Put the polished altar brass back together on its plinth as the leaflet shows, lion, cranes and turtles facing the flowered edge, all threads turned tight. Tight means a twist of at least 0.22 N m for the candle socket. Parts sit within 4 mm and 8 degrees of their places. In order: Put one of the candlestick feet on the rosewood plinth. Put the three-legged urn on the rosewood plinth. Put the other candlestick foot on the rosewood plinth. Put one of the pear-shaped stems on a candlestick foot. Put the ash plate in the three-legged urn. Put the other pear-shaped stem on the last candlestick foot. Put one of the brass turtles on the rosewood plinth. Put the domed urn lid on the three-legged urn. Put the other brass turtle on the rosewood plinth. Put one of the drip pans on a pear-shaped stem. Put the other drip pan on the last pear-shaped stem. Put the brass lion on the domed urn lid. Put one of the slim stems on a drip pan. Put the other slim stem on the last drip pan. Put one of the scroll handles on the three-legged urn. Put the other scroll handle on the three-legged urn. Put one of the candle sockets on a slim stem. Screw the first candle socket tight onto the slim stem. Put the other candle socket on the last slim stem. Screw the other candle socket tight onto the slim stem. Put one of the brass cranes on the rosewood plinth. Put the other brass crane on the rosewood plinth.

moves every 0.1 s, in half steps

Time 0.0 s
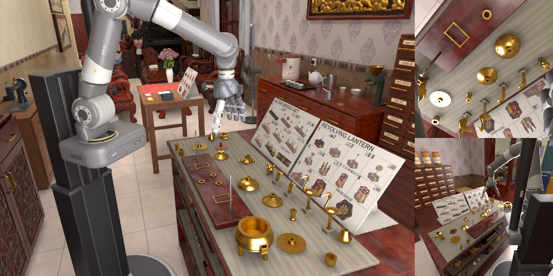C522 R514593520500600500551500586153t500408676i530590678m500590678r470590678e424483509

hold
Ri500503499r500503499
Ri500513494r500513494
Ri500520490r500520490
Ri500528483r500528483
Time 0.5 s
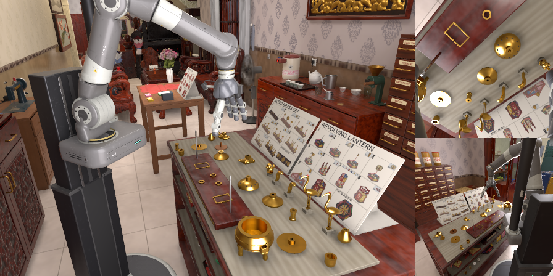C522 R514593521500600500551500586153t500408676i530605671m500590678r470605671e424483509

Ri500522485r500522485
Ri500512491r500512491
Ri500506495r500506495
Ri500503497r500503497
hold
Ri500503498r500503498 B500500497
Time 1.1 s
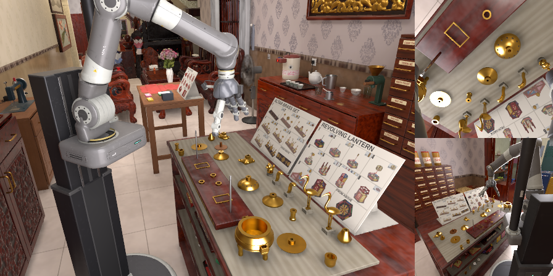C522 R514593521500600500551500586153t500407676i530622660m500590678r470622660e424483509

Ri500504496r500504496 B500500487
Ri500503497r500503497 B500500474
R499500496i500501499r500501499 B500500462
B500500452
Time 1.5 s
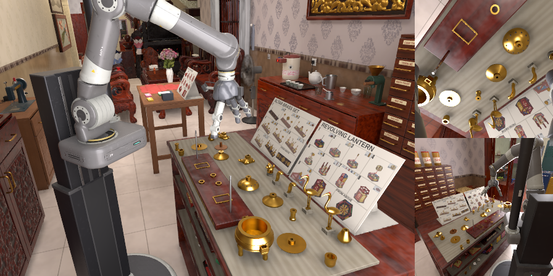C522 R513593511500600500557500582153t500407676i530625657m500590678r470625657e423483506

B500500442
B500500434
R499500498 B500500429
B500500426
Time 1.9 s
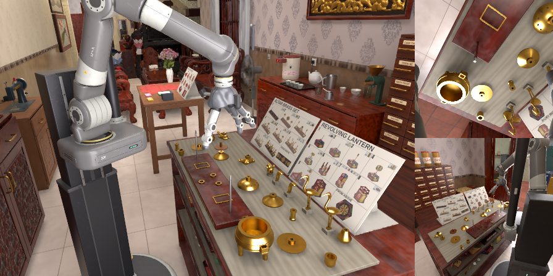C522 R508593485500600500572500569153t500407676i530625657m500590678r470625657e419483498

R499500498 B500500424
B500500425
B500500428
B500500433
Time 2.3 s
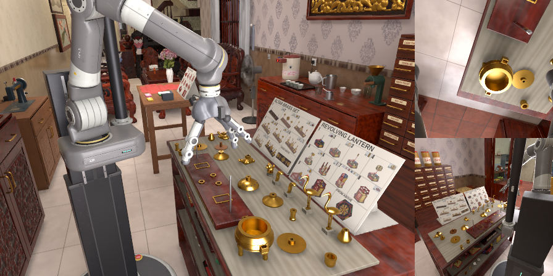C522 R495593456500600500586500551153t500407676i530625657m500590678r470625657e411483489

B500500441
R501498502 B500500450
B500500460
R501500502 B500500472
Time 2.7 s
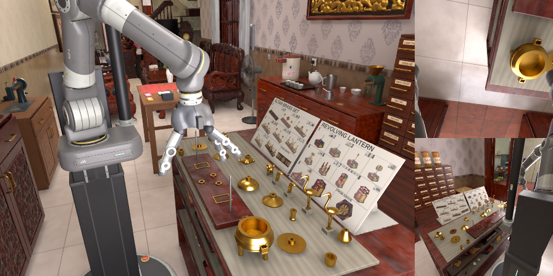C522 R483593438500600500593500537153t500407676i530625657m500590678r470625657e405483484

B500500485
R502500503 B502500495
B510500500
B522500501
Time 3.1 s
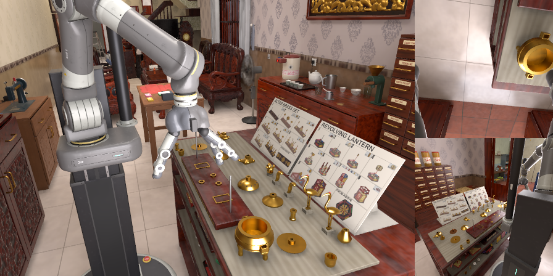C522 R481593435500600500594500534153t500407676i530625657m500590678r470625657e405483482

B533500500
B543500500
B552500500
B559500499
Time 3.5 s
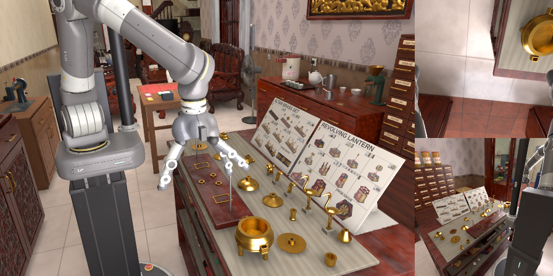C522 R488593417500600500594500534153t500407676i530625657m500590678r470625657e411483465

B563500499
B564500499
B563500499
B560500499
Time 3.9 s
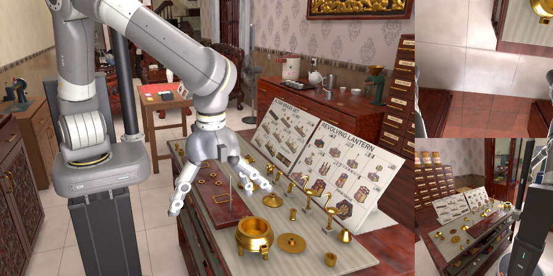C522 R497593390500600500594500534153t500407676i530625657m500590678r470625657e421483438

B556500499
B548500499
B539500499
B528500500
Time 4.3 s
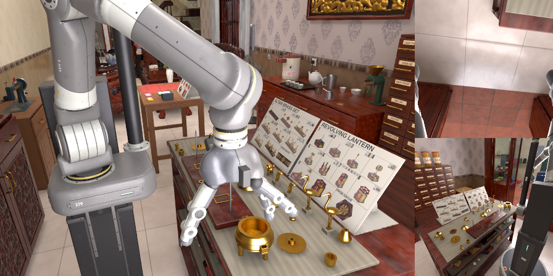C522 R504593370500600500594500534153t500407676i530625657m500590678r470625657e428484418

B516500500
B505500501
B500500506
B499500514
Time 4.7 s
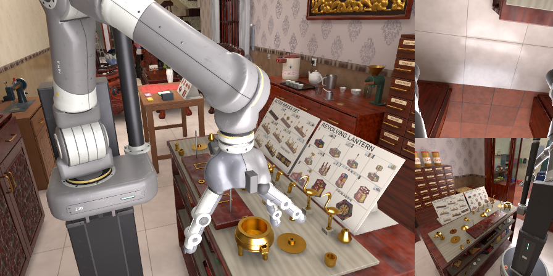C522 R506593367500600500594500534153t500407676i530625657m500590678r470625657e429483414

B500500523
B500500531
R501500502 B500500538
B500500545
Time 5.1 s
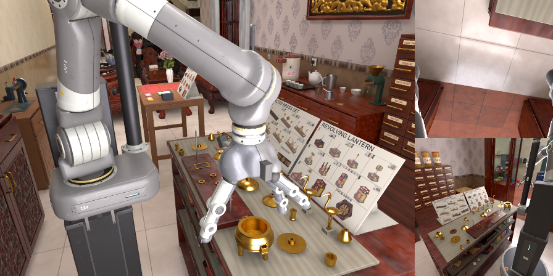C522 R514593376500600500590500543153t500407676i530625657m500590678r470625657e433483417

B500500552
R501500502 B500500559
B500500564
B500500568
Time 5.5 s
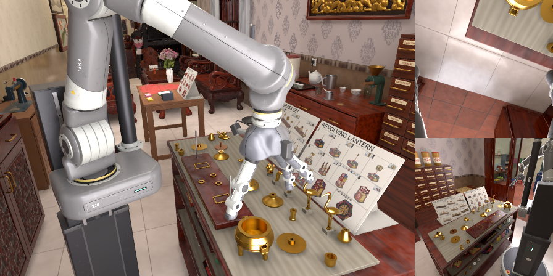C522 R524593394500600500583500556153t500407676i530625657m500590678r470625657e439483423

B500500572
B500500577
B500500579
B500500581
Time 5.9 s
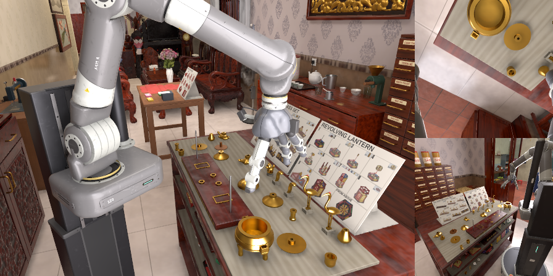C522 R536593427500600500566500575153t500407676i530625657m500590678r470625657e446484432

B500500582
B500500582
B500500580
B500500579
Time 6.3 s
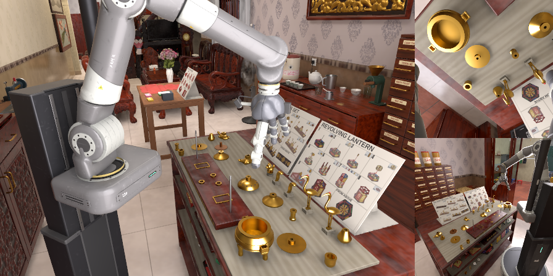C522 R539593461500600500546500589153t500407676i530625657m500590678r470625657e450484444

B500500577
B500500574
B500500570
B500500566
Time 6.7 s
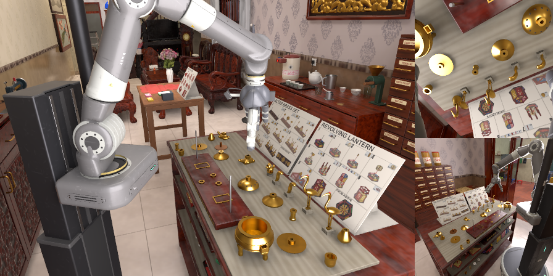C522 R534593492500600500524500597153t500407676i530625657m500590678r470625657e452484455

B500500560
B500500554
B500500547
B500500540
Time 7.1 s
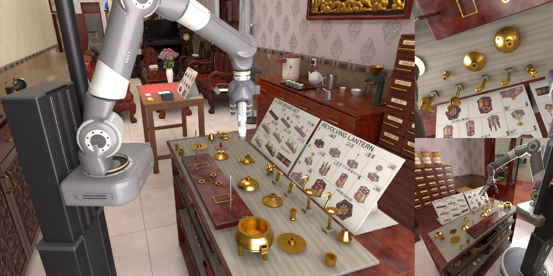C522 R526593514500600500508500600153t500407676i530625657m500590678r470625657e451483463

R501500497 B500500532
B500500524
B500500516
R501500497 B500500509
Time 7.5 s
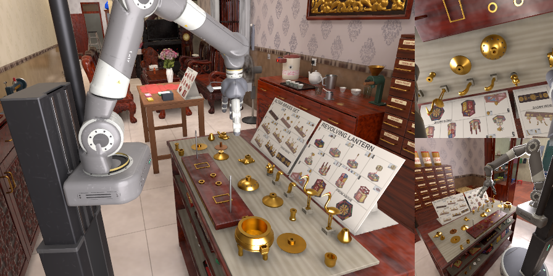C522 R521593523500600500500500600153t500407676i530625657m500590678r470625657e450483467

hold
hold
R502502499t500501500m500499500
R510518493501502494500t500509500m500491500
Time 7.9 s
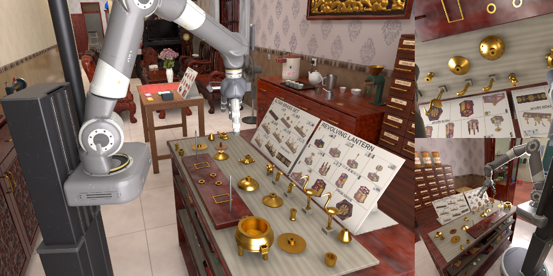C522 R521593523500600500499500600153t500408676i530625657m500590678r470625657e450483467

R522538486503502486500t500512500m500488500
R527552480502502482500t500511499m500489499
R531556477504504481500t500509499m500490499
R532558479503504479500t500507500m500489500
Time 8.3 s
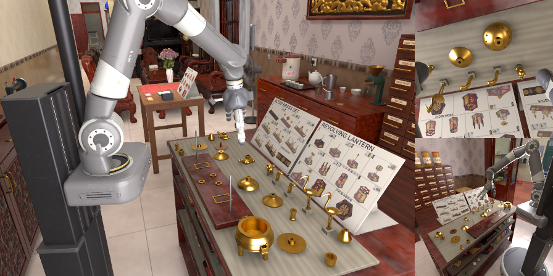C522 R527604519511599502502498600132t500421676i530625657m500575678r470625657e451484467

R533558478503504479500t500507500m500488500
R532558476503502479500t500507500m500488500
R532558476505502478500t500507500m500488500
R533558478503504476500t500507500m500488500
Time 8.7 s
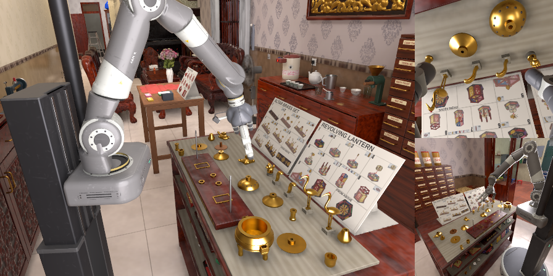C522 R534617514526596503504496600109t500429676i530625657m500561678r470625657e455486468

R532558479502504477500t500508499m500488500
R530556480503502479500t500509499m500488500
R530554480504502481500t500509500m500488500
R523542485502502484500t500509500m500488500
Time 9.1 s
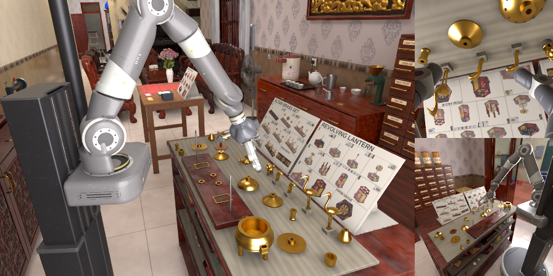C522 R542629510540591504506493600086t500438676i530625657m500547678r470625657e460489476

R515530490501502487500t500510500m500488500
R512522492501502490500t500510500m500495500
R511522491499502491500t500510500m500495500
R512522490499500491500t500512500m500496500
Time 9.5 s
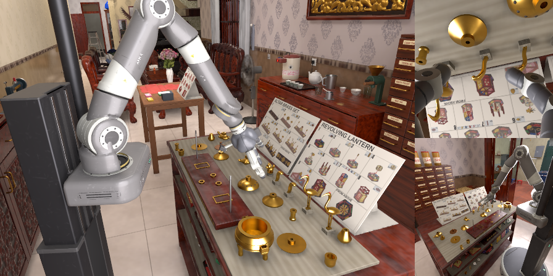C522 R545635508547588504507492599066t500448676i530625657m500537678r470625657e458493489

R513524491501500490500t500512500
R518528491502502489500t500512500
R519530490501502487500t500502500m500494499
R523532487500502486500t500503500m500499500e487564590
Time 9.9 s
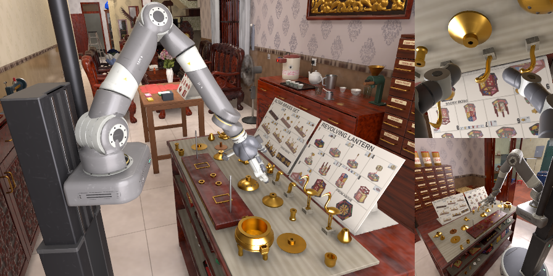C522 R548641506552585505507490599051t500460676i530625657m500534678r470625657e454503510

R525542483501504483500t500504499m500495499e500576587
R530552480500504481500t500512498i500494505m500487497r500494505e509588583
R530550480501502483500t500501500i500500501m500501500r500500501e510590573
R522542483502502484500t500501500i500501499m500506501r500501499e507580558
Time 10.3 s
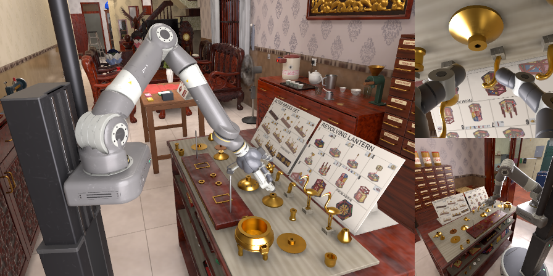C522 R554650503562579504508489599036t500465675i530622659m500525676r470622659e456520526

R511522488t500498501e502548535
Re497518514
hold
R499502498
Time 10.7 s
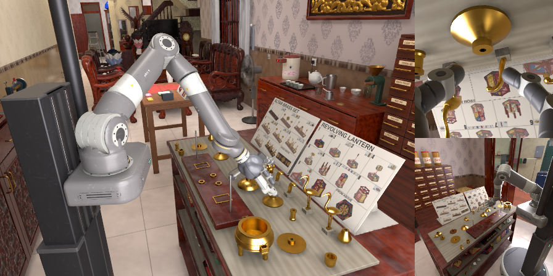C522 R556654501566575504508488599046t500464676i530624657m500533678r470624657e456526530

hold
hold
R499514503
R501528504
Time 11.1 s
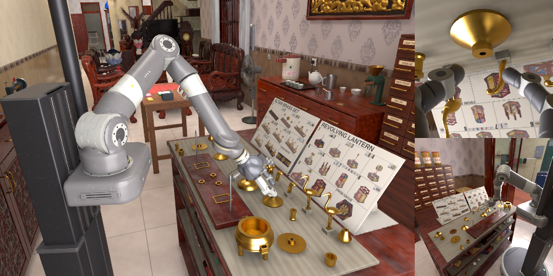C522 R556656501566575504508488599046t500464676i530624657m500533678r470624657e457527531

R501534504
R501530502t500504500m500496500
R499524498t500505500
R499516498t500505500m500496500
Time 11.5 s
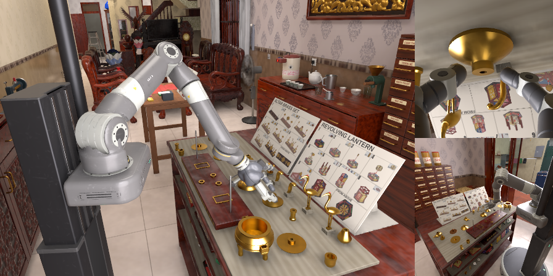C522 R556662501566575504508488599040t500467676i530624657m500530678r470624657e459533533

Rt500505500m500496500
R500502500t500505500m500496500
Rt500505500m500496500
Rt500505500m500496500
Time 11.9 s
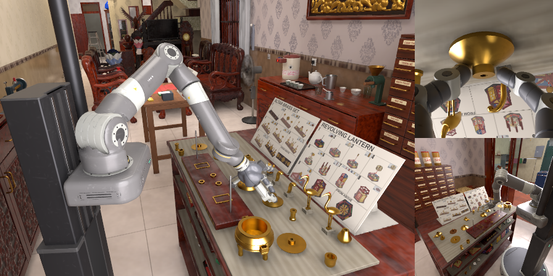C522 R556663501566575504508488599031t500472676i530624657m500526678r470624657e459534534

Rt500499500m500496500
Rt500499500m500496500
Rm500496501
Rm500496500
Rt500502500m500499500
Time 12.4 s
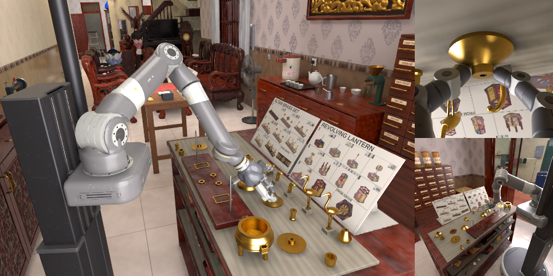C522 R556663501566575504508488599027t500471676i530624657m500521679r470624657e459534534

Rt500509497i500497503m500489495r500497503
Rt500514496i500493506m500481492r500493506
Rt500516494m500477490
R498500501500500500500t500518493i500492506m500473488r500492506
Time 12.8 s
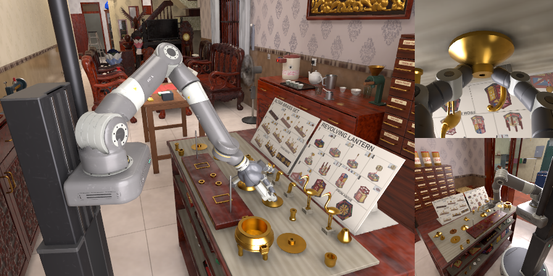C522 R556662501566575503508489599021t500475675i530618662m500519677r470618662e459534534

R500496500t500520492i500492506m500470486r500492506
R500486500t500522491i500492506m500467483r500492506
R499464498t500523491i500492505m500467483r500492505
R499440498502502499500t500525490i500492505m500466482r500492505
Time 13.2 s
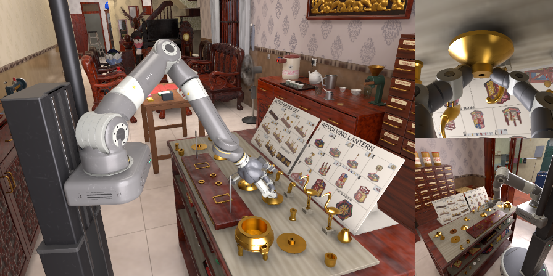C522 R556657501566575503508489599020t500475675i530608669m500518677r470608669e457531533

R496414498500508500500i500492505r500492505
R492394498500516500500t500524490i500492505r500492505
R485384495500530500500i500492504r500492504
R480382492500546500500
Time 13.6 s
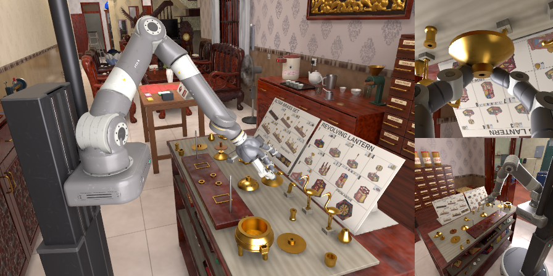C522 R554634500566575493524488596020t500475675i530599675m500518677r470599675e447511523

R467386486500554500500
R451392480500556500500i500497501r500497501
R431414469498556501500
R413438459497556499500
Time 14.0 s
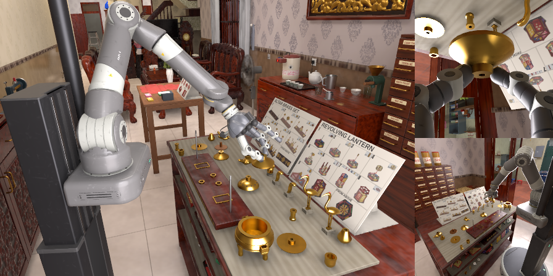C522 R541613494557576467561488578020t500475675i530595676m500518677r470595676e427499517

R400466451497558499500
R396486449497558499500
R401498448497554499500
R415502455498546501500
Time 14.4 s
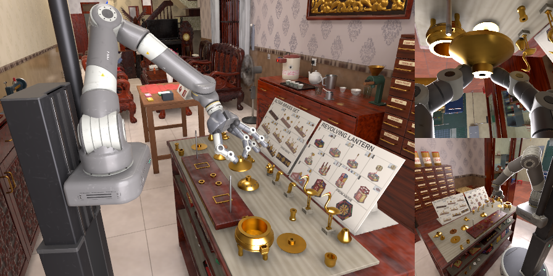C522 R519611483540575448587487548020t500475675i530595676m500518677r470595676e412500518

R440514468498534501500
R466524482498522501500
R486518493498512501500
R497504499498504501500
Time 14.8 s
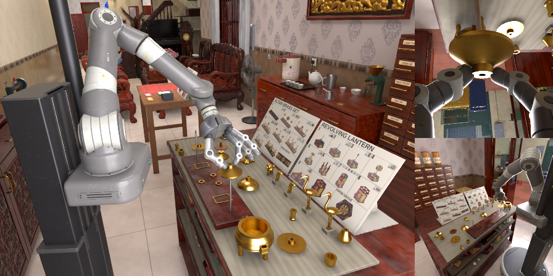C522 R513614479532575442593488536020t500475675i530595676m500518677r470595676e411503522

R499498498
hold
hold
hold
R501506502497500507500
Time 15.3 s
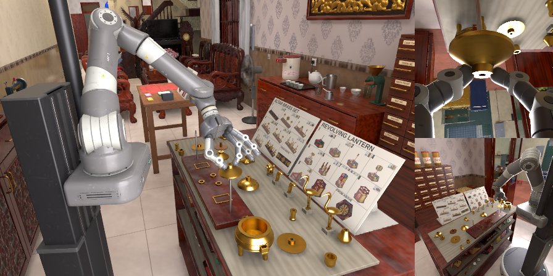C522 R512614479532575442593488536020t500475675i530595676m500518677r470595676e411503522

R504512502497500509500
R504514502497500507500
R500512500
R499510498
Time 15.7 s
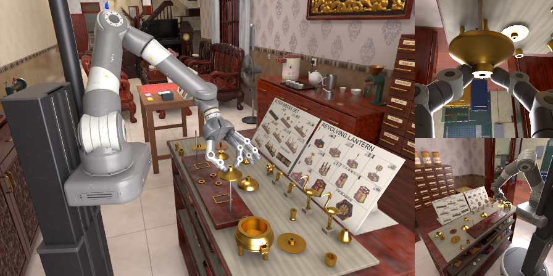C522 R513617479528575440593494536020t500475675i530595676m500518677r470595676e415505524

R499510498
R500506500
hold
hold
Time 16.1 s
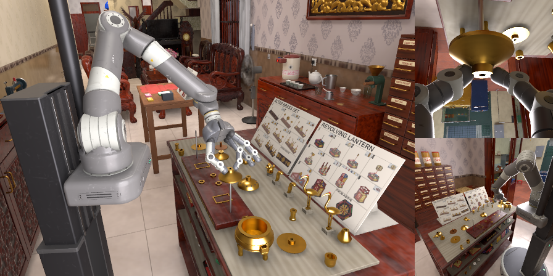C522 R513619479528575440593494536020t500475675i530595676m500518677r470595676e416506524

R500516500503500501500
R502536499504500502500
R501550497504500502500
R500556500
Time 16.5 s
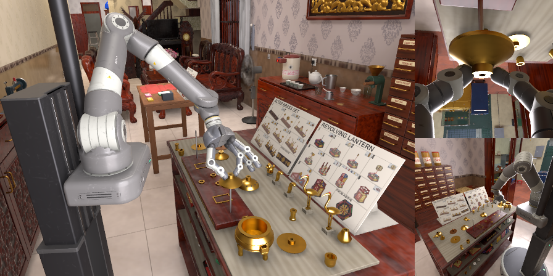C522 R513626479527577442593494536020t500475675i530595676m500518677r470595676e420508527

R498558501
R498558501
R500560500
R500560500
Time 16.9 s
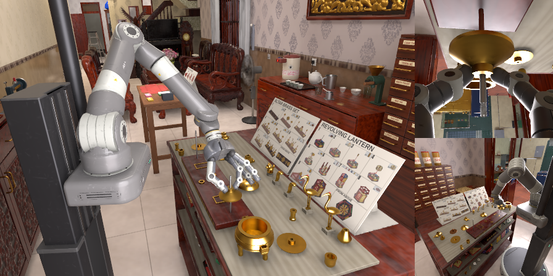C522 R513640479527577442593494536020t500475675i530595676m500518677r470595676e426516533

R500560500
R500558500
R500548500
R498536501
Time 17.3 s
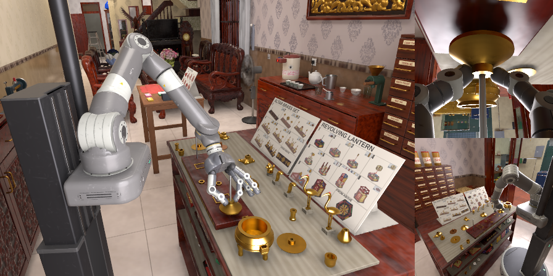C522 R513651479527577442593494536020t500475675i530595676m500518677r470595676e431526538

R497522499
R499514498
R500506500
hold
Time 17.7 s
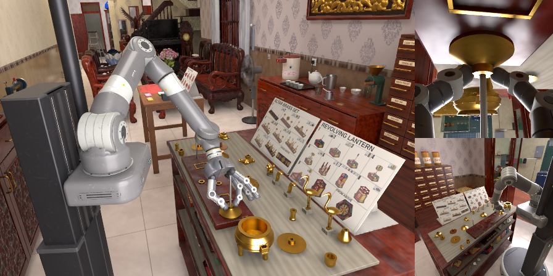C522 R513656479527577442593494536020t500475675i530595676m500518677r470595676e433528540

hold
R500502500500500500500t500518493m500473488
Rt500506498m500490497
Rt500499500m500501500
Rt500498500m500502500
Rt500497500m500503500
Rt500496500m500503500
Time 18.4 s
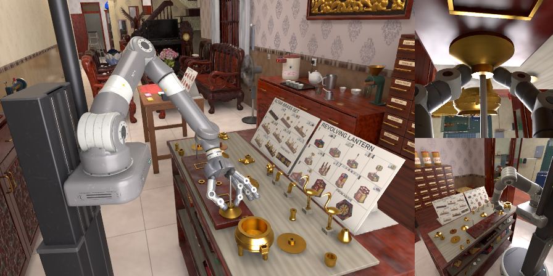C522 R513656479527577442593494536026t500473675i530595676m500521677r470595676e433528540

Rt500493500i500514493m500509500r500514493
Ri500520489r500520489
Rt500497501i500522486m500506501r500522486
Ri500515489r500515489
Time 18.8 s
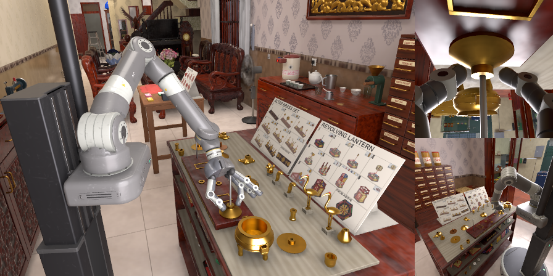C522 R513656479527577442593494536039t500467675i530613666m500529678r470613666e433528540

R500496500i500511492r500511492
R500482500i500507495r500507495
R500468500
R499464498
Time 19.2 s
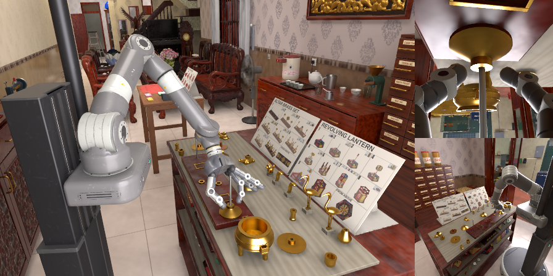C522 R513653479527577442593494536040t500467676i530623658m500530678r470623658e432525538

R499468498i500501499r500501499
R502482499
hold
R500500500
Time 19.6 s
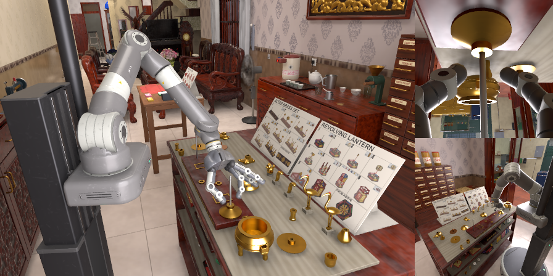C522 R513648479527577442593494536040t500467676i530624657m500530678r470624657e430522536

hold
R500496500t500497500m500504500
R501478494504500502500t500488500m500512500
R506460487508502504500t500480500m500520500
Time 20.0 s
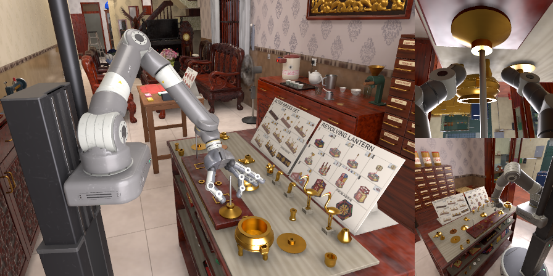C522 R513646479527578443593494536047t500464676i530624657m500534678r470624657e430520535

R510456467514504507500t500474500m500525500
R516462451520504508500t500472500m500527500
R522474442523504509500t500472499m500528499
R520488436525504510500t500479499m500523499
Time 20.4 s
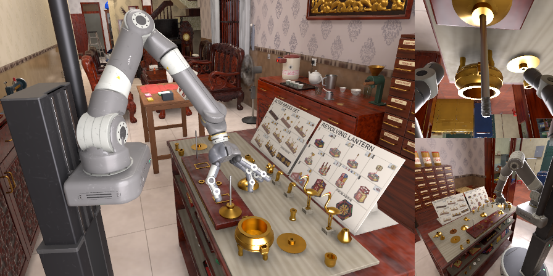C522 R515639471521585452594495533100t500438677i530624657m500561679r470624657e440504518

R522496435525504510500t500485499e572450402
R522496435525504510500t500490500e565464409
R522498435524504511500t500493500e559472411
R522498435524504508500e555480413
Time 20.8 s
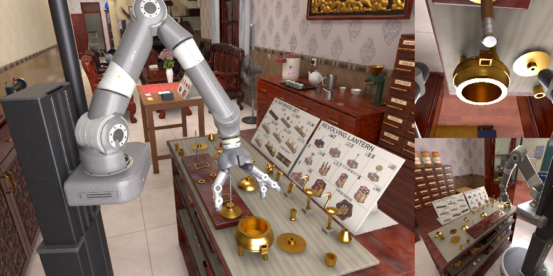C522 R520638456512595470596497529137t500419676i530624657m500579678r470624657e455495498

R520498436524504508500t500499500e549486418
R519496437524504508500e547492423
R520498436524504508500t500501500e547502430
R522500435526504507500e550510438
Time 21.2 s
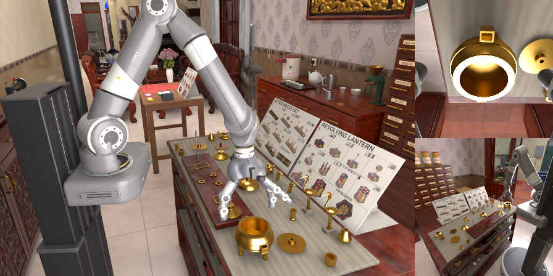C522 R525638442506599487597498526138t500418676i530624657m500579678r470624657e465494482

R518506447523502506500e545512441
R513510462518502505500e537510447
R506508480e521508467
R503504493503500501500
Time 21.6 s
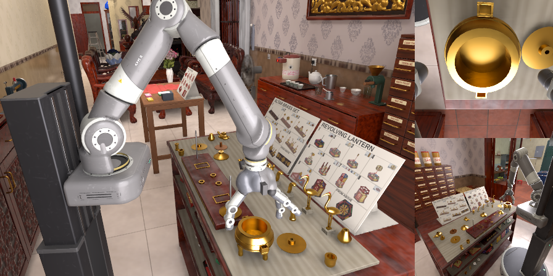C522 R528640434502600500597498524138t500418676i530624657m500579678r470624657e473496471

hold
hold
R498516501
R498534504
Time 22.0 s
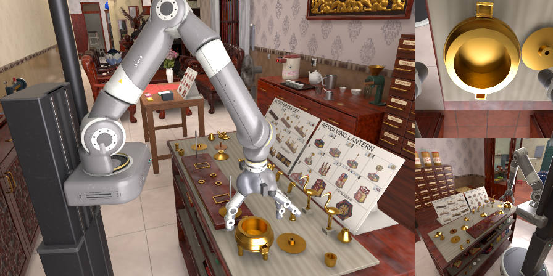C522 R528641434502600500597498524138t500418676i530624657m500579678r470624657e474497471

R499544503
R500546500
R500544500
R500538500t500504500m500496500
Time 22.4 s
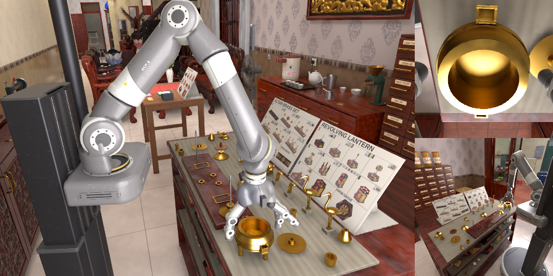C522 R528651434501600500597499524138t500418676i530624657m500579678r470624657e481502470

R500526500t500505500m500495500
R500518500m500495500
Rt500503500m500495500
Rm500495500
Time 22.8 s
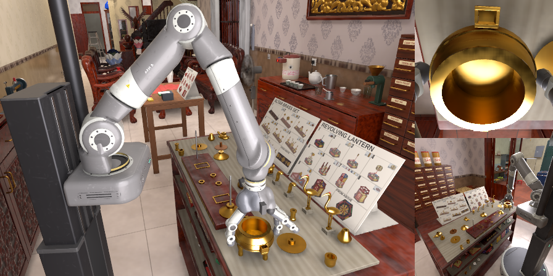C522 R528655434502600500597498524127t500423676i530624657m500574678r470624657e484504469

R500500500t500502500m500495500
Rt500503500m500495500
Rt500503499m500495500
Rt500503499m500494500
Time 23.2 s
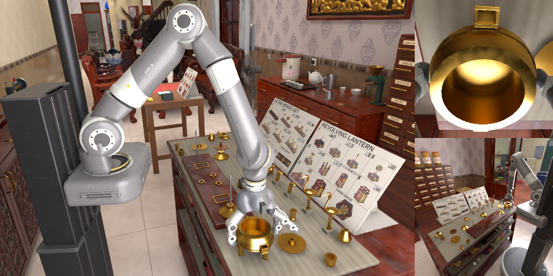C522 R528656434502600500597498524118t500427676i530624657m500568678r470624657e484504468

Rt500501500m500499500
Rt500509502i500498502m500484501r500498502
Rt500520502i500493506m500468499r500493506
Rt500529501m500454496
Ri500492506r500492506
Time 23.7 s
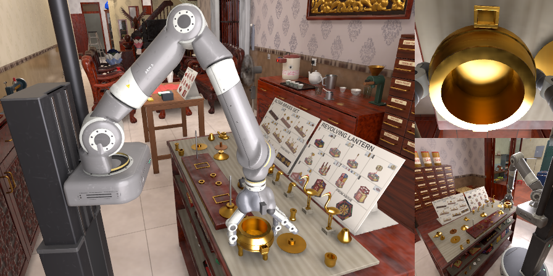C522 R528656434502600500597498524114t500429676i530619662m500565678r470619662e484504469

Rt500530500i500492506m500454495r500492506
Ri500492506r500492506
R500492500i500492505r500492505
R500480500i500492505r500492505
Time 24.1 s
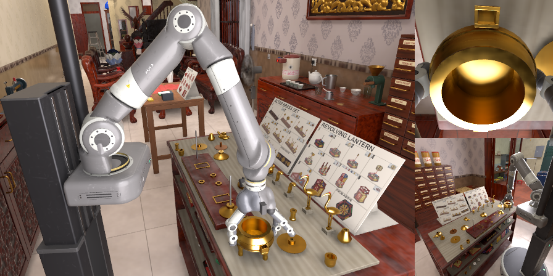C522 R528655434501600500597499524113t500429676i530610669m500565678r470610669e484504469

R500458500i500492505r500492505
R499434503i500492505r500492505e459466518
R497410509e442458521
R495398515e430454517
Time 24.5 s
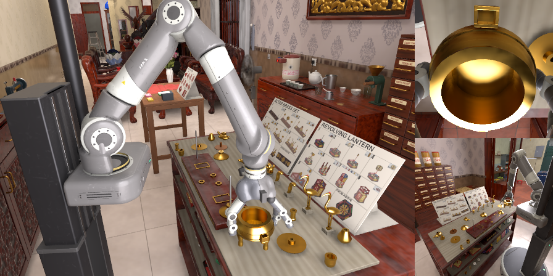C522 R528643435502600501597498524113t500429676i530601674m500565678r470601674e475498471

R493398522
R490402528
R486408540
R485414550
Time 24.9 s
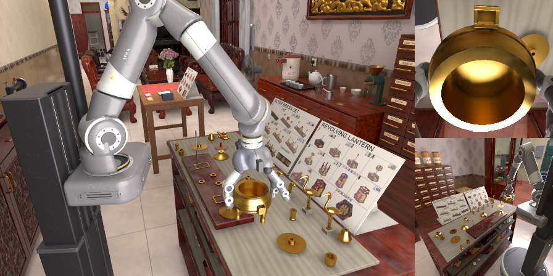C522 R525623442503600501597497524112t500430676i530599675m500565678r470599675e458487473

R481424563499498503500
R480432571
R477444578
R476454583
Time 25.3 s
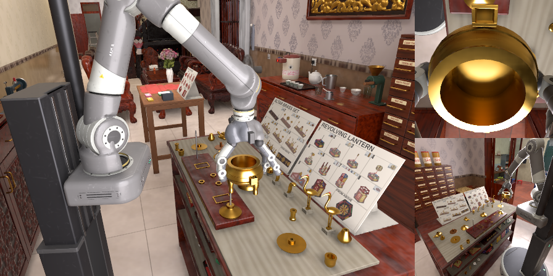C522 R521609456502600500597498525109t500431676i530599675m500563678r470599675e441481470

R474464587
R473470590500498500500
R472478593
R470484592
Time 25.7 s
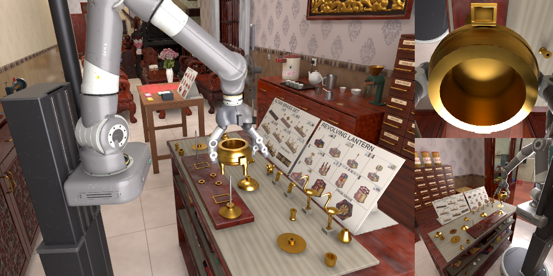C522 R515604476502600500597498525109t500431676i530599675m500563678r470599675e433479466

R470492592
R472496593
R472500593
R471504591e497506535
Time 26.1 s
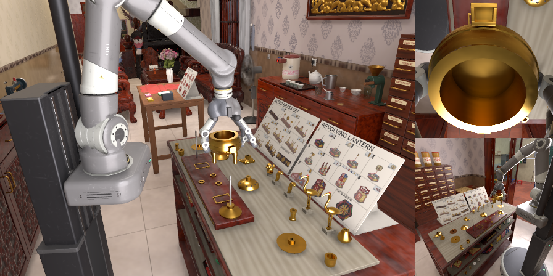C522 R509604497502600499597498525109t500431676i530599675m500563678r470599675e431479469

R472510588503498501500e498508544
R473516590e503510544
R474528584e506514549
R475536579e508518555
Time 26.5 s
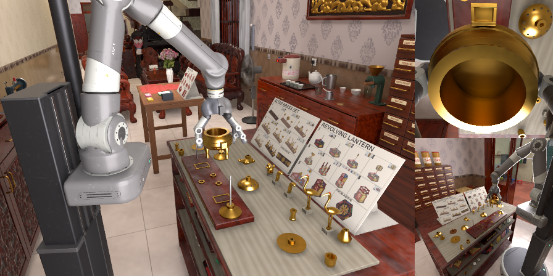C522 R503610516501600500597499526109t500431676i530599675m500563678r470599675e432481481

R476546573e511522560
R478556565e513526563
R484568552e519532564
R489576541
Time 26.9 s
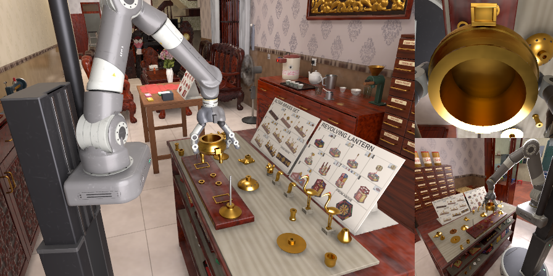C522 R499624531501600500597499526109t500431676i530599675m500563678r470599675e434487496

R492580527
R494578516502498499500
R499562506
R500540500
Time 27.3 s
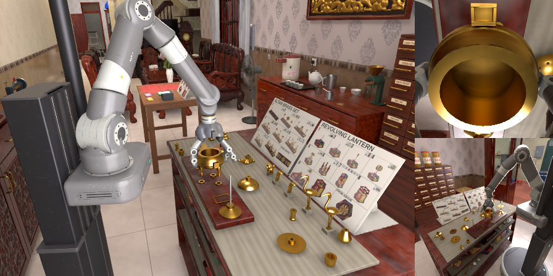C522 R497642536501600499596499527109t500431676i530599675m500563678r470599675e441496508

R501516497
hold
hold
hold
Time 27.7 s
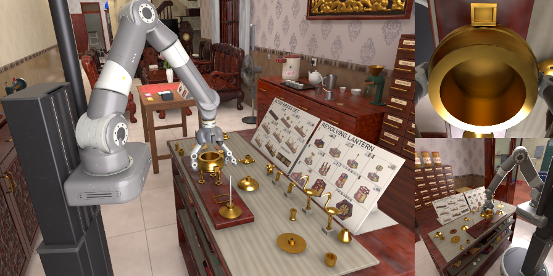C522 R497645536502600500596498527109t500431676i530599675m500563678r470599675e442497509

hold
R501492497
R501490497
hold
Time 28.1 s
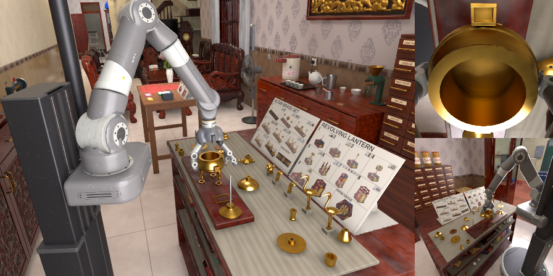C522 R498644536502600500596498527109t500431676i530599675m500563678r470599675e442497509

hold
hold
R499502496501500504500
R498512494502500506500
R499512496
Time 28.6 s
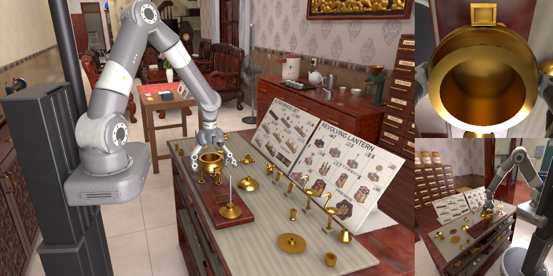C522 R497646535499600501596501527109t500431676i530599675m500563678r470599675e445498509

R499508498
R499506498
R499506498
R499506498
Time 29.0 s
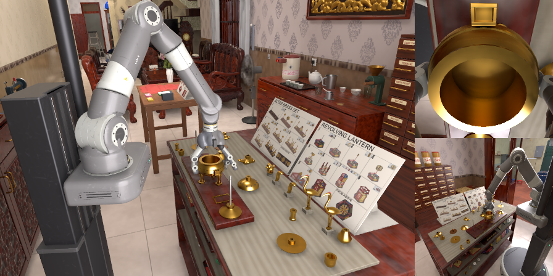C522 R497648535499600501596501527109t500431676i530599675m500563678r470599675e446499510

R499504498500500500500
hold
hold
R499490498
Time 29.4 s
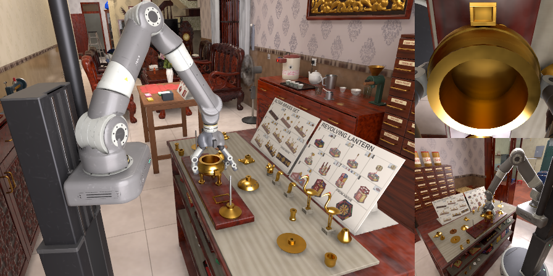C522 R497649535498600501596502526107t500432676i530599675m500562678r470599675e447499510

R499484498
R500490500
R502500499502500499500
R503502498
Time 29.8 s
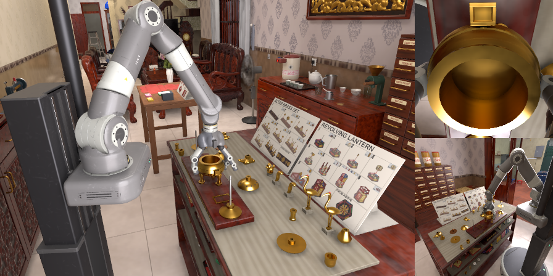C522 R497649535499600501596501526106t500432676i530599675m500562678r470599675e447499510

hold
R502496499502498499500
R501496502
R499496503
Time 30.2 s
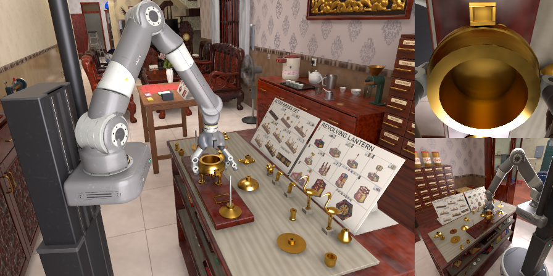C522 R498649535498600502596501527106t500432676i530599675m500562678r470599675e447499509

R497496502
R496496501
R496496498
R495496496
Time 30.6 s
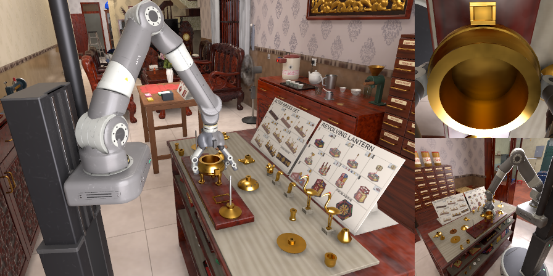C522 R497649535499600502596501527106t500433676i530599675m500562678r470599675e447499510

R497496495
hold
R501496497
R503496498
R504498499
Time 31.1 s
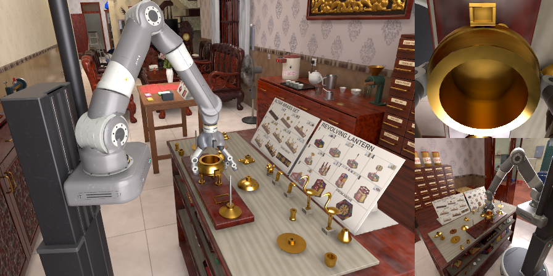C522 R497649535499600502596501527106t500432676i530599675m500562678r470599675e447499509

R503500501
R498504501
hold
hold
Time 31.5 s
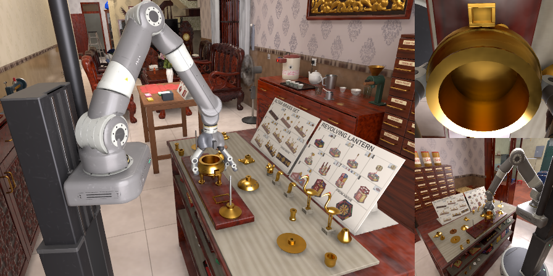C522 R497650535499600502596501527104t500434676i530599675m500560678r470599675e447499510

R500500500
hold
R500498500500500500500
R500492500
R501484502
R501486504
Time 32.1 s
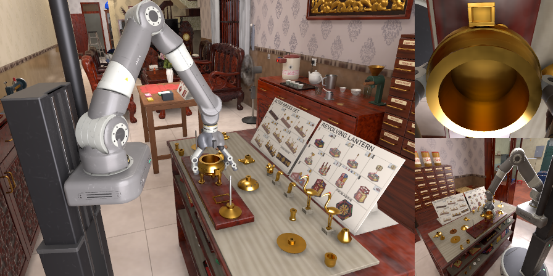C522 R497649535499600502596501527104t500434676i530599675m500560678r470599675e447499509

R502492506
R502500503
R503502501
R501500497
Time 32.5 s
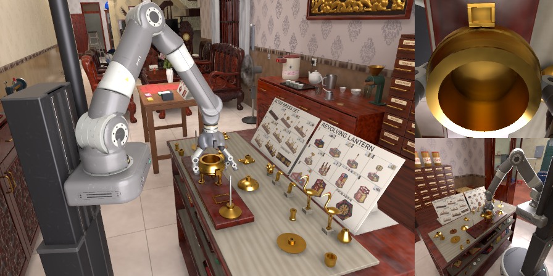C522 R498650536499600502596501527104t500434676i530599675m500560678r470599675e447499510

R501498497
R502498499
hold
R500498500
R498498501
R497498502
R496498501
R496498498
hold
R499498496
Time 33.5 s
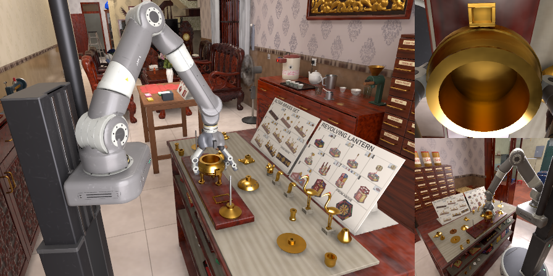C522 R498650536499600502596501527104t500434676i530599675m500560678r470599675e447499510

hold
R502498496
R503498498
R502502499
R500504500
R500504500
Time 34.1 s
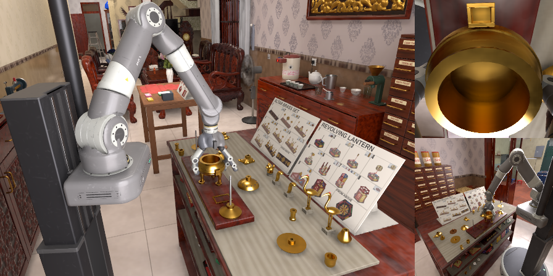C522 R498650536499600502596501527102t500434676i530599675m500559678r470599675e448500510

hold
hold
R500492500
R499486498
R497486495500502500500
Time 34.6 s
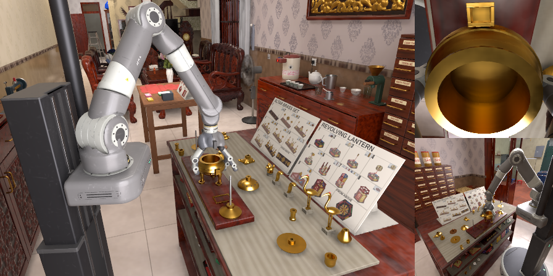C522 R498650535499600502596501527101t500435676i530599675m500559678r470599675e447500510

R493490490
R496496491500502500500
R499502496
R502500499
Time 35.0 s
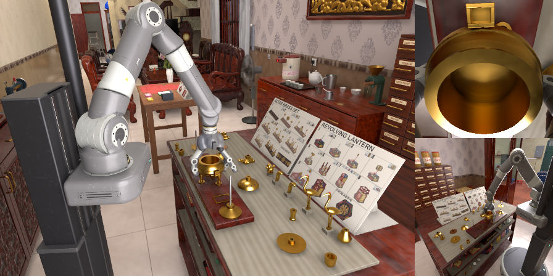C522 R497650534499600501597501525101t500435676i530599675m500559678r470599675e447499510

R502496499
R503496501
R501496502
R499496503
R497496502
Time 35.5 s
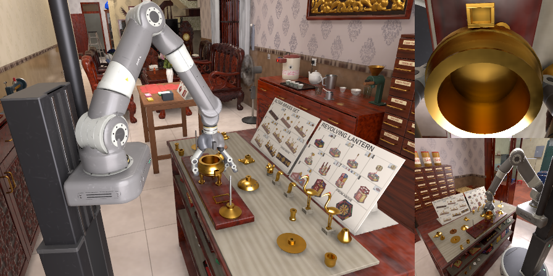C522 R497650534499600501597501525101t500435676i530599675m500559678r470599675e448499510

R496496501
R494496499e493502504
R495496496
R497496495
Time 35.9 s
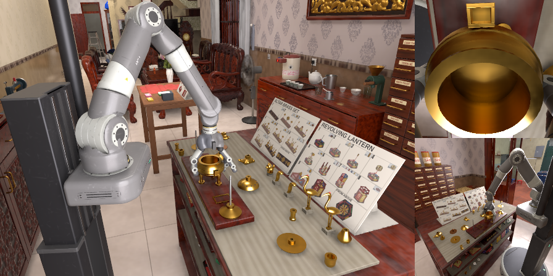C522 R496650534499600501597501525101t500435676i530599675m500559678r470599675e447499510

R501496494
hold
R503496498
R504498499
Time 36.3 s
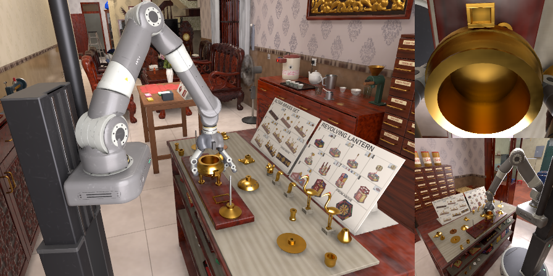C522 R497650534498600501597501525101t500435676i530599675m500559678r470599675e447499510

R502500499
R502504499
hold
hold
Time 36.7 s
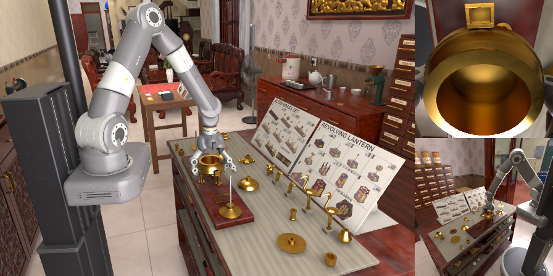C522 R497651534498600501597501525100t500435676i530599675m500558678r470599675e447500511

R500502500
hold
R500500500
R500492500
R500486500501500497500
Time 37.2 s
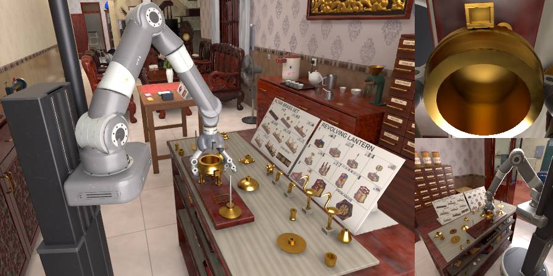C522 R497651534498600501597501525099t500435676i530599675m500558678r470599675e447500511

R498486504501502497500
R496490508499506498500
R496498508
R501502504
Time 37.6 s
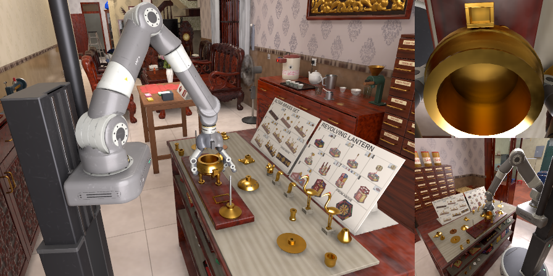C522 R496651536499600500597501522099t500435676i530599675m500558678r470599675e446500512

R502500499
R503498498
hold
R503498501
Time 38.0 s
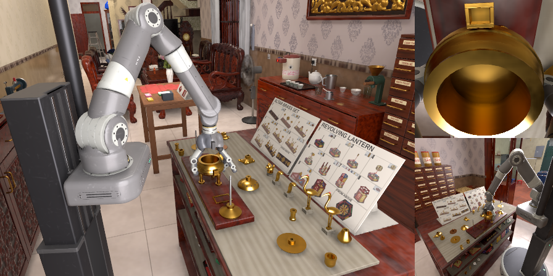C522 R497651535499600501597501522099t500435676i530599675m500558678r470599675e446500512

R499498503
R497498502
hold
R494496499
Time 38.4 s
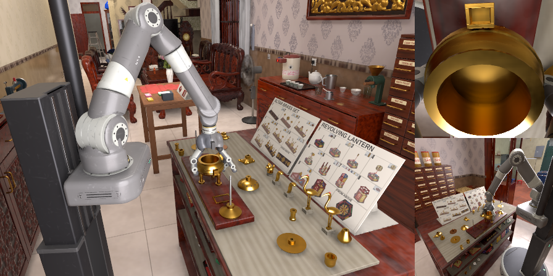C522 R496651536500600501597500522099t500436676i530599675m500558678r470599675e446500512

hold
R495496496
R498496497
R499496496
R501496497
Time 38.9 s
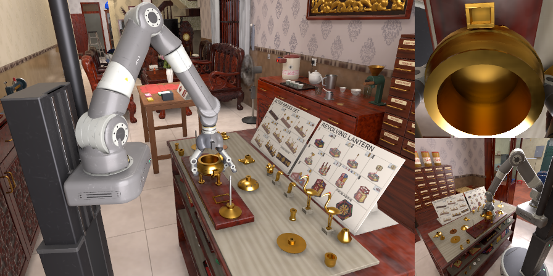C522 R496651535499600501597500522099t500436676i530599675m500558678r470599675e446500512

R502498499
R502500499
R500504500
hold
R500502500
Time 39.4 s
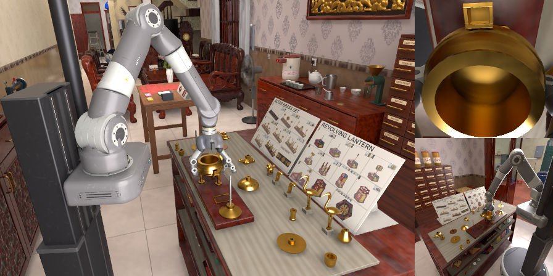C522 R496652535499600501597501522097t500436676i530599675m500556678r470599675e446500512

hold
hold
R501492502
R501486502
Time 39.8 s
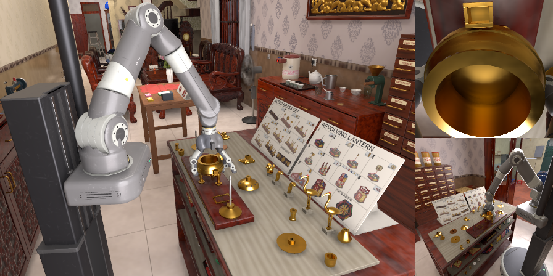C522 R496651535499600501597500522097t500436676i530599675m500556678r470599675e446500512

R507486496499500503500
R511488491497502507500
R510498493
R505504497
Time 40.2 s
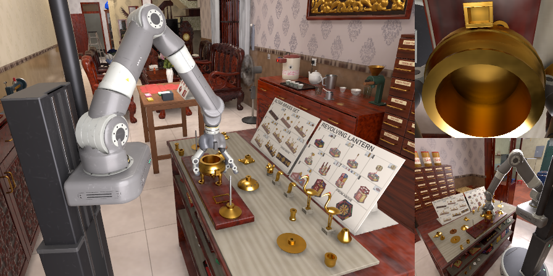C522 R498651534496600499598504522097t500436676i530599675m500556678r470599675e448501512

R502500499
R503498498500500500500
R502498499
R501498502
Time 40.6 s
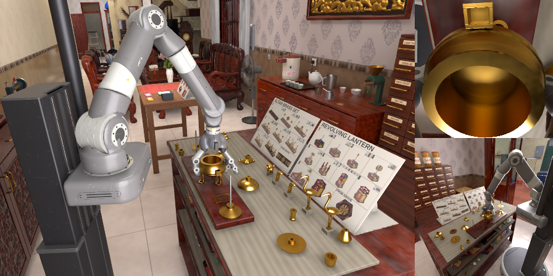C522 R498651534496600499598504522097t500436676i530599675m500556678r470599675e449502512

R499498503
R497498502
R494498502
hold
R494498499
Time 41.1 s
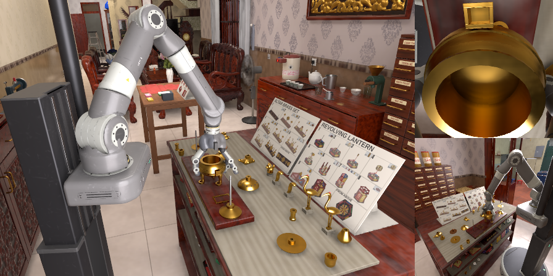C522 R498651534496600499598504522097t500436676i530599675m500556678r470599675e448502512

R497498495
R499498496
R502498496
R503498498
R504498499
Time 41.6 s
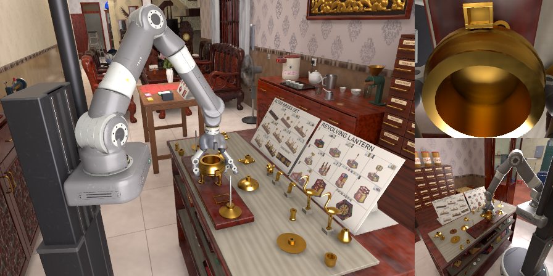C522 R498651534496600499598504522097t500436676i530599675m500556678r470599675e448501512

R504502499
R502506499
hold
hold
R500496500
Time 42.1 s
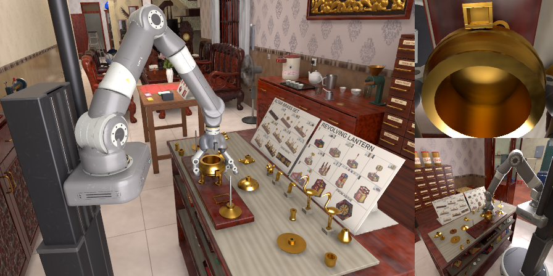C522 R498652534496600499598505521097t500436676i530599675m500556678r470599675e449502512

R498490501
R497490507
R495490511
R495496511500502500500
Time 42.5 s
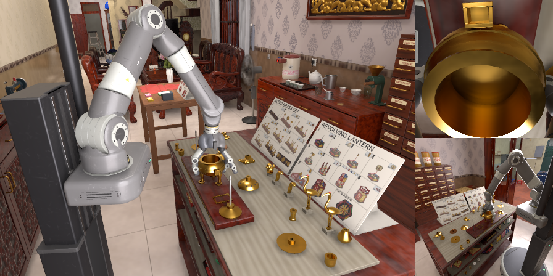C522 R497651536496600499598504521097t500436676i530599675m500556678r470599675e448502513

R496500508
R499498503
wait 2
R501498502
R499498503
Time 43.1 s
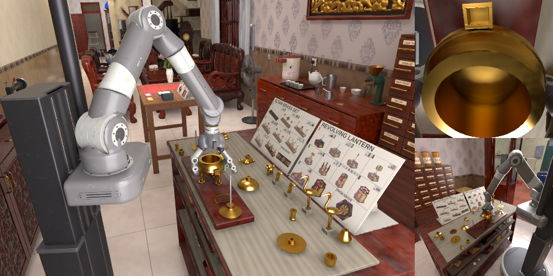C522 R497652536496600499598505521097t500436676i530599675m500556678r470599675e448502513

R498498504
R497498502
R494498499
R495498496
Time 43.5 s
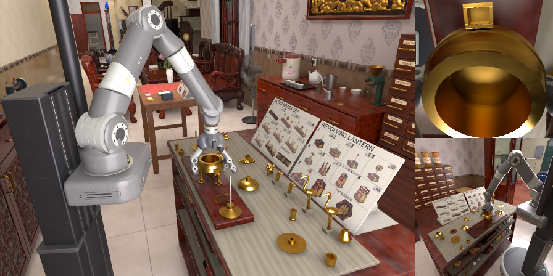C522 R497652537496600499598505521097t500436676i530599675m500556678r470599675e447502513

R497498495
R501498494
hold
R505498497
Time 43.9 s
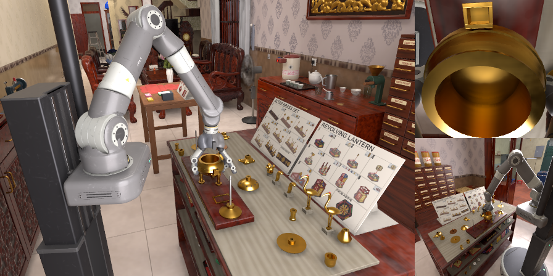C522 R497652536496600499598505521097t500436676i530599675m500556678r470599675e447502513

hold
R503502498
R500506500
hold
hold
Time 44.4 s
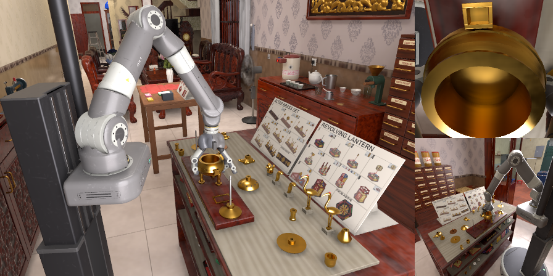C522 R497652536495600499598505521096t500436676i530599675m500556678r470599675e448502513

R500498500
R500490500
R501490494501504497500
R502490489501508497500
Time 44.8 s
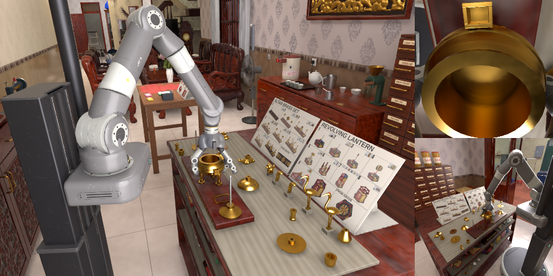C522 R497651535496600499598504519097t500436676i530599675m500556678r470599675e447502513

R501490490500506500500
hold
hold
hold
hold
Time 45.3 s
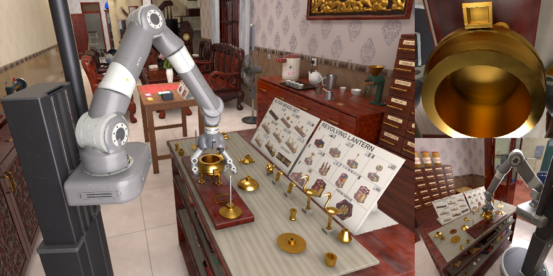C522 R497651535496600499598505517097t500436676i530599675m500556678r470599675e447501513

R500494500
R498494501503502501500
R498498501
R500500500
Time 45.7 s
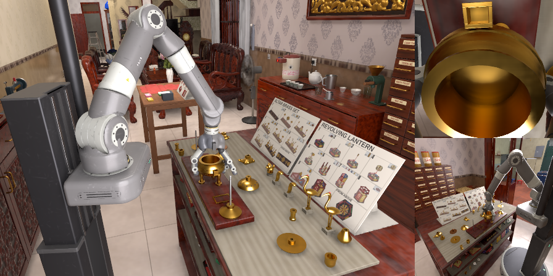C522 R497652535495600500599505516097t500436676i530599675m500556678r470599675e448501512

R500502500
R500502500
hold
hold
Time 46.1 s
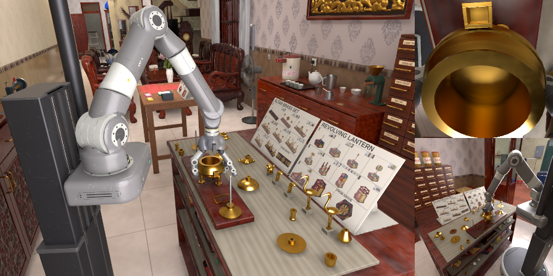C522 R497653535495600500599505516097t500436676i530599675m500556678r470599675e449502513

hold
R499500498500500500500t500512501m500482499
Rt500499500m500499500
Rt500498500m500501500
Rt500497500m500502500
Rt500497501m500502501
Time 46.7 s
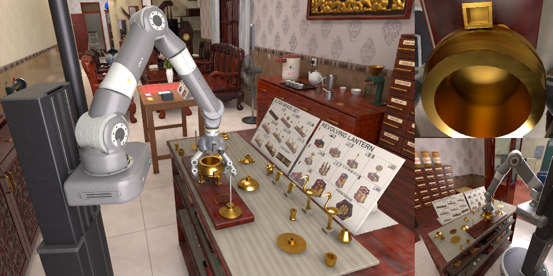C522 R497653535495600500599505516102t500433676i530599675m500559678r470599675e449503513

Rt500490501i500507496m500511500r500507496
Rt500483502i500514491m500525499r500514491
R500500500t500484500i500514491m500521499r500514491
Rt500489499i500514490m500511500r500514490
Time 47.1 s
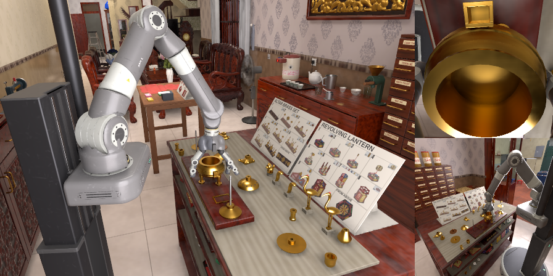C522 R497653535495600500599505516139t500418678i530610668m500580678r470610668e449502513

Rt500497498i500513490m500501500r500513490
R500492500t500501498i500510492r500510492
R500476500t500503499e482490495
R499458498i500503497r500503497
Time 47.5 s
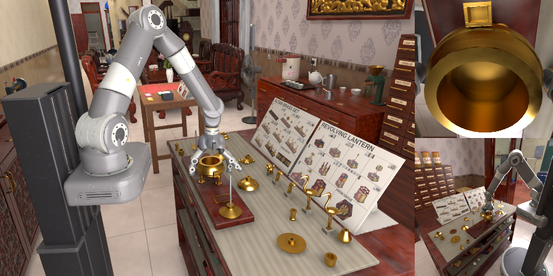C522 R497651535495600500599505516141t500417676i530623658m500581678r470623658e447501512

R497446499
R500442500
R502442499
R500450500
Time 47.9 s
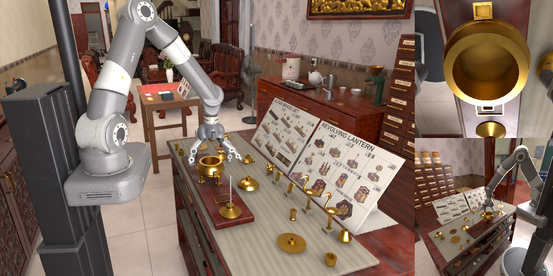C522 R497639535495600500599504516140t500418676i530624657m500581678r470624657e442495506

R500462500
R501476502
hold
hold
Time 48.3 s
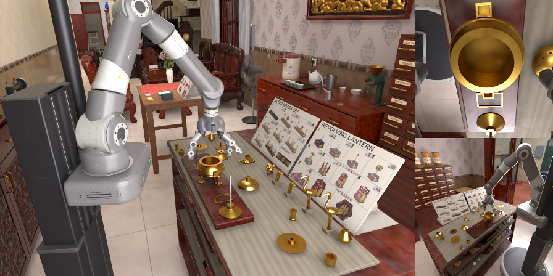C522 R497633535495600500599505516140t500418676i530625657m500581678r470625657e439493503

hold
hold
hold
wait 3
R499486506497492499500t500507500m500492500
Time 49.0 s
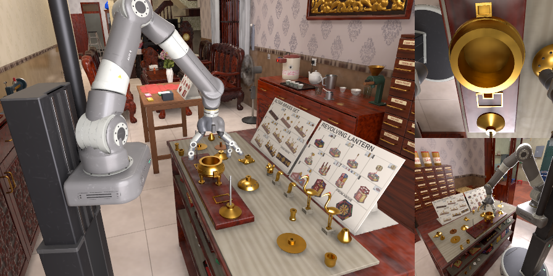C522 R497633535495600499598505517139t500418676i530625657m500580678r470625657e439493504

R502474513496484498500t500511500m500488500
R505480533493470497500t500510500m500488500
R509494549489454495500t500507500m500488500
R511500560486446493500t500505500m500488500
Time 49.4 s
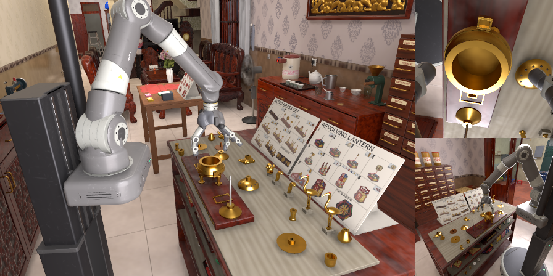C522 R499629543499600492590504543113t500429676i530625657m500565678r470625657e438494506

R510500563486444490500t500505500m500488500
R510500563488442489500t500507499m500488500e483524540
R510500563490442488500t500508499m500488500
R510500563493442486500t500509499m500488500
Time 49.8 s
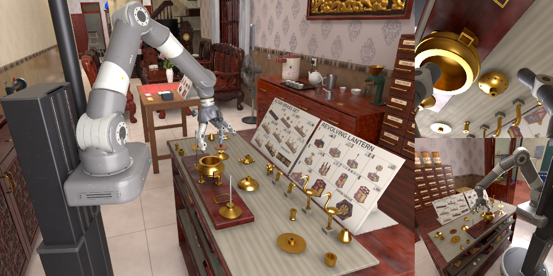C522 R501629557513598486563503577091t500436676i530625657m500550678r470625657e436499514

R509500561495442484500t500509500m500488500
R508500559495442484500t500510500m500488500
R509500561496442483500t500510500m500488500
R511500560499442484500t500509500m500495500
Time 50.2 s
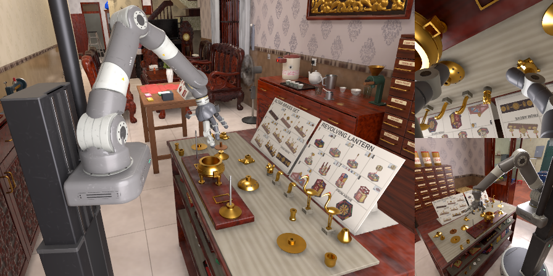C522 R504630571529595492523502597067t500447676i530625657m500536678r470625657e433502518

R510500558502442484500t500512500m500495500
R511500557503442483500t500512500
R511500557505442482500t500512500m500498500
R511500557506442484500t500502500m500496499
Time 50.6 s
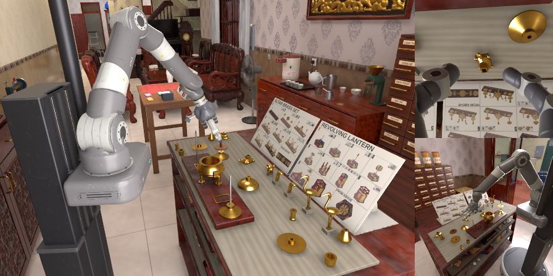C522 R506630584540591509479500598052t500459676i530625657m500534678r470625657e432502519

R513500556507442486500t500508498i500496504m500485496r500496504
R515502555510442486500t500505500i500501500m500501500r500501500
R515506555513442487500t500508499i500497502m500493499r500497502
R514514553514442488500t500502501i500501499m500508502r500501499
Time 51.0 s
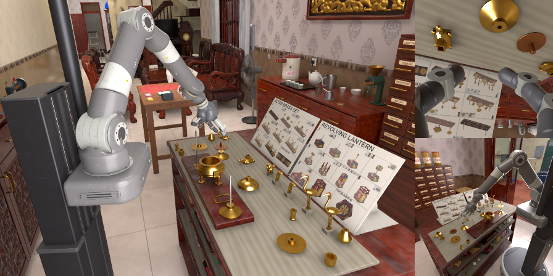C522 R509630598540585533439499579039t500465675i530621660m500527677r470621660e438502518

R516524549513442491500i500502498r500502498
R515534538513448494500
R515538526514452496500
R507554517512464497500i500504496r500504496
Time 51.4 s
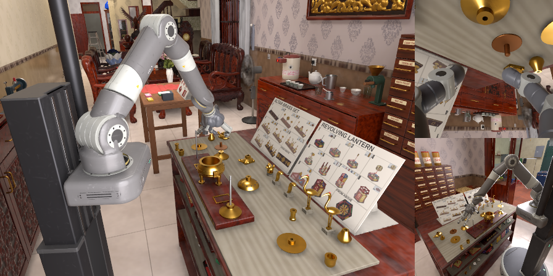C522 R512638606528580553414498550046t500464676i530622660m500533678r470622659e457507514

R504578507509482499500
R499586503
R500566500i500504496
R502538496
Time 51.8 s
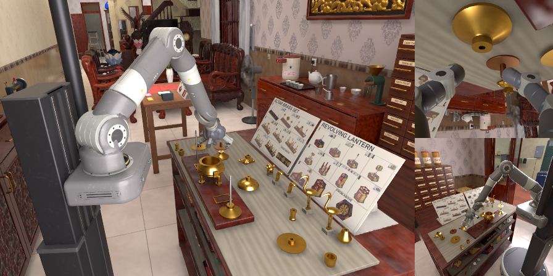C522 R512654607526579556411496546046t500464676i530622659m500533678r470622659e462518520

Rr500504496
hold
R499500498
Rr500503497
R499508498
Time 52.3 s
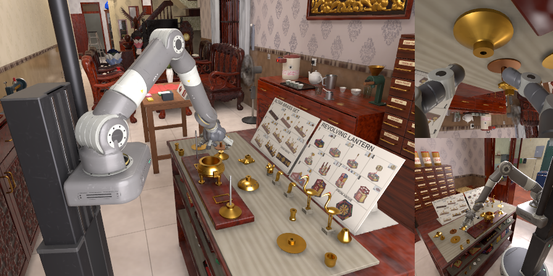C522 R512655607526579556411496546046t500464676i530622659m500533678r470622660e462519522

R499520498
R499528498r500503497
R499526498
R499522498t500505500i500503497m500495500
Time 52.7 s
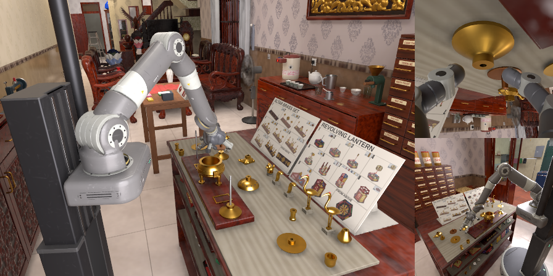C522 R512660607526579556411496546046t500464676i530622659m500533678r470621660e462522524

R499518498
R500512500t500505500m500495500
Rt500505500m500495500
Rt500505500m500495500
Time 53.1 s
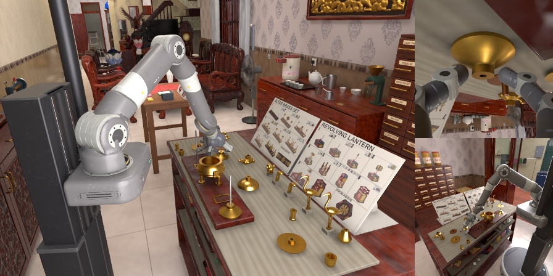C522 R512663607526579556411496546035t500470676i530621660m500528678r470621661e462524526

Rt500505500m500495500
Rt500505500m500495500
Rt500505500m500495500
Rt500499500m500495500
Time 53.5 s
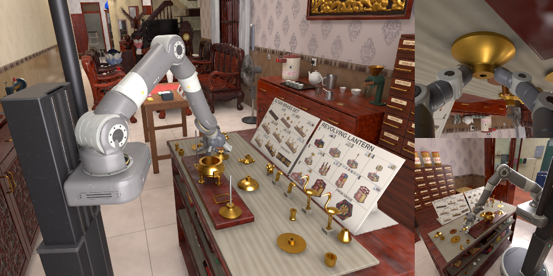C522 R512662607526579556411496546025t500474676i530621660m500522679r470621661e462524526

Rt500505499i500503497m500493498
Rt500514495i500500499m500479492r500501499
Rt500524490i500496503m500467484r500497503
Rt500526488i500494505m500464481r500493505
Rt500526489i500494504m500463481r500493506
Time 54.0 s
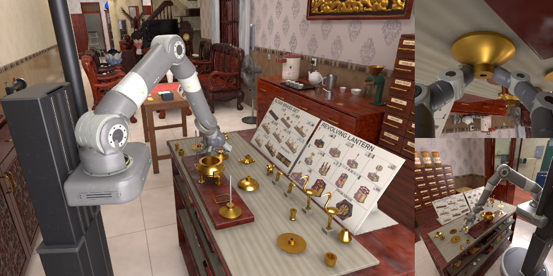C522 R511662607526579556411496546021t500477675i530613667m500520678r470615665e462524526

Ri500496503r500492505
R500496500i500496502r500492505
R500490500i500495503r500492505
R500474500r500492505
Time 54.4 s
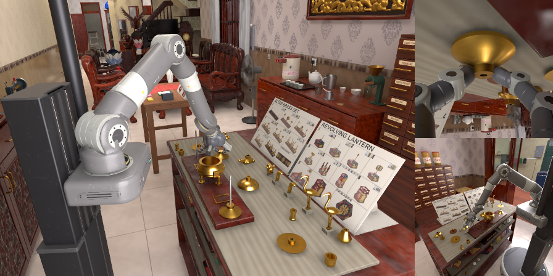C522 R511662607526579556411496546020t500477675i530608670m500520678r470607670e462524525

R500452500i500494504r500492504
R499424498
R496400498500498500500i500495502r500496502
R492388496500494500500i500499500m500462480r500495502
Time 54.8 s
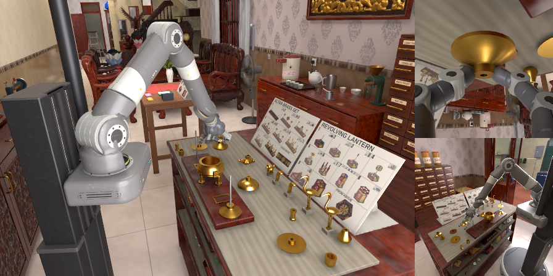C522 R511644606525578557411497545020t500477675i530601674m500520678r470599675e462513517

R490388492499490503500i500499500
R486390490499488503500i500496502
R476390485500486500500
R456392481500484500500e513456403
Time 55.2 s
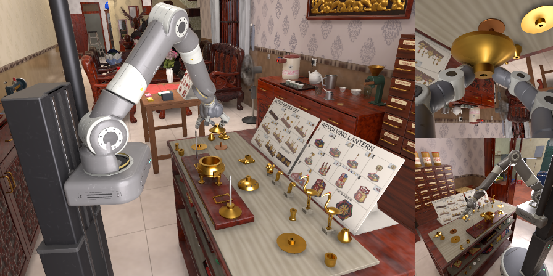C522 R506620604520579558407497537020t500477675i530598675m500520678r470595676e468501496

R429418468500482500500
R408448458501482502500i500498501
R403476454501484502500
R410496459500486500500
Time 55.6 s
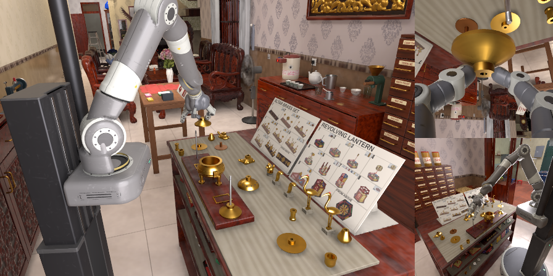C522 R487610595513578561403497526019t500478675i530596676m500520678r470595676e461492481

R438516471500490500500
R466526484
R487518494499498503500
hold
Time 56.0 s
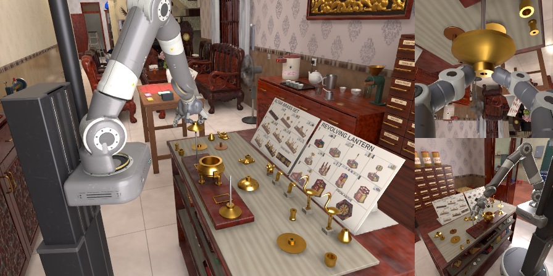C522 R480614592511578561403497522019t500478675i530596676m500520678r470595676e457489482

R499498498
hold
hold
R500506500
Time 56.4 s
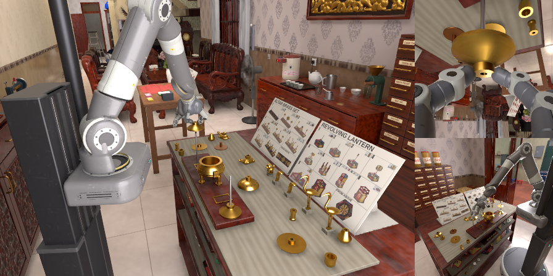C522 R480614592511579561403496522019t500478675i530596676m500520678r470595676e457490482

R502512499
R500512500
R498510501
R501510497
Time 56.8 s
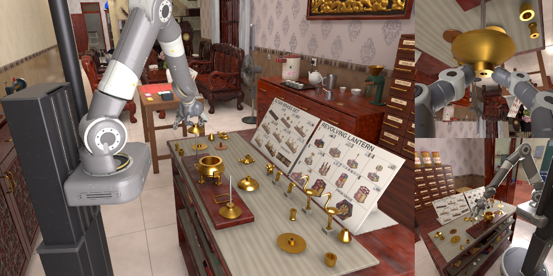C522 R480617592511579561403496522019t500478675i530596676m500520678r470595676e457490484

R499508498
R499504498
hold
hold
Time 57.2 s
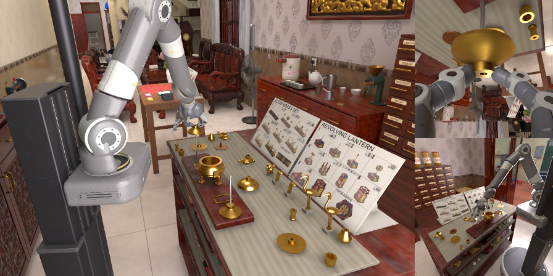C522 R480618592511579561403496522019t500478675i530596676m500520678r470595676e457491485

R502522499
R502548499
R498562501
R500566500
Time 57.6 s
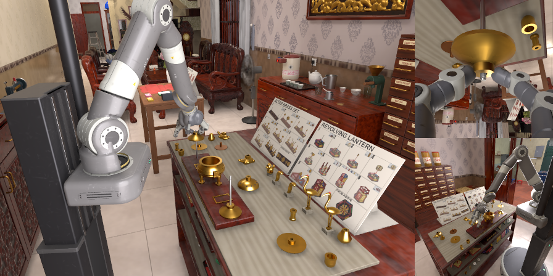C522 R480629592510579561403496522019t500478675i530596676m500520678r470595676e456494493

R501570497
R501570497
R499570498
R499568498
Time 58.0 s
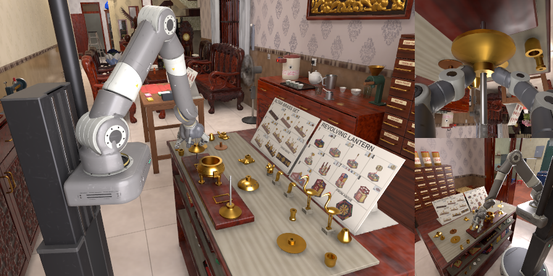C522 R480645592510579561403496522019t500478675i530596676m500520678r470595676e457502506

R499560498
R499550498
R499534498
R501520497
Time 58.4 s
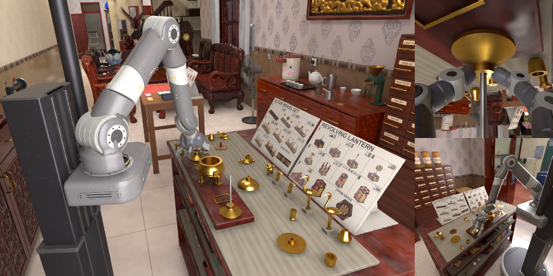C522 R480655592511579561403496522019t500478675i530596676m500520678r470595676e459509514

R499508498
R499502498
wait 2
Rt500512496m500480492
Rt500501500m500499500
Rt500498500m500501500
Rt500497500m500502500
Rt500496500m500503500
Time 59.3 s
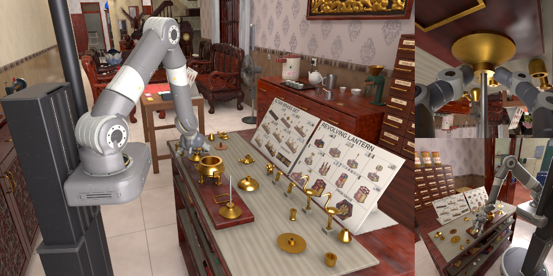C522 R480656592511578561403496522024t500475675i530596676m500522678r470595676e459510515

Rt500492500i500508496m500508500r500509496
R500500500t500492500i500517490m500508500r500517491
R500500500t500495500i500521487r500517490
Ri500518487m500502500r500516489
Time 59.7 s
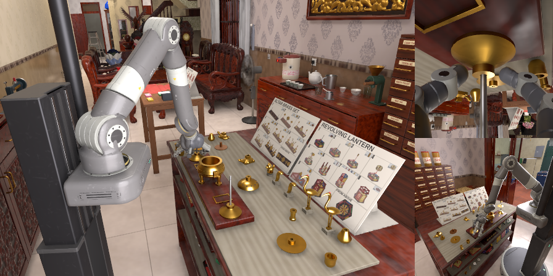C522 R480656592511579561403496522039t500468675i530611668m500530678r470609669e459510515

Ri500512490r500514489
R500490500i500507494
R500474500i500505496r500507495
R500464500
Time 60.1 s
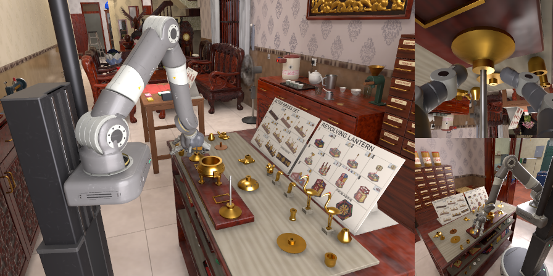C522 R480654592511579561403496522040t500468675i530623658m500530678r470623658e459508513

R500464500i500501499r500502499
R501474497
hold
hold
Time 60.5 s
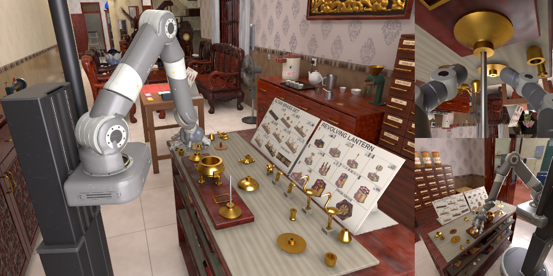C522 R480648592511579561403496522040t500468675i530624657m500530678r470624658e458504510

hold
Rr500501499
R500486500t500492501m500508500
R500462500
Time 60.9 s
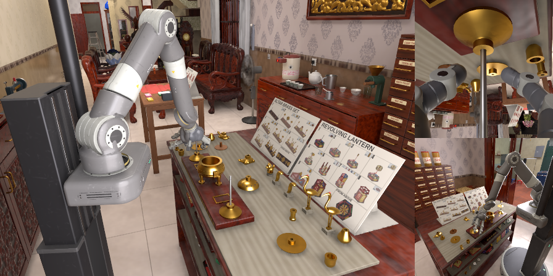C522 R480646592511579561403496522046t500465676i530624657m500534678r470623658e457504509

R500432500t500493500
R500406500r500502498
R504392495500508500500
R508394487498522501500
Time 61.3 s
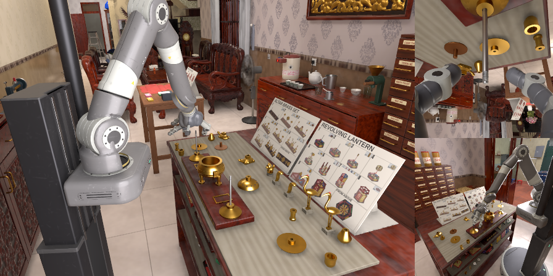C522 R481625591514578560404496527056t500460676i530624657m500538678r470623659e453493495

R509420485496530501500
R510452486496528501500
R513474487497526502500
R514480486497526502500
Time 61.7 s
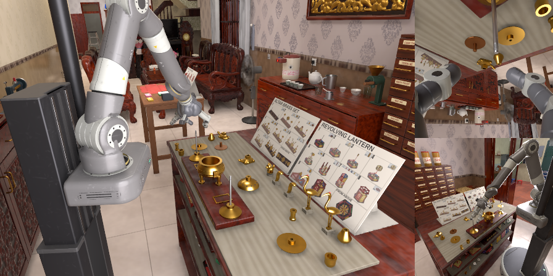C522 R484616587525580554412496547056t500460676i530624657m500538678r470623659e440486490

R512478485497524499500
R511480483497524499500
R516484480498526501500
R521488477498528501500
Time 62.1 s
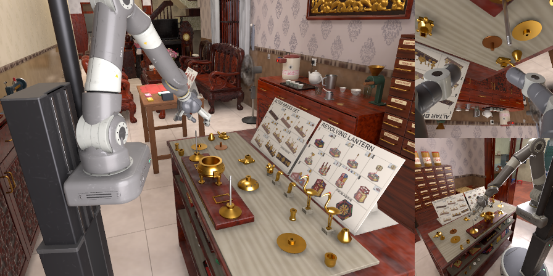C522 R487612583534581548422496562056t500460676i530624657m500538678r470623659e429485491

R521488477496528501500
R521488477496530501500e463502510
R532490465497542502500e466504513
R543494450497556502500e464506519
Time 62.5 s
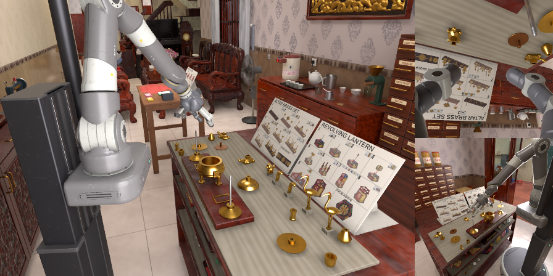C522 R493609576544583535443496582056t500460676i530624657m500538678r470623659e420485493

R546496446495562503500e472510526
R547498448496562505500e489512527
R547500448496562505500e500514529
R550500445496560505500e502516532
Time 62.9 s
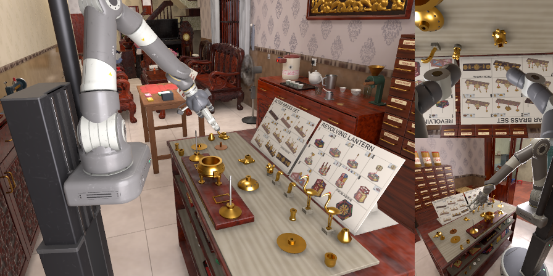C522 R504609563551586510487496599056t500460676i530624657m500538678r470623659e418487498

R548500446496560505500
R548500446499562506500
R548502446499562506500
R551502443500560507500
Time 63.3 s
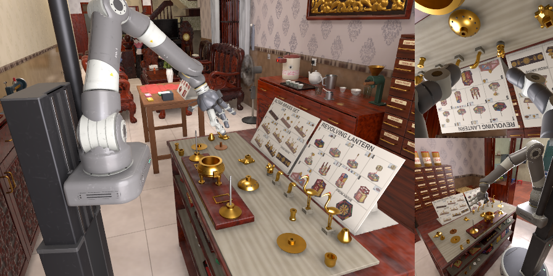C522 R514609551546588486533497594056t500460676i530624657m500538678r470623659e420491506

R549500444502560506500
R550500445503560505500
R550500445503560505500
R551498443503560505500
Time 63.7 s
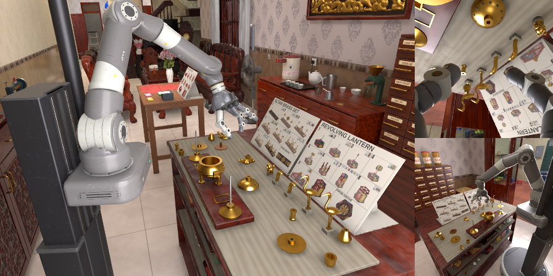C522 R525609538532590470572497569056t500460676i530624657m500538678r470623659e428497513

R552498441503560505500
R551500443505560504500
R551500443504560502500e556536523
R552500441506560501500e558536519
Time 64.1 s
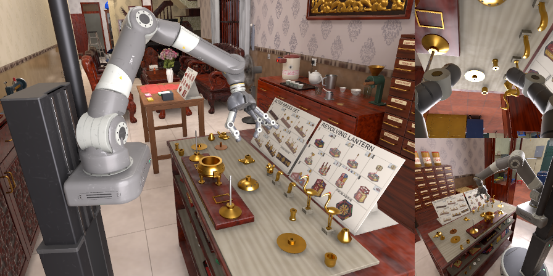C522 R536609525513592462596498529056t500460676i530624657m500538678r470623659e441504518

R551500443506560501500
R551500440506560501500
R551500440507560500500
R551498440507560500500
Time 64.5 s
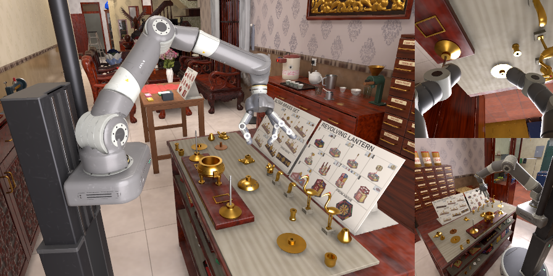C522 R546609512496594465598498483056t500460676i530624657m500538678r470623659e456511519

R551498440506560498500
R550500441506558498500
R549500439508558497500
R550500438507560496500
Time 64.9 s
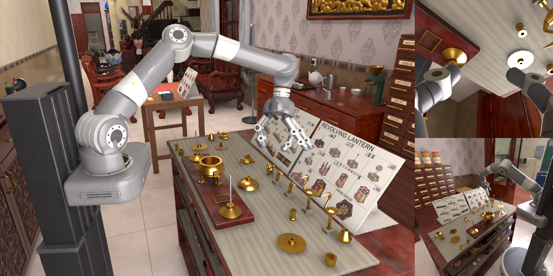C522 R557609499483595474580499440056t500460676i530624657m500538678r470623659e471518514

R549500436504560495500e562536471
R549500439504560495500e560536468
R548500442506560494500e557530460
R547500438506560494500e554528455
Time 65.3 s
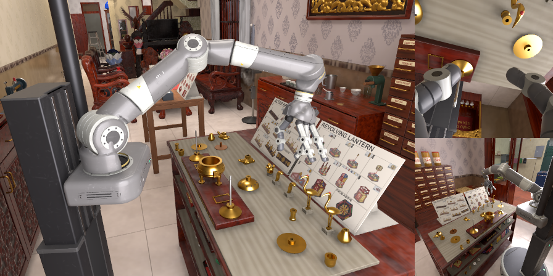C522 R568609486477596487545499411056t500460676i530624657m500538678r470623659e485526506

R547500438503560493500
R547500440503560493500
R547500440503560493500
R546500439502560492500
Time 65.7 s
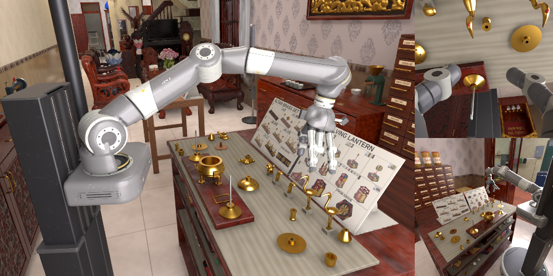C522 R578609473478597499499499400056t500460676i530624657m500538678r470623659e496533495

R547500438500560493500
R547500440500560493500
R547502440499560491500
R545506441497558492500
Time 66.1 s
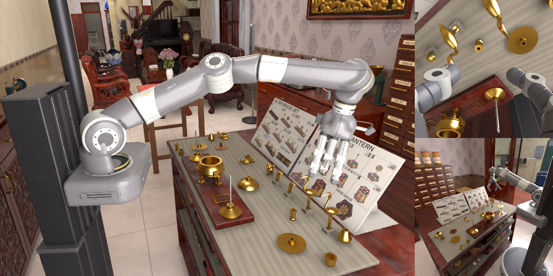C522 R588609460484599507454499411056t500460676i530624657m500538678r470623659e504539484

R545512441497560492500
R545518444497560492500
R542528448496560493500e523544463
R537540451496560493500
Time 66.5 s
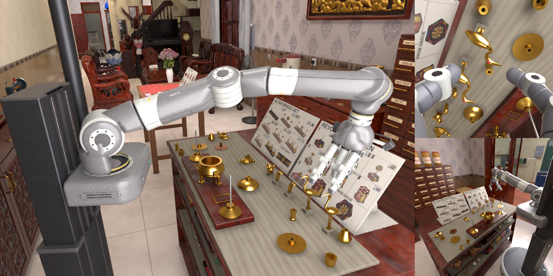C522 R598614448492599509419499441056t500460676i530624657m500538678r470623659e509548473

R531554460496560493500
R525564469495556496500
R518590481495538496500
R511614491498518497500
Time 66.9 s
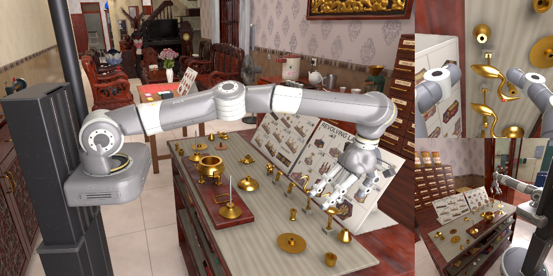C522 R603631442497600509404499472056t500460676i530624657m500538678r470623659e512558470

R505618497
R502604499
R500578500e501540509
R499552503e499528510
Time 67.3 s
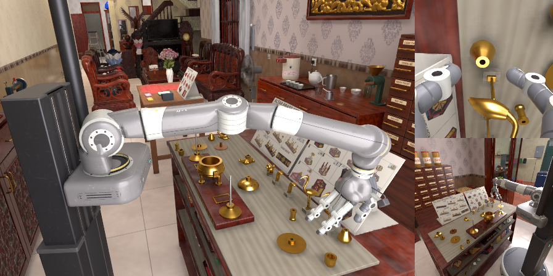C522 R603652442497600509404499473056t500460676i530624657m500538678r470623659e513569470

R499526503e498514508
hold
hold
hold
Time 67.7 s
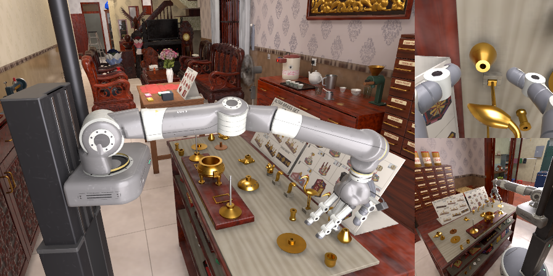C522 R603654442498600509404500473056t500460676i530624657m500538678r470623659e513571471

R499520503
R499538503
R500546500
R500544500t500504500m500495500r500502498
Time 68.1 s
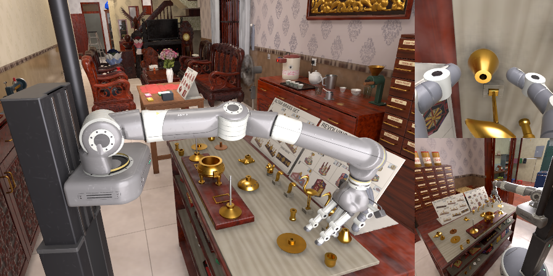C522 R603662442497600508404500473056t500460676i530624657m500538678r470623659e514574470

R500536500t500505500
R502522499m500495500
R500510500t500505500m500495500
Rt500505500m500495500
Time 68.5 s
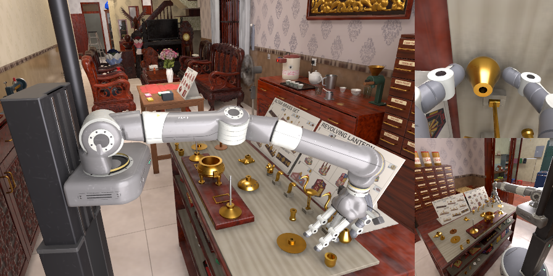C522 R603666442497600509404500473044t500465676i530624657m500532678r470622660e514577469

Rt500505500m500495500
Rt500505500m500495500
Rt500501500m500495500
Rt500505499i500499501m500492498r500502498
Rt500514496i500494505m500477492r500499501
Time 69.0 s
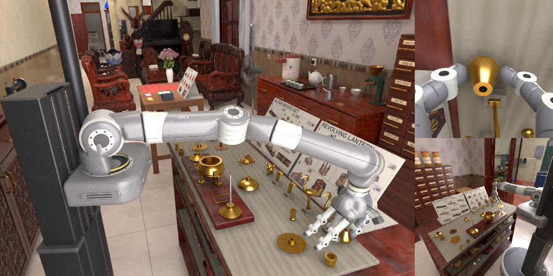C522 R603666442498600509404500473037t500468676i530624657m500528678r470621660e514577469

Rt500524491i500493506m500465484r500495504
Rt500526490i500492506m500463482r500492506
Rt500527490i500492506m500462483r500491506
R499498498i500492506r500492506
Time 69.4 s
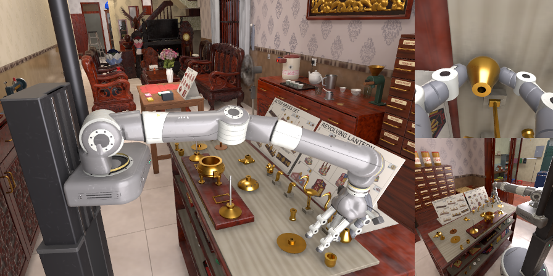C522 R603666442498600509404500473034t500469675i530614665m500526677r470612667e514577469

R499490498i500492505r500492505
R500480500i500492505r500492505
R500458500i500492505
R500432500i500492505r500494503
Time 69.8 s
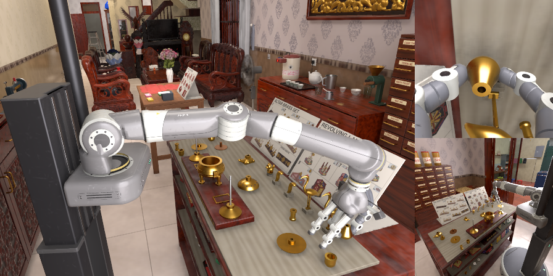C522 R603660442498600509404500473034t500469675i530605671m500526677r470604672e514574470

R500402500i500492505r500494503
R498384501i500493504r500494503e493448512
R492374503r500495502e492440513
R482374509500496500500e487428520
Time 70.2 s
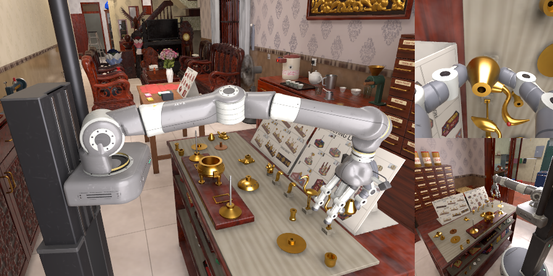C522 R602635443498600508404501473034t500469675i530597676m500526677r470597675e512562473

R458384516500490500500r500496501e476418547
R431402526498484501500e463418575
R413430536499482503500
R402458541499482503500
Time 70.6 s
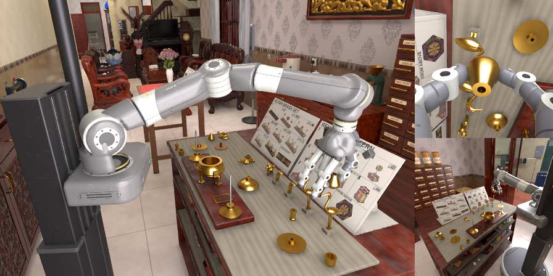C522 R587616449499600508408502462034t500469675i530597676m500526677r470594676e504544489

R391476541499482503500
R381488545499482503500
R376494548499480503500e415448582
R376498548499480503500
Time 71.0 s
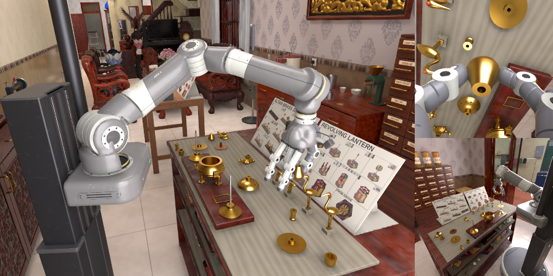C522 R565614457498600508413503451034t500469675i530597676m500526677r470594676e486530508

R376500548498480504500
R375500547498480504500
R375500547499480503500
R376500548499482503500
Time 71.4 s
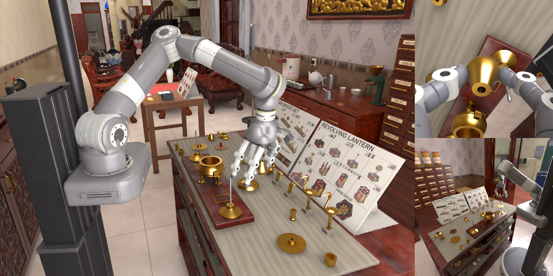C522 R534614469498600507422503437034t500469675i530597676m500526677r470594676e464519521

R382500547499482503500e393470534
R392500540499482503500
R419508530499486503500
R456522517499492503500
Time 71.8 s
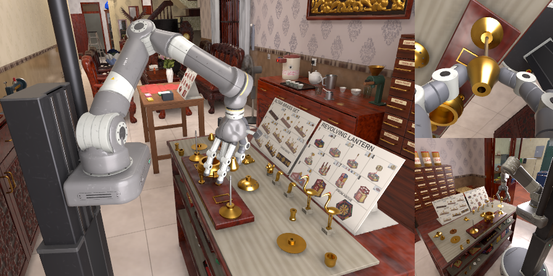C522 R514615477497600507429503429034t500469675i530597676m500526677r470594676e442513527

R483522507
hold
hold
R500498500
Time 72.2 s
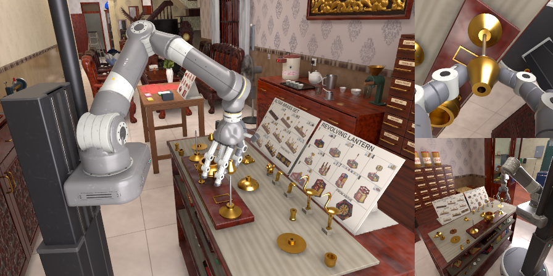C522 R513618477496600507430502429034t500469675i530597676m500526677r470594676e441514528

hold
hold
R500500500
hold
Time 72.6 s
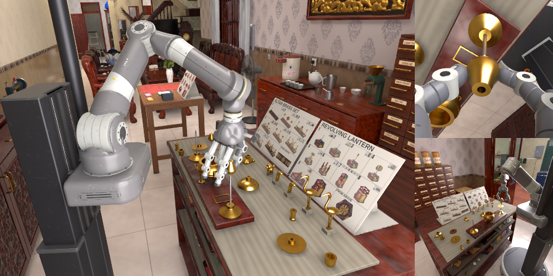C522 R513618478496600507430502429034t500469675i530597676m500526677r470594676e441514528

hold
hold
R500500500
R499506498502500499500
R499510498502500496500
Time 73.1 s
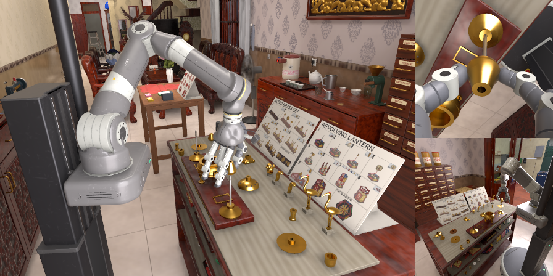C522 R513619478496600507430503429034t500469675i530597676m500526677r470594676e442514528

R499512498502500496500
R497512499502500499500
R500510500
R500510500
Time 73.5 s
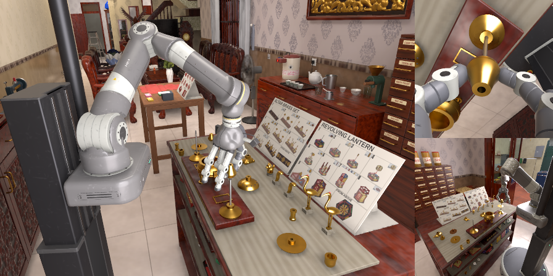C522 R513622478497600508430504429034t500469675i530597676m500526677r470594676e443515528

Ri500499500m500463484
R500500500
hold
Ri500499500
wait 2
R499498498
hold
R499498498
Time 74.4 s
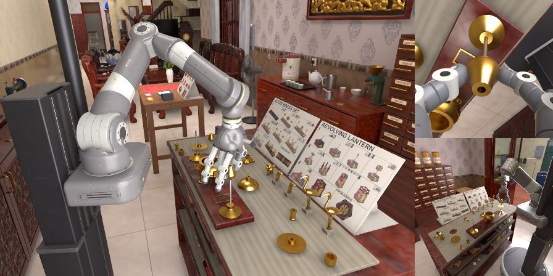C522 R513622477497600508430504429034t500469675i530595676m500526677r470594676e443515528

hold
hold
R500518500503500501500
R500540500505500504500
R501556497
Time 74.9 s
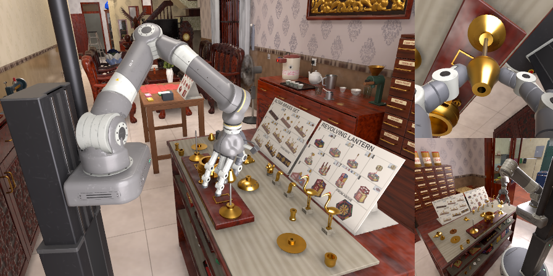C522 R513628477496599511430504429034t500469675i530595676m500526677r470594676e447517528

R499564498
R497568499
R500566500
R500562500
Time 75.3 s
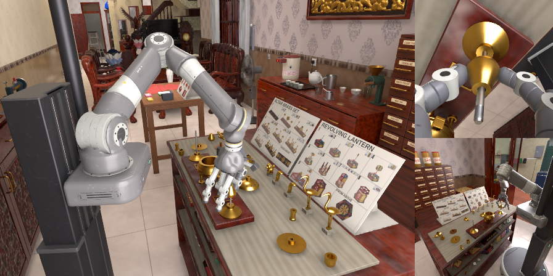C522 R513643477495599511430504429034t500469675i530595676m500526677r470594676e454525530

R499554498
R499538498e517530511
R500522500
R500510500
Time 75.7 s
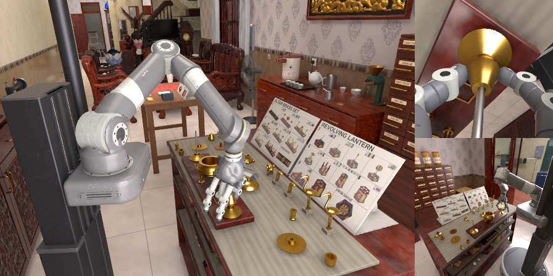C522 R513651477495599510430504429034t500469675i530595676m500526677r470594676e459531532

hold
R499498498
hold
Rt500520493m500472490
Rt500507498m500490497
Rt500499500m500501500
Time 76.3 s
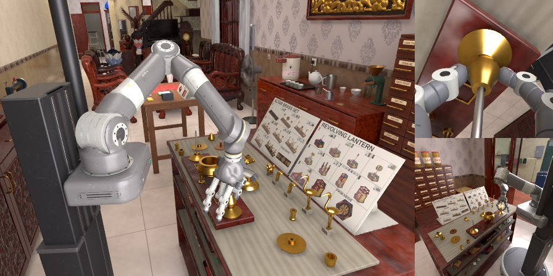C522 R513651477496599510430504429035t500469675i530595676m500527678r470594676e459531532

R500500500t500498500m500502500
Rt500497500m500503500
Rt500496500m500503500
Rt500492500i500514493m500508500r500514493
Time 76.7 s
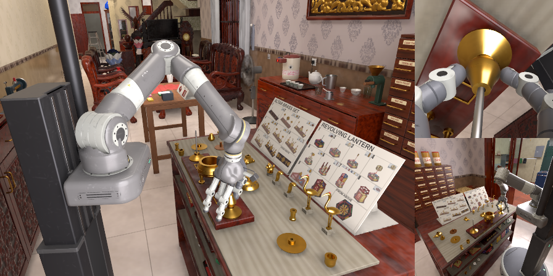C522 R513651477496599510430504429043t500465676i530595676m500531678r470594676e459531532

Rt500495500i500520489m500507500r500517491
Ri500522486r500521488
Ri500515489r500515490
R500498500i500511491r500512491
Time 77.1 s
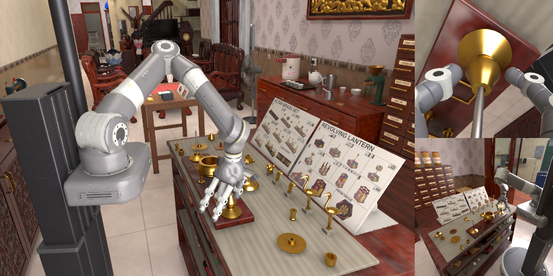C522 R513651477496599510430504429053t500461676i530617663m500537678r470615664e459531532

R500484500r500509493
R500468500i500504497
R499458498i500502498
R499454498i500501499
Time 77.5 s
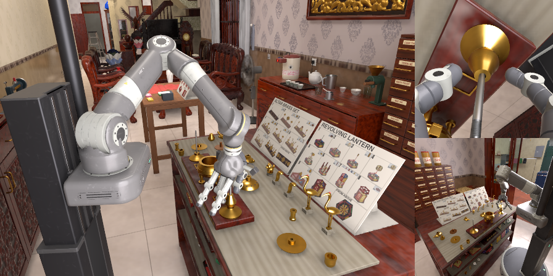C522 R513644477496599511430505429053t500461676i530624658m500537678r470625657e456527531

R500460500
R500472500
R500486500
R500494500
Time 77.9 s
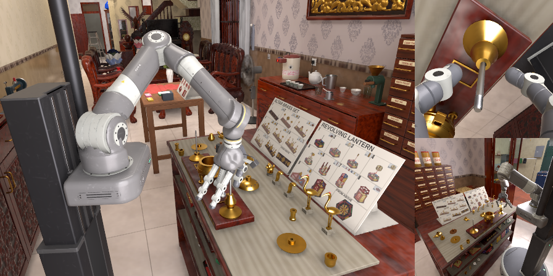C522 R512639477496599510430504429053t500461676i530624657m500537678r470624657e453523530

hold
hold
R500482500
R500462500
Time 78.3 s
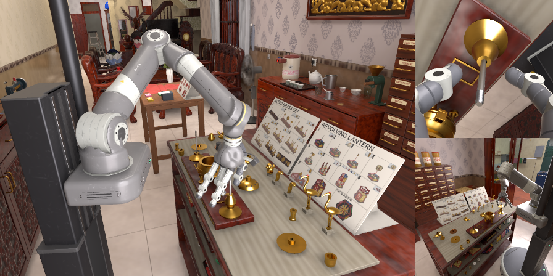C522 R513636477496599510430504429053t500461676i530624657m500537678r470624657e452522530

R500448500
R500442500
R500450500
R499464498
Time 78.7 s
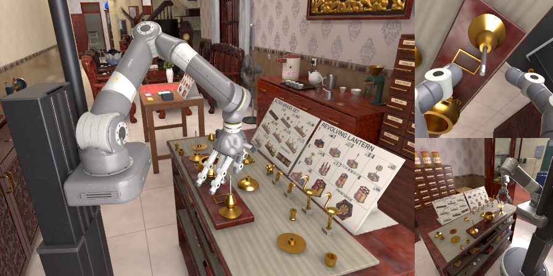C522 R513624477496599510430505429053t500461676i530624657m500537678r470624657e446515527

R500482500
hold
R502500499
hold
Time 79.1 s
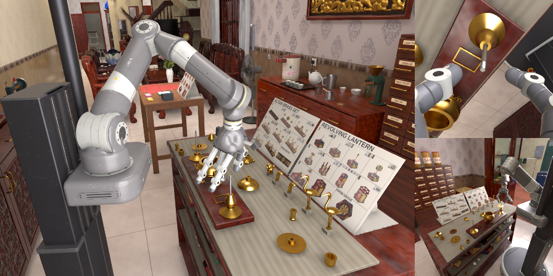C522 R513623477496599510430504429053t500461676i530624657m500537678r470624657e445514526

hold
hold
R500496500
R500482500e501488504
R500466500e501470504
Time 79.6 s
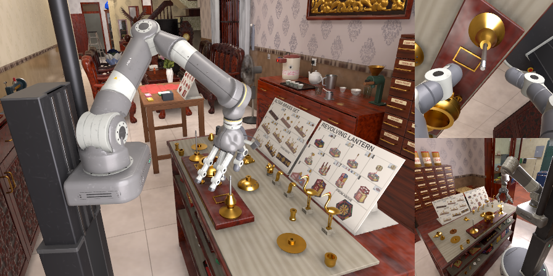C522 R513621477496599510430504429053t500461676i530624657m500537678r470624657e445513527

R500454500e498458501
R500452500e496456498
R500454500e497458499
R499466498e503462501
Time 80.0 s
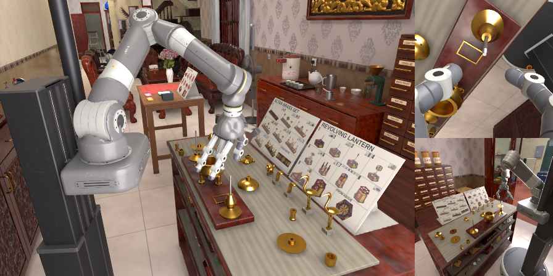C522 R513611477496599510430505429053t500461676i530624657m500537678r470624657e444503527

R500482500e507474503
R500496500e504490502
hold
hold
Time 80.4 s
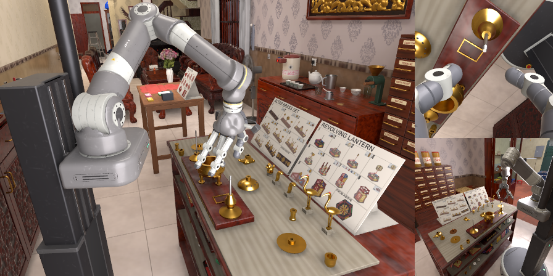C522 R513609477496599510430504429053t500461676i530624657m500537678r470624657e445500527

hold
hold
B500500498
B500500492
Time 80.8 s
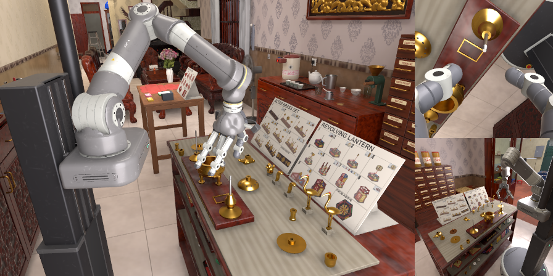C522 R513609477496599510430504429053t500461676i530624657m500537678r470624657e445500527

B500500484
R501500497 B500500475
B500500468
R501500497 B500500461
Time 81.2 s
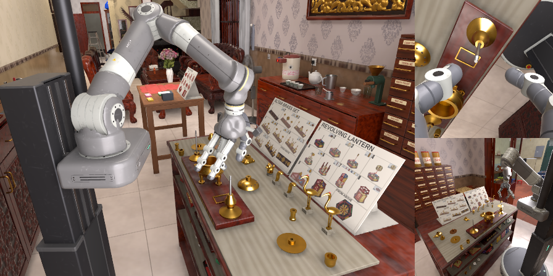C522 R514609469496599511425504434053t500461676i530624657m500537678r470624657e450500524

B500500454
B500500447
B500500441
R499498498 B500500436
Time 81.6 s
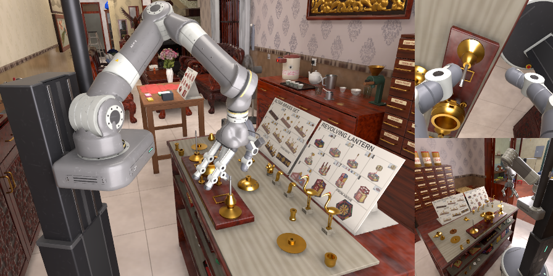C522 R515609451498599511416504447053t500461676i530624657m500537678r470624657e461500515

B500500432
R499500498 B500500428
B500500424
B500500421
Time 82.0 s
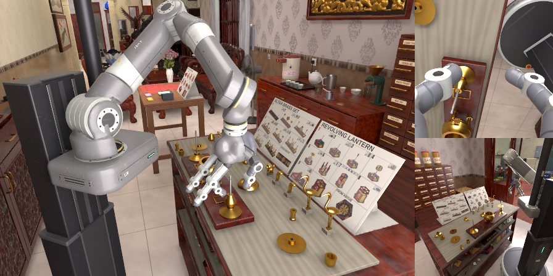C522 R511609427501599511406504466053t500461676i530624657m500537678r470624657e472500501

B500500419
B500500418
B500500418
B500500418
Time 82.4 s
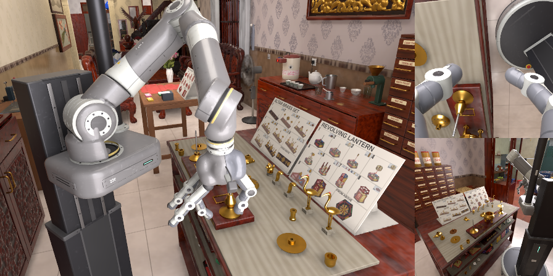C522 R500609401503599511401504491053t500461676i530624657m500537678r470624657e481500482

B500500418
B500500420
B500500423
B500500427
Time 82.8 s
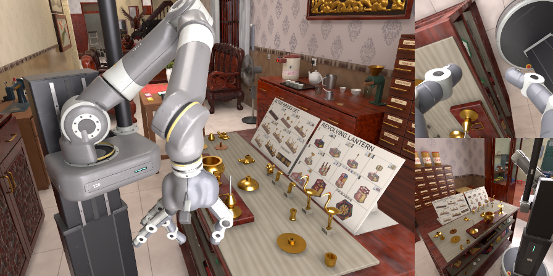C522 R486609381506599510401504512053t500461676i530624657m500537678r470624657e485500462

B500500431
B500500435
B500500440
B500500446
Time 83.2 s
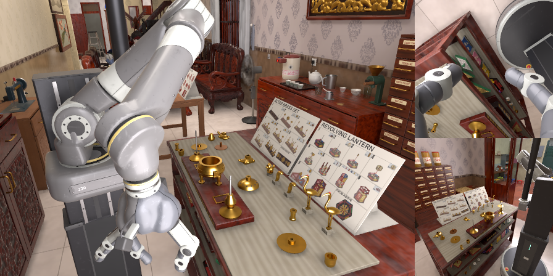C522 R467609364508599508406504535053t500461676i530624657m500537678r470624657e485500445

B500500452
B500500459
B500500466
R503500501 B500500474
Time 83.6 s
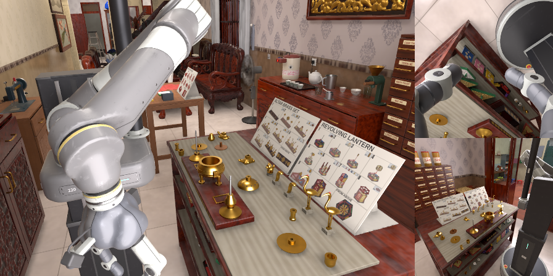C522 R455609356509599507412505547053t500461676i530624657m500537678r470624657e483500435

B500500481
B500500489
B499500496
B491500500
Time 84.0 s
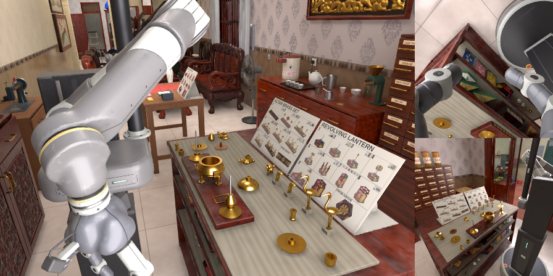C522 R451609354509599507413504550053t500461676i530624657m500537678r470624657e482500432

B477500501
B463500501
R498496508 B453500500
B445500500
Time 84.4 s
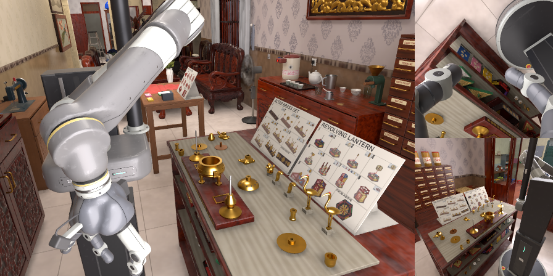C522 R447609369509599507413504550053t500461676i530624657m500537678r470624657e478500446

B441500500
B442500500
B446500500
B452500500
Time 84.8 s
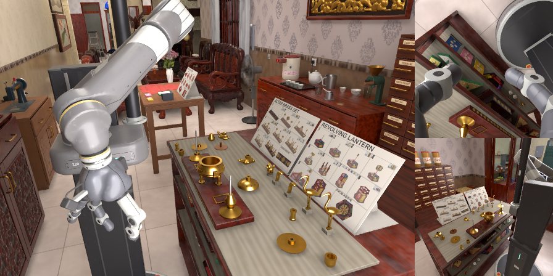C522 R441609393509599507413505550053t500461676i530624657m500537678r470624657e472500470

B463500500
B476500500
hold
B498500504
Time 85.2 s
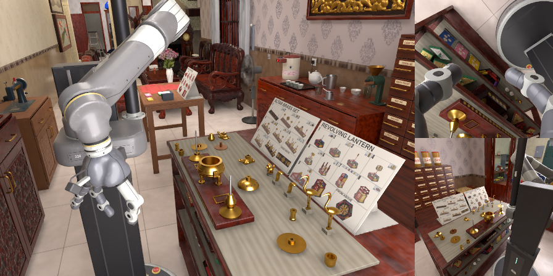C522 R438608404509599506414505550053t500461676i530624657m500537678r470624657e469500482

B501500510
B500500517
B500500524
B500500531
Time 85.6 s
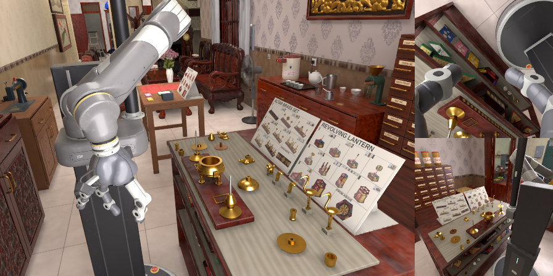C522 R443609406509599507411505546053t500461676i530624657m500537678r470624657e470500485

B501500538
B500500544
R501500502 B500500550
B500500556
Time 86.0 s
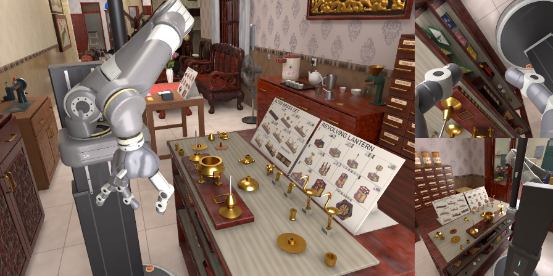C522 R455609414508599508406504534053t500461676i530624657m500537678r470624657e472500496

B500500561
B500500565
B500500569
B500500573
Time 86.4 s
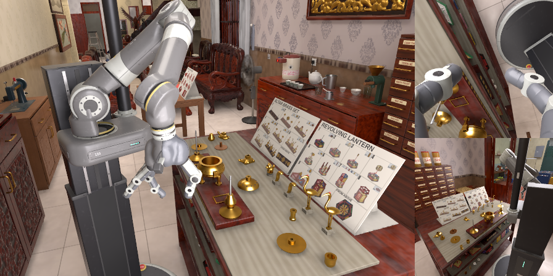C522 R472609429506599510401504514053t500461676i530624657m500537678r470624657e472500512

B500500577
B500500580
B500500581
B500500582
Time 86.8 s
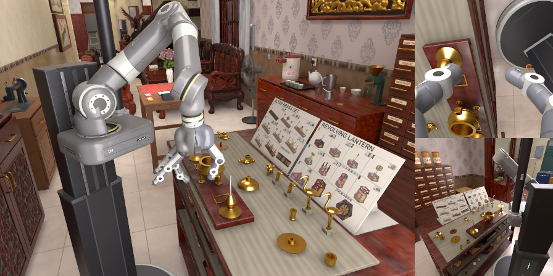C522 R488609451503599511401504490053t500461676i530624657m500537678r470624657e468500532

R500500500 B500500583
B500500584
B500500583
B500500582
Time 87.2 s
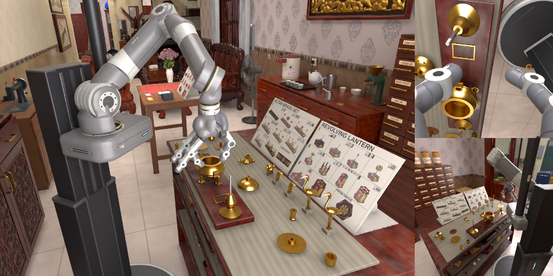C522 R497609474501599511405504468053t500461676i530624657m500537678r470624657e458500551

B500500580
B500500578
B500500575
B500500572
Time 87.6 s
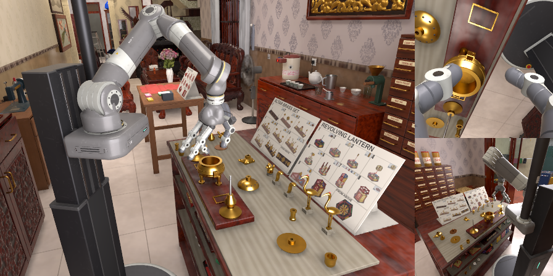C522 R502609505498599511417504444053t500461676i530624657m500537678r470624657e445500566

B500500568
B500500563
B500500557
B500500552
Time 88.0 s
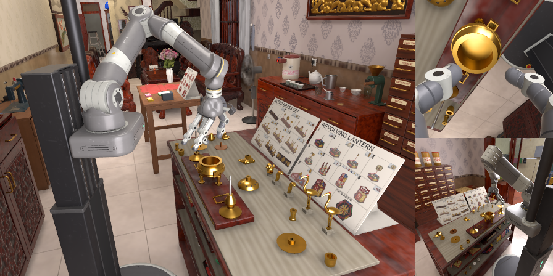C522 R499609527496599510430504429053t500461676i530624657m500537678r470624657e432500576

B500500547
B500500541
B500500534
R501500497 B500500527
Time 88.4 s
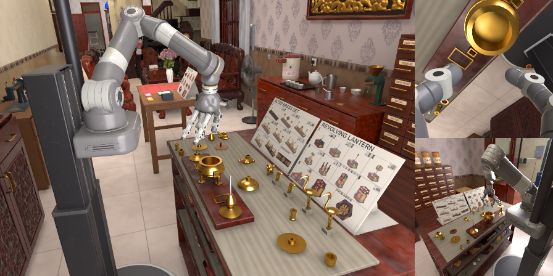C522 R496609540494599510439504421053t500461676i530624657m500537678r470624657e423500581

B500500521
B500500514
B500500507
hold
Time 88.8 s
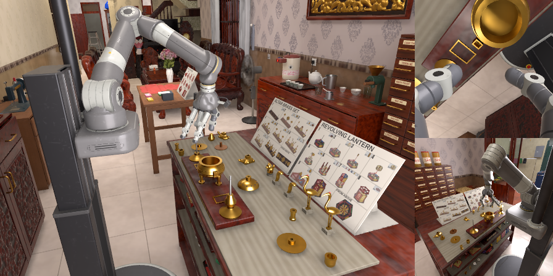C522 R494609545494599509443504418053t500461676i530624657m500537678r470624657e419500582

hold
R504510521500496500500t500501500m500499500
R510520548497492499500t500510500m500490500
R517532577496486498500t500512500m500488500
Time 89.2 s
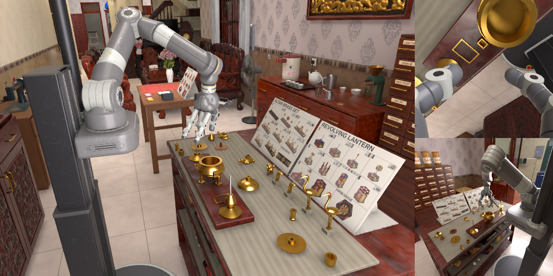C522 R495611550494599509445504416049t500463676i530624657m500535678r470624657e418502584

R520542599496482498500t500508500m500493500
R522546610496480498500t500506499i500498502m500491498r500499501
R524548616496478498500t500502500i500501500m500497500r500500499
R525550618496478498500t500506498i500498502m500491497r500499501
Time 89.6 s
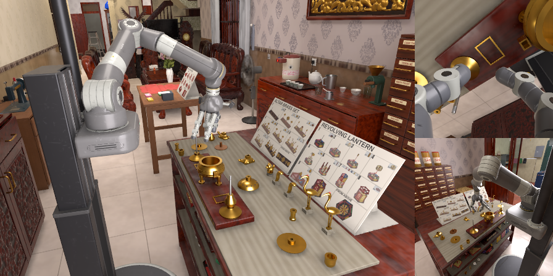C522 R500621573494600504459501409029t500472675i530624657m500524677r470624658e416513592

R525550618498478497500t500514496i500494505m500481493r500496503e498566533
R525550618498478497500t500501500i500500499m500498500r500502498e500566529
R523550619498478497500t500505499i500501499m500494499r500500499e508562523
R523550619498478497500t500494503i500505496m500512505r500504496e513562520
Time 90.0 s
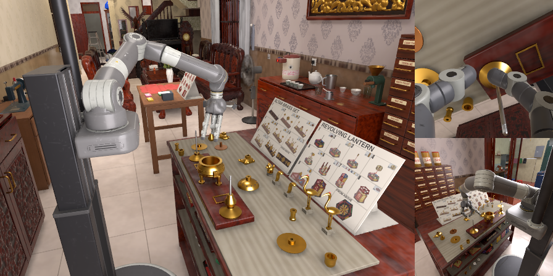C522 R506632599494600499475498403014t500478674i530618663m500515675r470622659e417528598

R525550618498478494500i500505496e517564518
R525550618498478494500r500503498e523564513
R526550615499478496500i500504496e533570510
R524548606499480496500t500499500i500503497
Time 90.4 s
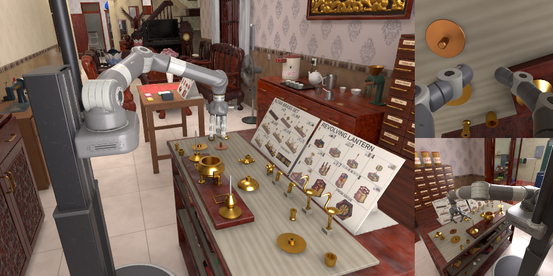C522 R511643625497600495491495401026t500474676i530622659m500524678r470626656e423543601

R522548591501482494500
R512544559502488496500i500505496
R506538527503494498500
R506522508i500503497
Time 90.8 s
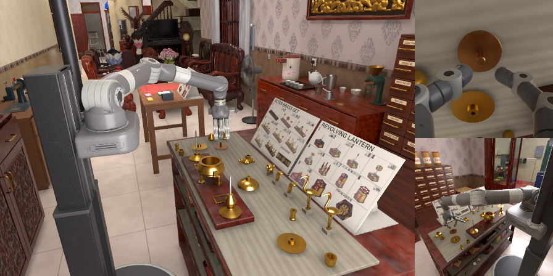C522 R514653639499600494501494400027t500474676i530624657m500524678r470625657e430554601

R503506501
hold
hold
R499518498
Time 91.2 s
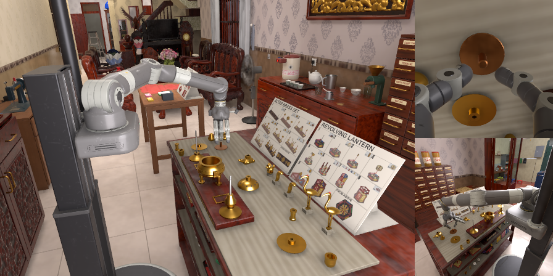C522 R514654639500600495501495400027t500474676i530625657m500524678r470625657e430554601

R499536498t500504500m500496500
R501536497t500505500m500495500
R501524497t500505500m500495500
R501512497t500505500m500495500
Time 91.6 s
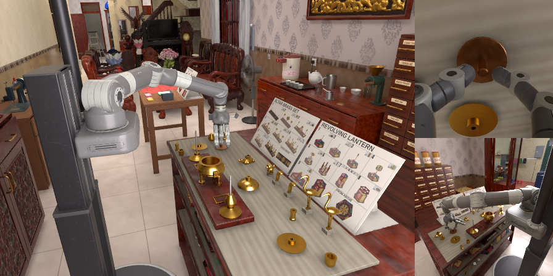C522 R514661638500600495501495400019t500478676i530625656m500520678r470625657e431558601

Rt500505500m500495500
R500500500t500505500m500495500
Rt500500499m500495500
Rt500501500m500499500
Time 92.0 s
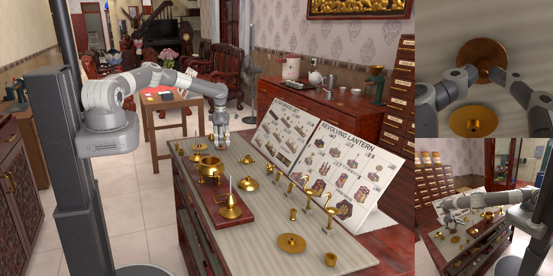C522 R514662638500600495501495400012t500481676i530625656m500515679r470625657e431558601

Rt500510496i500496503m500486494r500498502
Rt500520492i500493506m500473486r500494505
Rt500526488i500493506m500464479r500491508
Ri500492506r500492507
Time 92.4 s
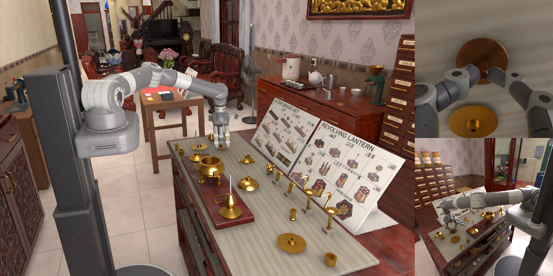C522 R514662638500600495501495400008t500483675i530619661m500514678r470620661e431558601

Ri500492506m500464479r500492506
R500496500i500492506r500492506
R500490500i500492505r500494504
R500480500i500492505r500498501
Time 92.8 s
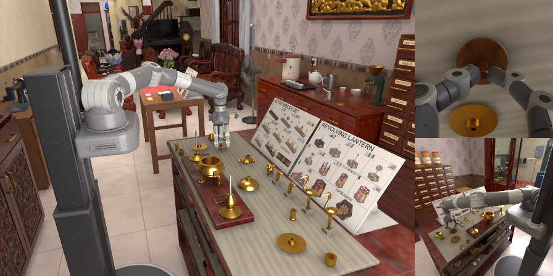C522 R514660639500600495501495400007t500484675i530608669m500514678r470607671e431558601

R501462497500498500500i500492505
R500440493i500492505e484466501
R496414483i500492504e478452503
R493398471e473432499
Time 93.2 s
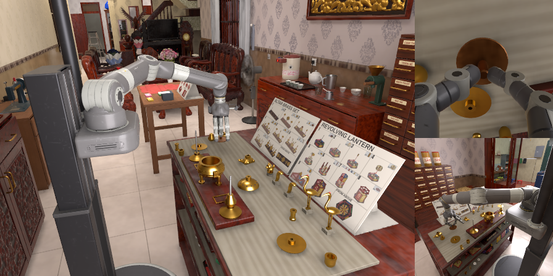C522 R514646636500600496502496400007t500484675i530599675m500514678r470603673e427550601

R493394449
R489402428i500497501r500505497
R485418409
R481434395
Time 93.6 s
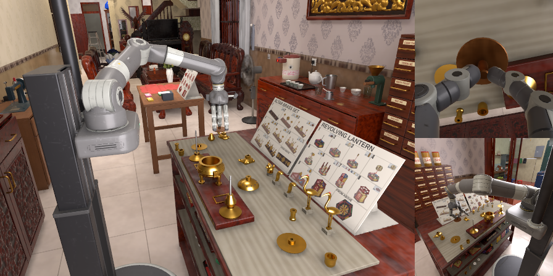C522 R511626619501600496502496400007t500484675i530595676m500514678r470607671e419532599

R482454385e467440483
R483468380
R481480376
R479488375
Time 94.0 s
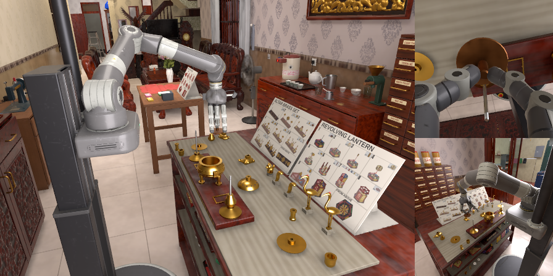C522 R507620593501600496502496400007t500484675i530595676m500514678r470608670e414518595

R479494375497500499500
R481498373
R481500373e510470482
R481500373
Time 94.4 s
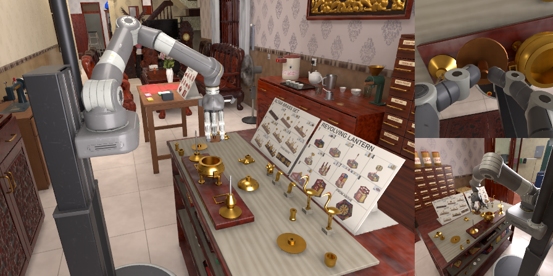C522 R502620566501600496502496400007t500484675i530595676m500514678r470608670e414509590

R481500376
R480500379
R482510390
R487522408
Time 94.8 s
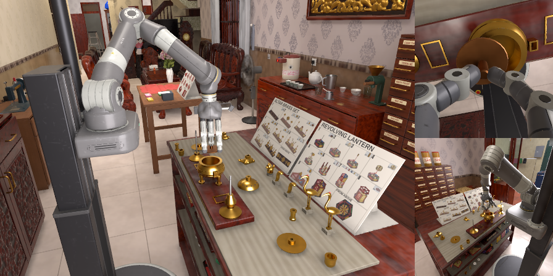C522 R498621543501600496502496400007t500484675i530595676m500514678r470608670e421502583

R491532443e537510497
R495534474
R498520494
R499506498
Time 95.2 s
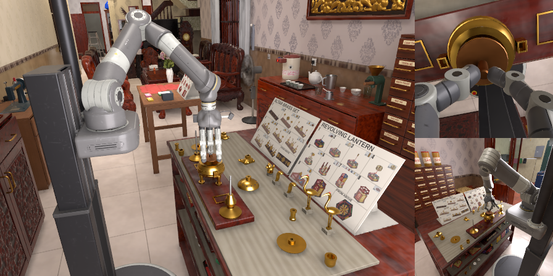C522 R497627536501600495502495400007t500484675i530595676m500514678r470608670e427504583

hold
hold
hold
hold
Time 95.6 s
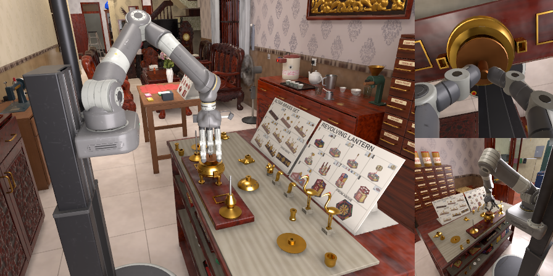C522 R497627535501600495502495400007t500484675i530595676m500514678r470608670e427504583

R500508500
R500516500
R500516500
R498512501
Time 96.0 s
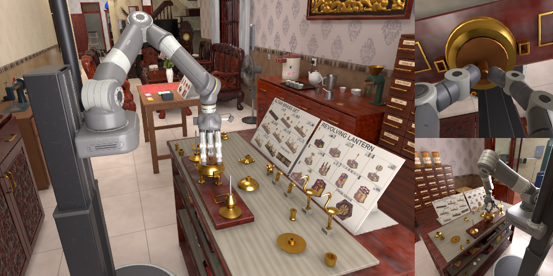C522 R497630536501600495502495400007t500484675i530595676m500514678r470608670e428505584

R498512501
R500510500
R502506499
hold
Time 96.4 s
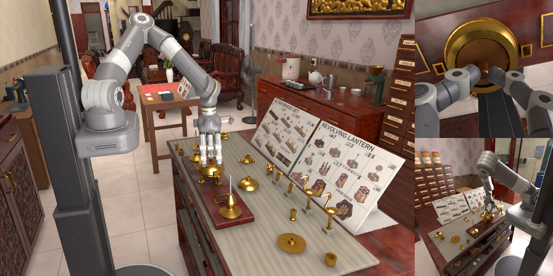C522 R497632536501600495502495400007t500484675i530595676m500514678r470608670e429507585

hold
hold
R497516499499500498500
R497532499497500499500
R499536498497500499500
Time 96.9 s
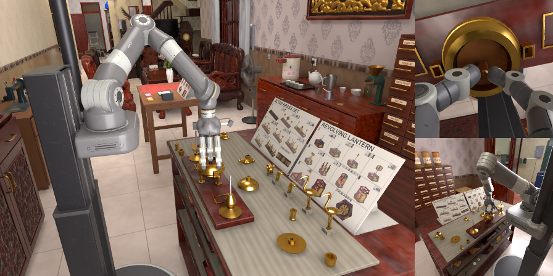C522 R497636536501600494502494400007t500484675i530595676m500514678r470608670e431509586

R500532500
R500524500
R500514500
R500506500
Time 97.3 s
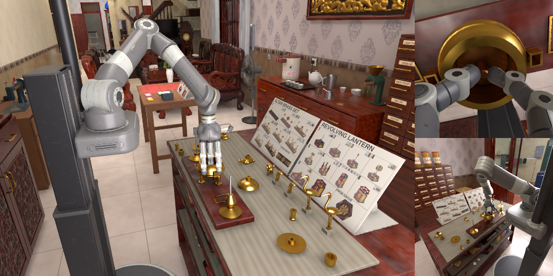C522 R497641536501600494502494400007t500484675i530595676m500514678r470608670e433513587

hold
hold
R501504497t500518492m500472486
Rt500506498m500490496
Rt500499500m500501500
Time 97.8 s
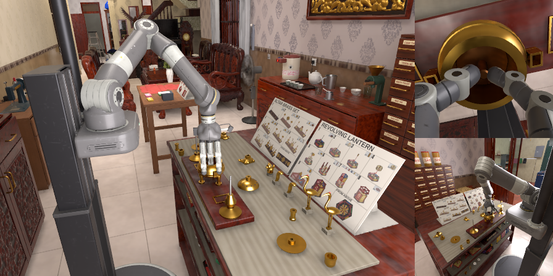C522 R497641536502600493502493400008t500483676i530595676m500514678r470608670e433513587

Rt500498500m500502500
Rt500497500m500504500
Rt500496500
Rm500505500
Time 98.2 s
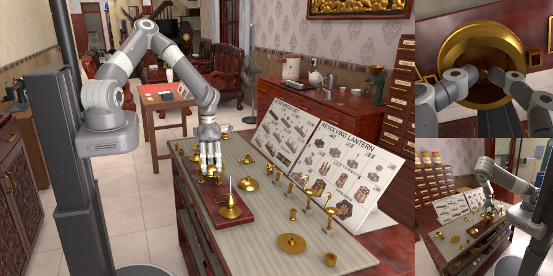C522 R497641536502600493502493400010t500481675i530595676m500514678r470608670e433513587

Rt500496500m500506500
Rt500496500
Rt500495500m500507501
R500502500m500508502
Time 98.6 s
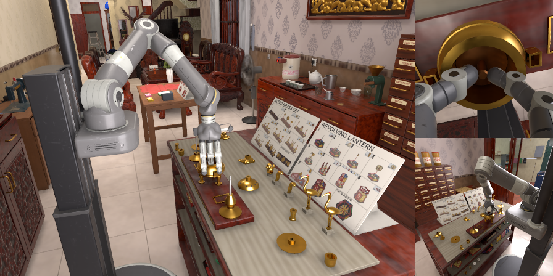C522 R497641536502600493502493400011t500480674i530595676m500515676r470608670e433513587

R500490500t500495501m500509502
R499474498t500495501
R499466498t500497501m500503500
R498470501t500501501i500514493m500499500r500508494e483486497
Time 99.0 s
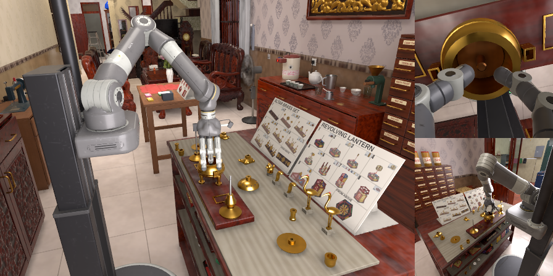C522 R497636535502600494502494400023t500476675i530595676m500522678r470608670e431509586

R500484500i500517491m500498500r500511492
Ri500517490m500498500r500509493
Ri500516489r500505496
Ri500513490r500505496
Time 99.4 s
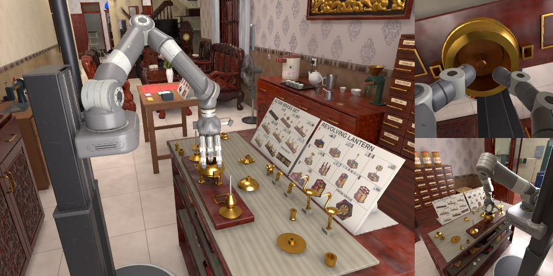C522 R497634535502600494502494400020t500478676i530618663m500521678r470614666e429509586

R499496503t500496500i500509492m500504500r500506495
R501480512t500487500m500512500r500505496
R500466529502498499500t500482500m500517500r500505496
R500472565501496497500i500503497m500514500r500505496
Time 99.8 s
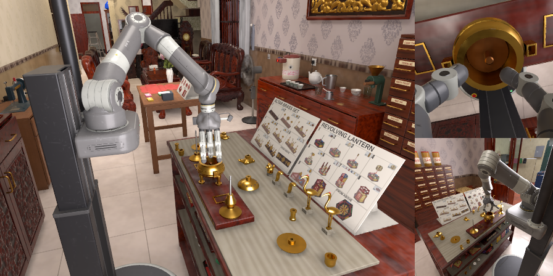C522 R497630540502600494502494400045t500466676i530619662m500533678r470620661e426506585

R503486599499494496500i500503497r500505496
R503498620501492494500i500506495r500504496e436524526
R502502626502492496500i500507494e440528525
R503500628504492495500r500503497e447528521
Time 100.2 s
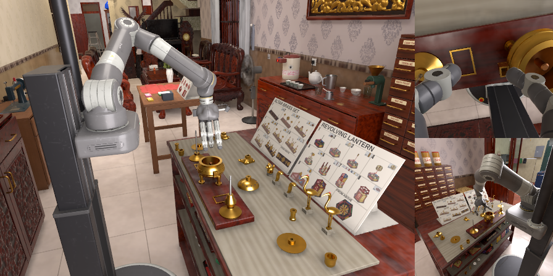C522 R498629567506600495508494400056t500460676i530623659m500538678r470621660e412510591

R503500628504492495500r500505496
R503500628504494495500
R502500630504494495500r500503497
R503500628504492495500
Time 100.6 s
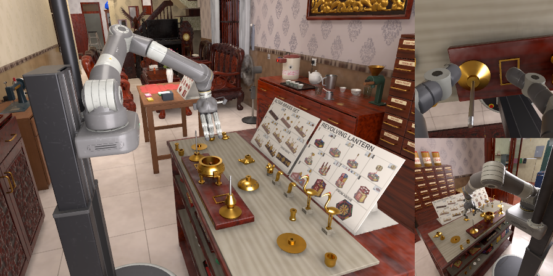C522 R499629595510599497512496401056t500460676i530625657m500538678r470625656e403517595

R503500628504492495500r500499500e479538516
R503500628506492494500e485542517
R503500628506492494500
R503500628504492495500r500501500
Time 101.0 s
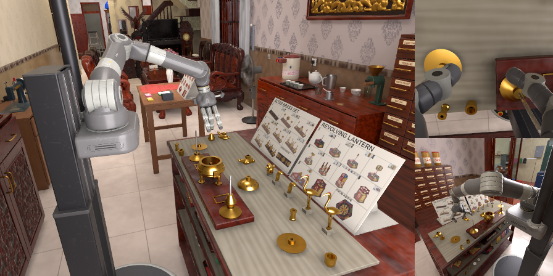C522 R499629624514599499518497402056t500459676i530625657m500538678r470624657e400526598

R504502626504492495500r500500501
R504508626506494494500r500500501
R505518624506494494500e523558516
R505538617507492496500e530570516
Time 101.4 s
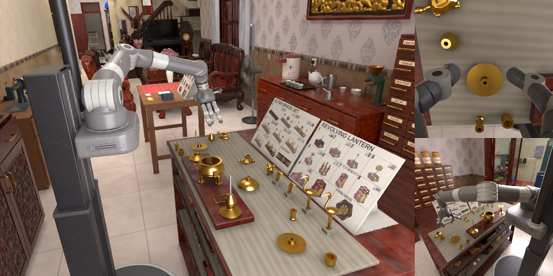C522 R500632651518598502523497403056t500459676i530625657m500538678r470624658e404537602

R505560605507492496500
R505580576507494496500
R505588547507494496500
R503572522
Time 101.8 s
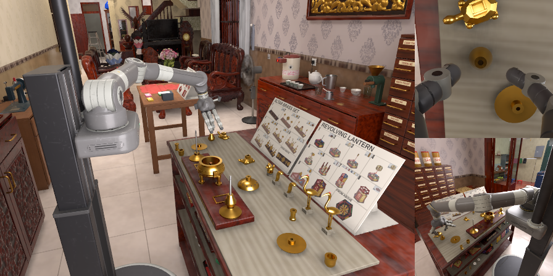C522 R500649666520598504527499404056t500459676i530625657m500538678r470623658e412553604

R503550508
R504524499
hold
hold
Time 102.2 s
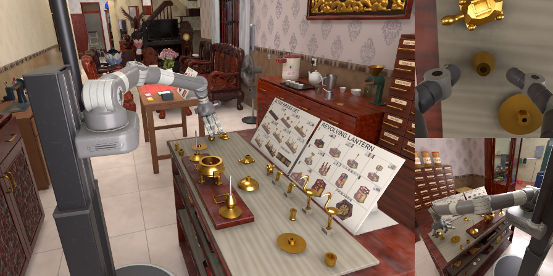C522 R501654667520598506527500404056t500459676i530625657m500538678r470623658e413557604

hold
R500520500
R502540499
R502548499
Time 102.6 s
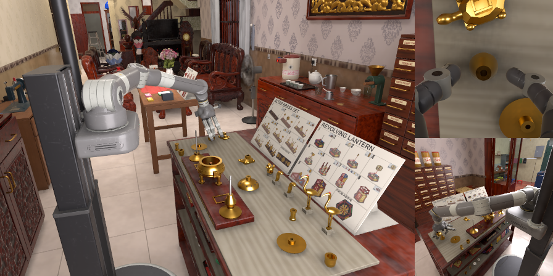C522 R501658667520598506527500404056t500459676i530625657m500538678r470623658e414560604

R502544499t500505500m500496500
R499534498m500495500
R500522500t500505500m500495500
R500512500t500505500m500495500
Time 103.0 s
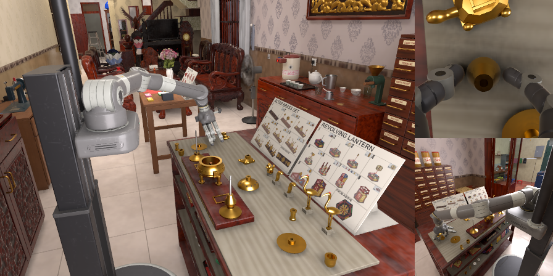C522 R501666667520598506527500404047t500464676i530625657m500534678r470623658e415564604

Rt500506500m500495500
Rm500495500
Rt500506500m500495500
Rt500501500m500495500
Rt500509497i500498501m500486496r500499500
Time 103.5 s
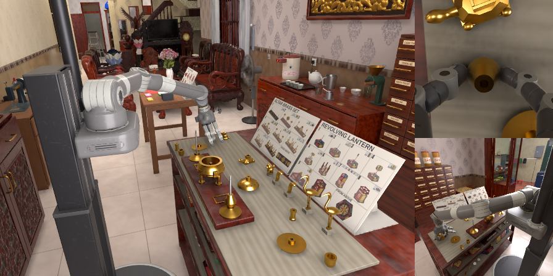C522 R501666667520598506527500404038t500468676i530625657m500529679r470623658e415564604

Rt500519493i500495504m500472489r500496503
Rt500527489i500492507m500462482r500493506
Rt500526490i500493506m500463483r500493505
Rt500526490i500494504m500462483r500495504
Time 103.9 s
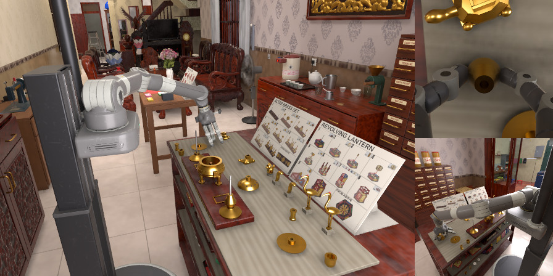C522 R501666667520598506527500404034t500470675i530614666m500527678r470613667e415564604

Ri500494504r500495503
Ri500495503r500494504
Ri500493504
R500496500i500493504r500494504
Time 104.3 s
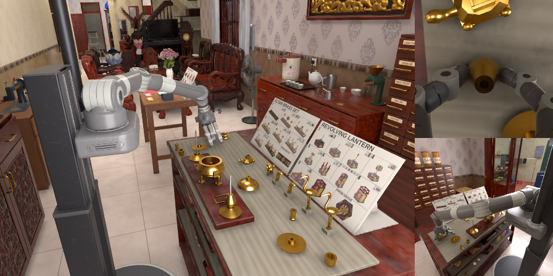C522 R501666667520598506527500404034t500470675i530606671m500527678r470607671e415564604

Ri500493504
Ri500494503
hold
Ri500496502
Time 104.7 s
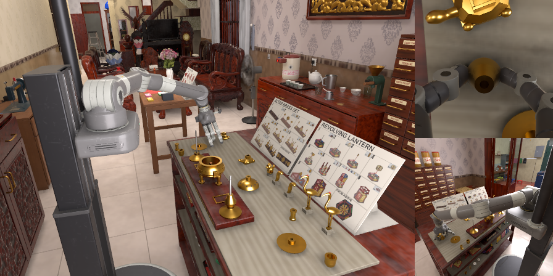C522 R501666667520598506527500404034t500470675i530599674m500527678r470603673e415564604

R499494498i500496502r500501499e497506502
R499488498
R499476498
R499458498i500498501r500498501
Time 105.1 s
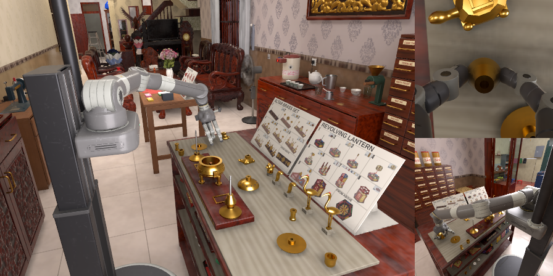C522 R501663667520598506527500404034t500470675i530596676m500527678r470604672e414564604

R498432497
R499410491r500496502
R496392483498504501500
R492386474498508501500e471432495
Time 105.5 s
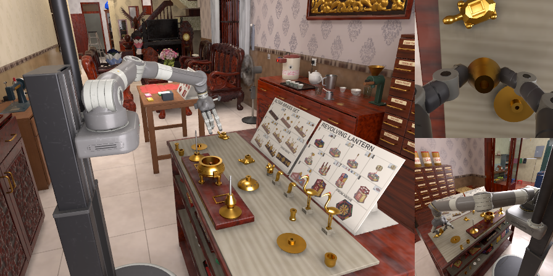C522 R500642664520598506525501403034t500470675i530595676m500527678r470600674e410551604

R489386462498510501500r500497501e464432493
R484394446498510501500
R481406428497510499500
R478422412497510499500r500497501
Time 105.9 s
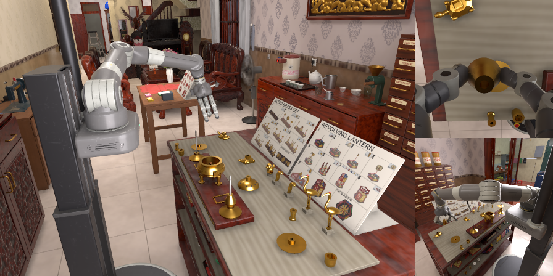C522 R496621651521598505518501402034t500470675i530595677m500527678r470597675e399535601

R473442398498510501500
R469464388497510502500e444446473
R469482384497510502500e447458475
R469492384497510502500e452462474
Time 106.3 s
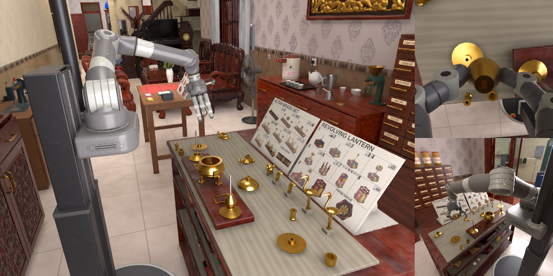C522 R490614627520598503511501401034t500470675i530595677m500527678r470595676e387521595

R469498381496510501500
R469500381497510499500
R469500388498510501500
R473500398497508502500
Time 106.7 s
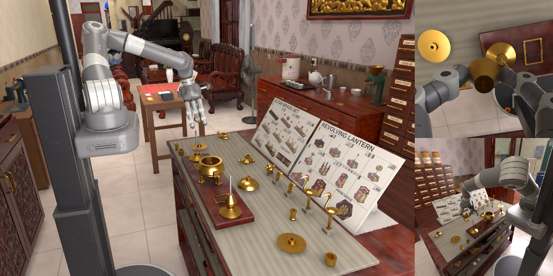C522 R484614605520598502505501400034t500470675i530595677m500527678r470595676e378513588

R481508421497506502500
R490518452497504499500
R495518477497504499500
R497508492
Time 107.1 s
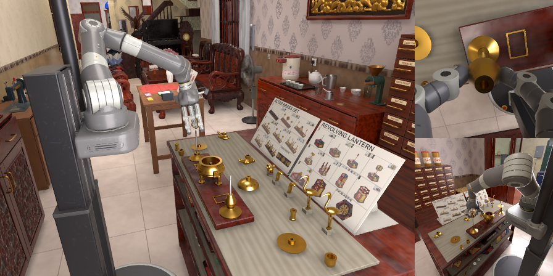C522 R480617593520598500501500400034t500470675i530595677m500527678r470595676e376511586

hold
hold
R500500500
R500504500
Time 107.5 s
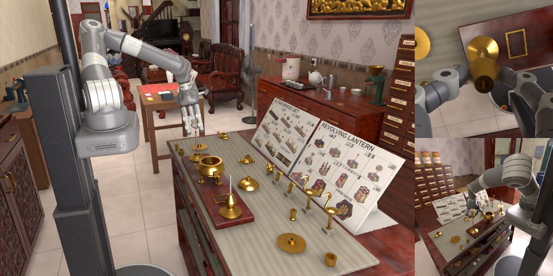C522 R480618593520598500501500400034t500470675i530595677m500527678r470595676e376511587

R499510498
R499514498
R499514498
R500512500
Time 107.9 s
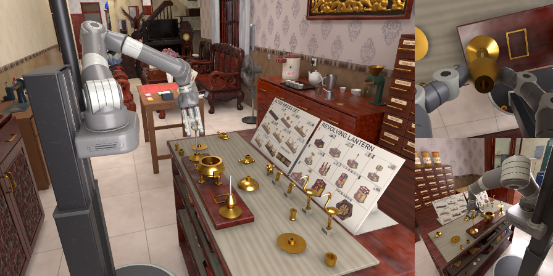C522 R480621593520598500501499400034t500470675i530595677m500527678r470595676e377512588

R500512500
R500508500
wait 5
R499500498
hold
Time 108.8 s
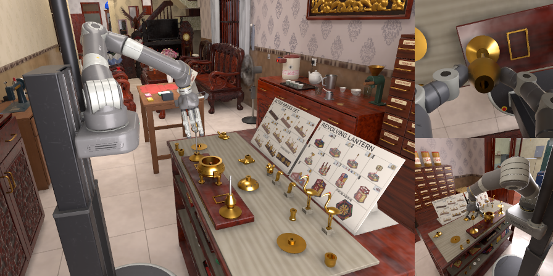C522 R480622593520598500501500400034t500470675i530595677m500527678r470595676e377513588

hold
hold
R502520499501500502500e507514510
R502542499
R500558500499500503500
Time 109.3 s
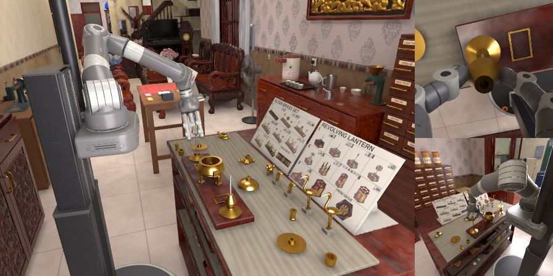C522 R480627593519598500501500400034t500470675i530595677m500527678r470595676e378516590

R500564500
R500566500
R499566498
R499562498
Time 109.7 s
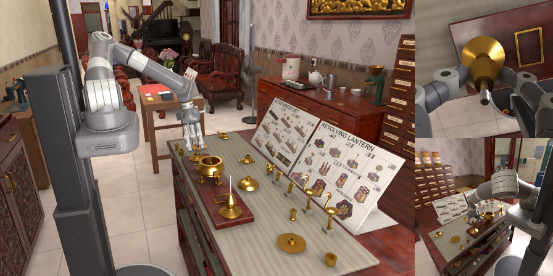C522 R480642593518598500501499400034t500470675i530595677m500527678r470595676e382524595

R501554497e511540517
R501538497
R500520500
R500508500
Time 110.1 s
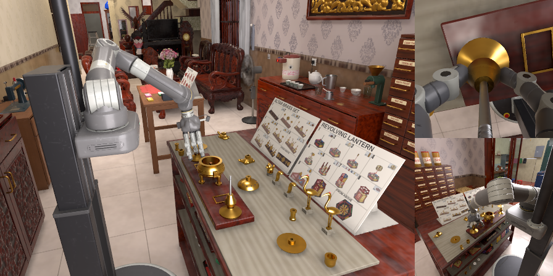C522 R480651593518598500501499400034t500470675i530595677m500527678r470595676e384531598

hold
hold
Rt500519494m500470488
Rt500507498m500489497
Rt500499500m500501500
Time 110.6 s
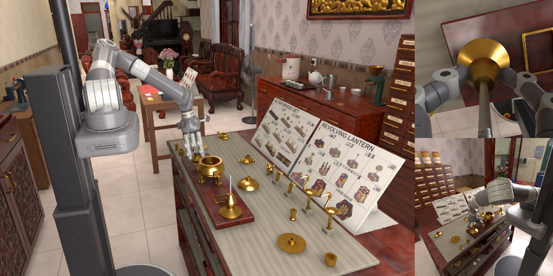C522 R480651593518598500501500400036t500470675i530595677m500528678r470595676e384531598

Rt500498500m500502500
Rt500497500m500503500
Rt500496500m500503500
Rt500492500i500514492m500507500r500514493
Rt500494500i500517491m500506500r500517491
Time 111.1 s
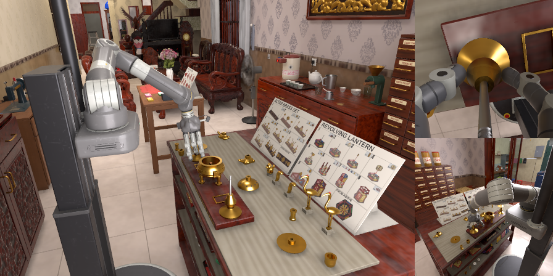C522 R480651593518598500501500400045t500465676i530597675m500533678r470598675e384531598

Ri500517490r500517490
Ri500515490r500515489
Ri500507494r500513490
R500486500i500508494r500510492
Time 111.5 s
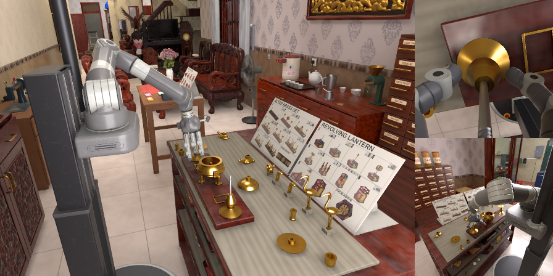C522 R480651593518598500501500400053t500461676i530615665m500537678r470619662e384531598

R500470500
R499458498i500504496
R501454497i500505496
R499458498i500508493r500501499
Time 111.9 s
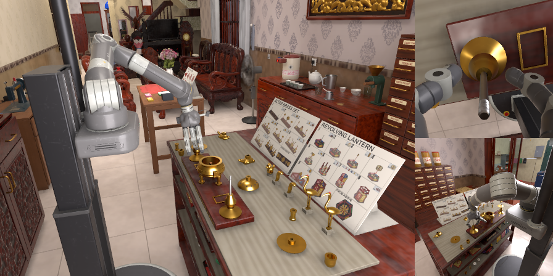C522 R480643593518598500501500400053t500461676i530617664m500537678r470624658e383525596

R500470500i500509492
R500486500i500505496
hold
hold
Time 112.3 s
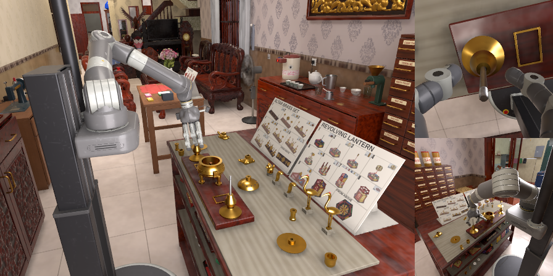C522 R480639593518598500501500400053t500461676i530624658m500537678r470624657e382522594

hold
Rt500492503m500508502
Rt500475506m500525505
Rt500457503m500536503
Rt500455498m500544498
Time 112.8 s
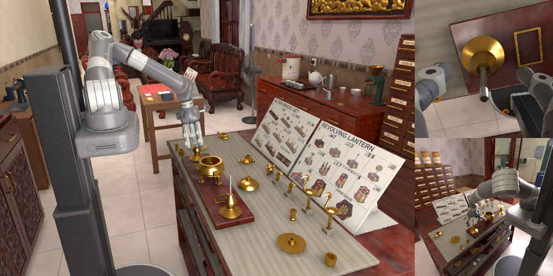C522 R480639593518598500501500400096t500440681i530624657m500559683r470624657e382522594

Rt500470496m500531495
Rt500484496
Rt500491497
hold
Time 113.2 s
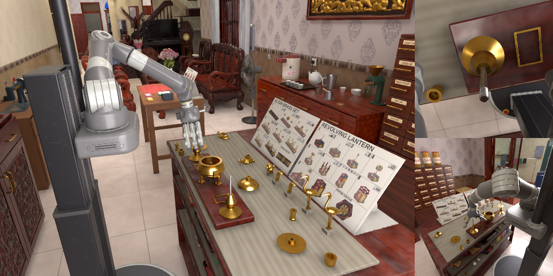C522 R480639593518598500501500400153t500410677i530624657m500590678r470624657e382522594

R502494499t500501499m500496500
R501476502t500512499m500488500
R503456505m500488500
R506442513500494500500t500509499m500489500e487474484
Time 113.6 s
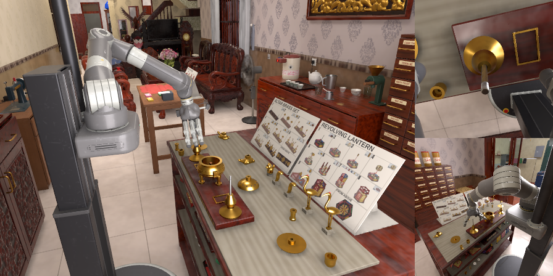C522 R481634594518598500501500400139t500418677i530624657m500579679r470624657e381519593

R511440524499490498500t500508499m500489499e490476485
R517446537499488498500t500507500m500489500e498480489
R524454547501488497500t500507500m500489500e507488496
R527466552501488497500t500507500m500488500e514496503
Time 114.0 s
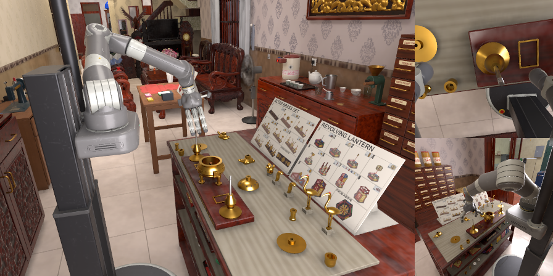C522 R484622601520598501510500400118t500426676i530624657m500566678r470624657e380515590

R530476557501488497500t500507500m500489500e519502507
R530484559501488497500t500508500m500489500
R531490561501488497500t500508500m500488500
R532494563501490497500t500509500m500488497
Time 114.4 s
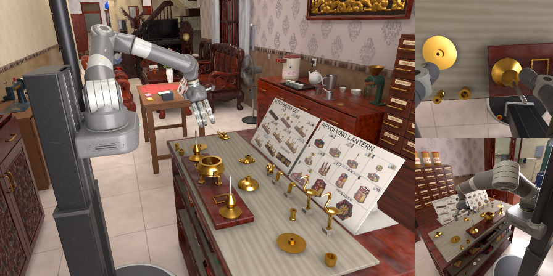C522 R491618614521598503519499402096t500434676i530624657m500553678r470624657e386517592

R531500561501488497500t500509499m500488491
R531500561501488497500t500510500m500487485
R532498563502488496500t500510499m500488485
R529500562502488496500t500510500m500490491
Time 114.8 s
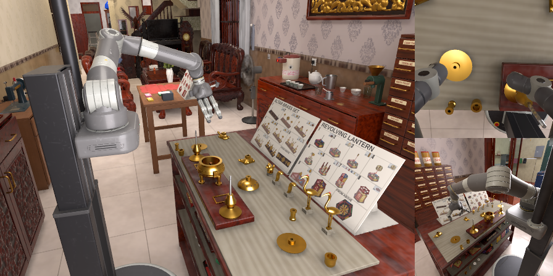C522 R498618628523597504527498404068t500444676i530624657m500535664r470624657e393521596

R531500561502488496500t500511494m500497496
R532502563502488496500t500512489m500497499
R531506561501488497500t500512485
R531508561502488499500t500513487e538534513
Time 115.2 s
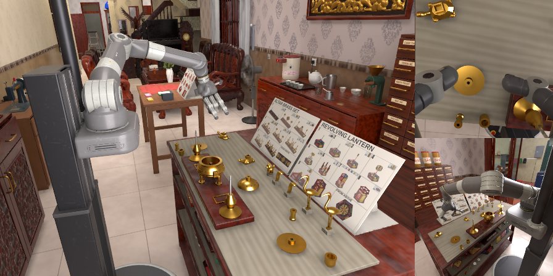C522 R505618642524597506536497407048t500459666i530624657m500530660r470624657e401526598

R531510561503488498500t500508496m500497499e539534512
R531516561502488496500t500504503i500496503m500489496r500495504
R529520558502488496500t500496502i500500499m500501500r500501500
R527528556503488498500t500499497i500501499m500503501r500501499
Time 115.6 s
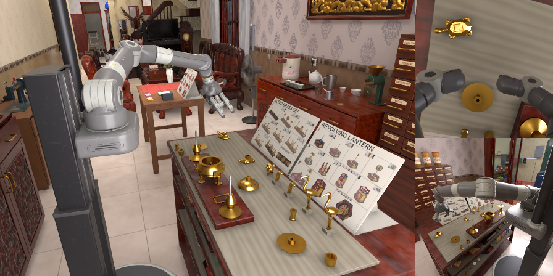C522 R511621654525596508543497410035t500466662i530622659m500524658r470622659e410535601

R528532553505488497500t500501496
R526540550504488495500
R524546547502486496500
R521554539503486498500t500502499
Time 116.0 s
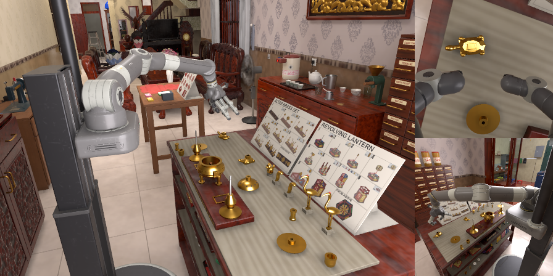C522 R517629665526596511551496414040t500466659i530625657m500529660r470624657e421544602

R519558533503488498500
R515562526503488498500
R510564522505490497500
R507568514503494498500
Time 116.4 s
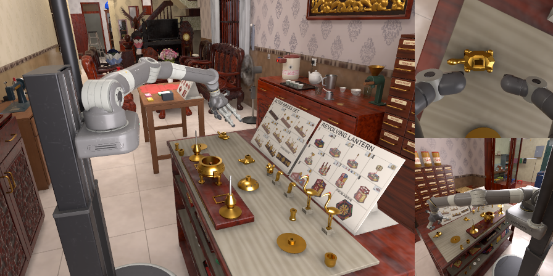C522 R520642672526596515559496419038t500468658i530625657m500529660r470625657e429554601

R507566510
R504558507502498499500
R501546502e503534498
R498524501
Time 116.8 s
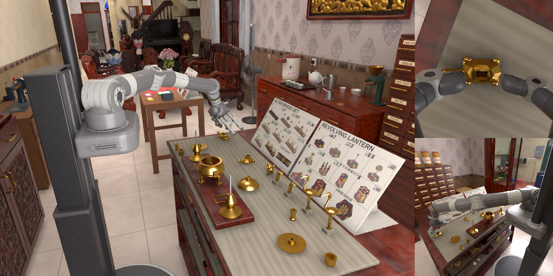C522 R521657675526595516561496421038t500468658i530625657m500529660r470625657e433563600

R500508500
hold
hold
R499518498
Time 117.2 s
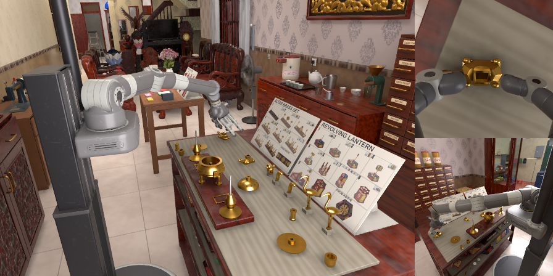C522 R522658675527595516561497421038t500468658i530625657m500529660r470625657e433564600

R499536498t500504500m500496500
R501538497t500505500m500495500
R502526499m500495500
R500512500t500504500m500495500
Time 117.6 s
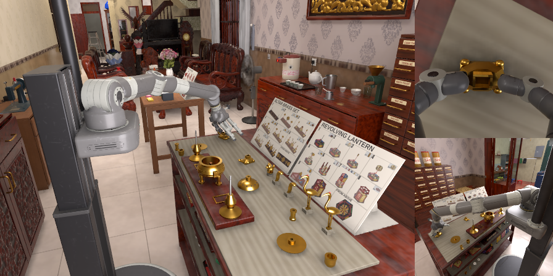C522 R522665674527595516561497421031t500472658i530625657m500525660r470625657e434568599

Rm500495500
Rt500503500m500495500
Rt500504500m500495500
Rt500504500m500500501
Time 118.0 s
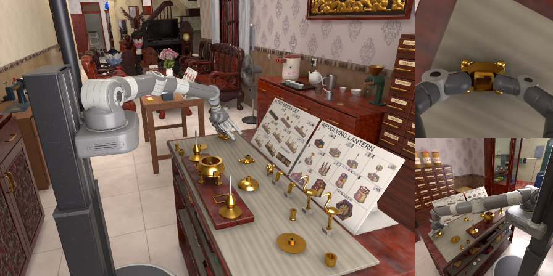C522 R521665675526595517561497420023t500474658i530625657m500520660r470625657e434568599

Rt500505500m500501500
Rt500504500
Rt500500499m500498499
Rt500505497i500496503m500489495r500496503
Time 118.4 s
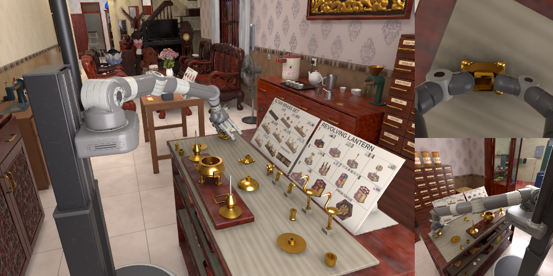C522 R521665675526595517561497420021t500477658i530625657m500521660r470624657e434569599

Rt500510494i500493506m500480490r500493506
Rt500515492i500493506m500475486r500492506
Rt500514492i500492506m500477487r500492506
Rt500515492i500492506m500477487r500492506
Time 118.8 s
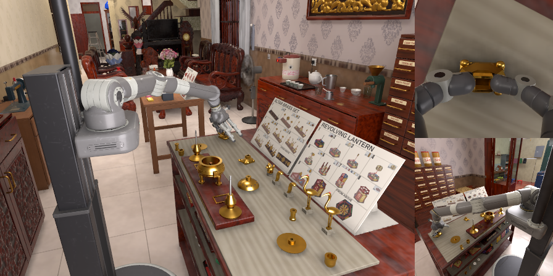C522 R522665675526595516561497420016t500478657i530615664m500517659r470615664e434569599

Ri500492506r500492505
R499498498i500492505r500492505
R499492498i500492505r500492505
R500482500i500492505r500493504
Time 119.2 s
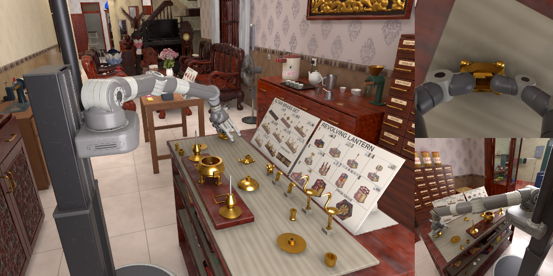C522 R521665674526595516561497421016t500478657i530606671m500517659r470606670e434568599

R500458500i500492505r500493504
R500434500i500493504r500493504
R500404500
R499384498r500494503e477434505
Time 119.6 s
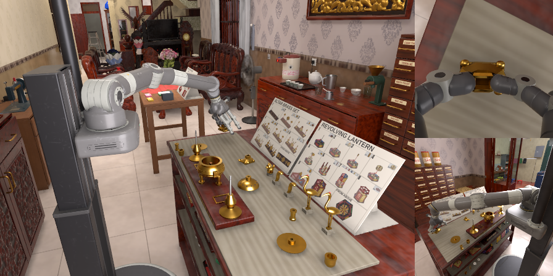C522 R521649675527595517561497421016t500478657i530599675m500517659r470598674e431559601

R497370492500498500500e474428505
R496370483500494500500
R488380460498482501500
R480398434498472501500
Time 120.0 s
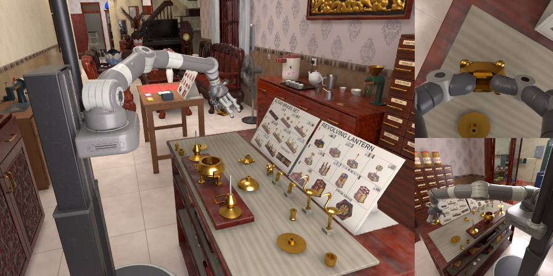C522 R519623669525595520568497427016t500478657i530598675m500517659r470595676e424541601

R472426413498468501500
R468450401497468499500
R464472392497466499500e467402462
R461486382497464502500e479406454
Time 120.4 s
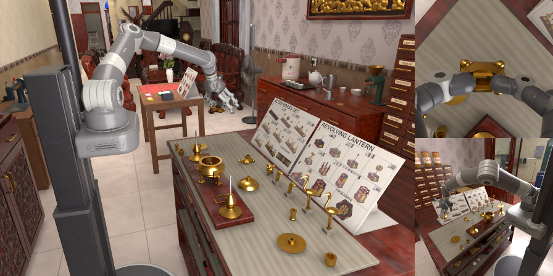C522 R513614650521595525583496444016t500478657i530598675m500517659r470595676e414516593

R459494376497464502500
R461496375498464501500
R461498372498464501500
R460498373497462502500e519426430
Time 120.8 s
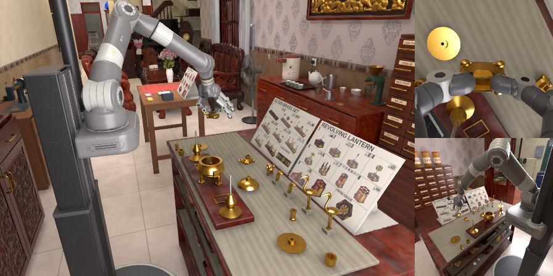C522 R503613620513595530596496472016t500478657i530598675m500517659r470595676e414495579

R461498375497462502500
R462498377497464502500
R462502377498464501500
R462510374498464501500e529460435
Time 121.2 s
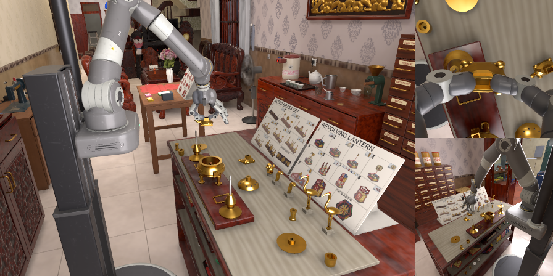C522 R494614593505595532600495500016t500478657i530598675m500517659r470595676e419481562

R463532383497464502500
R469558398497462502500
R479588425498470501500
R489610457498482501500e579558544
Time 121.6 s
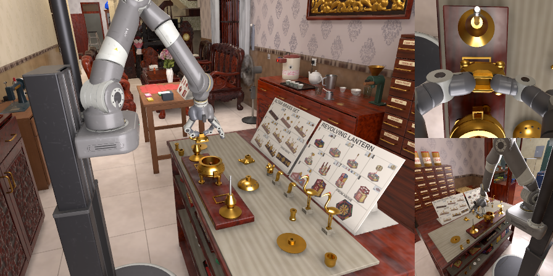C522 R487629574497595531597496524016t500478657i530598675m500517659r470595676e431481557

R494616480498492501500e576576560
R498610494
R501588497
R501560497
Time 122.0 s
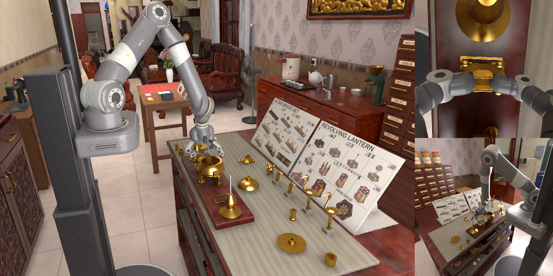C522 R487652573495595530596497526016t500478657i530598675m500517659r470595676e447497568

R501530497
R499510498499500498500
R500498500
hold
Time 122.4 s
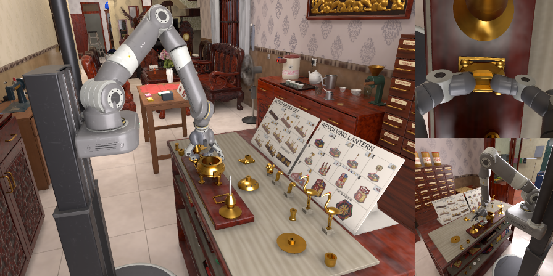C522 R487654572496595530596496527016t500478657i530598675m500517659r470595676e449500570

R500498500
R500502500
R500508500497500499500t500515493i500499500m500476486
R500512500496500501500
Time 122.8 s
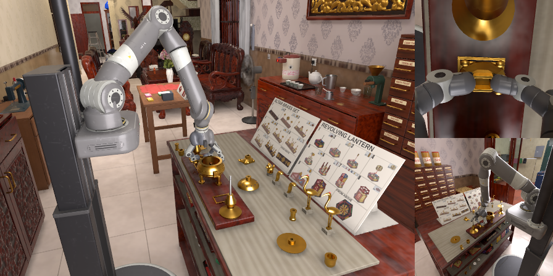C522 R487655572496596529596496526016t500478657i530598675m500517659r470595676e449501571

R498512501i500498500
R500510500i500497501m500476485
R499508498
R499506498
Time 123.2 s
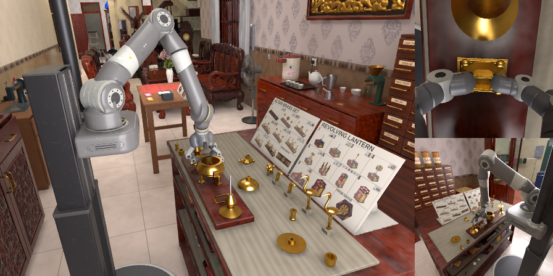C522 R487658572496596528596496527016t500479658i530595676m500518660r470595676e450503572

R500504500
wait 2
R500502500t500510495m500482490
Rt500503499m500494498
Rt500499500m500501500
Rt500498500m500502500
Rt500497500m500503500
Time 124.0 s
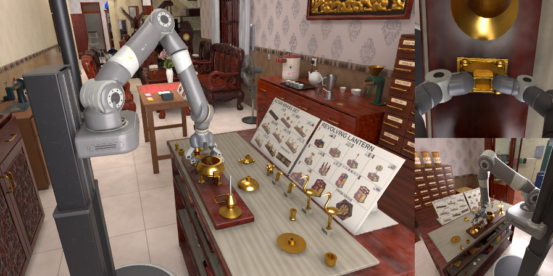C522 R487659572496596528596497527020t500477658i530594676m500520660r470595676e450504572

Rt500495500i500502499m500504500r500502499
Rt500493501i500515492m500507500r500514492
Rt500492501i500517491m500505500r500520489
Rt500493502i500517490r500518489
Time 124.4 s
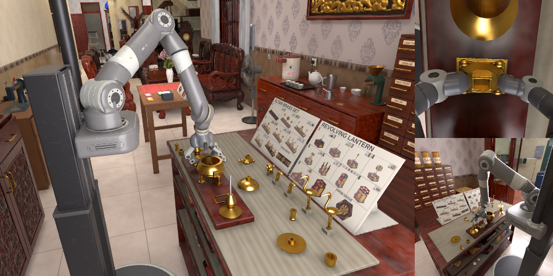C522 R487659573495596528596497527031t500472657i530606671m500526660r470606670e450504572

Rt500494501i500515489r500513491
R500498500i500513490r500511492
R500484500i500510492r500508494
R497470499t500499500r500505496
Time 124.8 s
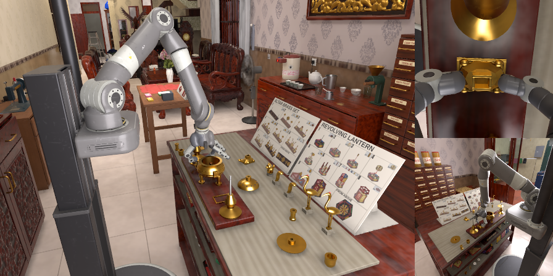C522 R487656573495596528596497527037t500467658i530623658m500526660r470623658e450503572

R499464498t500503500
R500470500t500504500r500503497
R500484500t500504500i500501499
hold
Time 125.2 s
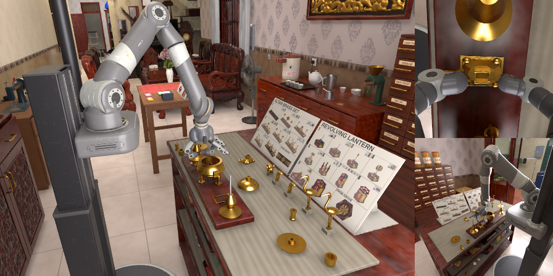C522 R487651573496596528596496527033t500470658i530624657m500526660r470622659e446498569

hold
R503478498t500497500m500504500e483486497
R509454492497506499500
R524436479492520498500
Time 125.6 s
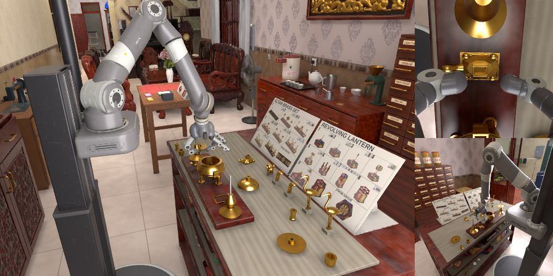C522 R488646572496596527597496525037t500469658i530625657m500529660r470622659e443494567

R547434462484536498500
R570450447480544499500
R588472434477548498500e495524532
R596490427477548501500e516552547
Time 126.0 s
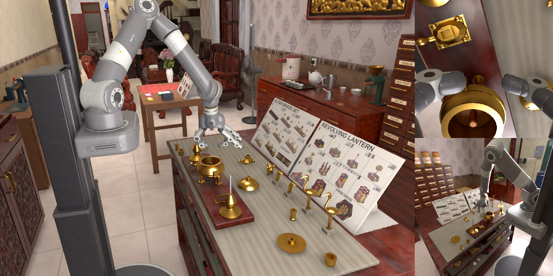C522 R504635558505599512599497490040t500468658i530625657m500530660r470622659e437492568

R596498424478548503500e534568547
R596502424477548505500e549580542
R596508424478550507500e564588535
R594526428479548509500e576602524
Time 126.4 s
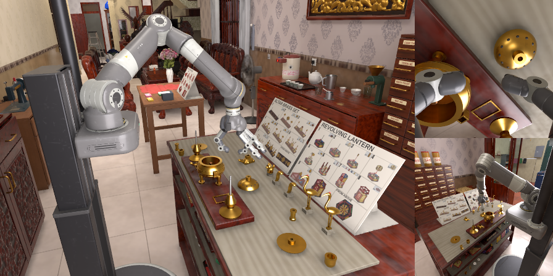C522 R525636541500600495589498454040t500468658i530625657m500530660r470622659e448509577

R586546434481546508500
R565566450484542508500
R541576468488532508500
R519566485494518502500
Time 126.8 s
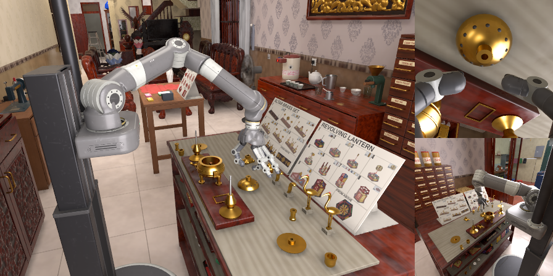C522 R537651531489598485573497431040t500468658i530625657m500530660r470622659e465532577

R507546496
R500522500
hold
hold
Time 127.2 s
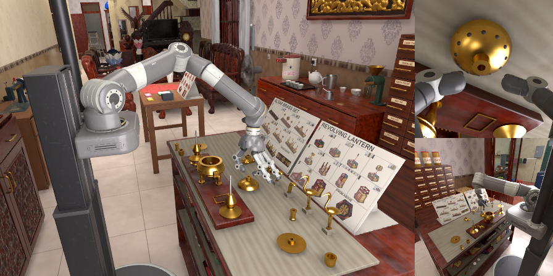C522 R538655531491598485572496430040t500468658i530625657m500530660r470622659e467537577

hold
R498518501
R498536501t500506500m500496500r500502498e507526503
R500538500t500507500m500495500e508528502
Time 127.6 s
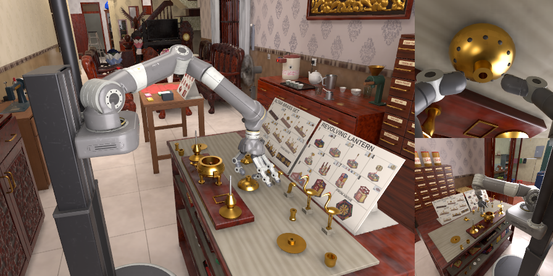C522 R538660531491598485572496431036t500470658i530625657m500529660r470622659e468539578

R500526500m500495500e506520501
R499512498500500500500m500495500
Rt500502500m500495500
Rt500502500m500495500
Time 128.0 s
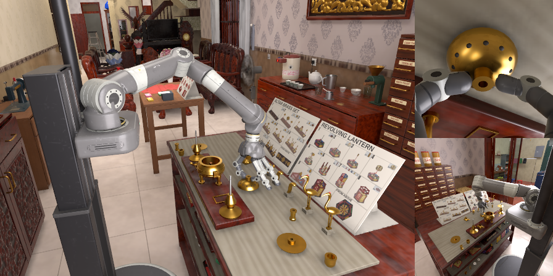C522 R538663531491598485572496431025t500474658i530625657m500522660r470621660e469542578

Rt500503500m500495500
Rt500504500m500495500
Rm500495500
Rt500501498i500499501m500496498
Rt500507495i500495504m500487492r500500499
Rt500513492i500493506m500478486r500496503
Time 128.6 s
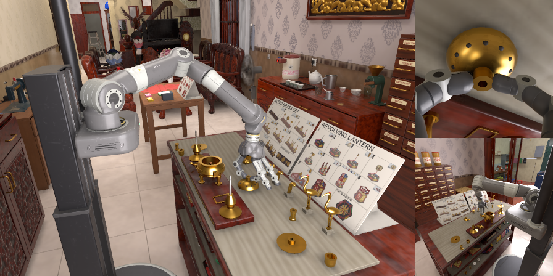C522 R538663531491598485572496431018t500477658i530623658m500518660r470621661e469542578

Rt500514492i500492506m500477486r500493505
Rt500515492i500492506m500476486r500494505
Ri500492506r500496503
Rt500515492i500492505
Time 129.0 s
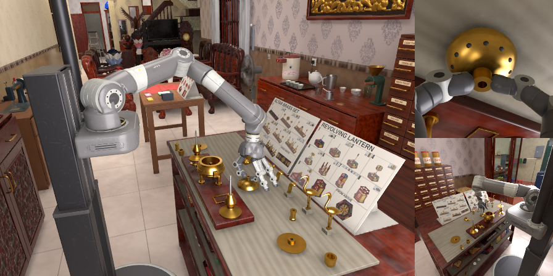C522 R538663531491598485572496431016t500478657i530614665m500517659r470610669e469542578

Ri500492505r500498501
Ri500492505
Ri500492505
R500494500i500492504r500496502
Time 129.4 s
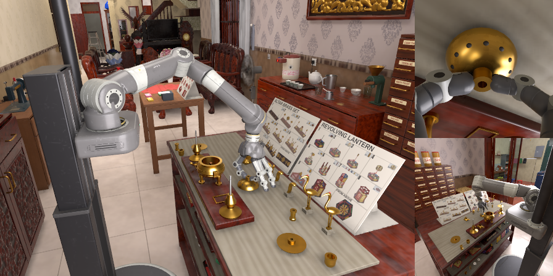C522 R538663531491598485572496431016t500478657i530604671m500517659r470608670e469542578

R500488500i500492504r500495503
R500474500i500493504r500495503
R500456500r500495503
R496430501
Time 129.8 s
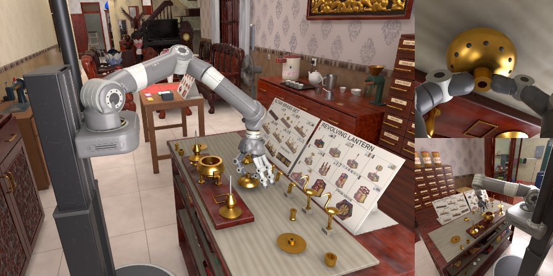C522 R538658531491598485572496431016t500478657i530596676m500517659r470603673e467538578

R491406501500498500500e472438502
R482388502500496500500e463430503
R471382503e453422502
R450392504499496503500e440420504
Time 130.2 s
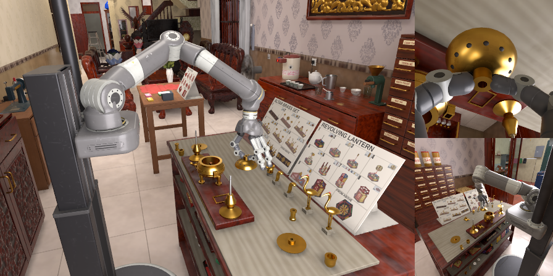C522 R534635532492599485573496432016t500478657i530595677m500517659r470601674e459523578

R427408505499494503500e425422506
R405436508e411430511
R387468510499496503500e406444514
R385496511499496503500e412462515
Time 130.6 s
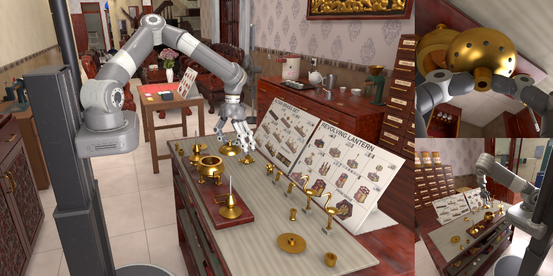C522 R514621533493599485575496435016t500478657i530595677m500517659r470601674e440507581

R397516508498496501500
R425528506
R461534502499498503500
R487528502
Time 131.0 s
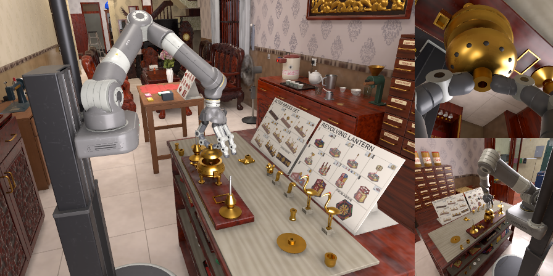C522 R498626535493599485577496436016t500478657i530595677m500517659r470601674e429505583

R497512499
hold
hold
hold
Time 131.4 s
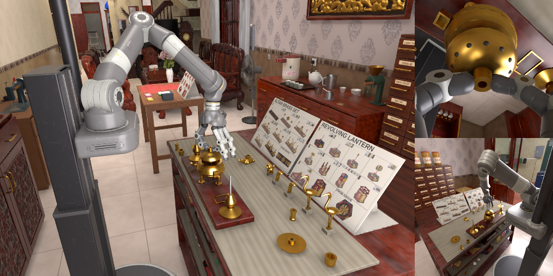C522 R497628535492598485577496437016t500478657i530595677m500517659r470601674e430505584

R500506500
R496512501499500503500
R497514499
R500512500
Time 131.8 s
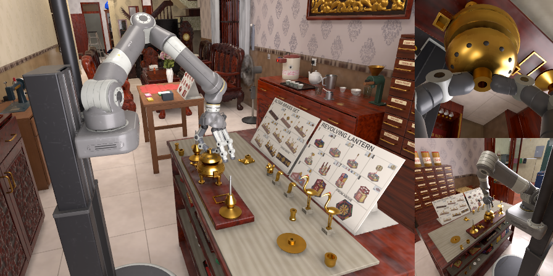C522 R497630535491598484577497436016t500478657i530595677m500517659r470601674e431507584

R500510500
R500508500
R500504500
hold
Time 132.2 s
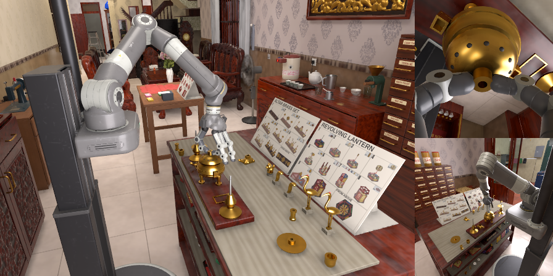C522 R497632535491598484577497436016t500478657i530595677m500517659r470601674e432508585

hold
R497502499t500508497m500487494
Rt500499500m500499500
Rt500498500m500501500
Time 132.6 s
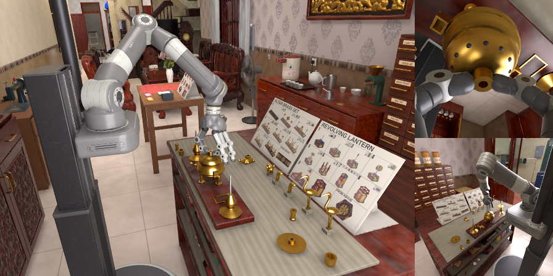C522 R497633535491598484577497436018t500477657i530595677m500519660r470601674e432508585

Rt500497500m500501500
Rt500496500m500502499
Rt500492501i500509496m500508499r500507496
Ri500517491m500510500r500513491
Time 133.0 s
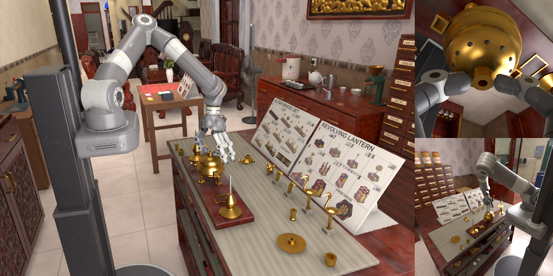C522 R497633535491598484577497436028t500472657i530599675m500523659r470604673e432508585

Rt500497500i500521487m500507500r500518488
Ri500517488m500502500r500516488
Rt500501500i500513489r500511491
R500492500i500509493r500505495
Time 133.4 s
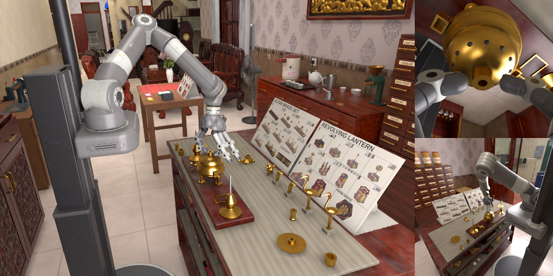C522 R497633535491598484577497437035t500470657i530620661m500528660r470619662e432508585

R500476500t500500501i500506495r500505496
R500466500
R500466500
R500476500r500504496e487494499
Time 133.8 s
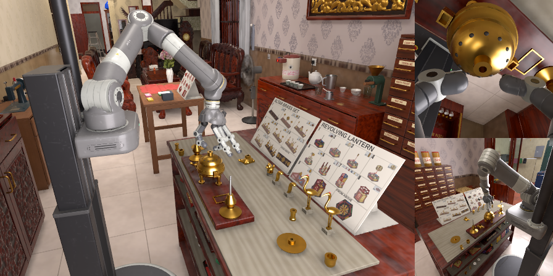C522 R497626535491598484577497436035t500470658i530624657m500528660r470622659e429504583

Rr500503497e492502503
Rr500503497
R502500499r500505496
hold
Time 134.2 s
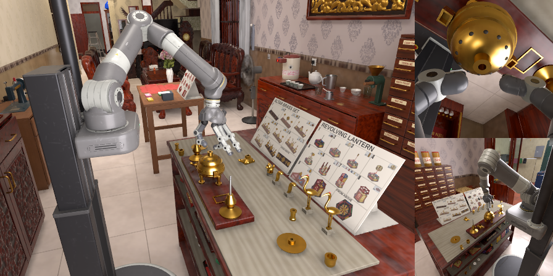C522 R497625535491598484577497436035t500470658i530624657m500528660r470624658e428504583

R506500506500506500500t500498500m500502500r500503497
R515500519501516497500
R528502532504528495500
R541502545506542494500
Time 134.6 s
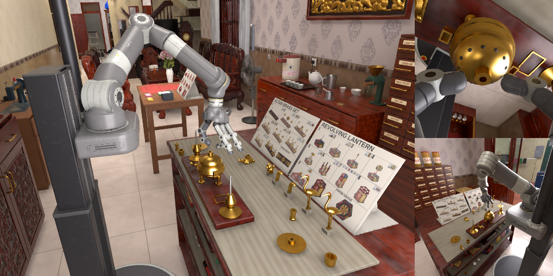C522 R501625540491599487566496425038t500468658i530624657m500529660r470625656e430507585

R550502553507550493500
R553502558506556491500
R554504560505558489500
R555504562505558489500e506554527
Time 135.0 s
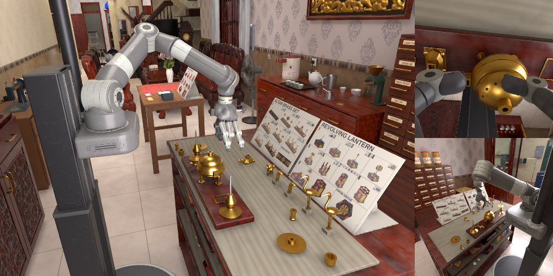C522 R513626553494600494528496404038t500468658i530624657m500530660r470625656e433516589

R555504565504556488500
R555504565502556489500
R554506563502558489500
R555508562501558487500
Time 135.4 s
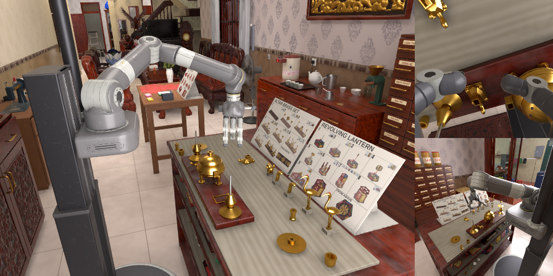C522 R526627567500600496483496402038t500468658i530624657m500530660r470625656e434530595

R555516562499556488500
R552522561497558488500e511582517
R550534558495558489500e513588513
R546544556495556489500e514590507
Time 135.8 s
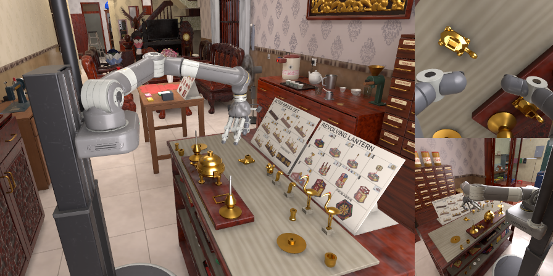C522 R537633581504600491442495419038t500468658i530624657m500530660r470625656e437547598

R542554549495556489500
R535564539494558492500
R529572529494552492500
R520576520496538493500
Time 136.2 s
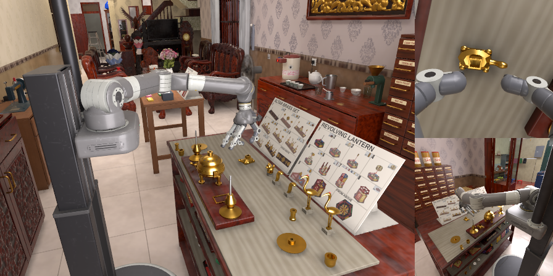C522 R544648589505599484414496449038t500468658i530624657m500530660r470625656e442565596

R510568512498522497500
R505554504501508497500e504542492
R503534501
R502514499
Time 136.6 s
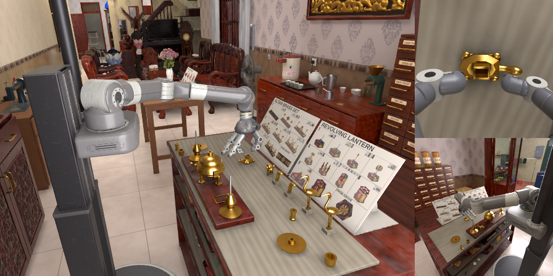C522 R545658590505598483411496455038t500468658i530624657m500530660r470625656e445575594

hold
hold
hold
R500518500
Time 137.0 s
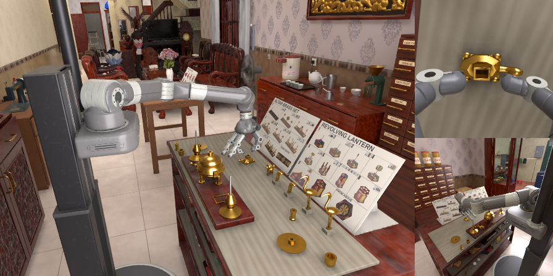C522 R546658590505598483411497454038t500468658i530624657m500530660r470625656e445575594

R500536500t500505500m500496500
R502538499t500506500m500495500
R502526499
R499512498t500504500m500495500
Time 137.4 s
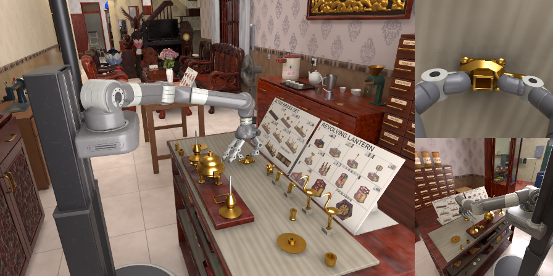C522 R546665590505598483411497454029t500473658i530624657m500525660r470625656e446578593

Rm500495500
Rt500502500
Rt500503500m500495501
Rt500504500m500496501
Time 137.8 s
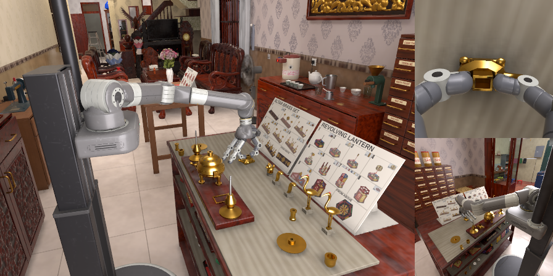C522 R546665590505598483411497454021t500476658i530624657m500520660r470625656e445579593

Rm500495500
Rt500502498m500495497r500499501
Rt500507495i500495504m500486492r500493506
Rt500513492i500493506m500478486
Rt500514492i500493506m500477486r500493506
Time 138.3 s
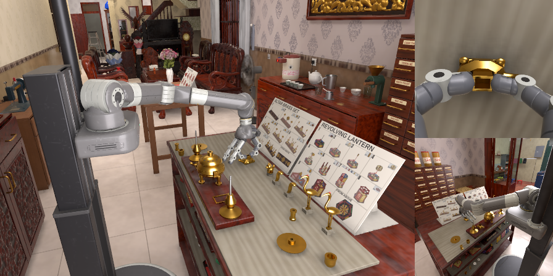C522 R546666590505598483411497454017t500477657i530621660m500517659r470620661e445579593

Rt500516492i500492506m500476486r500492506
Ri500492506r500492506
Ri500492506r500492506
Ri500492505r500492505
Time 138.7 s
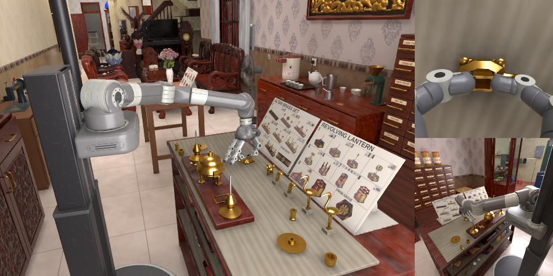C522 R546666590505598483411497454016t500478657i530612667m500517659r470612667e445579593

Ri500492505r500492505
Ri500494504r500492504
Ri500493504r500492504
hold
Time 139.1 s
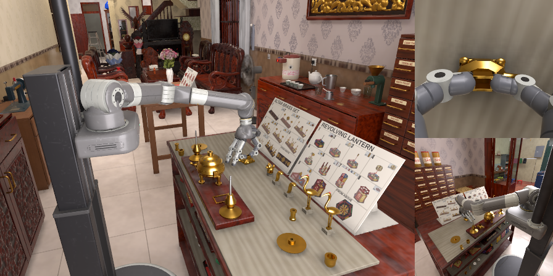C522 R546666590505598483411497454016t500478657i530603673m500517660r470602673e445579593

Rt500515492i500498501r500493503
Ri500498501
hold
hold
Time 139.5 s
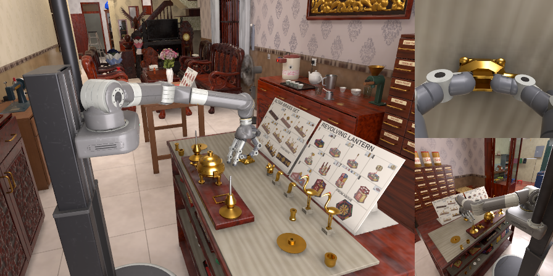C522 R546666590505598483411497454016t500478657i530600675m500517660r470595676e445579593

R500490500
R500478500
R499458498
R497440495e494470509
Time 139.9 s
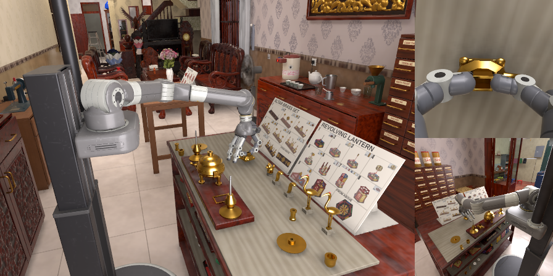C522 R545659589505598483411497454016t500478657i530599675m500517660r470595676e445576594

R495412489500502500500e491458511
R491392479
R485384462500504500500
R477388443498506501500
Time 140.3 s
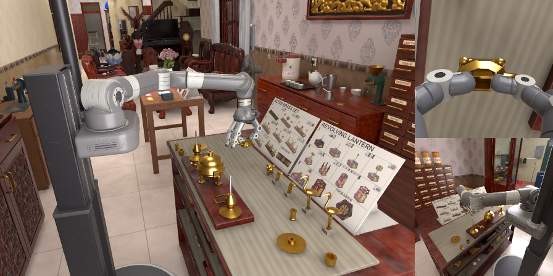C522 R543637583506598484410498456016t500478657i530599675m500517660r470595676e441564597

R469404427499506503500
R463420412499506503500
R457438399498506501500e479456504
R453454389498508501500
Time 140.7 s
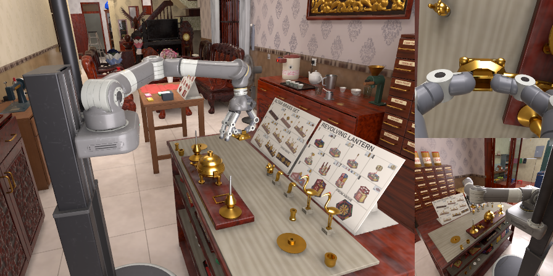C522 R534621563505599484408498460016t500478657i530599675m500517660r470595676e436551599

R451472386
R453484382498506504500
R452494381497508502500
R451500382498508501500
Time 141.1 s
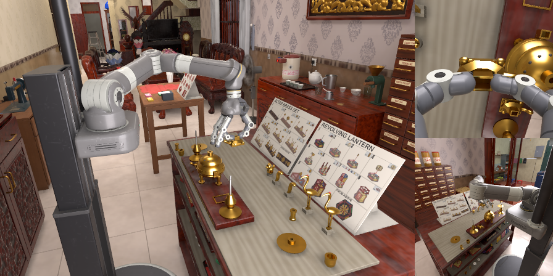C522 R524619538504599483406497465016t500478657i530599675m500517660r470595676e435544598

R449510383498506501500e522494490
R452522383498506501500e533504488
R455538388498506501500e540516488
R459554398498506501500e548522482
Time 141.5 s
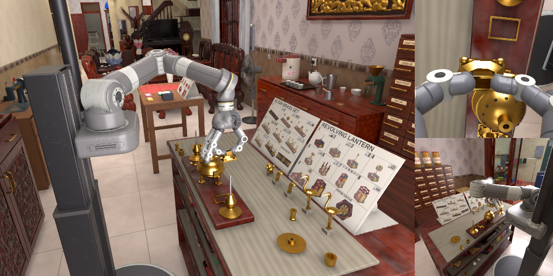C522 R513625513502599484405497469016t500478657i530599675m500517660r470595676e442544595

R463574412497506502500e550538481
R470590429498506501500e547558484
R478596452
R486592471497504499500
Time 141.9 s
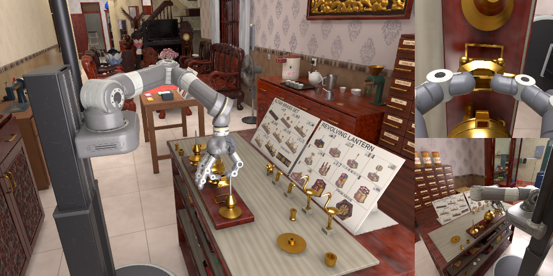C522 R507645500501599483404496472016t500478657i530599675m500517660r470595676e452554592

R494572487
R498548497
R499522498
hold
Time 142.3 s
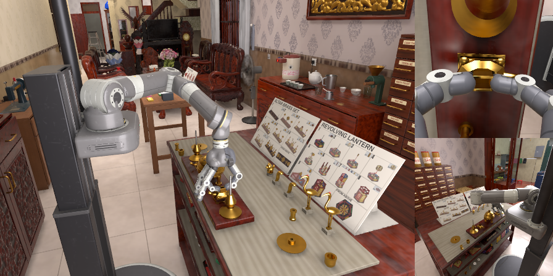C522 R507655498501598482404496473016t500478657i530599675m500517660r470595676e453563591

R500498500i500499500m500475484
R501498502
hold
R499504503503500501500i500497501
R499510503506500501500
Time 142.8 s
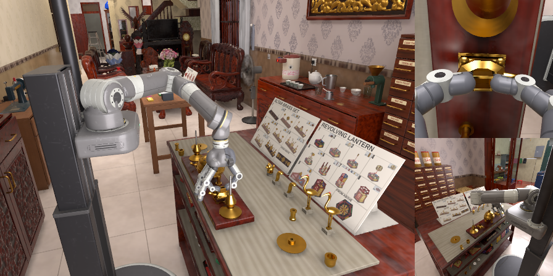C522 R507655499501599483404496473016t500478657i530597675m500517660r470595676e454563591

R500512500
R500512500
R500510500
R500508500
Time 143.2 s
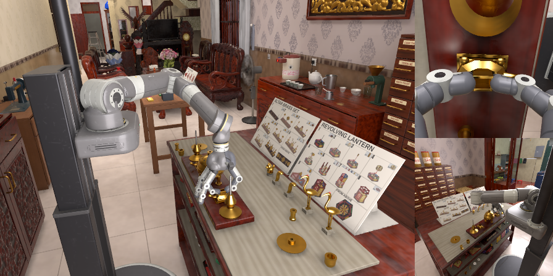C522 R507658499500599484404496473016t500478657i530595676m500517660r470595676e455564590

R500504500
R500500500501500502500
hold
hold
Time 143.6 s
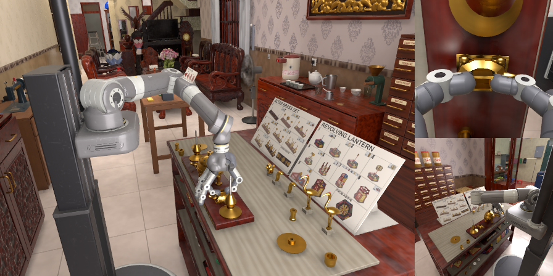C522 R507659499500599485404496473016t500478657i530595676m500517660r470595676e456564590

R500500500t500511495m500480489
Rt500504498m500493497
Rt500499500m500500501
Rt500498500m500502500
Rt500497500m500502500
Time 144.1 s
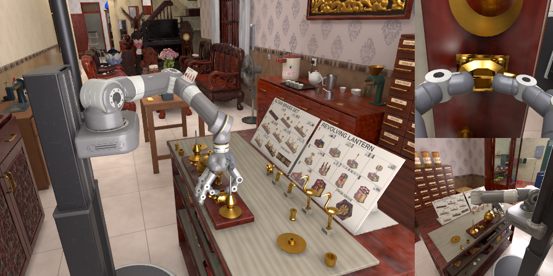C522 R507659499500599485404496473020t500477658i530595676m500519661r470595676e456564590

Rt500496500m500503499
Rt500493500i500514492m500508499r500514493
Rt500495500i500520489r500517491
Rt500498500i500520488m500504500r500520488
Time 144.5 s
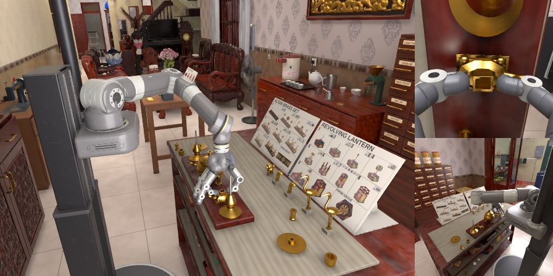C522 R507659499500599485404496473031t500471658i530606670m500526660r470606671e456564589

Ri500516488r500516489
R500498500i500510492r500512490
R500484500i500507494r500508493
R500468500i500504497
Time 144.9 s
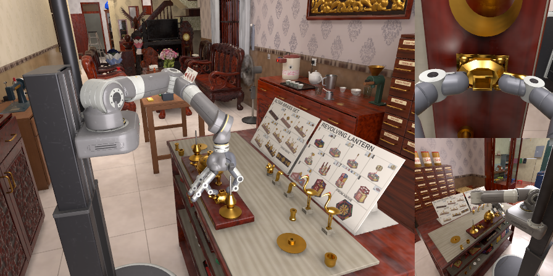C522 R507658499500599485404496473032t500471657i530622659m500527660r470622659e456563590

R500464500i500502498e497484502
R500472500e496486505
R499484498
hold
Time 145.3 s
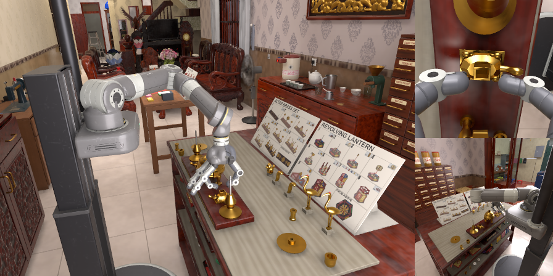C522 R507652499500599485404496473032t500471657i530624657m500527660r470624657e455560590

hold
hold
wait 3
R500502500
hold
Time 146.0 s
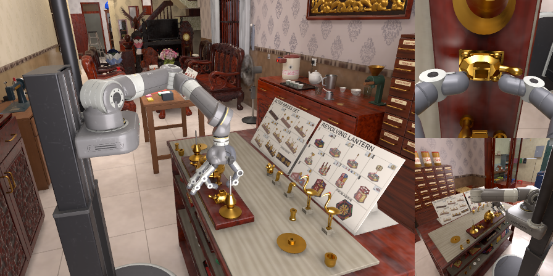C522 R507652499500599485404496473032t500471657i530624657m500527660r470624657e455560590

hold
hold
R502476499t500496500m500504500
R503450498
R508424490502498499500
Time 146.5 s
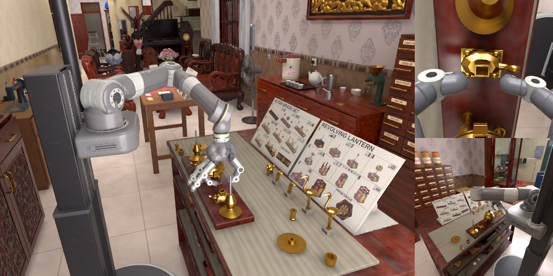C522 R507647499500599485404496473037t500469657i530624657m500529660r470624657e455556590

R516408480503496501500
R532402462504494502500e538426463
R550408445504492502500
R564426429504492502500r500501500
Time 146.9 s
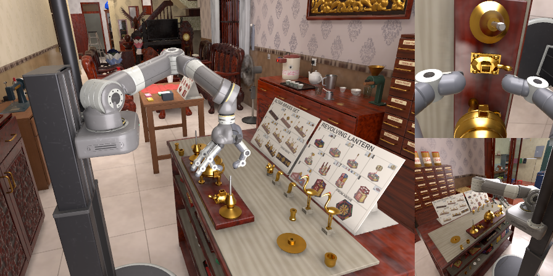C522 R514626491500599487405496468040t500467657i530624657m500530660r470624657e462540582

R572444417504492502500
R577464410506492501500
R581482408506490501500
R583498407504490499500e576506397
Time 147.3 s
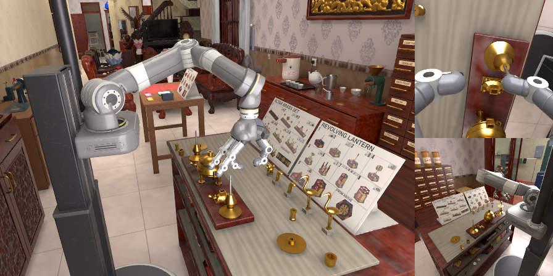C522 R530617472499600491408496462040t500467657i530624657m500530660r470625657e480532561

R582510410504492499500
R580528414504492499500
R575548417504492499500
R567572427504492499500
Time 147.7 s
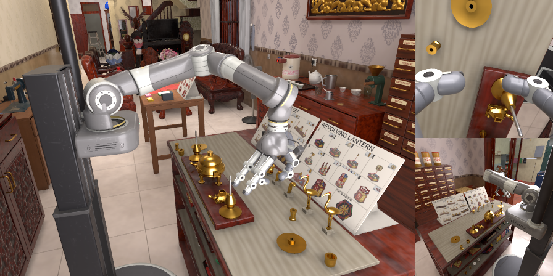C522 R548623453497600495410496456040t500467657i530624657m500530660r470625657e494538536

R556590439503490498500
R542606455503490498500e526574430
R530614469503492498500e517578446
R519612482502496499500e511574459
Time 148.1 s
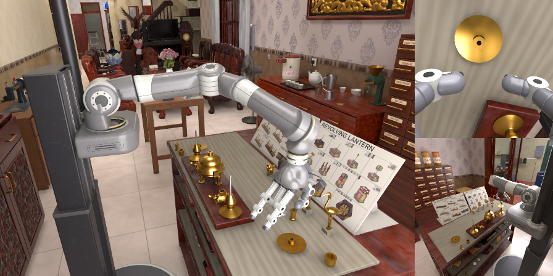C522 R557644442496600498414496450040t500467657i530624657m500530660r470625657e500553518

R512600492501498497500e506562477
R504576499
R501552502
R499524503
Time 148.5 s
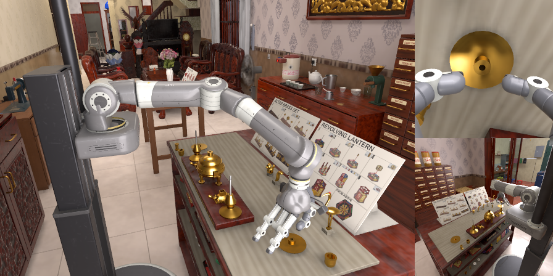C522 R559661440497600499414497449040t500467657i530624657m500530660r470625657e501563514

R498510501
hold
hold
R499520503
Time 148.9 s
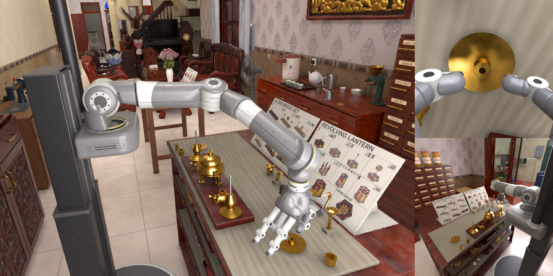C522 R559662440497600499414497449040t500467657i530624657m500530660r470625657e501564514

R499538503t500505500m500496500
R500538500t500506500m500495500
R500526500
R500512500m500495500
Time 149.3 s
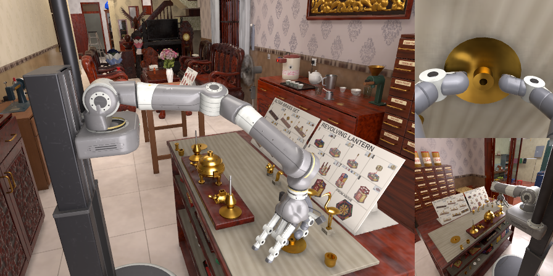C522 R559669441497600499414497449032t500472657i530624657m500526660r470625657e501568513

Rt500502500m500495500
Rt500502500
Rt500503500m500495500
Rt500503500m500495500
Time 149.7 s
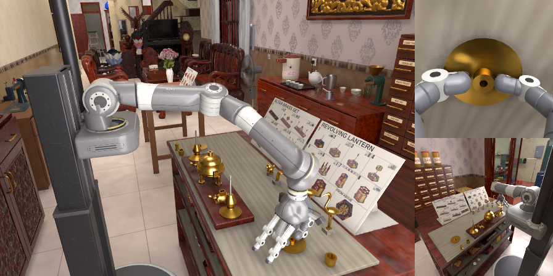C522 R559670441497600499414497449024t500474658i530624657m500521660r470625657e501568513

Rt500504500
Rt500504500m500501500
Rt500504500m500501500
Rt500502499i500499501m500494498r500499501
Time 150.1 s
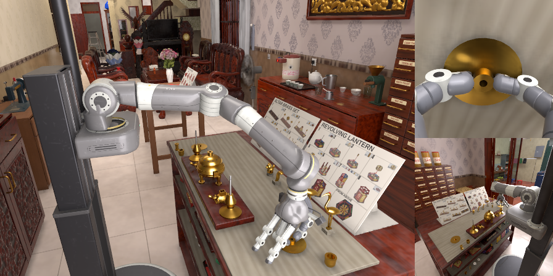C522 R559670441498600499414497449020t500477658i530624657m500521660r470625657e501568513

Rt500506496i500495504m500484492r500496504
Rt500512493i500493506m500476486r500493506
Rt500513492i500492506m500476485r500491507
Rt500515492i500492506m500476486r500490507
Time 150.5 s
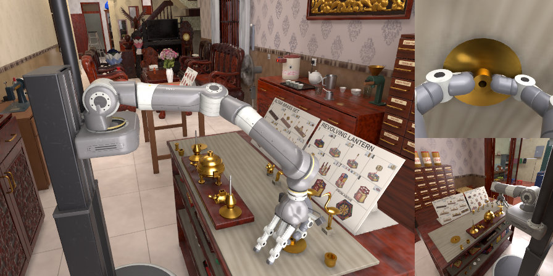C522 R559670441497600499414497449016t500478657i530619661m500517659r470619662e501568513

Ri500492506r500493505
Ri500492505
Ri500492505r500501499
Ri500492505
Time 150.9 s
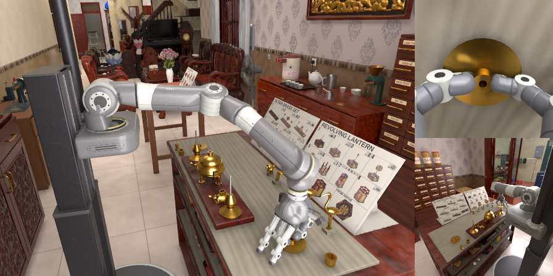C522 R559670441497600499414497449016t500478657i530608669m500517659r470606672e501568513

Ri500492505
R500498500i500492504r500503498
Ri500491504
hold
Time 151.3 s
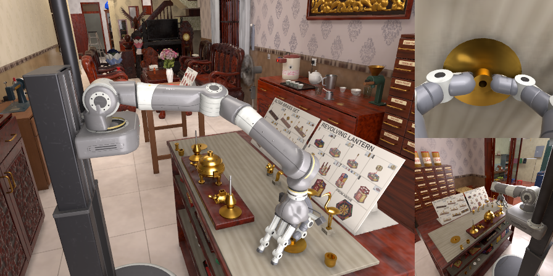C522 R559670440497600498414497449016t500478657i530600673m500517659r470604673e501568513

R500500500500500500500
R500496500
R500490500
R498476501
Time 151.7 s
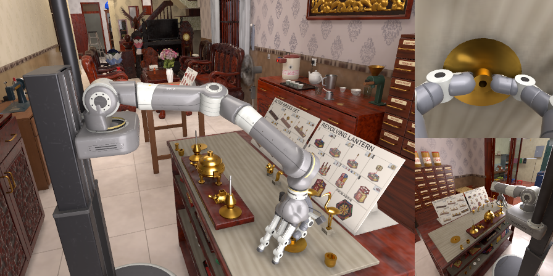C522 R559669441497600498414496449016t500478657i530596675m500517659r470604673e501567513

R498460501e499480513
R498436501e500470514
R495414503
R491396508
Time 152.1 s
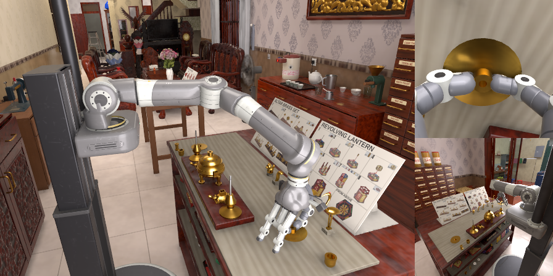C522 R559658441497600498414497449016t500478657i530595675m500517659r470604673e501560516

R484386513
R474384519
R463388527e480426549
R450402540
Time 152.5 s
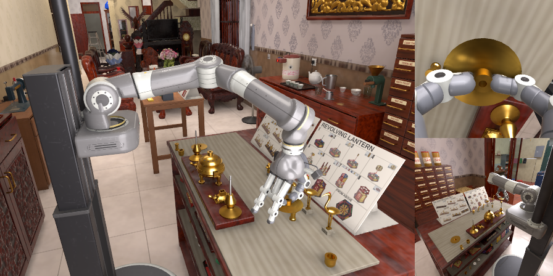C522 R553631445498600498414497449016t500478657i530595675m500517659r470604673e498543525

R436416552
R423440561
R412468570
R408486575499500503500e450468591
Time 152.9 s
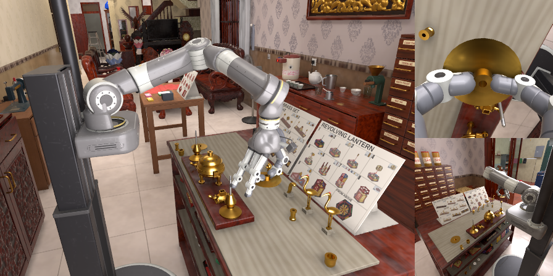C522 R540619456499600498414498449016t500478657i530595675m500517659r470604673e489529543

R405496574e446478589
R410500571e445480580
R419502563
R438508548
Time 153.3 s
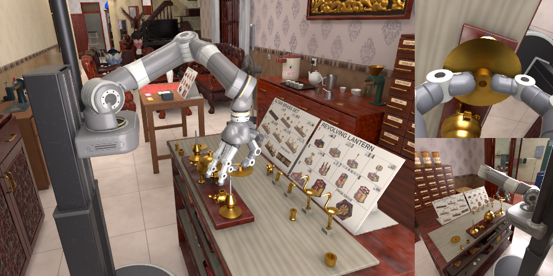C522 R518618473499600497414498449016t500478657i530595675m500517659r470604673e477524561

R462520530
R484520513
R495510503
hold
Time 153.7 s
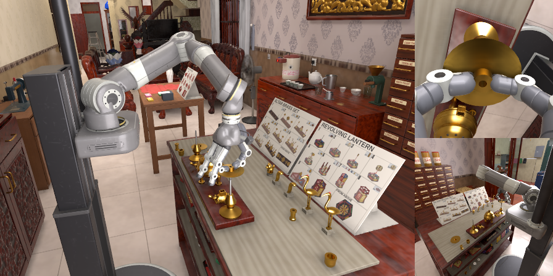C522 R513621477498600498414497449016t500478657i530595675m500517659r470604673e474525565

hold
hold
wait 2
R500500500
hold
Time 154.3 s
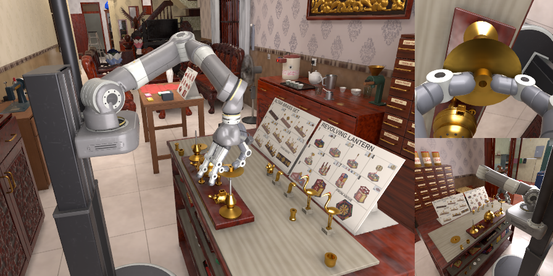C522 R513621478497600498414497449016t500478657i530595675m500517659r470605673e474525565

hold
hold
R499508498
R497514499
R500514500
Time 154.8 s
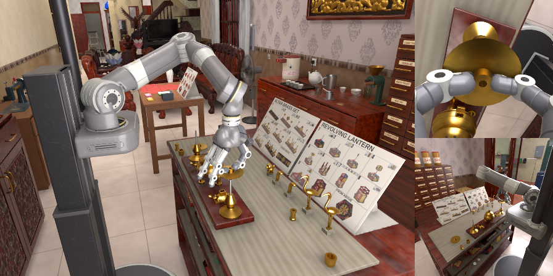C522 R513623477497600498414496449016t500478657i530595675m500517659r470605672e475526565

R500512500
R500512500
R500510500
R500506500
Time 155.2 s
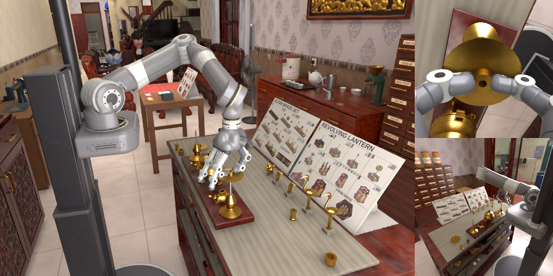C522 R513625477497600498414496449016t500478657i530595675m500517659r470605672e475528565

hold
hold
hold
R500516500
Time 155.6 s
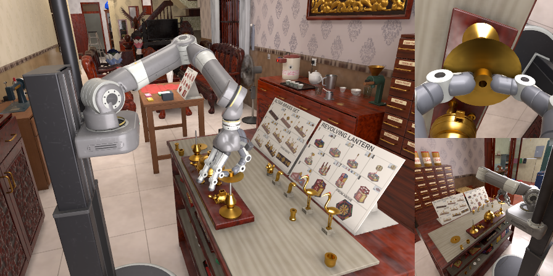C522 R513626477497600498414497449016t500478657i530595675m500517659r470605672e476528565

R500536500501500502500
R500550500
R500556500e514544503
R500552500e513542501
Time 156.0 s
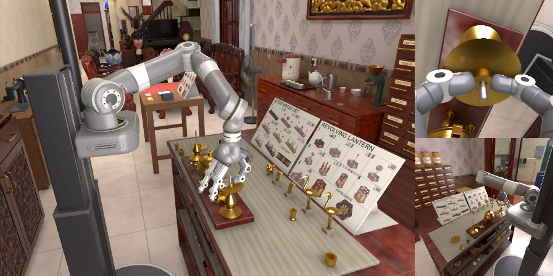C522 R513638477496600498414496449016t500478657i530595675m500517659r470605672e479535564

R500542500
R500528500
R500516500
R500506500
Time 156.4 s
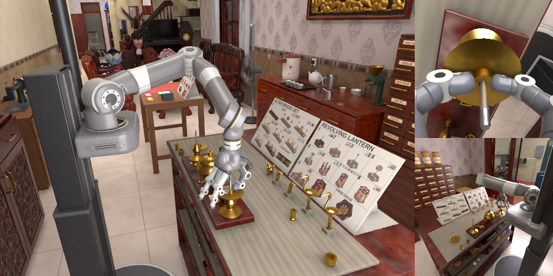C522 R513644478497600498414496449016t500478657i530595675m500517659r470605672e480540564

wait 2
R500502500t500507496m500487494r500502499
Rt500501500m500499500r500501500
Rt500498500m500501500
Rt500497500m500502500
Rt500496500m500503500
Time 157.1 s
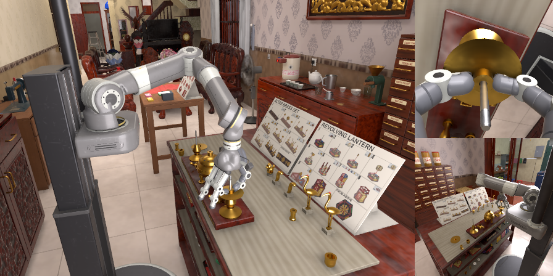C522 R513644478497600498414496449020t500477657i530595675m500519660r470605672e480540564

Rt500492501i500508496m500508500r500506496
Rt500491501i500515492m500509500r500512491
Rt500491502i500522487m500506500r500510493
Rt500493502r500513490
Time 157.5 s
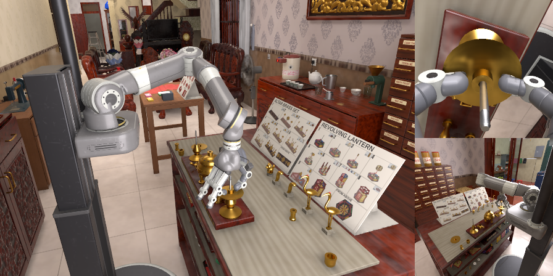C522 R513644477497600498414496449035t500470657i530609668m500527660r470610669e480540564

Ri500512492r500512491
R500492500i500509493r500507494
R500476500r500505496
R500466500t500501501r500505495
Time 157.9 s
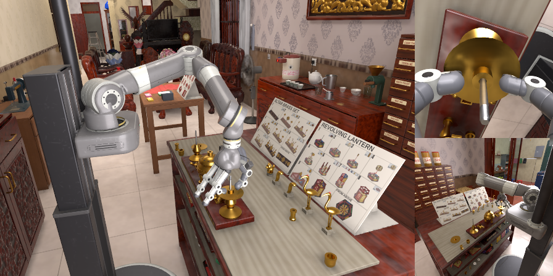C522 R513641478497600498414496449039t500466658i530623659m500528660r470620661e480538564

R500466500t500504500
R499478498i500501499
R500490500t500504499
hold
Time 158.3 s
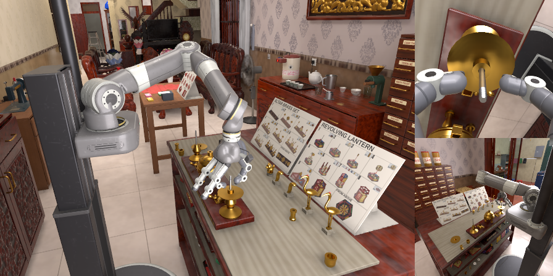C522 R513636478497600498414496449036t500469658i530624657m500528660r470624657e478534565

hold
hold
R499476498t500497500m500503500
R498450504500498500500
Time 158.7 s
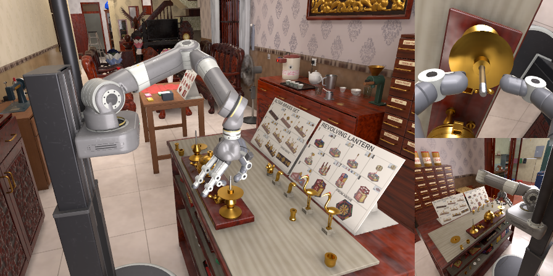C522 R513633477497600498414496449037t500469658i530624657m500529660r470624657e478533564

R494434530501486502500
R489436563502474503500e442448539
R482460596502464503500e424460555
R478488620502456503500e412470563
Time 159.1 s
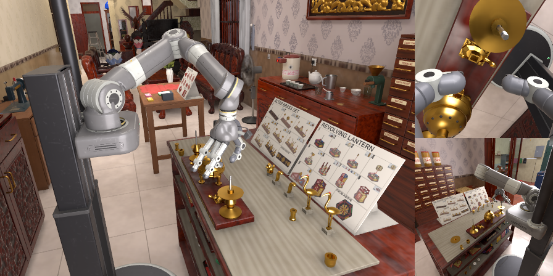C522 R510622494496600499427496431040t500467658i530625657m500531660r470625657e466523572

R475500629503454505500e407476562
R475500629503454505500e407478552
R476500626503456505500e407480545
R476502626503456505500e411480535
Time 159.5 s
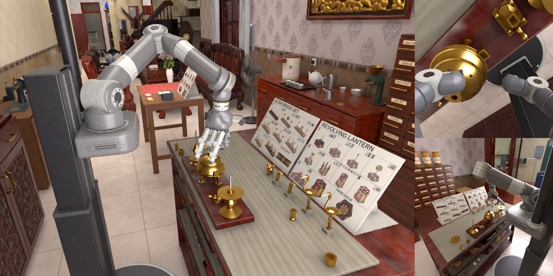C522 R505622522493600498455495411040t500467658i530625657m500531660r470625657e444518585

R477502628503454505500e413484528
R478500630503454505500e417488523
R477500628503456505500e424490519
R474500627503456505500e429492513
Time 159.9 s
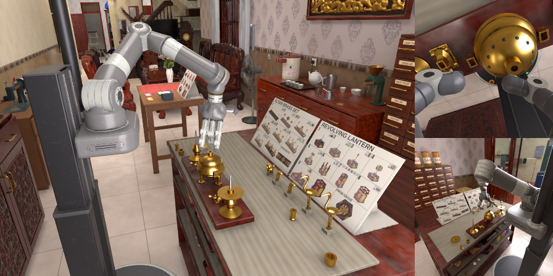C522 R499622550491600497489496401040t500467658i530625657m500531660r470625657e425515591

R477500628502454506500e437494510
R477500628502454506500e447496506
R477500628502456506500e456498505
R476500626501456504500e462502504
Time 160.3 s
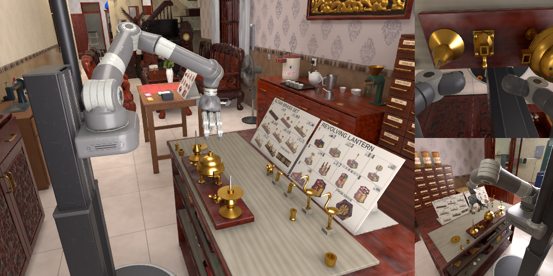C522 R494622579489599493524496403040t500467658i530625657m500531660r470625657e413515593

R477500628501456504500e470506505
R477500628501456504500e480510506
R477500628501456504500e486514507
R476502626501456504500e494520509
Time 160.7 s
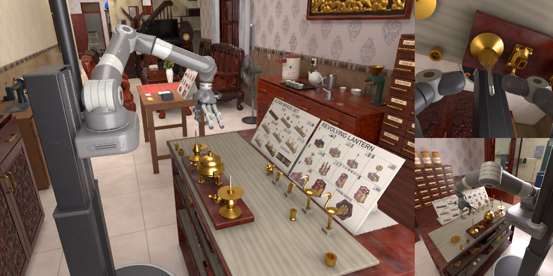C522 R489622607489599488555496417040t500467658i530625657m500531660r470625657e407518595

R476506626498456504500e501526512
R476514626498454504500e510534515
R479538617499454503500e515548519
R481566599499458503500e520564523
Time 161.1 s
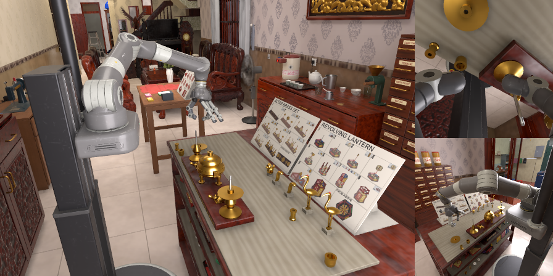C522 R484628633492598481581496441040t500467658i530625657m500531660r470625657e409526598

R486596567499470503500e520574523
R494616535501480502500e518578519
R499620513
R503608501
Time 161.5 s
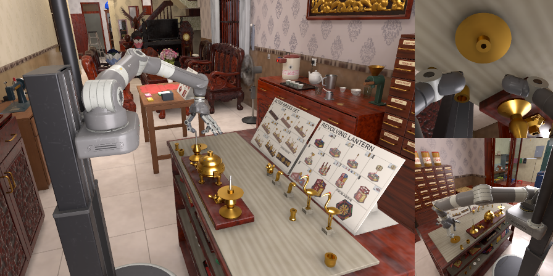C522 R482652641492597479588496452040t500467658i530625657m500531660r470625657e414543603

R502580496
R502554496
R502526496
hold
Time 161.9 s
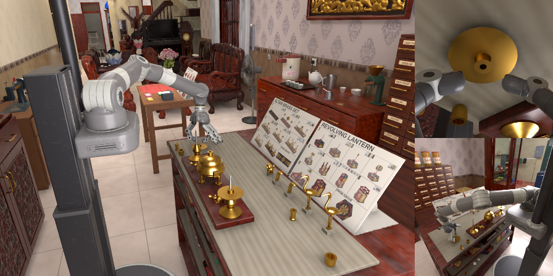C522 R483662641493598480587497452040t500467658i530625657m500531660r470625657e416551603

hold
hold
R502520499
R502536499t500506500m500496500
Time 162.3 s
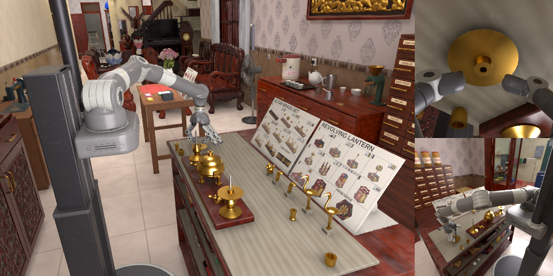C522 R483665640493598480587497451040t500467658i530625657m500531660r470625657e416551603

R502536499t500507500m500495500
R502524499
R501512497m500495500
R500504500t500502500m500495500
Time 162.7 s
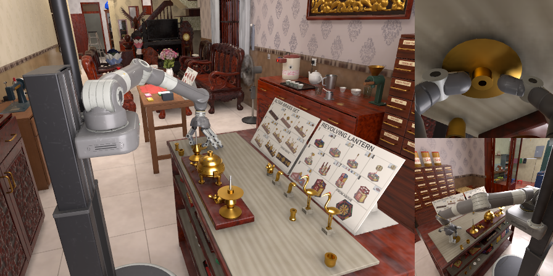C522 R483669640493598480587497451028t500474658i530625657m500525660r470625657e417555604

Rt500502500
Rt500503500m500495500
Rt500503500m500495500
Rt500503500
Rt500499500m500499500
Rt500504497i500497503m500491495r500497503
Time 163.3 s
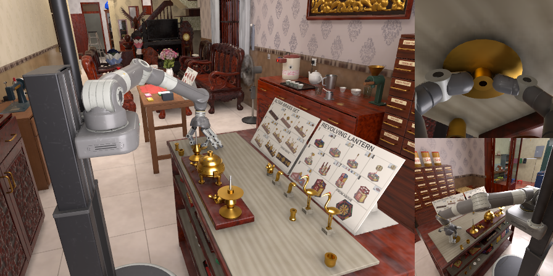C522 R483669641493598480587497451020t500476658i530625657m500520660r470625657e417555604

Rt500510494i500493506m500482490r500495505
Rt500515492i500493506m500477486r500493506
Rt500514493i500492506r500492506
Rt500515493i500492506m500478488r500492506
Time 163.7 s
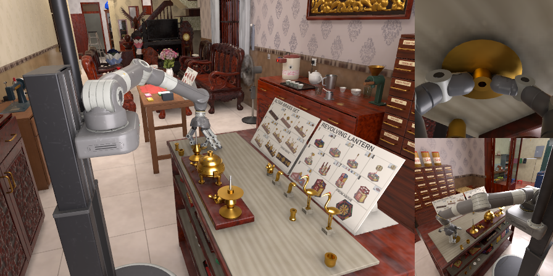C522 R483670641493598480587497451017t500477657i530617663m500517659r470617663e417555604

Rt500512495i500492506m500482491r500492506
Rt500509497i500492505m500487494r500492505
Rt500506498i500492505m500490496r500492505
R499492498t500508497i500492505m500487494r500492505
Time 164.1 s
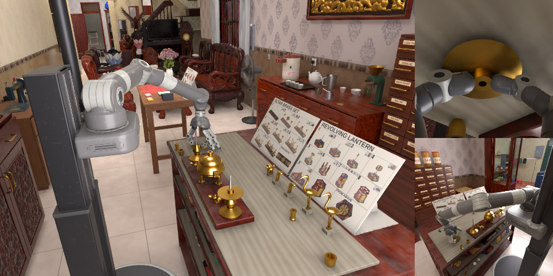C522 R483669641493598480587496451017t500477657i530609669m500517660r470608669e417555604

R499482498t500510495i500492505m500484492r500492505e491494501
R500464500i500492505m500483491r500492505
R499446498i500494503m500484492r500493503
R501418494t500509496i500495502m500487494
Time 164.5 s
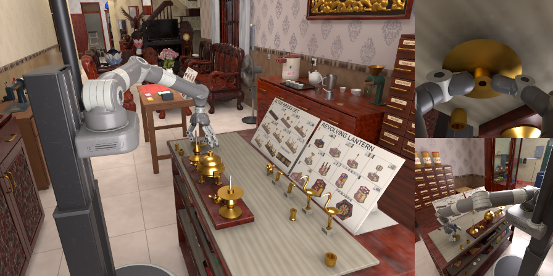C522 R483662640493598480587497451017t500477658i530601674m500517660r470599675e415551604

R501396490t500510495m500485492
R500382486t500512494i500497501m500482490r500498501
R499380477t500513493i500497501m500479488e479422483
R499382462t500515493m500477487e477424479
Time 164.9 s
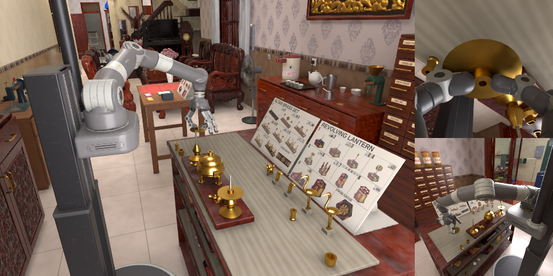C522 R483638637493598481587497451016t500478658i530596676m500517660r470595676e410533601

R498390446t500516492m500475485
R499412422
R496436400497500502500
R496464385e477440469
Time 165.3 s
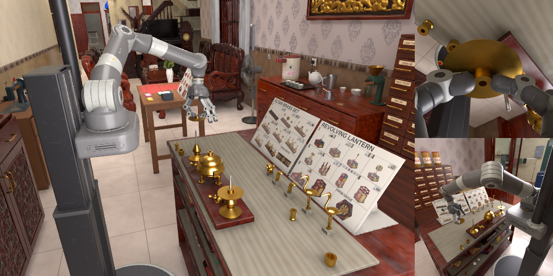C522 R482619621493598481587497451016t500478658i530595676m500517660r470595676e404515594

R496486381e481454474
R495500388497500502500e488464479
R498504403e493472483
R498514435
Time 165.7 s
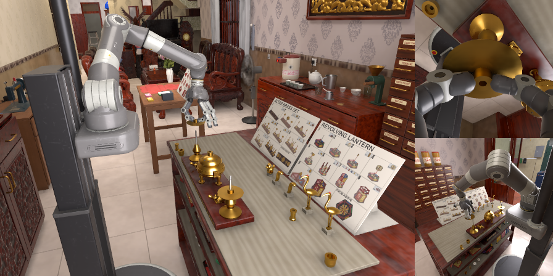C522 R481618600492598481587497451016t500478658i530595676m500517660r470595676e401506588

R498522465
R500516486
hold
hold
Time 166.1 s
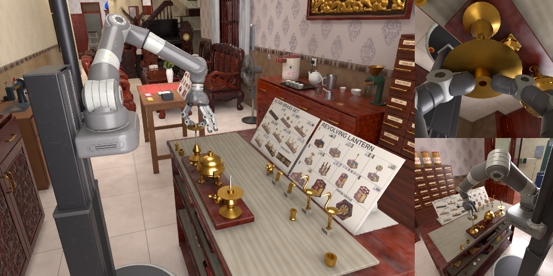C522 R481621593492598480587497451016t500478658i530595676m500517660r470595676e401507589

hold
R500506500
R500512500
R499514498
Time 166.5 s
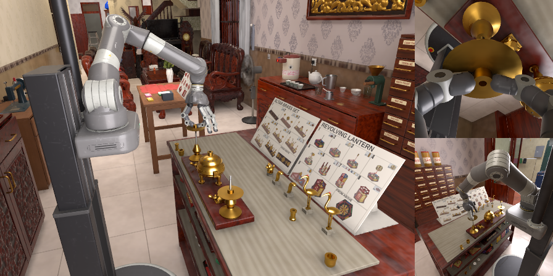C522 R481623593492598480587497451016t500478658i530595676m500517660r470595676e402508589

R499512498
R499510498
R500508500
R500506500
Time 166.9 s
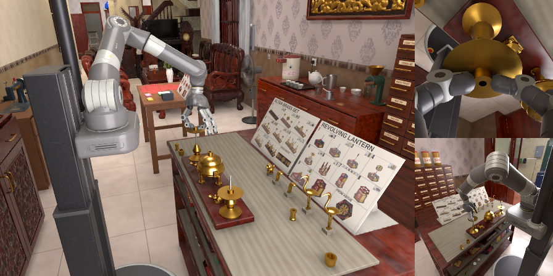C522 R481625593492598479587497451016t500478658i530595676m500517660r470595676e402509590

hold
hold
hold
R500516500
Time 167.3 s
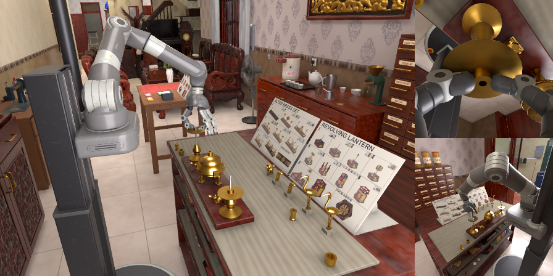C522 R481626593492598480587497451016t500478658i530595676m500517660r470595676e402509590

R500536500499500498500
R500550500
R500556500e509538521
R502550499e508536519
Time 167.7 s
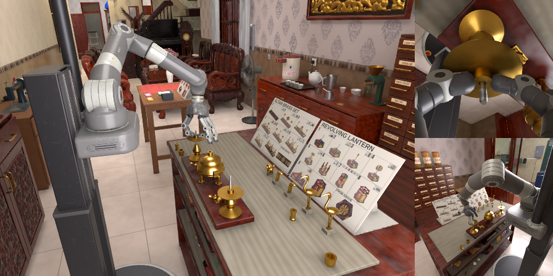C522 R481637593492597479587496452016t500478658i530595676m500517660r470595676e404516594

R499542498
R499528498
R499516498
R500506500
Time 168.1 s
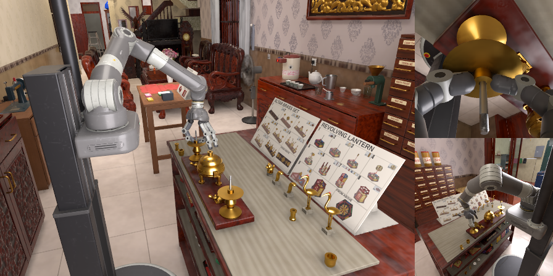C522 R481643593492597479587496451016t500478658i530595676m500517660r470595676e405520596

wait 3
R500500500t500508496m500486493
Rt500500501m500499500
Rt500498500m500501500
Rt500497500m500502500
Rt500496499m500503499
Rt500492500i500509496m500508500r500509496
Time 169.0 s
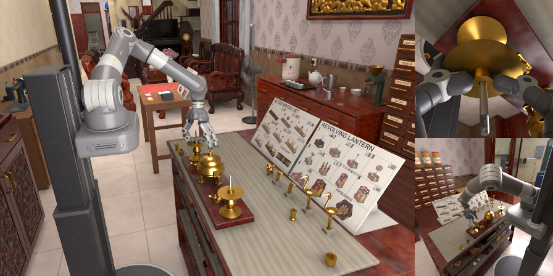C522 R481643593493598479587496451022t500475658i530595676m500520660r470595676e405520596

Rt500492500i500517491m500509500r500517491
Rt500492500i500517490m500506500r500523486
Rt500494501i500516489m500502500r500519487
Ri500514489
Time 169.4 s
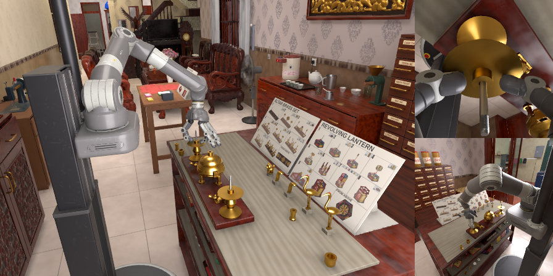C522 R481643593493598479587496451037t500468657i530613666m500528660r470617664e405520596

R500492500i500511492r500507494
R500476500t500499501i500507495r500504496
R499466498t500503501i500503497r500503497
R499466498t500505500r500503497
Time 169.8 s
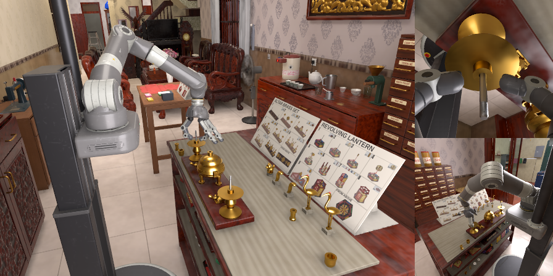C522 R481639593493598479587496451039t500466658i530624658m500528660r470621660e404517595

R500476500i500501499r500505496
R502490499i500503497
Ri500503497r500503497
Ri500504496
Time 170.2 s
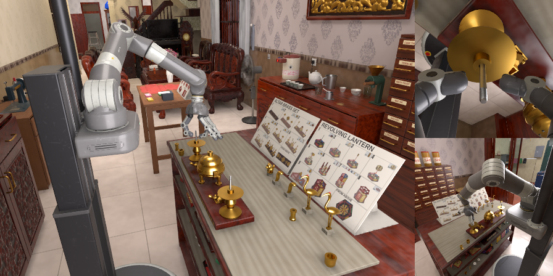C522 R481636593493598479587496451035t500470658i530620661m500528660r470625657e404515594

Ri500503497
Rt500498503i500503497m500502503
Rt500486512m500515512
Rt500463520i500503497m500538519
Rt500451516i500503497m500548515
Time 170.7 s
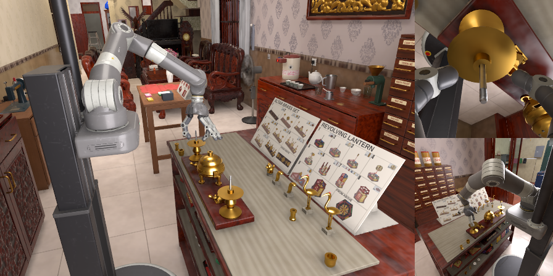C522 R481636593493598479587496451082t500449675i530618663m500553677r470625657e404515594

Rt500452506i500503497m500542506
Ri500503497
Rt500483497i500504497m500514498
hold
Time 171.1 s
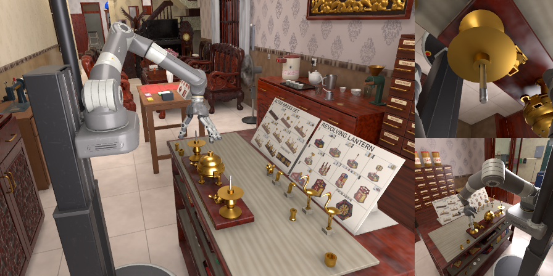C522 R481636593493598479587496451153t500410677i530616664m500586679r470625657e404515594

hold
R503474498500498500500t500508500i500506494m500491500
R508450497500494500500t500512500m500488500
R516438492502480499500t500511499m500489499e496460476
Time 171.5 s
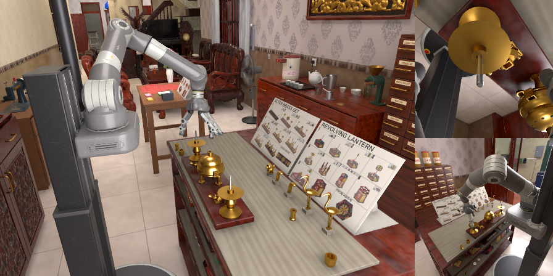C522 R482629592494598479589496455140t500417677i530620661m500580679r470625657e403512592

R527440487502464499500t500509499m500490499e501456473
R540448481502456499500t500508499m500489499e516454470
R553458475504454499500t500507500m500488500e528458470
R561470472504454499500t500507500m500487500
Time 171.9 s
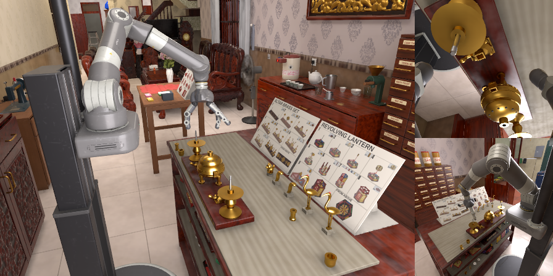C522 R490619589500598481598496483120t500425676i530619662m500568678r470625657e406502585

R563480473503456498500t500507500m500487501
R563490473503456498500t500508500m500487500
R567494470504456499500t500508500m500488500
R567498470504456499500t500509500m500488500
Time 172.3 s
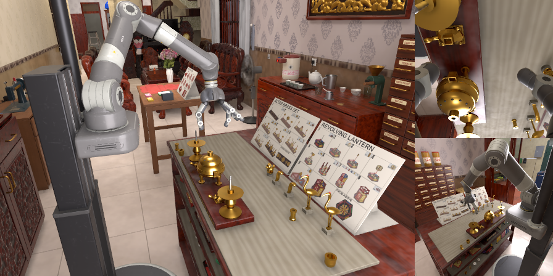C522 R506616582507599486598496521094t500434676i530619662m500551678r470625657e417496579

R567500470504456499500t500509500m500488500
R567498470504456499500t500510500m500488500
R566498469504456499500t500510500m500488500
R567500470506456501500t500510500m500489500e562492466
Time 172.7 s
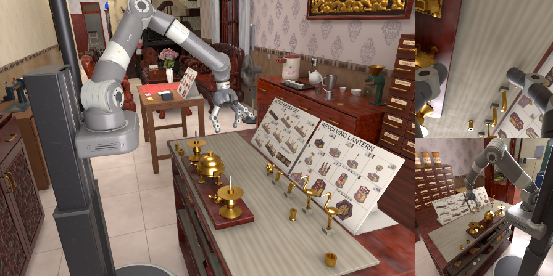C522 R521616575510599492585495553070t500444676i530619662m500537678r470625657e431492572

R567500470504456502500t500509500m500495500e564498467
R567502470504456502500t500511500m500496500e564500463
R567504470506456501500t500512500e565502460
R566506469506456501500t500512500
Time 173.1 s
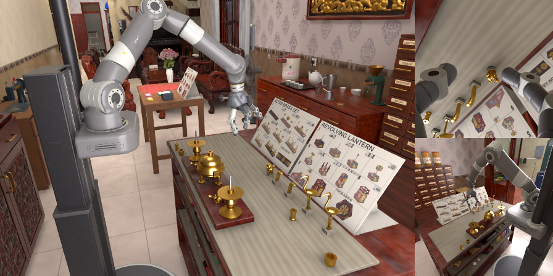C522 R536617569510599498562495578053t500456676i530619662m500532678r470625657e445493564

R567510470504456502500
R567516470502456503500t500505499i500504496m500490498r500497502
R565522471504456502500t500504499i500506495m500500499r500500501
R562528474504454502500t500505499i500505495m500496499r500500501
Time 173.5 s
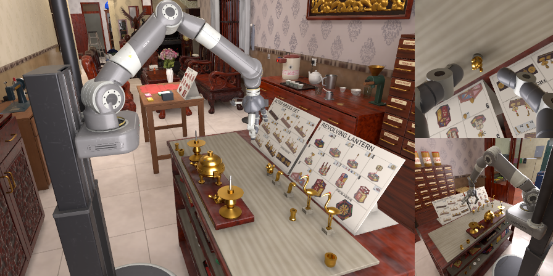C522 R550621563507600503532495595042t500463676i530620661m500528677r470624658e461497555

R557534474502456503500t500504500i500505496m500505501r500502499
R554542476502456503500i500503497
R549550480502456503500e559552473
R541556482502456503500e555558478
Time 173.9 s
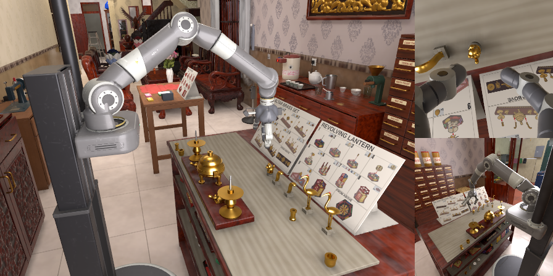C522 R562631558501600505498495600042t500466676i530624657m500531678r470625657e475508548

R534562487502458503500
R527570490501466502500
R519574492500476500500
R509564496
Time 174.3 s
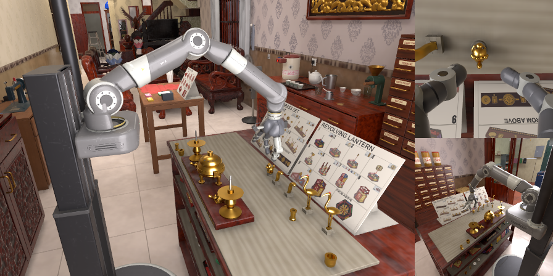C522 R567646555498600506475494597042t500467676i530625657m500531678r470625657e485521544

R503548498
R500526500502500499500
hold
hold
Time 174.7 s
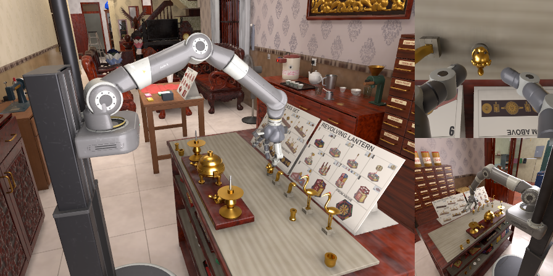C522 R567651556498600506474494596042t500467676i530625657m500531678r470625657e487526543

hold
R502518499
R502540499500498500500
R501550497
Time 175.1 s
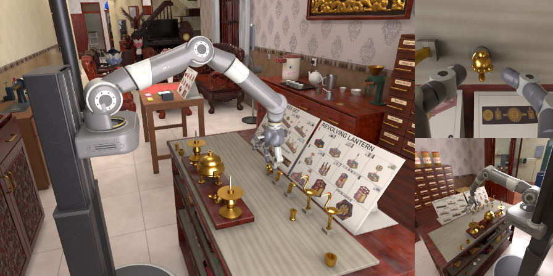C522 R567657555498600506474494596042t500467676i530625657m500531678r470625657e489529543

R500546500t500504500m500496500
R498536501t500505500m500495500
R498524501e503518508
R502512499t500505500m500495500
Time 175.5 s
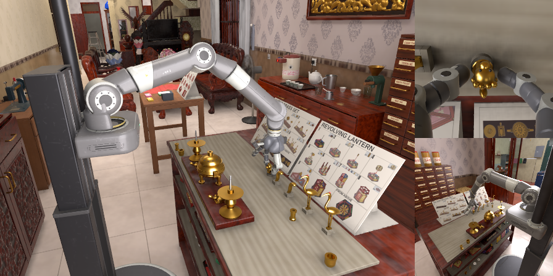C522 R567664555498600506474494596033t500471676i530625657m500527678r470625657e490534544

R500504500t500505500m500495500
Rm500495500
Rt500504500m500495500
Rt500504500m500495500
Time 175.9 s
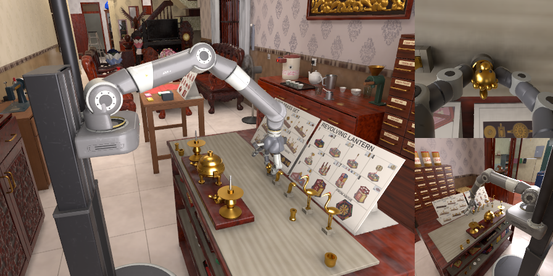C522 R567664555498600506474494596023t500475676i530625657m500521678r470625657e490535544

Rt500504500m500495500
Rt500499500m500495500
Rt500504498i500499501m500493497r500499501
Rt500505498i500496503r500498502
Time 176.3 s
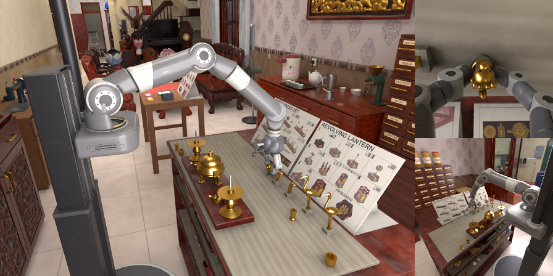C522 R567664555498600506474494596019t500476676i530625657m500518678r470625657e490535544

Rt500507498i500494505m500493497r500497503
Ri500494505m500493498r500496503
Rt500508498i500495504m500491497r500496503
R500498500i500495504m500490497r500497502
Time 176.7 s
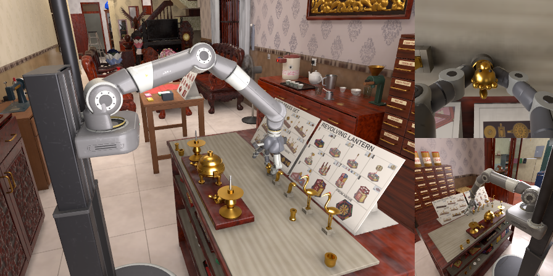C522 R567664555498600506474494596017t500478675i530618663m500518678r470620661e490535544

R500492500t500508498i500495503m500488496r500494505
R500482500t500509497i500496503m500487495r500493505
R500464500i500495504m500486495r500492505
R499446498t500510496i500494504m500485494r500493505
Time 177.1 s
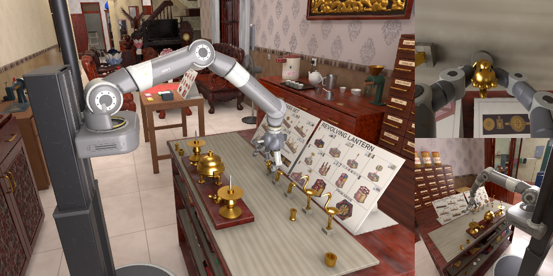C522 R567660555498600506474494596017t500478676i530613666m500518678r470612666e490532544

R496416498t500511496i500492505m500484493r500492505
R488394496t500512496i500493505m500483493r500492505
R477380494i500493504m500482493
R461378488498500501500t500513495i500496502m500481492e445406500
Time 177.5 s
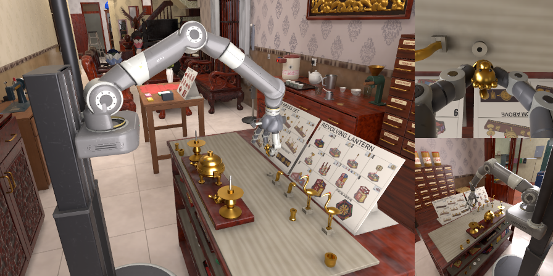C522 R564639554499600506474493596016t500478675i530605672m500517678r470604672e483515542

R441386484i500499500m500479491
R419400479t500514495m500478491r500501500
R400424472t500515494i500502499m500477490r500501499
R387448467t500516494
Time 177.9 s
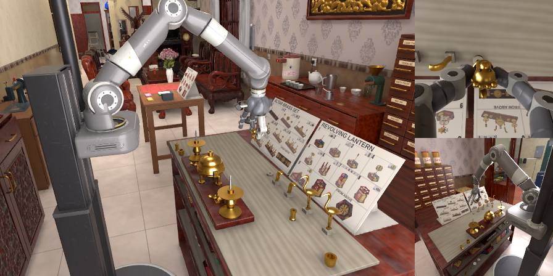C522 R545616549500600506474494596016t500478675i530604672m500517677r470604672e467493540

R377474466m500476489e419426482
R373490464t500517493i500499500m500474488
R371496465497500502500t500518493m500473488r500499501
R375498463t500518492i500498501m500472487r500498501
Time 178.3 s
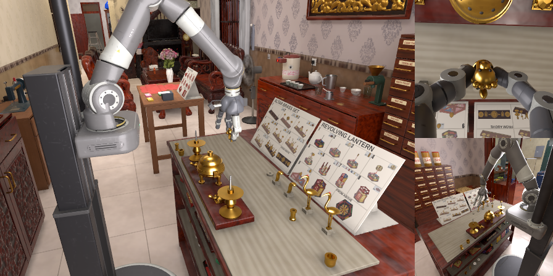C522 R517614542500600505474495596015t500479675i530603672m500517677r470604672e448478534

R381502466
R398508472t500520492i500498501m500470486r500497501
R430520481i500498501m500469485r500498501
R465528490t500521491i500497502m500468484r500498502
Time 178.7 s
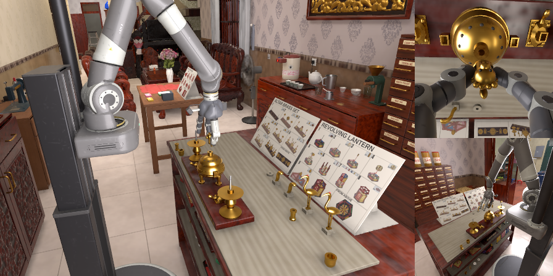C522 R498617536500600505474495596015t500479675i530601673m500517677r470601673e437471527

R488520496
Rt500522490i500497502m500466482r500497502
hold
Rt500524489i500497501m500465481
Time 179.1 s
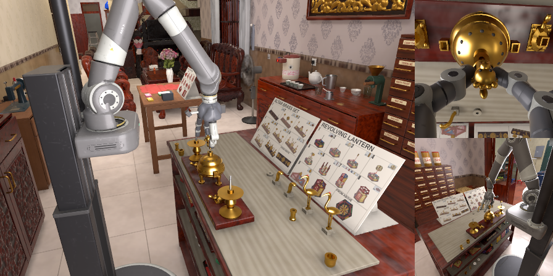C522 R497618536499600505474495596015t500479675i530598675m500517677r470598675e438471528

R500502500i500497501m500464481r500497501
R499506498501500502500
R498512497503500501500
R501512497
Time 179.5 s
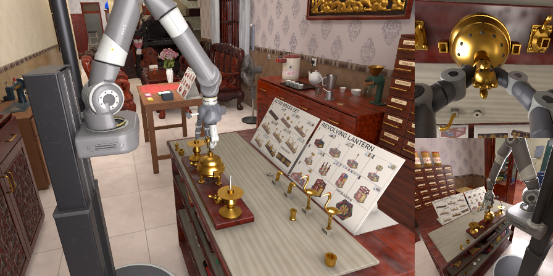C522 R497620536498600506474494596015t500479675i530596676m500517677r470595676e440472528

R499512498503498501500
R500510500e508506509
R500510500500500500500e507506510
hold
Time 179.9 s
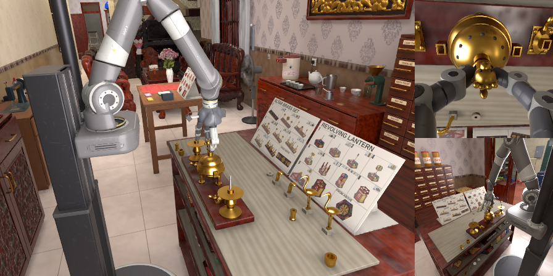C522 R497623536498600506473493596015t500479675i530595676m500517677r470595676e442473529

R500502500
hold
hold
R500504500
R500510500501500502500
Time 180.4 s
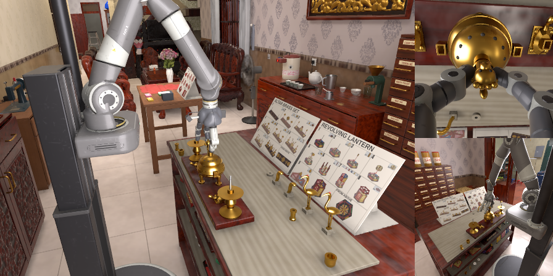C522 R497623536498600507473493596015t500479675i530595676m500517677r470595676e442473529

R500512500
R502510499
hold
hold
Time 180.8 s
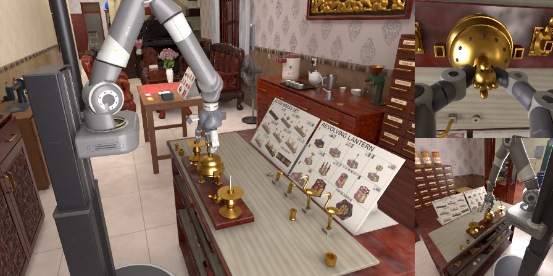C522 R497625536497600507473493596015t500479675i530595676m500517677r470595676e444474530

R500502500
hold
Rt500518493i500499500m500472487r500499500
Rt500506498m500490497r500499500
Rt500499500i500501500m500501500r500501500
Rt500498500i500501500m500502500r500501500
Rt500497500m500503500
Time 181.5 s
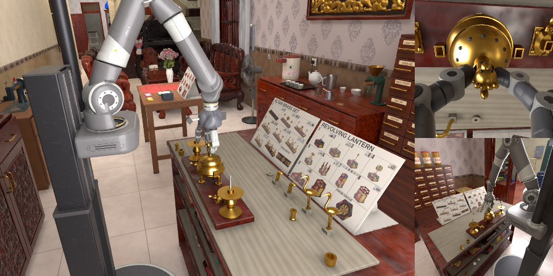C522 R498625536497600507473493596020t500477675i530596676m500520678r470596676e444474530

Rt500496500m500503500
Rt500489500i500514492m500511500r500514492
Rt500488501i500517491m500511500r500519489
Rt500493501i500516490m500507500r500520488
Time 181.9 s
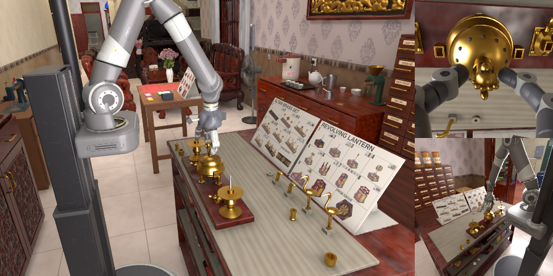C522 R497625536497600507473493596039t500468676i530609669m500530678r470610668e444474530

R500500500t500498500i500515489r500516489
R500498500t500501500i500512490r500511492
R500484500i500510493
R500468500i500506496r500503497
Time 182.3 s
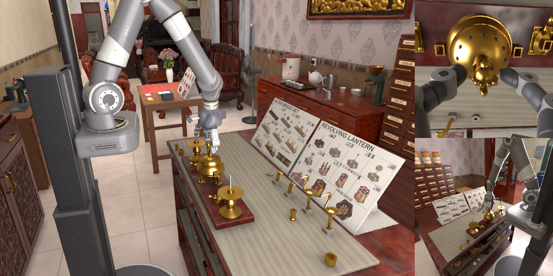C522 R498623536497600507473493596040t500467676i530623658m500530678r470622660e443474529

R499456498r500503497
R500452500
R500458500r500504496
R500470500i500502498
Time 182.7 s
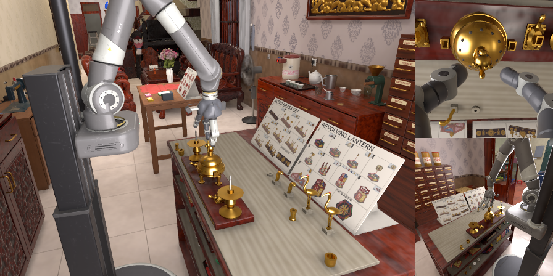C522 R497614536498600507473492596040t500468676i530623659m500530678r470622660e436470526

R500484500r500505496
hold
Rr500503497
hold
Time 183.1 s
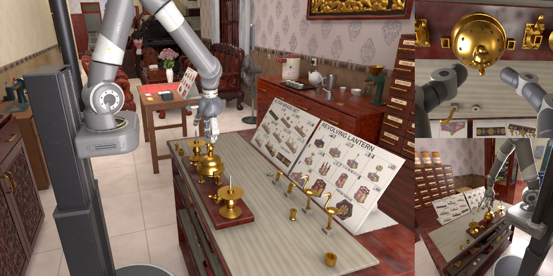C522 R497612536497600507473493596040t500468676i530623659m500530678r470625657e434469525

R502498499i500502498m500499500
R512490490t500503499i500501499m500495499r500497502
R528482477501500497500t500501500i500502498m500499500r500500501
R550486455501500494500t500503499i500501499m500496499r500499501
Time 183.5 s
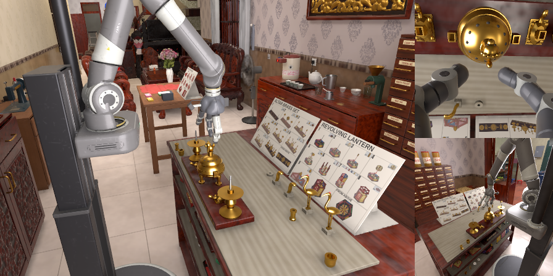C522 R502610532499600507473493596036t500469675i530622660m500528678r470623658e434469524

R569496438502500492500t500500501i500504497m500501500r500502499
R583502426502502489500e544516495
R588500423502502489500i500503497
R587498421501500487500i500501499
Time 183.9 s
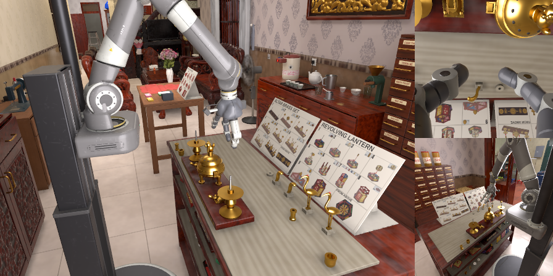C522 R520610516506599509473493596037t500469676i530625657m500528678r470625657e444472522

R589500420501500487500
R590502419501500487500
R590504419503500486500
R588510423503500486500e557534470
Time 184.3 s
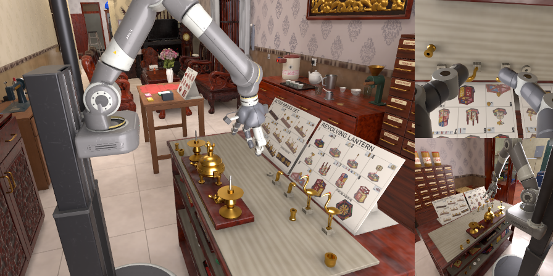C522 R540611498514598511472494596037t500469676i530625657m500528678r470625657e456478515

R587520421501500487500
R586536427501500487500
R581550430503500486500
R571568437502500484500
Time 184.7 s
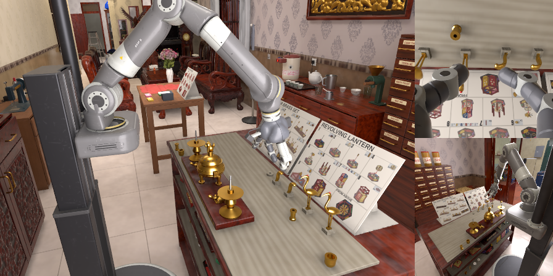C522 R556618484521597512472494596037t500469676i530625657m500528678r470625657e470489506

R560582446502500484500
R547598459503502486500e547564423
R535608470501502487500e534564403
R520604480501500490500e524562405
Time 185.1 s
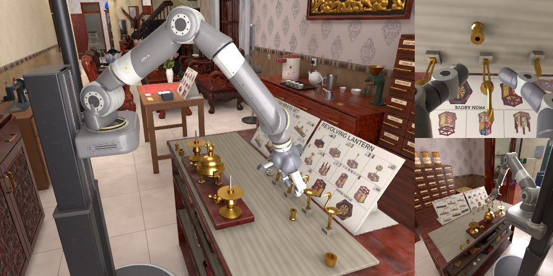C522 R568642473530595513472495596037t500469676i530625657m500529678r470625657e481504490

R511590491e518558421
R507566500e511546445
R502544503e507532464
R501522504501500497500
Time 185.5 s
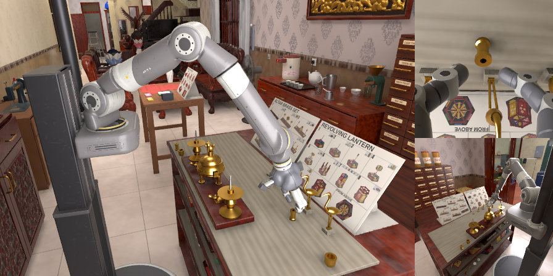C522 R569654472531594513471496596037t500469676i530625657m500529678r470625657e485514478

hold
hold
R500500500
R500502500
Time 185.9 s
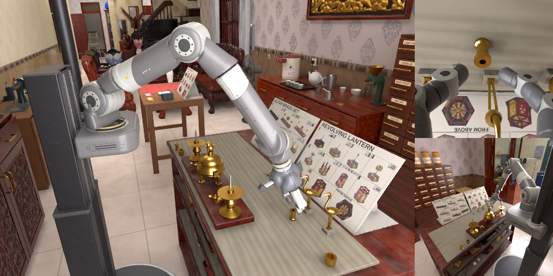C522 R569655472532594514471496596037t500469676i530625657m500529678r470625657e484515477

R500516500
R498530501
R498536501
R500532500t500505500m500497501e505524482
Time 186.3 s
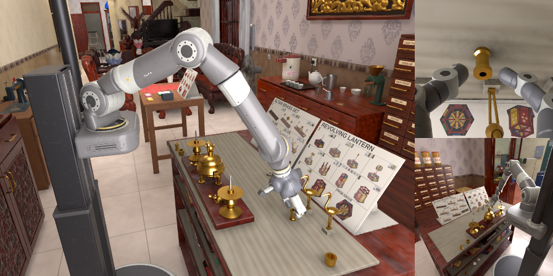C522 R569661473531594514471496596037t500469676i530625657m500529678r470625657e486518476

R498526501t500506500m500496501
R500516500t500506499m500496500
R501508502t500506500m500494500
R500502500t500506500m500494500
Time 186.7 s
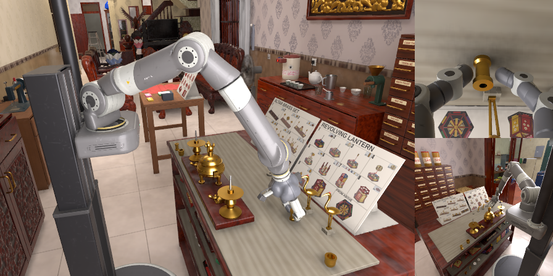C522 R569664473532594514471496596025t500475676i530625657m500523678r470625657e487522474

Rt500500499m500495500
Rt500499500m500494500
Rt500506498i500499501m500492497r500499501
Rt500517494i500494505m500479491r500496503
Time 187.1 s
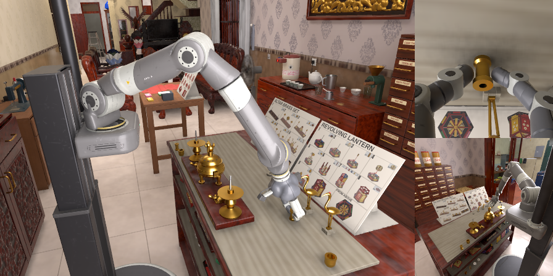C522 R569664473532594514471496596020t500476676i530624657m500519678r470625657e487522473

Rt500526489i500493506m500467483r500492507
Rt500527488i500492506m500465481r500493506
Ri500492506m500464481r500492506
Rt500525489i500492506r500492506
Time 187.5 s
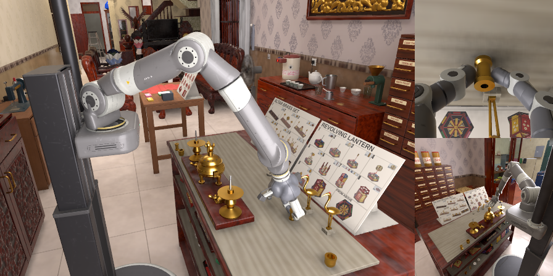C522 R569665473532594514471496596017t500479675i530615665m500519678r470615665e487522473

R500498500i500492505r500492506
R500492500i500492505r500492505
R500484500i500492505
R500468500i500492505r500497502
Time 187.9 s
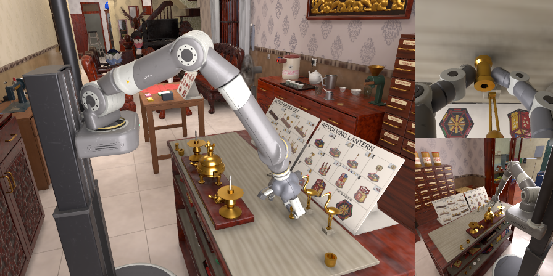C522 R569662472532594514471496596017t500479675i530605671m500519678r470606671e486521474

R498450501500502500500i500492505r500495503
R496424501500504500500i500493504
R491406501500510500500r500497501
R486400504501530502500m500463480r500498501
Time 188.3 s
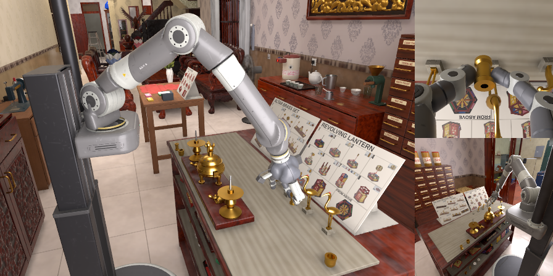C522 R568645472533594511478496598017t500479675i530598676m500519678r470602673e481509477

R480402506501548502500
R474404508500556500500r500496502
R466406506500558500500r500497501
R451414506501558502500
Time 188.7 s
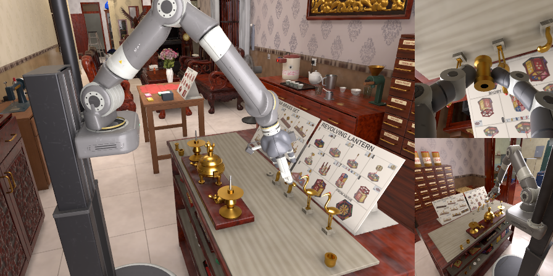C522 R562626473536593500514495599017t500479675i530597676m500519678r470599675e472491495

R440426506499558503500r500498501
R426444508499556503500r500497501e445452587
R417460512498556501500e441458567
R410478509498556501500e446468560
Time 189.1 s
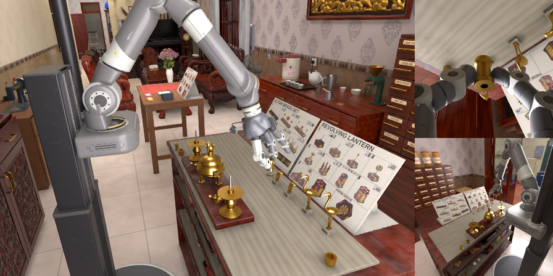C522 R544613475532593484559494581017t500479675i530597676m500519678r470595676e459480512

R408492510499556503500e453476555
R408500510499554503500e459482551
R408500510498554501500e460484545
R413502510498552501500e465490545
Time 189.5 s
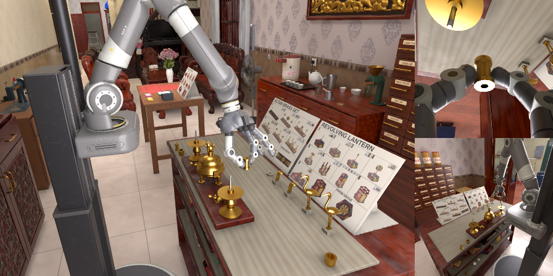C522 R524612478523594473586493551017t500479675i530597676m500519678r470595676e448475522

R419506508499548503500
R444512506499536503500
R469522504498524501500
R486520500498512501500
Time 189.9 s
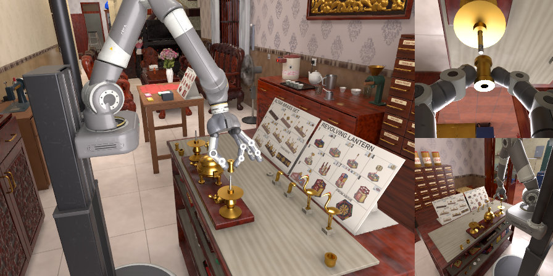C522 R513616479516594469595494529017t500479675i530597676m500519678r470595676e445475530

R496508501499504503500
hold
hold
R500508500
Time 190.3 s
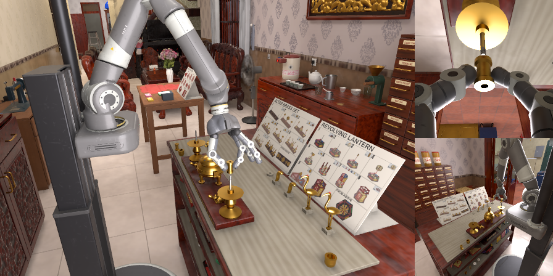C522 R513616479515594469596495528017t500479675i530597676m500519678r470595676e446476531

R499516498
R499516498
R500512500501500497500
R500510500
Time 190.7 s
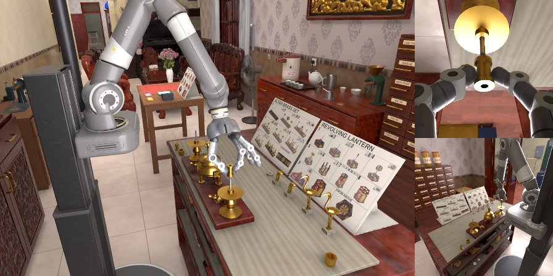C522 R513620479515594469596494528017t500479675i530597676m500519678r470595676e449477531

R498510501
R500506500
hold
hold
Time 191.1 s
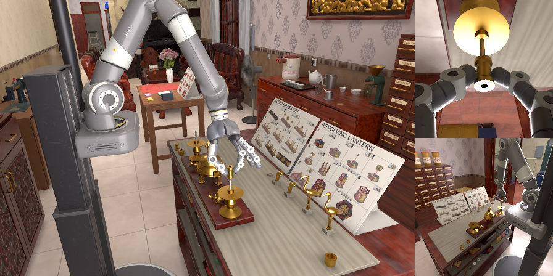C522 R513621479516594469596494528017t500479675i530597676m500519678r470595676e450478531

R499520498501500502500
R499542498
R500548500
R498542501502500499500
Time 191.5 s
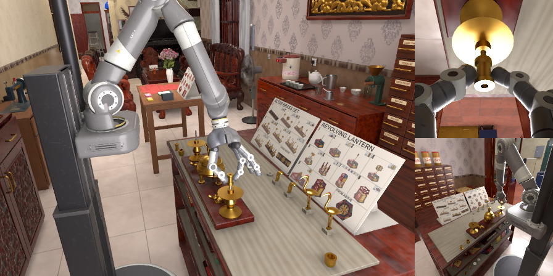C522 R513629479515594469596494528017t500479675i530597676m500519678r470595676e456481531

R498530501
R500520500
R500510500
hold
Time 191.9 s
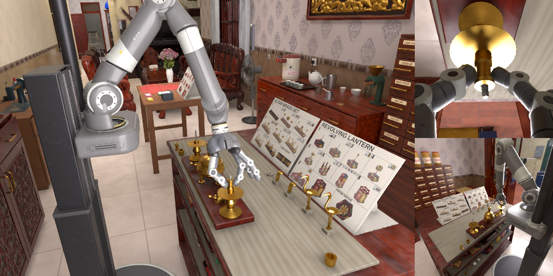C522 R513633478515594469596494528017t500479675i530597676m500519678r470595676e460484530

hold
Rt500513496m500480492
Rt500499500m500499500
Rt500499500m500501500
Rt500497500m500502500
Rt500497500m500503500
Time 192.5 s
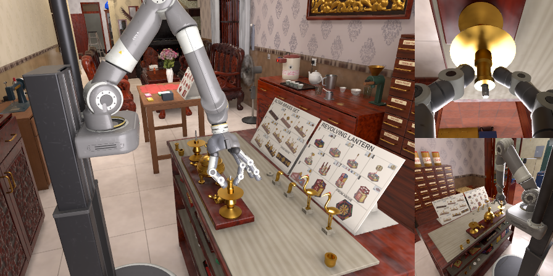C522 R513633478515594470596494528023t500476676i530597676m500522678r470595676e460484530

Rt500493500i500508496m500507500r500508496
Rt500493500i500516491r500519490
Rt500495500i500520487r500520488
Rt500498500i500516488r500516489
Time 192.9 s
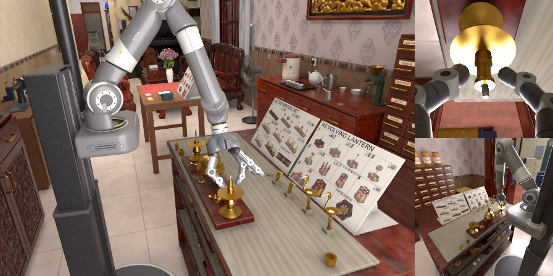C522 R513633478515594470596494528036t500470676i530614666m500528678r470614666e460484530

Ri500510492r500510491
R500494500i500508493r500512490
R500482500i500508493
R500470500i500505496
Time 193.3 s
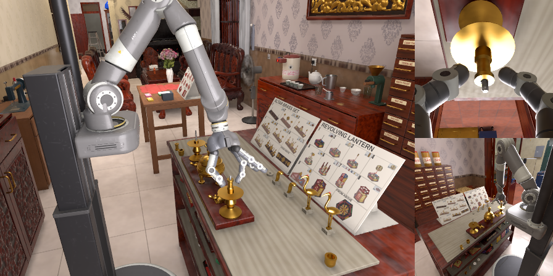C522 R513630478515594470596494528036t500470676i530619662m500529678r470623658e459483530

R500464500i500503497r500503497
R500468500i500505496
R500474500
R500484500
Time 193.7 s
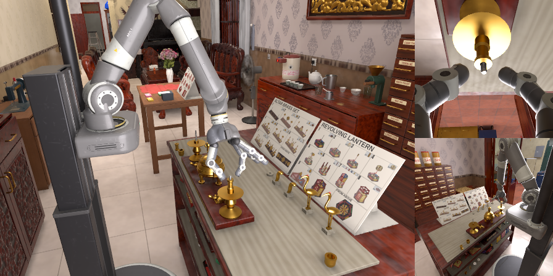C522 R513624478516594470596493528036t500470676i530624658m500529678r470625657e453479529

hold
hold
R500500500
hold
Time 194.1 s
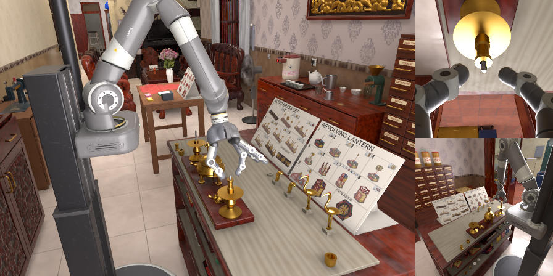C522 R513623478515594470596494528036t500470676i530624657m500529678r470625657e452479530

R498486501t500499500
R498462504
R493440522
R482428545501500502500e419460489
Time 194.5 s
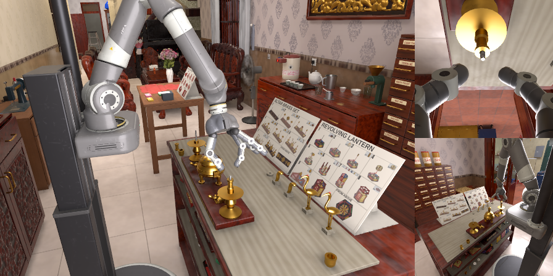C522 R511614482516594470596493528037t500469676i530624657m500529678r470625657e445475530

R471432572502500503500e409458474
R460452596e419466472
R455474614501502502500
R453492622502502503500
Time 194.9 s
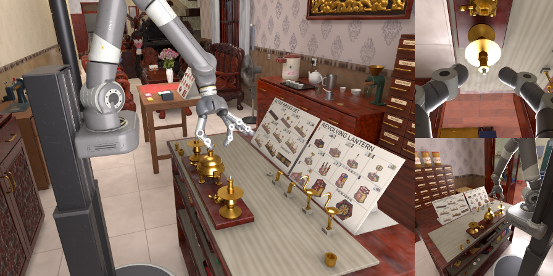C522 R503605504515595472596493528037t500469676i530624657m500529678r470625657e427467524

R455500623504500502500
R452502623504500502500
R450500624504500502500
R450500624504500502500
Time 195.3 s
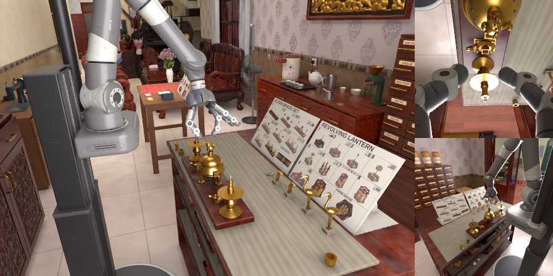C522 R492605530514595474596493528037t500469676i530624657m500529678r470625657e420466526

R453500625505500504500
R452500623
R452502623505500504500
R450502624
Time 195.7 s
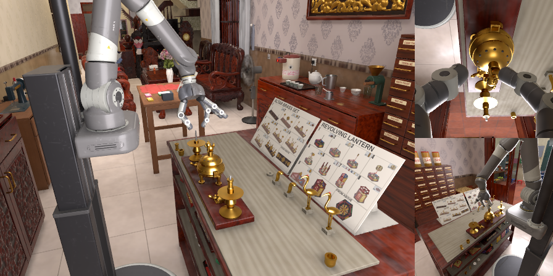C522 R482605557513596476596494528037t500469676i530624657m500529678r470625657e417467533

R452502623504500502500e484514549
R452500623506500501500e484516552
R452502623507500503500e486518552
R453508622
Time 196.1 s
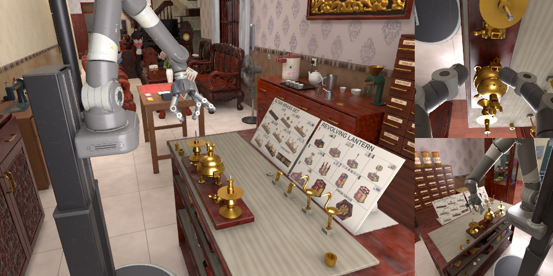C522 R472605584512597478596495527037t500469676i530624657m500529678r470625657e414471544

R452516620504498502500
R452522620504498502500
R453532617504500502500
R457546612507500503500
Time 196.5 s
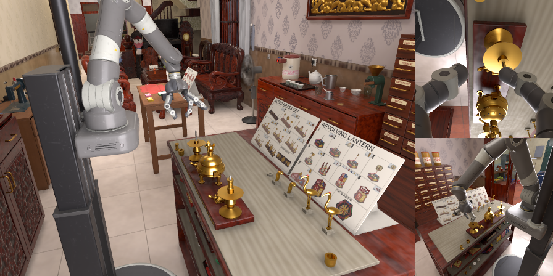C522 R461611611511597480596495528037t500469676i530624657m500529678r470625657e412478560

R460560606
R463576596506500501500
R469594583506500501500
R476608566506500501500
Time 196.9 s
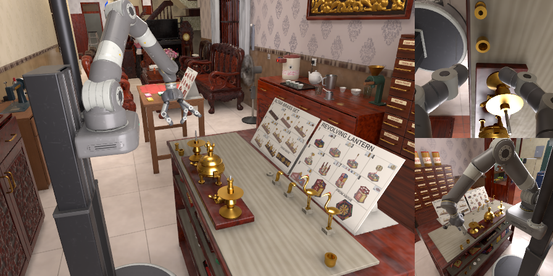C522 R453629631509598482596496528037t500469676i530624657m500529678r470625657e412493577

R483612547506500501500
R490610528506500501500
R495596515
R501570504
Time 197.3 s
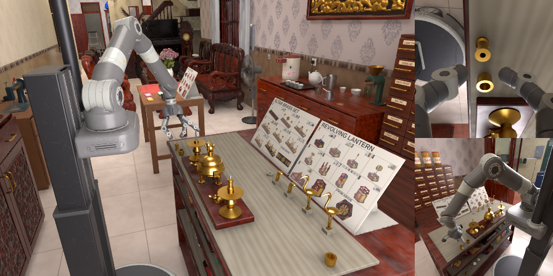C522 R451651637509598483596496527037t500469676i530624657m500529678r470625657e414509589

R503542501
R502518499
hold
hold
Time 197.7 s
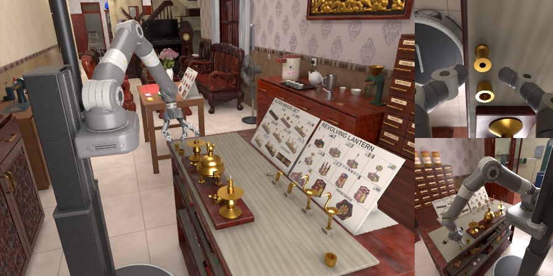C522 R451655637509598484596496528037t500469676i530624657m500529678r470625657e415512591

hold
R502514499
R502530496
R501536497
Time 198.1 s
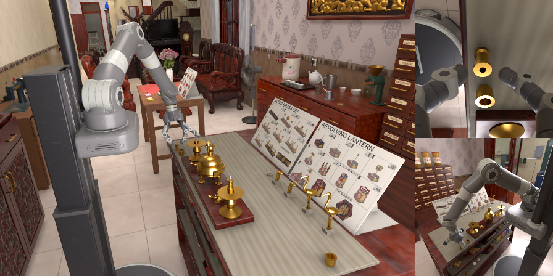C522 R451659637509598484596496527037t500469676i530624657m500529678r470625657e415514592

R500530500t500504500m500495500
R500524500t500505500m500494500
R500518500t500505500m500494500
Rt500505500m500494499
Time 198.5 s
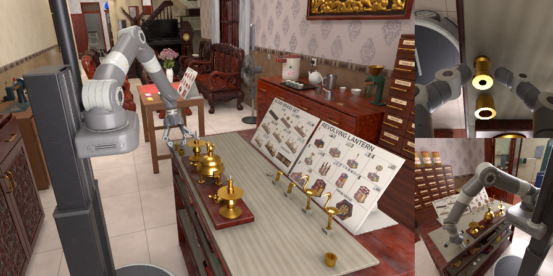C522 R451664637509598484596496527027t500473676i530624657m500523678r470625657e416518594

Rt500505500m500494499
Rt500505500m500494500
Rt500502500m500495500
R500500500t500504498m500493497r500499501
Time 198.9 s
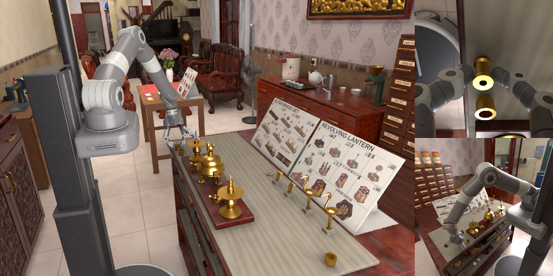C522 R451664637509598484596496527020t500476676i530624657m500519679r470625657e416518594

Rt500514494i500496503m500479490r500494505
Rt500523490i500493506m500467482r500493506
Rt500525489i500493506m500465481r500492506
Ri500492506r500492506
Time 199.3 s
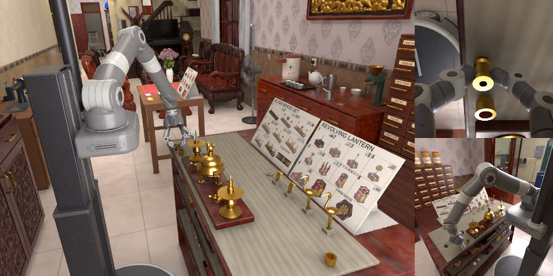C522 R451664637509598484596496527016t500478675i530618663m500517677r470617663e416518594

Ri500492506r500492506
R500498500i500492506r500492505
R500492500i500492505r500492505
R500482500i500492505r500492505e489488495
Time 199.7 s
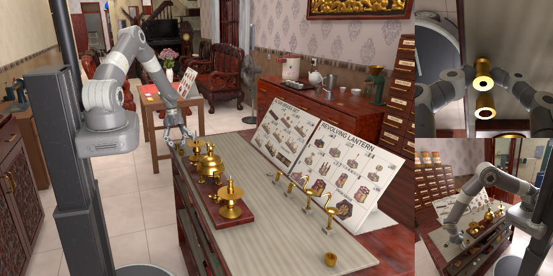C522 R451663637509598484596496527016t500478675i530608670m500517677r470607670e416518594

R501462497r500492505
R501442497i500494503r500492505
R504414495r500492504
R506392491500500500500i500495502
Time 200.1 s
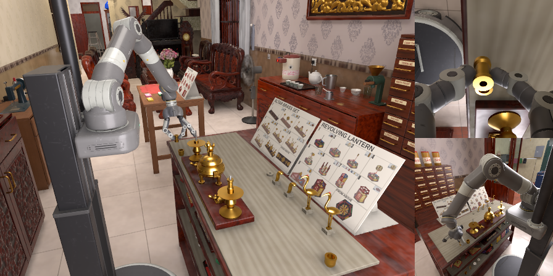C522 R452648636509598485596495527016t500478675i530601674m500517677r470598675e413509590

R511380483i500495502
R515378476i500495502r500498501
R526384464
R537394447
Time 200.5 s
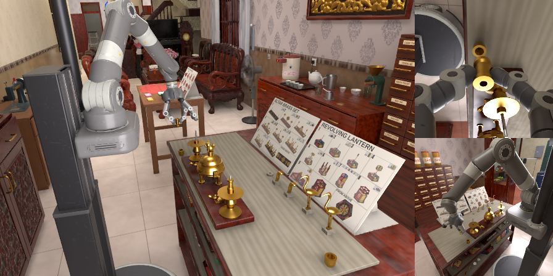C522 R456622630509599486596495528016t500478675i530596676m500517677r470595676e412492576

R551418425
R563444410
R571472400
R571490400498500501500
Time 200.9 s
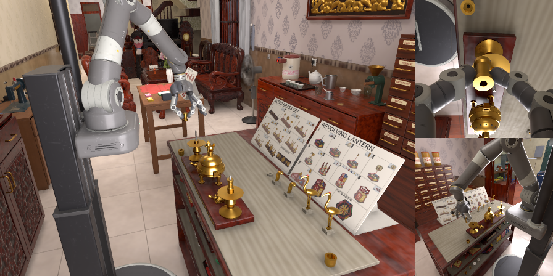C522 R470612610509599485596495528016t500478675i530595676m500517677r470595676e417481562

R566500404
R558504416
R539514443
R521522470
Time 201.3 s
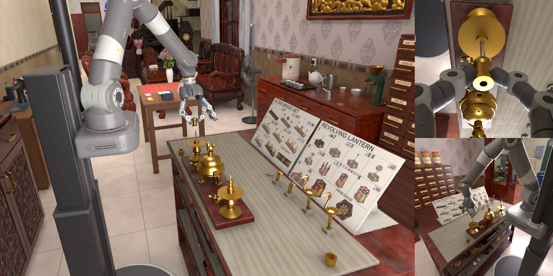C522 R480614594508599485596496528016t500478675i530595676m500517677r470595676e422478556

R508516490
hold
hold
R499500498
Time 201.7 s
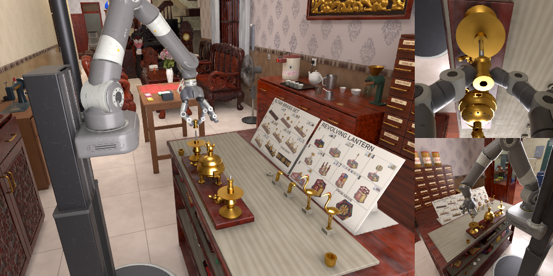C522 R481616594509598485596496528016t500478675i530595676m500517677r470595676e423478556

hold
R499508498
R499512498501500497500
R499514498
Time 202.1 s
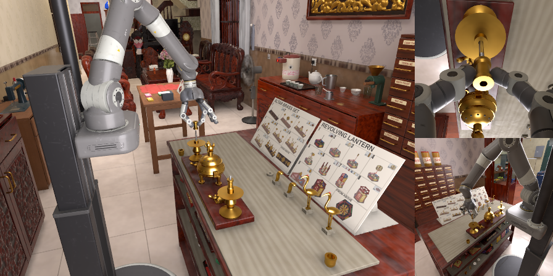C522 R481618594510598485596495528016t500478675i530595676m500517677r470595676e423479557

R497512499
R500512500
R500510500
R500506500
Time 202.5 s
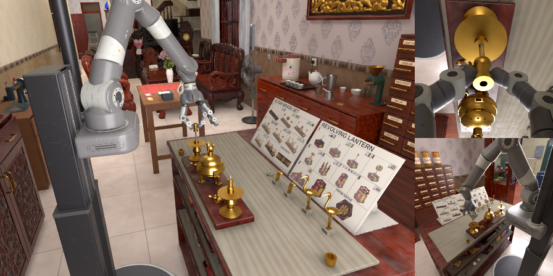C522 R481620593510598485596495528016t500478675i530595676m500517677r470595676e424480559

hold
hold
R500520500e500510514
R500540500e506520527
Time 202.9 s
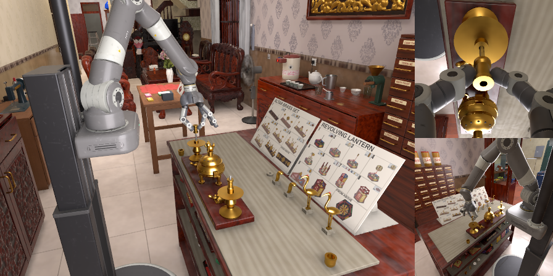C522 R481624593510598485596495528016t500478675i530595676m500517677r470595676e424481560

R500548500
R500544500502500499500
R501530497
R499518498
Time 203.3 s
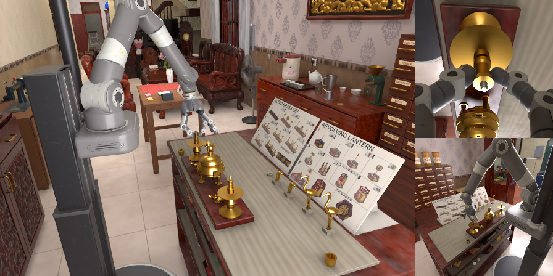C522 R481632593510598485596494528016t500478675i530595676m500517677r470595676e426485566

R500508500
hold
hold
hold
Rt500512496m500481492
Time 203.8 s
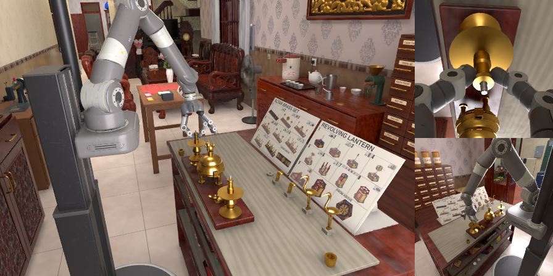C522 R481633593510598485596494528016t500478675i530595676m500517677r470595676e427486566

Rt500499500m500499500
Rt500498500m500501500
Rt500497500m500502500
Rt500497500m500503500
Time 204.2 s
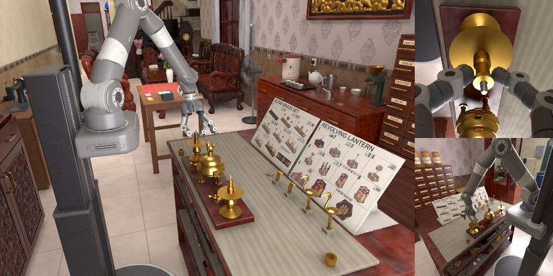C522 R481632593510598486596494528021t500475675i530595676m500520678r470595676e427486566

Rt500493500i500508496m500508500r500508496
Ri500516491m500508500r500517491
Rt500496500i500517490r500523486
Ri500516490r500519487
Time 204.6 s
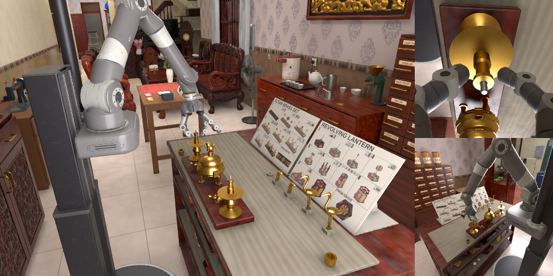C522 R481632593510598486596494528035t500470675i530610667m500528678r470614666e427486566

Ri500512491
R500494500i500510492r500507494
R500482500i500508494r500505496
R499472498
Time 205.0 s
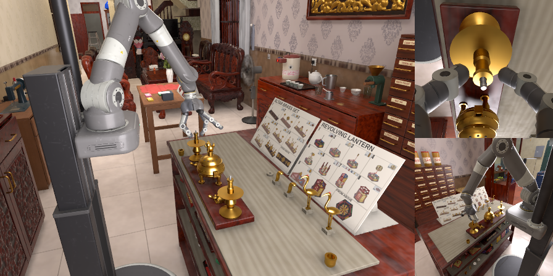C522 R481630594510598486596494528035t500470675i530624658m500528678r470624658e426485565

R499466498
R500466500r500501499
R500472500
R500484500
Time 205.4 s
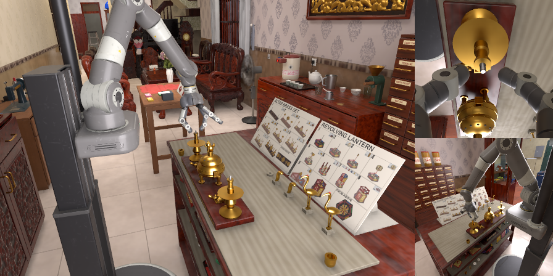C522 R481623593510598486596494528035t500470675i530625657m500528678r470623658e424481561

R500494500
hold
hold
R505482497500508500500t500501500m500498500
R512464492500516500500t500504499i500498502m500493498r500499500
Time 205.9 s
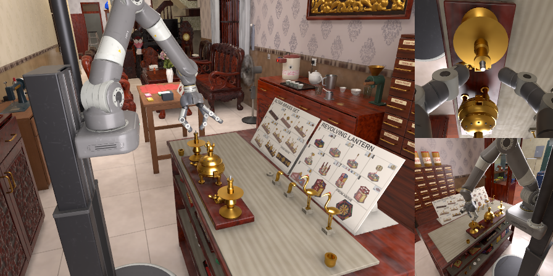C522 R481622593510598485597494525035t500470675i530625657m500528678r470623658e424481560

R527462482498532501500t500501500i500500499m500498500r500501499
R543470471497546499500t500505499i500498502m500493498r500499500
R558484464496556501500t500499501i500502498m500503501r500503497
R565494460496558501500m500503501r500505496
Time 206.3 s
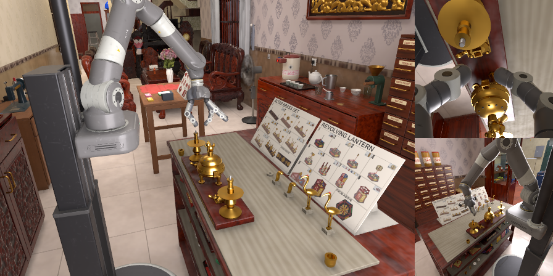C522 R490615588505598481600494494027t500473675i530622660m500522676r470618662e426481559

R568500455496560501500i500503497r500505496
R567500456497560499500i500503497r500505496
R568500458497560499500r500504496
R567500456498558501500
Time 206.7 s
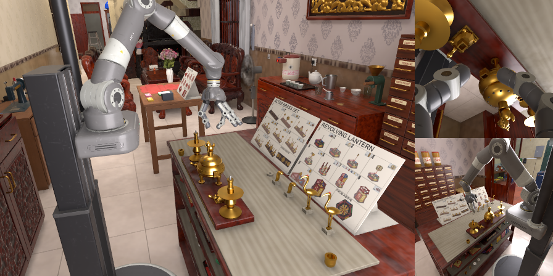C522 R502615579496598479589494455032t500471676i530622659m500526678r470623659e436487563

R567502456498558501500
R567500456497560502500r500504496e552538514
R566500454497560502500e554542510
R567502456498558501500
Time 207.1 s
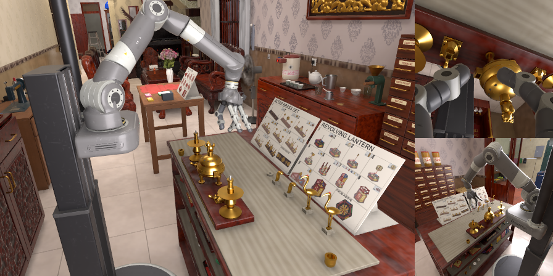C522 R518615568484597482555493417033t500471676i530622659m500527678r470621660e448495565

R567500456498558501500
R567498453499558503500
R566500454499558503500
R566502454499560503500
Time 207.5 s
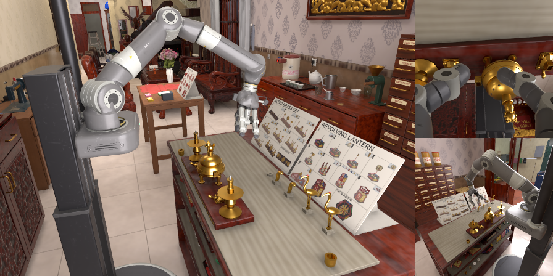C522 R533615558475596490513493401033t500471676i530622659m500527678r470621660e462504562

R564504455501560502500
R565504453501558502500
R565508453501558502500
R564512455501560502500
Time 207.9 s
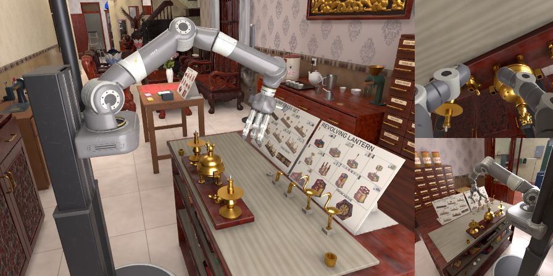C522 R547616549471596502468492406033t500471676i530622659m500527678r470621660e475514555

R564518455501560502500
R560526456503558501500
R556536458503560501500
R551544461503560501500
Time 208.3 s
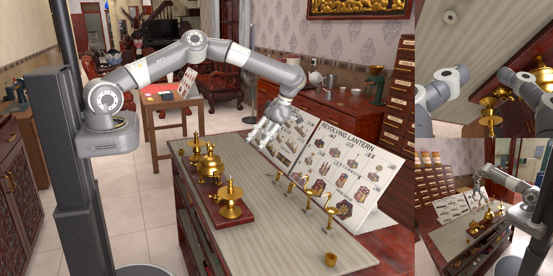C522 R561621539473595516429491430033t500471676i530622659m500527678r470621660e487526545

R543554467503560501500
R536562474504558499500
R527570480503546498500
R517572486502534499500
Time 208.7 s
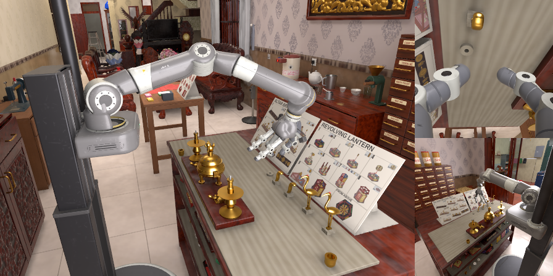C522 R569635534481594527407491464033t500471676i530622659m500527678r470621660e493537539

R508562494502518499500
R503546498
R500524500
R500508500499500498500
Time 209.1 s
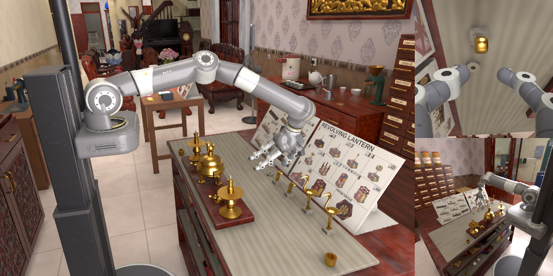C522 R570645533483594530404491472033t500471676i530622659m500527678r470621660e494543538

hold
hold
R502522499e501518504
R502544499
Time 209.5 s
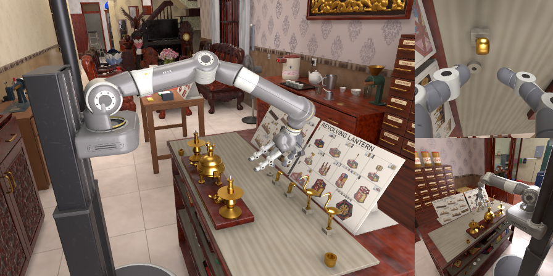C522 R570647533483594529404492472033t500471676i530622659m500527678r470621660e495544539

R502556499
R502552499t500504500i500503498m500497500r500503497
R499542498t500505500m500496500
R498528501t500505500m500496500
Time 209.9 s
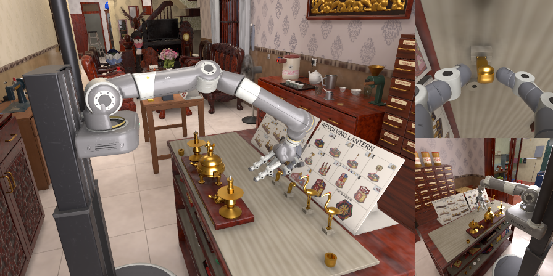C522 R571658532483594529404491472028t500473676i530623658m500525678r470621660e496552537

R498514501t500505500m500496500
R500504500t500505500m500496500
Rt500505500m500496500
Rt500505500m500496500
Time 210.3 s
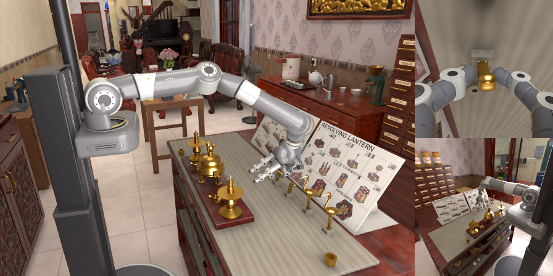C522 R571660533483594529404492472018t500479676i530624657m500520678r470620661e496553537

Rt500505500m500496500
Rt500505500m500496500
Rt500504499m500494498
Rt500512494i500495505m500480491r500501499
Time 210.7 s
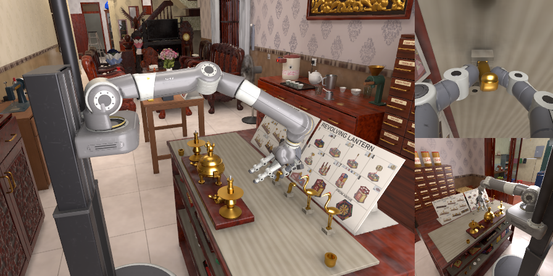C522 R571660533483594529404492472013t500482676i530625657m500518678r470620661e496553537

Rt500521490i500493506m500467483r500497502
Rt500524488i500493506m500464480r500494505
Ri500490508m500464480r500493505
R499490498i500493505r500495503
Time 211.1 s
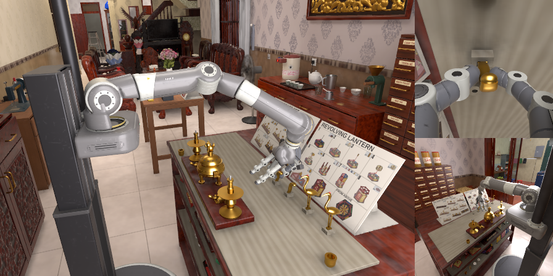C522 R571660533483594529404492472010t500484675i530614666m500516677r470613667e496553537

R499480498i500495503r500496503
R500464500r500494504
R497446499
R489418498i500503498r500498501
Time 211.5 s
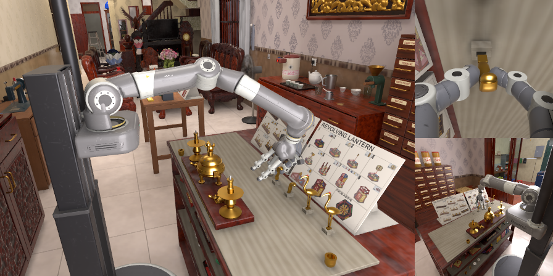C522 R570653532484594529404492472009t500484675i530603673m500516677r470606671e495547538

R474400493r500499501
R446396488m500464481r500498501e461406535
R421406482498498501500e448400541
R399428478r500500499
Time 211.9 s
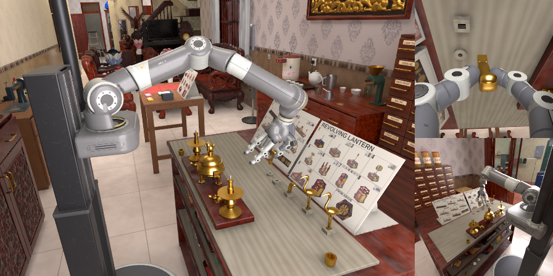C522 R560631530485594529404493472009t500483675i530604673m500516677r470604673e487527546

R383452472498500504500r500499500
R375476470r500497501
R372490469498498504500r500494503
R370498471
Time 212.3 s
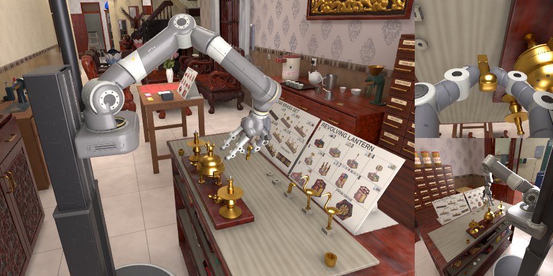C522 R533625524485595528404493472009t500483675i530604673m500516677r470601673e473508551

R372500469498498504500r500495503
R380502471
R397508475498500504500e465470509
R431520483
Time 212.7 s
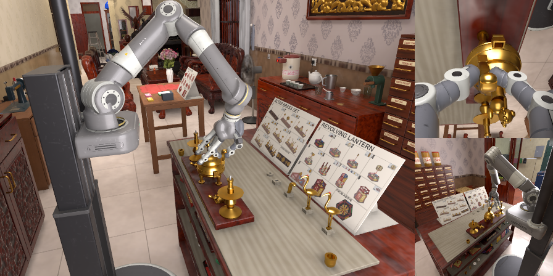C522 R510625518484595528404492472009t500483675i530604673m500516677r470597676e463498552

R466530492
R488522496
hold
hold
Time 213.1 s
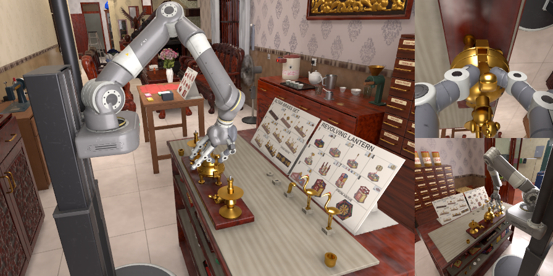C522 R503630517483595527404491472009t500483675i530604673m500516677r470596676e464499553

hold
R499508498499500498500
R498514497501502497500
R497514499
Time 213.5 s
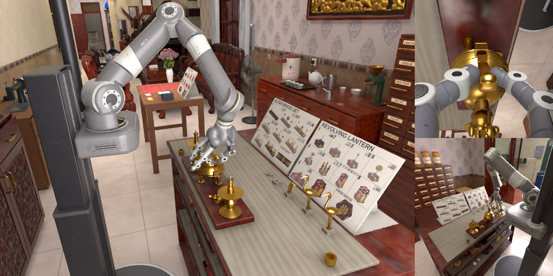C522 R503631516484595527404492473009t500483675i530604673m500516677r470596676e465500553

R500512500
R500512500
R500510500
R500506500
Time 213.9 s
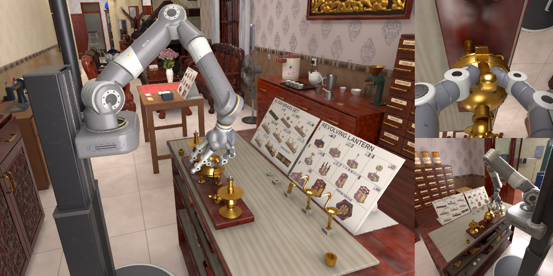C522 R503634517484595527404492473009t500483675i530604673m500516677r470596676e467502553

hold
hold
hold
R500504500497500499500
R498508501
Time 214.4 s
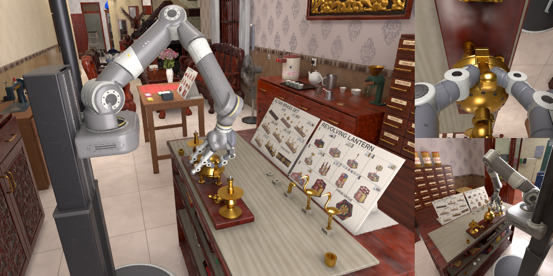C522 R503635516484595526404492473009t500483675i530604673m500516677r470596676e467502554

R498510501497502499500
R500510500
R500506500
hold
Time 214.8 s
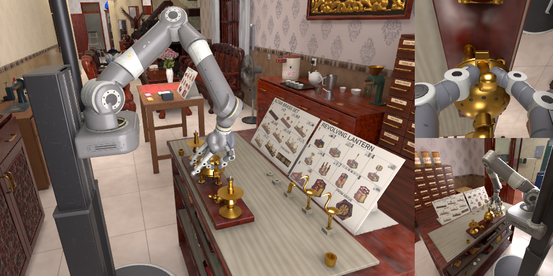C522 R503637517485595526404492474009t500483675i530604673m500516677r470596676e467503555

hold
R500500500t500518492i500503498m500472487r500501499
Rt500506498i500501499m500490497r500500499
Rt500499500i500501500m500501500r500500501
Rt500498500m500502500r500500501
Rt500497500i500502499m500503500
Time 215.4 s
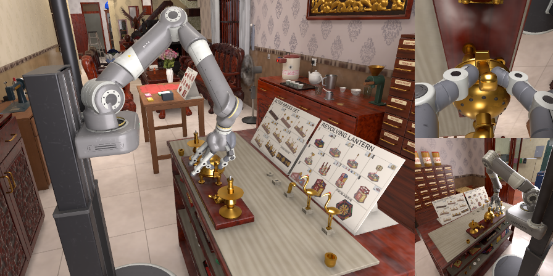C522 R503637517485595526404492474014t500481676i530603673m500518678r470597676e467503555

Rt500496500m500503500r500499500
Rt500492500i500510493m500506500r500513492
Ri500514490m500505500r500515491
Ri500511492r500521486
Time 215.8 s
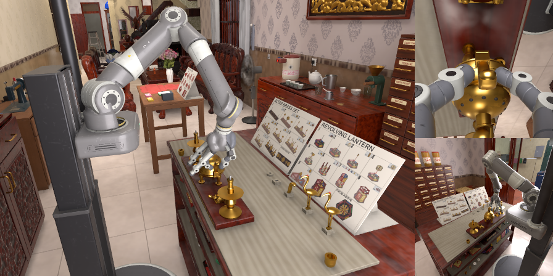C522 R503637517485595526404492474025t500475676i530611668m500523678r470606671e467503555

Ri500510492r500517487
R500498500i500508493
R500482500i500507494r500507494
R500464500r500504497
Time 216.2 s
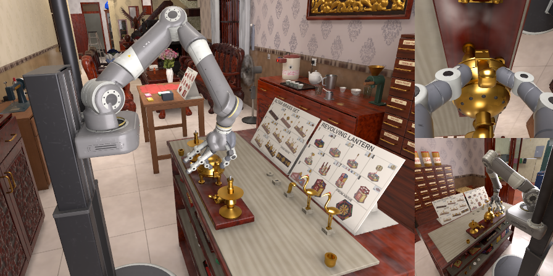C522 R503635517485595526404492474029t500473676i530622659m500525678r470622659e466502555

R499450498i500502498
R500446500i500501499r500501499
R500454500
R500468500
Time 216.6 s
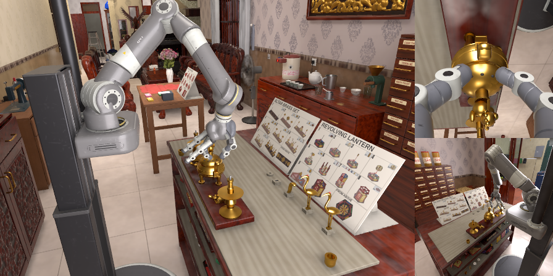C522 R503625517485596525404492474029t500473676i530624657m500525678r470623659e460495553

R500482500r500503497
hold
hold
hold
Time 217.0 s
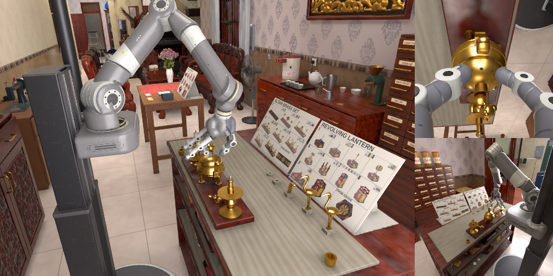C522 R503622517485595526404492474029t500473676i530624657m500525678r470622660e459494553

R507482500t500498500m500502500
R521464498500498500500r500504496
R552464495m500502500
R583476491501498502500
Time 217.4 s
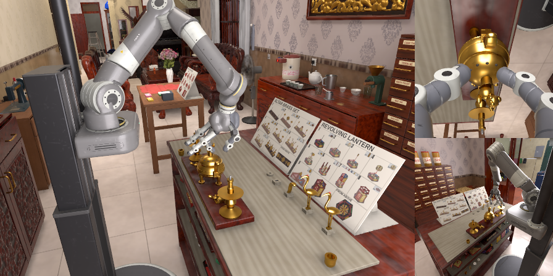C522 R508616516485596525404492473032t500471676i530624657m500526678r470622659e459493552

R608490489501496502500
R618498487503496501500
R617502488504496499500
R617502488
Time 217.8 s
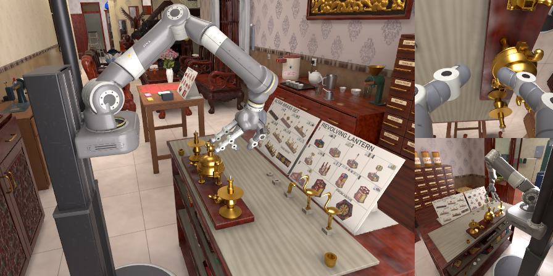C522 R529615514483595526405491471033t500471676i530624657m500527678r470622660e473503545

R618506487502498499500
R618514489503496498500
R610526489
R602538488502498496500
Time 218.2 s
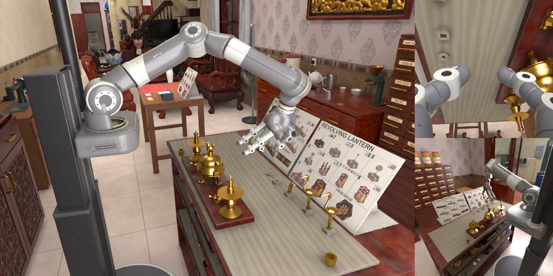C522 R558618511481594527406490467033t500471676i530624657m500527678r470622660e488519534

R592556490502498496500
R579576493503498498500
R559586495502498496500
R536588496502498496500
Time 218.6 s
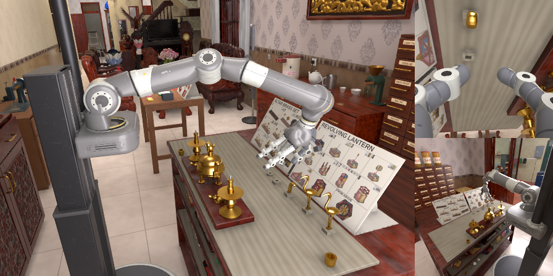C522 R574630509480594527407490465033t500471676i530624657m500527678r470622660e498542521

R518572498
R507554500
R503530501
hold
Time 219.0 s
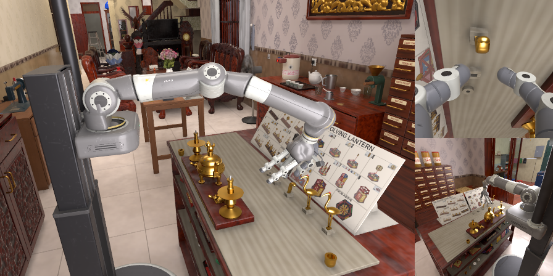C522 R577645508480594528407491465033t500471676i530624657m500527678r470622660e500551517

R501500502
hold
hold
R500516500
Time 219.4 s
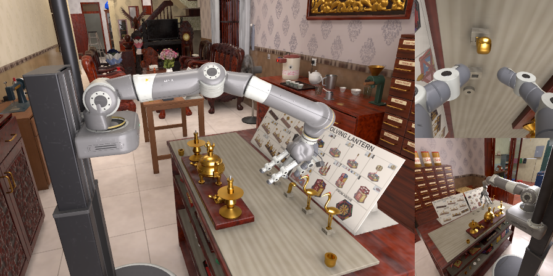C522 R577645509481594528407492465033t500471676i530624657m500527678r470622660e500551517

R502536499
R502552499
R502556499t500501500m500499500r500503497
R499546498t500505500m500495500
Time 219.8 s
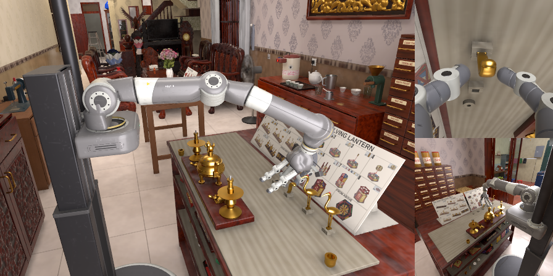C522 R577656509481594528407491465032t500471676i530624657m500526678r470621660e501558515

R499532498
R500516500t500505500m500495500
R501506502t500505500m500495500
Rt500505500m500495500
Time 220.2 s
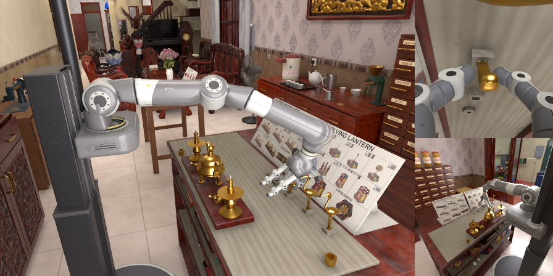C522 R578660509481594528407492465020t500477676i530624657m500520678r470621660e501562514

Rt500505500m500495500
Rt500505500m500495500
Rt500505500m500495500
Rt500501500m500497499
Rt500510495i500496504m500482492r500501499
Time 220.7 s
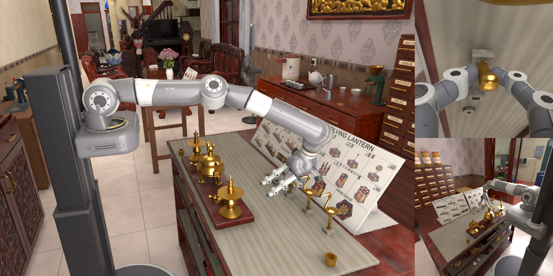C522 R578660509481594528407492465013t500481676i530624657m500517679r470621660e501561514

Rt500519491i500493506m500469484r500497502
Rt500524488i500493506m500464480r500494505
Ri500492506r500493505
R499494498t500524488i500492506m500464480r500495504
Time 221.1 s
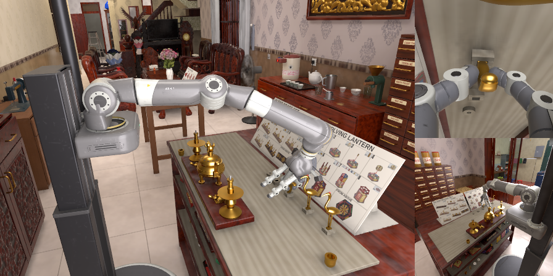C522 R578660509481594528407492465009t500483675i530617663m500515677r470614666e501562514

R499486498i500492506r500496503
R500468500i500492505r500494504e497480514
R500450500i500492505r500497502
R495430503500496500500
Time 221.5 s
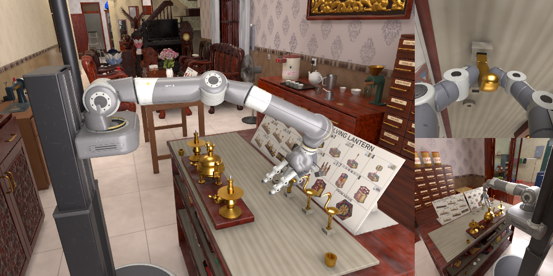C522 R577654509481594528407492465009t500483675i530607670m500515677r470607671e501557517

R490410507500488500500t500523489i500493504r500499501
R483408511500470500500
R476420514498450501500
R469432518498440501500i500497501r500501499
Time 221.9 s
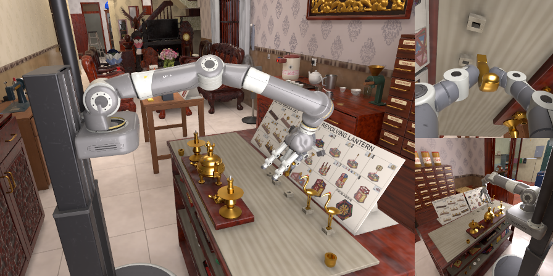C522 R575637510478594525413493450009t500483675i530601674m500515677r470607671e499544522

R462436523499436503500
R454442528499436503500i500497501r500501499
R448450530498436501500i500496501r500497502
R443458533498436501500
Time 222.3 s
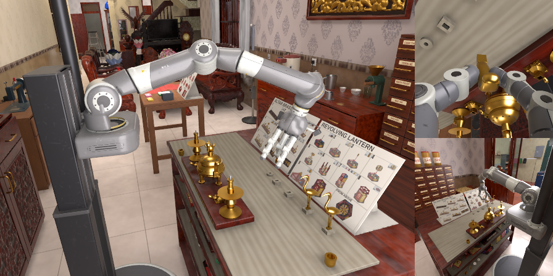C522 R564623516470595510451493413009t500483675i530597675m500515677r470607671e493530532

R438464536498436501500e455436566
R433472537498436501500e450438566
R432478538498436501500r500501499
R432484538498438501500
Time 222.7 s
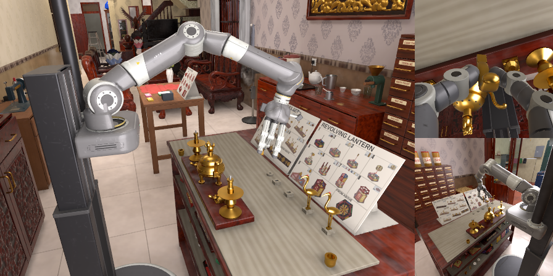C522 R550616524469595494496493400009t500483675i530594676m500515677r470604673e481515545

R431488536498438501500r500500499
R429492537498436501500r500497501
R428496540498436501500r500496502
R428498540498436501500r500494503
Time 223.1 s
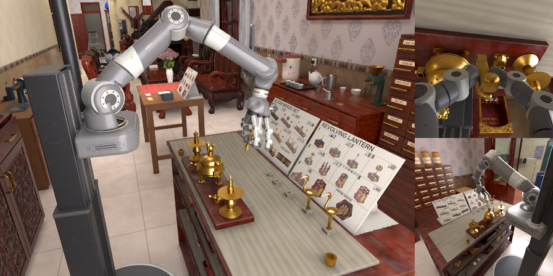C522 R535615532476595481543492410009t500483675i530594676m500515677r470602673e466501554

R429498537498438501500
R431498536498438501500r500495502
R429500537500438500500
R429500537500438500500r500497501
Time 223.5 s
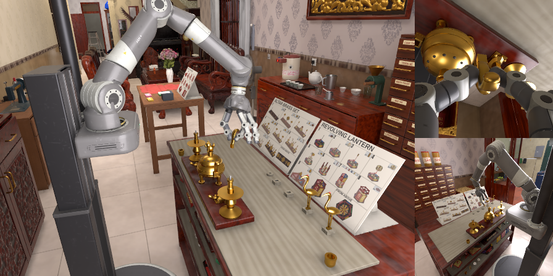C522 R520615540488595471580492440009t500483675i530594676m500515677r470596676e449489556

R428498536500438500500
R428500536500440500500
R429504535498440501500
R431514534498440501500
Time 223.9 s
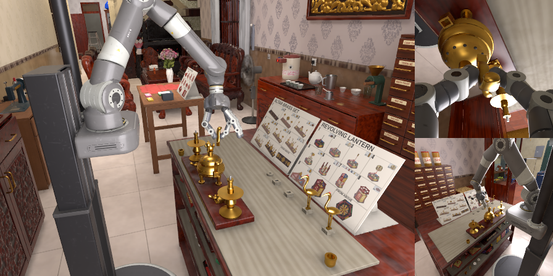C522 R505615548503595469598492483009t500483675i530594676m500515677r470595676e434480553

R436526533501440502500
R447536525501442502500
R462546518501448502500
R476548511500464500500
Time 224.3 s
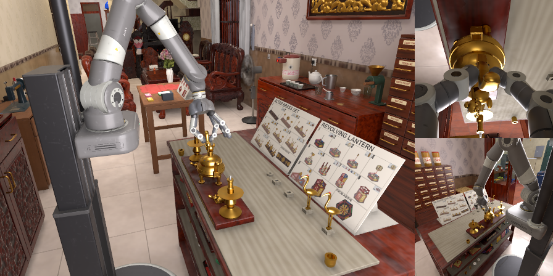C522 R493623554515595473596492527009t500483675i530594676m500515677r470595676e428477552

R487544506500484500500
R494530502
hold
hold
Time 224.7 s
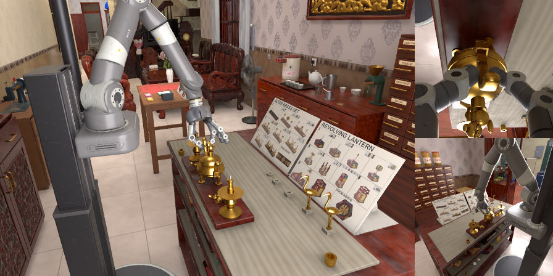C522 R492630554517595474594492534009t500483675i530594676m500515677r470595676e430480556

hold
R500506500502494499500
R502512499502490496500
R501514497501492497500
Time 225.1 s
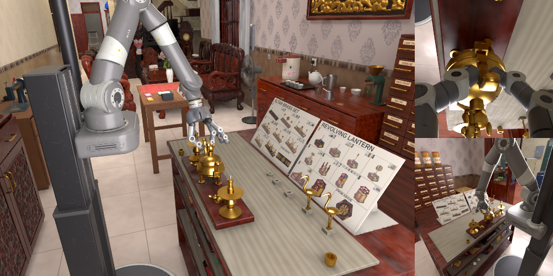C522 R492631554519595476592491537009t500483675i530594676m500515677r470595676e430480557

R499512498
R500512500
R500510500
R500506500
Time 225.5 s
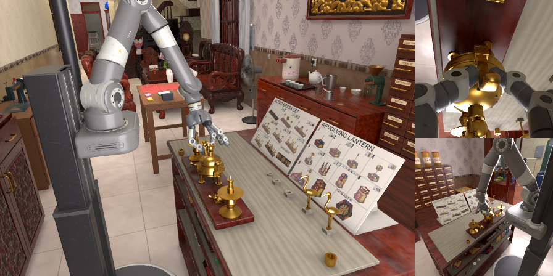C522 R492634554520595476592491539009t500483675i530594676m500515677r470595676e431482559

hold
R500500500
hold
hold
R500504500502500499500
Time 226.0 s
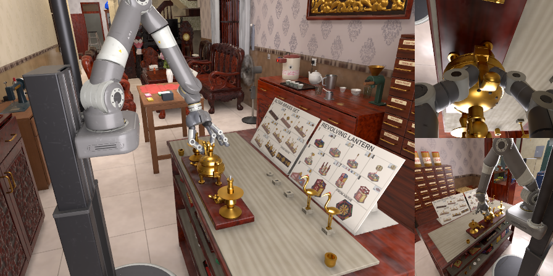C522 R492634554520595476592491539009t500483675i530594676m500515677r470595676e431482559

R500510500504498499500
R501512497
R502510499
hold
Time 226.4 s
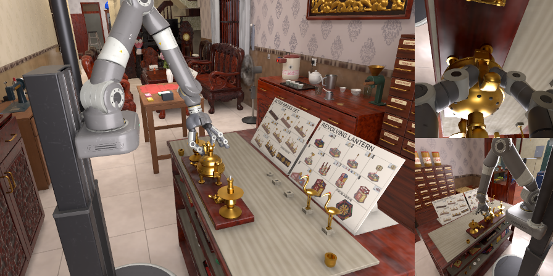C522 R492637554520595478591490539009t500483675i530594676m500515677r470595676e433483559

R500500500
hold
R500500500
Rt500518492m500472486
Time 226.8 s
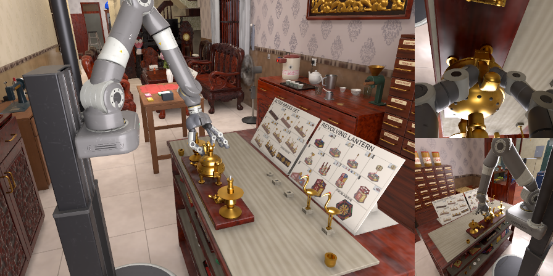C522 R492637554520595478591490539009t500483675i530594676m500515677r470595676e433483559

Rt500506498m500490496
Rt500499500m500501500
Rt500498500m500502500
Rt500497500m500502500
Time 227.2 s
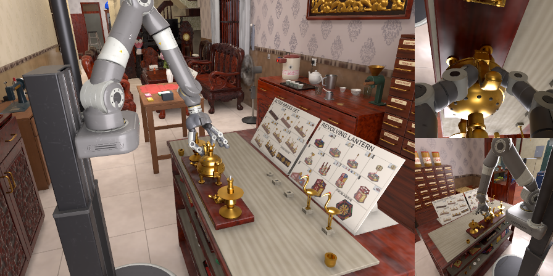C522 R492637554520595478591490539014t500481675i530594676m500518678r470595676e433483559

Rt500496500m500503500
Rt500492500i500513493m500507500r500514493
Ri500517491r500520489
Ri500521488r500522486
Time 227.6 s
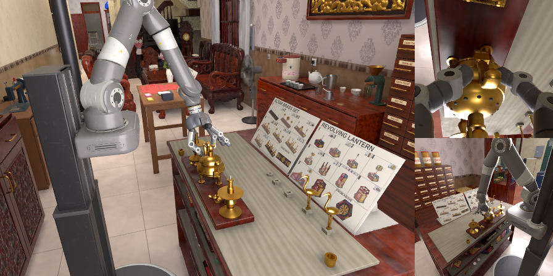C522 R492637554520595478591490539027t500474675i530607669m500524678r470609669e433483559

Rt500498501i500514491r500516489
R500498500i500511492r500511491
R500482500i500509493
R500464500r500502498
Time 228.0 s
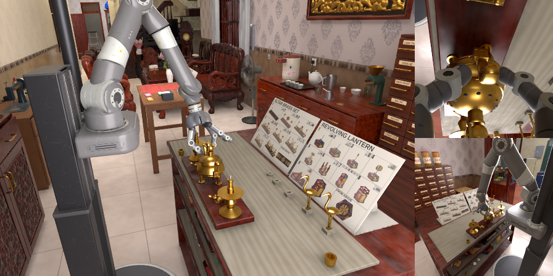C522 R492634554520595478591490539029t500473676i530622659m500525678r470620661e432482558

R499452498r500503497
R499446498i500501499r500503497
R502454499r500503497
R500468500r500503497
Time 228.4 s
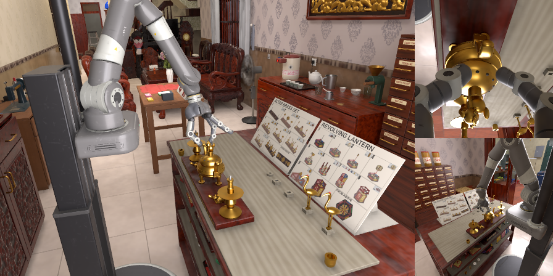C522 R492624554520595478591489539029t500473676i530624657m500525678r470618663e427476550

R500482500r500503497
Rr500503497
hold
hold
R503478498t500492500m500508500
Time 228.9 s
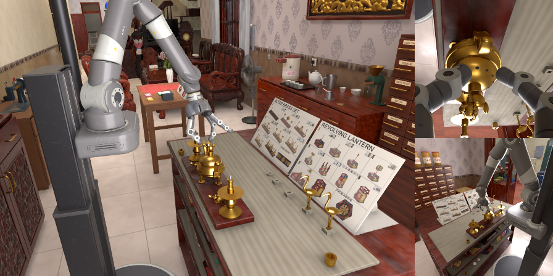C522 R492622554520595478591490539029t500473676i530624657m500525678r470616665e426475549

R508452490t500491500r500506495
R520436468498498501500m500507500
R536434442497498499500
R555452420496498501500r500505496
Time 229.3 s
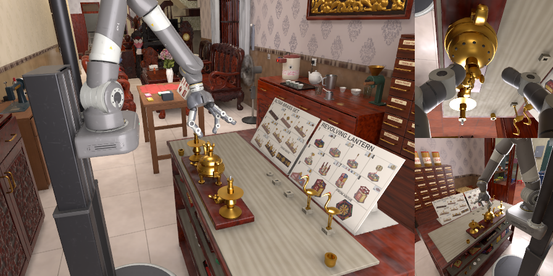C522 R496610547521595478591490540045t500465676i530624657m500533678r470618663e422469537

R564476405494498499500r500505496
R570492399494498499500r500505496e530506495
R570498396494498499500r500504496
R570500396494498499500
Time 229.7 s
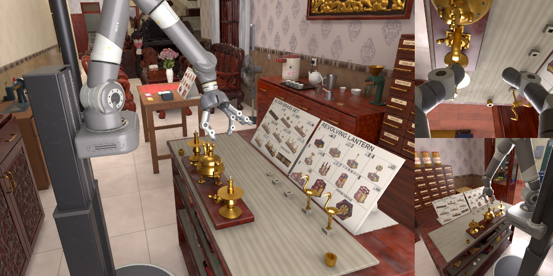C522 R511606526521595475590491542046t500464676i530624657m500533678r470623659e429470533

R570500396494498499500
R570500396494496499500
R570500396495496496500
R570500396495498496500
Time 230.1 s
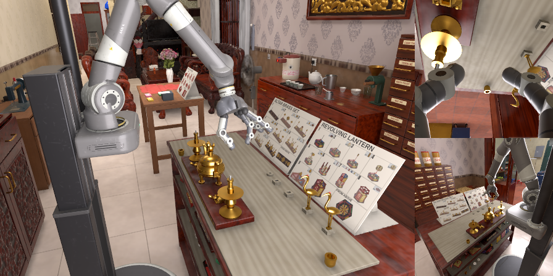C522 R526607502522593472589493545046t500464676i530624657m500533678r470624657e441473530

R570500396496498498500
R569500397496498498500
R569500397496496498500
R569500397496496498500
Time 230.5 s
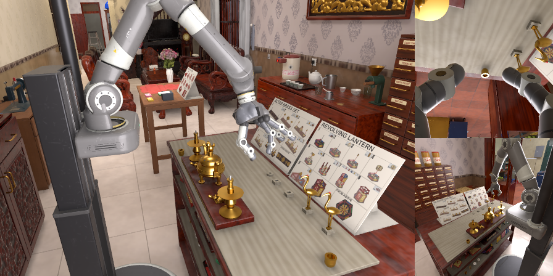C522 R541607479523593470588494547046t500464676i530624657m500533678r470624657e454478522

R569502397495498496500
R569506397495498496500
R570512399495496496500
R570522399496496498500
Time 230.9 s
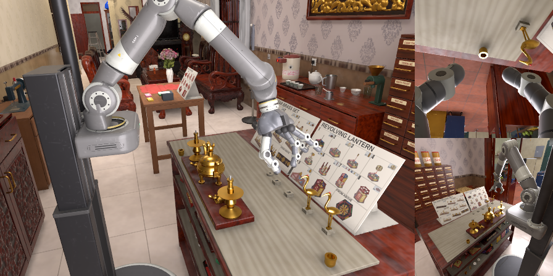C522 R555608459524591467588494548046t500464676i530624657m500533678r470624657e467486511

R568532400496498498500
R564544405495498496500
R561556412495496496500
R557572419495496496500
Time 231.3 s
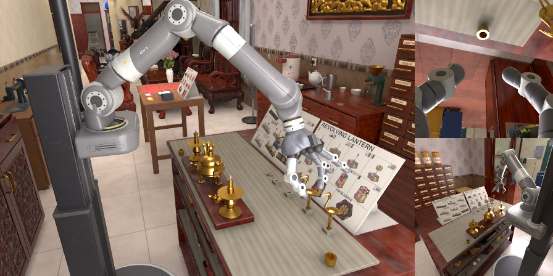C522 R571618435525590465586496550046t500464676i530624657m500533678r470624657e481501498

R549586429495496496500
R540600445495496496500
R533608459495496496500
R522608476
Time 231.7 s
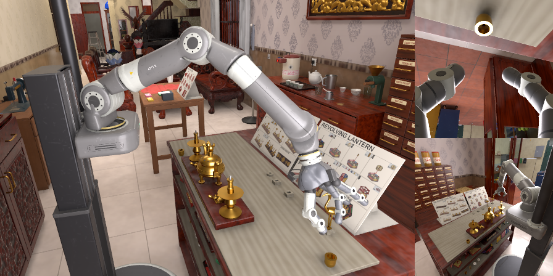C522 R580639421526589462585497552046t500464676i530624657m500533678r470624657e491521488

R514600488
R505576497
R502550503
R502524506
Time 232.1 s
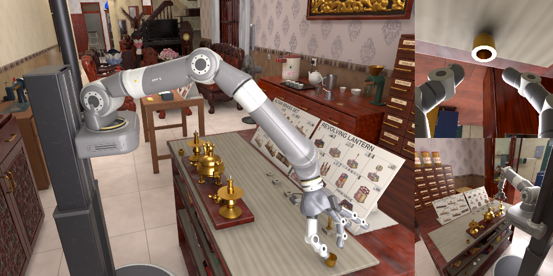C522 R581656418527589462585497552046t500464676i530624657m500533678r470624657e495535485

hold
hold
hold
hold
hold
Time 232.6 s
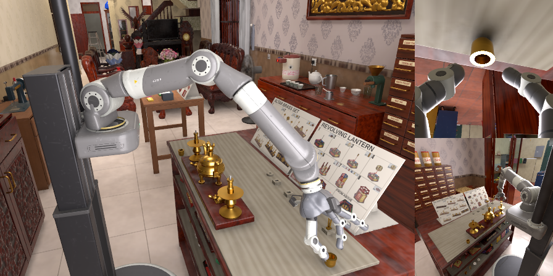C522 R581657419527588462585496553046t500464676i530624657m500533678r470624657e495535485

R498514501
R498528501
R500532500
R503526501t500505500m500496500
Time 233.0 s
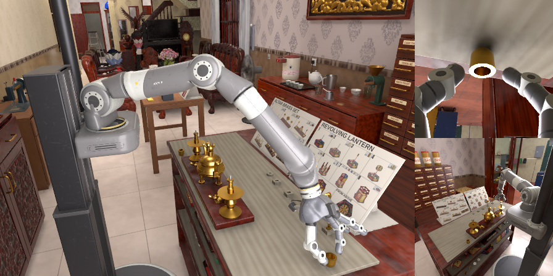C522 R581662419527588462585496553046t500464676i530624657m500533678r470624657e496538485

R498520501t500506500m500495500
R498514501m500495500
R500508500t500506500m500495500
R500504500t500506500m500495500
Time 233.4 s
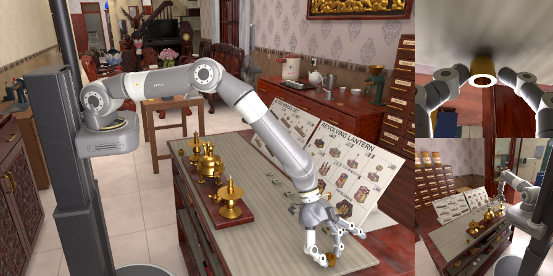C522 R581665419527588462585496553033t500471676i530624657m500527678r470624657e497541485

Rt500506500m500495500
Rt500500499m500495500
Rt500499500m500499500
Rt500510497i500497502m500486495r500497503
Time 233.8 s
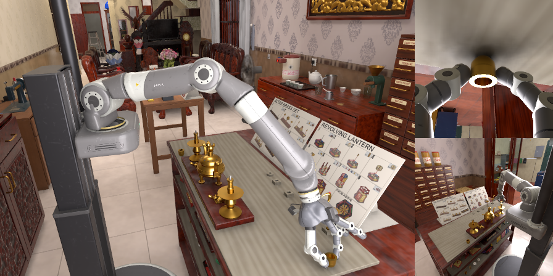C522 R581665419527588462585496553029t500472676i530624657m500524678r470624657e497541485

Rt500521493i500493506m500473489r500493506
Rt500528489i500493506m500464482r500493506
Ri500492506m500464482r500492506
Ri500492506m500463481r500492506
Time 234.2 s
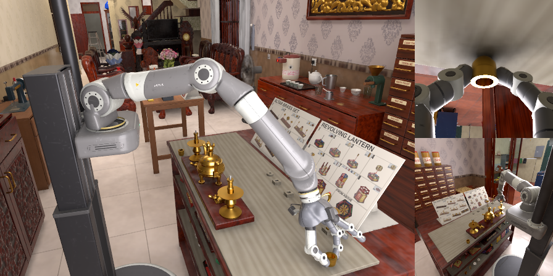C522 R581665419527588462585496553024t500476675i530616664m500523678r470616664e497541485

Ri500492506r500492506
Ri500492505r500492505
R500498500i500492505r500492505
Ri500492505r500492505
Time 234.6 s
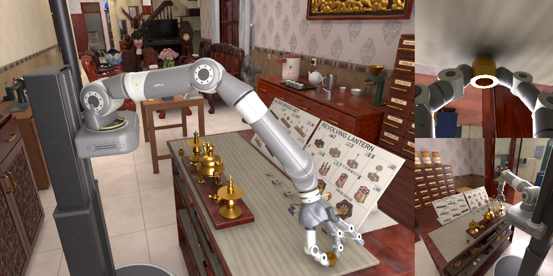C522 R581665419527588462585496553024t500476675i530606671m500523678r470606670e497541485

Ri500492505r500492505
Ri500493504r500492504
hold
hold
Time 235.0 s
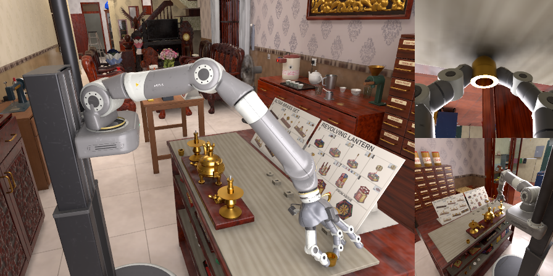C522 R581665419527588462585496553024t500476675i530599675m500523678r470597675e497541485

R498490501i500498501r500497501
R498480501
R500460500
R500440500
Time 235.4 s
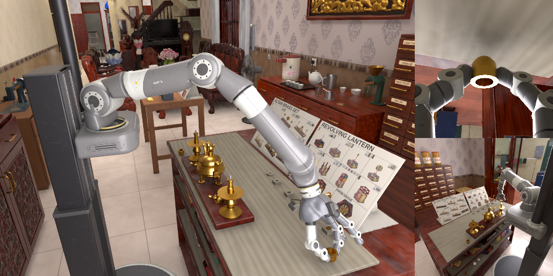C522 R581659419528588462585496553024t500476675i530597676m500523678r470595676e496538485

R501410502e486438514
R498390501500500500500
R497376502
R487376506
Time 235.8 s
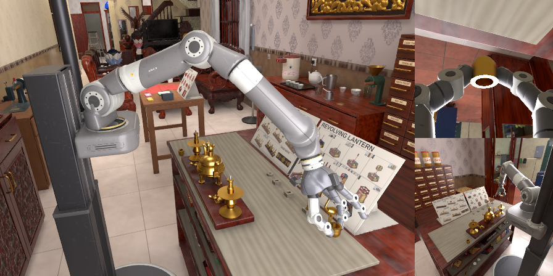C522 R581634420528588462585496553024t500476675i530597676m500523677r470595676e491522488

R469386523500496500500
R449400543500492500500
R428424562499490503500
R413448572499492503500
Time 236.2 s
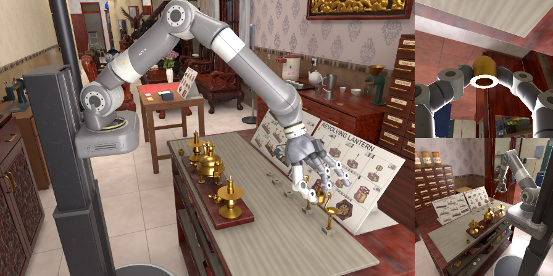C522 R568615431531588464581496558024t500476675i530597676m500523677r470595676e479500494

R406474576501492502500
R404488580501490502500
R401496579501492502500
R401500582499492503500
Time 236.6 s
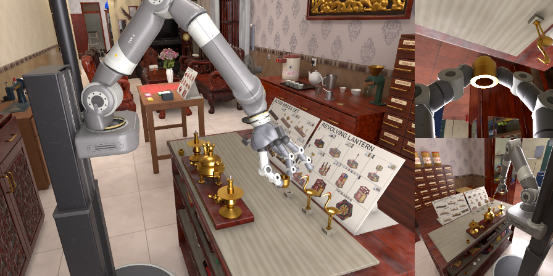C522 R550612446534588466577495563024t500476675i530597676m500523677r470595676e464484505

R401502582499490503500
R404502583501490502500
R406502576501492502500
R413502572499494503500
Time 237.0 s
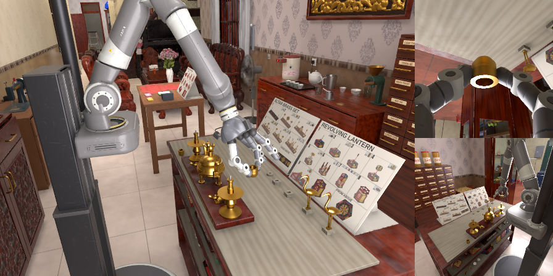C522 R527612465536588469572495569024t500476675i530597676m500523677r470595676e450475516

R425502564499494503500
R435500555501494502500
R443502545501494502500
R460516531
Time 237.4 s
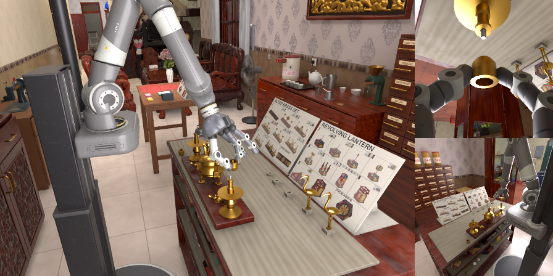C522 R513613477537588471568495573024t500476675i530597676m500523677r470595676e439471524

R479526519
R493520507498500501500
hold
hold
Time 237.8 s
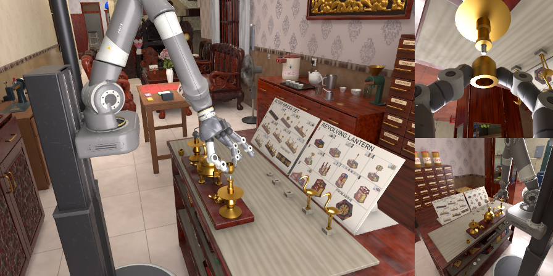C522 R512616478537588470568496573024t500476675i530597676m500523677r470595676e441473528

hold
R502506499
R502514499
R502516499
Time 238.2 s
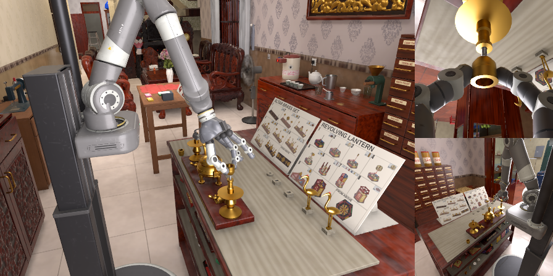C522 R512618478537588470568496573024t500476675i530597676m500523677r470595676e443473529

R500512500
R500510500
R500510500
R500506500
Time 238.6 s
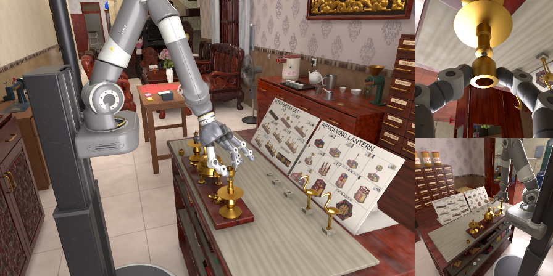C522 R512621478537588470568496573024t500476675i530597676m500523677r470595676e446475529

hold
hold
R500506500
R500512500
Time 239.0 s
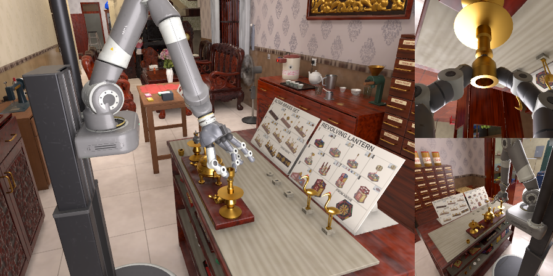C522 R512622478537588470568496573024t500476675i530597676m500523677r470595676e447476530

R500508500
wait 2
Rt500518493m500471487
Rt500506498m500489497
Rt500499500m500501500
Rt500498500m500502500
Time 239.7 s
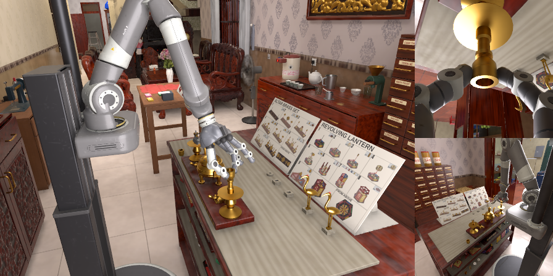C522 R512622478537588470568496573026t500475675i530597676m500524678r470595676e447476530

R500504500t500497500m500502500
Rt500496500m500503500
R500500500t500492500i500513492m500507500r500514493
Ri500517490m500506500r500520489
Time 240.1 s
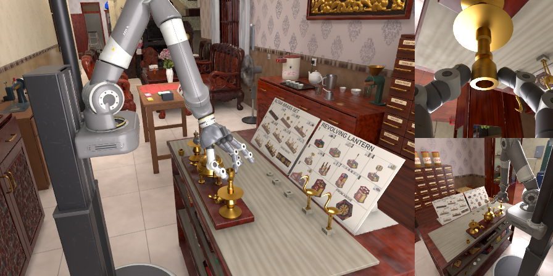C522 R512623478537588470568496573034t500471676i530599675m500528678r470598675e448476530

Ri500516490r500522486
Ri500515489m500501500r500515489
R500500500500498500500i500511491r500511492
R500500500502492503500i500509493r500507495
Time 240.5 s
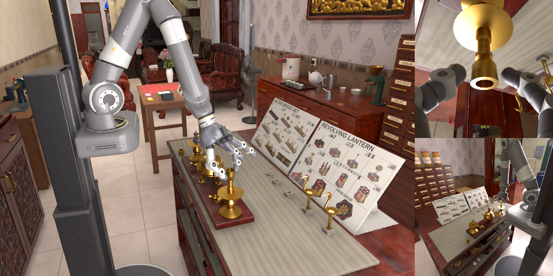C522 R512623478537588471568496573043t500466676i530620661m500532678r470621660e448476530

R499500498506484506500i500505496
R501498497507482507500
R502498496507484507500r500501499
R502498499504486507500
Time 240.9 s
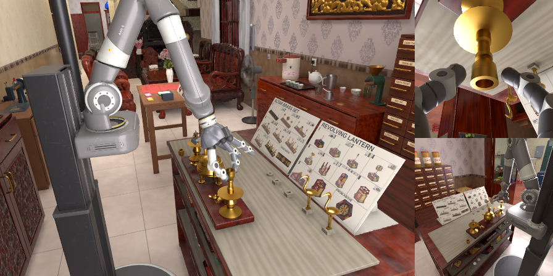C522 R512623478536591479559496581043t500466676i530625657m500532678r470624658e446473516

R500498500504486507500
R500498500504486507500
R501498497506488506500
R499500498506488506500
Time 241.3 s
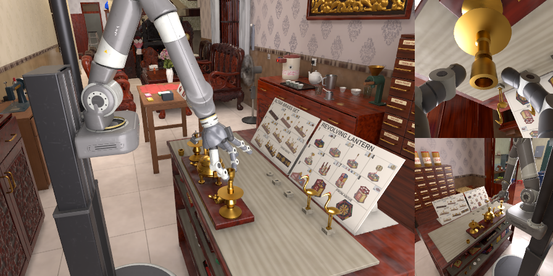C522 R512622478533593485551496586043t500466676i530625657m500532678r470624657e444471504

R499500498504486507500
R502500499504486507500
R502498499506484508500e492504448
R502500499505480511500
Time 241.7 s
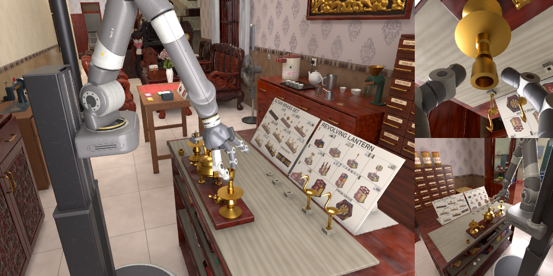C522 R512622478530595491541496591043t500466676i530625657m500532678r470624657e442472493

R503500501505478511500
R502500499506476513500
R502498499506474513500
R502498499504472514500
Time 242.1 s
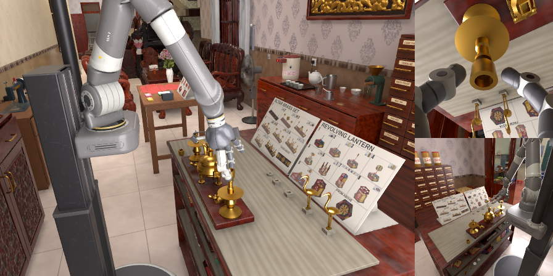C522 R512622478522597498526496597043t500466676i530625657m500532678r470624657e441473482

R502498499503472515500
R503500501503474515500
R504500499501474516500
R504500499501474516500
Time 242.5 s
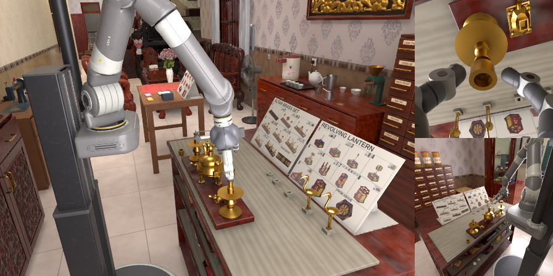C522 R513622478511599504505496600043t500466676i530625657m500532678r470624657e443477476

R503500501500476514500t500504500m500495500
R502500499499478513500
R500500500498484508500t500504500
Rt500504500m500495500
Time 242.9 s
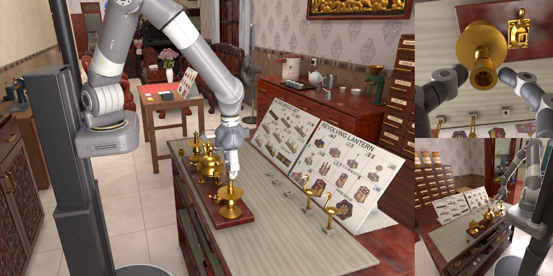C522 R513622478500600504487496599036t500469675i530625657m500528678r470624657e446479474

Rt500504500m500495500
Rt500504500
Rt500504500m500495500
Rt500499500m500499500
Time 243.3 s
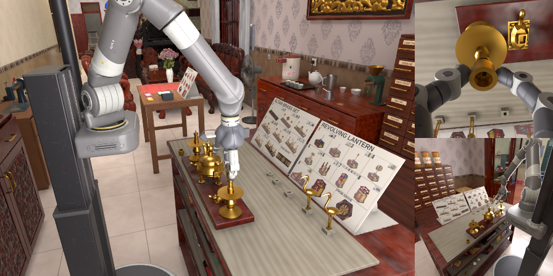C522 R513622478500600504487496599028t500473676i530625657m500524678r470624657e447479474

R500500500500518500500t500509497i500498502m500485494r500497503
R500500500501544502500t500518493i500494505m500471487r500493506
R502500499500572500500t500525490i500491508m500463482
R502498499500594500500i500492507r500492506
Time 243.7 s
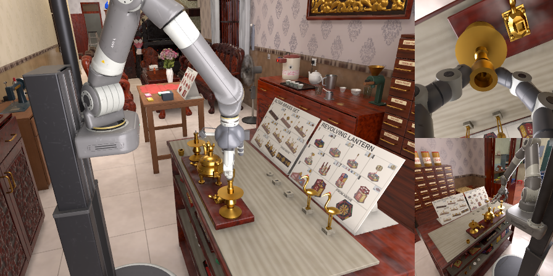C522 R513622478501600504527496596024t500475675i530618663m500521677r470618663e447478476

R500498500500604500500i500492506r500492506
R502498499500608500500i500492506r500492506
R501498497500608500500r500492505
R501498497499606498500i500498501r500492505
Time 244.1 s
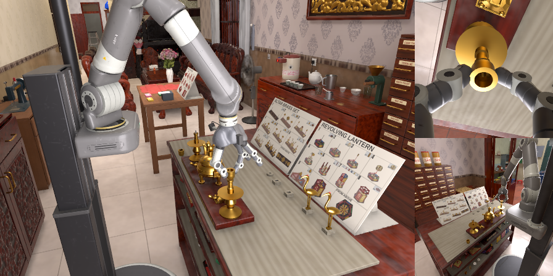C522 R513622478504600502589496545024t500475675i530609670m500522677r470608670e448477484

R501498497500604500500r500493504
R501498497500602500500r500492504
R499498496500602500500i500497502
R498498497500602500500i500495503r500494503
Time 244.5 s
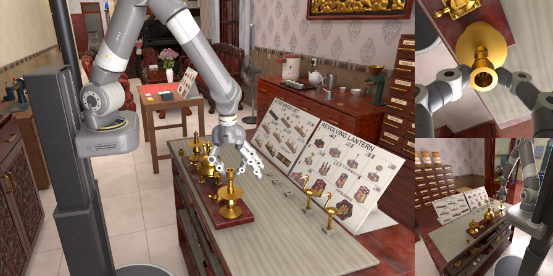C522 R513622478505600500597496478024t500475675i530607670m500521677r470600674e450476492

R498498497498604501500r500494503
R498498497498606501500
R498498497500608500500
R498498497500608500500i500498501
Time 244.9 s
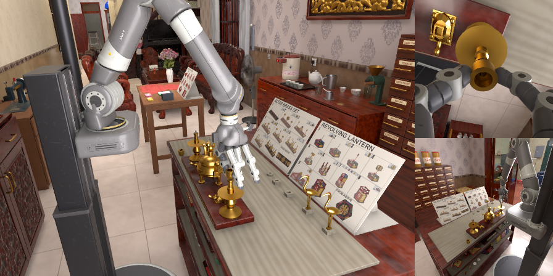C522 R513622478502600496541496409024t500475675i530603673m500521677r470595676e453476501

R496498498500608500500
R497498499500608500500
R497498499498608501500
R496498501499608503500i500498501
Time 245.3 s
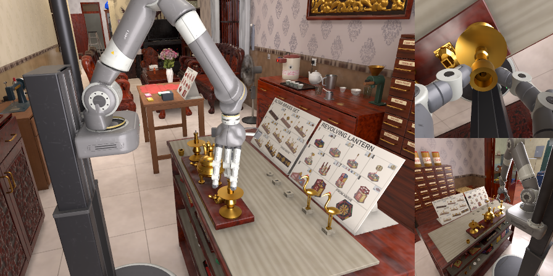C522 R513622477498600496461495408024t500475675i530601674m500521677r470595677e456478509

R496498501500608500500e510510527
R496498501500608500500
R496498501500608500500
R497498502500608500500
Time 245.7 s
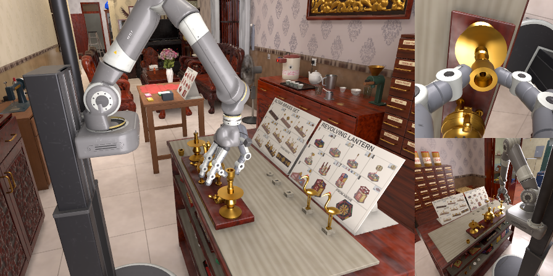C522 R513622477496600498406496468024t500474675i530600674m500521677r470595677e459480516

R497498502500608500500
R498498501500608500500
R498498501500604500500
R499498503500596500500
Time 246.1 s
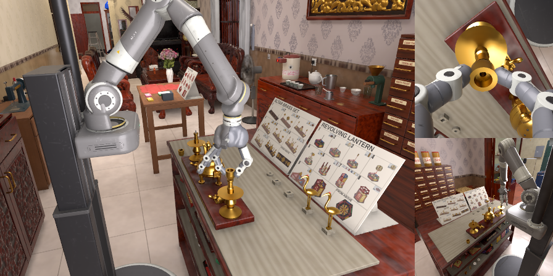C522 R513622478496600502411496546024t500474675i530600674m500521677r470595677e462484524

R499498503500576500500e507510522
R499498503500538500500
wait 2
Rt500520492i500499500m500469486
Rt500509497m500486495
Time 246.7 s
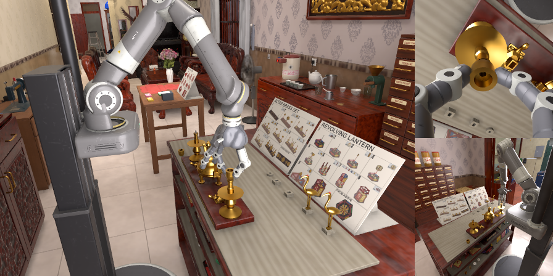C522 R513622478497600503426496568024t500474675i530599675m500521677r470595677e463486527

Rt500499500i500501500m500501500
Rt500498500i500501500m500502500
R500498500t500497500m500503500
Rt500497500m500503500
R500500500500500500500t500493500i500510494m500508500r500512493
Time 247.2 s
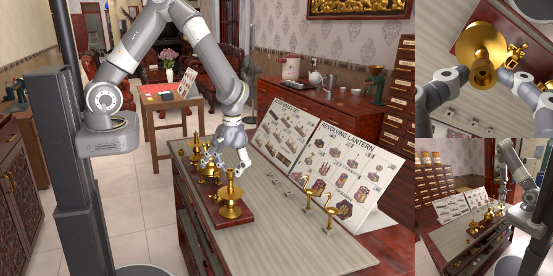C522 R513622478497600503426496567031t500471675i530600675m500525678r470595677e463485527

R499500498t500495500i500513492r500518490
Ri500513491r500523485
Ri500511492r500518488
R500500500500498500500i500511491r500512491
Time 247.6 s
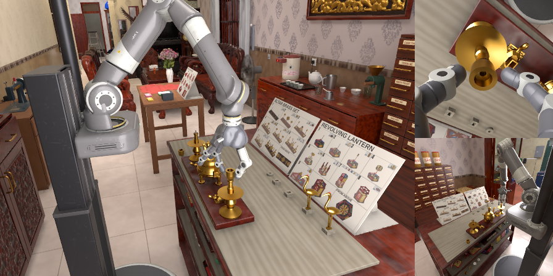C522 R513622478497600503426496567043t500466675i530614666m500532678r470617663e463485527

R500500500500478500500i500510492r500507495
R500500500500450500500i500507494
R500500500500422500500r500502498
R500500500500402500500
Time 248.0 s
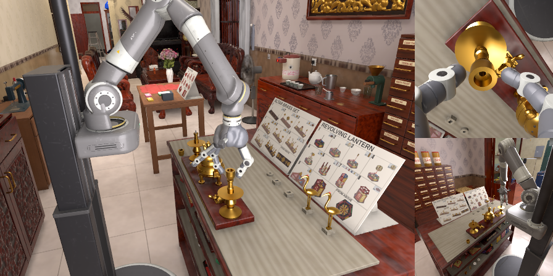C522 R513622478496600501407496537043t500466675i530624658m500532678r470624658e462484523

R501500502500394500500
R500500500500392500500
R500498500500392500500
R498498501500394500500
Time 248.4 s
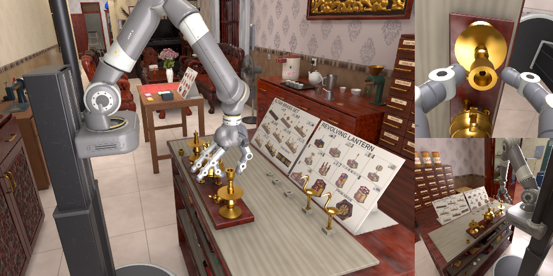C522 R513622478496600498410496457043t500466675i530624657m500532678r470624657e459480516

R500500500500392500500
R500500500500392500500
R500500500500394500500
R500500500500394500500
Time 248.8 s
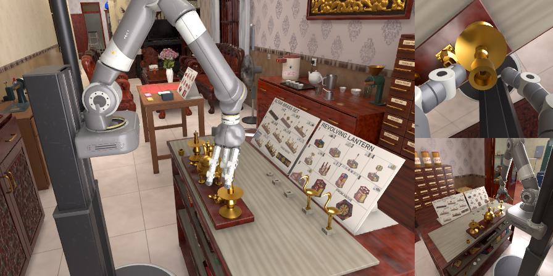C522 R513622478499600496471496404043t500466675i530624657m500532678r470624657e456478509

R500498500500392500500
R500498500500392500500
R500500500500392500500
R500500500500394500500
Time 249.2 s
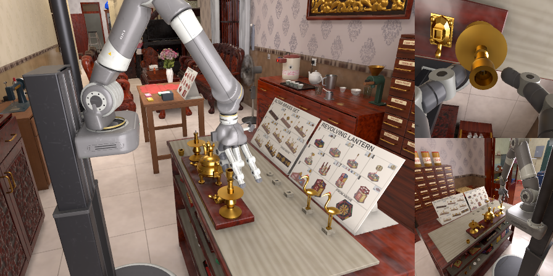C522 R513622478503600496552495415043t500466675i530625657m500532678r470624657e453476501

R499500498500394500500e487496456
R499500498501396502500
R500500500501398502500
R500500500500398500500
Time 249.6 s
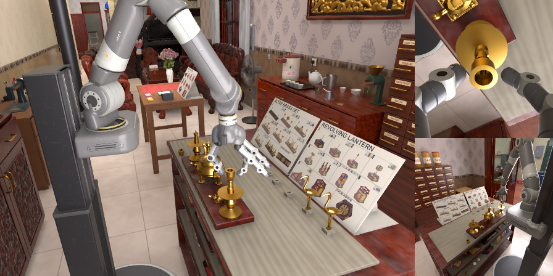C522 R513622478504600499598496478043t500466675i530625657m500532678r470624657e450476493

R500500500500398500500
R500500500500398500500
R500500500501396502500
R500500500501394502500
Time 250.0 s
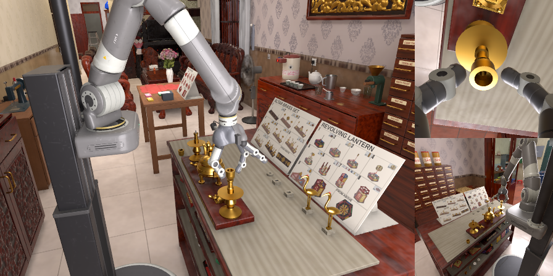C522 R513622478503600502584496555043t500466675i530625657m500532678r470624657e449476485

R500500500502394499500
R500500500502394499500
R499500498500398500500t500504500m500496500
R500500500500406500500
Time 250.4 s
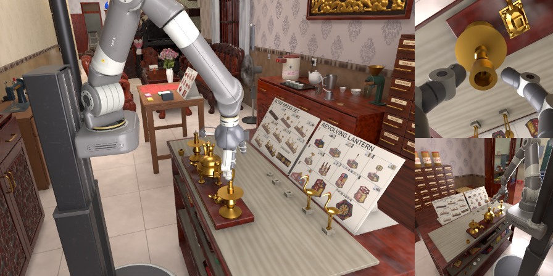C522 R513622478501600504527495596043t500466675i530625657m500532678r470624657e447478477

R500500500500432500500m500496500
R500500500500468500500t500504500m500496500
Rt500504501m500496501
Rm500496501
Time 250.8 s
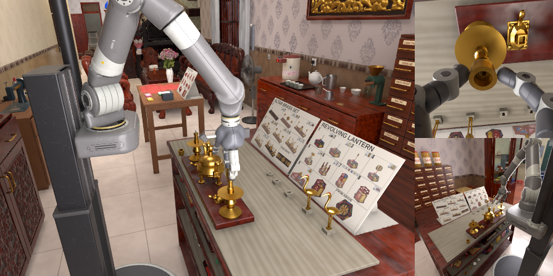C522 R513622478500600505485495599032t500471675i530625657m500526678r470624657e447479474

Rt500504500m500495500
Rt500499500m500494500
Rt500501500m500499500
Rt500510497i500497503m500485495r500497502
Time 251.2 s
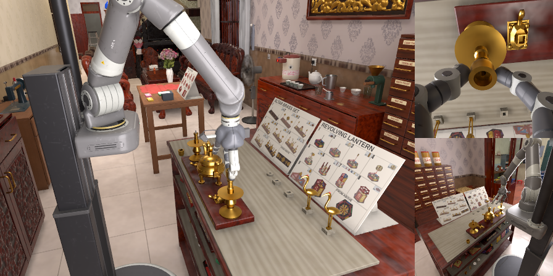C522 R513622478500600505486495599028t500472676i530624657m500523679r470624657e447479474

Rt500521493i500493506m500472488r500493506
Rt500527489i500493506m500462481r500493506
Ri500492506m500463481r500492506
R500500500500516500500t500526489i500492506m500462480r500492506
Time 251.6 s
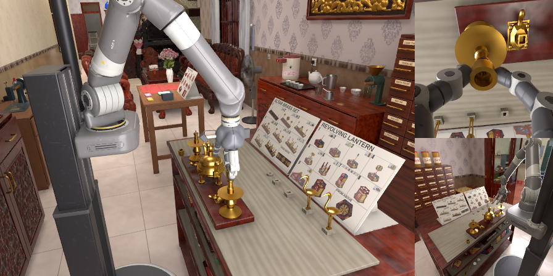C522 R513622478500600505488495599024t500475675i530616664m500521678r470615664e447479474

R500498500500542500500i500492506r500492506
R500498500500568500500i500492505r500492505
R500498500500592500500i500492505r500492505
R500498500500606500500i500493504r500492505
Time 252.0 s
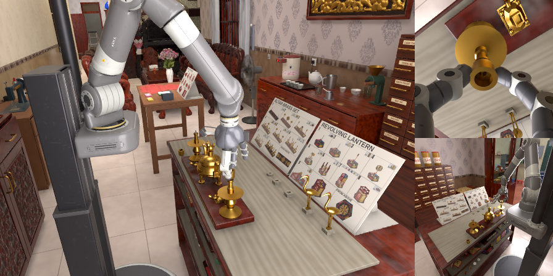C522 R513622478502600504545495589024t500475675i530606671m500521678r470606671e448478478

R500498500500608500500i500492504r500492505
R500498500500606500500
R500498500500604500500i500494503
R500498500498604501500i500494503
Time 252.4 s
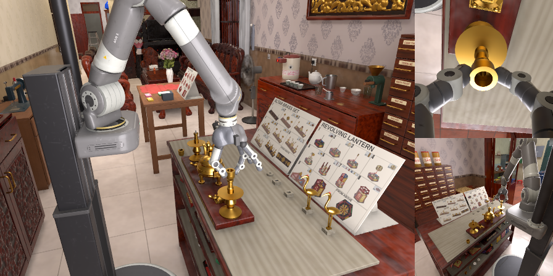C522 R513622478504600502596495529024t500475675i530599674m500521678r470599675e449476487

R500498500498604501500
R499498498500604500500e505498530
R499498498500602500500
R499500498500602500500
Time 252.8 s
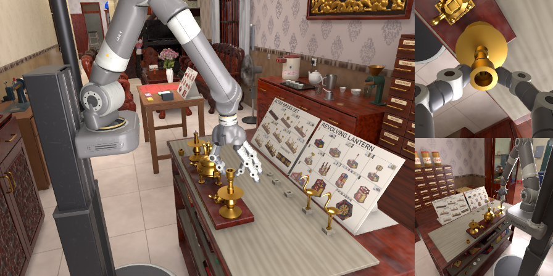C522 R513622478504600498588496452024t500475675i530595676m500521678r470599675e451476494

R499500498500606500500
R499498498500608500500
R499498498500608500500
R499500498500608500500
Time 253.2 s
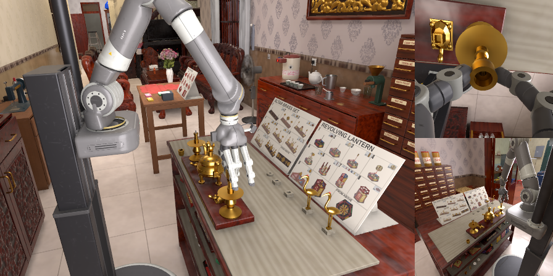C522 R513622478501600496524496403023t500475675i530595676m500521678r470599675e454476502

R497498499500608500500
R497498499500608500500
R497500499500608500500
R497498499500608500500
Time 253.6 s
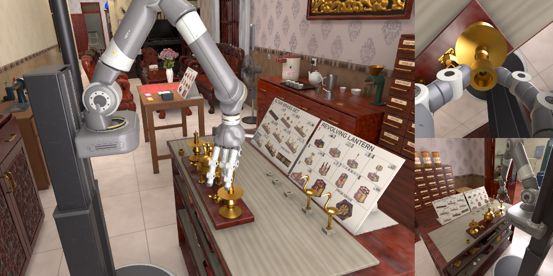C522 R513622478498600497444496417023t500475675i530595676m500521678r470599675e457478510

R498498501501608502500e514512529
R498500501501608502500
R498498501500608500500
R498498501498608501500
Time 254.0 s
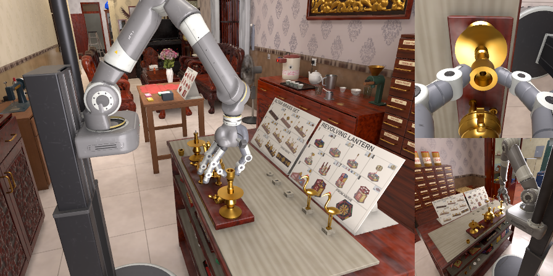C522 R513622478496600500401496486024t500475675i530595676m500521678r470599675e460481517

R498500501500608500500
R498498501500604500500e510514529
R498498501500596500500
R498498501500578500500
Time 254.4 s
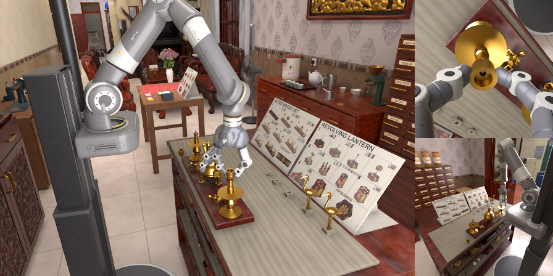C522 R513622478497600503419496558023t500475675i530595676m500521678r470599675e463485525

R498498501500542500500
hold
hold
Rt500523491m500465483
Rt500511497m500483494
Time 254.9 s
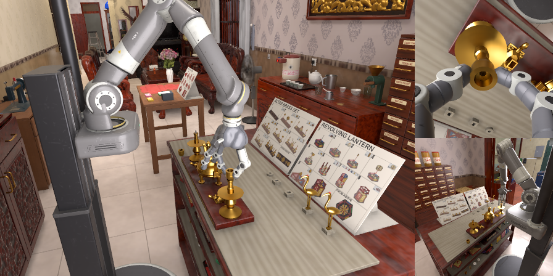C522 R513622478497600503426496567024t500475676i530595676m500521678r470599675e464486527

Rt500499500m500500501
Rt500498500m500502500
Rt500498500m500503500
Rt500497499m500503499
Rt500493499i500511494m500509499r500510494
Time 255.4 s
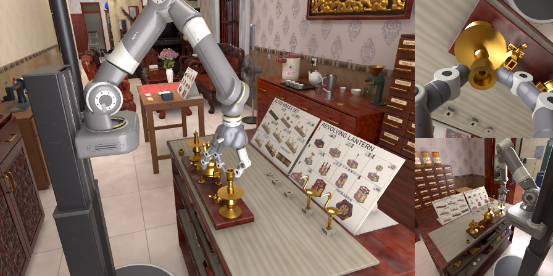C522 R513622478497600503426496567030t500471676i530595676m500524678r470599675e464486527

Rt500492500i500517491m500508500r500515491
Rt500496500i500520488r500515490
R501500497i500516489r500512491
Ri500513490
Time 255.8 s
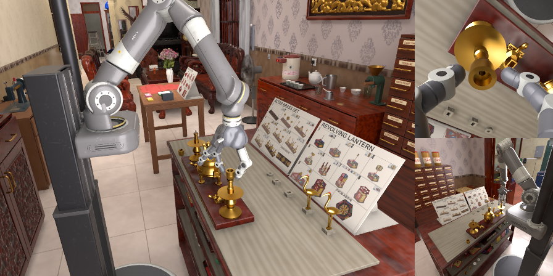C522 R513622478497600503426496567044t500465676i530615665m500532678r470613667e464486527

R500500500500480500500i500509493r500507494
R500500500500454500500i500506495
R500500500500426500500
R500500500500404500500
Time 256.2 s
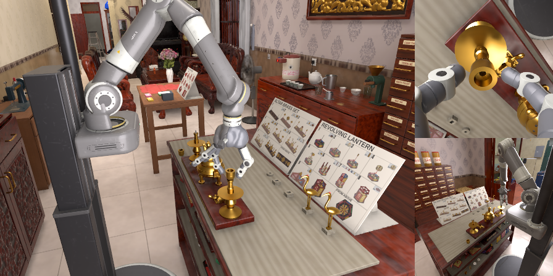C522 R513622478496600502408495539044t500465676i530624658m500532678r470614666e463484523

R500500500500394500500i500501499
R500500500500392500500
R498500501500392500500r500506495
R500498500500392500500e482482462
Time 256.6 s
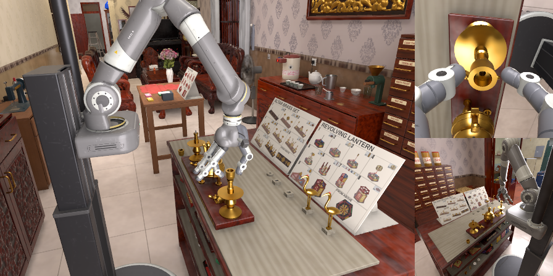C522 R513622478496600498409495459044t500465676i530623658m500532678r470614666e460481516

R500498500500392500500
R500500500500394500500r500506495
R501500502500392500500
R500500500500392500500
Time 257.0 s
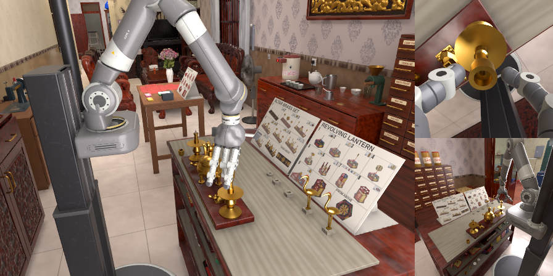C522 R513622478498600495470495405044t500465676i530623658m500532678r470617664e456478509

R499498498502392499500r500505496
R499498498502394499500r500505496
R500500500500394500500r500505496
R501500502500392500500r500505496
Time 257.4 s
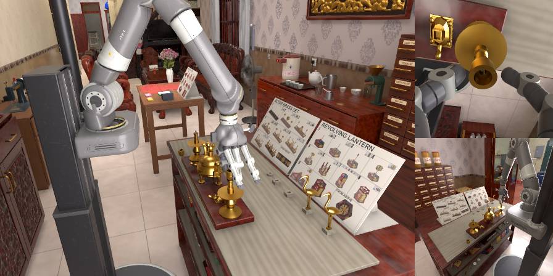C522 R513622477503600496550495413044t500465676i530623658m500532678r470622660e453476501

R500500500501394502500
R499500498501396502500
R500500500500398500500
R500500500500398500500r500502498
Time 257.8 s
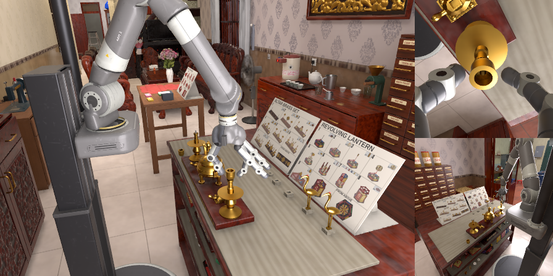C522 R513622478504600499597496476044t500465676i530623658m500532678r470623659e450476493

R500500500500398500500
R500500500500398500500
R498500501500396500500
R498500501501394502500r500503497
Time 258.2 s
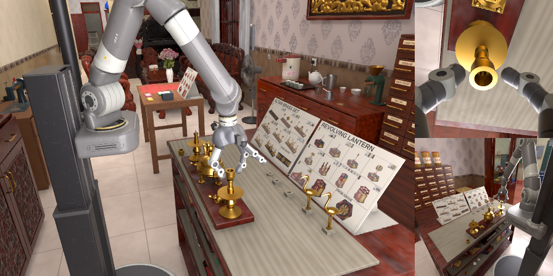C522 R513622478504600502585496553044t500465676i530623658m500532678r470623659e448476485

R500500500501394502500e494510454
R501500497500394500500
R501500497502396499500t500504500m500495500r500502498
R500500500500404500500
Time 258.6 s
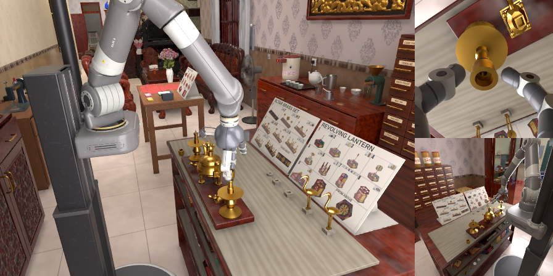C522 R513622478501600504519496598043t500466676i530623658m500531678r470622659e447479476

R500500500500430500500t500504500m500495500
R501500502500466500500t500504500m500495500
Rt500504500m500495500
Rt500504500m500495500
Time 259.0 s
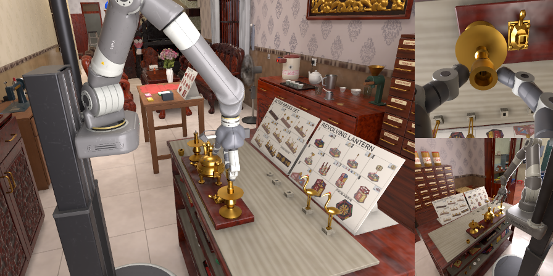C522 R513622478500600504486496599031t500471676i530623658m500525678r470622660e447480473

Rt500504500m500495500
Rt500502499m500495498
Rt500511496i500499501m500481492r500500499
Rt500520492i500495504m500468485r500496503
Rt500524490i500491507m500463481r500493505
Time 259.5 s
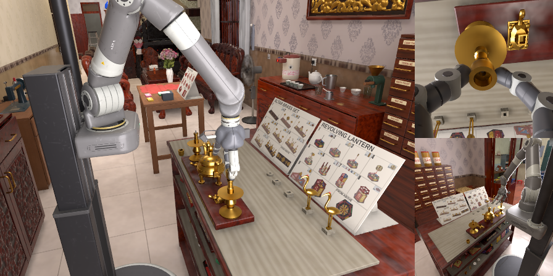C522 R513622478500600504487496599025t500473675i530622660m500521677r470618663e447480473

Rt500524491i500491507r500494505
Ri500492506m500464482r500496503
R500498500500512500500i500492505r500498501
R500498500500538500500i500492505
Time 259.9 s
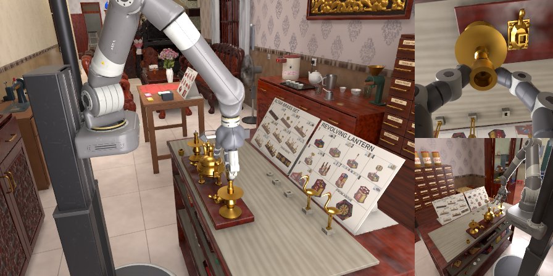C522 R513622478500600504490496599024t500474675i530611668m500521677r470610669e447480474

R500498500500566500500i500492505r500498501
R500498500500590500500i500492505r500495503
R500498500500604500500
R500498500500610500500r500495503
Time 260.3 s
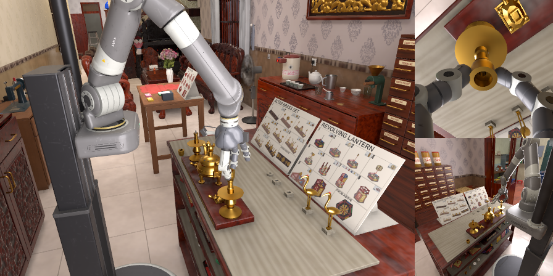C522 R513622478502600504551496586024t500474675i530601674m500521677r470605672e448478480

R499498498500608500500
R499498498500604500500
R499498498500604500500i500499500r500498501
R499498498500604500500
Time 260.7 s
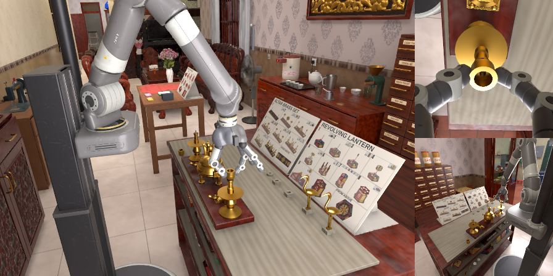C522 R513622478504600501598496521024t500474675i530600675m500521677r470603673e449476488

R499498498500602500500
R499498498500602500500i500497501r500498501
R499498498500604500500
R499498498498606501500
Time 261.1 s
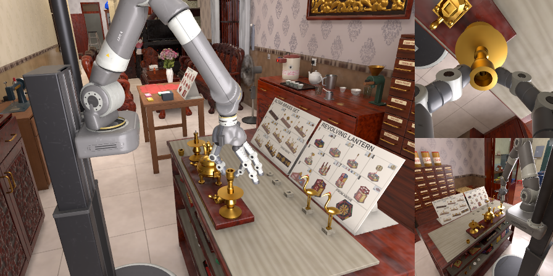C522 R513622478504600498583496445024t500474675i530597675m500521677r470601674e451476496

R497498499498608501500i500497501r500498501
R497498499500608500500
R497498499500608500500
R497498499500608500500e513506530
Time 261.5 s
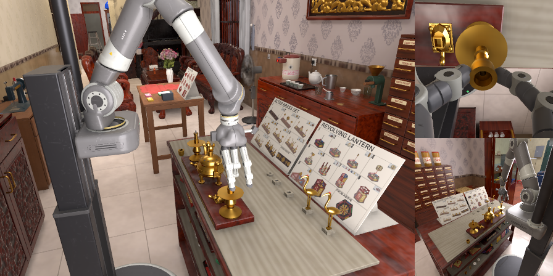C522 R513622477501600496515496401024t500474675i530594676m500521677r470599675e455477505

R498498501500606500500
R498498501500608500500
R498498501498608501500
R498498501498608501500
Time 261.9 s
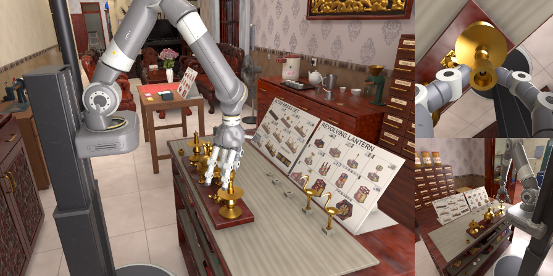C522 R513622477498600497446496416024t500474675i530594676m500521677r470599675e458479512

R498498501500608500500
R498498501500608500500
R498498501500608500500e512512528
R498498501500608500500
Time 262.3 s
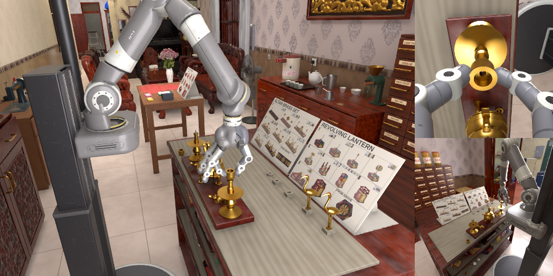C522 R513622478496600500400496494024t500474675i530594676m500521677r470599675e461482519

R498498501500606500500
R498498501498596501500
R500498500498580501500
R500498500500546500500
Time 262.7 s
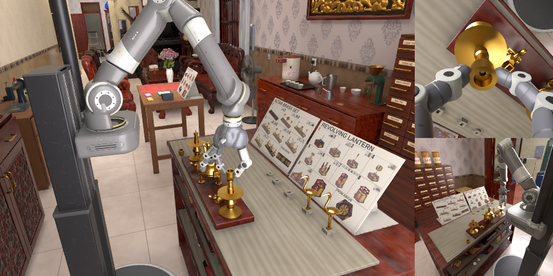C522 R513623478496600502422496562024t500474675i530594676m500521677r470599675e464486527

hold
hold
Rt500517494m500474489
R500498500500500500500t500505499m500492498
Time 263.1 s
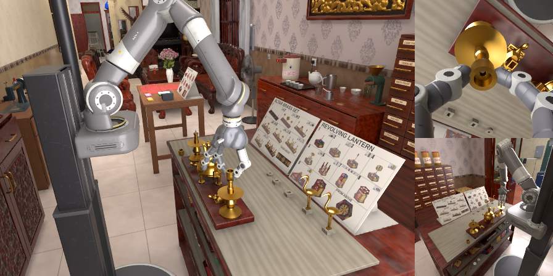C522 R513622478497600503426496567025t500474675i530594676m500522678r470599675e464486527

Rt500499500m500501500
Rt500498500m500502500
Rt500497499m500503499
Rt500496500i500502499m500504500r500502499
Rt500492500i500515492m500508500r500513492
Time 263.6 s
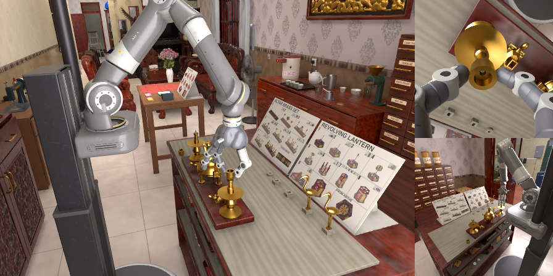C522 R513622478497600503426496567033t500470675i530595676m500526678r470600675e464486527

Rt500495501i500520489r500515490
Ri500520488r500515490
Ri500516488r500514489
R500500500500494500500i500511491r500511491
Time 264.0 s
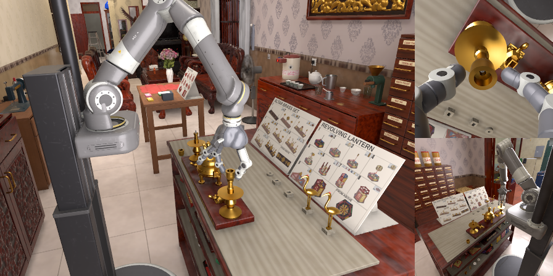C522 R513622478497600503426496567044t500465676i530618662m500532678r470618662e464486527

R500500500500470500500i500508494r500508494
R500500500500442500500
R500500500500416500500r500502499e487482466
R499500498500398500500
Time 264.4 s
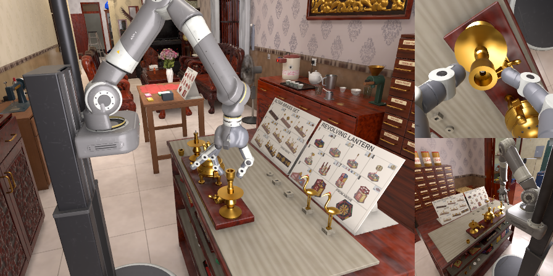C522 R513622478496600501405496532044t500465676i530625657m500532678r470625657e463484523

R499498498500392500500
R498500501500392500500
R501500502500392500500
R500500500500392500500
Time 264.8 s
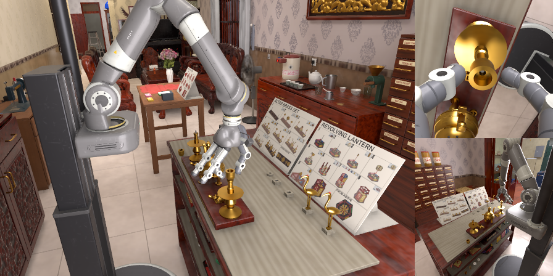C522 R513622478496600497419496442044t500465676i530625657m500532678r470623658e459480515

R500498500500394500500
R500498500500394500500
R500498500500392500500
R500500500500392500500
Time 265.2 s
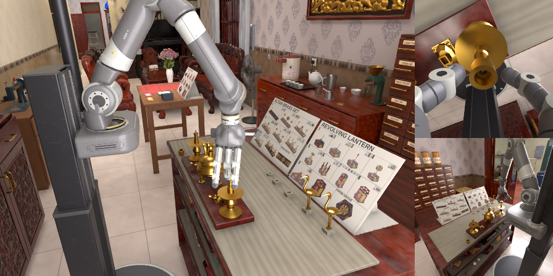C522 R513622478500600495488495401044t500465676i530625657m500532678r470623658e456478508

R500500500500394500500
R500500500500394500500
R500500500501392502500
R499500498501392502500
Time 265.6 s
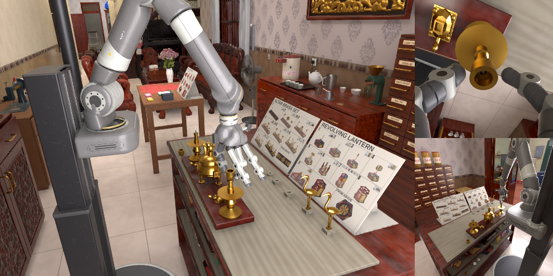C522 R513622478503600496565495424044t500465676i530624657m500532678r470623658e453476501

R499500498502394499500
R500500500502394499500
R500500500500394500500
R500500500500396500500e490502456
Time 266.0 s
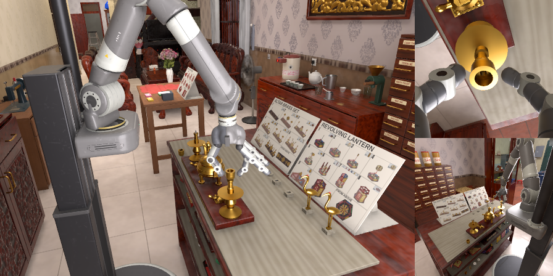C522 R513622478505600500600495496044t500465676i530624657m500532678r470623658e450476492

R500500500500398500500
R499500498500398500500
R500500500501396502500
R500500500501394502500
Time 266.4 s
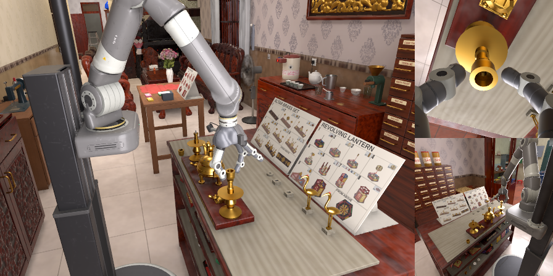C522 R513622478503600503572496569044t500465676i530625657m500532678r470623658e448477483

R500500500500392500500
R500500500500394500500t500503500m500497500
R500500500500402500500t500505500m500495500
R500500500500414500500t500505500
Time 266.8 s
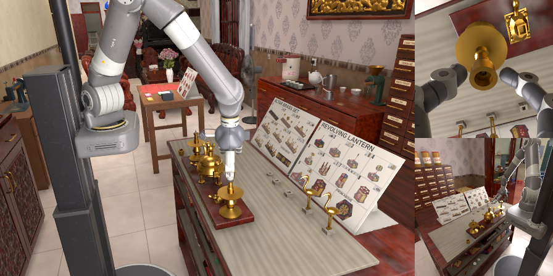C522 R513622478500600504502496600038t500468676i530624657m500529678r470623658e448479476

R500500500500446500500t500505500m500495500
Rt500505500m500495500
Rt500505500
Rt500505500m500495500
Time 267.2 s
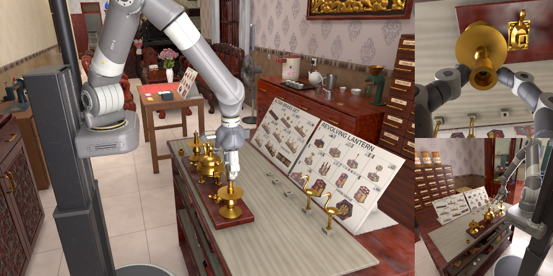C522 R513622478500600504487496599029t500473676i530624657m500525678r470623658e447480473

Rt500503499m500495499
Rt500512496i500497502m500481493r500498501
Rt500521491i500493506m500468485r500495504
Rt500525489i500493506m500463482r500492507
Rt500526489i500492506m500463482r500493505
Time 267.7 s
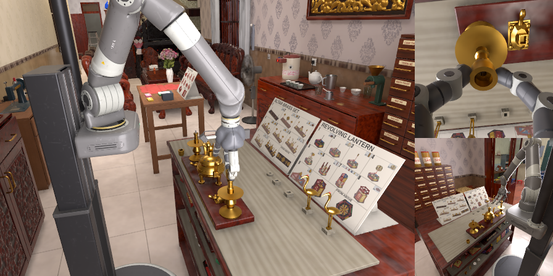C522 R513622478500600504487496599025t500474675i530620661m500522677r470617664e447480474

Ri500492506r500495504
R500498500500502500500t500525490i500492506r500495503
R500498500500524500500i500492505r500494504
R498498501500552500500i500492505
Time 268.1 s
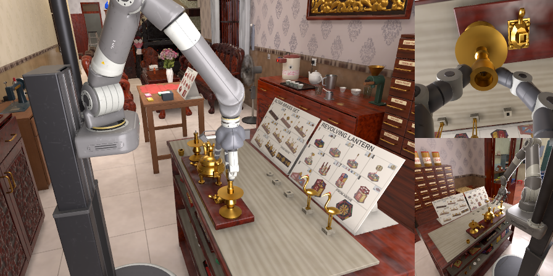C522 R513623478500600504495496600024t500475675i530610669m500522677r470609669e448479474

R498498501500580500500r500494503
R500498500500598500500i500494504
R500498500500606500500
R500498500500608500500i500496502r500495503
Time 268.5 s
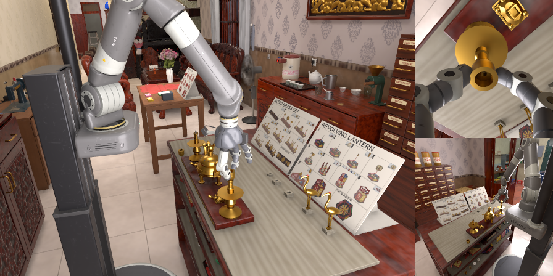C522 R513623478503600504560496580024t500475675i530602674m500522677r470603673e448477481

R500498500500606500500i500500499r500494503
R500498500500606500500
R500498500500604500500i500498501
R499498498500602500500i500495503r500497501
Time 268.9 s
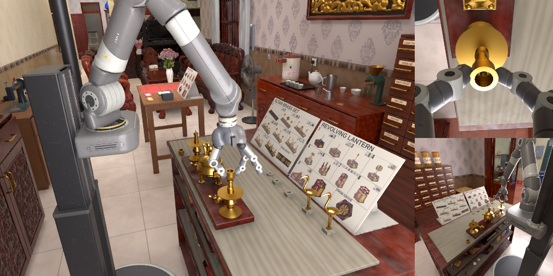C522 R513623478504600501598496521024t500475675i530601673m500522677r470597675e450476489

R499498498500602500500
R499498498498604501500e507500532
R499498498498606501500
R499498498500606500500
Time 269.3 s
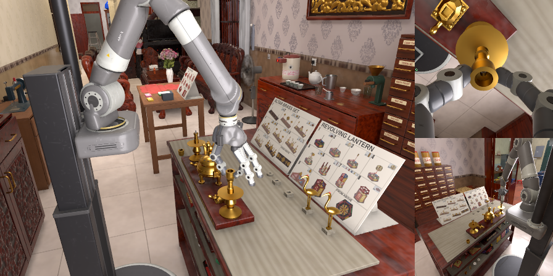C522 R513623478503600498583496445024t500475675i530596676m500522677r470595676e452476497

R499498498500608500500
R499498498500608500500
R498498497500608500500
R498498497500608500500
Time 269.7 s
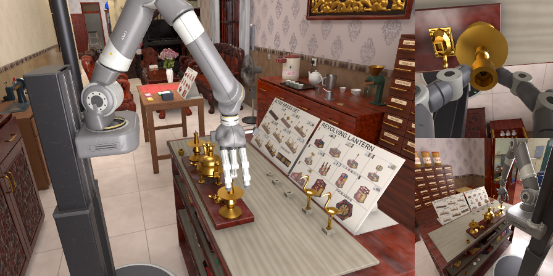C522 R513623478501600496515496401024t500475675i530596676m500522677r470594676e455477504

R499498498498608501500
R497498499498608501500
R497498499500608500500
R497498499500608500500
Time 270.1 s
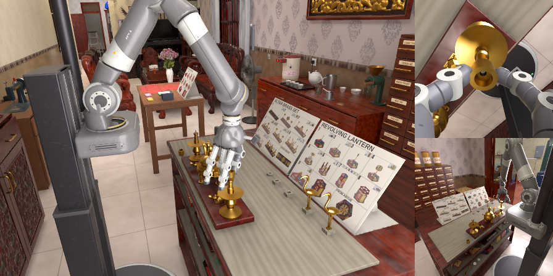C522 R513623478497600497429496429024t500475675i530596676m500522677r470594676e458480512

R497498499500608500500
R498498501500608500500
R498498501500608500500
R498498501500608500500e511514531
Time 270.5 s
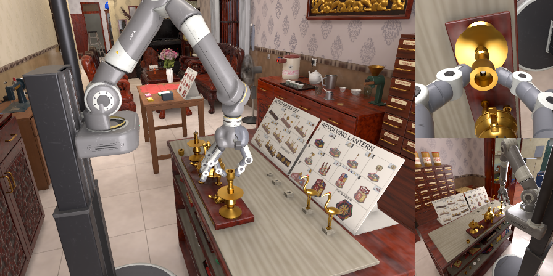C522 R513623478496600500400496494024t500475675i530596676m500522677r470594676e462483520

R498498501500602500500
R498498501501592502500
R498498501501564502500
R498498501500528500500
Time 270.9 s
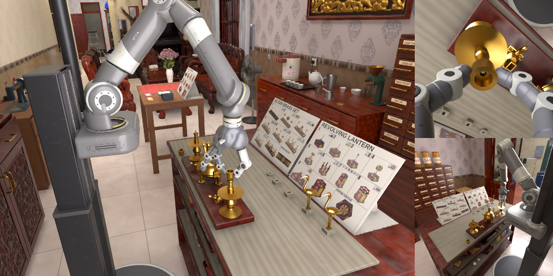C522 R513623478497600503425495566024t500475675i530596676m500522677r470594676e464486526

hold
hold
Rt500518493i500501499m500474489
Rt500505499i500500499m500492498
Rt500499500i500500501m500501500
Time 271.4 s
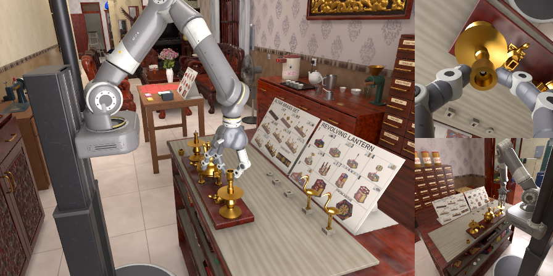C522 R513623478497600503426496568025t500474675i530596676m500522677r470594676e464486527

Rt500498500i500500501m500502500
Rt500497500m500503500
Rt500496500i500501499m500504500r500502499
Rt500493500i500510494m500507500r500515492
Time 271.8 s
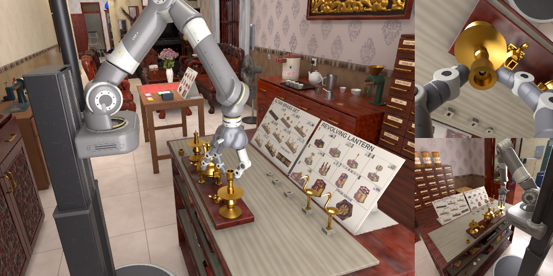C522 R513623478497600503426496567032t500470676i530596677m500526678r470595676e464486527

Ri500519488r500520489
R501500497t500497500r500520488
Ri500513491m500502500r500516489
R500500500500494500500i500511491r500511491
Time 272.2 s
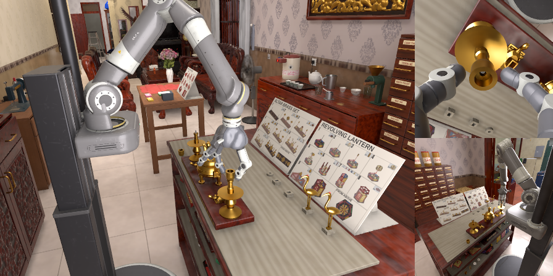C522 R513623478497600503426496567043t500465676i530615665m500531678r470617663e464486527

R500500500500470500500i500509492
R500500500500442500500
R500500500500416500500i500504497r500502498
R500500500500398500500
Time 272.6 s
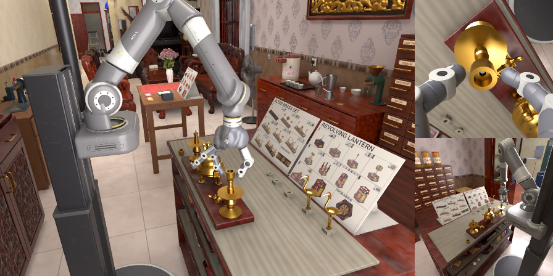C522 R513623478496600502405496532043t500465676i530624657m500532678r470624658e463484523

R498500501500392500500e484480461
R500498500500392500500
R500498500500392500500
R500500500500392500500
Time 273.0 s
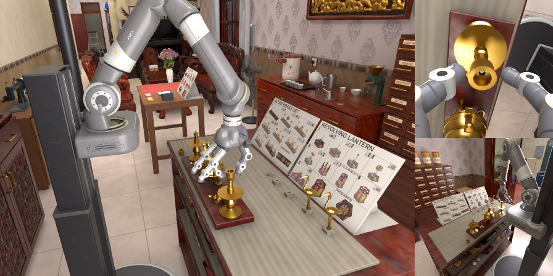C522 R513623478496600498413495451043t500465676i530625657m500532678r470624657e460481515

R500500500500394500500
R500500500500394500500
R500498500500392500500
R500500500502392499500
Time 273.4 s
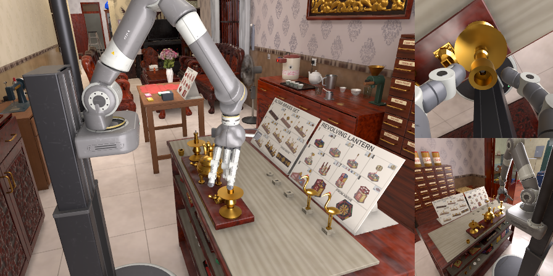C522 R513623478499600495477495403043t500465676i530625657m500532678r470625657e456478508

R500500500502392499500
R500500500500394500500
R500498500500394500500
R500498500500392500500
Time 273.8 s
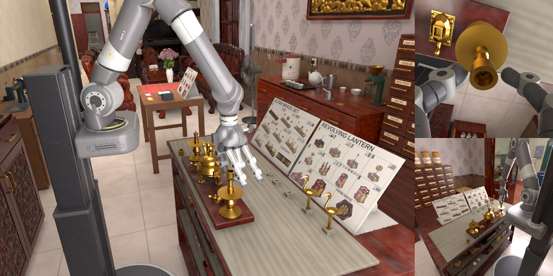C522 R513623478503600496557495418043t500465676i530625657m500532678r470625657e453476500

R499500498500392500500
R500500500501394502500
R500500500501396502500
R500500500500396500500e489502454
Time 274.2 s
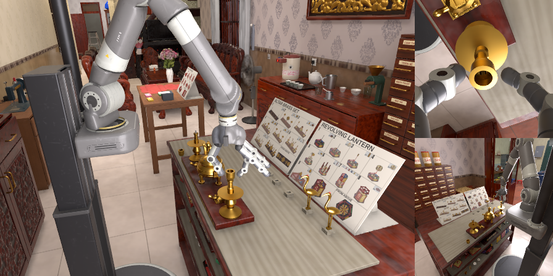C522 R513623478504600499599496486043t500465676i530625657m500532678r470625657e451476492

R499500498502398499500
R499500498502398499500
R500500500500396500500
R501500502500394500500
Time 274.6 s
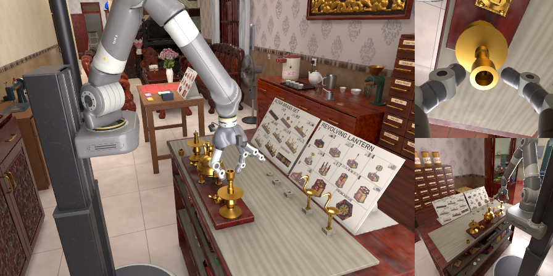C522 R513623478504600502579495561043t500465676i530625657m500532678r470625657e448477483

R500500500500392500500
R499502498500394500500t500504500m500497500
R500500500500402500500t500506500m500495500
R501500502501414502500
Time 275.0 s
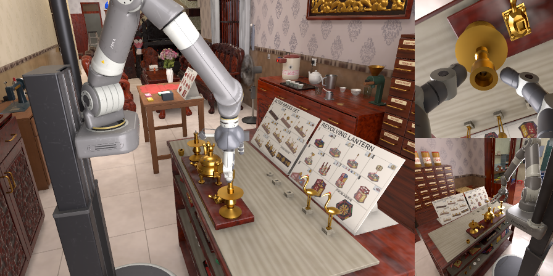C522 R513623478501600504519496598041t500467676i530625657m500530678r470625657e447479475

R500500500500446500500t500505500m500495500
Rt500505500m500495500
R498500501500498500500t500505500
Rt500501500m500499500
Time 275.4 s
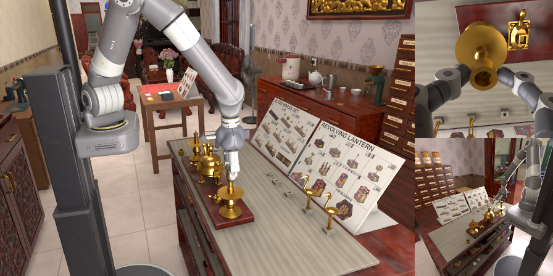C522 R513623478500600504486496599029t500472676i530625657m500525678r470625657e447480473

Rt500509497i500498501m500488496r500497502
Rt500518493i500495504m500474489r500493506
Rt500526489i500493506m500463482r500492506
Ri500492506r500492506
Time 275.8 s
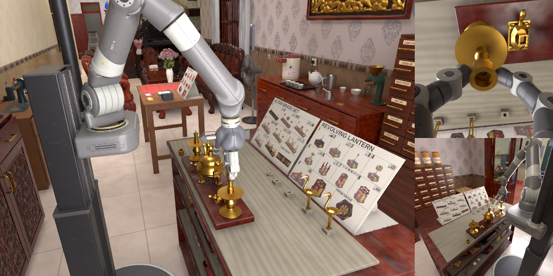C522 R513623478500600504486496599025t500474675i530619661m500522677r470618662e447480473

Rt500521492i500492506m500470487r500492506
Rt500515495i500492506m500479492r500492505
R500498500500504500500t500511497i500492505m500484495r500492505
R500498500500526500500i500492505r500492505
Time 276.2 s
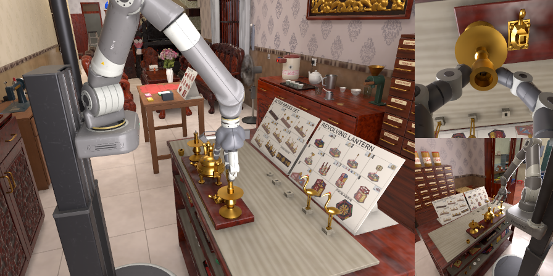C522 R513623478500600505490495599026t500474676i530609669m500523677r470608669e447480473

R500498500500552500500t500512496i500492505r500492505
R500500500500578500500t500513495i500492505m500482493r500493504
R500500500500598500500t500516494i500492505m500478491r500492504
R500498500500608500500t500518493i500494503m500474489r500493504
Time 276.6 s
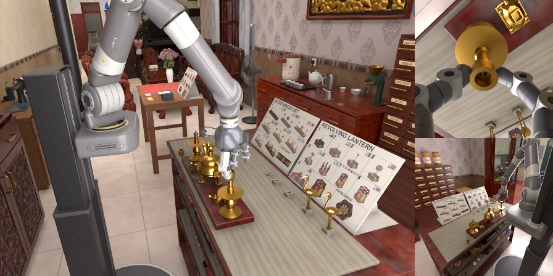C522 R513623478502600504552495585025t500474675i530600674m500523677r470599674e448478478

R500498500500608500500t500520492m500470487r500494503
R500498500500606500500t500523491m500467485
R500498500500604500500t500525490i500498501m500464483
R499498498500604500500i500497501
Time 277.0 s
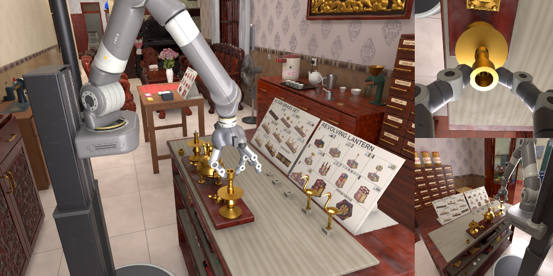C522 R513623478505600502595495531025t500475675i530597675m500523677r470595676e449476487

R501498497500604500500
R501498497498604501500m500464482
R501498497498606501500
R501498497500608500500
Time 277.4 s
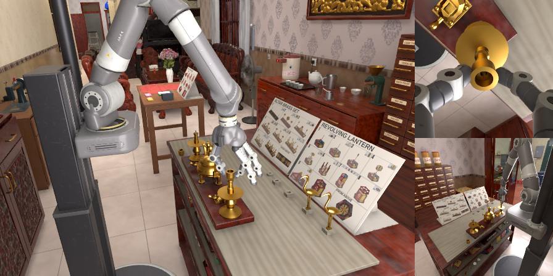C522 R513623478504600497582496444024t500475675i530594676m500522677r470595676e452476495

R499498498500608500500
R499498498500608500500e511504531
R499498498500608500500
R498498497500608500500
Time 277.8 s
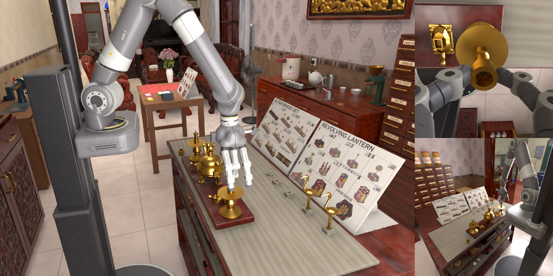C522 R513623478501600496514496401024t500475675i530594676m500522677r470595676e454477503

R498498497500608500500
R499498498500608500500
R497498499498608501500
R497498499498610501500
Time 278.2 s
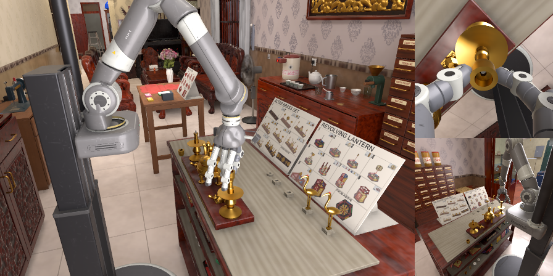C522 R513623478498600496445496417024t500475675i530594676m500522677r470595676e458479511

R497498499500610500500
R499498498500608500500
R499498498500608500500e513514527
R497498499500608500500t500524490m500466484
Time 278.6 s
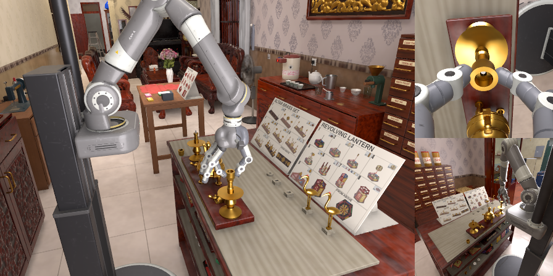C522 R513623477496600500400496495024t500475675i530594676m500522677r470595676e461482518

R496498501500610500500t500523491m500467485
R497498502500604500500t500525490m500465483
R498500501500594500500
R497500499501564502500t500525489
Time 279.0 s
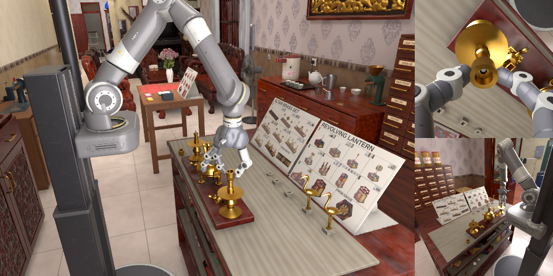C522 R514623478497600503422496562024t500475676i530594676m500522677r470595676e464486526

R495500496501528502500
hold
hold
R491498494498500501500t500516494m500476490
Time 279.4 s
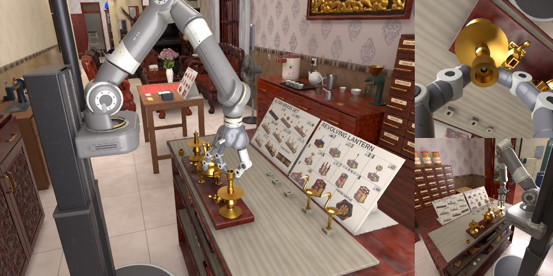C522 R514623478497600504426496567024t500475675i530594676m500522677r470595676e464486527

Rt500504499m500494498
Rt500499500m500501500
Rt500498500m500502500
Rt500497500m500503500
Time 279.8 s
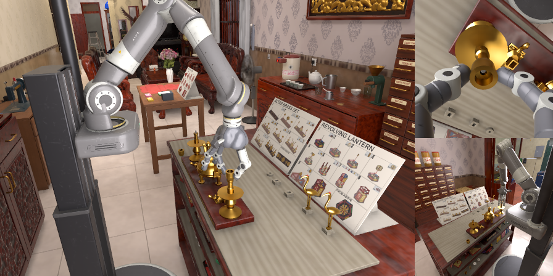C522 R513623478497600503426496567029t500472676i530594676m500525678r470595676e464486527

R497502499t500496500i500504498m500505500r500504498
Rt500493500i500516492m500507500r500515492
Rt500495500i500517491r500517491
Ri500516490m500503500r500516490
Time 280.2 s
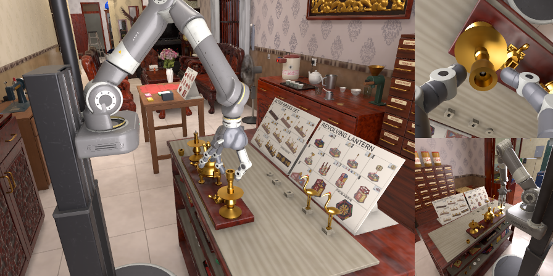C522 R513623478497600503426496567042t500466676i530609669m500532678r470609669e464486527

Ri500514490r500514490
R501494502i500513490r500512491
R500478500
R500464500i500505496r500506496e481488510
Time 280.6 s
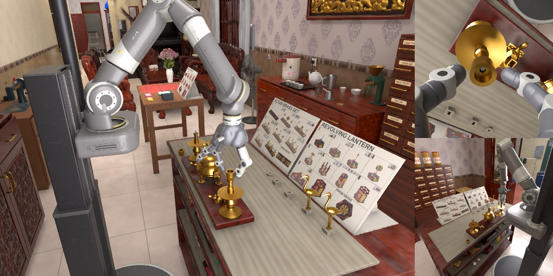C522 R513620478497600503426496567043t500466676i530623659m500532678r470622659e463485527

R498462501e482492517
R500470500i500501499e487494513
R500484500
Rr500501499
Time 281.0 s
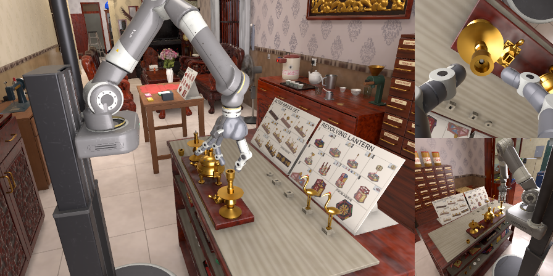C522 R513614478497600503426496567043t500466676i530623659m500532678r470623658e460484530

Ri500502498
hold
hold
R498482504500494500500t500499500i500503497m500502500
R496464512500484500500
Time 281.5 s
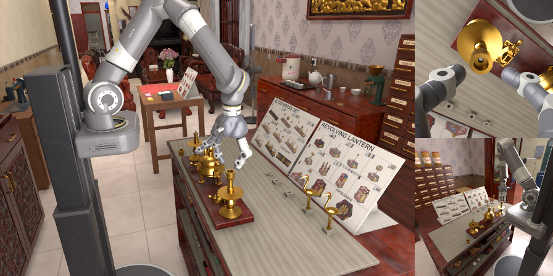C522 R513612478497600503424496564044t500465676i530622659m500533678r470623658e459483530

R488460529500468500500
R480468547500454500500t500499500
R476482561500444500500
R473492571500442500500
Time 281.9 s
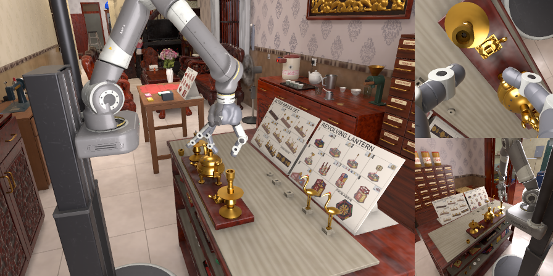C522 R508606490497600502406496533046t500465676i530622659m500534678r470623658e447476529

R472498574498442501500
R472500574499440503500
R472500574501440502500
R472500574501442502500
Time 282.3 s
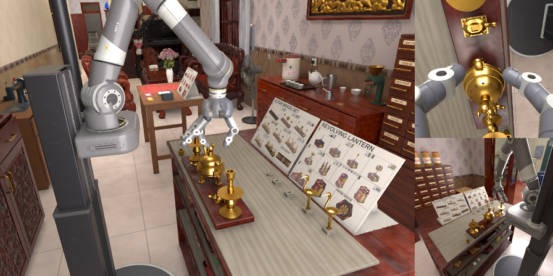C522 R502606506496600499401496487046t500465676i530622659m500534678r470623658e436471529

R472500574500442500500
R472500574500440500500
R470500575501440502500
R471500572501442502500
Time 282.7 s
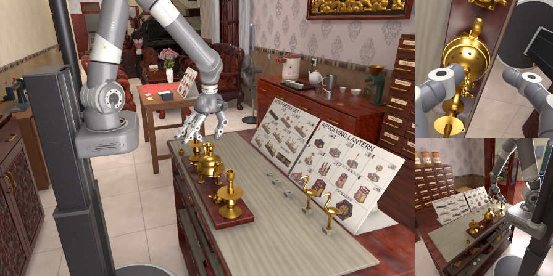C522 R496606522497600497417495445046t500465676i530622659m500534678r470623658e429468527

R471500572500442500500
R469500573500442500500
R472500574501442502500
R474500573501442502500
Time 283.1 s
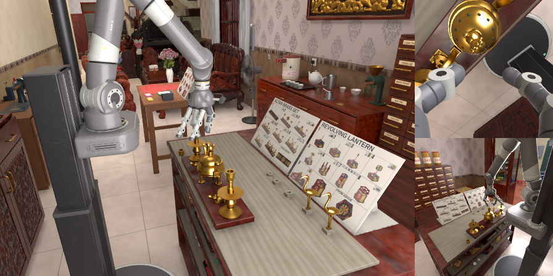C522 R490606538498600495449495414046t500465676i530622659m500534678r470623658e424467526

R472500574501440502500
R469500573503440501500
R471498572503442501500
R471498572500442500500
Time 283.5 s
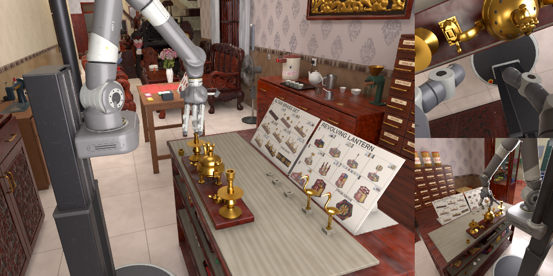C522 R483606554500600495493495400046t500465676i530622659m500534678r470623658e421466528

R471500572500442500500
R471502572501442502500
R471504572501440502500
R471508572503440501500
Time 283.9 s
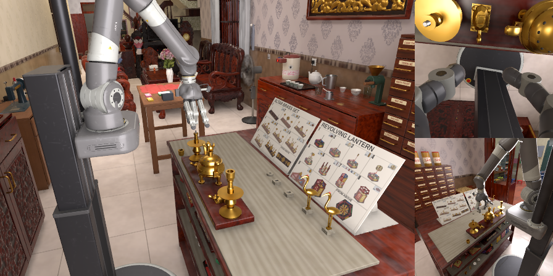C522 R477607571502600495538495408046t500465676i530622659m500534678r470623658e420467532

R471510572503442501500
R473512571500442500500
R473516571500442500500
R473522571503442501500
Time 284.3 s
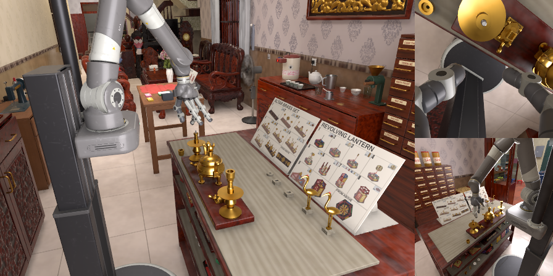C522 R471610587503600496575495434046t500465676i530622659m500534678r470623658e421469538

R473526568503440501500
R474528565501440502500
R475534564500442500500
R476542561502442499500
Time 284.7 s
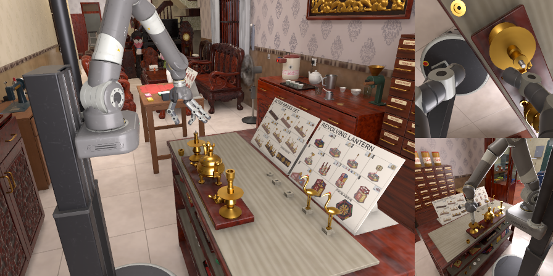C522 R465617601504600498596495474046t500465676i530622659m500534678r470623658e424474548

R477548556503442501500
R480552549503442501500
R483558543501442502500
R485564539500442500500
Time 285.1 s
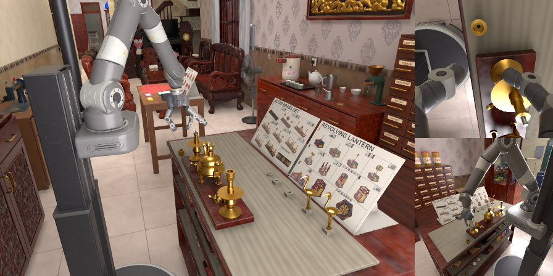C522 R461630612504600500598496519046t500465676i530622659m500534678r470623658e429481558

R489570531502440499500
R490574525503444501500
R493582519503466501500
R496588512502486499500
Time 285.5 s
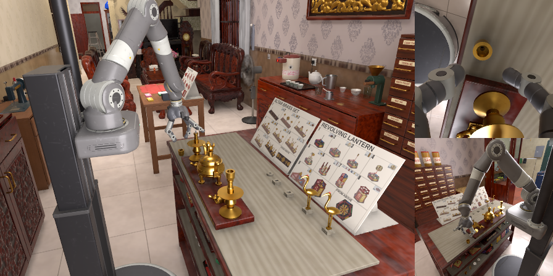C522 R459647618504600501586496551046t500465676i530622659m500534678r470623658e436491568

R497574507
R499550503
R502522499
hold
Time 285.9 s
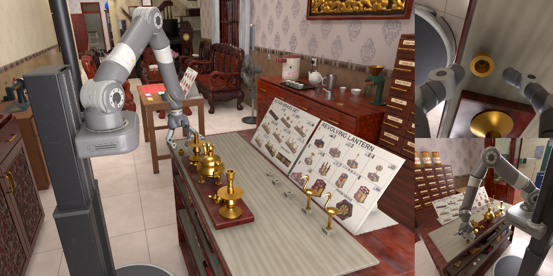C522 R458656619504600502586496551046t500465676i530622659m500534678r470623658e438499575

R501500497
hold
R500502500
R500514500
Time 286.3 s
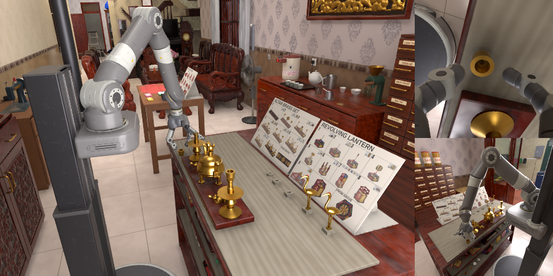C522 R458657618504600502586495551046t500465676i530622659m500534678r470623658e438499575

R501526497
R501530497
R502526499t500505500i500502498m500496500
R500520500m500495500
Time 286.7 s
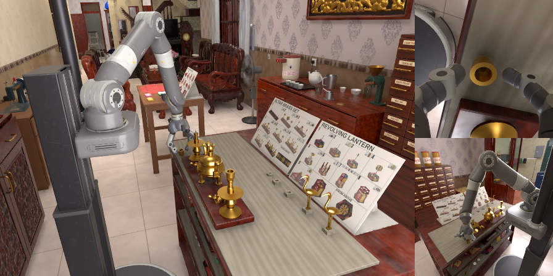C522 R459662618504600502586496551045t500465676i530622659m500533678r470623658e440504578

R500514500t500505500m500495500
Rt500505500i500503497m500495500
Rt500505500m500495500
R500500500t500505500m500495500
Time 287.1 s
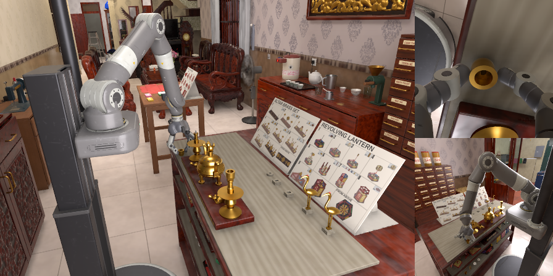C522 R459664618504600502586495551031t500472676i530621661m500526678r470623658e440505579

Rt500502500m500495500
Rt500499500m500495500
Rt500510497i500502498m500487496r500499500
Rt500520493i500499501m500474489r500496503
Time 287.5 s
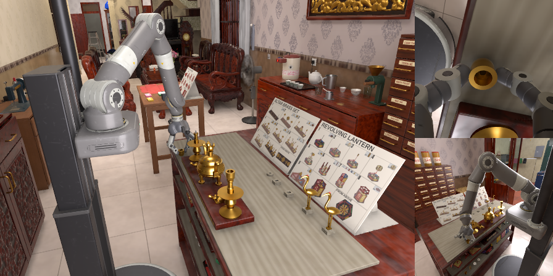C522 R459664618504600502586495551027t500473676i530620661m500523678r470621660e440505579

Rt500528489i500495504m500464482r500493506
Rt500526489i500493505r500494505
Rt500526489i500492506m500463481r500495504
Ri500492505r500495503
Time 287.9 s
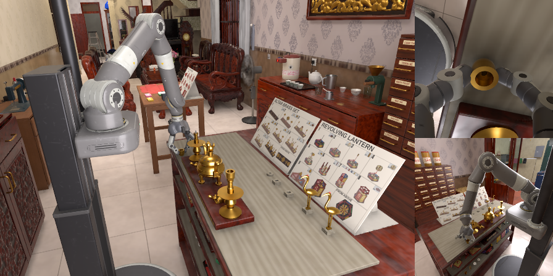C522 R459664618504600502586495551024t500475675i530612667m500523678r470612667e440505579

R500492500i500492505r500495503
R499482498
R501464497i500493504r500494504
R501446497i500493504r500493504
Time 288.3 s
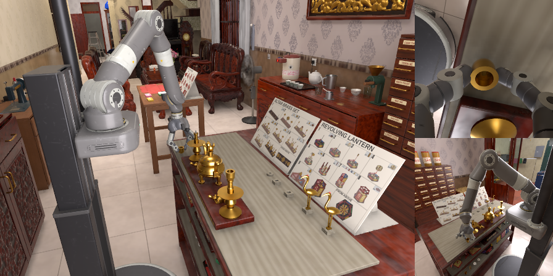C522 R459659618504600502586495551024t500475675i530603672m500523678r470606671e439502577

R502426499501494502500
R503414498501486502500
R504420495500468500500i500497501r500497501
R504434495498450501500
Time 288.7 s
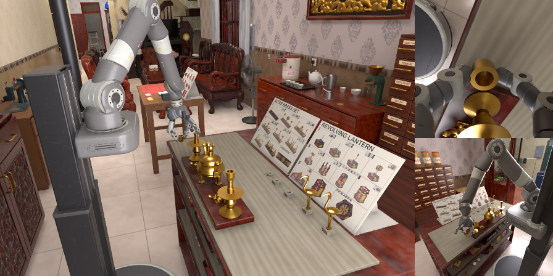C522 R459642617504600504575495566024t500475675i530598675m500523678r470600674e438490566

R504442495498442501500i500498501r500496502
R507444496498442501500i500497501r500496502
R507444493500442500500
R509442489500442500500
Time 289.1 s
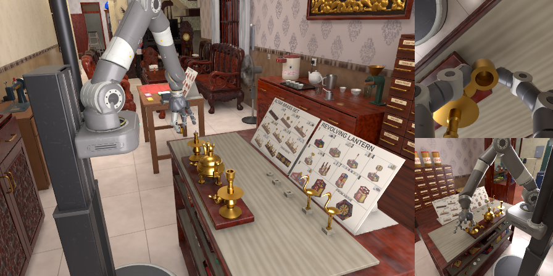C522 R460629616502600505539495592024t500475675i530595676m500523678r470596676e441484555

R512444485498442501500
R514446486498442501500
R517448482500442500500
R521452477500442500500
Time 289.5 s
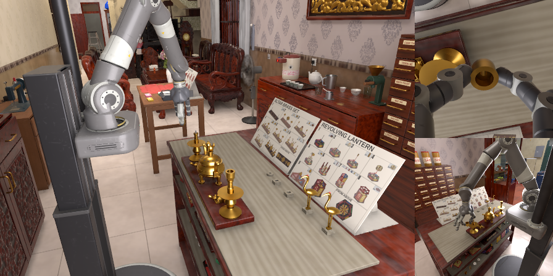C522 R464618612500600505495495600024t500475675i530595676m500523678r470596676e443479544

R526462471498442501500
R532472465498442501500
R537484461498442501500
R539494457500442500500
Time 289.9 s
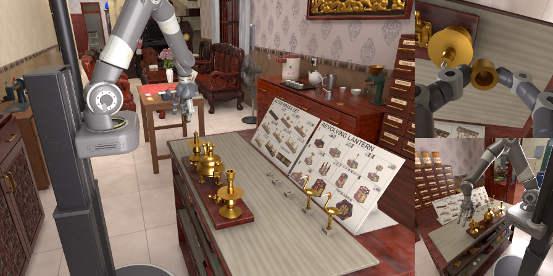C522 R471612604498600504452495588024t500475675i530595676m500523678r470596676e446476534

R541498456500442500500
R539500457500442500500
R535504462500446500500
R528510467498454501500
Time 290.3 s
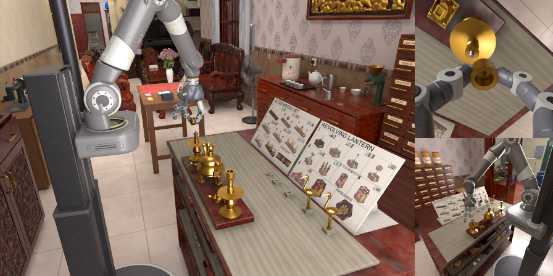C522 R479613595496600503420495560024t500475675i530595676m500523678r470596676e451477527

R517516479497468499500
R509518492499480498500
R502512496
hold
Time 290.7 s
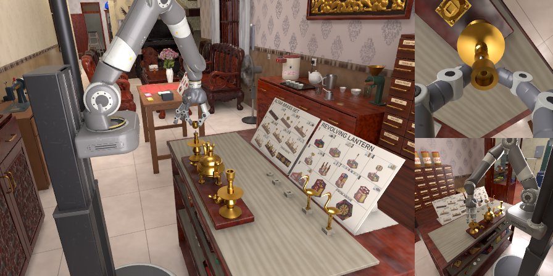C522 R481616593496600502413496549024t500475675i530595676m500523678r470596676e454479526

hold
hold
R500506500501500502500
R502514499
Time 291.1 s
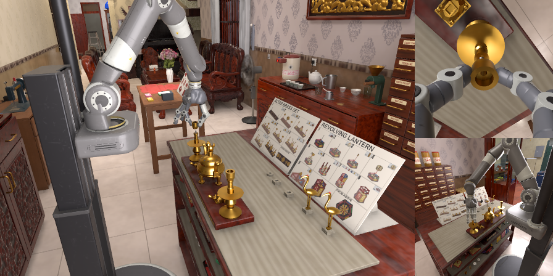C522 R481617593495600502413495549024t500475675i530595676m500523678r470596676e455479526

R502514499
R500512500
R498512501
R500510500
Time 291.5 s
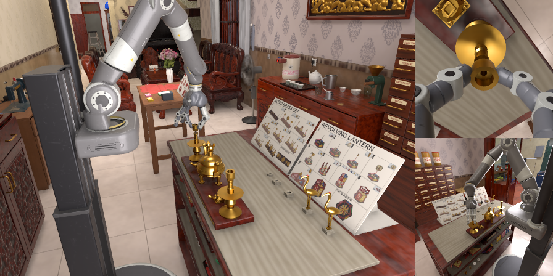C522 R481620593495600502413495549024t500475675i530595676m500523678r470596676e457481527

R502506499
hold
hold
hold
R500500500502500499500
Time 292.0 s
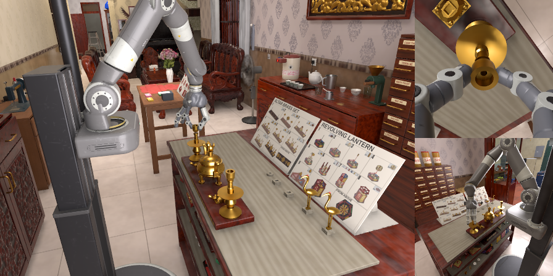C522 R481621593495600502413495549024t500475675i530595676m500523678r470596676e457481528

R499502498503500498500
R499506498
R499508498
hold
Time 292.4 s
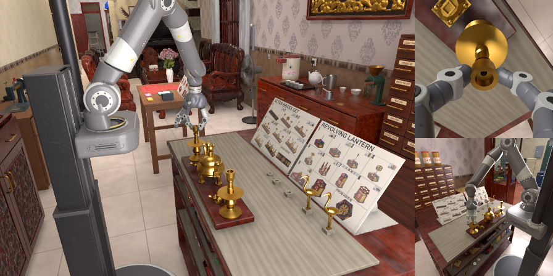C522 R481622593496600504413495549024t500475675i530595676m500523677r470596676e457481527

hold
R499504498501528502500
R499504498501558502500
R499502498500582500500
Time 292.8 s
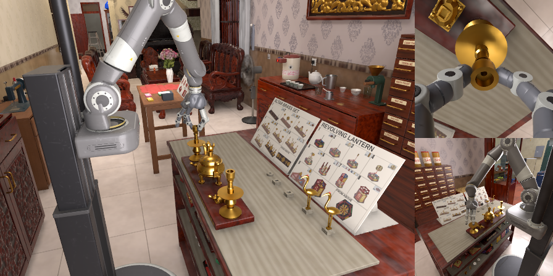C522 R481622593497600505425494566024t500476675i530595676m500523677r470596676e456480528

R499504498500596500500
R499504498500604500500
R499502498500606500500
R497502499500604500500t500524490m500462481r500499500
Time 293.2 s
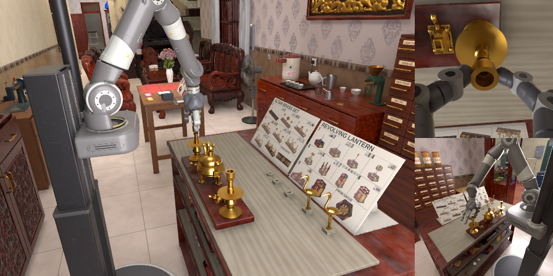C522 R481622593501600506492494599024t500476675i530595676m500523678r470596676e448477534

R499504498500604500500
R499504498500604500500
R500502500498604501500
R500504500498604501500
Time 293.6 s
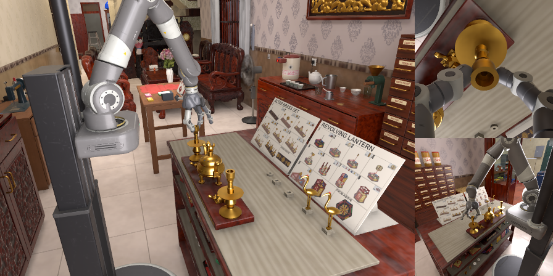C522 R481622593505600503565494576024t500476675i530595676m500523677r470595676e441476540

R499504498500604500500
R500502500500606500500
R500504500500608500500
R500504500499608498500
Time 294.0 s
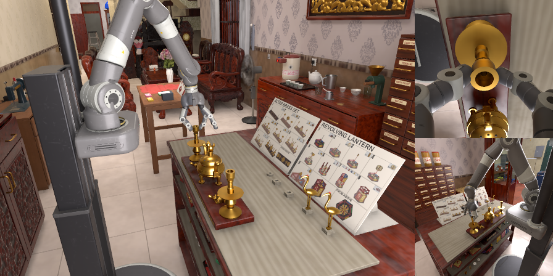C522 R481622593505600499600495505024t500476675i530595676m500523677r470595676e435477546

R500502500499610498500
R500504500500610500500
R500504500500608500500
R502504499498610501500
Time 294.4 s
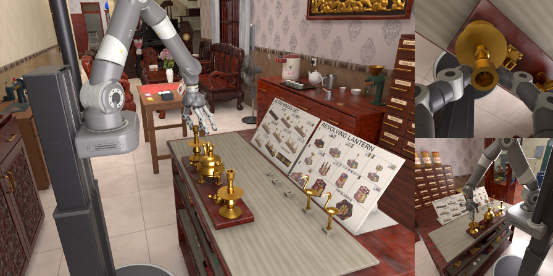C522 R481622593503600495571494430024t500476675i530595676m500523677r470595676e431478553

R502504499500610500500
R499504498500610500500
R499502498500610500500
R499504498500608500500
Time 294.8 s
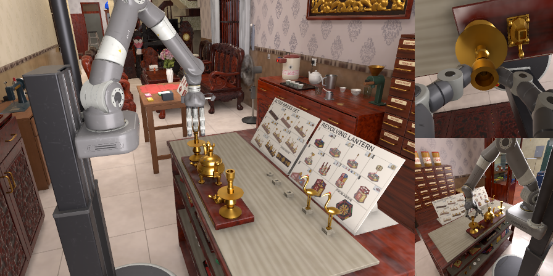C522 R481622593498600495496495400024t500476675i530595676m500523677r470595676e427480558

R501504497500608500500
R501502497500610500500
R499504498500610500500
R499504498500604500500
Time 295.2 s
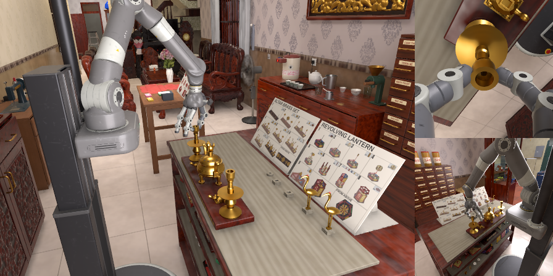C522 R481622593495600498423495436024t500476675i530595676m500523677r470595676e423482563

R499504498498596501500e458524545
R499504498501570502500e453530548
R499502498500532500500
hold
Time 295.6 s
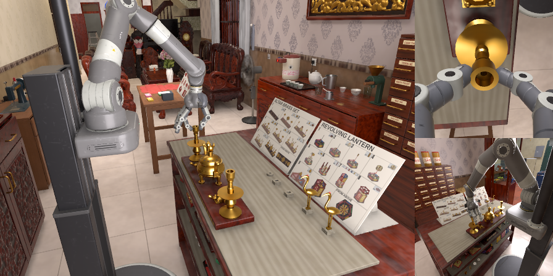C522 R481622593494600501402495482024t500475675i530595676m500523677r470595676e415487570

hold
hold
R500504500t500512496m500479492
Rt500501500m500499500
Rt500498500m500501500
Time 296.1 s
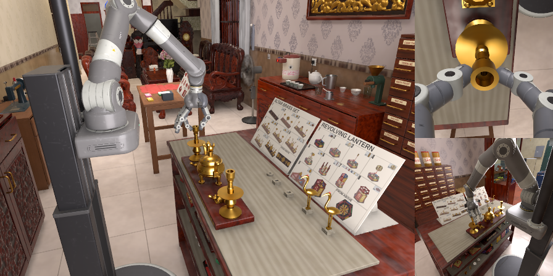C522 R481622593494600501402495482026t500475675i530595676m500524678r470595676e415487570

Rt500497500m500502500
Rt500496500m500503500
R499500498t500493500i500509496m500506500r500509496
Ri500519490m500506500r500519490
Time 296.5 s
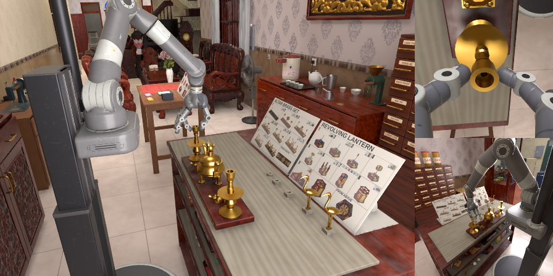C522 R481623593494600501402494482034t500471675i530596676m500528678r470596676e415487570

Ri500523486r500520489
Ri500518487r500515490
Ri500511491r500508493
R500500500500484500500i500507494r500505496e496504505
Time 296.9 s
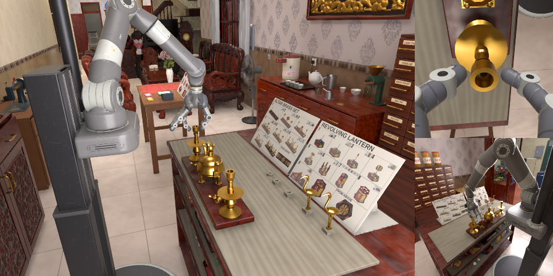C522 R481622593494600501402494482042t500467675i530620661m500532678r470616665e415487570

R500500500500458500500i500505496r500506495e496504505
R498500501500428500500t500499500
R498500501500404500500r500505496
R500498500500392500500r500505496
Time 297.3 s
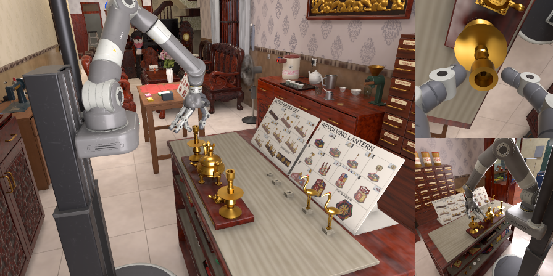C522 R481623593495600498423494436043t500466675i530625657m500532678r470620661e417486569

R500498500500390500500r500505496
R498500501500388500500
R498500501500388500500
R500498500498388501500
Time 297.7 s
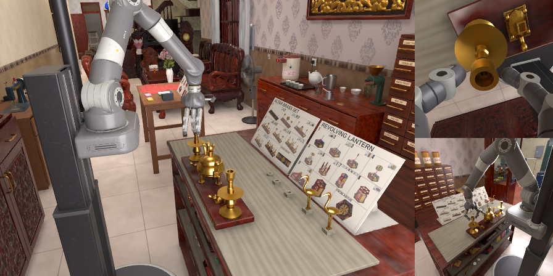C522 R480623593498600494488494401043t500466675i530625657m500532678r470624658e422482563

R499498498498390501500
R497500499500390500500
R497500499500390500500
R499498498498388501500
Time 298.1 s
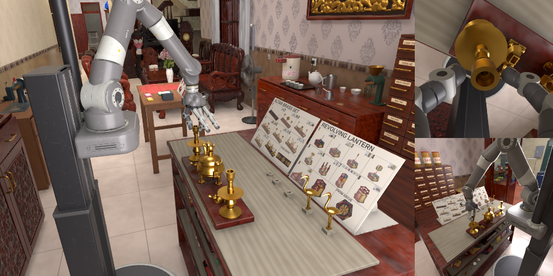C522 R480622593504600494575493434043t500466675i530625657m500532678r470625657e426479557

R499498498499388503500
R499500498499390503500
R501500497500390500500
R501498497498390501500
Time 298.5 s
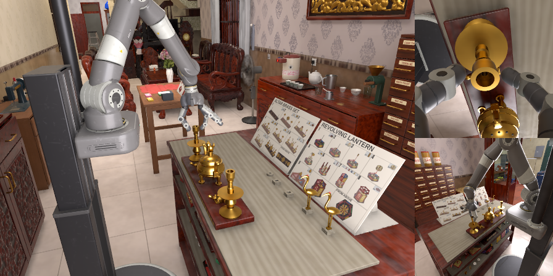C522 R480622593507600498599494514043t500466675i530625657m500532678r470625657e431477550

R499498498499392503500
R502500499499396503500
R502500499499398503500
R500500500499398503500
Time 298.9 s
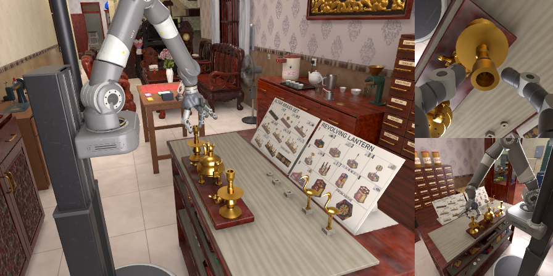C522 R480622593505600502557496582043t500466675i530625657m500532678r470625657e438476543

R502500499499400503500
R501500497499400503500
R502498499501400502500
R503498501501400502500
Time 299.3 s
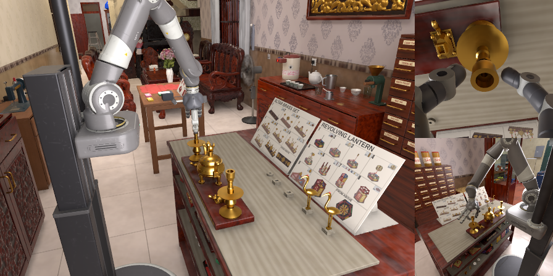C522 R480622593501600504483496599043t500466675i530625657m500532678r470625657e445477537

R503500501498398501500
R500502500498398501500m500499500
R500500500499402503500t500504500m500495500
R500500500499408503500e526510488
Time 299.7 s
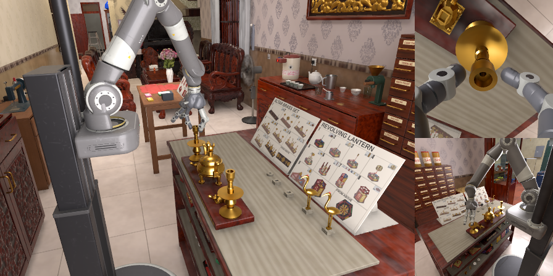C522 R480622593497600503419496558042t500466675i530625657m500531678r470625657e452479532

R501500502498436501500t500504500m500495500
R499500503498472501500t500504500m500495500
Rt500504500m500495500
R501500497t500504500m500495500
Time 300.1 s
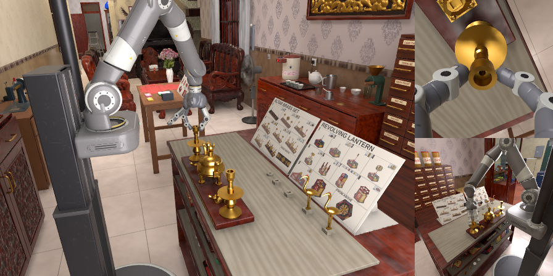C522 R480622593496600501405496532030t500471675i530625657m500524678r470625657e454480532

Rt500504500m500495500
Rt500504499i500499501m500493498r500499501
Rt500513496i500496504m500478491r500495504
Rt500522491i500493506m500466483r500493506
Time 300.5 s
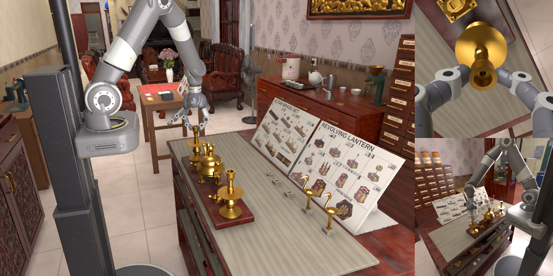C522 R480622593496600501405496532025t500473675i530623659m500522678r470622659e454480532

Rt500524490i500492507m500463481r500493506
Rt500524490i500492506m500463481r500492506
Ri500492506m500463482r500492506
R500498500502518499500i500492506r500492506
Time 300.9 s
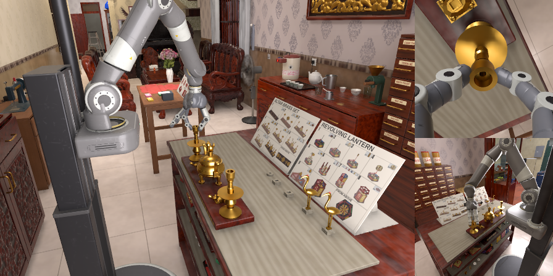C522 R481622593496600501406496534024t500474675i530613667m500521677r470613667e454480532

R500498500502544499500i500492505r500492505
R500498500500572500500r500492505
R500498500500594500500
R500498500500606500500i500495503r500494503
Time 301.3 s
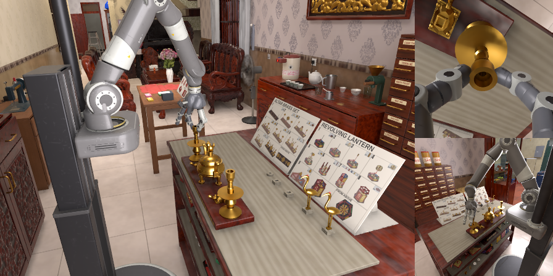C522 R481622593498600504442496581024t500474675i530605671m500521677r470605672e450479534

R500498500500608500500i500494503r500495503
R500498500500606500500
R502498499500604500500r500496502
R501498497500604500500i500496502r500498501
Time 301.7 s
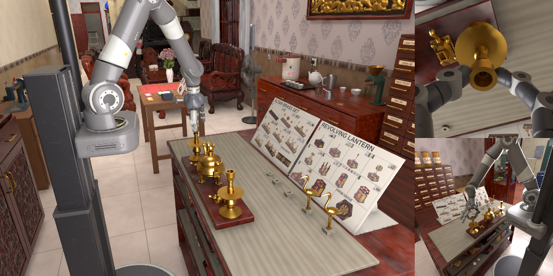C522 R481622593501600504519496598024t500474675i530599674m500521677r470599675e444477539

R501498497500604500500
R501498497500602500500i500496502r500499500
R501498497500602500500
R501498497500604500500
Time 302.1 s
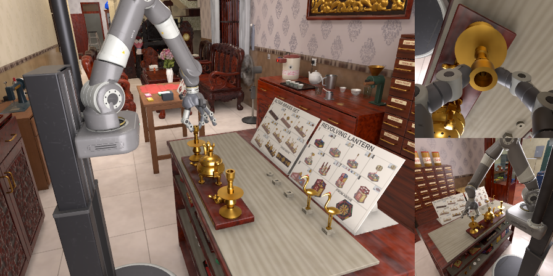C522 R481622593503600503583496555024t500474675i530596676m500521677r470597675e437476544

R501498497500606500500r500497501
R501498497500608500500
R501498497498610501500
R501498497498608501500
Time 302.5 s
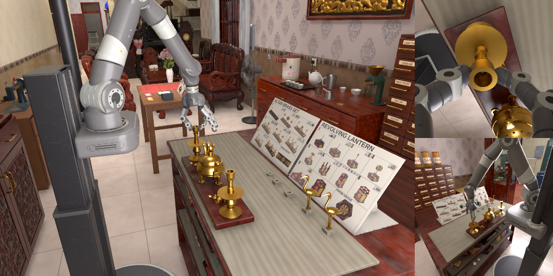C522 R481622593504600499597496475024t500474675i530595676m500521677r470595676e432477550

R501498497499608498500
R499498498499608498500
R499498498500608500500
R499498498500608500500e470512531
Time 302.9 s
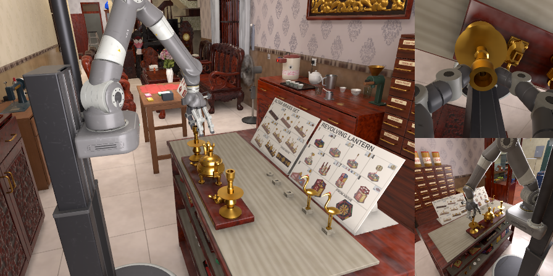C522 R481622593502600496547496412024t500474675i530595676m500521677r470595676e426479557

R499498498500608500500
R499498498500608500500
R499498498500608500500
R499498498500606500500
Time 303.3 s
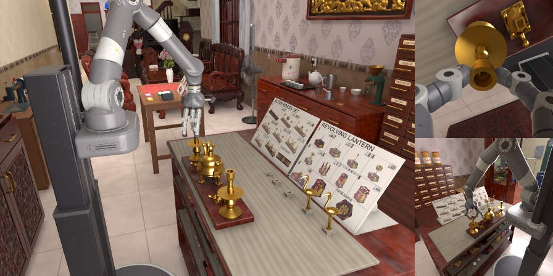C522 R481622593498600496466496406024t500474675i530595676m500521677r470595676e420482564

R497498499499608498500
R499498498500604500500
R500498500500596500500
R500498500500574500500
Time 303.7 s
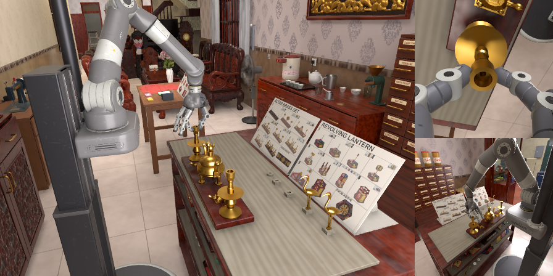C522 R481622593496600498411496455024t500474675i530595676m500521677r470595676e415486570

R500498500500538500500
hold
hold
Rt500520492i500499500m500468485
Rt500509497m500486495
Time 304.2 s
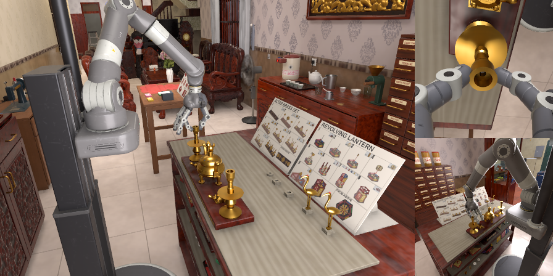C522 R481622593496600499407495464025t500474675i530594677m500522678r470595676e414487571

Rt500499500i500501500m500501500
Rt500498500i500501500m500502500
Rt500497500m500502500
Rt500496500m500503500
Rt500493500i500512493m500508500r500512494
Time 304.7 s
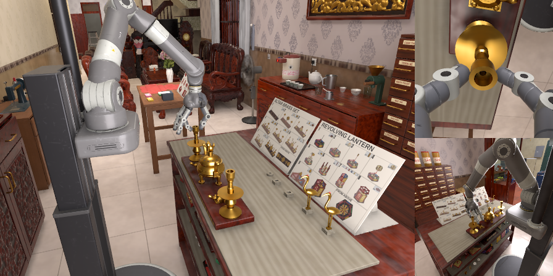C522 R481622593496600499407496464032t500470675i530596676m500525678r470595676e413487571

Ri500520488r500517491
Rt500497500i500520487r500517490
Ri500516489r500516489
Rt500500501i500511491r500514490
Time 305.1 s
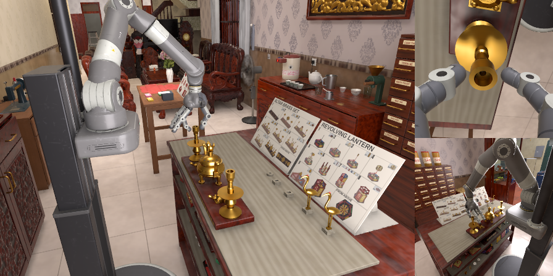C522 R481622593496600499407496464043t500466675i530619662m500532678r470616664e413487571

R499500498500478500500i500507494r500510492
R499500498500450500500i500504496r500506495
R500500500500422500500
R500500500500402500500
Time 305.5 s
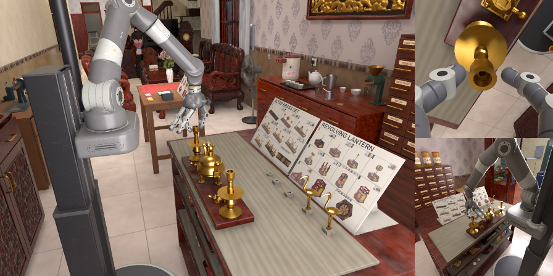C522 R480622593497600497432496427043t500466676i530624657m500532678r470625657e416485568

R500498500500394500500
R502498499500392500500
R502500499500392500500
R500500500500392500500
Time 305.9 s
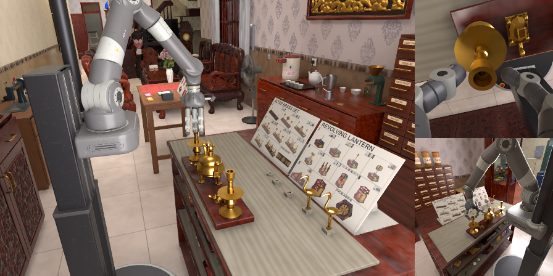C522 R481622593500600495509495401043t500466676i530624657m500532678r470625657e422482562

R498500501500394500500
R500498500500394500500
R500498500500392500500
R500500500501392502500
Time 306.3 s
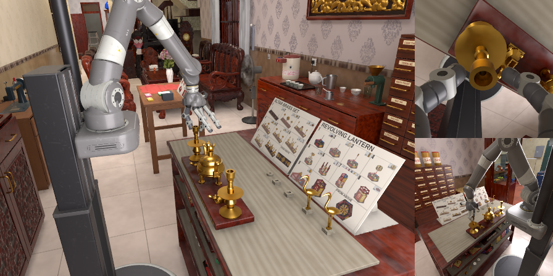C522 R481622593504600497580495440043t500466676i530624657m500532678r470625657e427479556

R499500498501394502500
R502500499500394500500
R500498500500392500500
R499500498500392500500
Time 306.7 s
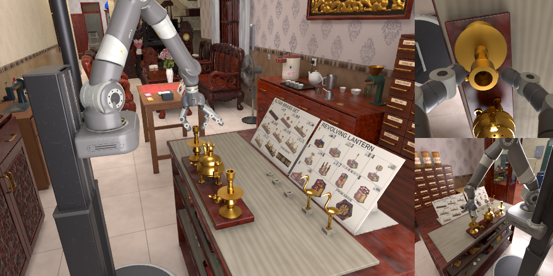C522 R481622593505600501598495518043t500466676i530624657m500532678r470625657e433477549

R499500498500394500500
R500500500501394502500
R500498500501394502500
R502500499500396500500
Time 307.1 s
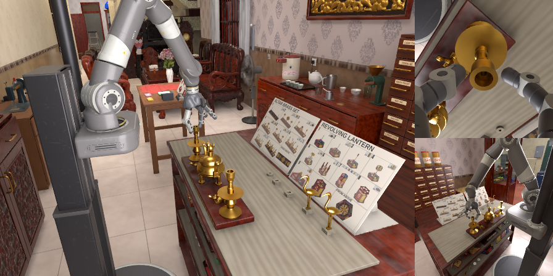C522 R481622593503600504553495585043t500466676i530624657m500532678r470625657e439476542

R502500499500398500500
R500500500498398501500
R500500500500396500500
R500500500500394500500
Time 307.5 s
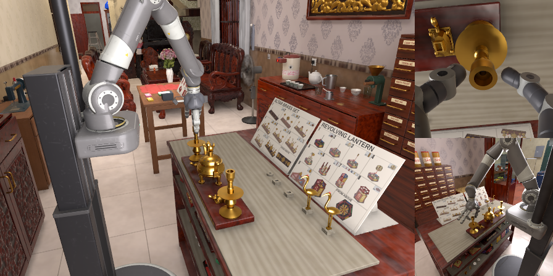C522 R481622593500600504476496597043t500466676i530624657m500532678r470625657e446477537

R499500498498394501500
R500500500500392500500t500501500m500499500
R500500500501398502500t500506500m500495500
R500500500500408500500e524510489
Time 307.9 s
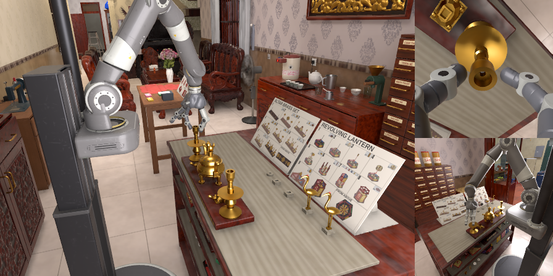C522 R480622593496600502414496551038t500468676i530624657m500530678r470625657e453480532

R500500500500436500500t500506500m500495500
R500500500498474501500t500506500m500495500
R500500500500496500500t500506500m500495500
Rt500500499m500495500
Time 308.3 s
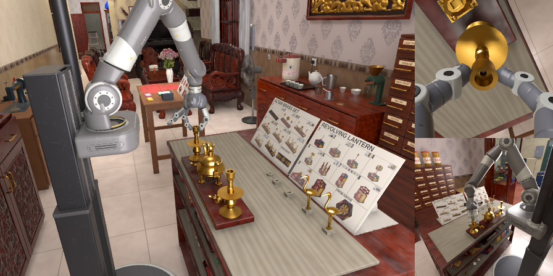C522 R481622593496600501405496532028t500473676i530624657m500525678r470625657e455480531

Rt500502500m500499500
Rt500512496i500497503m500485494r500497502
Rt500522492i500495505m500472488r500494505
Rt500527488i500493506m500463482r500493506
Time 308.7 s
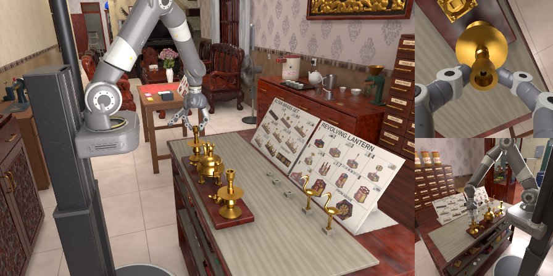C522 R481622593496600502406496533025t500475676i530622660m500523677r470621660e455480531

Rt500526489i500492506r500492506
Rt500526489i500492506r500492506
Ri500492506r500492506
R498498501500516500500i500492505r500492505
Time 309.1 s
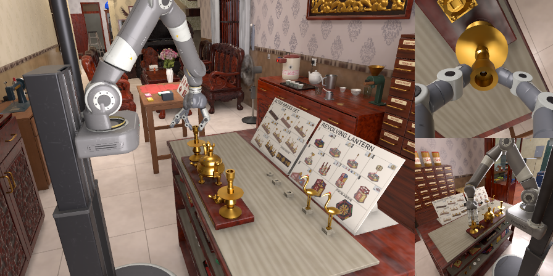C522 R481622593496600502406496534024t500475675i530612667m500522677r470612667e455480531

R498498501500544500500i500492505r500492505
R498498501500572500500i500492505r500492505
R498498501500594500500i500492505r500492505
R498498501500606500500i500492504r500492504
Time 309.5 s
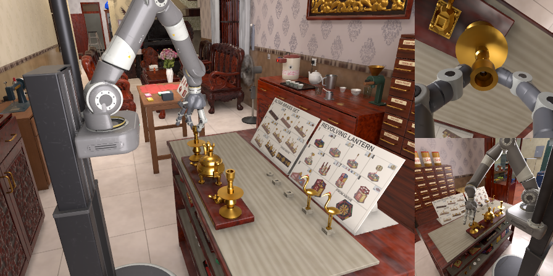C522 R481622593498600503441496581024t500475676i530602673m500522677r470602673e451479534

R500498500500610500500
R500498500500608500500
R500498500500604500500i500496502r500497501
R500498500500604500500
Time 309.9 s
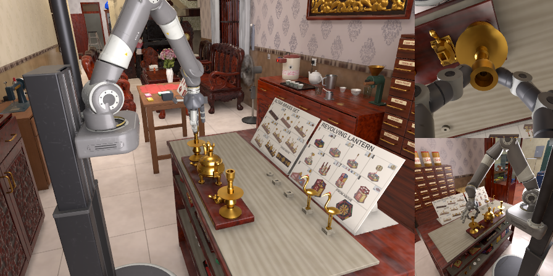C522 R481622593500600504519496598024t500475675i530596676m500522677r470596676e444477539

R500498500500604500500
R502498499500604500500
R502498499499606498500
R502498499499608498500
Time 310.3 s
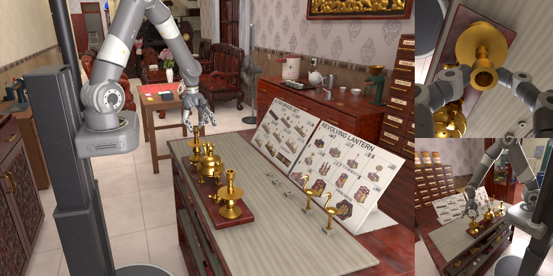C522 R481622593504600502584496554024t500475675i530594677m500522677r470595676e438477544

R502498499500608500500
R502498499500608500500e466504532
R501498497500608500500
R501498497499608498500
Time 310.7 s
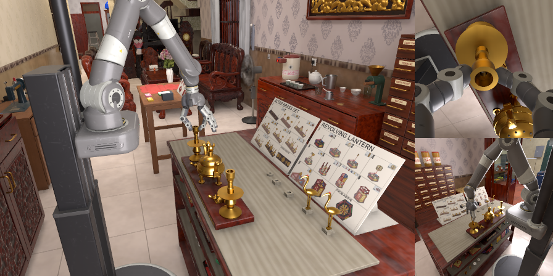C522 R481622593504600499596496474024t500475676i530594677m500522677r470595676e431477551

R501500497499608498500
R501498497500608500500
R501498497500608500500
R501500497500608500500
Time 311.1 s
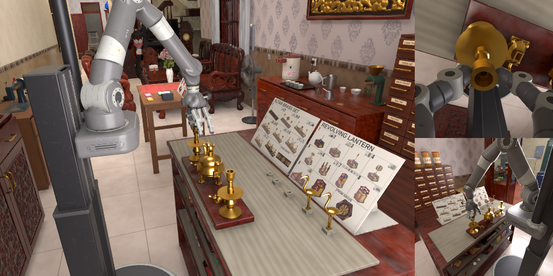C522 R481623593502600496545496411024t500475676i530594677m500522677r470595676e426480558

R501498497500608500500
R499498498500608500500
R498498497500608500500
R498498497500608500500
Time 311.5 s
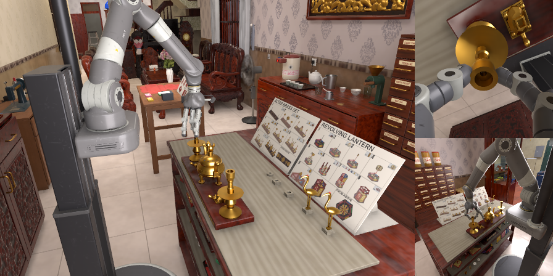C522 R481623593498600497464496407024t500475676i530594677m500522677r470595676e420482564

R499500498498608501500
R499498498498604501500
R499498498500594500500
R499498498500572500500
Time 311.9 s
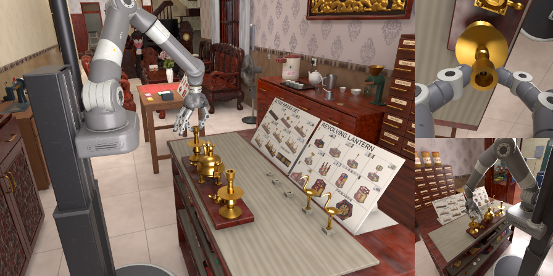C522 R481623593496600498410496456024t500475675i530594677m500522677r470595676e415486570

R497498499500534500500
R497498499500508500500
hold
hold
Rt500515495m500479492
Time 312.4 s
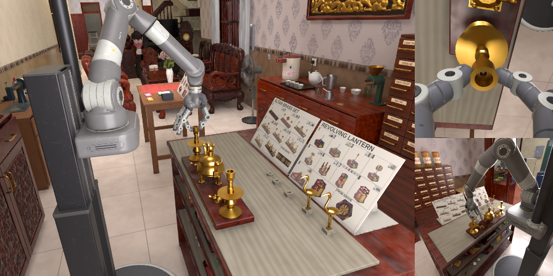C522 R481623593496600499407496465024t500475676i530594677m500522677r470595676e414487571

Rt500501500m500498500
Rt500499500m500501500
Rt500498500m500502500
Rt500497499m500503499
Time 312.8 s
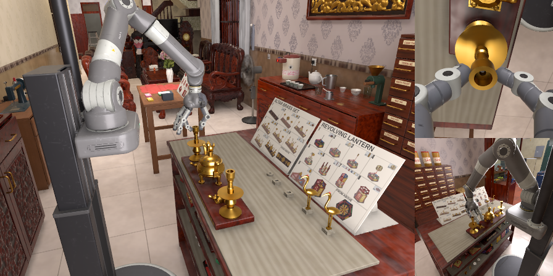C522 R481622593496600499407496464029t500472676i530594677m500524678r470595676e414487571

Rt500494500i500507497m500507500r500507497
Rt500493499i500517491m500507500r500518490
Rt500495500i500523486r500520488
R502500499i500519487r500517488
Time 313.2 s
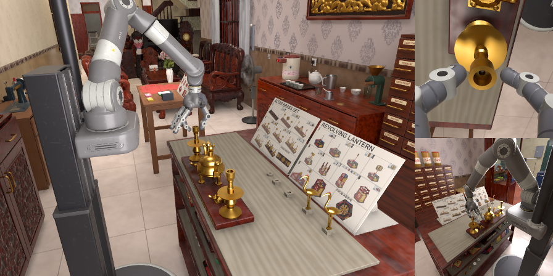C522 R480622593496600499407496464042t500466676i530609669m500531678r470610668e413487571

Ri500512491r500513490
R502500499500488500500i500508493r500509493
R502500499500462500500i500505495
R499500498500432500500i500504497r500503498
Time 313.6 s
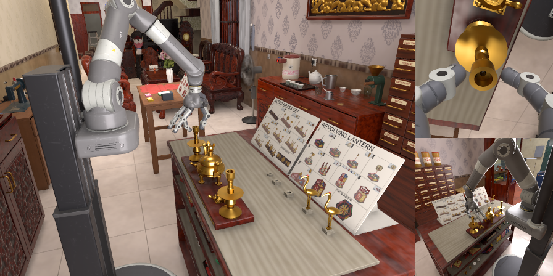C522 R481622593496600498416495446043t500466676i530623658m500531678r470623658e415487570

R499500498500408500500r500502499
R500500500500396500500
R500500500500394500500
R500498500500392500500r500501499
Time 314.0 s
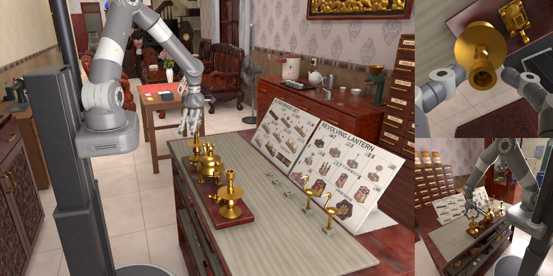C522 R481623593499600495479495402043t500466676i530625657m500531678r470623658e420483565

R500498500500392500500
R500498500500392500500
R500500500500392500500
R500500500500394500500
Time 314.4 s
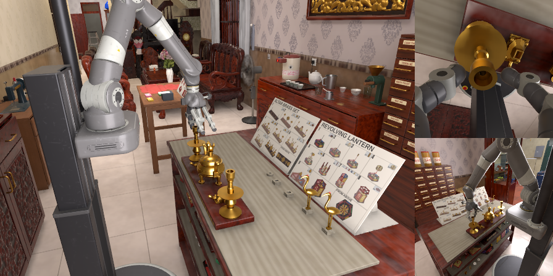C522 R481622593503600496559495419043t500466676i530625657m500531678r470623658e425480558

R500500500500394500500
R500500500501392502500
R499500498501392502500
R502498499500392500500
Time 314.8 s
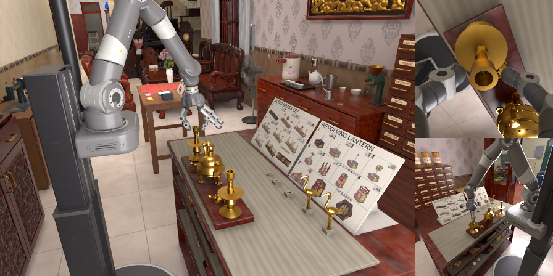C522 R481623593505600499599495489043t500466676i530625657m500532678r470623658e431478551

R502498499500394500500
R499500498500394500500
R500500500501392502500
R500500500501394502500
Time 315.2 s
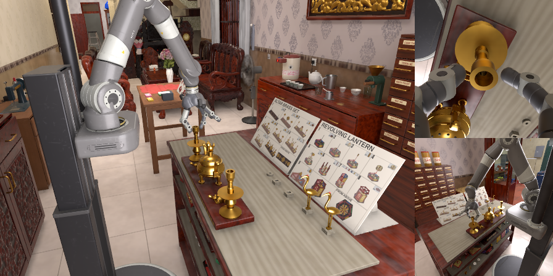C522 R481622593503600503575495566043t500466676i530625657m500532678r470623658e437477545

R500500500500396500500
R500500500500396500500
R500500500500398500500
R502500499500398500500
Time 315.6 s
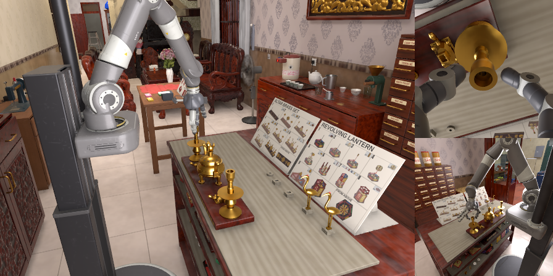C522 R481622593501600505505495600043t500466676i530625657m500532678r470623658e444477539

R502500499498394501500
R500500500498392501500
R499500498500392500500
R499500498500396500500t500505500m500496500e525510483
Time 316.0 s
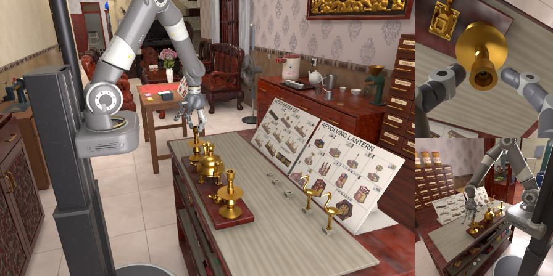C522 R481622593497600503430496571043t500466676i530625657m500531678r470623658e451479534

R500500500500404500500
R501500502500422500500
R500500500500458500500t500505500m500496500
Rt500505500m500496500
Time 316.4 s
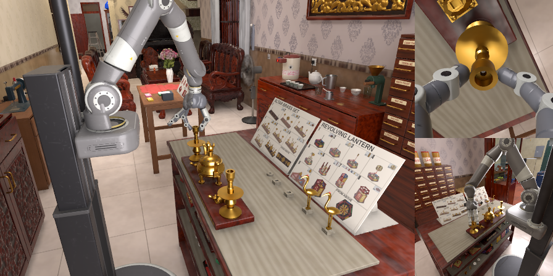C522 R481622593496600501405496532032t500471676i530625657m500527678r470623658e455481531

Rm500496500
Rt500499500m500496500
R500500500t500499500m500496500
Rt500507498i500498501m500491497r500500499
Rt500518494i500495504m500478491r500497502
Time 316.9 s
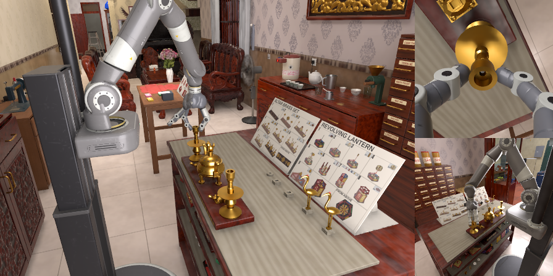C522 R480622593496600501405496532029t500472676i530624658m500523678r470623659e455481531

Rt500520493i500493506m500476490r500493506
Rt500513496i500492506m500484494r500492506
Ri500492506r500494505
R500498500500508500500i500492506r500495504
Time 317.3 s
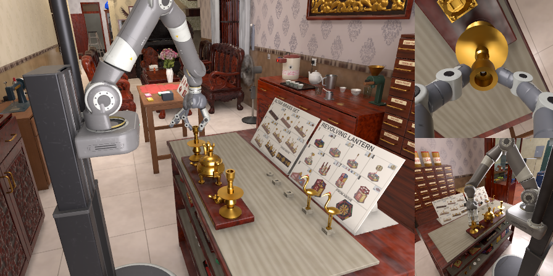C522 R481623593496600501406496533026t500474675i530615665m500523677r470612667e455481531

R500498500500532500500i500492505r500494504
R500500500500560500500i500492505r500496502
R500500500500586500500t500513496i500492505m500481493r500499501
R500498500500602500500t500516494i500492505m500477491
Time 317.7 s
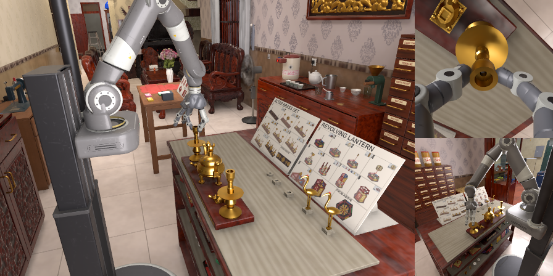C522 R481623593497600503428496569026t500474675i530606671m500523677r470603673e452479534

R500498500500608500500t500519493i500492505m500473489
R500500500500608500500t500521492i500494503m500470487
R500498500500606500500t500523490m500466484
R500498500500604500500t500525490m500464483
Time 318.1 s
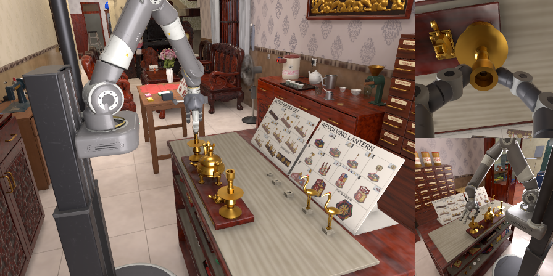C522 R481623593500600504501496600025t500475675i530598675m500522677r470606671e445478538

R500500500500606500500i500497501
R500498500502608499500r500501499
R500498500500608500500t500524490
R502498499500608500500
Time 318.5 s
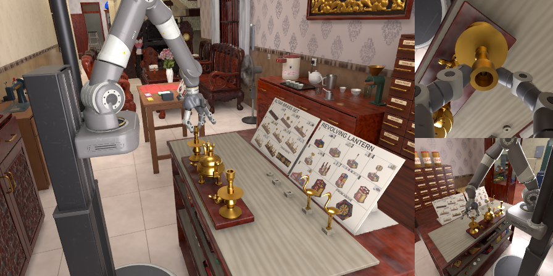C522 R481623593503600503574496567024t500475675i530595676m500522677r470604673e439477544

R502498499499608498500e464500533
R502498499499608498500
R502498499500608500500
R502498496500608500500
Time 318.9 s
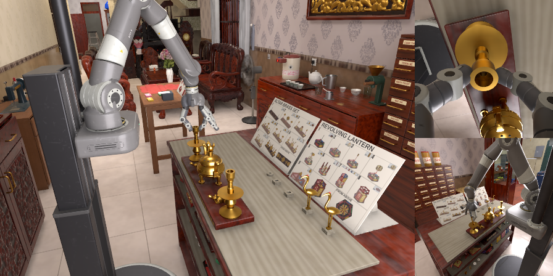C522 R481623593504600500599496490024t500475675i530595676m500522677r470603674e432477551

R501498497500608500500
R501498497500608500500
R501498497500608500500
R501498497499608498500
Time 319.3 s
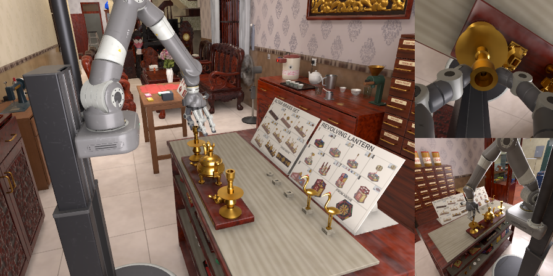C522 R481623593502600497559496420024t500475675i530595676m500522677r470603674e427479557

R499498496499608498500
R499498496500608500500
R499498498500608500500
R499498498500608500500
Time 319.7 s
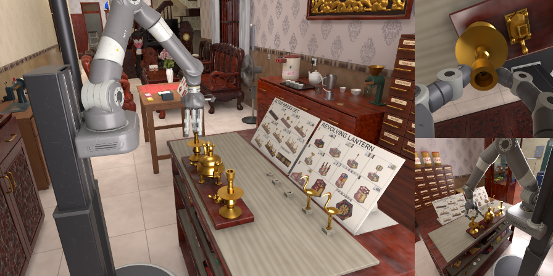C522 R481623593499600496480496402024t500475675i530595676m500522677r470603674e421482563

R498498497500608500500
R499500498500606500500
R499498498500596500500
R499498498500580500500
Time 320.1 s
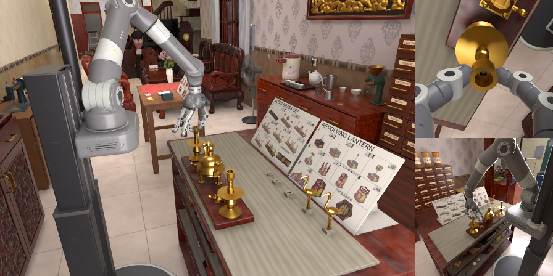C522 R481623593497600498416496446024t500475675i530595676m500522677r470603674e416486569

R499498498500546500500
hold
Rt500522491i500499500m500468485
Rt500516494i500497501m500476490r500504498
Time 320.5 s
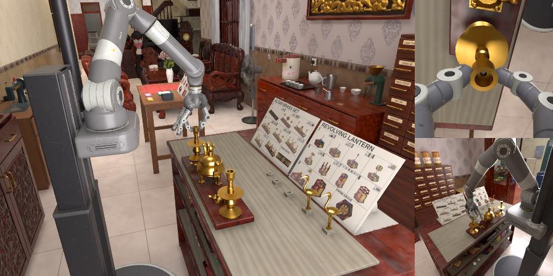C522 R481623593496600499407496464024t500475675i530594676m500522677r470603674e414487571

R497498499500500500500t500510497i500498501m500485495r500503498
Rt500503499i500501500m500495499r500501500
Rt500499500m500501500r500498501
Rt500499500m500502500
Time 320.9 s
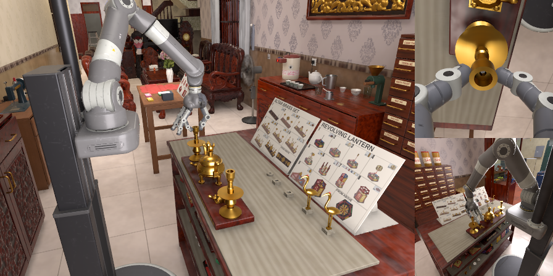C522 R481623593496600499407496464027t500473676i530594677m500523678r470605673e414487571

Rt500498500m500503500
Rt500497500i500502499m500504500r500503498
Rt500494500i500516491m500507500r500508495
Rt500493499i500522487r500515491
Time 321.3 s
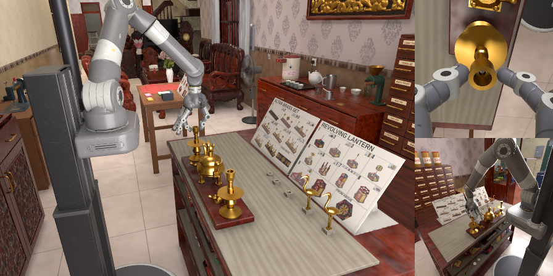C522 R480623593496600499407496464035t500469676i530598675m500528678r470600675e414487571

R502500499t500496500i500522486r500521485
Ri500515489r500516488
R500500500500494500500i500509493r500509493
R500500500500470500500i500506495r500506495
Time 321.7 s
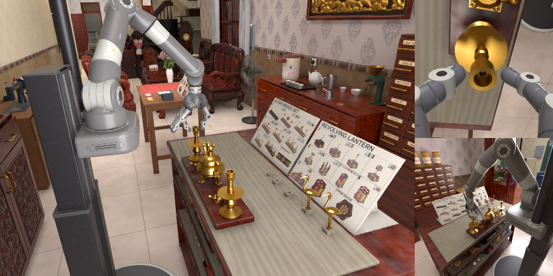C522 R480623593496600498407496462043t500465676i530621660m500531678r470614666e414487571

R500500500500442500500
R502500499500416500500
R502498499500398500500r500505496
R502498499500392500500r500505496
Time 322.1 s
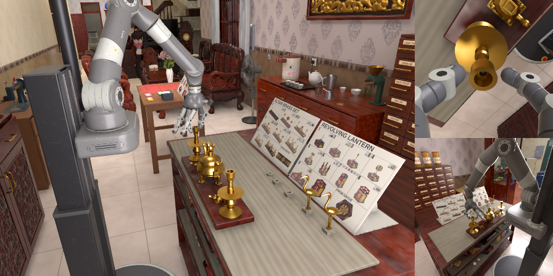C522 R481623593497600497437496423043t500465676i530624657m500532678r470615665e419484566

R499500498500392500500r500505496
R499500498500394500500r500505496
R500498500500394500500r500505496
R500500500500392500500r500505496
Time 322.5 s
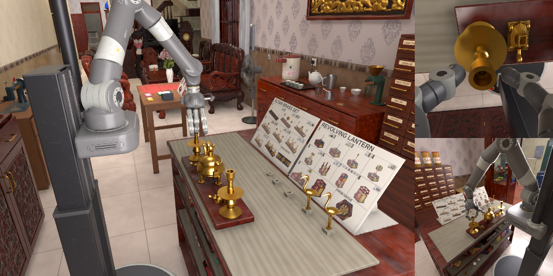C522 R481623593501600496525496403043t500465676i530624657m500532678r470621660e424481560

R500500500500392500500
R500500500500392500500
R500498500500392500500r500502498
R500498500500394500500
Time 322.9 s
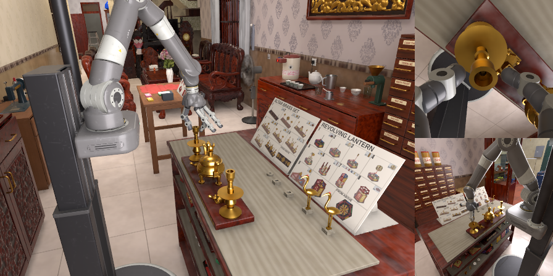C522 R481623593504600498589495454043t500465676i530624657m500532678r470623659e429478553

R500500500500394500500
R499500498498392501500
R501500497498392501500
R502500499501392502500
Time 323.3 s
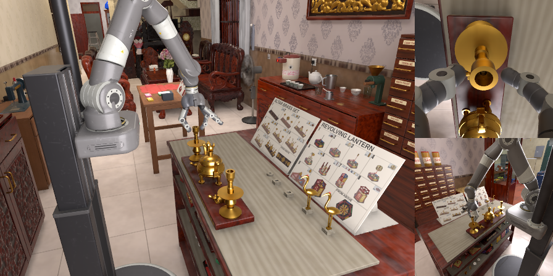C522 R481623593505600501594495534043t500465676i530624657m500532678r470623659e435477547

R500500500501394502500
R500498500500394500500
R500498500500392500500
R500500500500392500500
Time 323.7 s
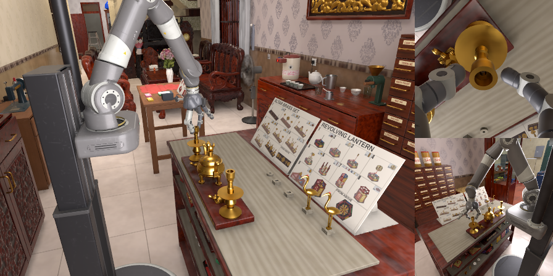C522 R481623593502600504538495592043t500465676i530624657m500532678r470623659e442477541

R502500499500392500500
R500500500498392501500e530508480
R500502500498392501500
R499502498499392503500
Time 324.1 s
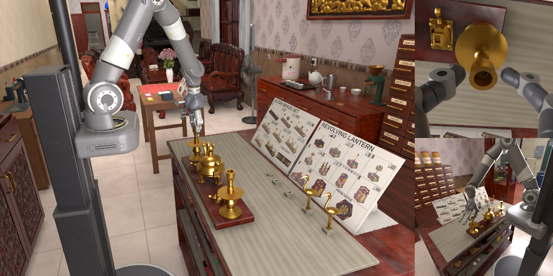C522 R481623593499600504457496590043t500465676i530624657m500532678r470623659e449478536

R500500500501396502500t500505500m500496500r500502498
R502500499500404500500
R500500500500418500500t500505500m500496500
R498500501500454500500t500505500m500496500
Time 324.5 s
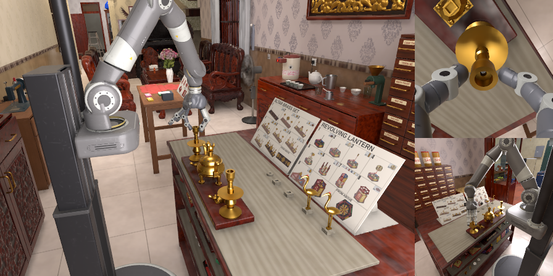C522 R481623593496600502408496538036t500469676i530624657m500528678r470622659e455481531

Rt500505500m500496500
R499500498500500500500t500505500m500496500
R500500500t500499500m500496500
Rt500501500m500499500
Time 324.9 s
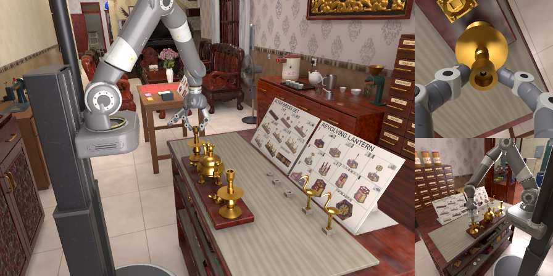C522 R481623593496600501405496532030t500472676i530624657m500525678r470622659e456481531

Rt500511496i500497503m500485495r500501499
Rt500521493i500493506m500473489r500497503
Rt500517494m500478491r500492506
Rt500512496i500492506m500484494r500490507
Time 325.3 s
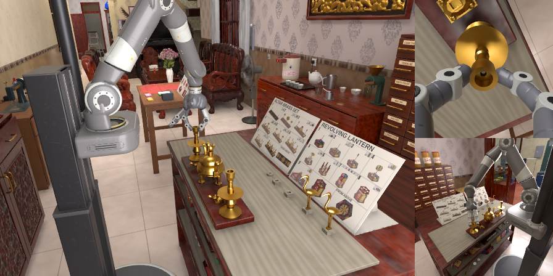C522 R481623593496600501406496533026t500474676i530618663m500523677r470616664e456481531

Ri500492506r500492506
R500498500500506500500i500492506r500492505
R500498500500530500500i500492505r500492505
R499498498500558500500i500492505r500492505
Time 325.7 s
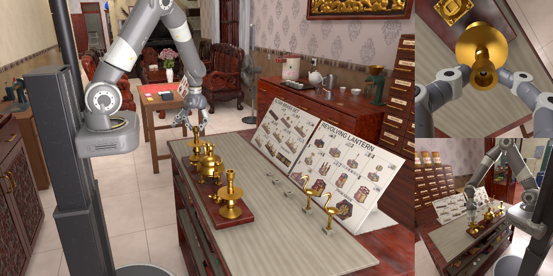C522 R481623593496600502412496547026t500474676i530608670m500523677r470606671e455481532

R497498499500584500500t500513496i500492505m500481493r500492504
R498500501500600500500t500516495i500492504m500478492r500494503
R500498500500608500500t500518493m500474489
R500498500500608500500t500520492i500496502m500471487r500495502
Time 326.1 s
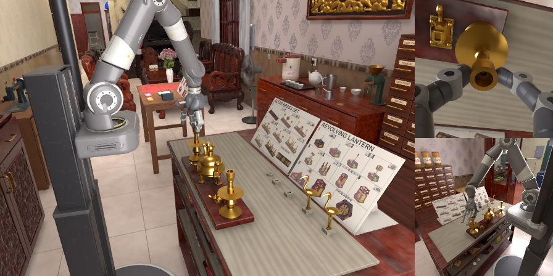C522 R481623593498600504470496595025t500475675i530599674m500523677r470599674e449479535

R500500500500608500500t500523491i500495502m500467485e461490528
R500498500500608500500t500525490m500464483
R500498500499608498500r500498501
R500498500499608498500
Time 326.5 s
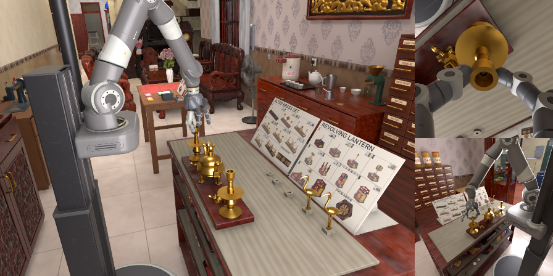C522 R481623593502600503550496587024t500475675i530595676m500522677r470595676e441477542

R500498500500608500500
R502498499500608500500
R502498499500608500500
R502498499500608500500
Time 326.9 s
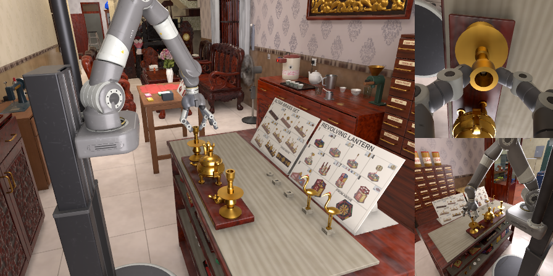C522 R481623593504600501598496521024t500475675i530595676m500522677r470595676e435477548

R501498497499608498500
R501498497499608498500
R501498497500610500500
R501498497500608500500
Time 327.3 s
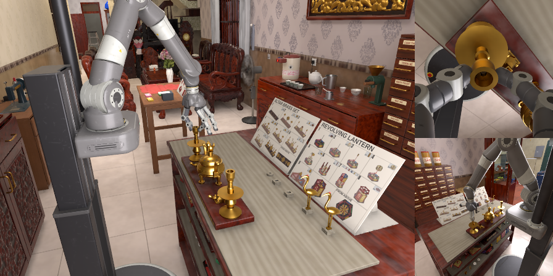C522 R481623593503600498581496442024t500475675i530595676m500522677r470595676e429478554

R501498497500608500500
R501498497499608498500
R501498497499608498500
R501498497500608500500
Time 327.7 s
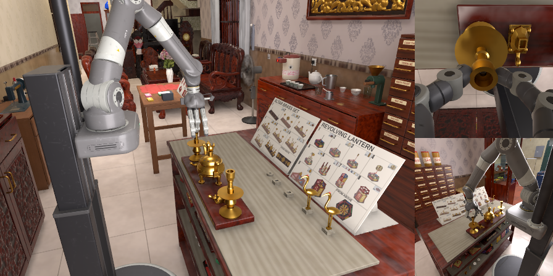C522 R481623593501600496512496401024t500475675i530595676m500522677r470595676e424481560

R499498498500610500500
R499498498500610500500
R499498498500608500500
R499498498500608500500
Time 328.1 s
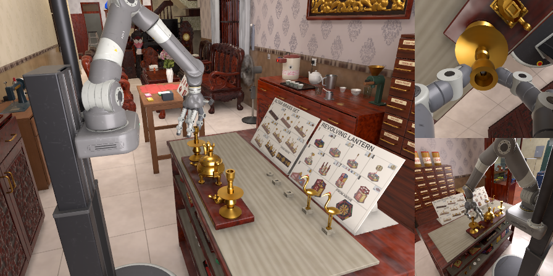C522 R481623593497600497435496424024t500475675i530595676m500522677r470595676e419484567

R499498498500600500500
R499500498500584500500
R499500498500550500500
hold
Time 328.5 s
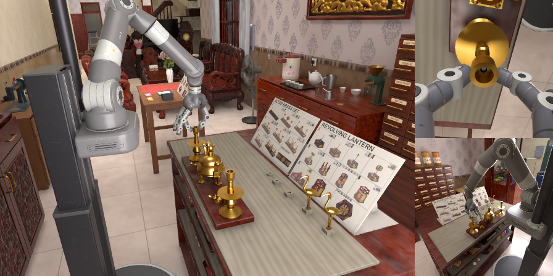C522 R480623594496600499407496464024t500475676i530595676m500522677r470595676e414487571

R502498489
hold
Rt500518493m500474489
Rt500505499m500492498
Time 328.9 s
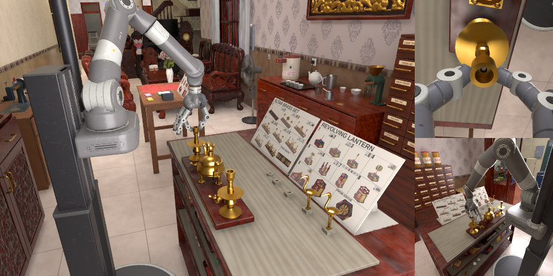C522 R480623594496600499407496464024t500475676i530595676m500522678r470595676e414487571

Rt500499500m500501500
Rt500498500m500502500
Rt500497499m500503499
Rt500497499i500502499m500504499r500502499
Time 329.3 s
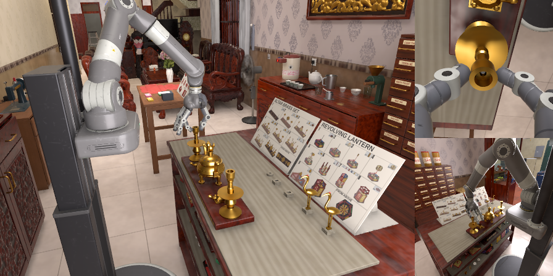C522 R481623593496600499407496464031t500471676i530595676m500525678r470595676e414487571

Rt500493500i500515492m500508500r500515492
R498500501t500495500i500517491r500520489
Ri500516490m500504500r500520488
Ri500515489m500501500r500516489
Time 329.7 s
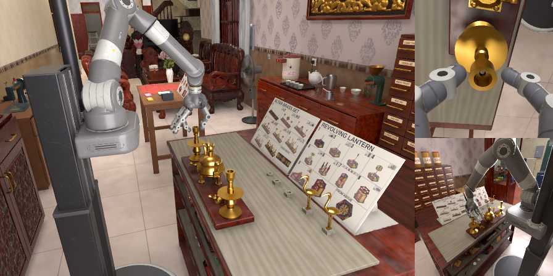C522 R481623593496600499407496464043t500466676i530612666m500532678r470615665e414487571

R500496500i500513490r500511491
R500480500i500509493
R500466500i500505496r500504496
R499462498r500505496
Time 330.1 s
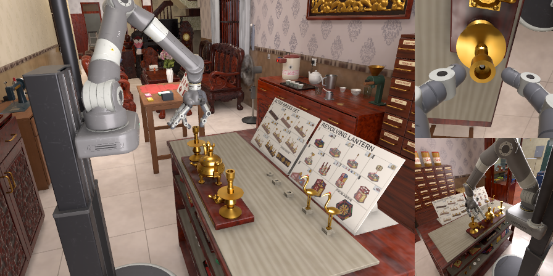C522 R480618593496600499407496464043t500466676i530623658m500532678r470621660e413485569

R500470500
R502484499r500503497
hold
hold
hold
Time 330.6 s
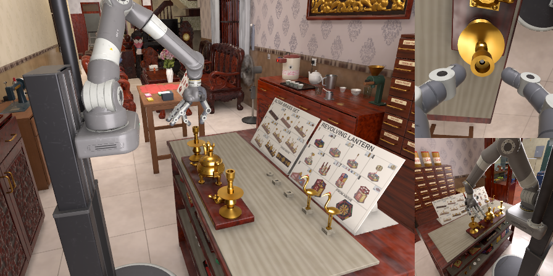C522 R481615593496600499407496464043t500466676i530624657m500532678r470625657e411483567

hold
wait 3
R503484493500492500500t500505500m500496500
R510470486500482500500
R525474469501466502500m500496500
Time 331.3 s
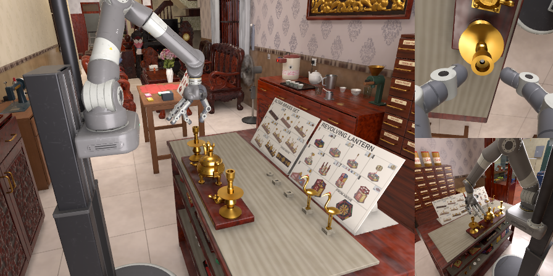C522 R481612592496600498409496458038t500469676i530624657m500529678r470625657e412481564

R539484450501454502500t500504500m500496500
R548494442499446503500t500504500m500496500
R552498437499442503500t500501500m500500501
R551498435501442504500t500505499i500498501m500493498r500498502
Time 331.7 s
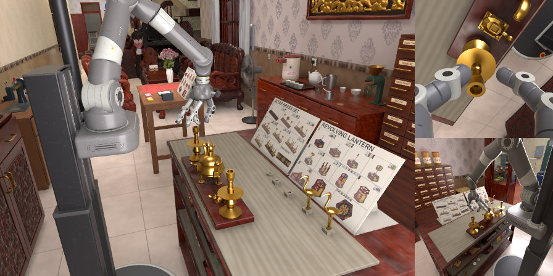C522 R491610579495600497433495426030t500473676i530624657m500526678r470625657e421479558

R551498435501442504500t500502500i500501500m500498500r500500501
R552500434501440502500t500504499i500499501m500493498r500498502
R552500434501440502500t500499501i500502499m500502501r500500499
R551500435499442503500t500504499i500498502m500494498r500499501
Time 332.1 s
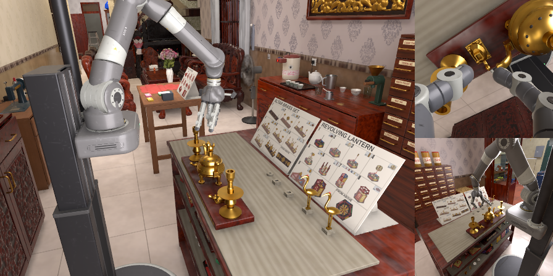C522 R503610565494600495473494404023t500475675i530624658m500521677r470622659e432478552

R551500435498442501500t500499501i500501499m500502501r500504497
R551500435498440501500m500502501
R551498435498440501500r500503497
R551500435497442502500
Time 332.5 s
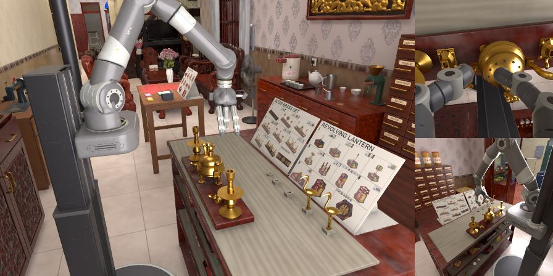C522 R514610551496600492519493402025t500475676i530625657m500523678r470624658e441479546

R552500437497442502500
R551500435498440501500r500503497
R551498435498440501500
R550498434497442499500
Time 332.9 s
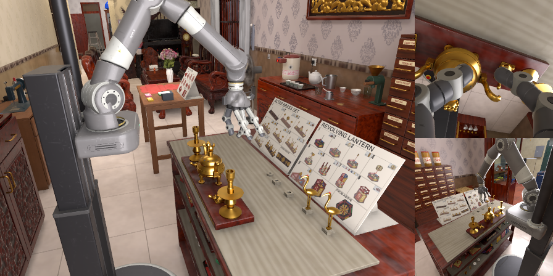C522 R525609536498599489561492421025t500475676i530625657m500523678r470622659e449480540

R551500435497442499500
R551500435497442499500
R551500435497440499500
R551500435497440499500
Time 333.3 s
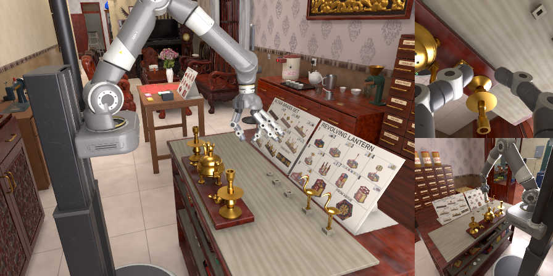C522 R536610522503599487589491456026t500475676i530625657m500523678r470622659e455481532

R551498435497442499500
R550498434496442498500
R550500434498440497500
R550500434499440498500
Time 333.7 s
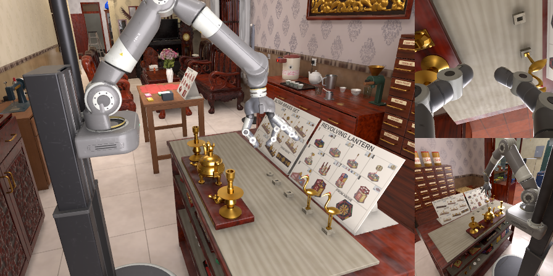C522 R546609509509599488599490494026t500475676i530625657m500523678r470622659e461483522

R550498434498442497500
R551500435498442497500
R549500436498442497500
R550500434498440497500
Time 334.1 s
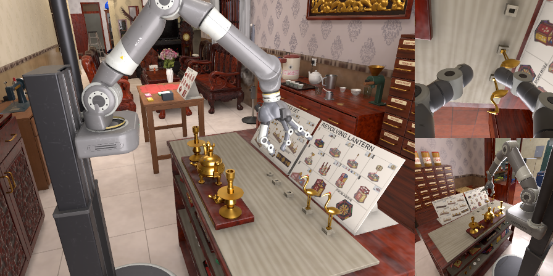C522 R559609493515599492589490544026t500475676i530625657m500523678r470622659e467486509

R551500433499440496500
R551500433501442497500
R551500433501442497500
R551500433499440496500
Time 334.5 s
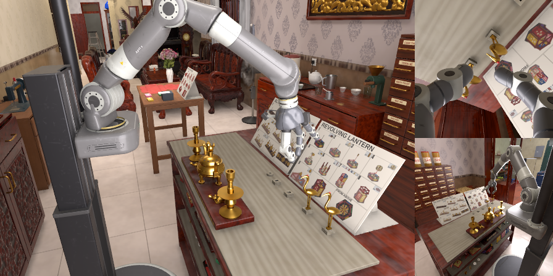C522 R570609479518598500560489579026t500475676i530625657m500523678r470622659e473493493

R551500433501440494500
R551502433501440494500
R550506434501442497500
R547516438501442497500
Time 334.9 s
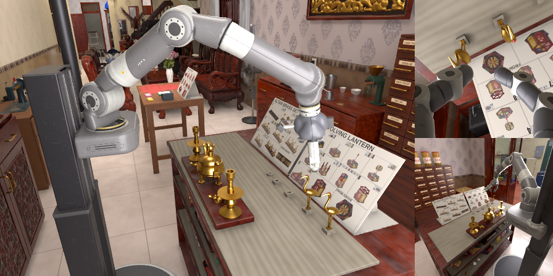C522 R581610464519598509519488597026t500475676i530625657m500523678r470622659e479506478

R546528443502444496500
R537542454502448496500
R527552468501454497500
R515552483501470497500
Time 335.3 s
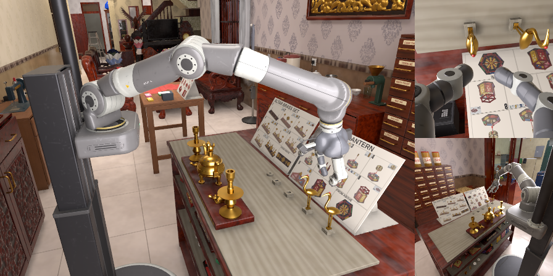C522 R589618454515597517479486597026t500475676i530625657m500523678r470622659e487527469

R507544493
R503524498499498498500
R500508500499500498500
hold
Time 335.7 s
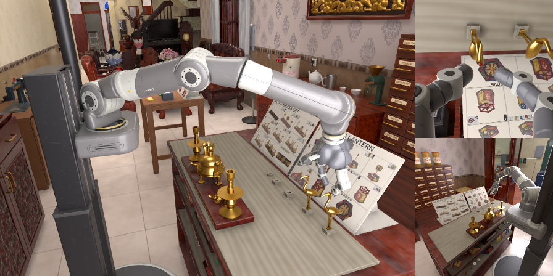C522 R590625453515597518474486595026t500475676i530625657m500523678r470622659e488533467

hold
hold
R503514501500498500500
R503526501500496500500
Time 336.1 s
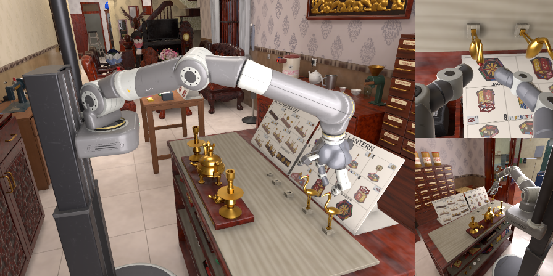C522 R590625453515597518473486595026t500475676i530625657m500523678r470622659e488533467

R500530500
R500526500t500505500m500496500r500502498
R500520500m500495500
R502514499t500505500
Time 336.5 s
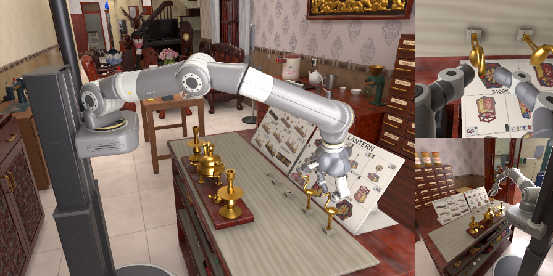C522 R591631453515597518472486595020t500477676i530625657m500521678r470622660e489537467

R500508500t500505500m500495500r500503497
Rt500505500m500495500
Rt500505500m500495500
Rt500505500m500495500
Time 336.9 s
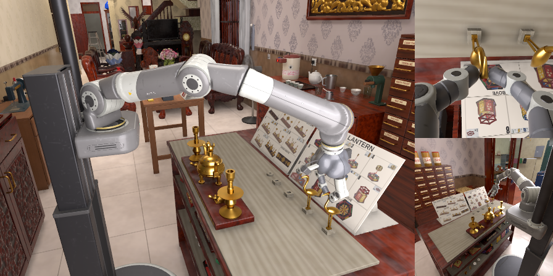C522 R590632453515597518472486595010t500483676i530625657m500515678r470621660e489537467

Rt500502500m500495500
Rt500508496i500497503m500487494r500502498
Rt500517492i500493506m500474486r500499501
Rt500525487i500493506m500464478r500495504
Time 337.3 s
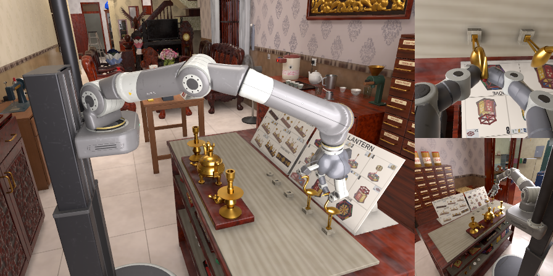C522 R591633453515597518472486595004t500485675i530621660m500512677r470619662e489537467

Ri500492506r500493505
R500498500t500524488i500492506r500492506
Ri500492506r500492506
Ri500492505r500492505
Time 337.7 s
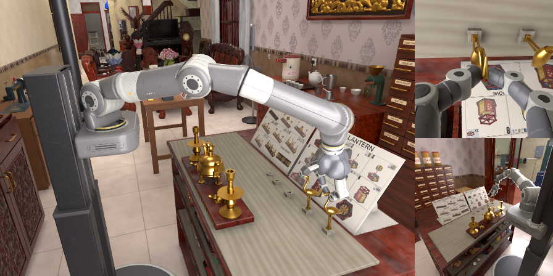C522 R591633453515597518472486595004t500486675i530612667m500512677r470610669e490538467

Ri500492505r500495503
R500490500i500492505
R498482501i500492505r500496502
R489472505i500492504
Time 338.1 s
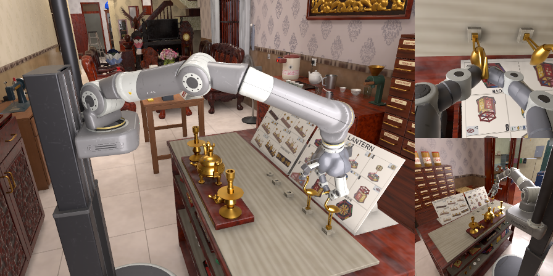C522 R590630453515597518472486595004t500486675i530602673m500512677r470604672e489537467

R477464513r500495503
R456462524r500496502
R438468536i500496501r500496502
R425470542
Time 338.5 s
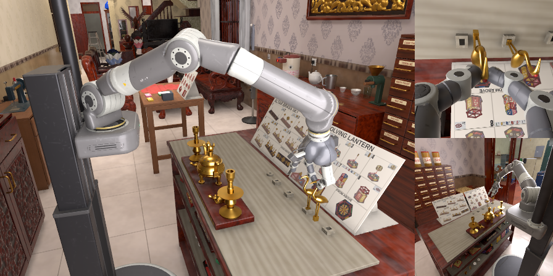C522 R580624459515597518472487595004t500486675i530596676m500512677r470599675e482520467

R415466549
R405462556501498502500r500498501e438398522
R397460558
R394458561501498502500
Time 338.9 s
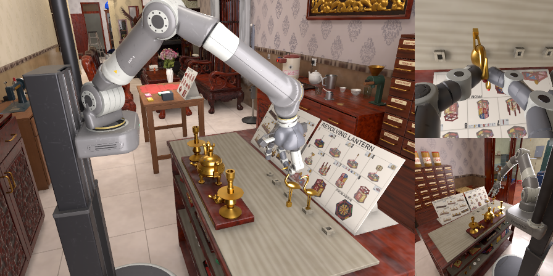C522 R559616471515597518471487595004t500486675i530594676m500512677r470598676e468497471

R392458562
R392458562
R393460563
R395460562
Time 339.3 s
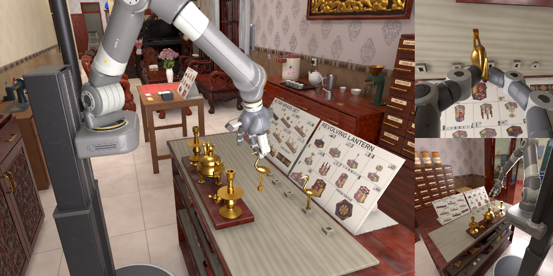C522 R535607485516597518471487595004t500486675i530594676m500512677r470597676e450479479

R405462556
R417466548
R431474541502496503500
R443478533
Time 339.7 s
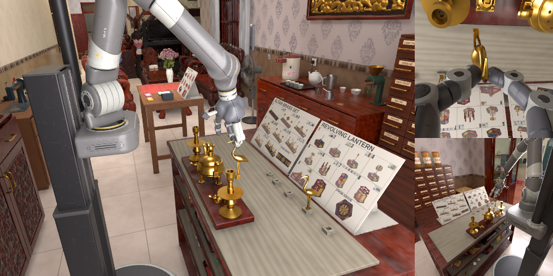C522 R518601495515597518470487595004t500486675i530594676m500512677r470597676e434469489

R457482526
R466486520
R475492517
R483498511
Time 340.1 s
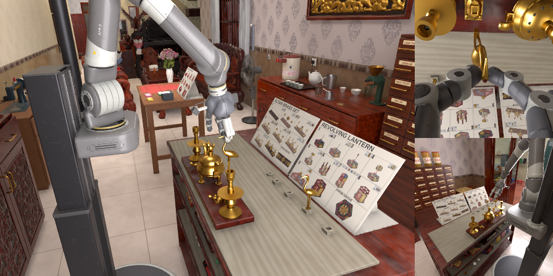C522 R510598499514597519470486594004t500486675i530594676m500512677r470597676e427466494

R492506506
R497514502
R500516500
R502514499
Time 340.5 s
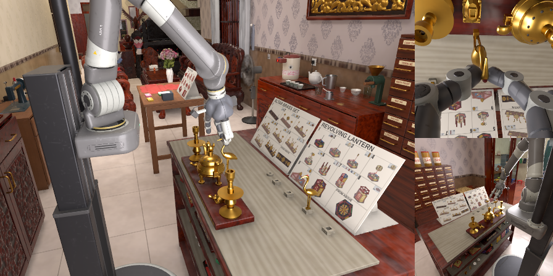C522 R510601500514597519470486594004t500486675i530594676m500512677r470597676e428467494

R502514499
R500512500
R500506500
hold
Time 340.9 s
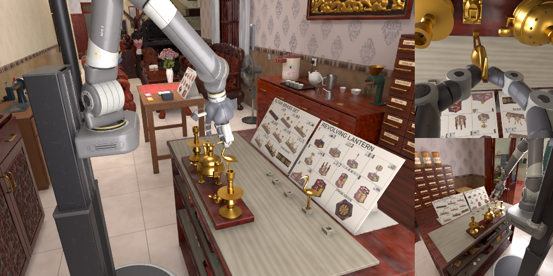C522 R510604500514597519470486594004t500486675i530594676m500512677r470597676e430467492

hold
R486502497499500498500
R477508494497500499500
R477516494
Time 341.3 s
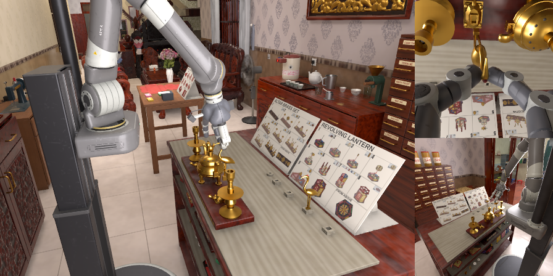C522 R507605499514597518470487594004t500486675i530594676m500512677r470597676e428467493

R482522495
R489528498500502500500
R494528499
R497528499
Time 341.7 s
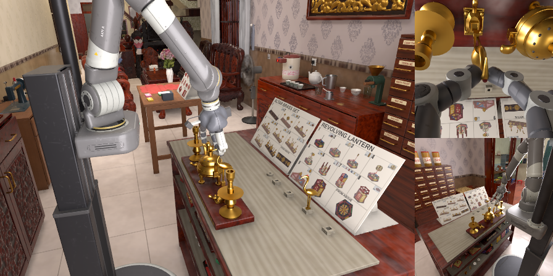C522 R505611499514597518471487595004t500486675i530594676m500512677r470597676e431468491

R499526498
R499522498
R500516500
R498512501
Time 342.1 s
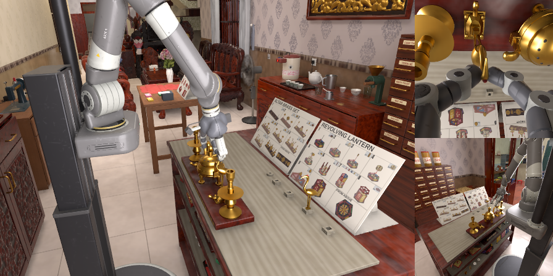C522 R505616498514597518471487595004t500486675i530594676m500512677r470597676e435470488

R500512500
R500508500
hold
hold
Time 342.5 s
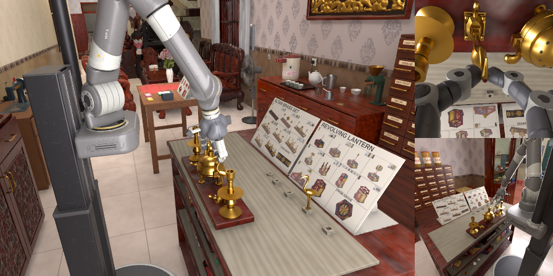C522 R505618498514597518471487595004t500486675i530594676m500512677r470597676e437471487

hold
hold
hold
hold
R492504498501500494500
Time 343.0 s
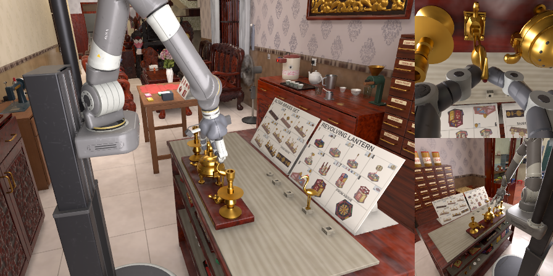C522 R505618498515597518471487595004t500486675i530594676m500512677r470597676e436470487

R485510495501500490500
R487512494502500492500
R494512499
hold
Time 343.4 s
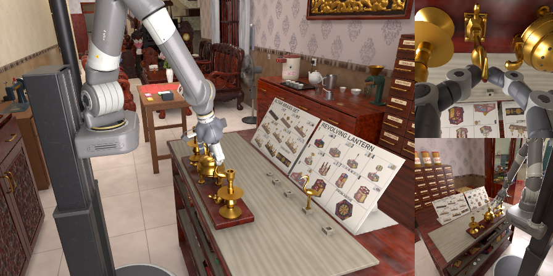C522 R503621498519596518470488595004t500486675i530594676m500512677r470597676e435471484

R500502500
hold
hold
hold
R500500500t500518492m500472486r500499500
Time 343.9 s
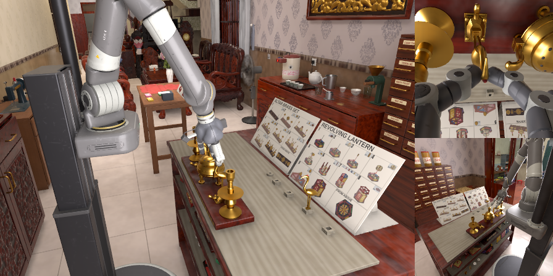C522 R503621498519596518470488595004t500486675i530594676m500512677r470597676e436471484

Rt500506498m500490496
Rt500499500m500501500r500501500
Rt500498500m500502500r500501500
Rt500497500m500502500
Rt500496500m500503500
Rt500492500i500513493m500507500r500513492
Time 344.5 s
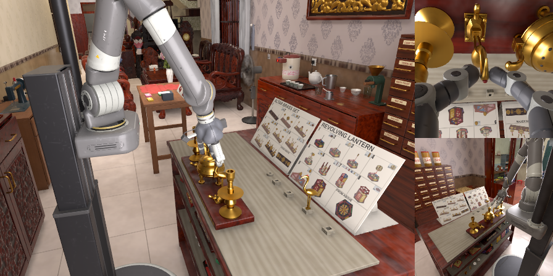C522 R503621498519596518470488595011t500482676i530594676m500516678r470598676e436471484

Ri500517491r500520487
Ri500522488r500520487
Ri500515491r500515489
R500496500i500512491r500509493
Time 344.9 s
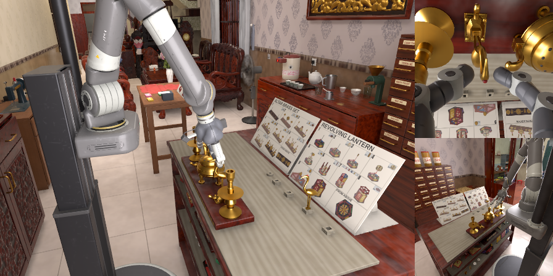C522 R502621498519596519470488595023t500476676i530618663m500522678r470620661e436471484

R500482500r500505495
R500468500r500503497
R500464500i500505496r500501499
R500468500i500505496r500503497
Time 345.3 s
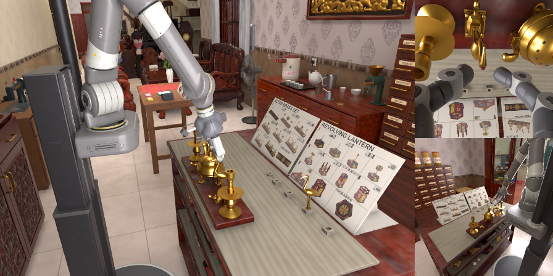C522 R502614498519596518470488595024t500475676i530621660m500522678r470621660e431469488

R500482500i500505496
Rr500505496
Rr500503497
Rr500504496
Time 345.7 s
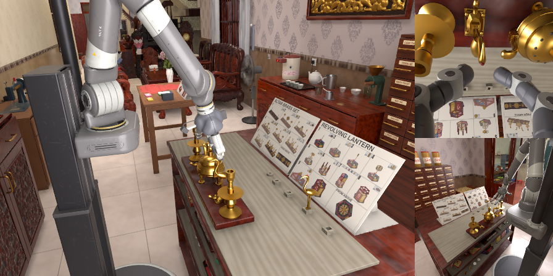C522 R502613498519596518470488595024t500475676i530624657m500522678r470623658e429468489

R503498501t500499500m500501500
R517486496r500501499
R538476492499500503500
R571482487499500506500
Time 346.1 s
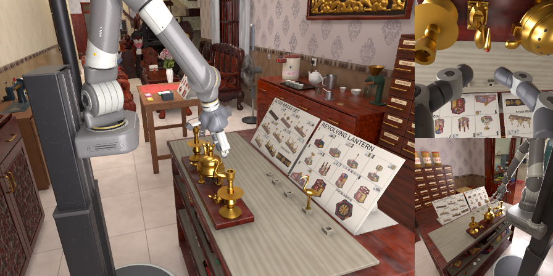C522 R508609497518597518470488595025t500475676i530625657m500523678r470625657e430468489

R602494480498500508500
R620502476498500508500
R627502474497500507500
R626500477497502507500
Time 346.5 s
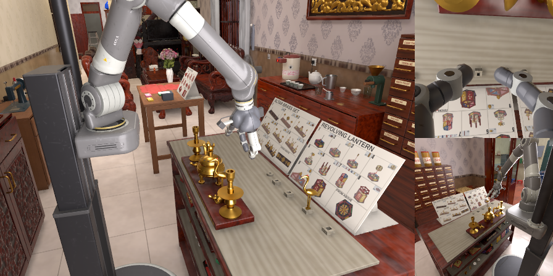C522 R534609491512598517471487595026t500475676i530625657m500523678r470625657e448477482

R627498478497502507500
R626500477499500506500
R623500476498500504500
R611504479498502504500
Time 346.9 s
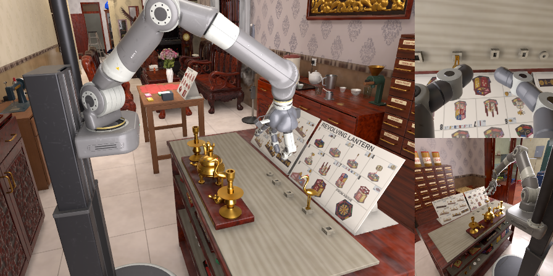C522 R561609486506598516472486595026t500475676i530625657m500523678r470625657e468492479

R600510482498502504500
R593524482498500504500
R581548485498500504500
R560562489499500503500
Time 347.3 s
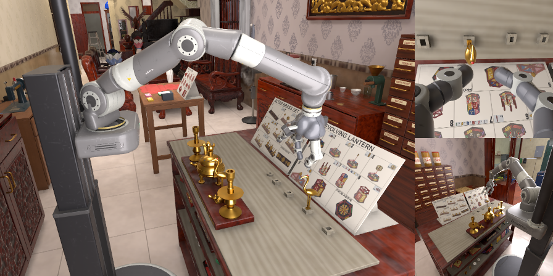C522 R580617482501599515473485595026t500475676i530625657m500523678r470625657e485513480

R534558494
R512538497
R502516499498500497500
hold
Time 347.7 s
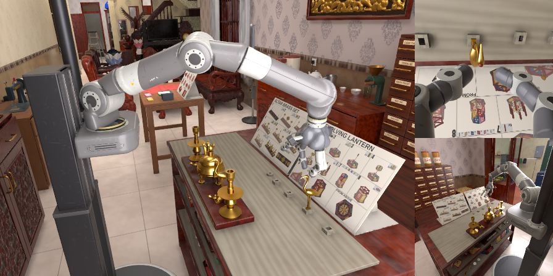C522 R583624482501599515473486595026t500475676i530625657m500523678r470625657e490523481

hold
hold
R500514500
R498526501
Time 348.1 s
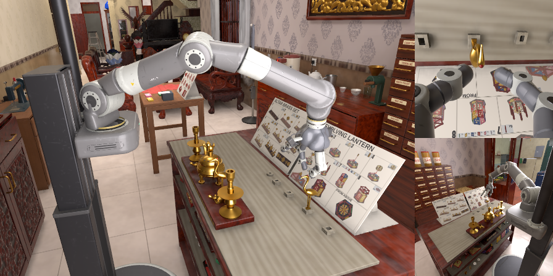C522 R583626482501599515473486595026t500475676i530625657m500523678r470625657e490523481

R498530501
R500526500t500504500m500496500
R499520498m500495500
R500514500t500504500
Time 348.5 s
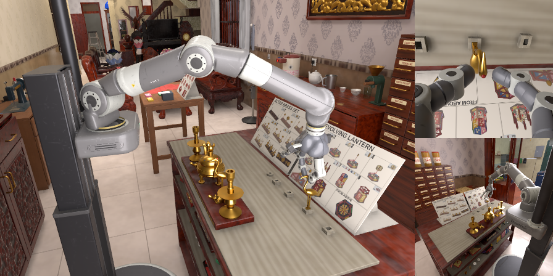C522 R583631482501599515473486595019t500477676i530625657m500520678r470625657e491525480

R500508500t500504500m500495500
R500504500t500504500m500495500
Rt500504500m500495500
Rt500504500m500495500
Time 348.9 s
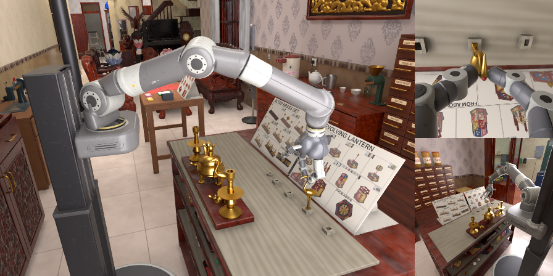C522 R583632482502599515473486595010t500482676i530625657m500514678r470625657e491526480

Rt500504500m500495500
Rt500499500m500499500
Rt500508497i500497503m500486494r500497503
Rt500517492i500493506m500473485r500493506
Rt500525487i500493506m500464478r500493506
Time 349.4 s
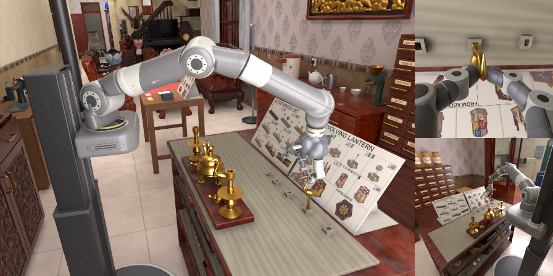C522 R583632482502599515473486595005t500483675i530622659m500511677r470622659e491526480

Rt500524488i500492506m500466479r500492506
Ri500492506m500466480r500492506
Ri500492506r500492506
R500496500i500492505r500492505
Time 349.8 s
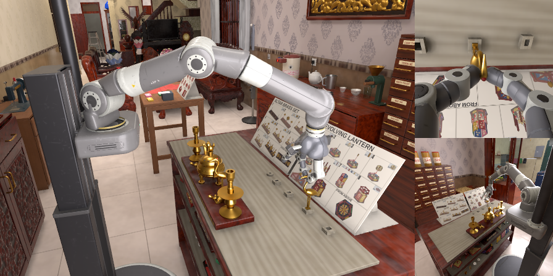C522 R583633482501599515473486595004t500484675i530613667m500511677r470613667e491526480

Ri500492505r500492505
R498496501i500492505r500492505
Ri500492505r500492505
Rr500492504
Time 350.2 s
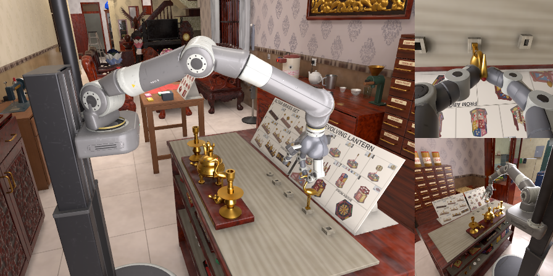C522 R583632482502599514473486595004t500484675i530603673m500511677r470603673e491526480

R500498500
hold
R500494500r500496501
R500488500
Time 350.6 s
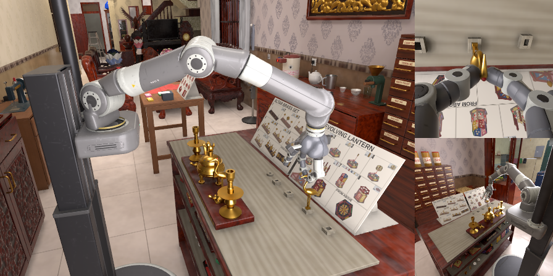C522 R583632482502599515473486595004t500484675i530600675m500511677r470597675e491526480

R495478503
R489470509
R472464526
R445468551
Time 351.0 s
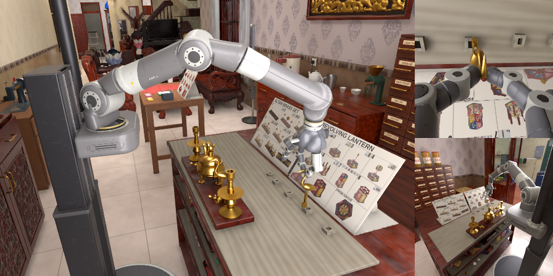C522 R580626484502599514473487595004t500484675i530600675m500511677r470594676e488519481

R426470573
R415470582
R414470583
R412470584
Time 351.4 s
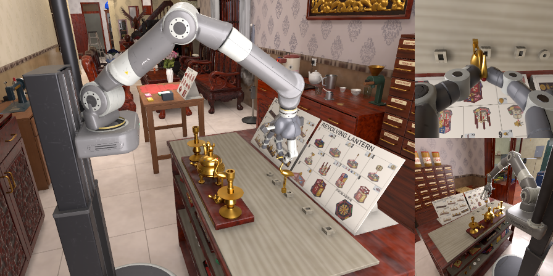C522 R563620501502599514473487595003t500484675i530600675m500511677r470594676e477500486

R412470584
R411470583
R410470586
R412470584e445448544
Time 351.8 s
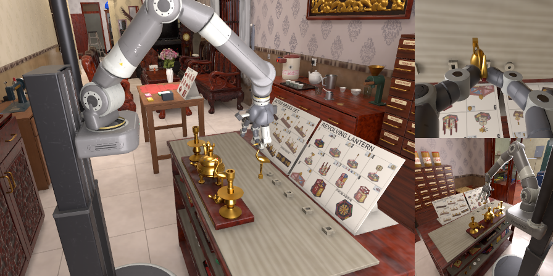C522 R543614520502599514473487595003t500484675i530600675m500511677r470594676e465485494

R412470584
R412470584
R412470584
R412470584501498502500
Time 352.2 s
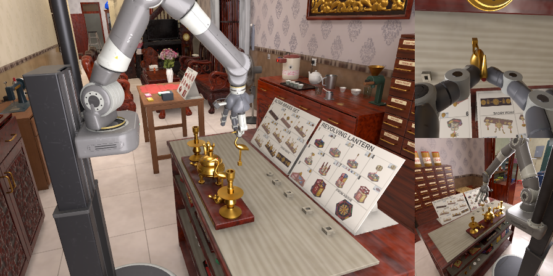C522 R524608539502599514473487595003t500484675i530600675m500511677r470594676e452475503

R412470584
R414470583
R419472577
R430476568
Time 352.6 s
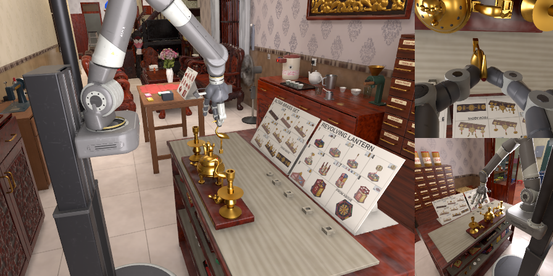C522 R505602557502599514473487595003t500484675i530600675m500511677r470594676e438469510

R442480557
R452482546
R460486538
R469488530
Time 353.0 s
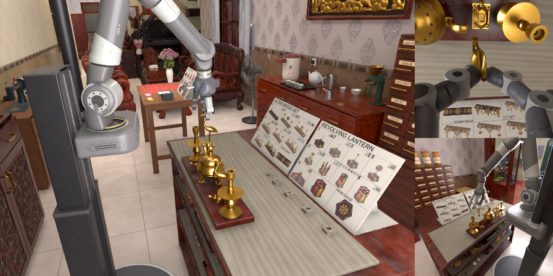C522 R495598567502599514473487595003t500484675i530600675m500511677r470594676e431467513

R477494523
R484500515
R489506509
R495512503
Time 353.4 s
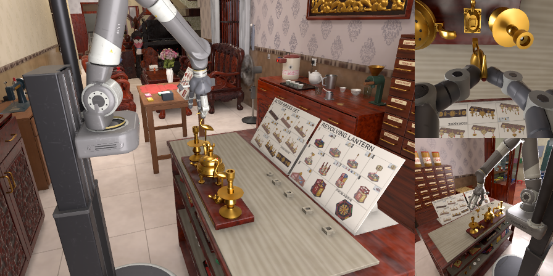C522 R490598572502599514473487595003t500484675i530600675m500511677r470594676e430466514

R500514500
R500514500
R500514500
R500512500
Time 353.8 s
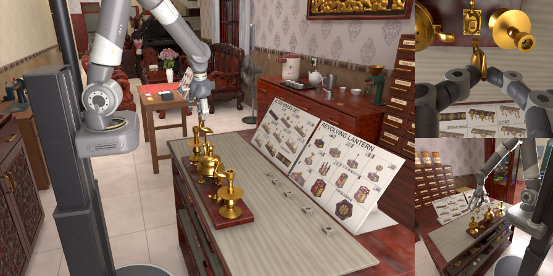C522 R490602572501599515472486595003t500484675i530600675m500511677r470594676e433467515

R500508500
hold
hold
hold
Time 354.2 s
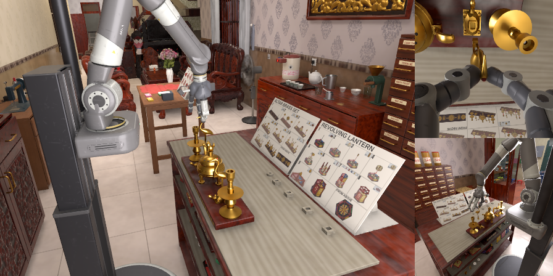C522 R490603572501599515472486595003t500484675i530600675m500511677r470594676e434468515

hold
R500500500
R502502499
hold
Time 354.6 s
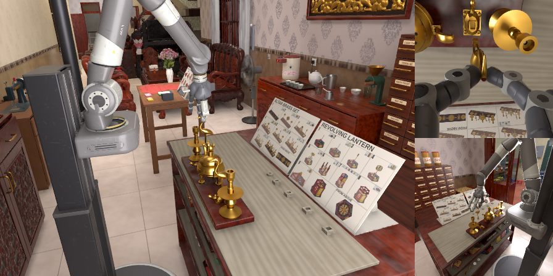C522 R490603572501599515472486595003t500484675i530600675m500511677r470594676e434468515

hold
hold
R488502496
R476508492
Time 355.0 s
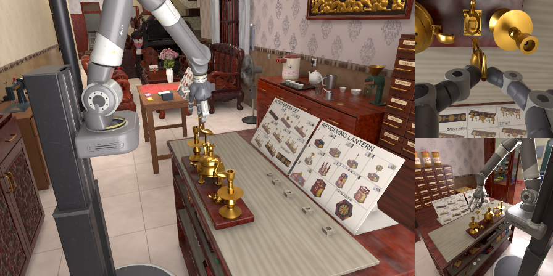C522 R490603572501599515472486595003t500484675i530600675m500511677r470594676e434468515

R474514493
R482520495499498498500
R491528497
R496530498
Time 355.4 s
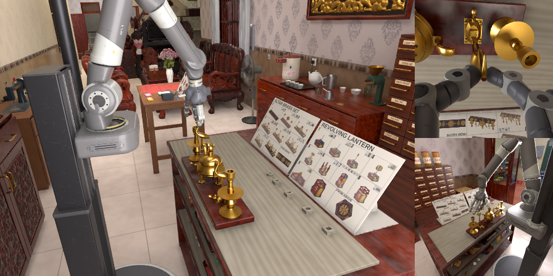C522 R485608571502599514471487595003t500484675i530600675m500511677r470594676e434468515

R497528499
R497526499
R499522498
R500516500500500500500
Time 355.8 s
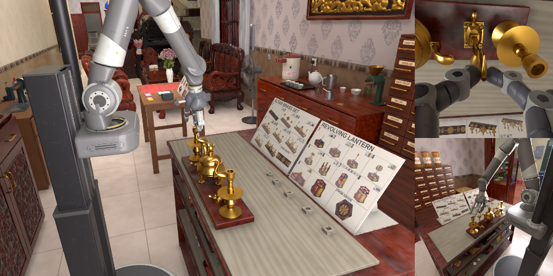C522 R485615571502599514472487595003t500484675i530600675m500511677r470594676e439470517

R500512500
R500512500
hold
hold
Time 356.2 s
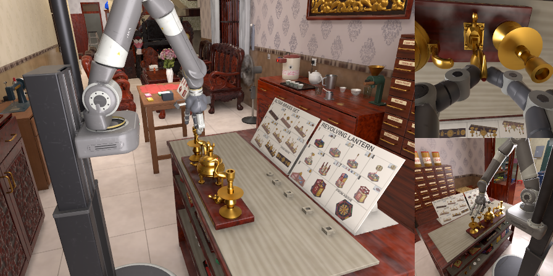C522 R485617571501599514472487595003t500484675i530600675m500511677r470594676e442471517

R499498498
hold
R499500498
R493504497501500494500
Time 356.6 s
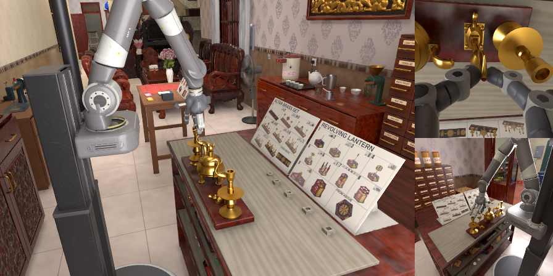C522 R484617571501599514472487595003t500484675i530600675m500511677r470594676e441471517

R488510496503500491500
R486512497502500492500
R494510499
R500506500
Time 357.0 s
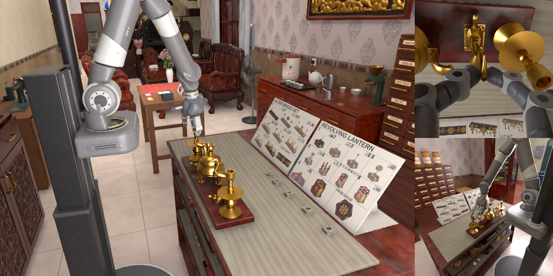C522 R482620570506599515471487595003t500484675i530600675m500511677r470594676e440470519

hold
R499498498
hold
hold
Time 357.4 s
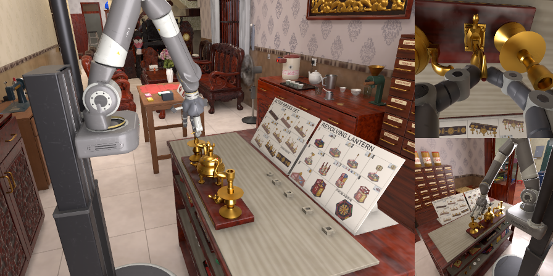C522 R482620570506599515471487595003t500484675i530600675m500511677r470594676e440470519

R500500500t500518492m500473486
Rt500506498m500490496
Rt500499500m500501500
Rt500498500m500502500
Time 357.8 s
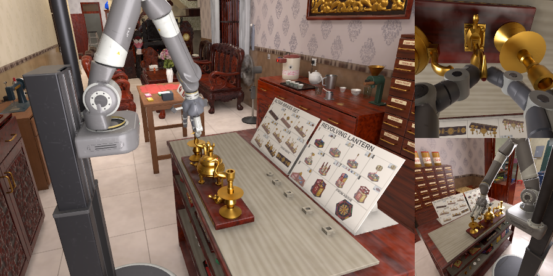C522 R482621570506599515471487595006t500483675i530600675m500512678r470594676e440471519

Rt500497500m500503500
Rt500496499m500503499
Rt500492500i500512492m500508500r500514493
Rt500494500i500518488r500517491
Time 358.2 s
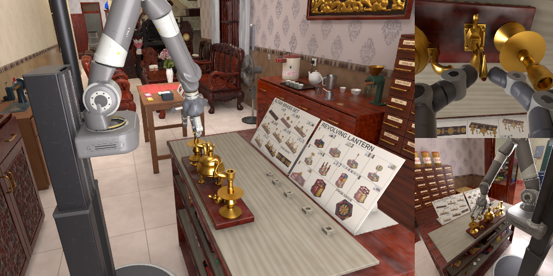C522 R482620570506599515471487595015t500479675i530601674m500517677r470597675e440470519

Rt500497501i500519487r500521488
Rt500499501i500514489r500515490
R500498500i500508493r500512491
R500482500i500505496m500501500r500509493
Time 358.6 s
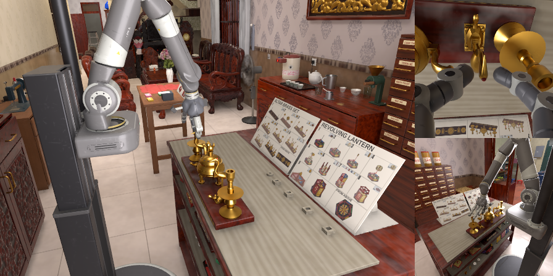C522 R482620570506599515471487595024t500475676i530621660m500522678r470618662e440470519

R500464500t500496500i500503497m500505500
R499456498t500487500m500513500
R500454500t500483500m500517500
R500452500i500505496m500514500
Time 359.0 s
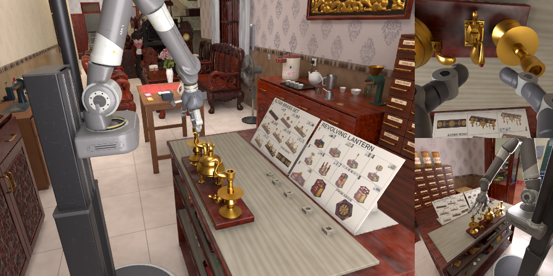C522 R482611570507599515471487595044t500466676i530620661m500533678r470625657e432467516

R500452500t500491500i500505496
R497452499
R497452499
R497454499
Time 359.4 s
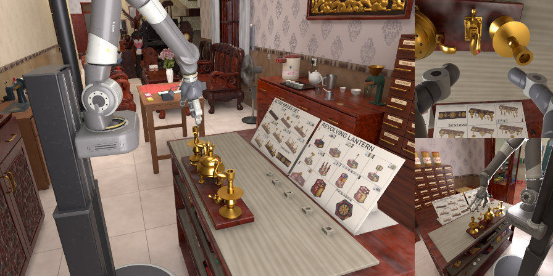C522 R482600570507599515471487595060t500458676i530624657m500540678r470625657e422464514

R494454499
R491454497
R488454496
R480460494
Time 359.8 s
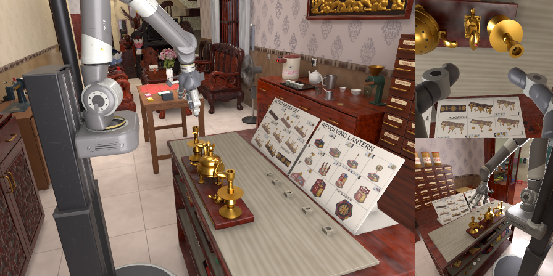C522 R480590569507599515471487595060t500457676i530625657m500540678r470625657e411463513

R473466492
R463480488
R458492487
R462498489
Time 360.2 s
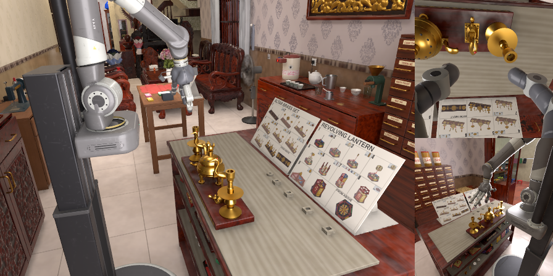C522 R473585568507599515471487595060t500457676i530625657m500540678r470625657e398463512

R468500492
R482502495
hold
hold
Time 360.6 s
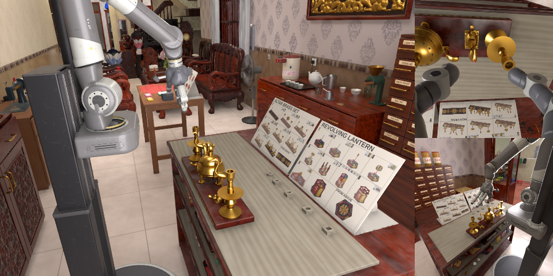C522 R468585566507599515471488595060t500457676i530625657m500540678r470625657e393463512

hold
hold
hold
hold
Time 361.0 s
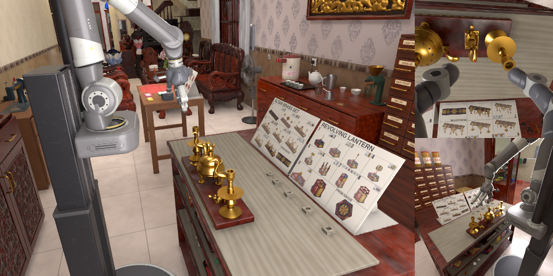C522 R468586566506599515471487595060t500457676i530625657m500540678r470625657e394463512

hold
hold
hold
hold
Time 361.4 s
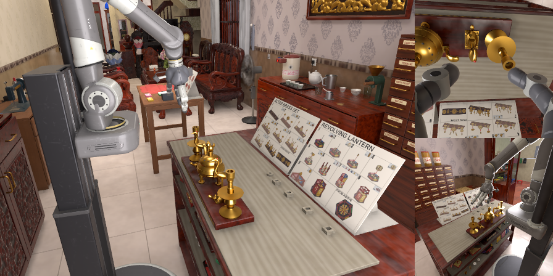C522 R468586566506599515471487595060t500457676i530625657m500540678r470625657e394463512

hold
hold
hold
hold
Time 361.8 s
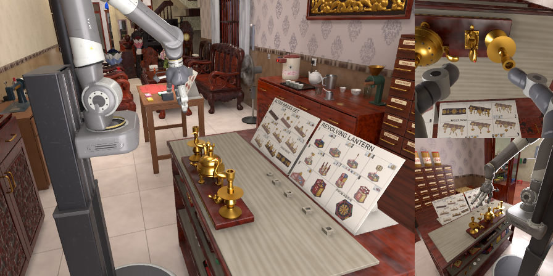C522 R468586566506599515471487595060t500457676i530625657m500540678r470625657e394463512

done
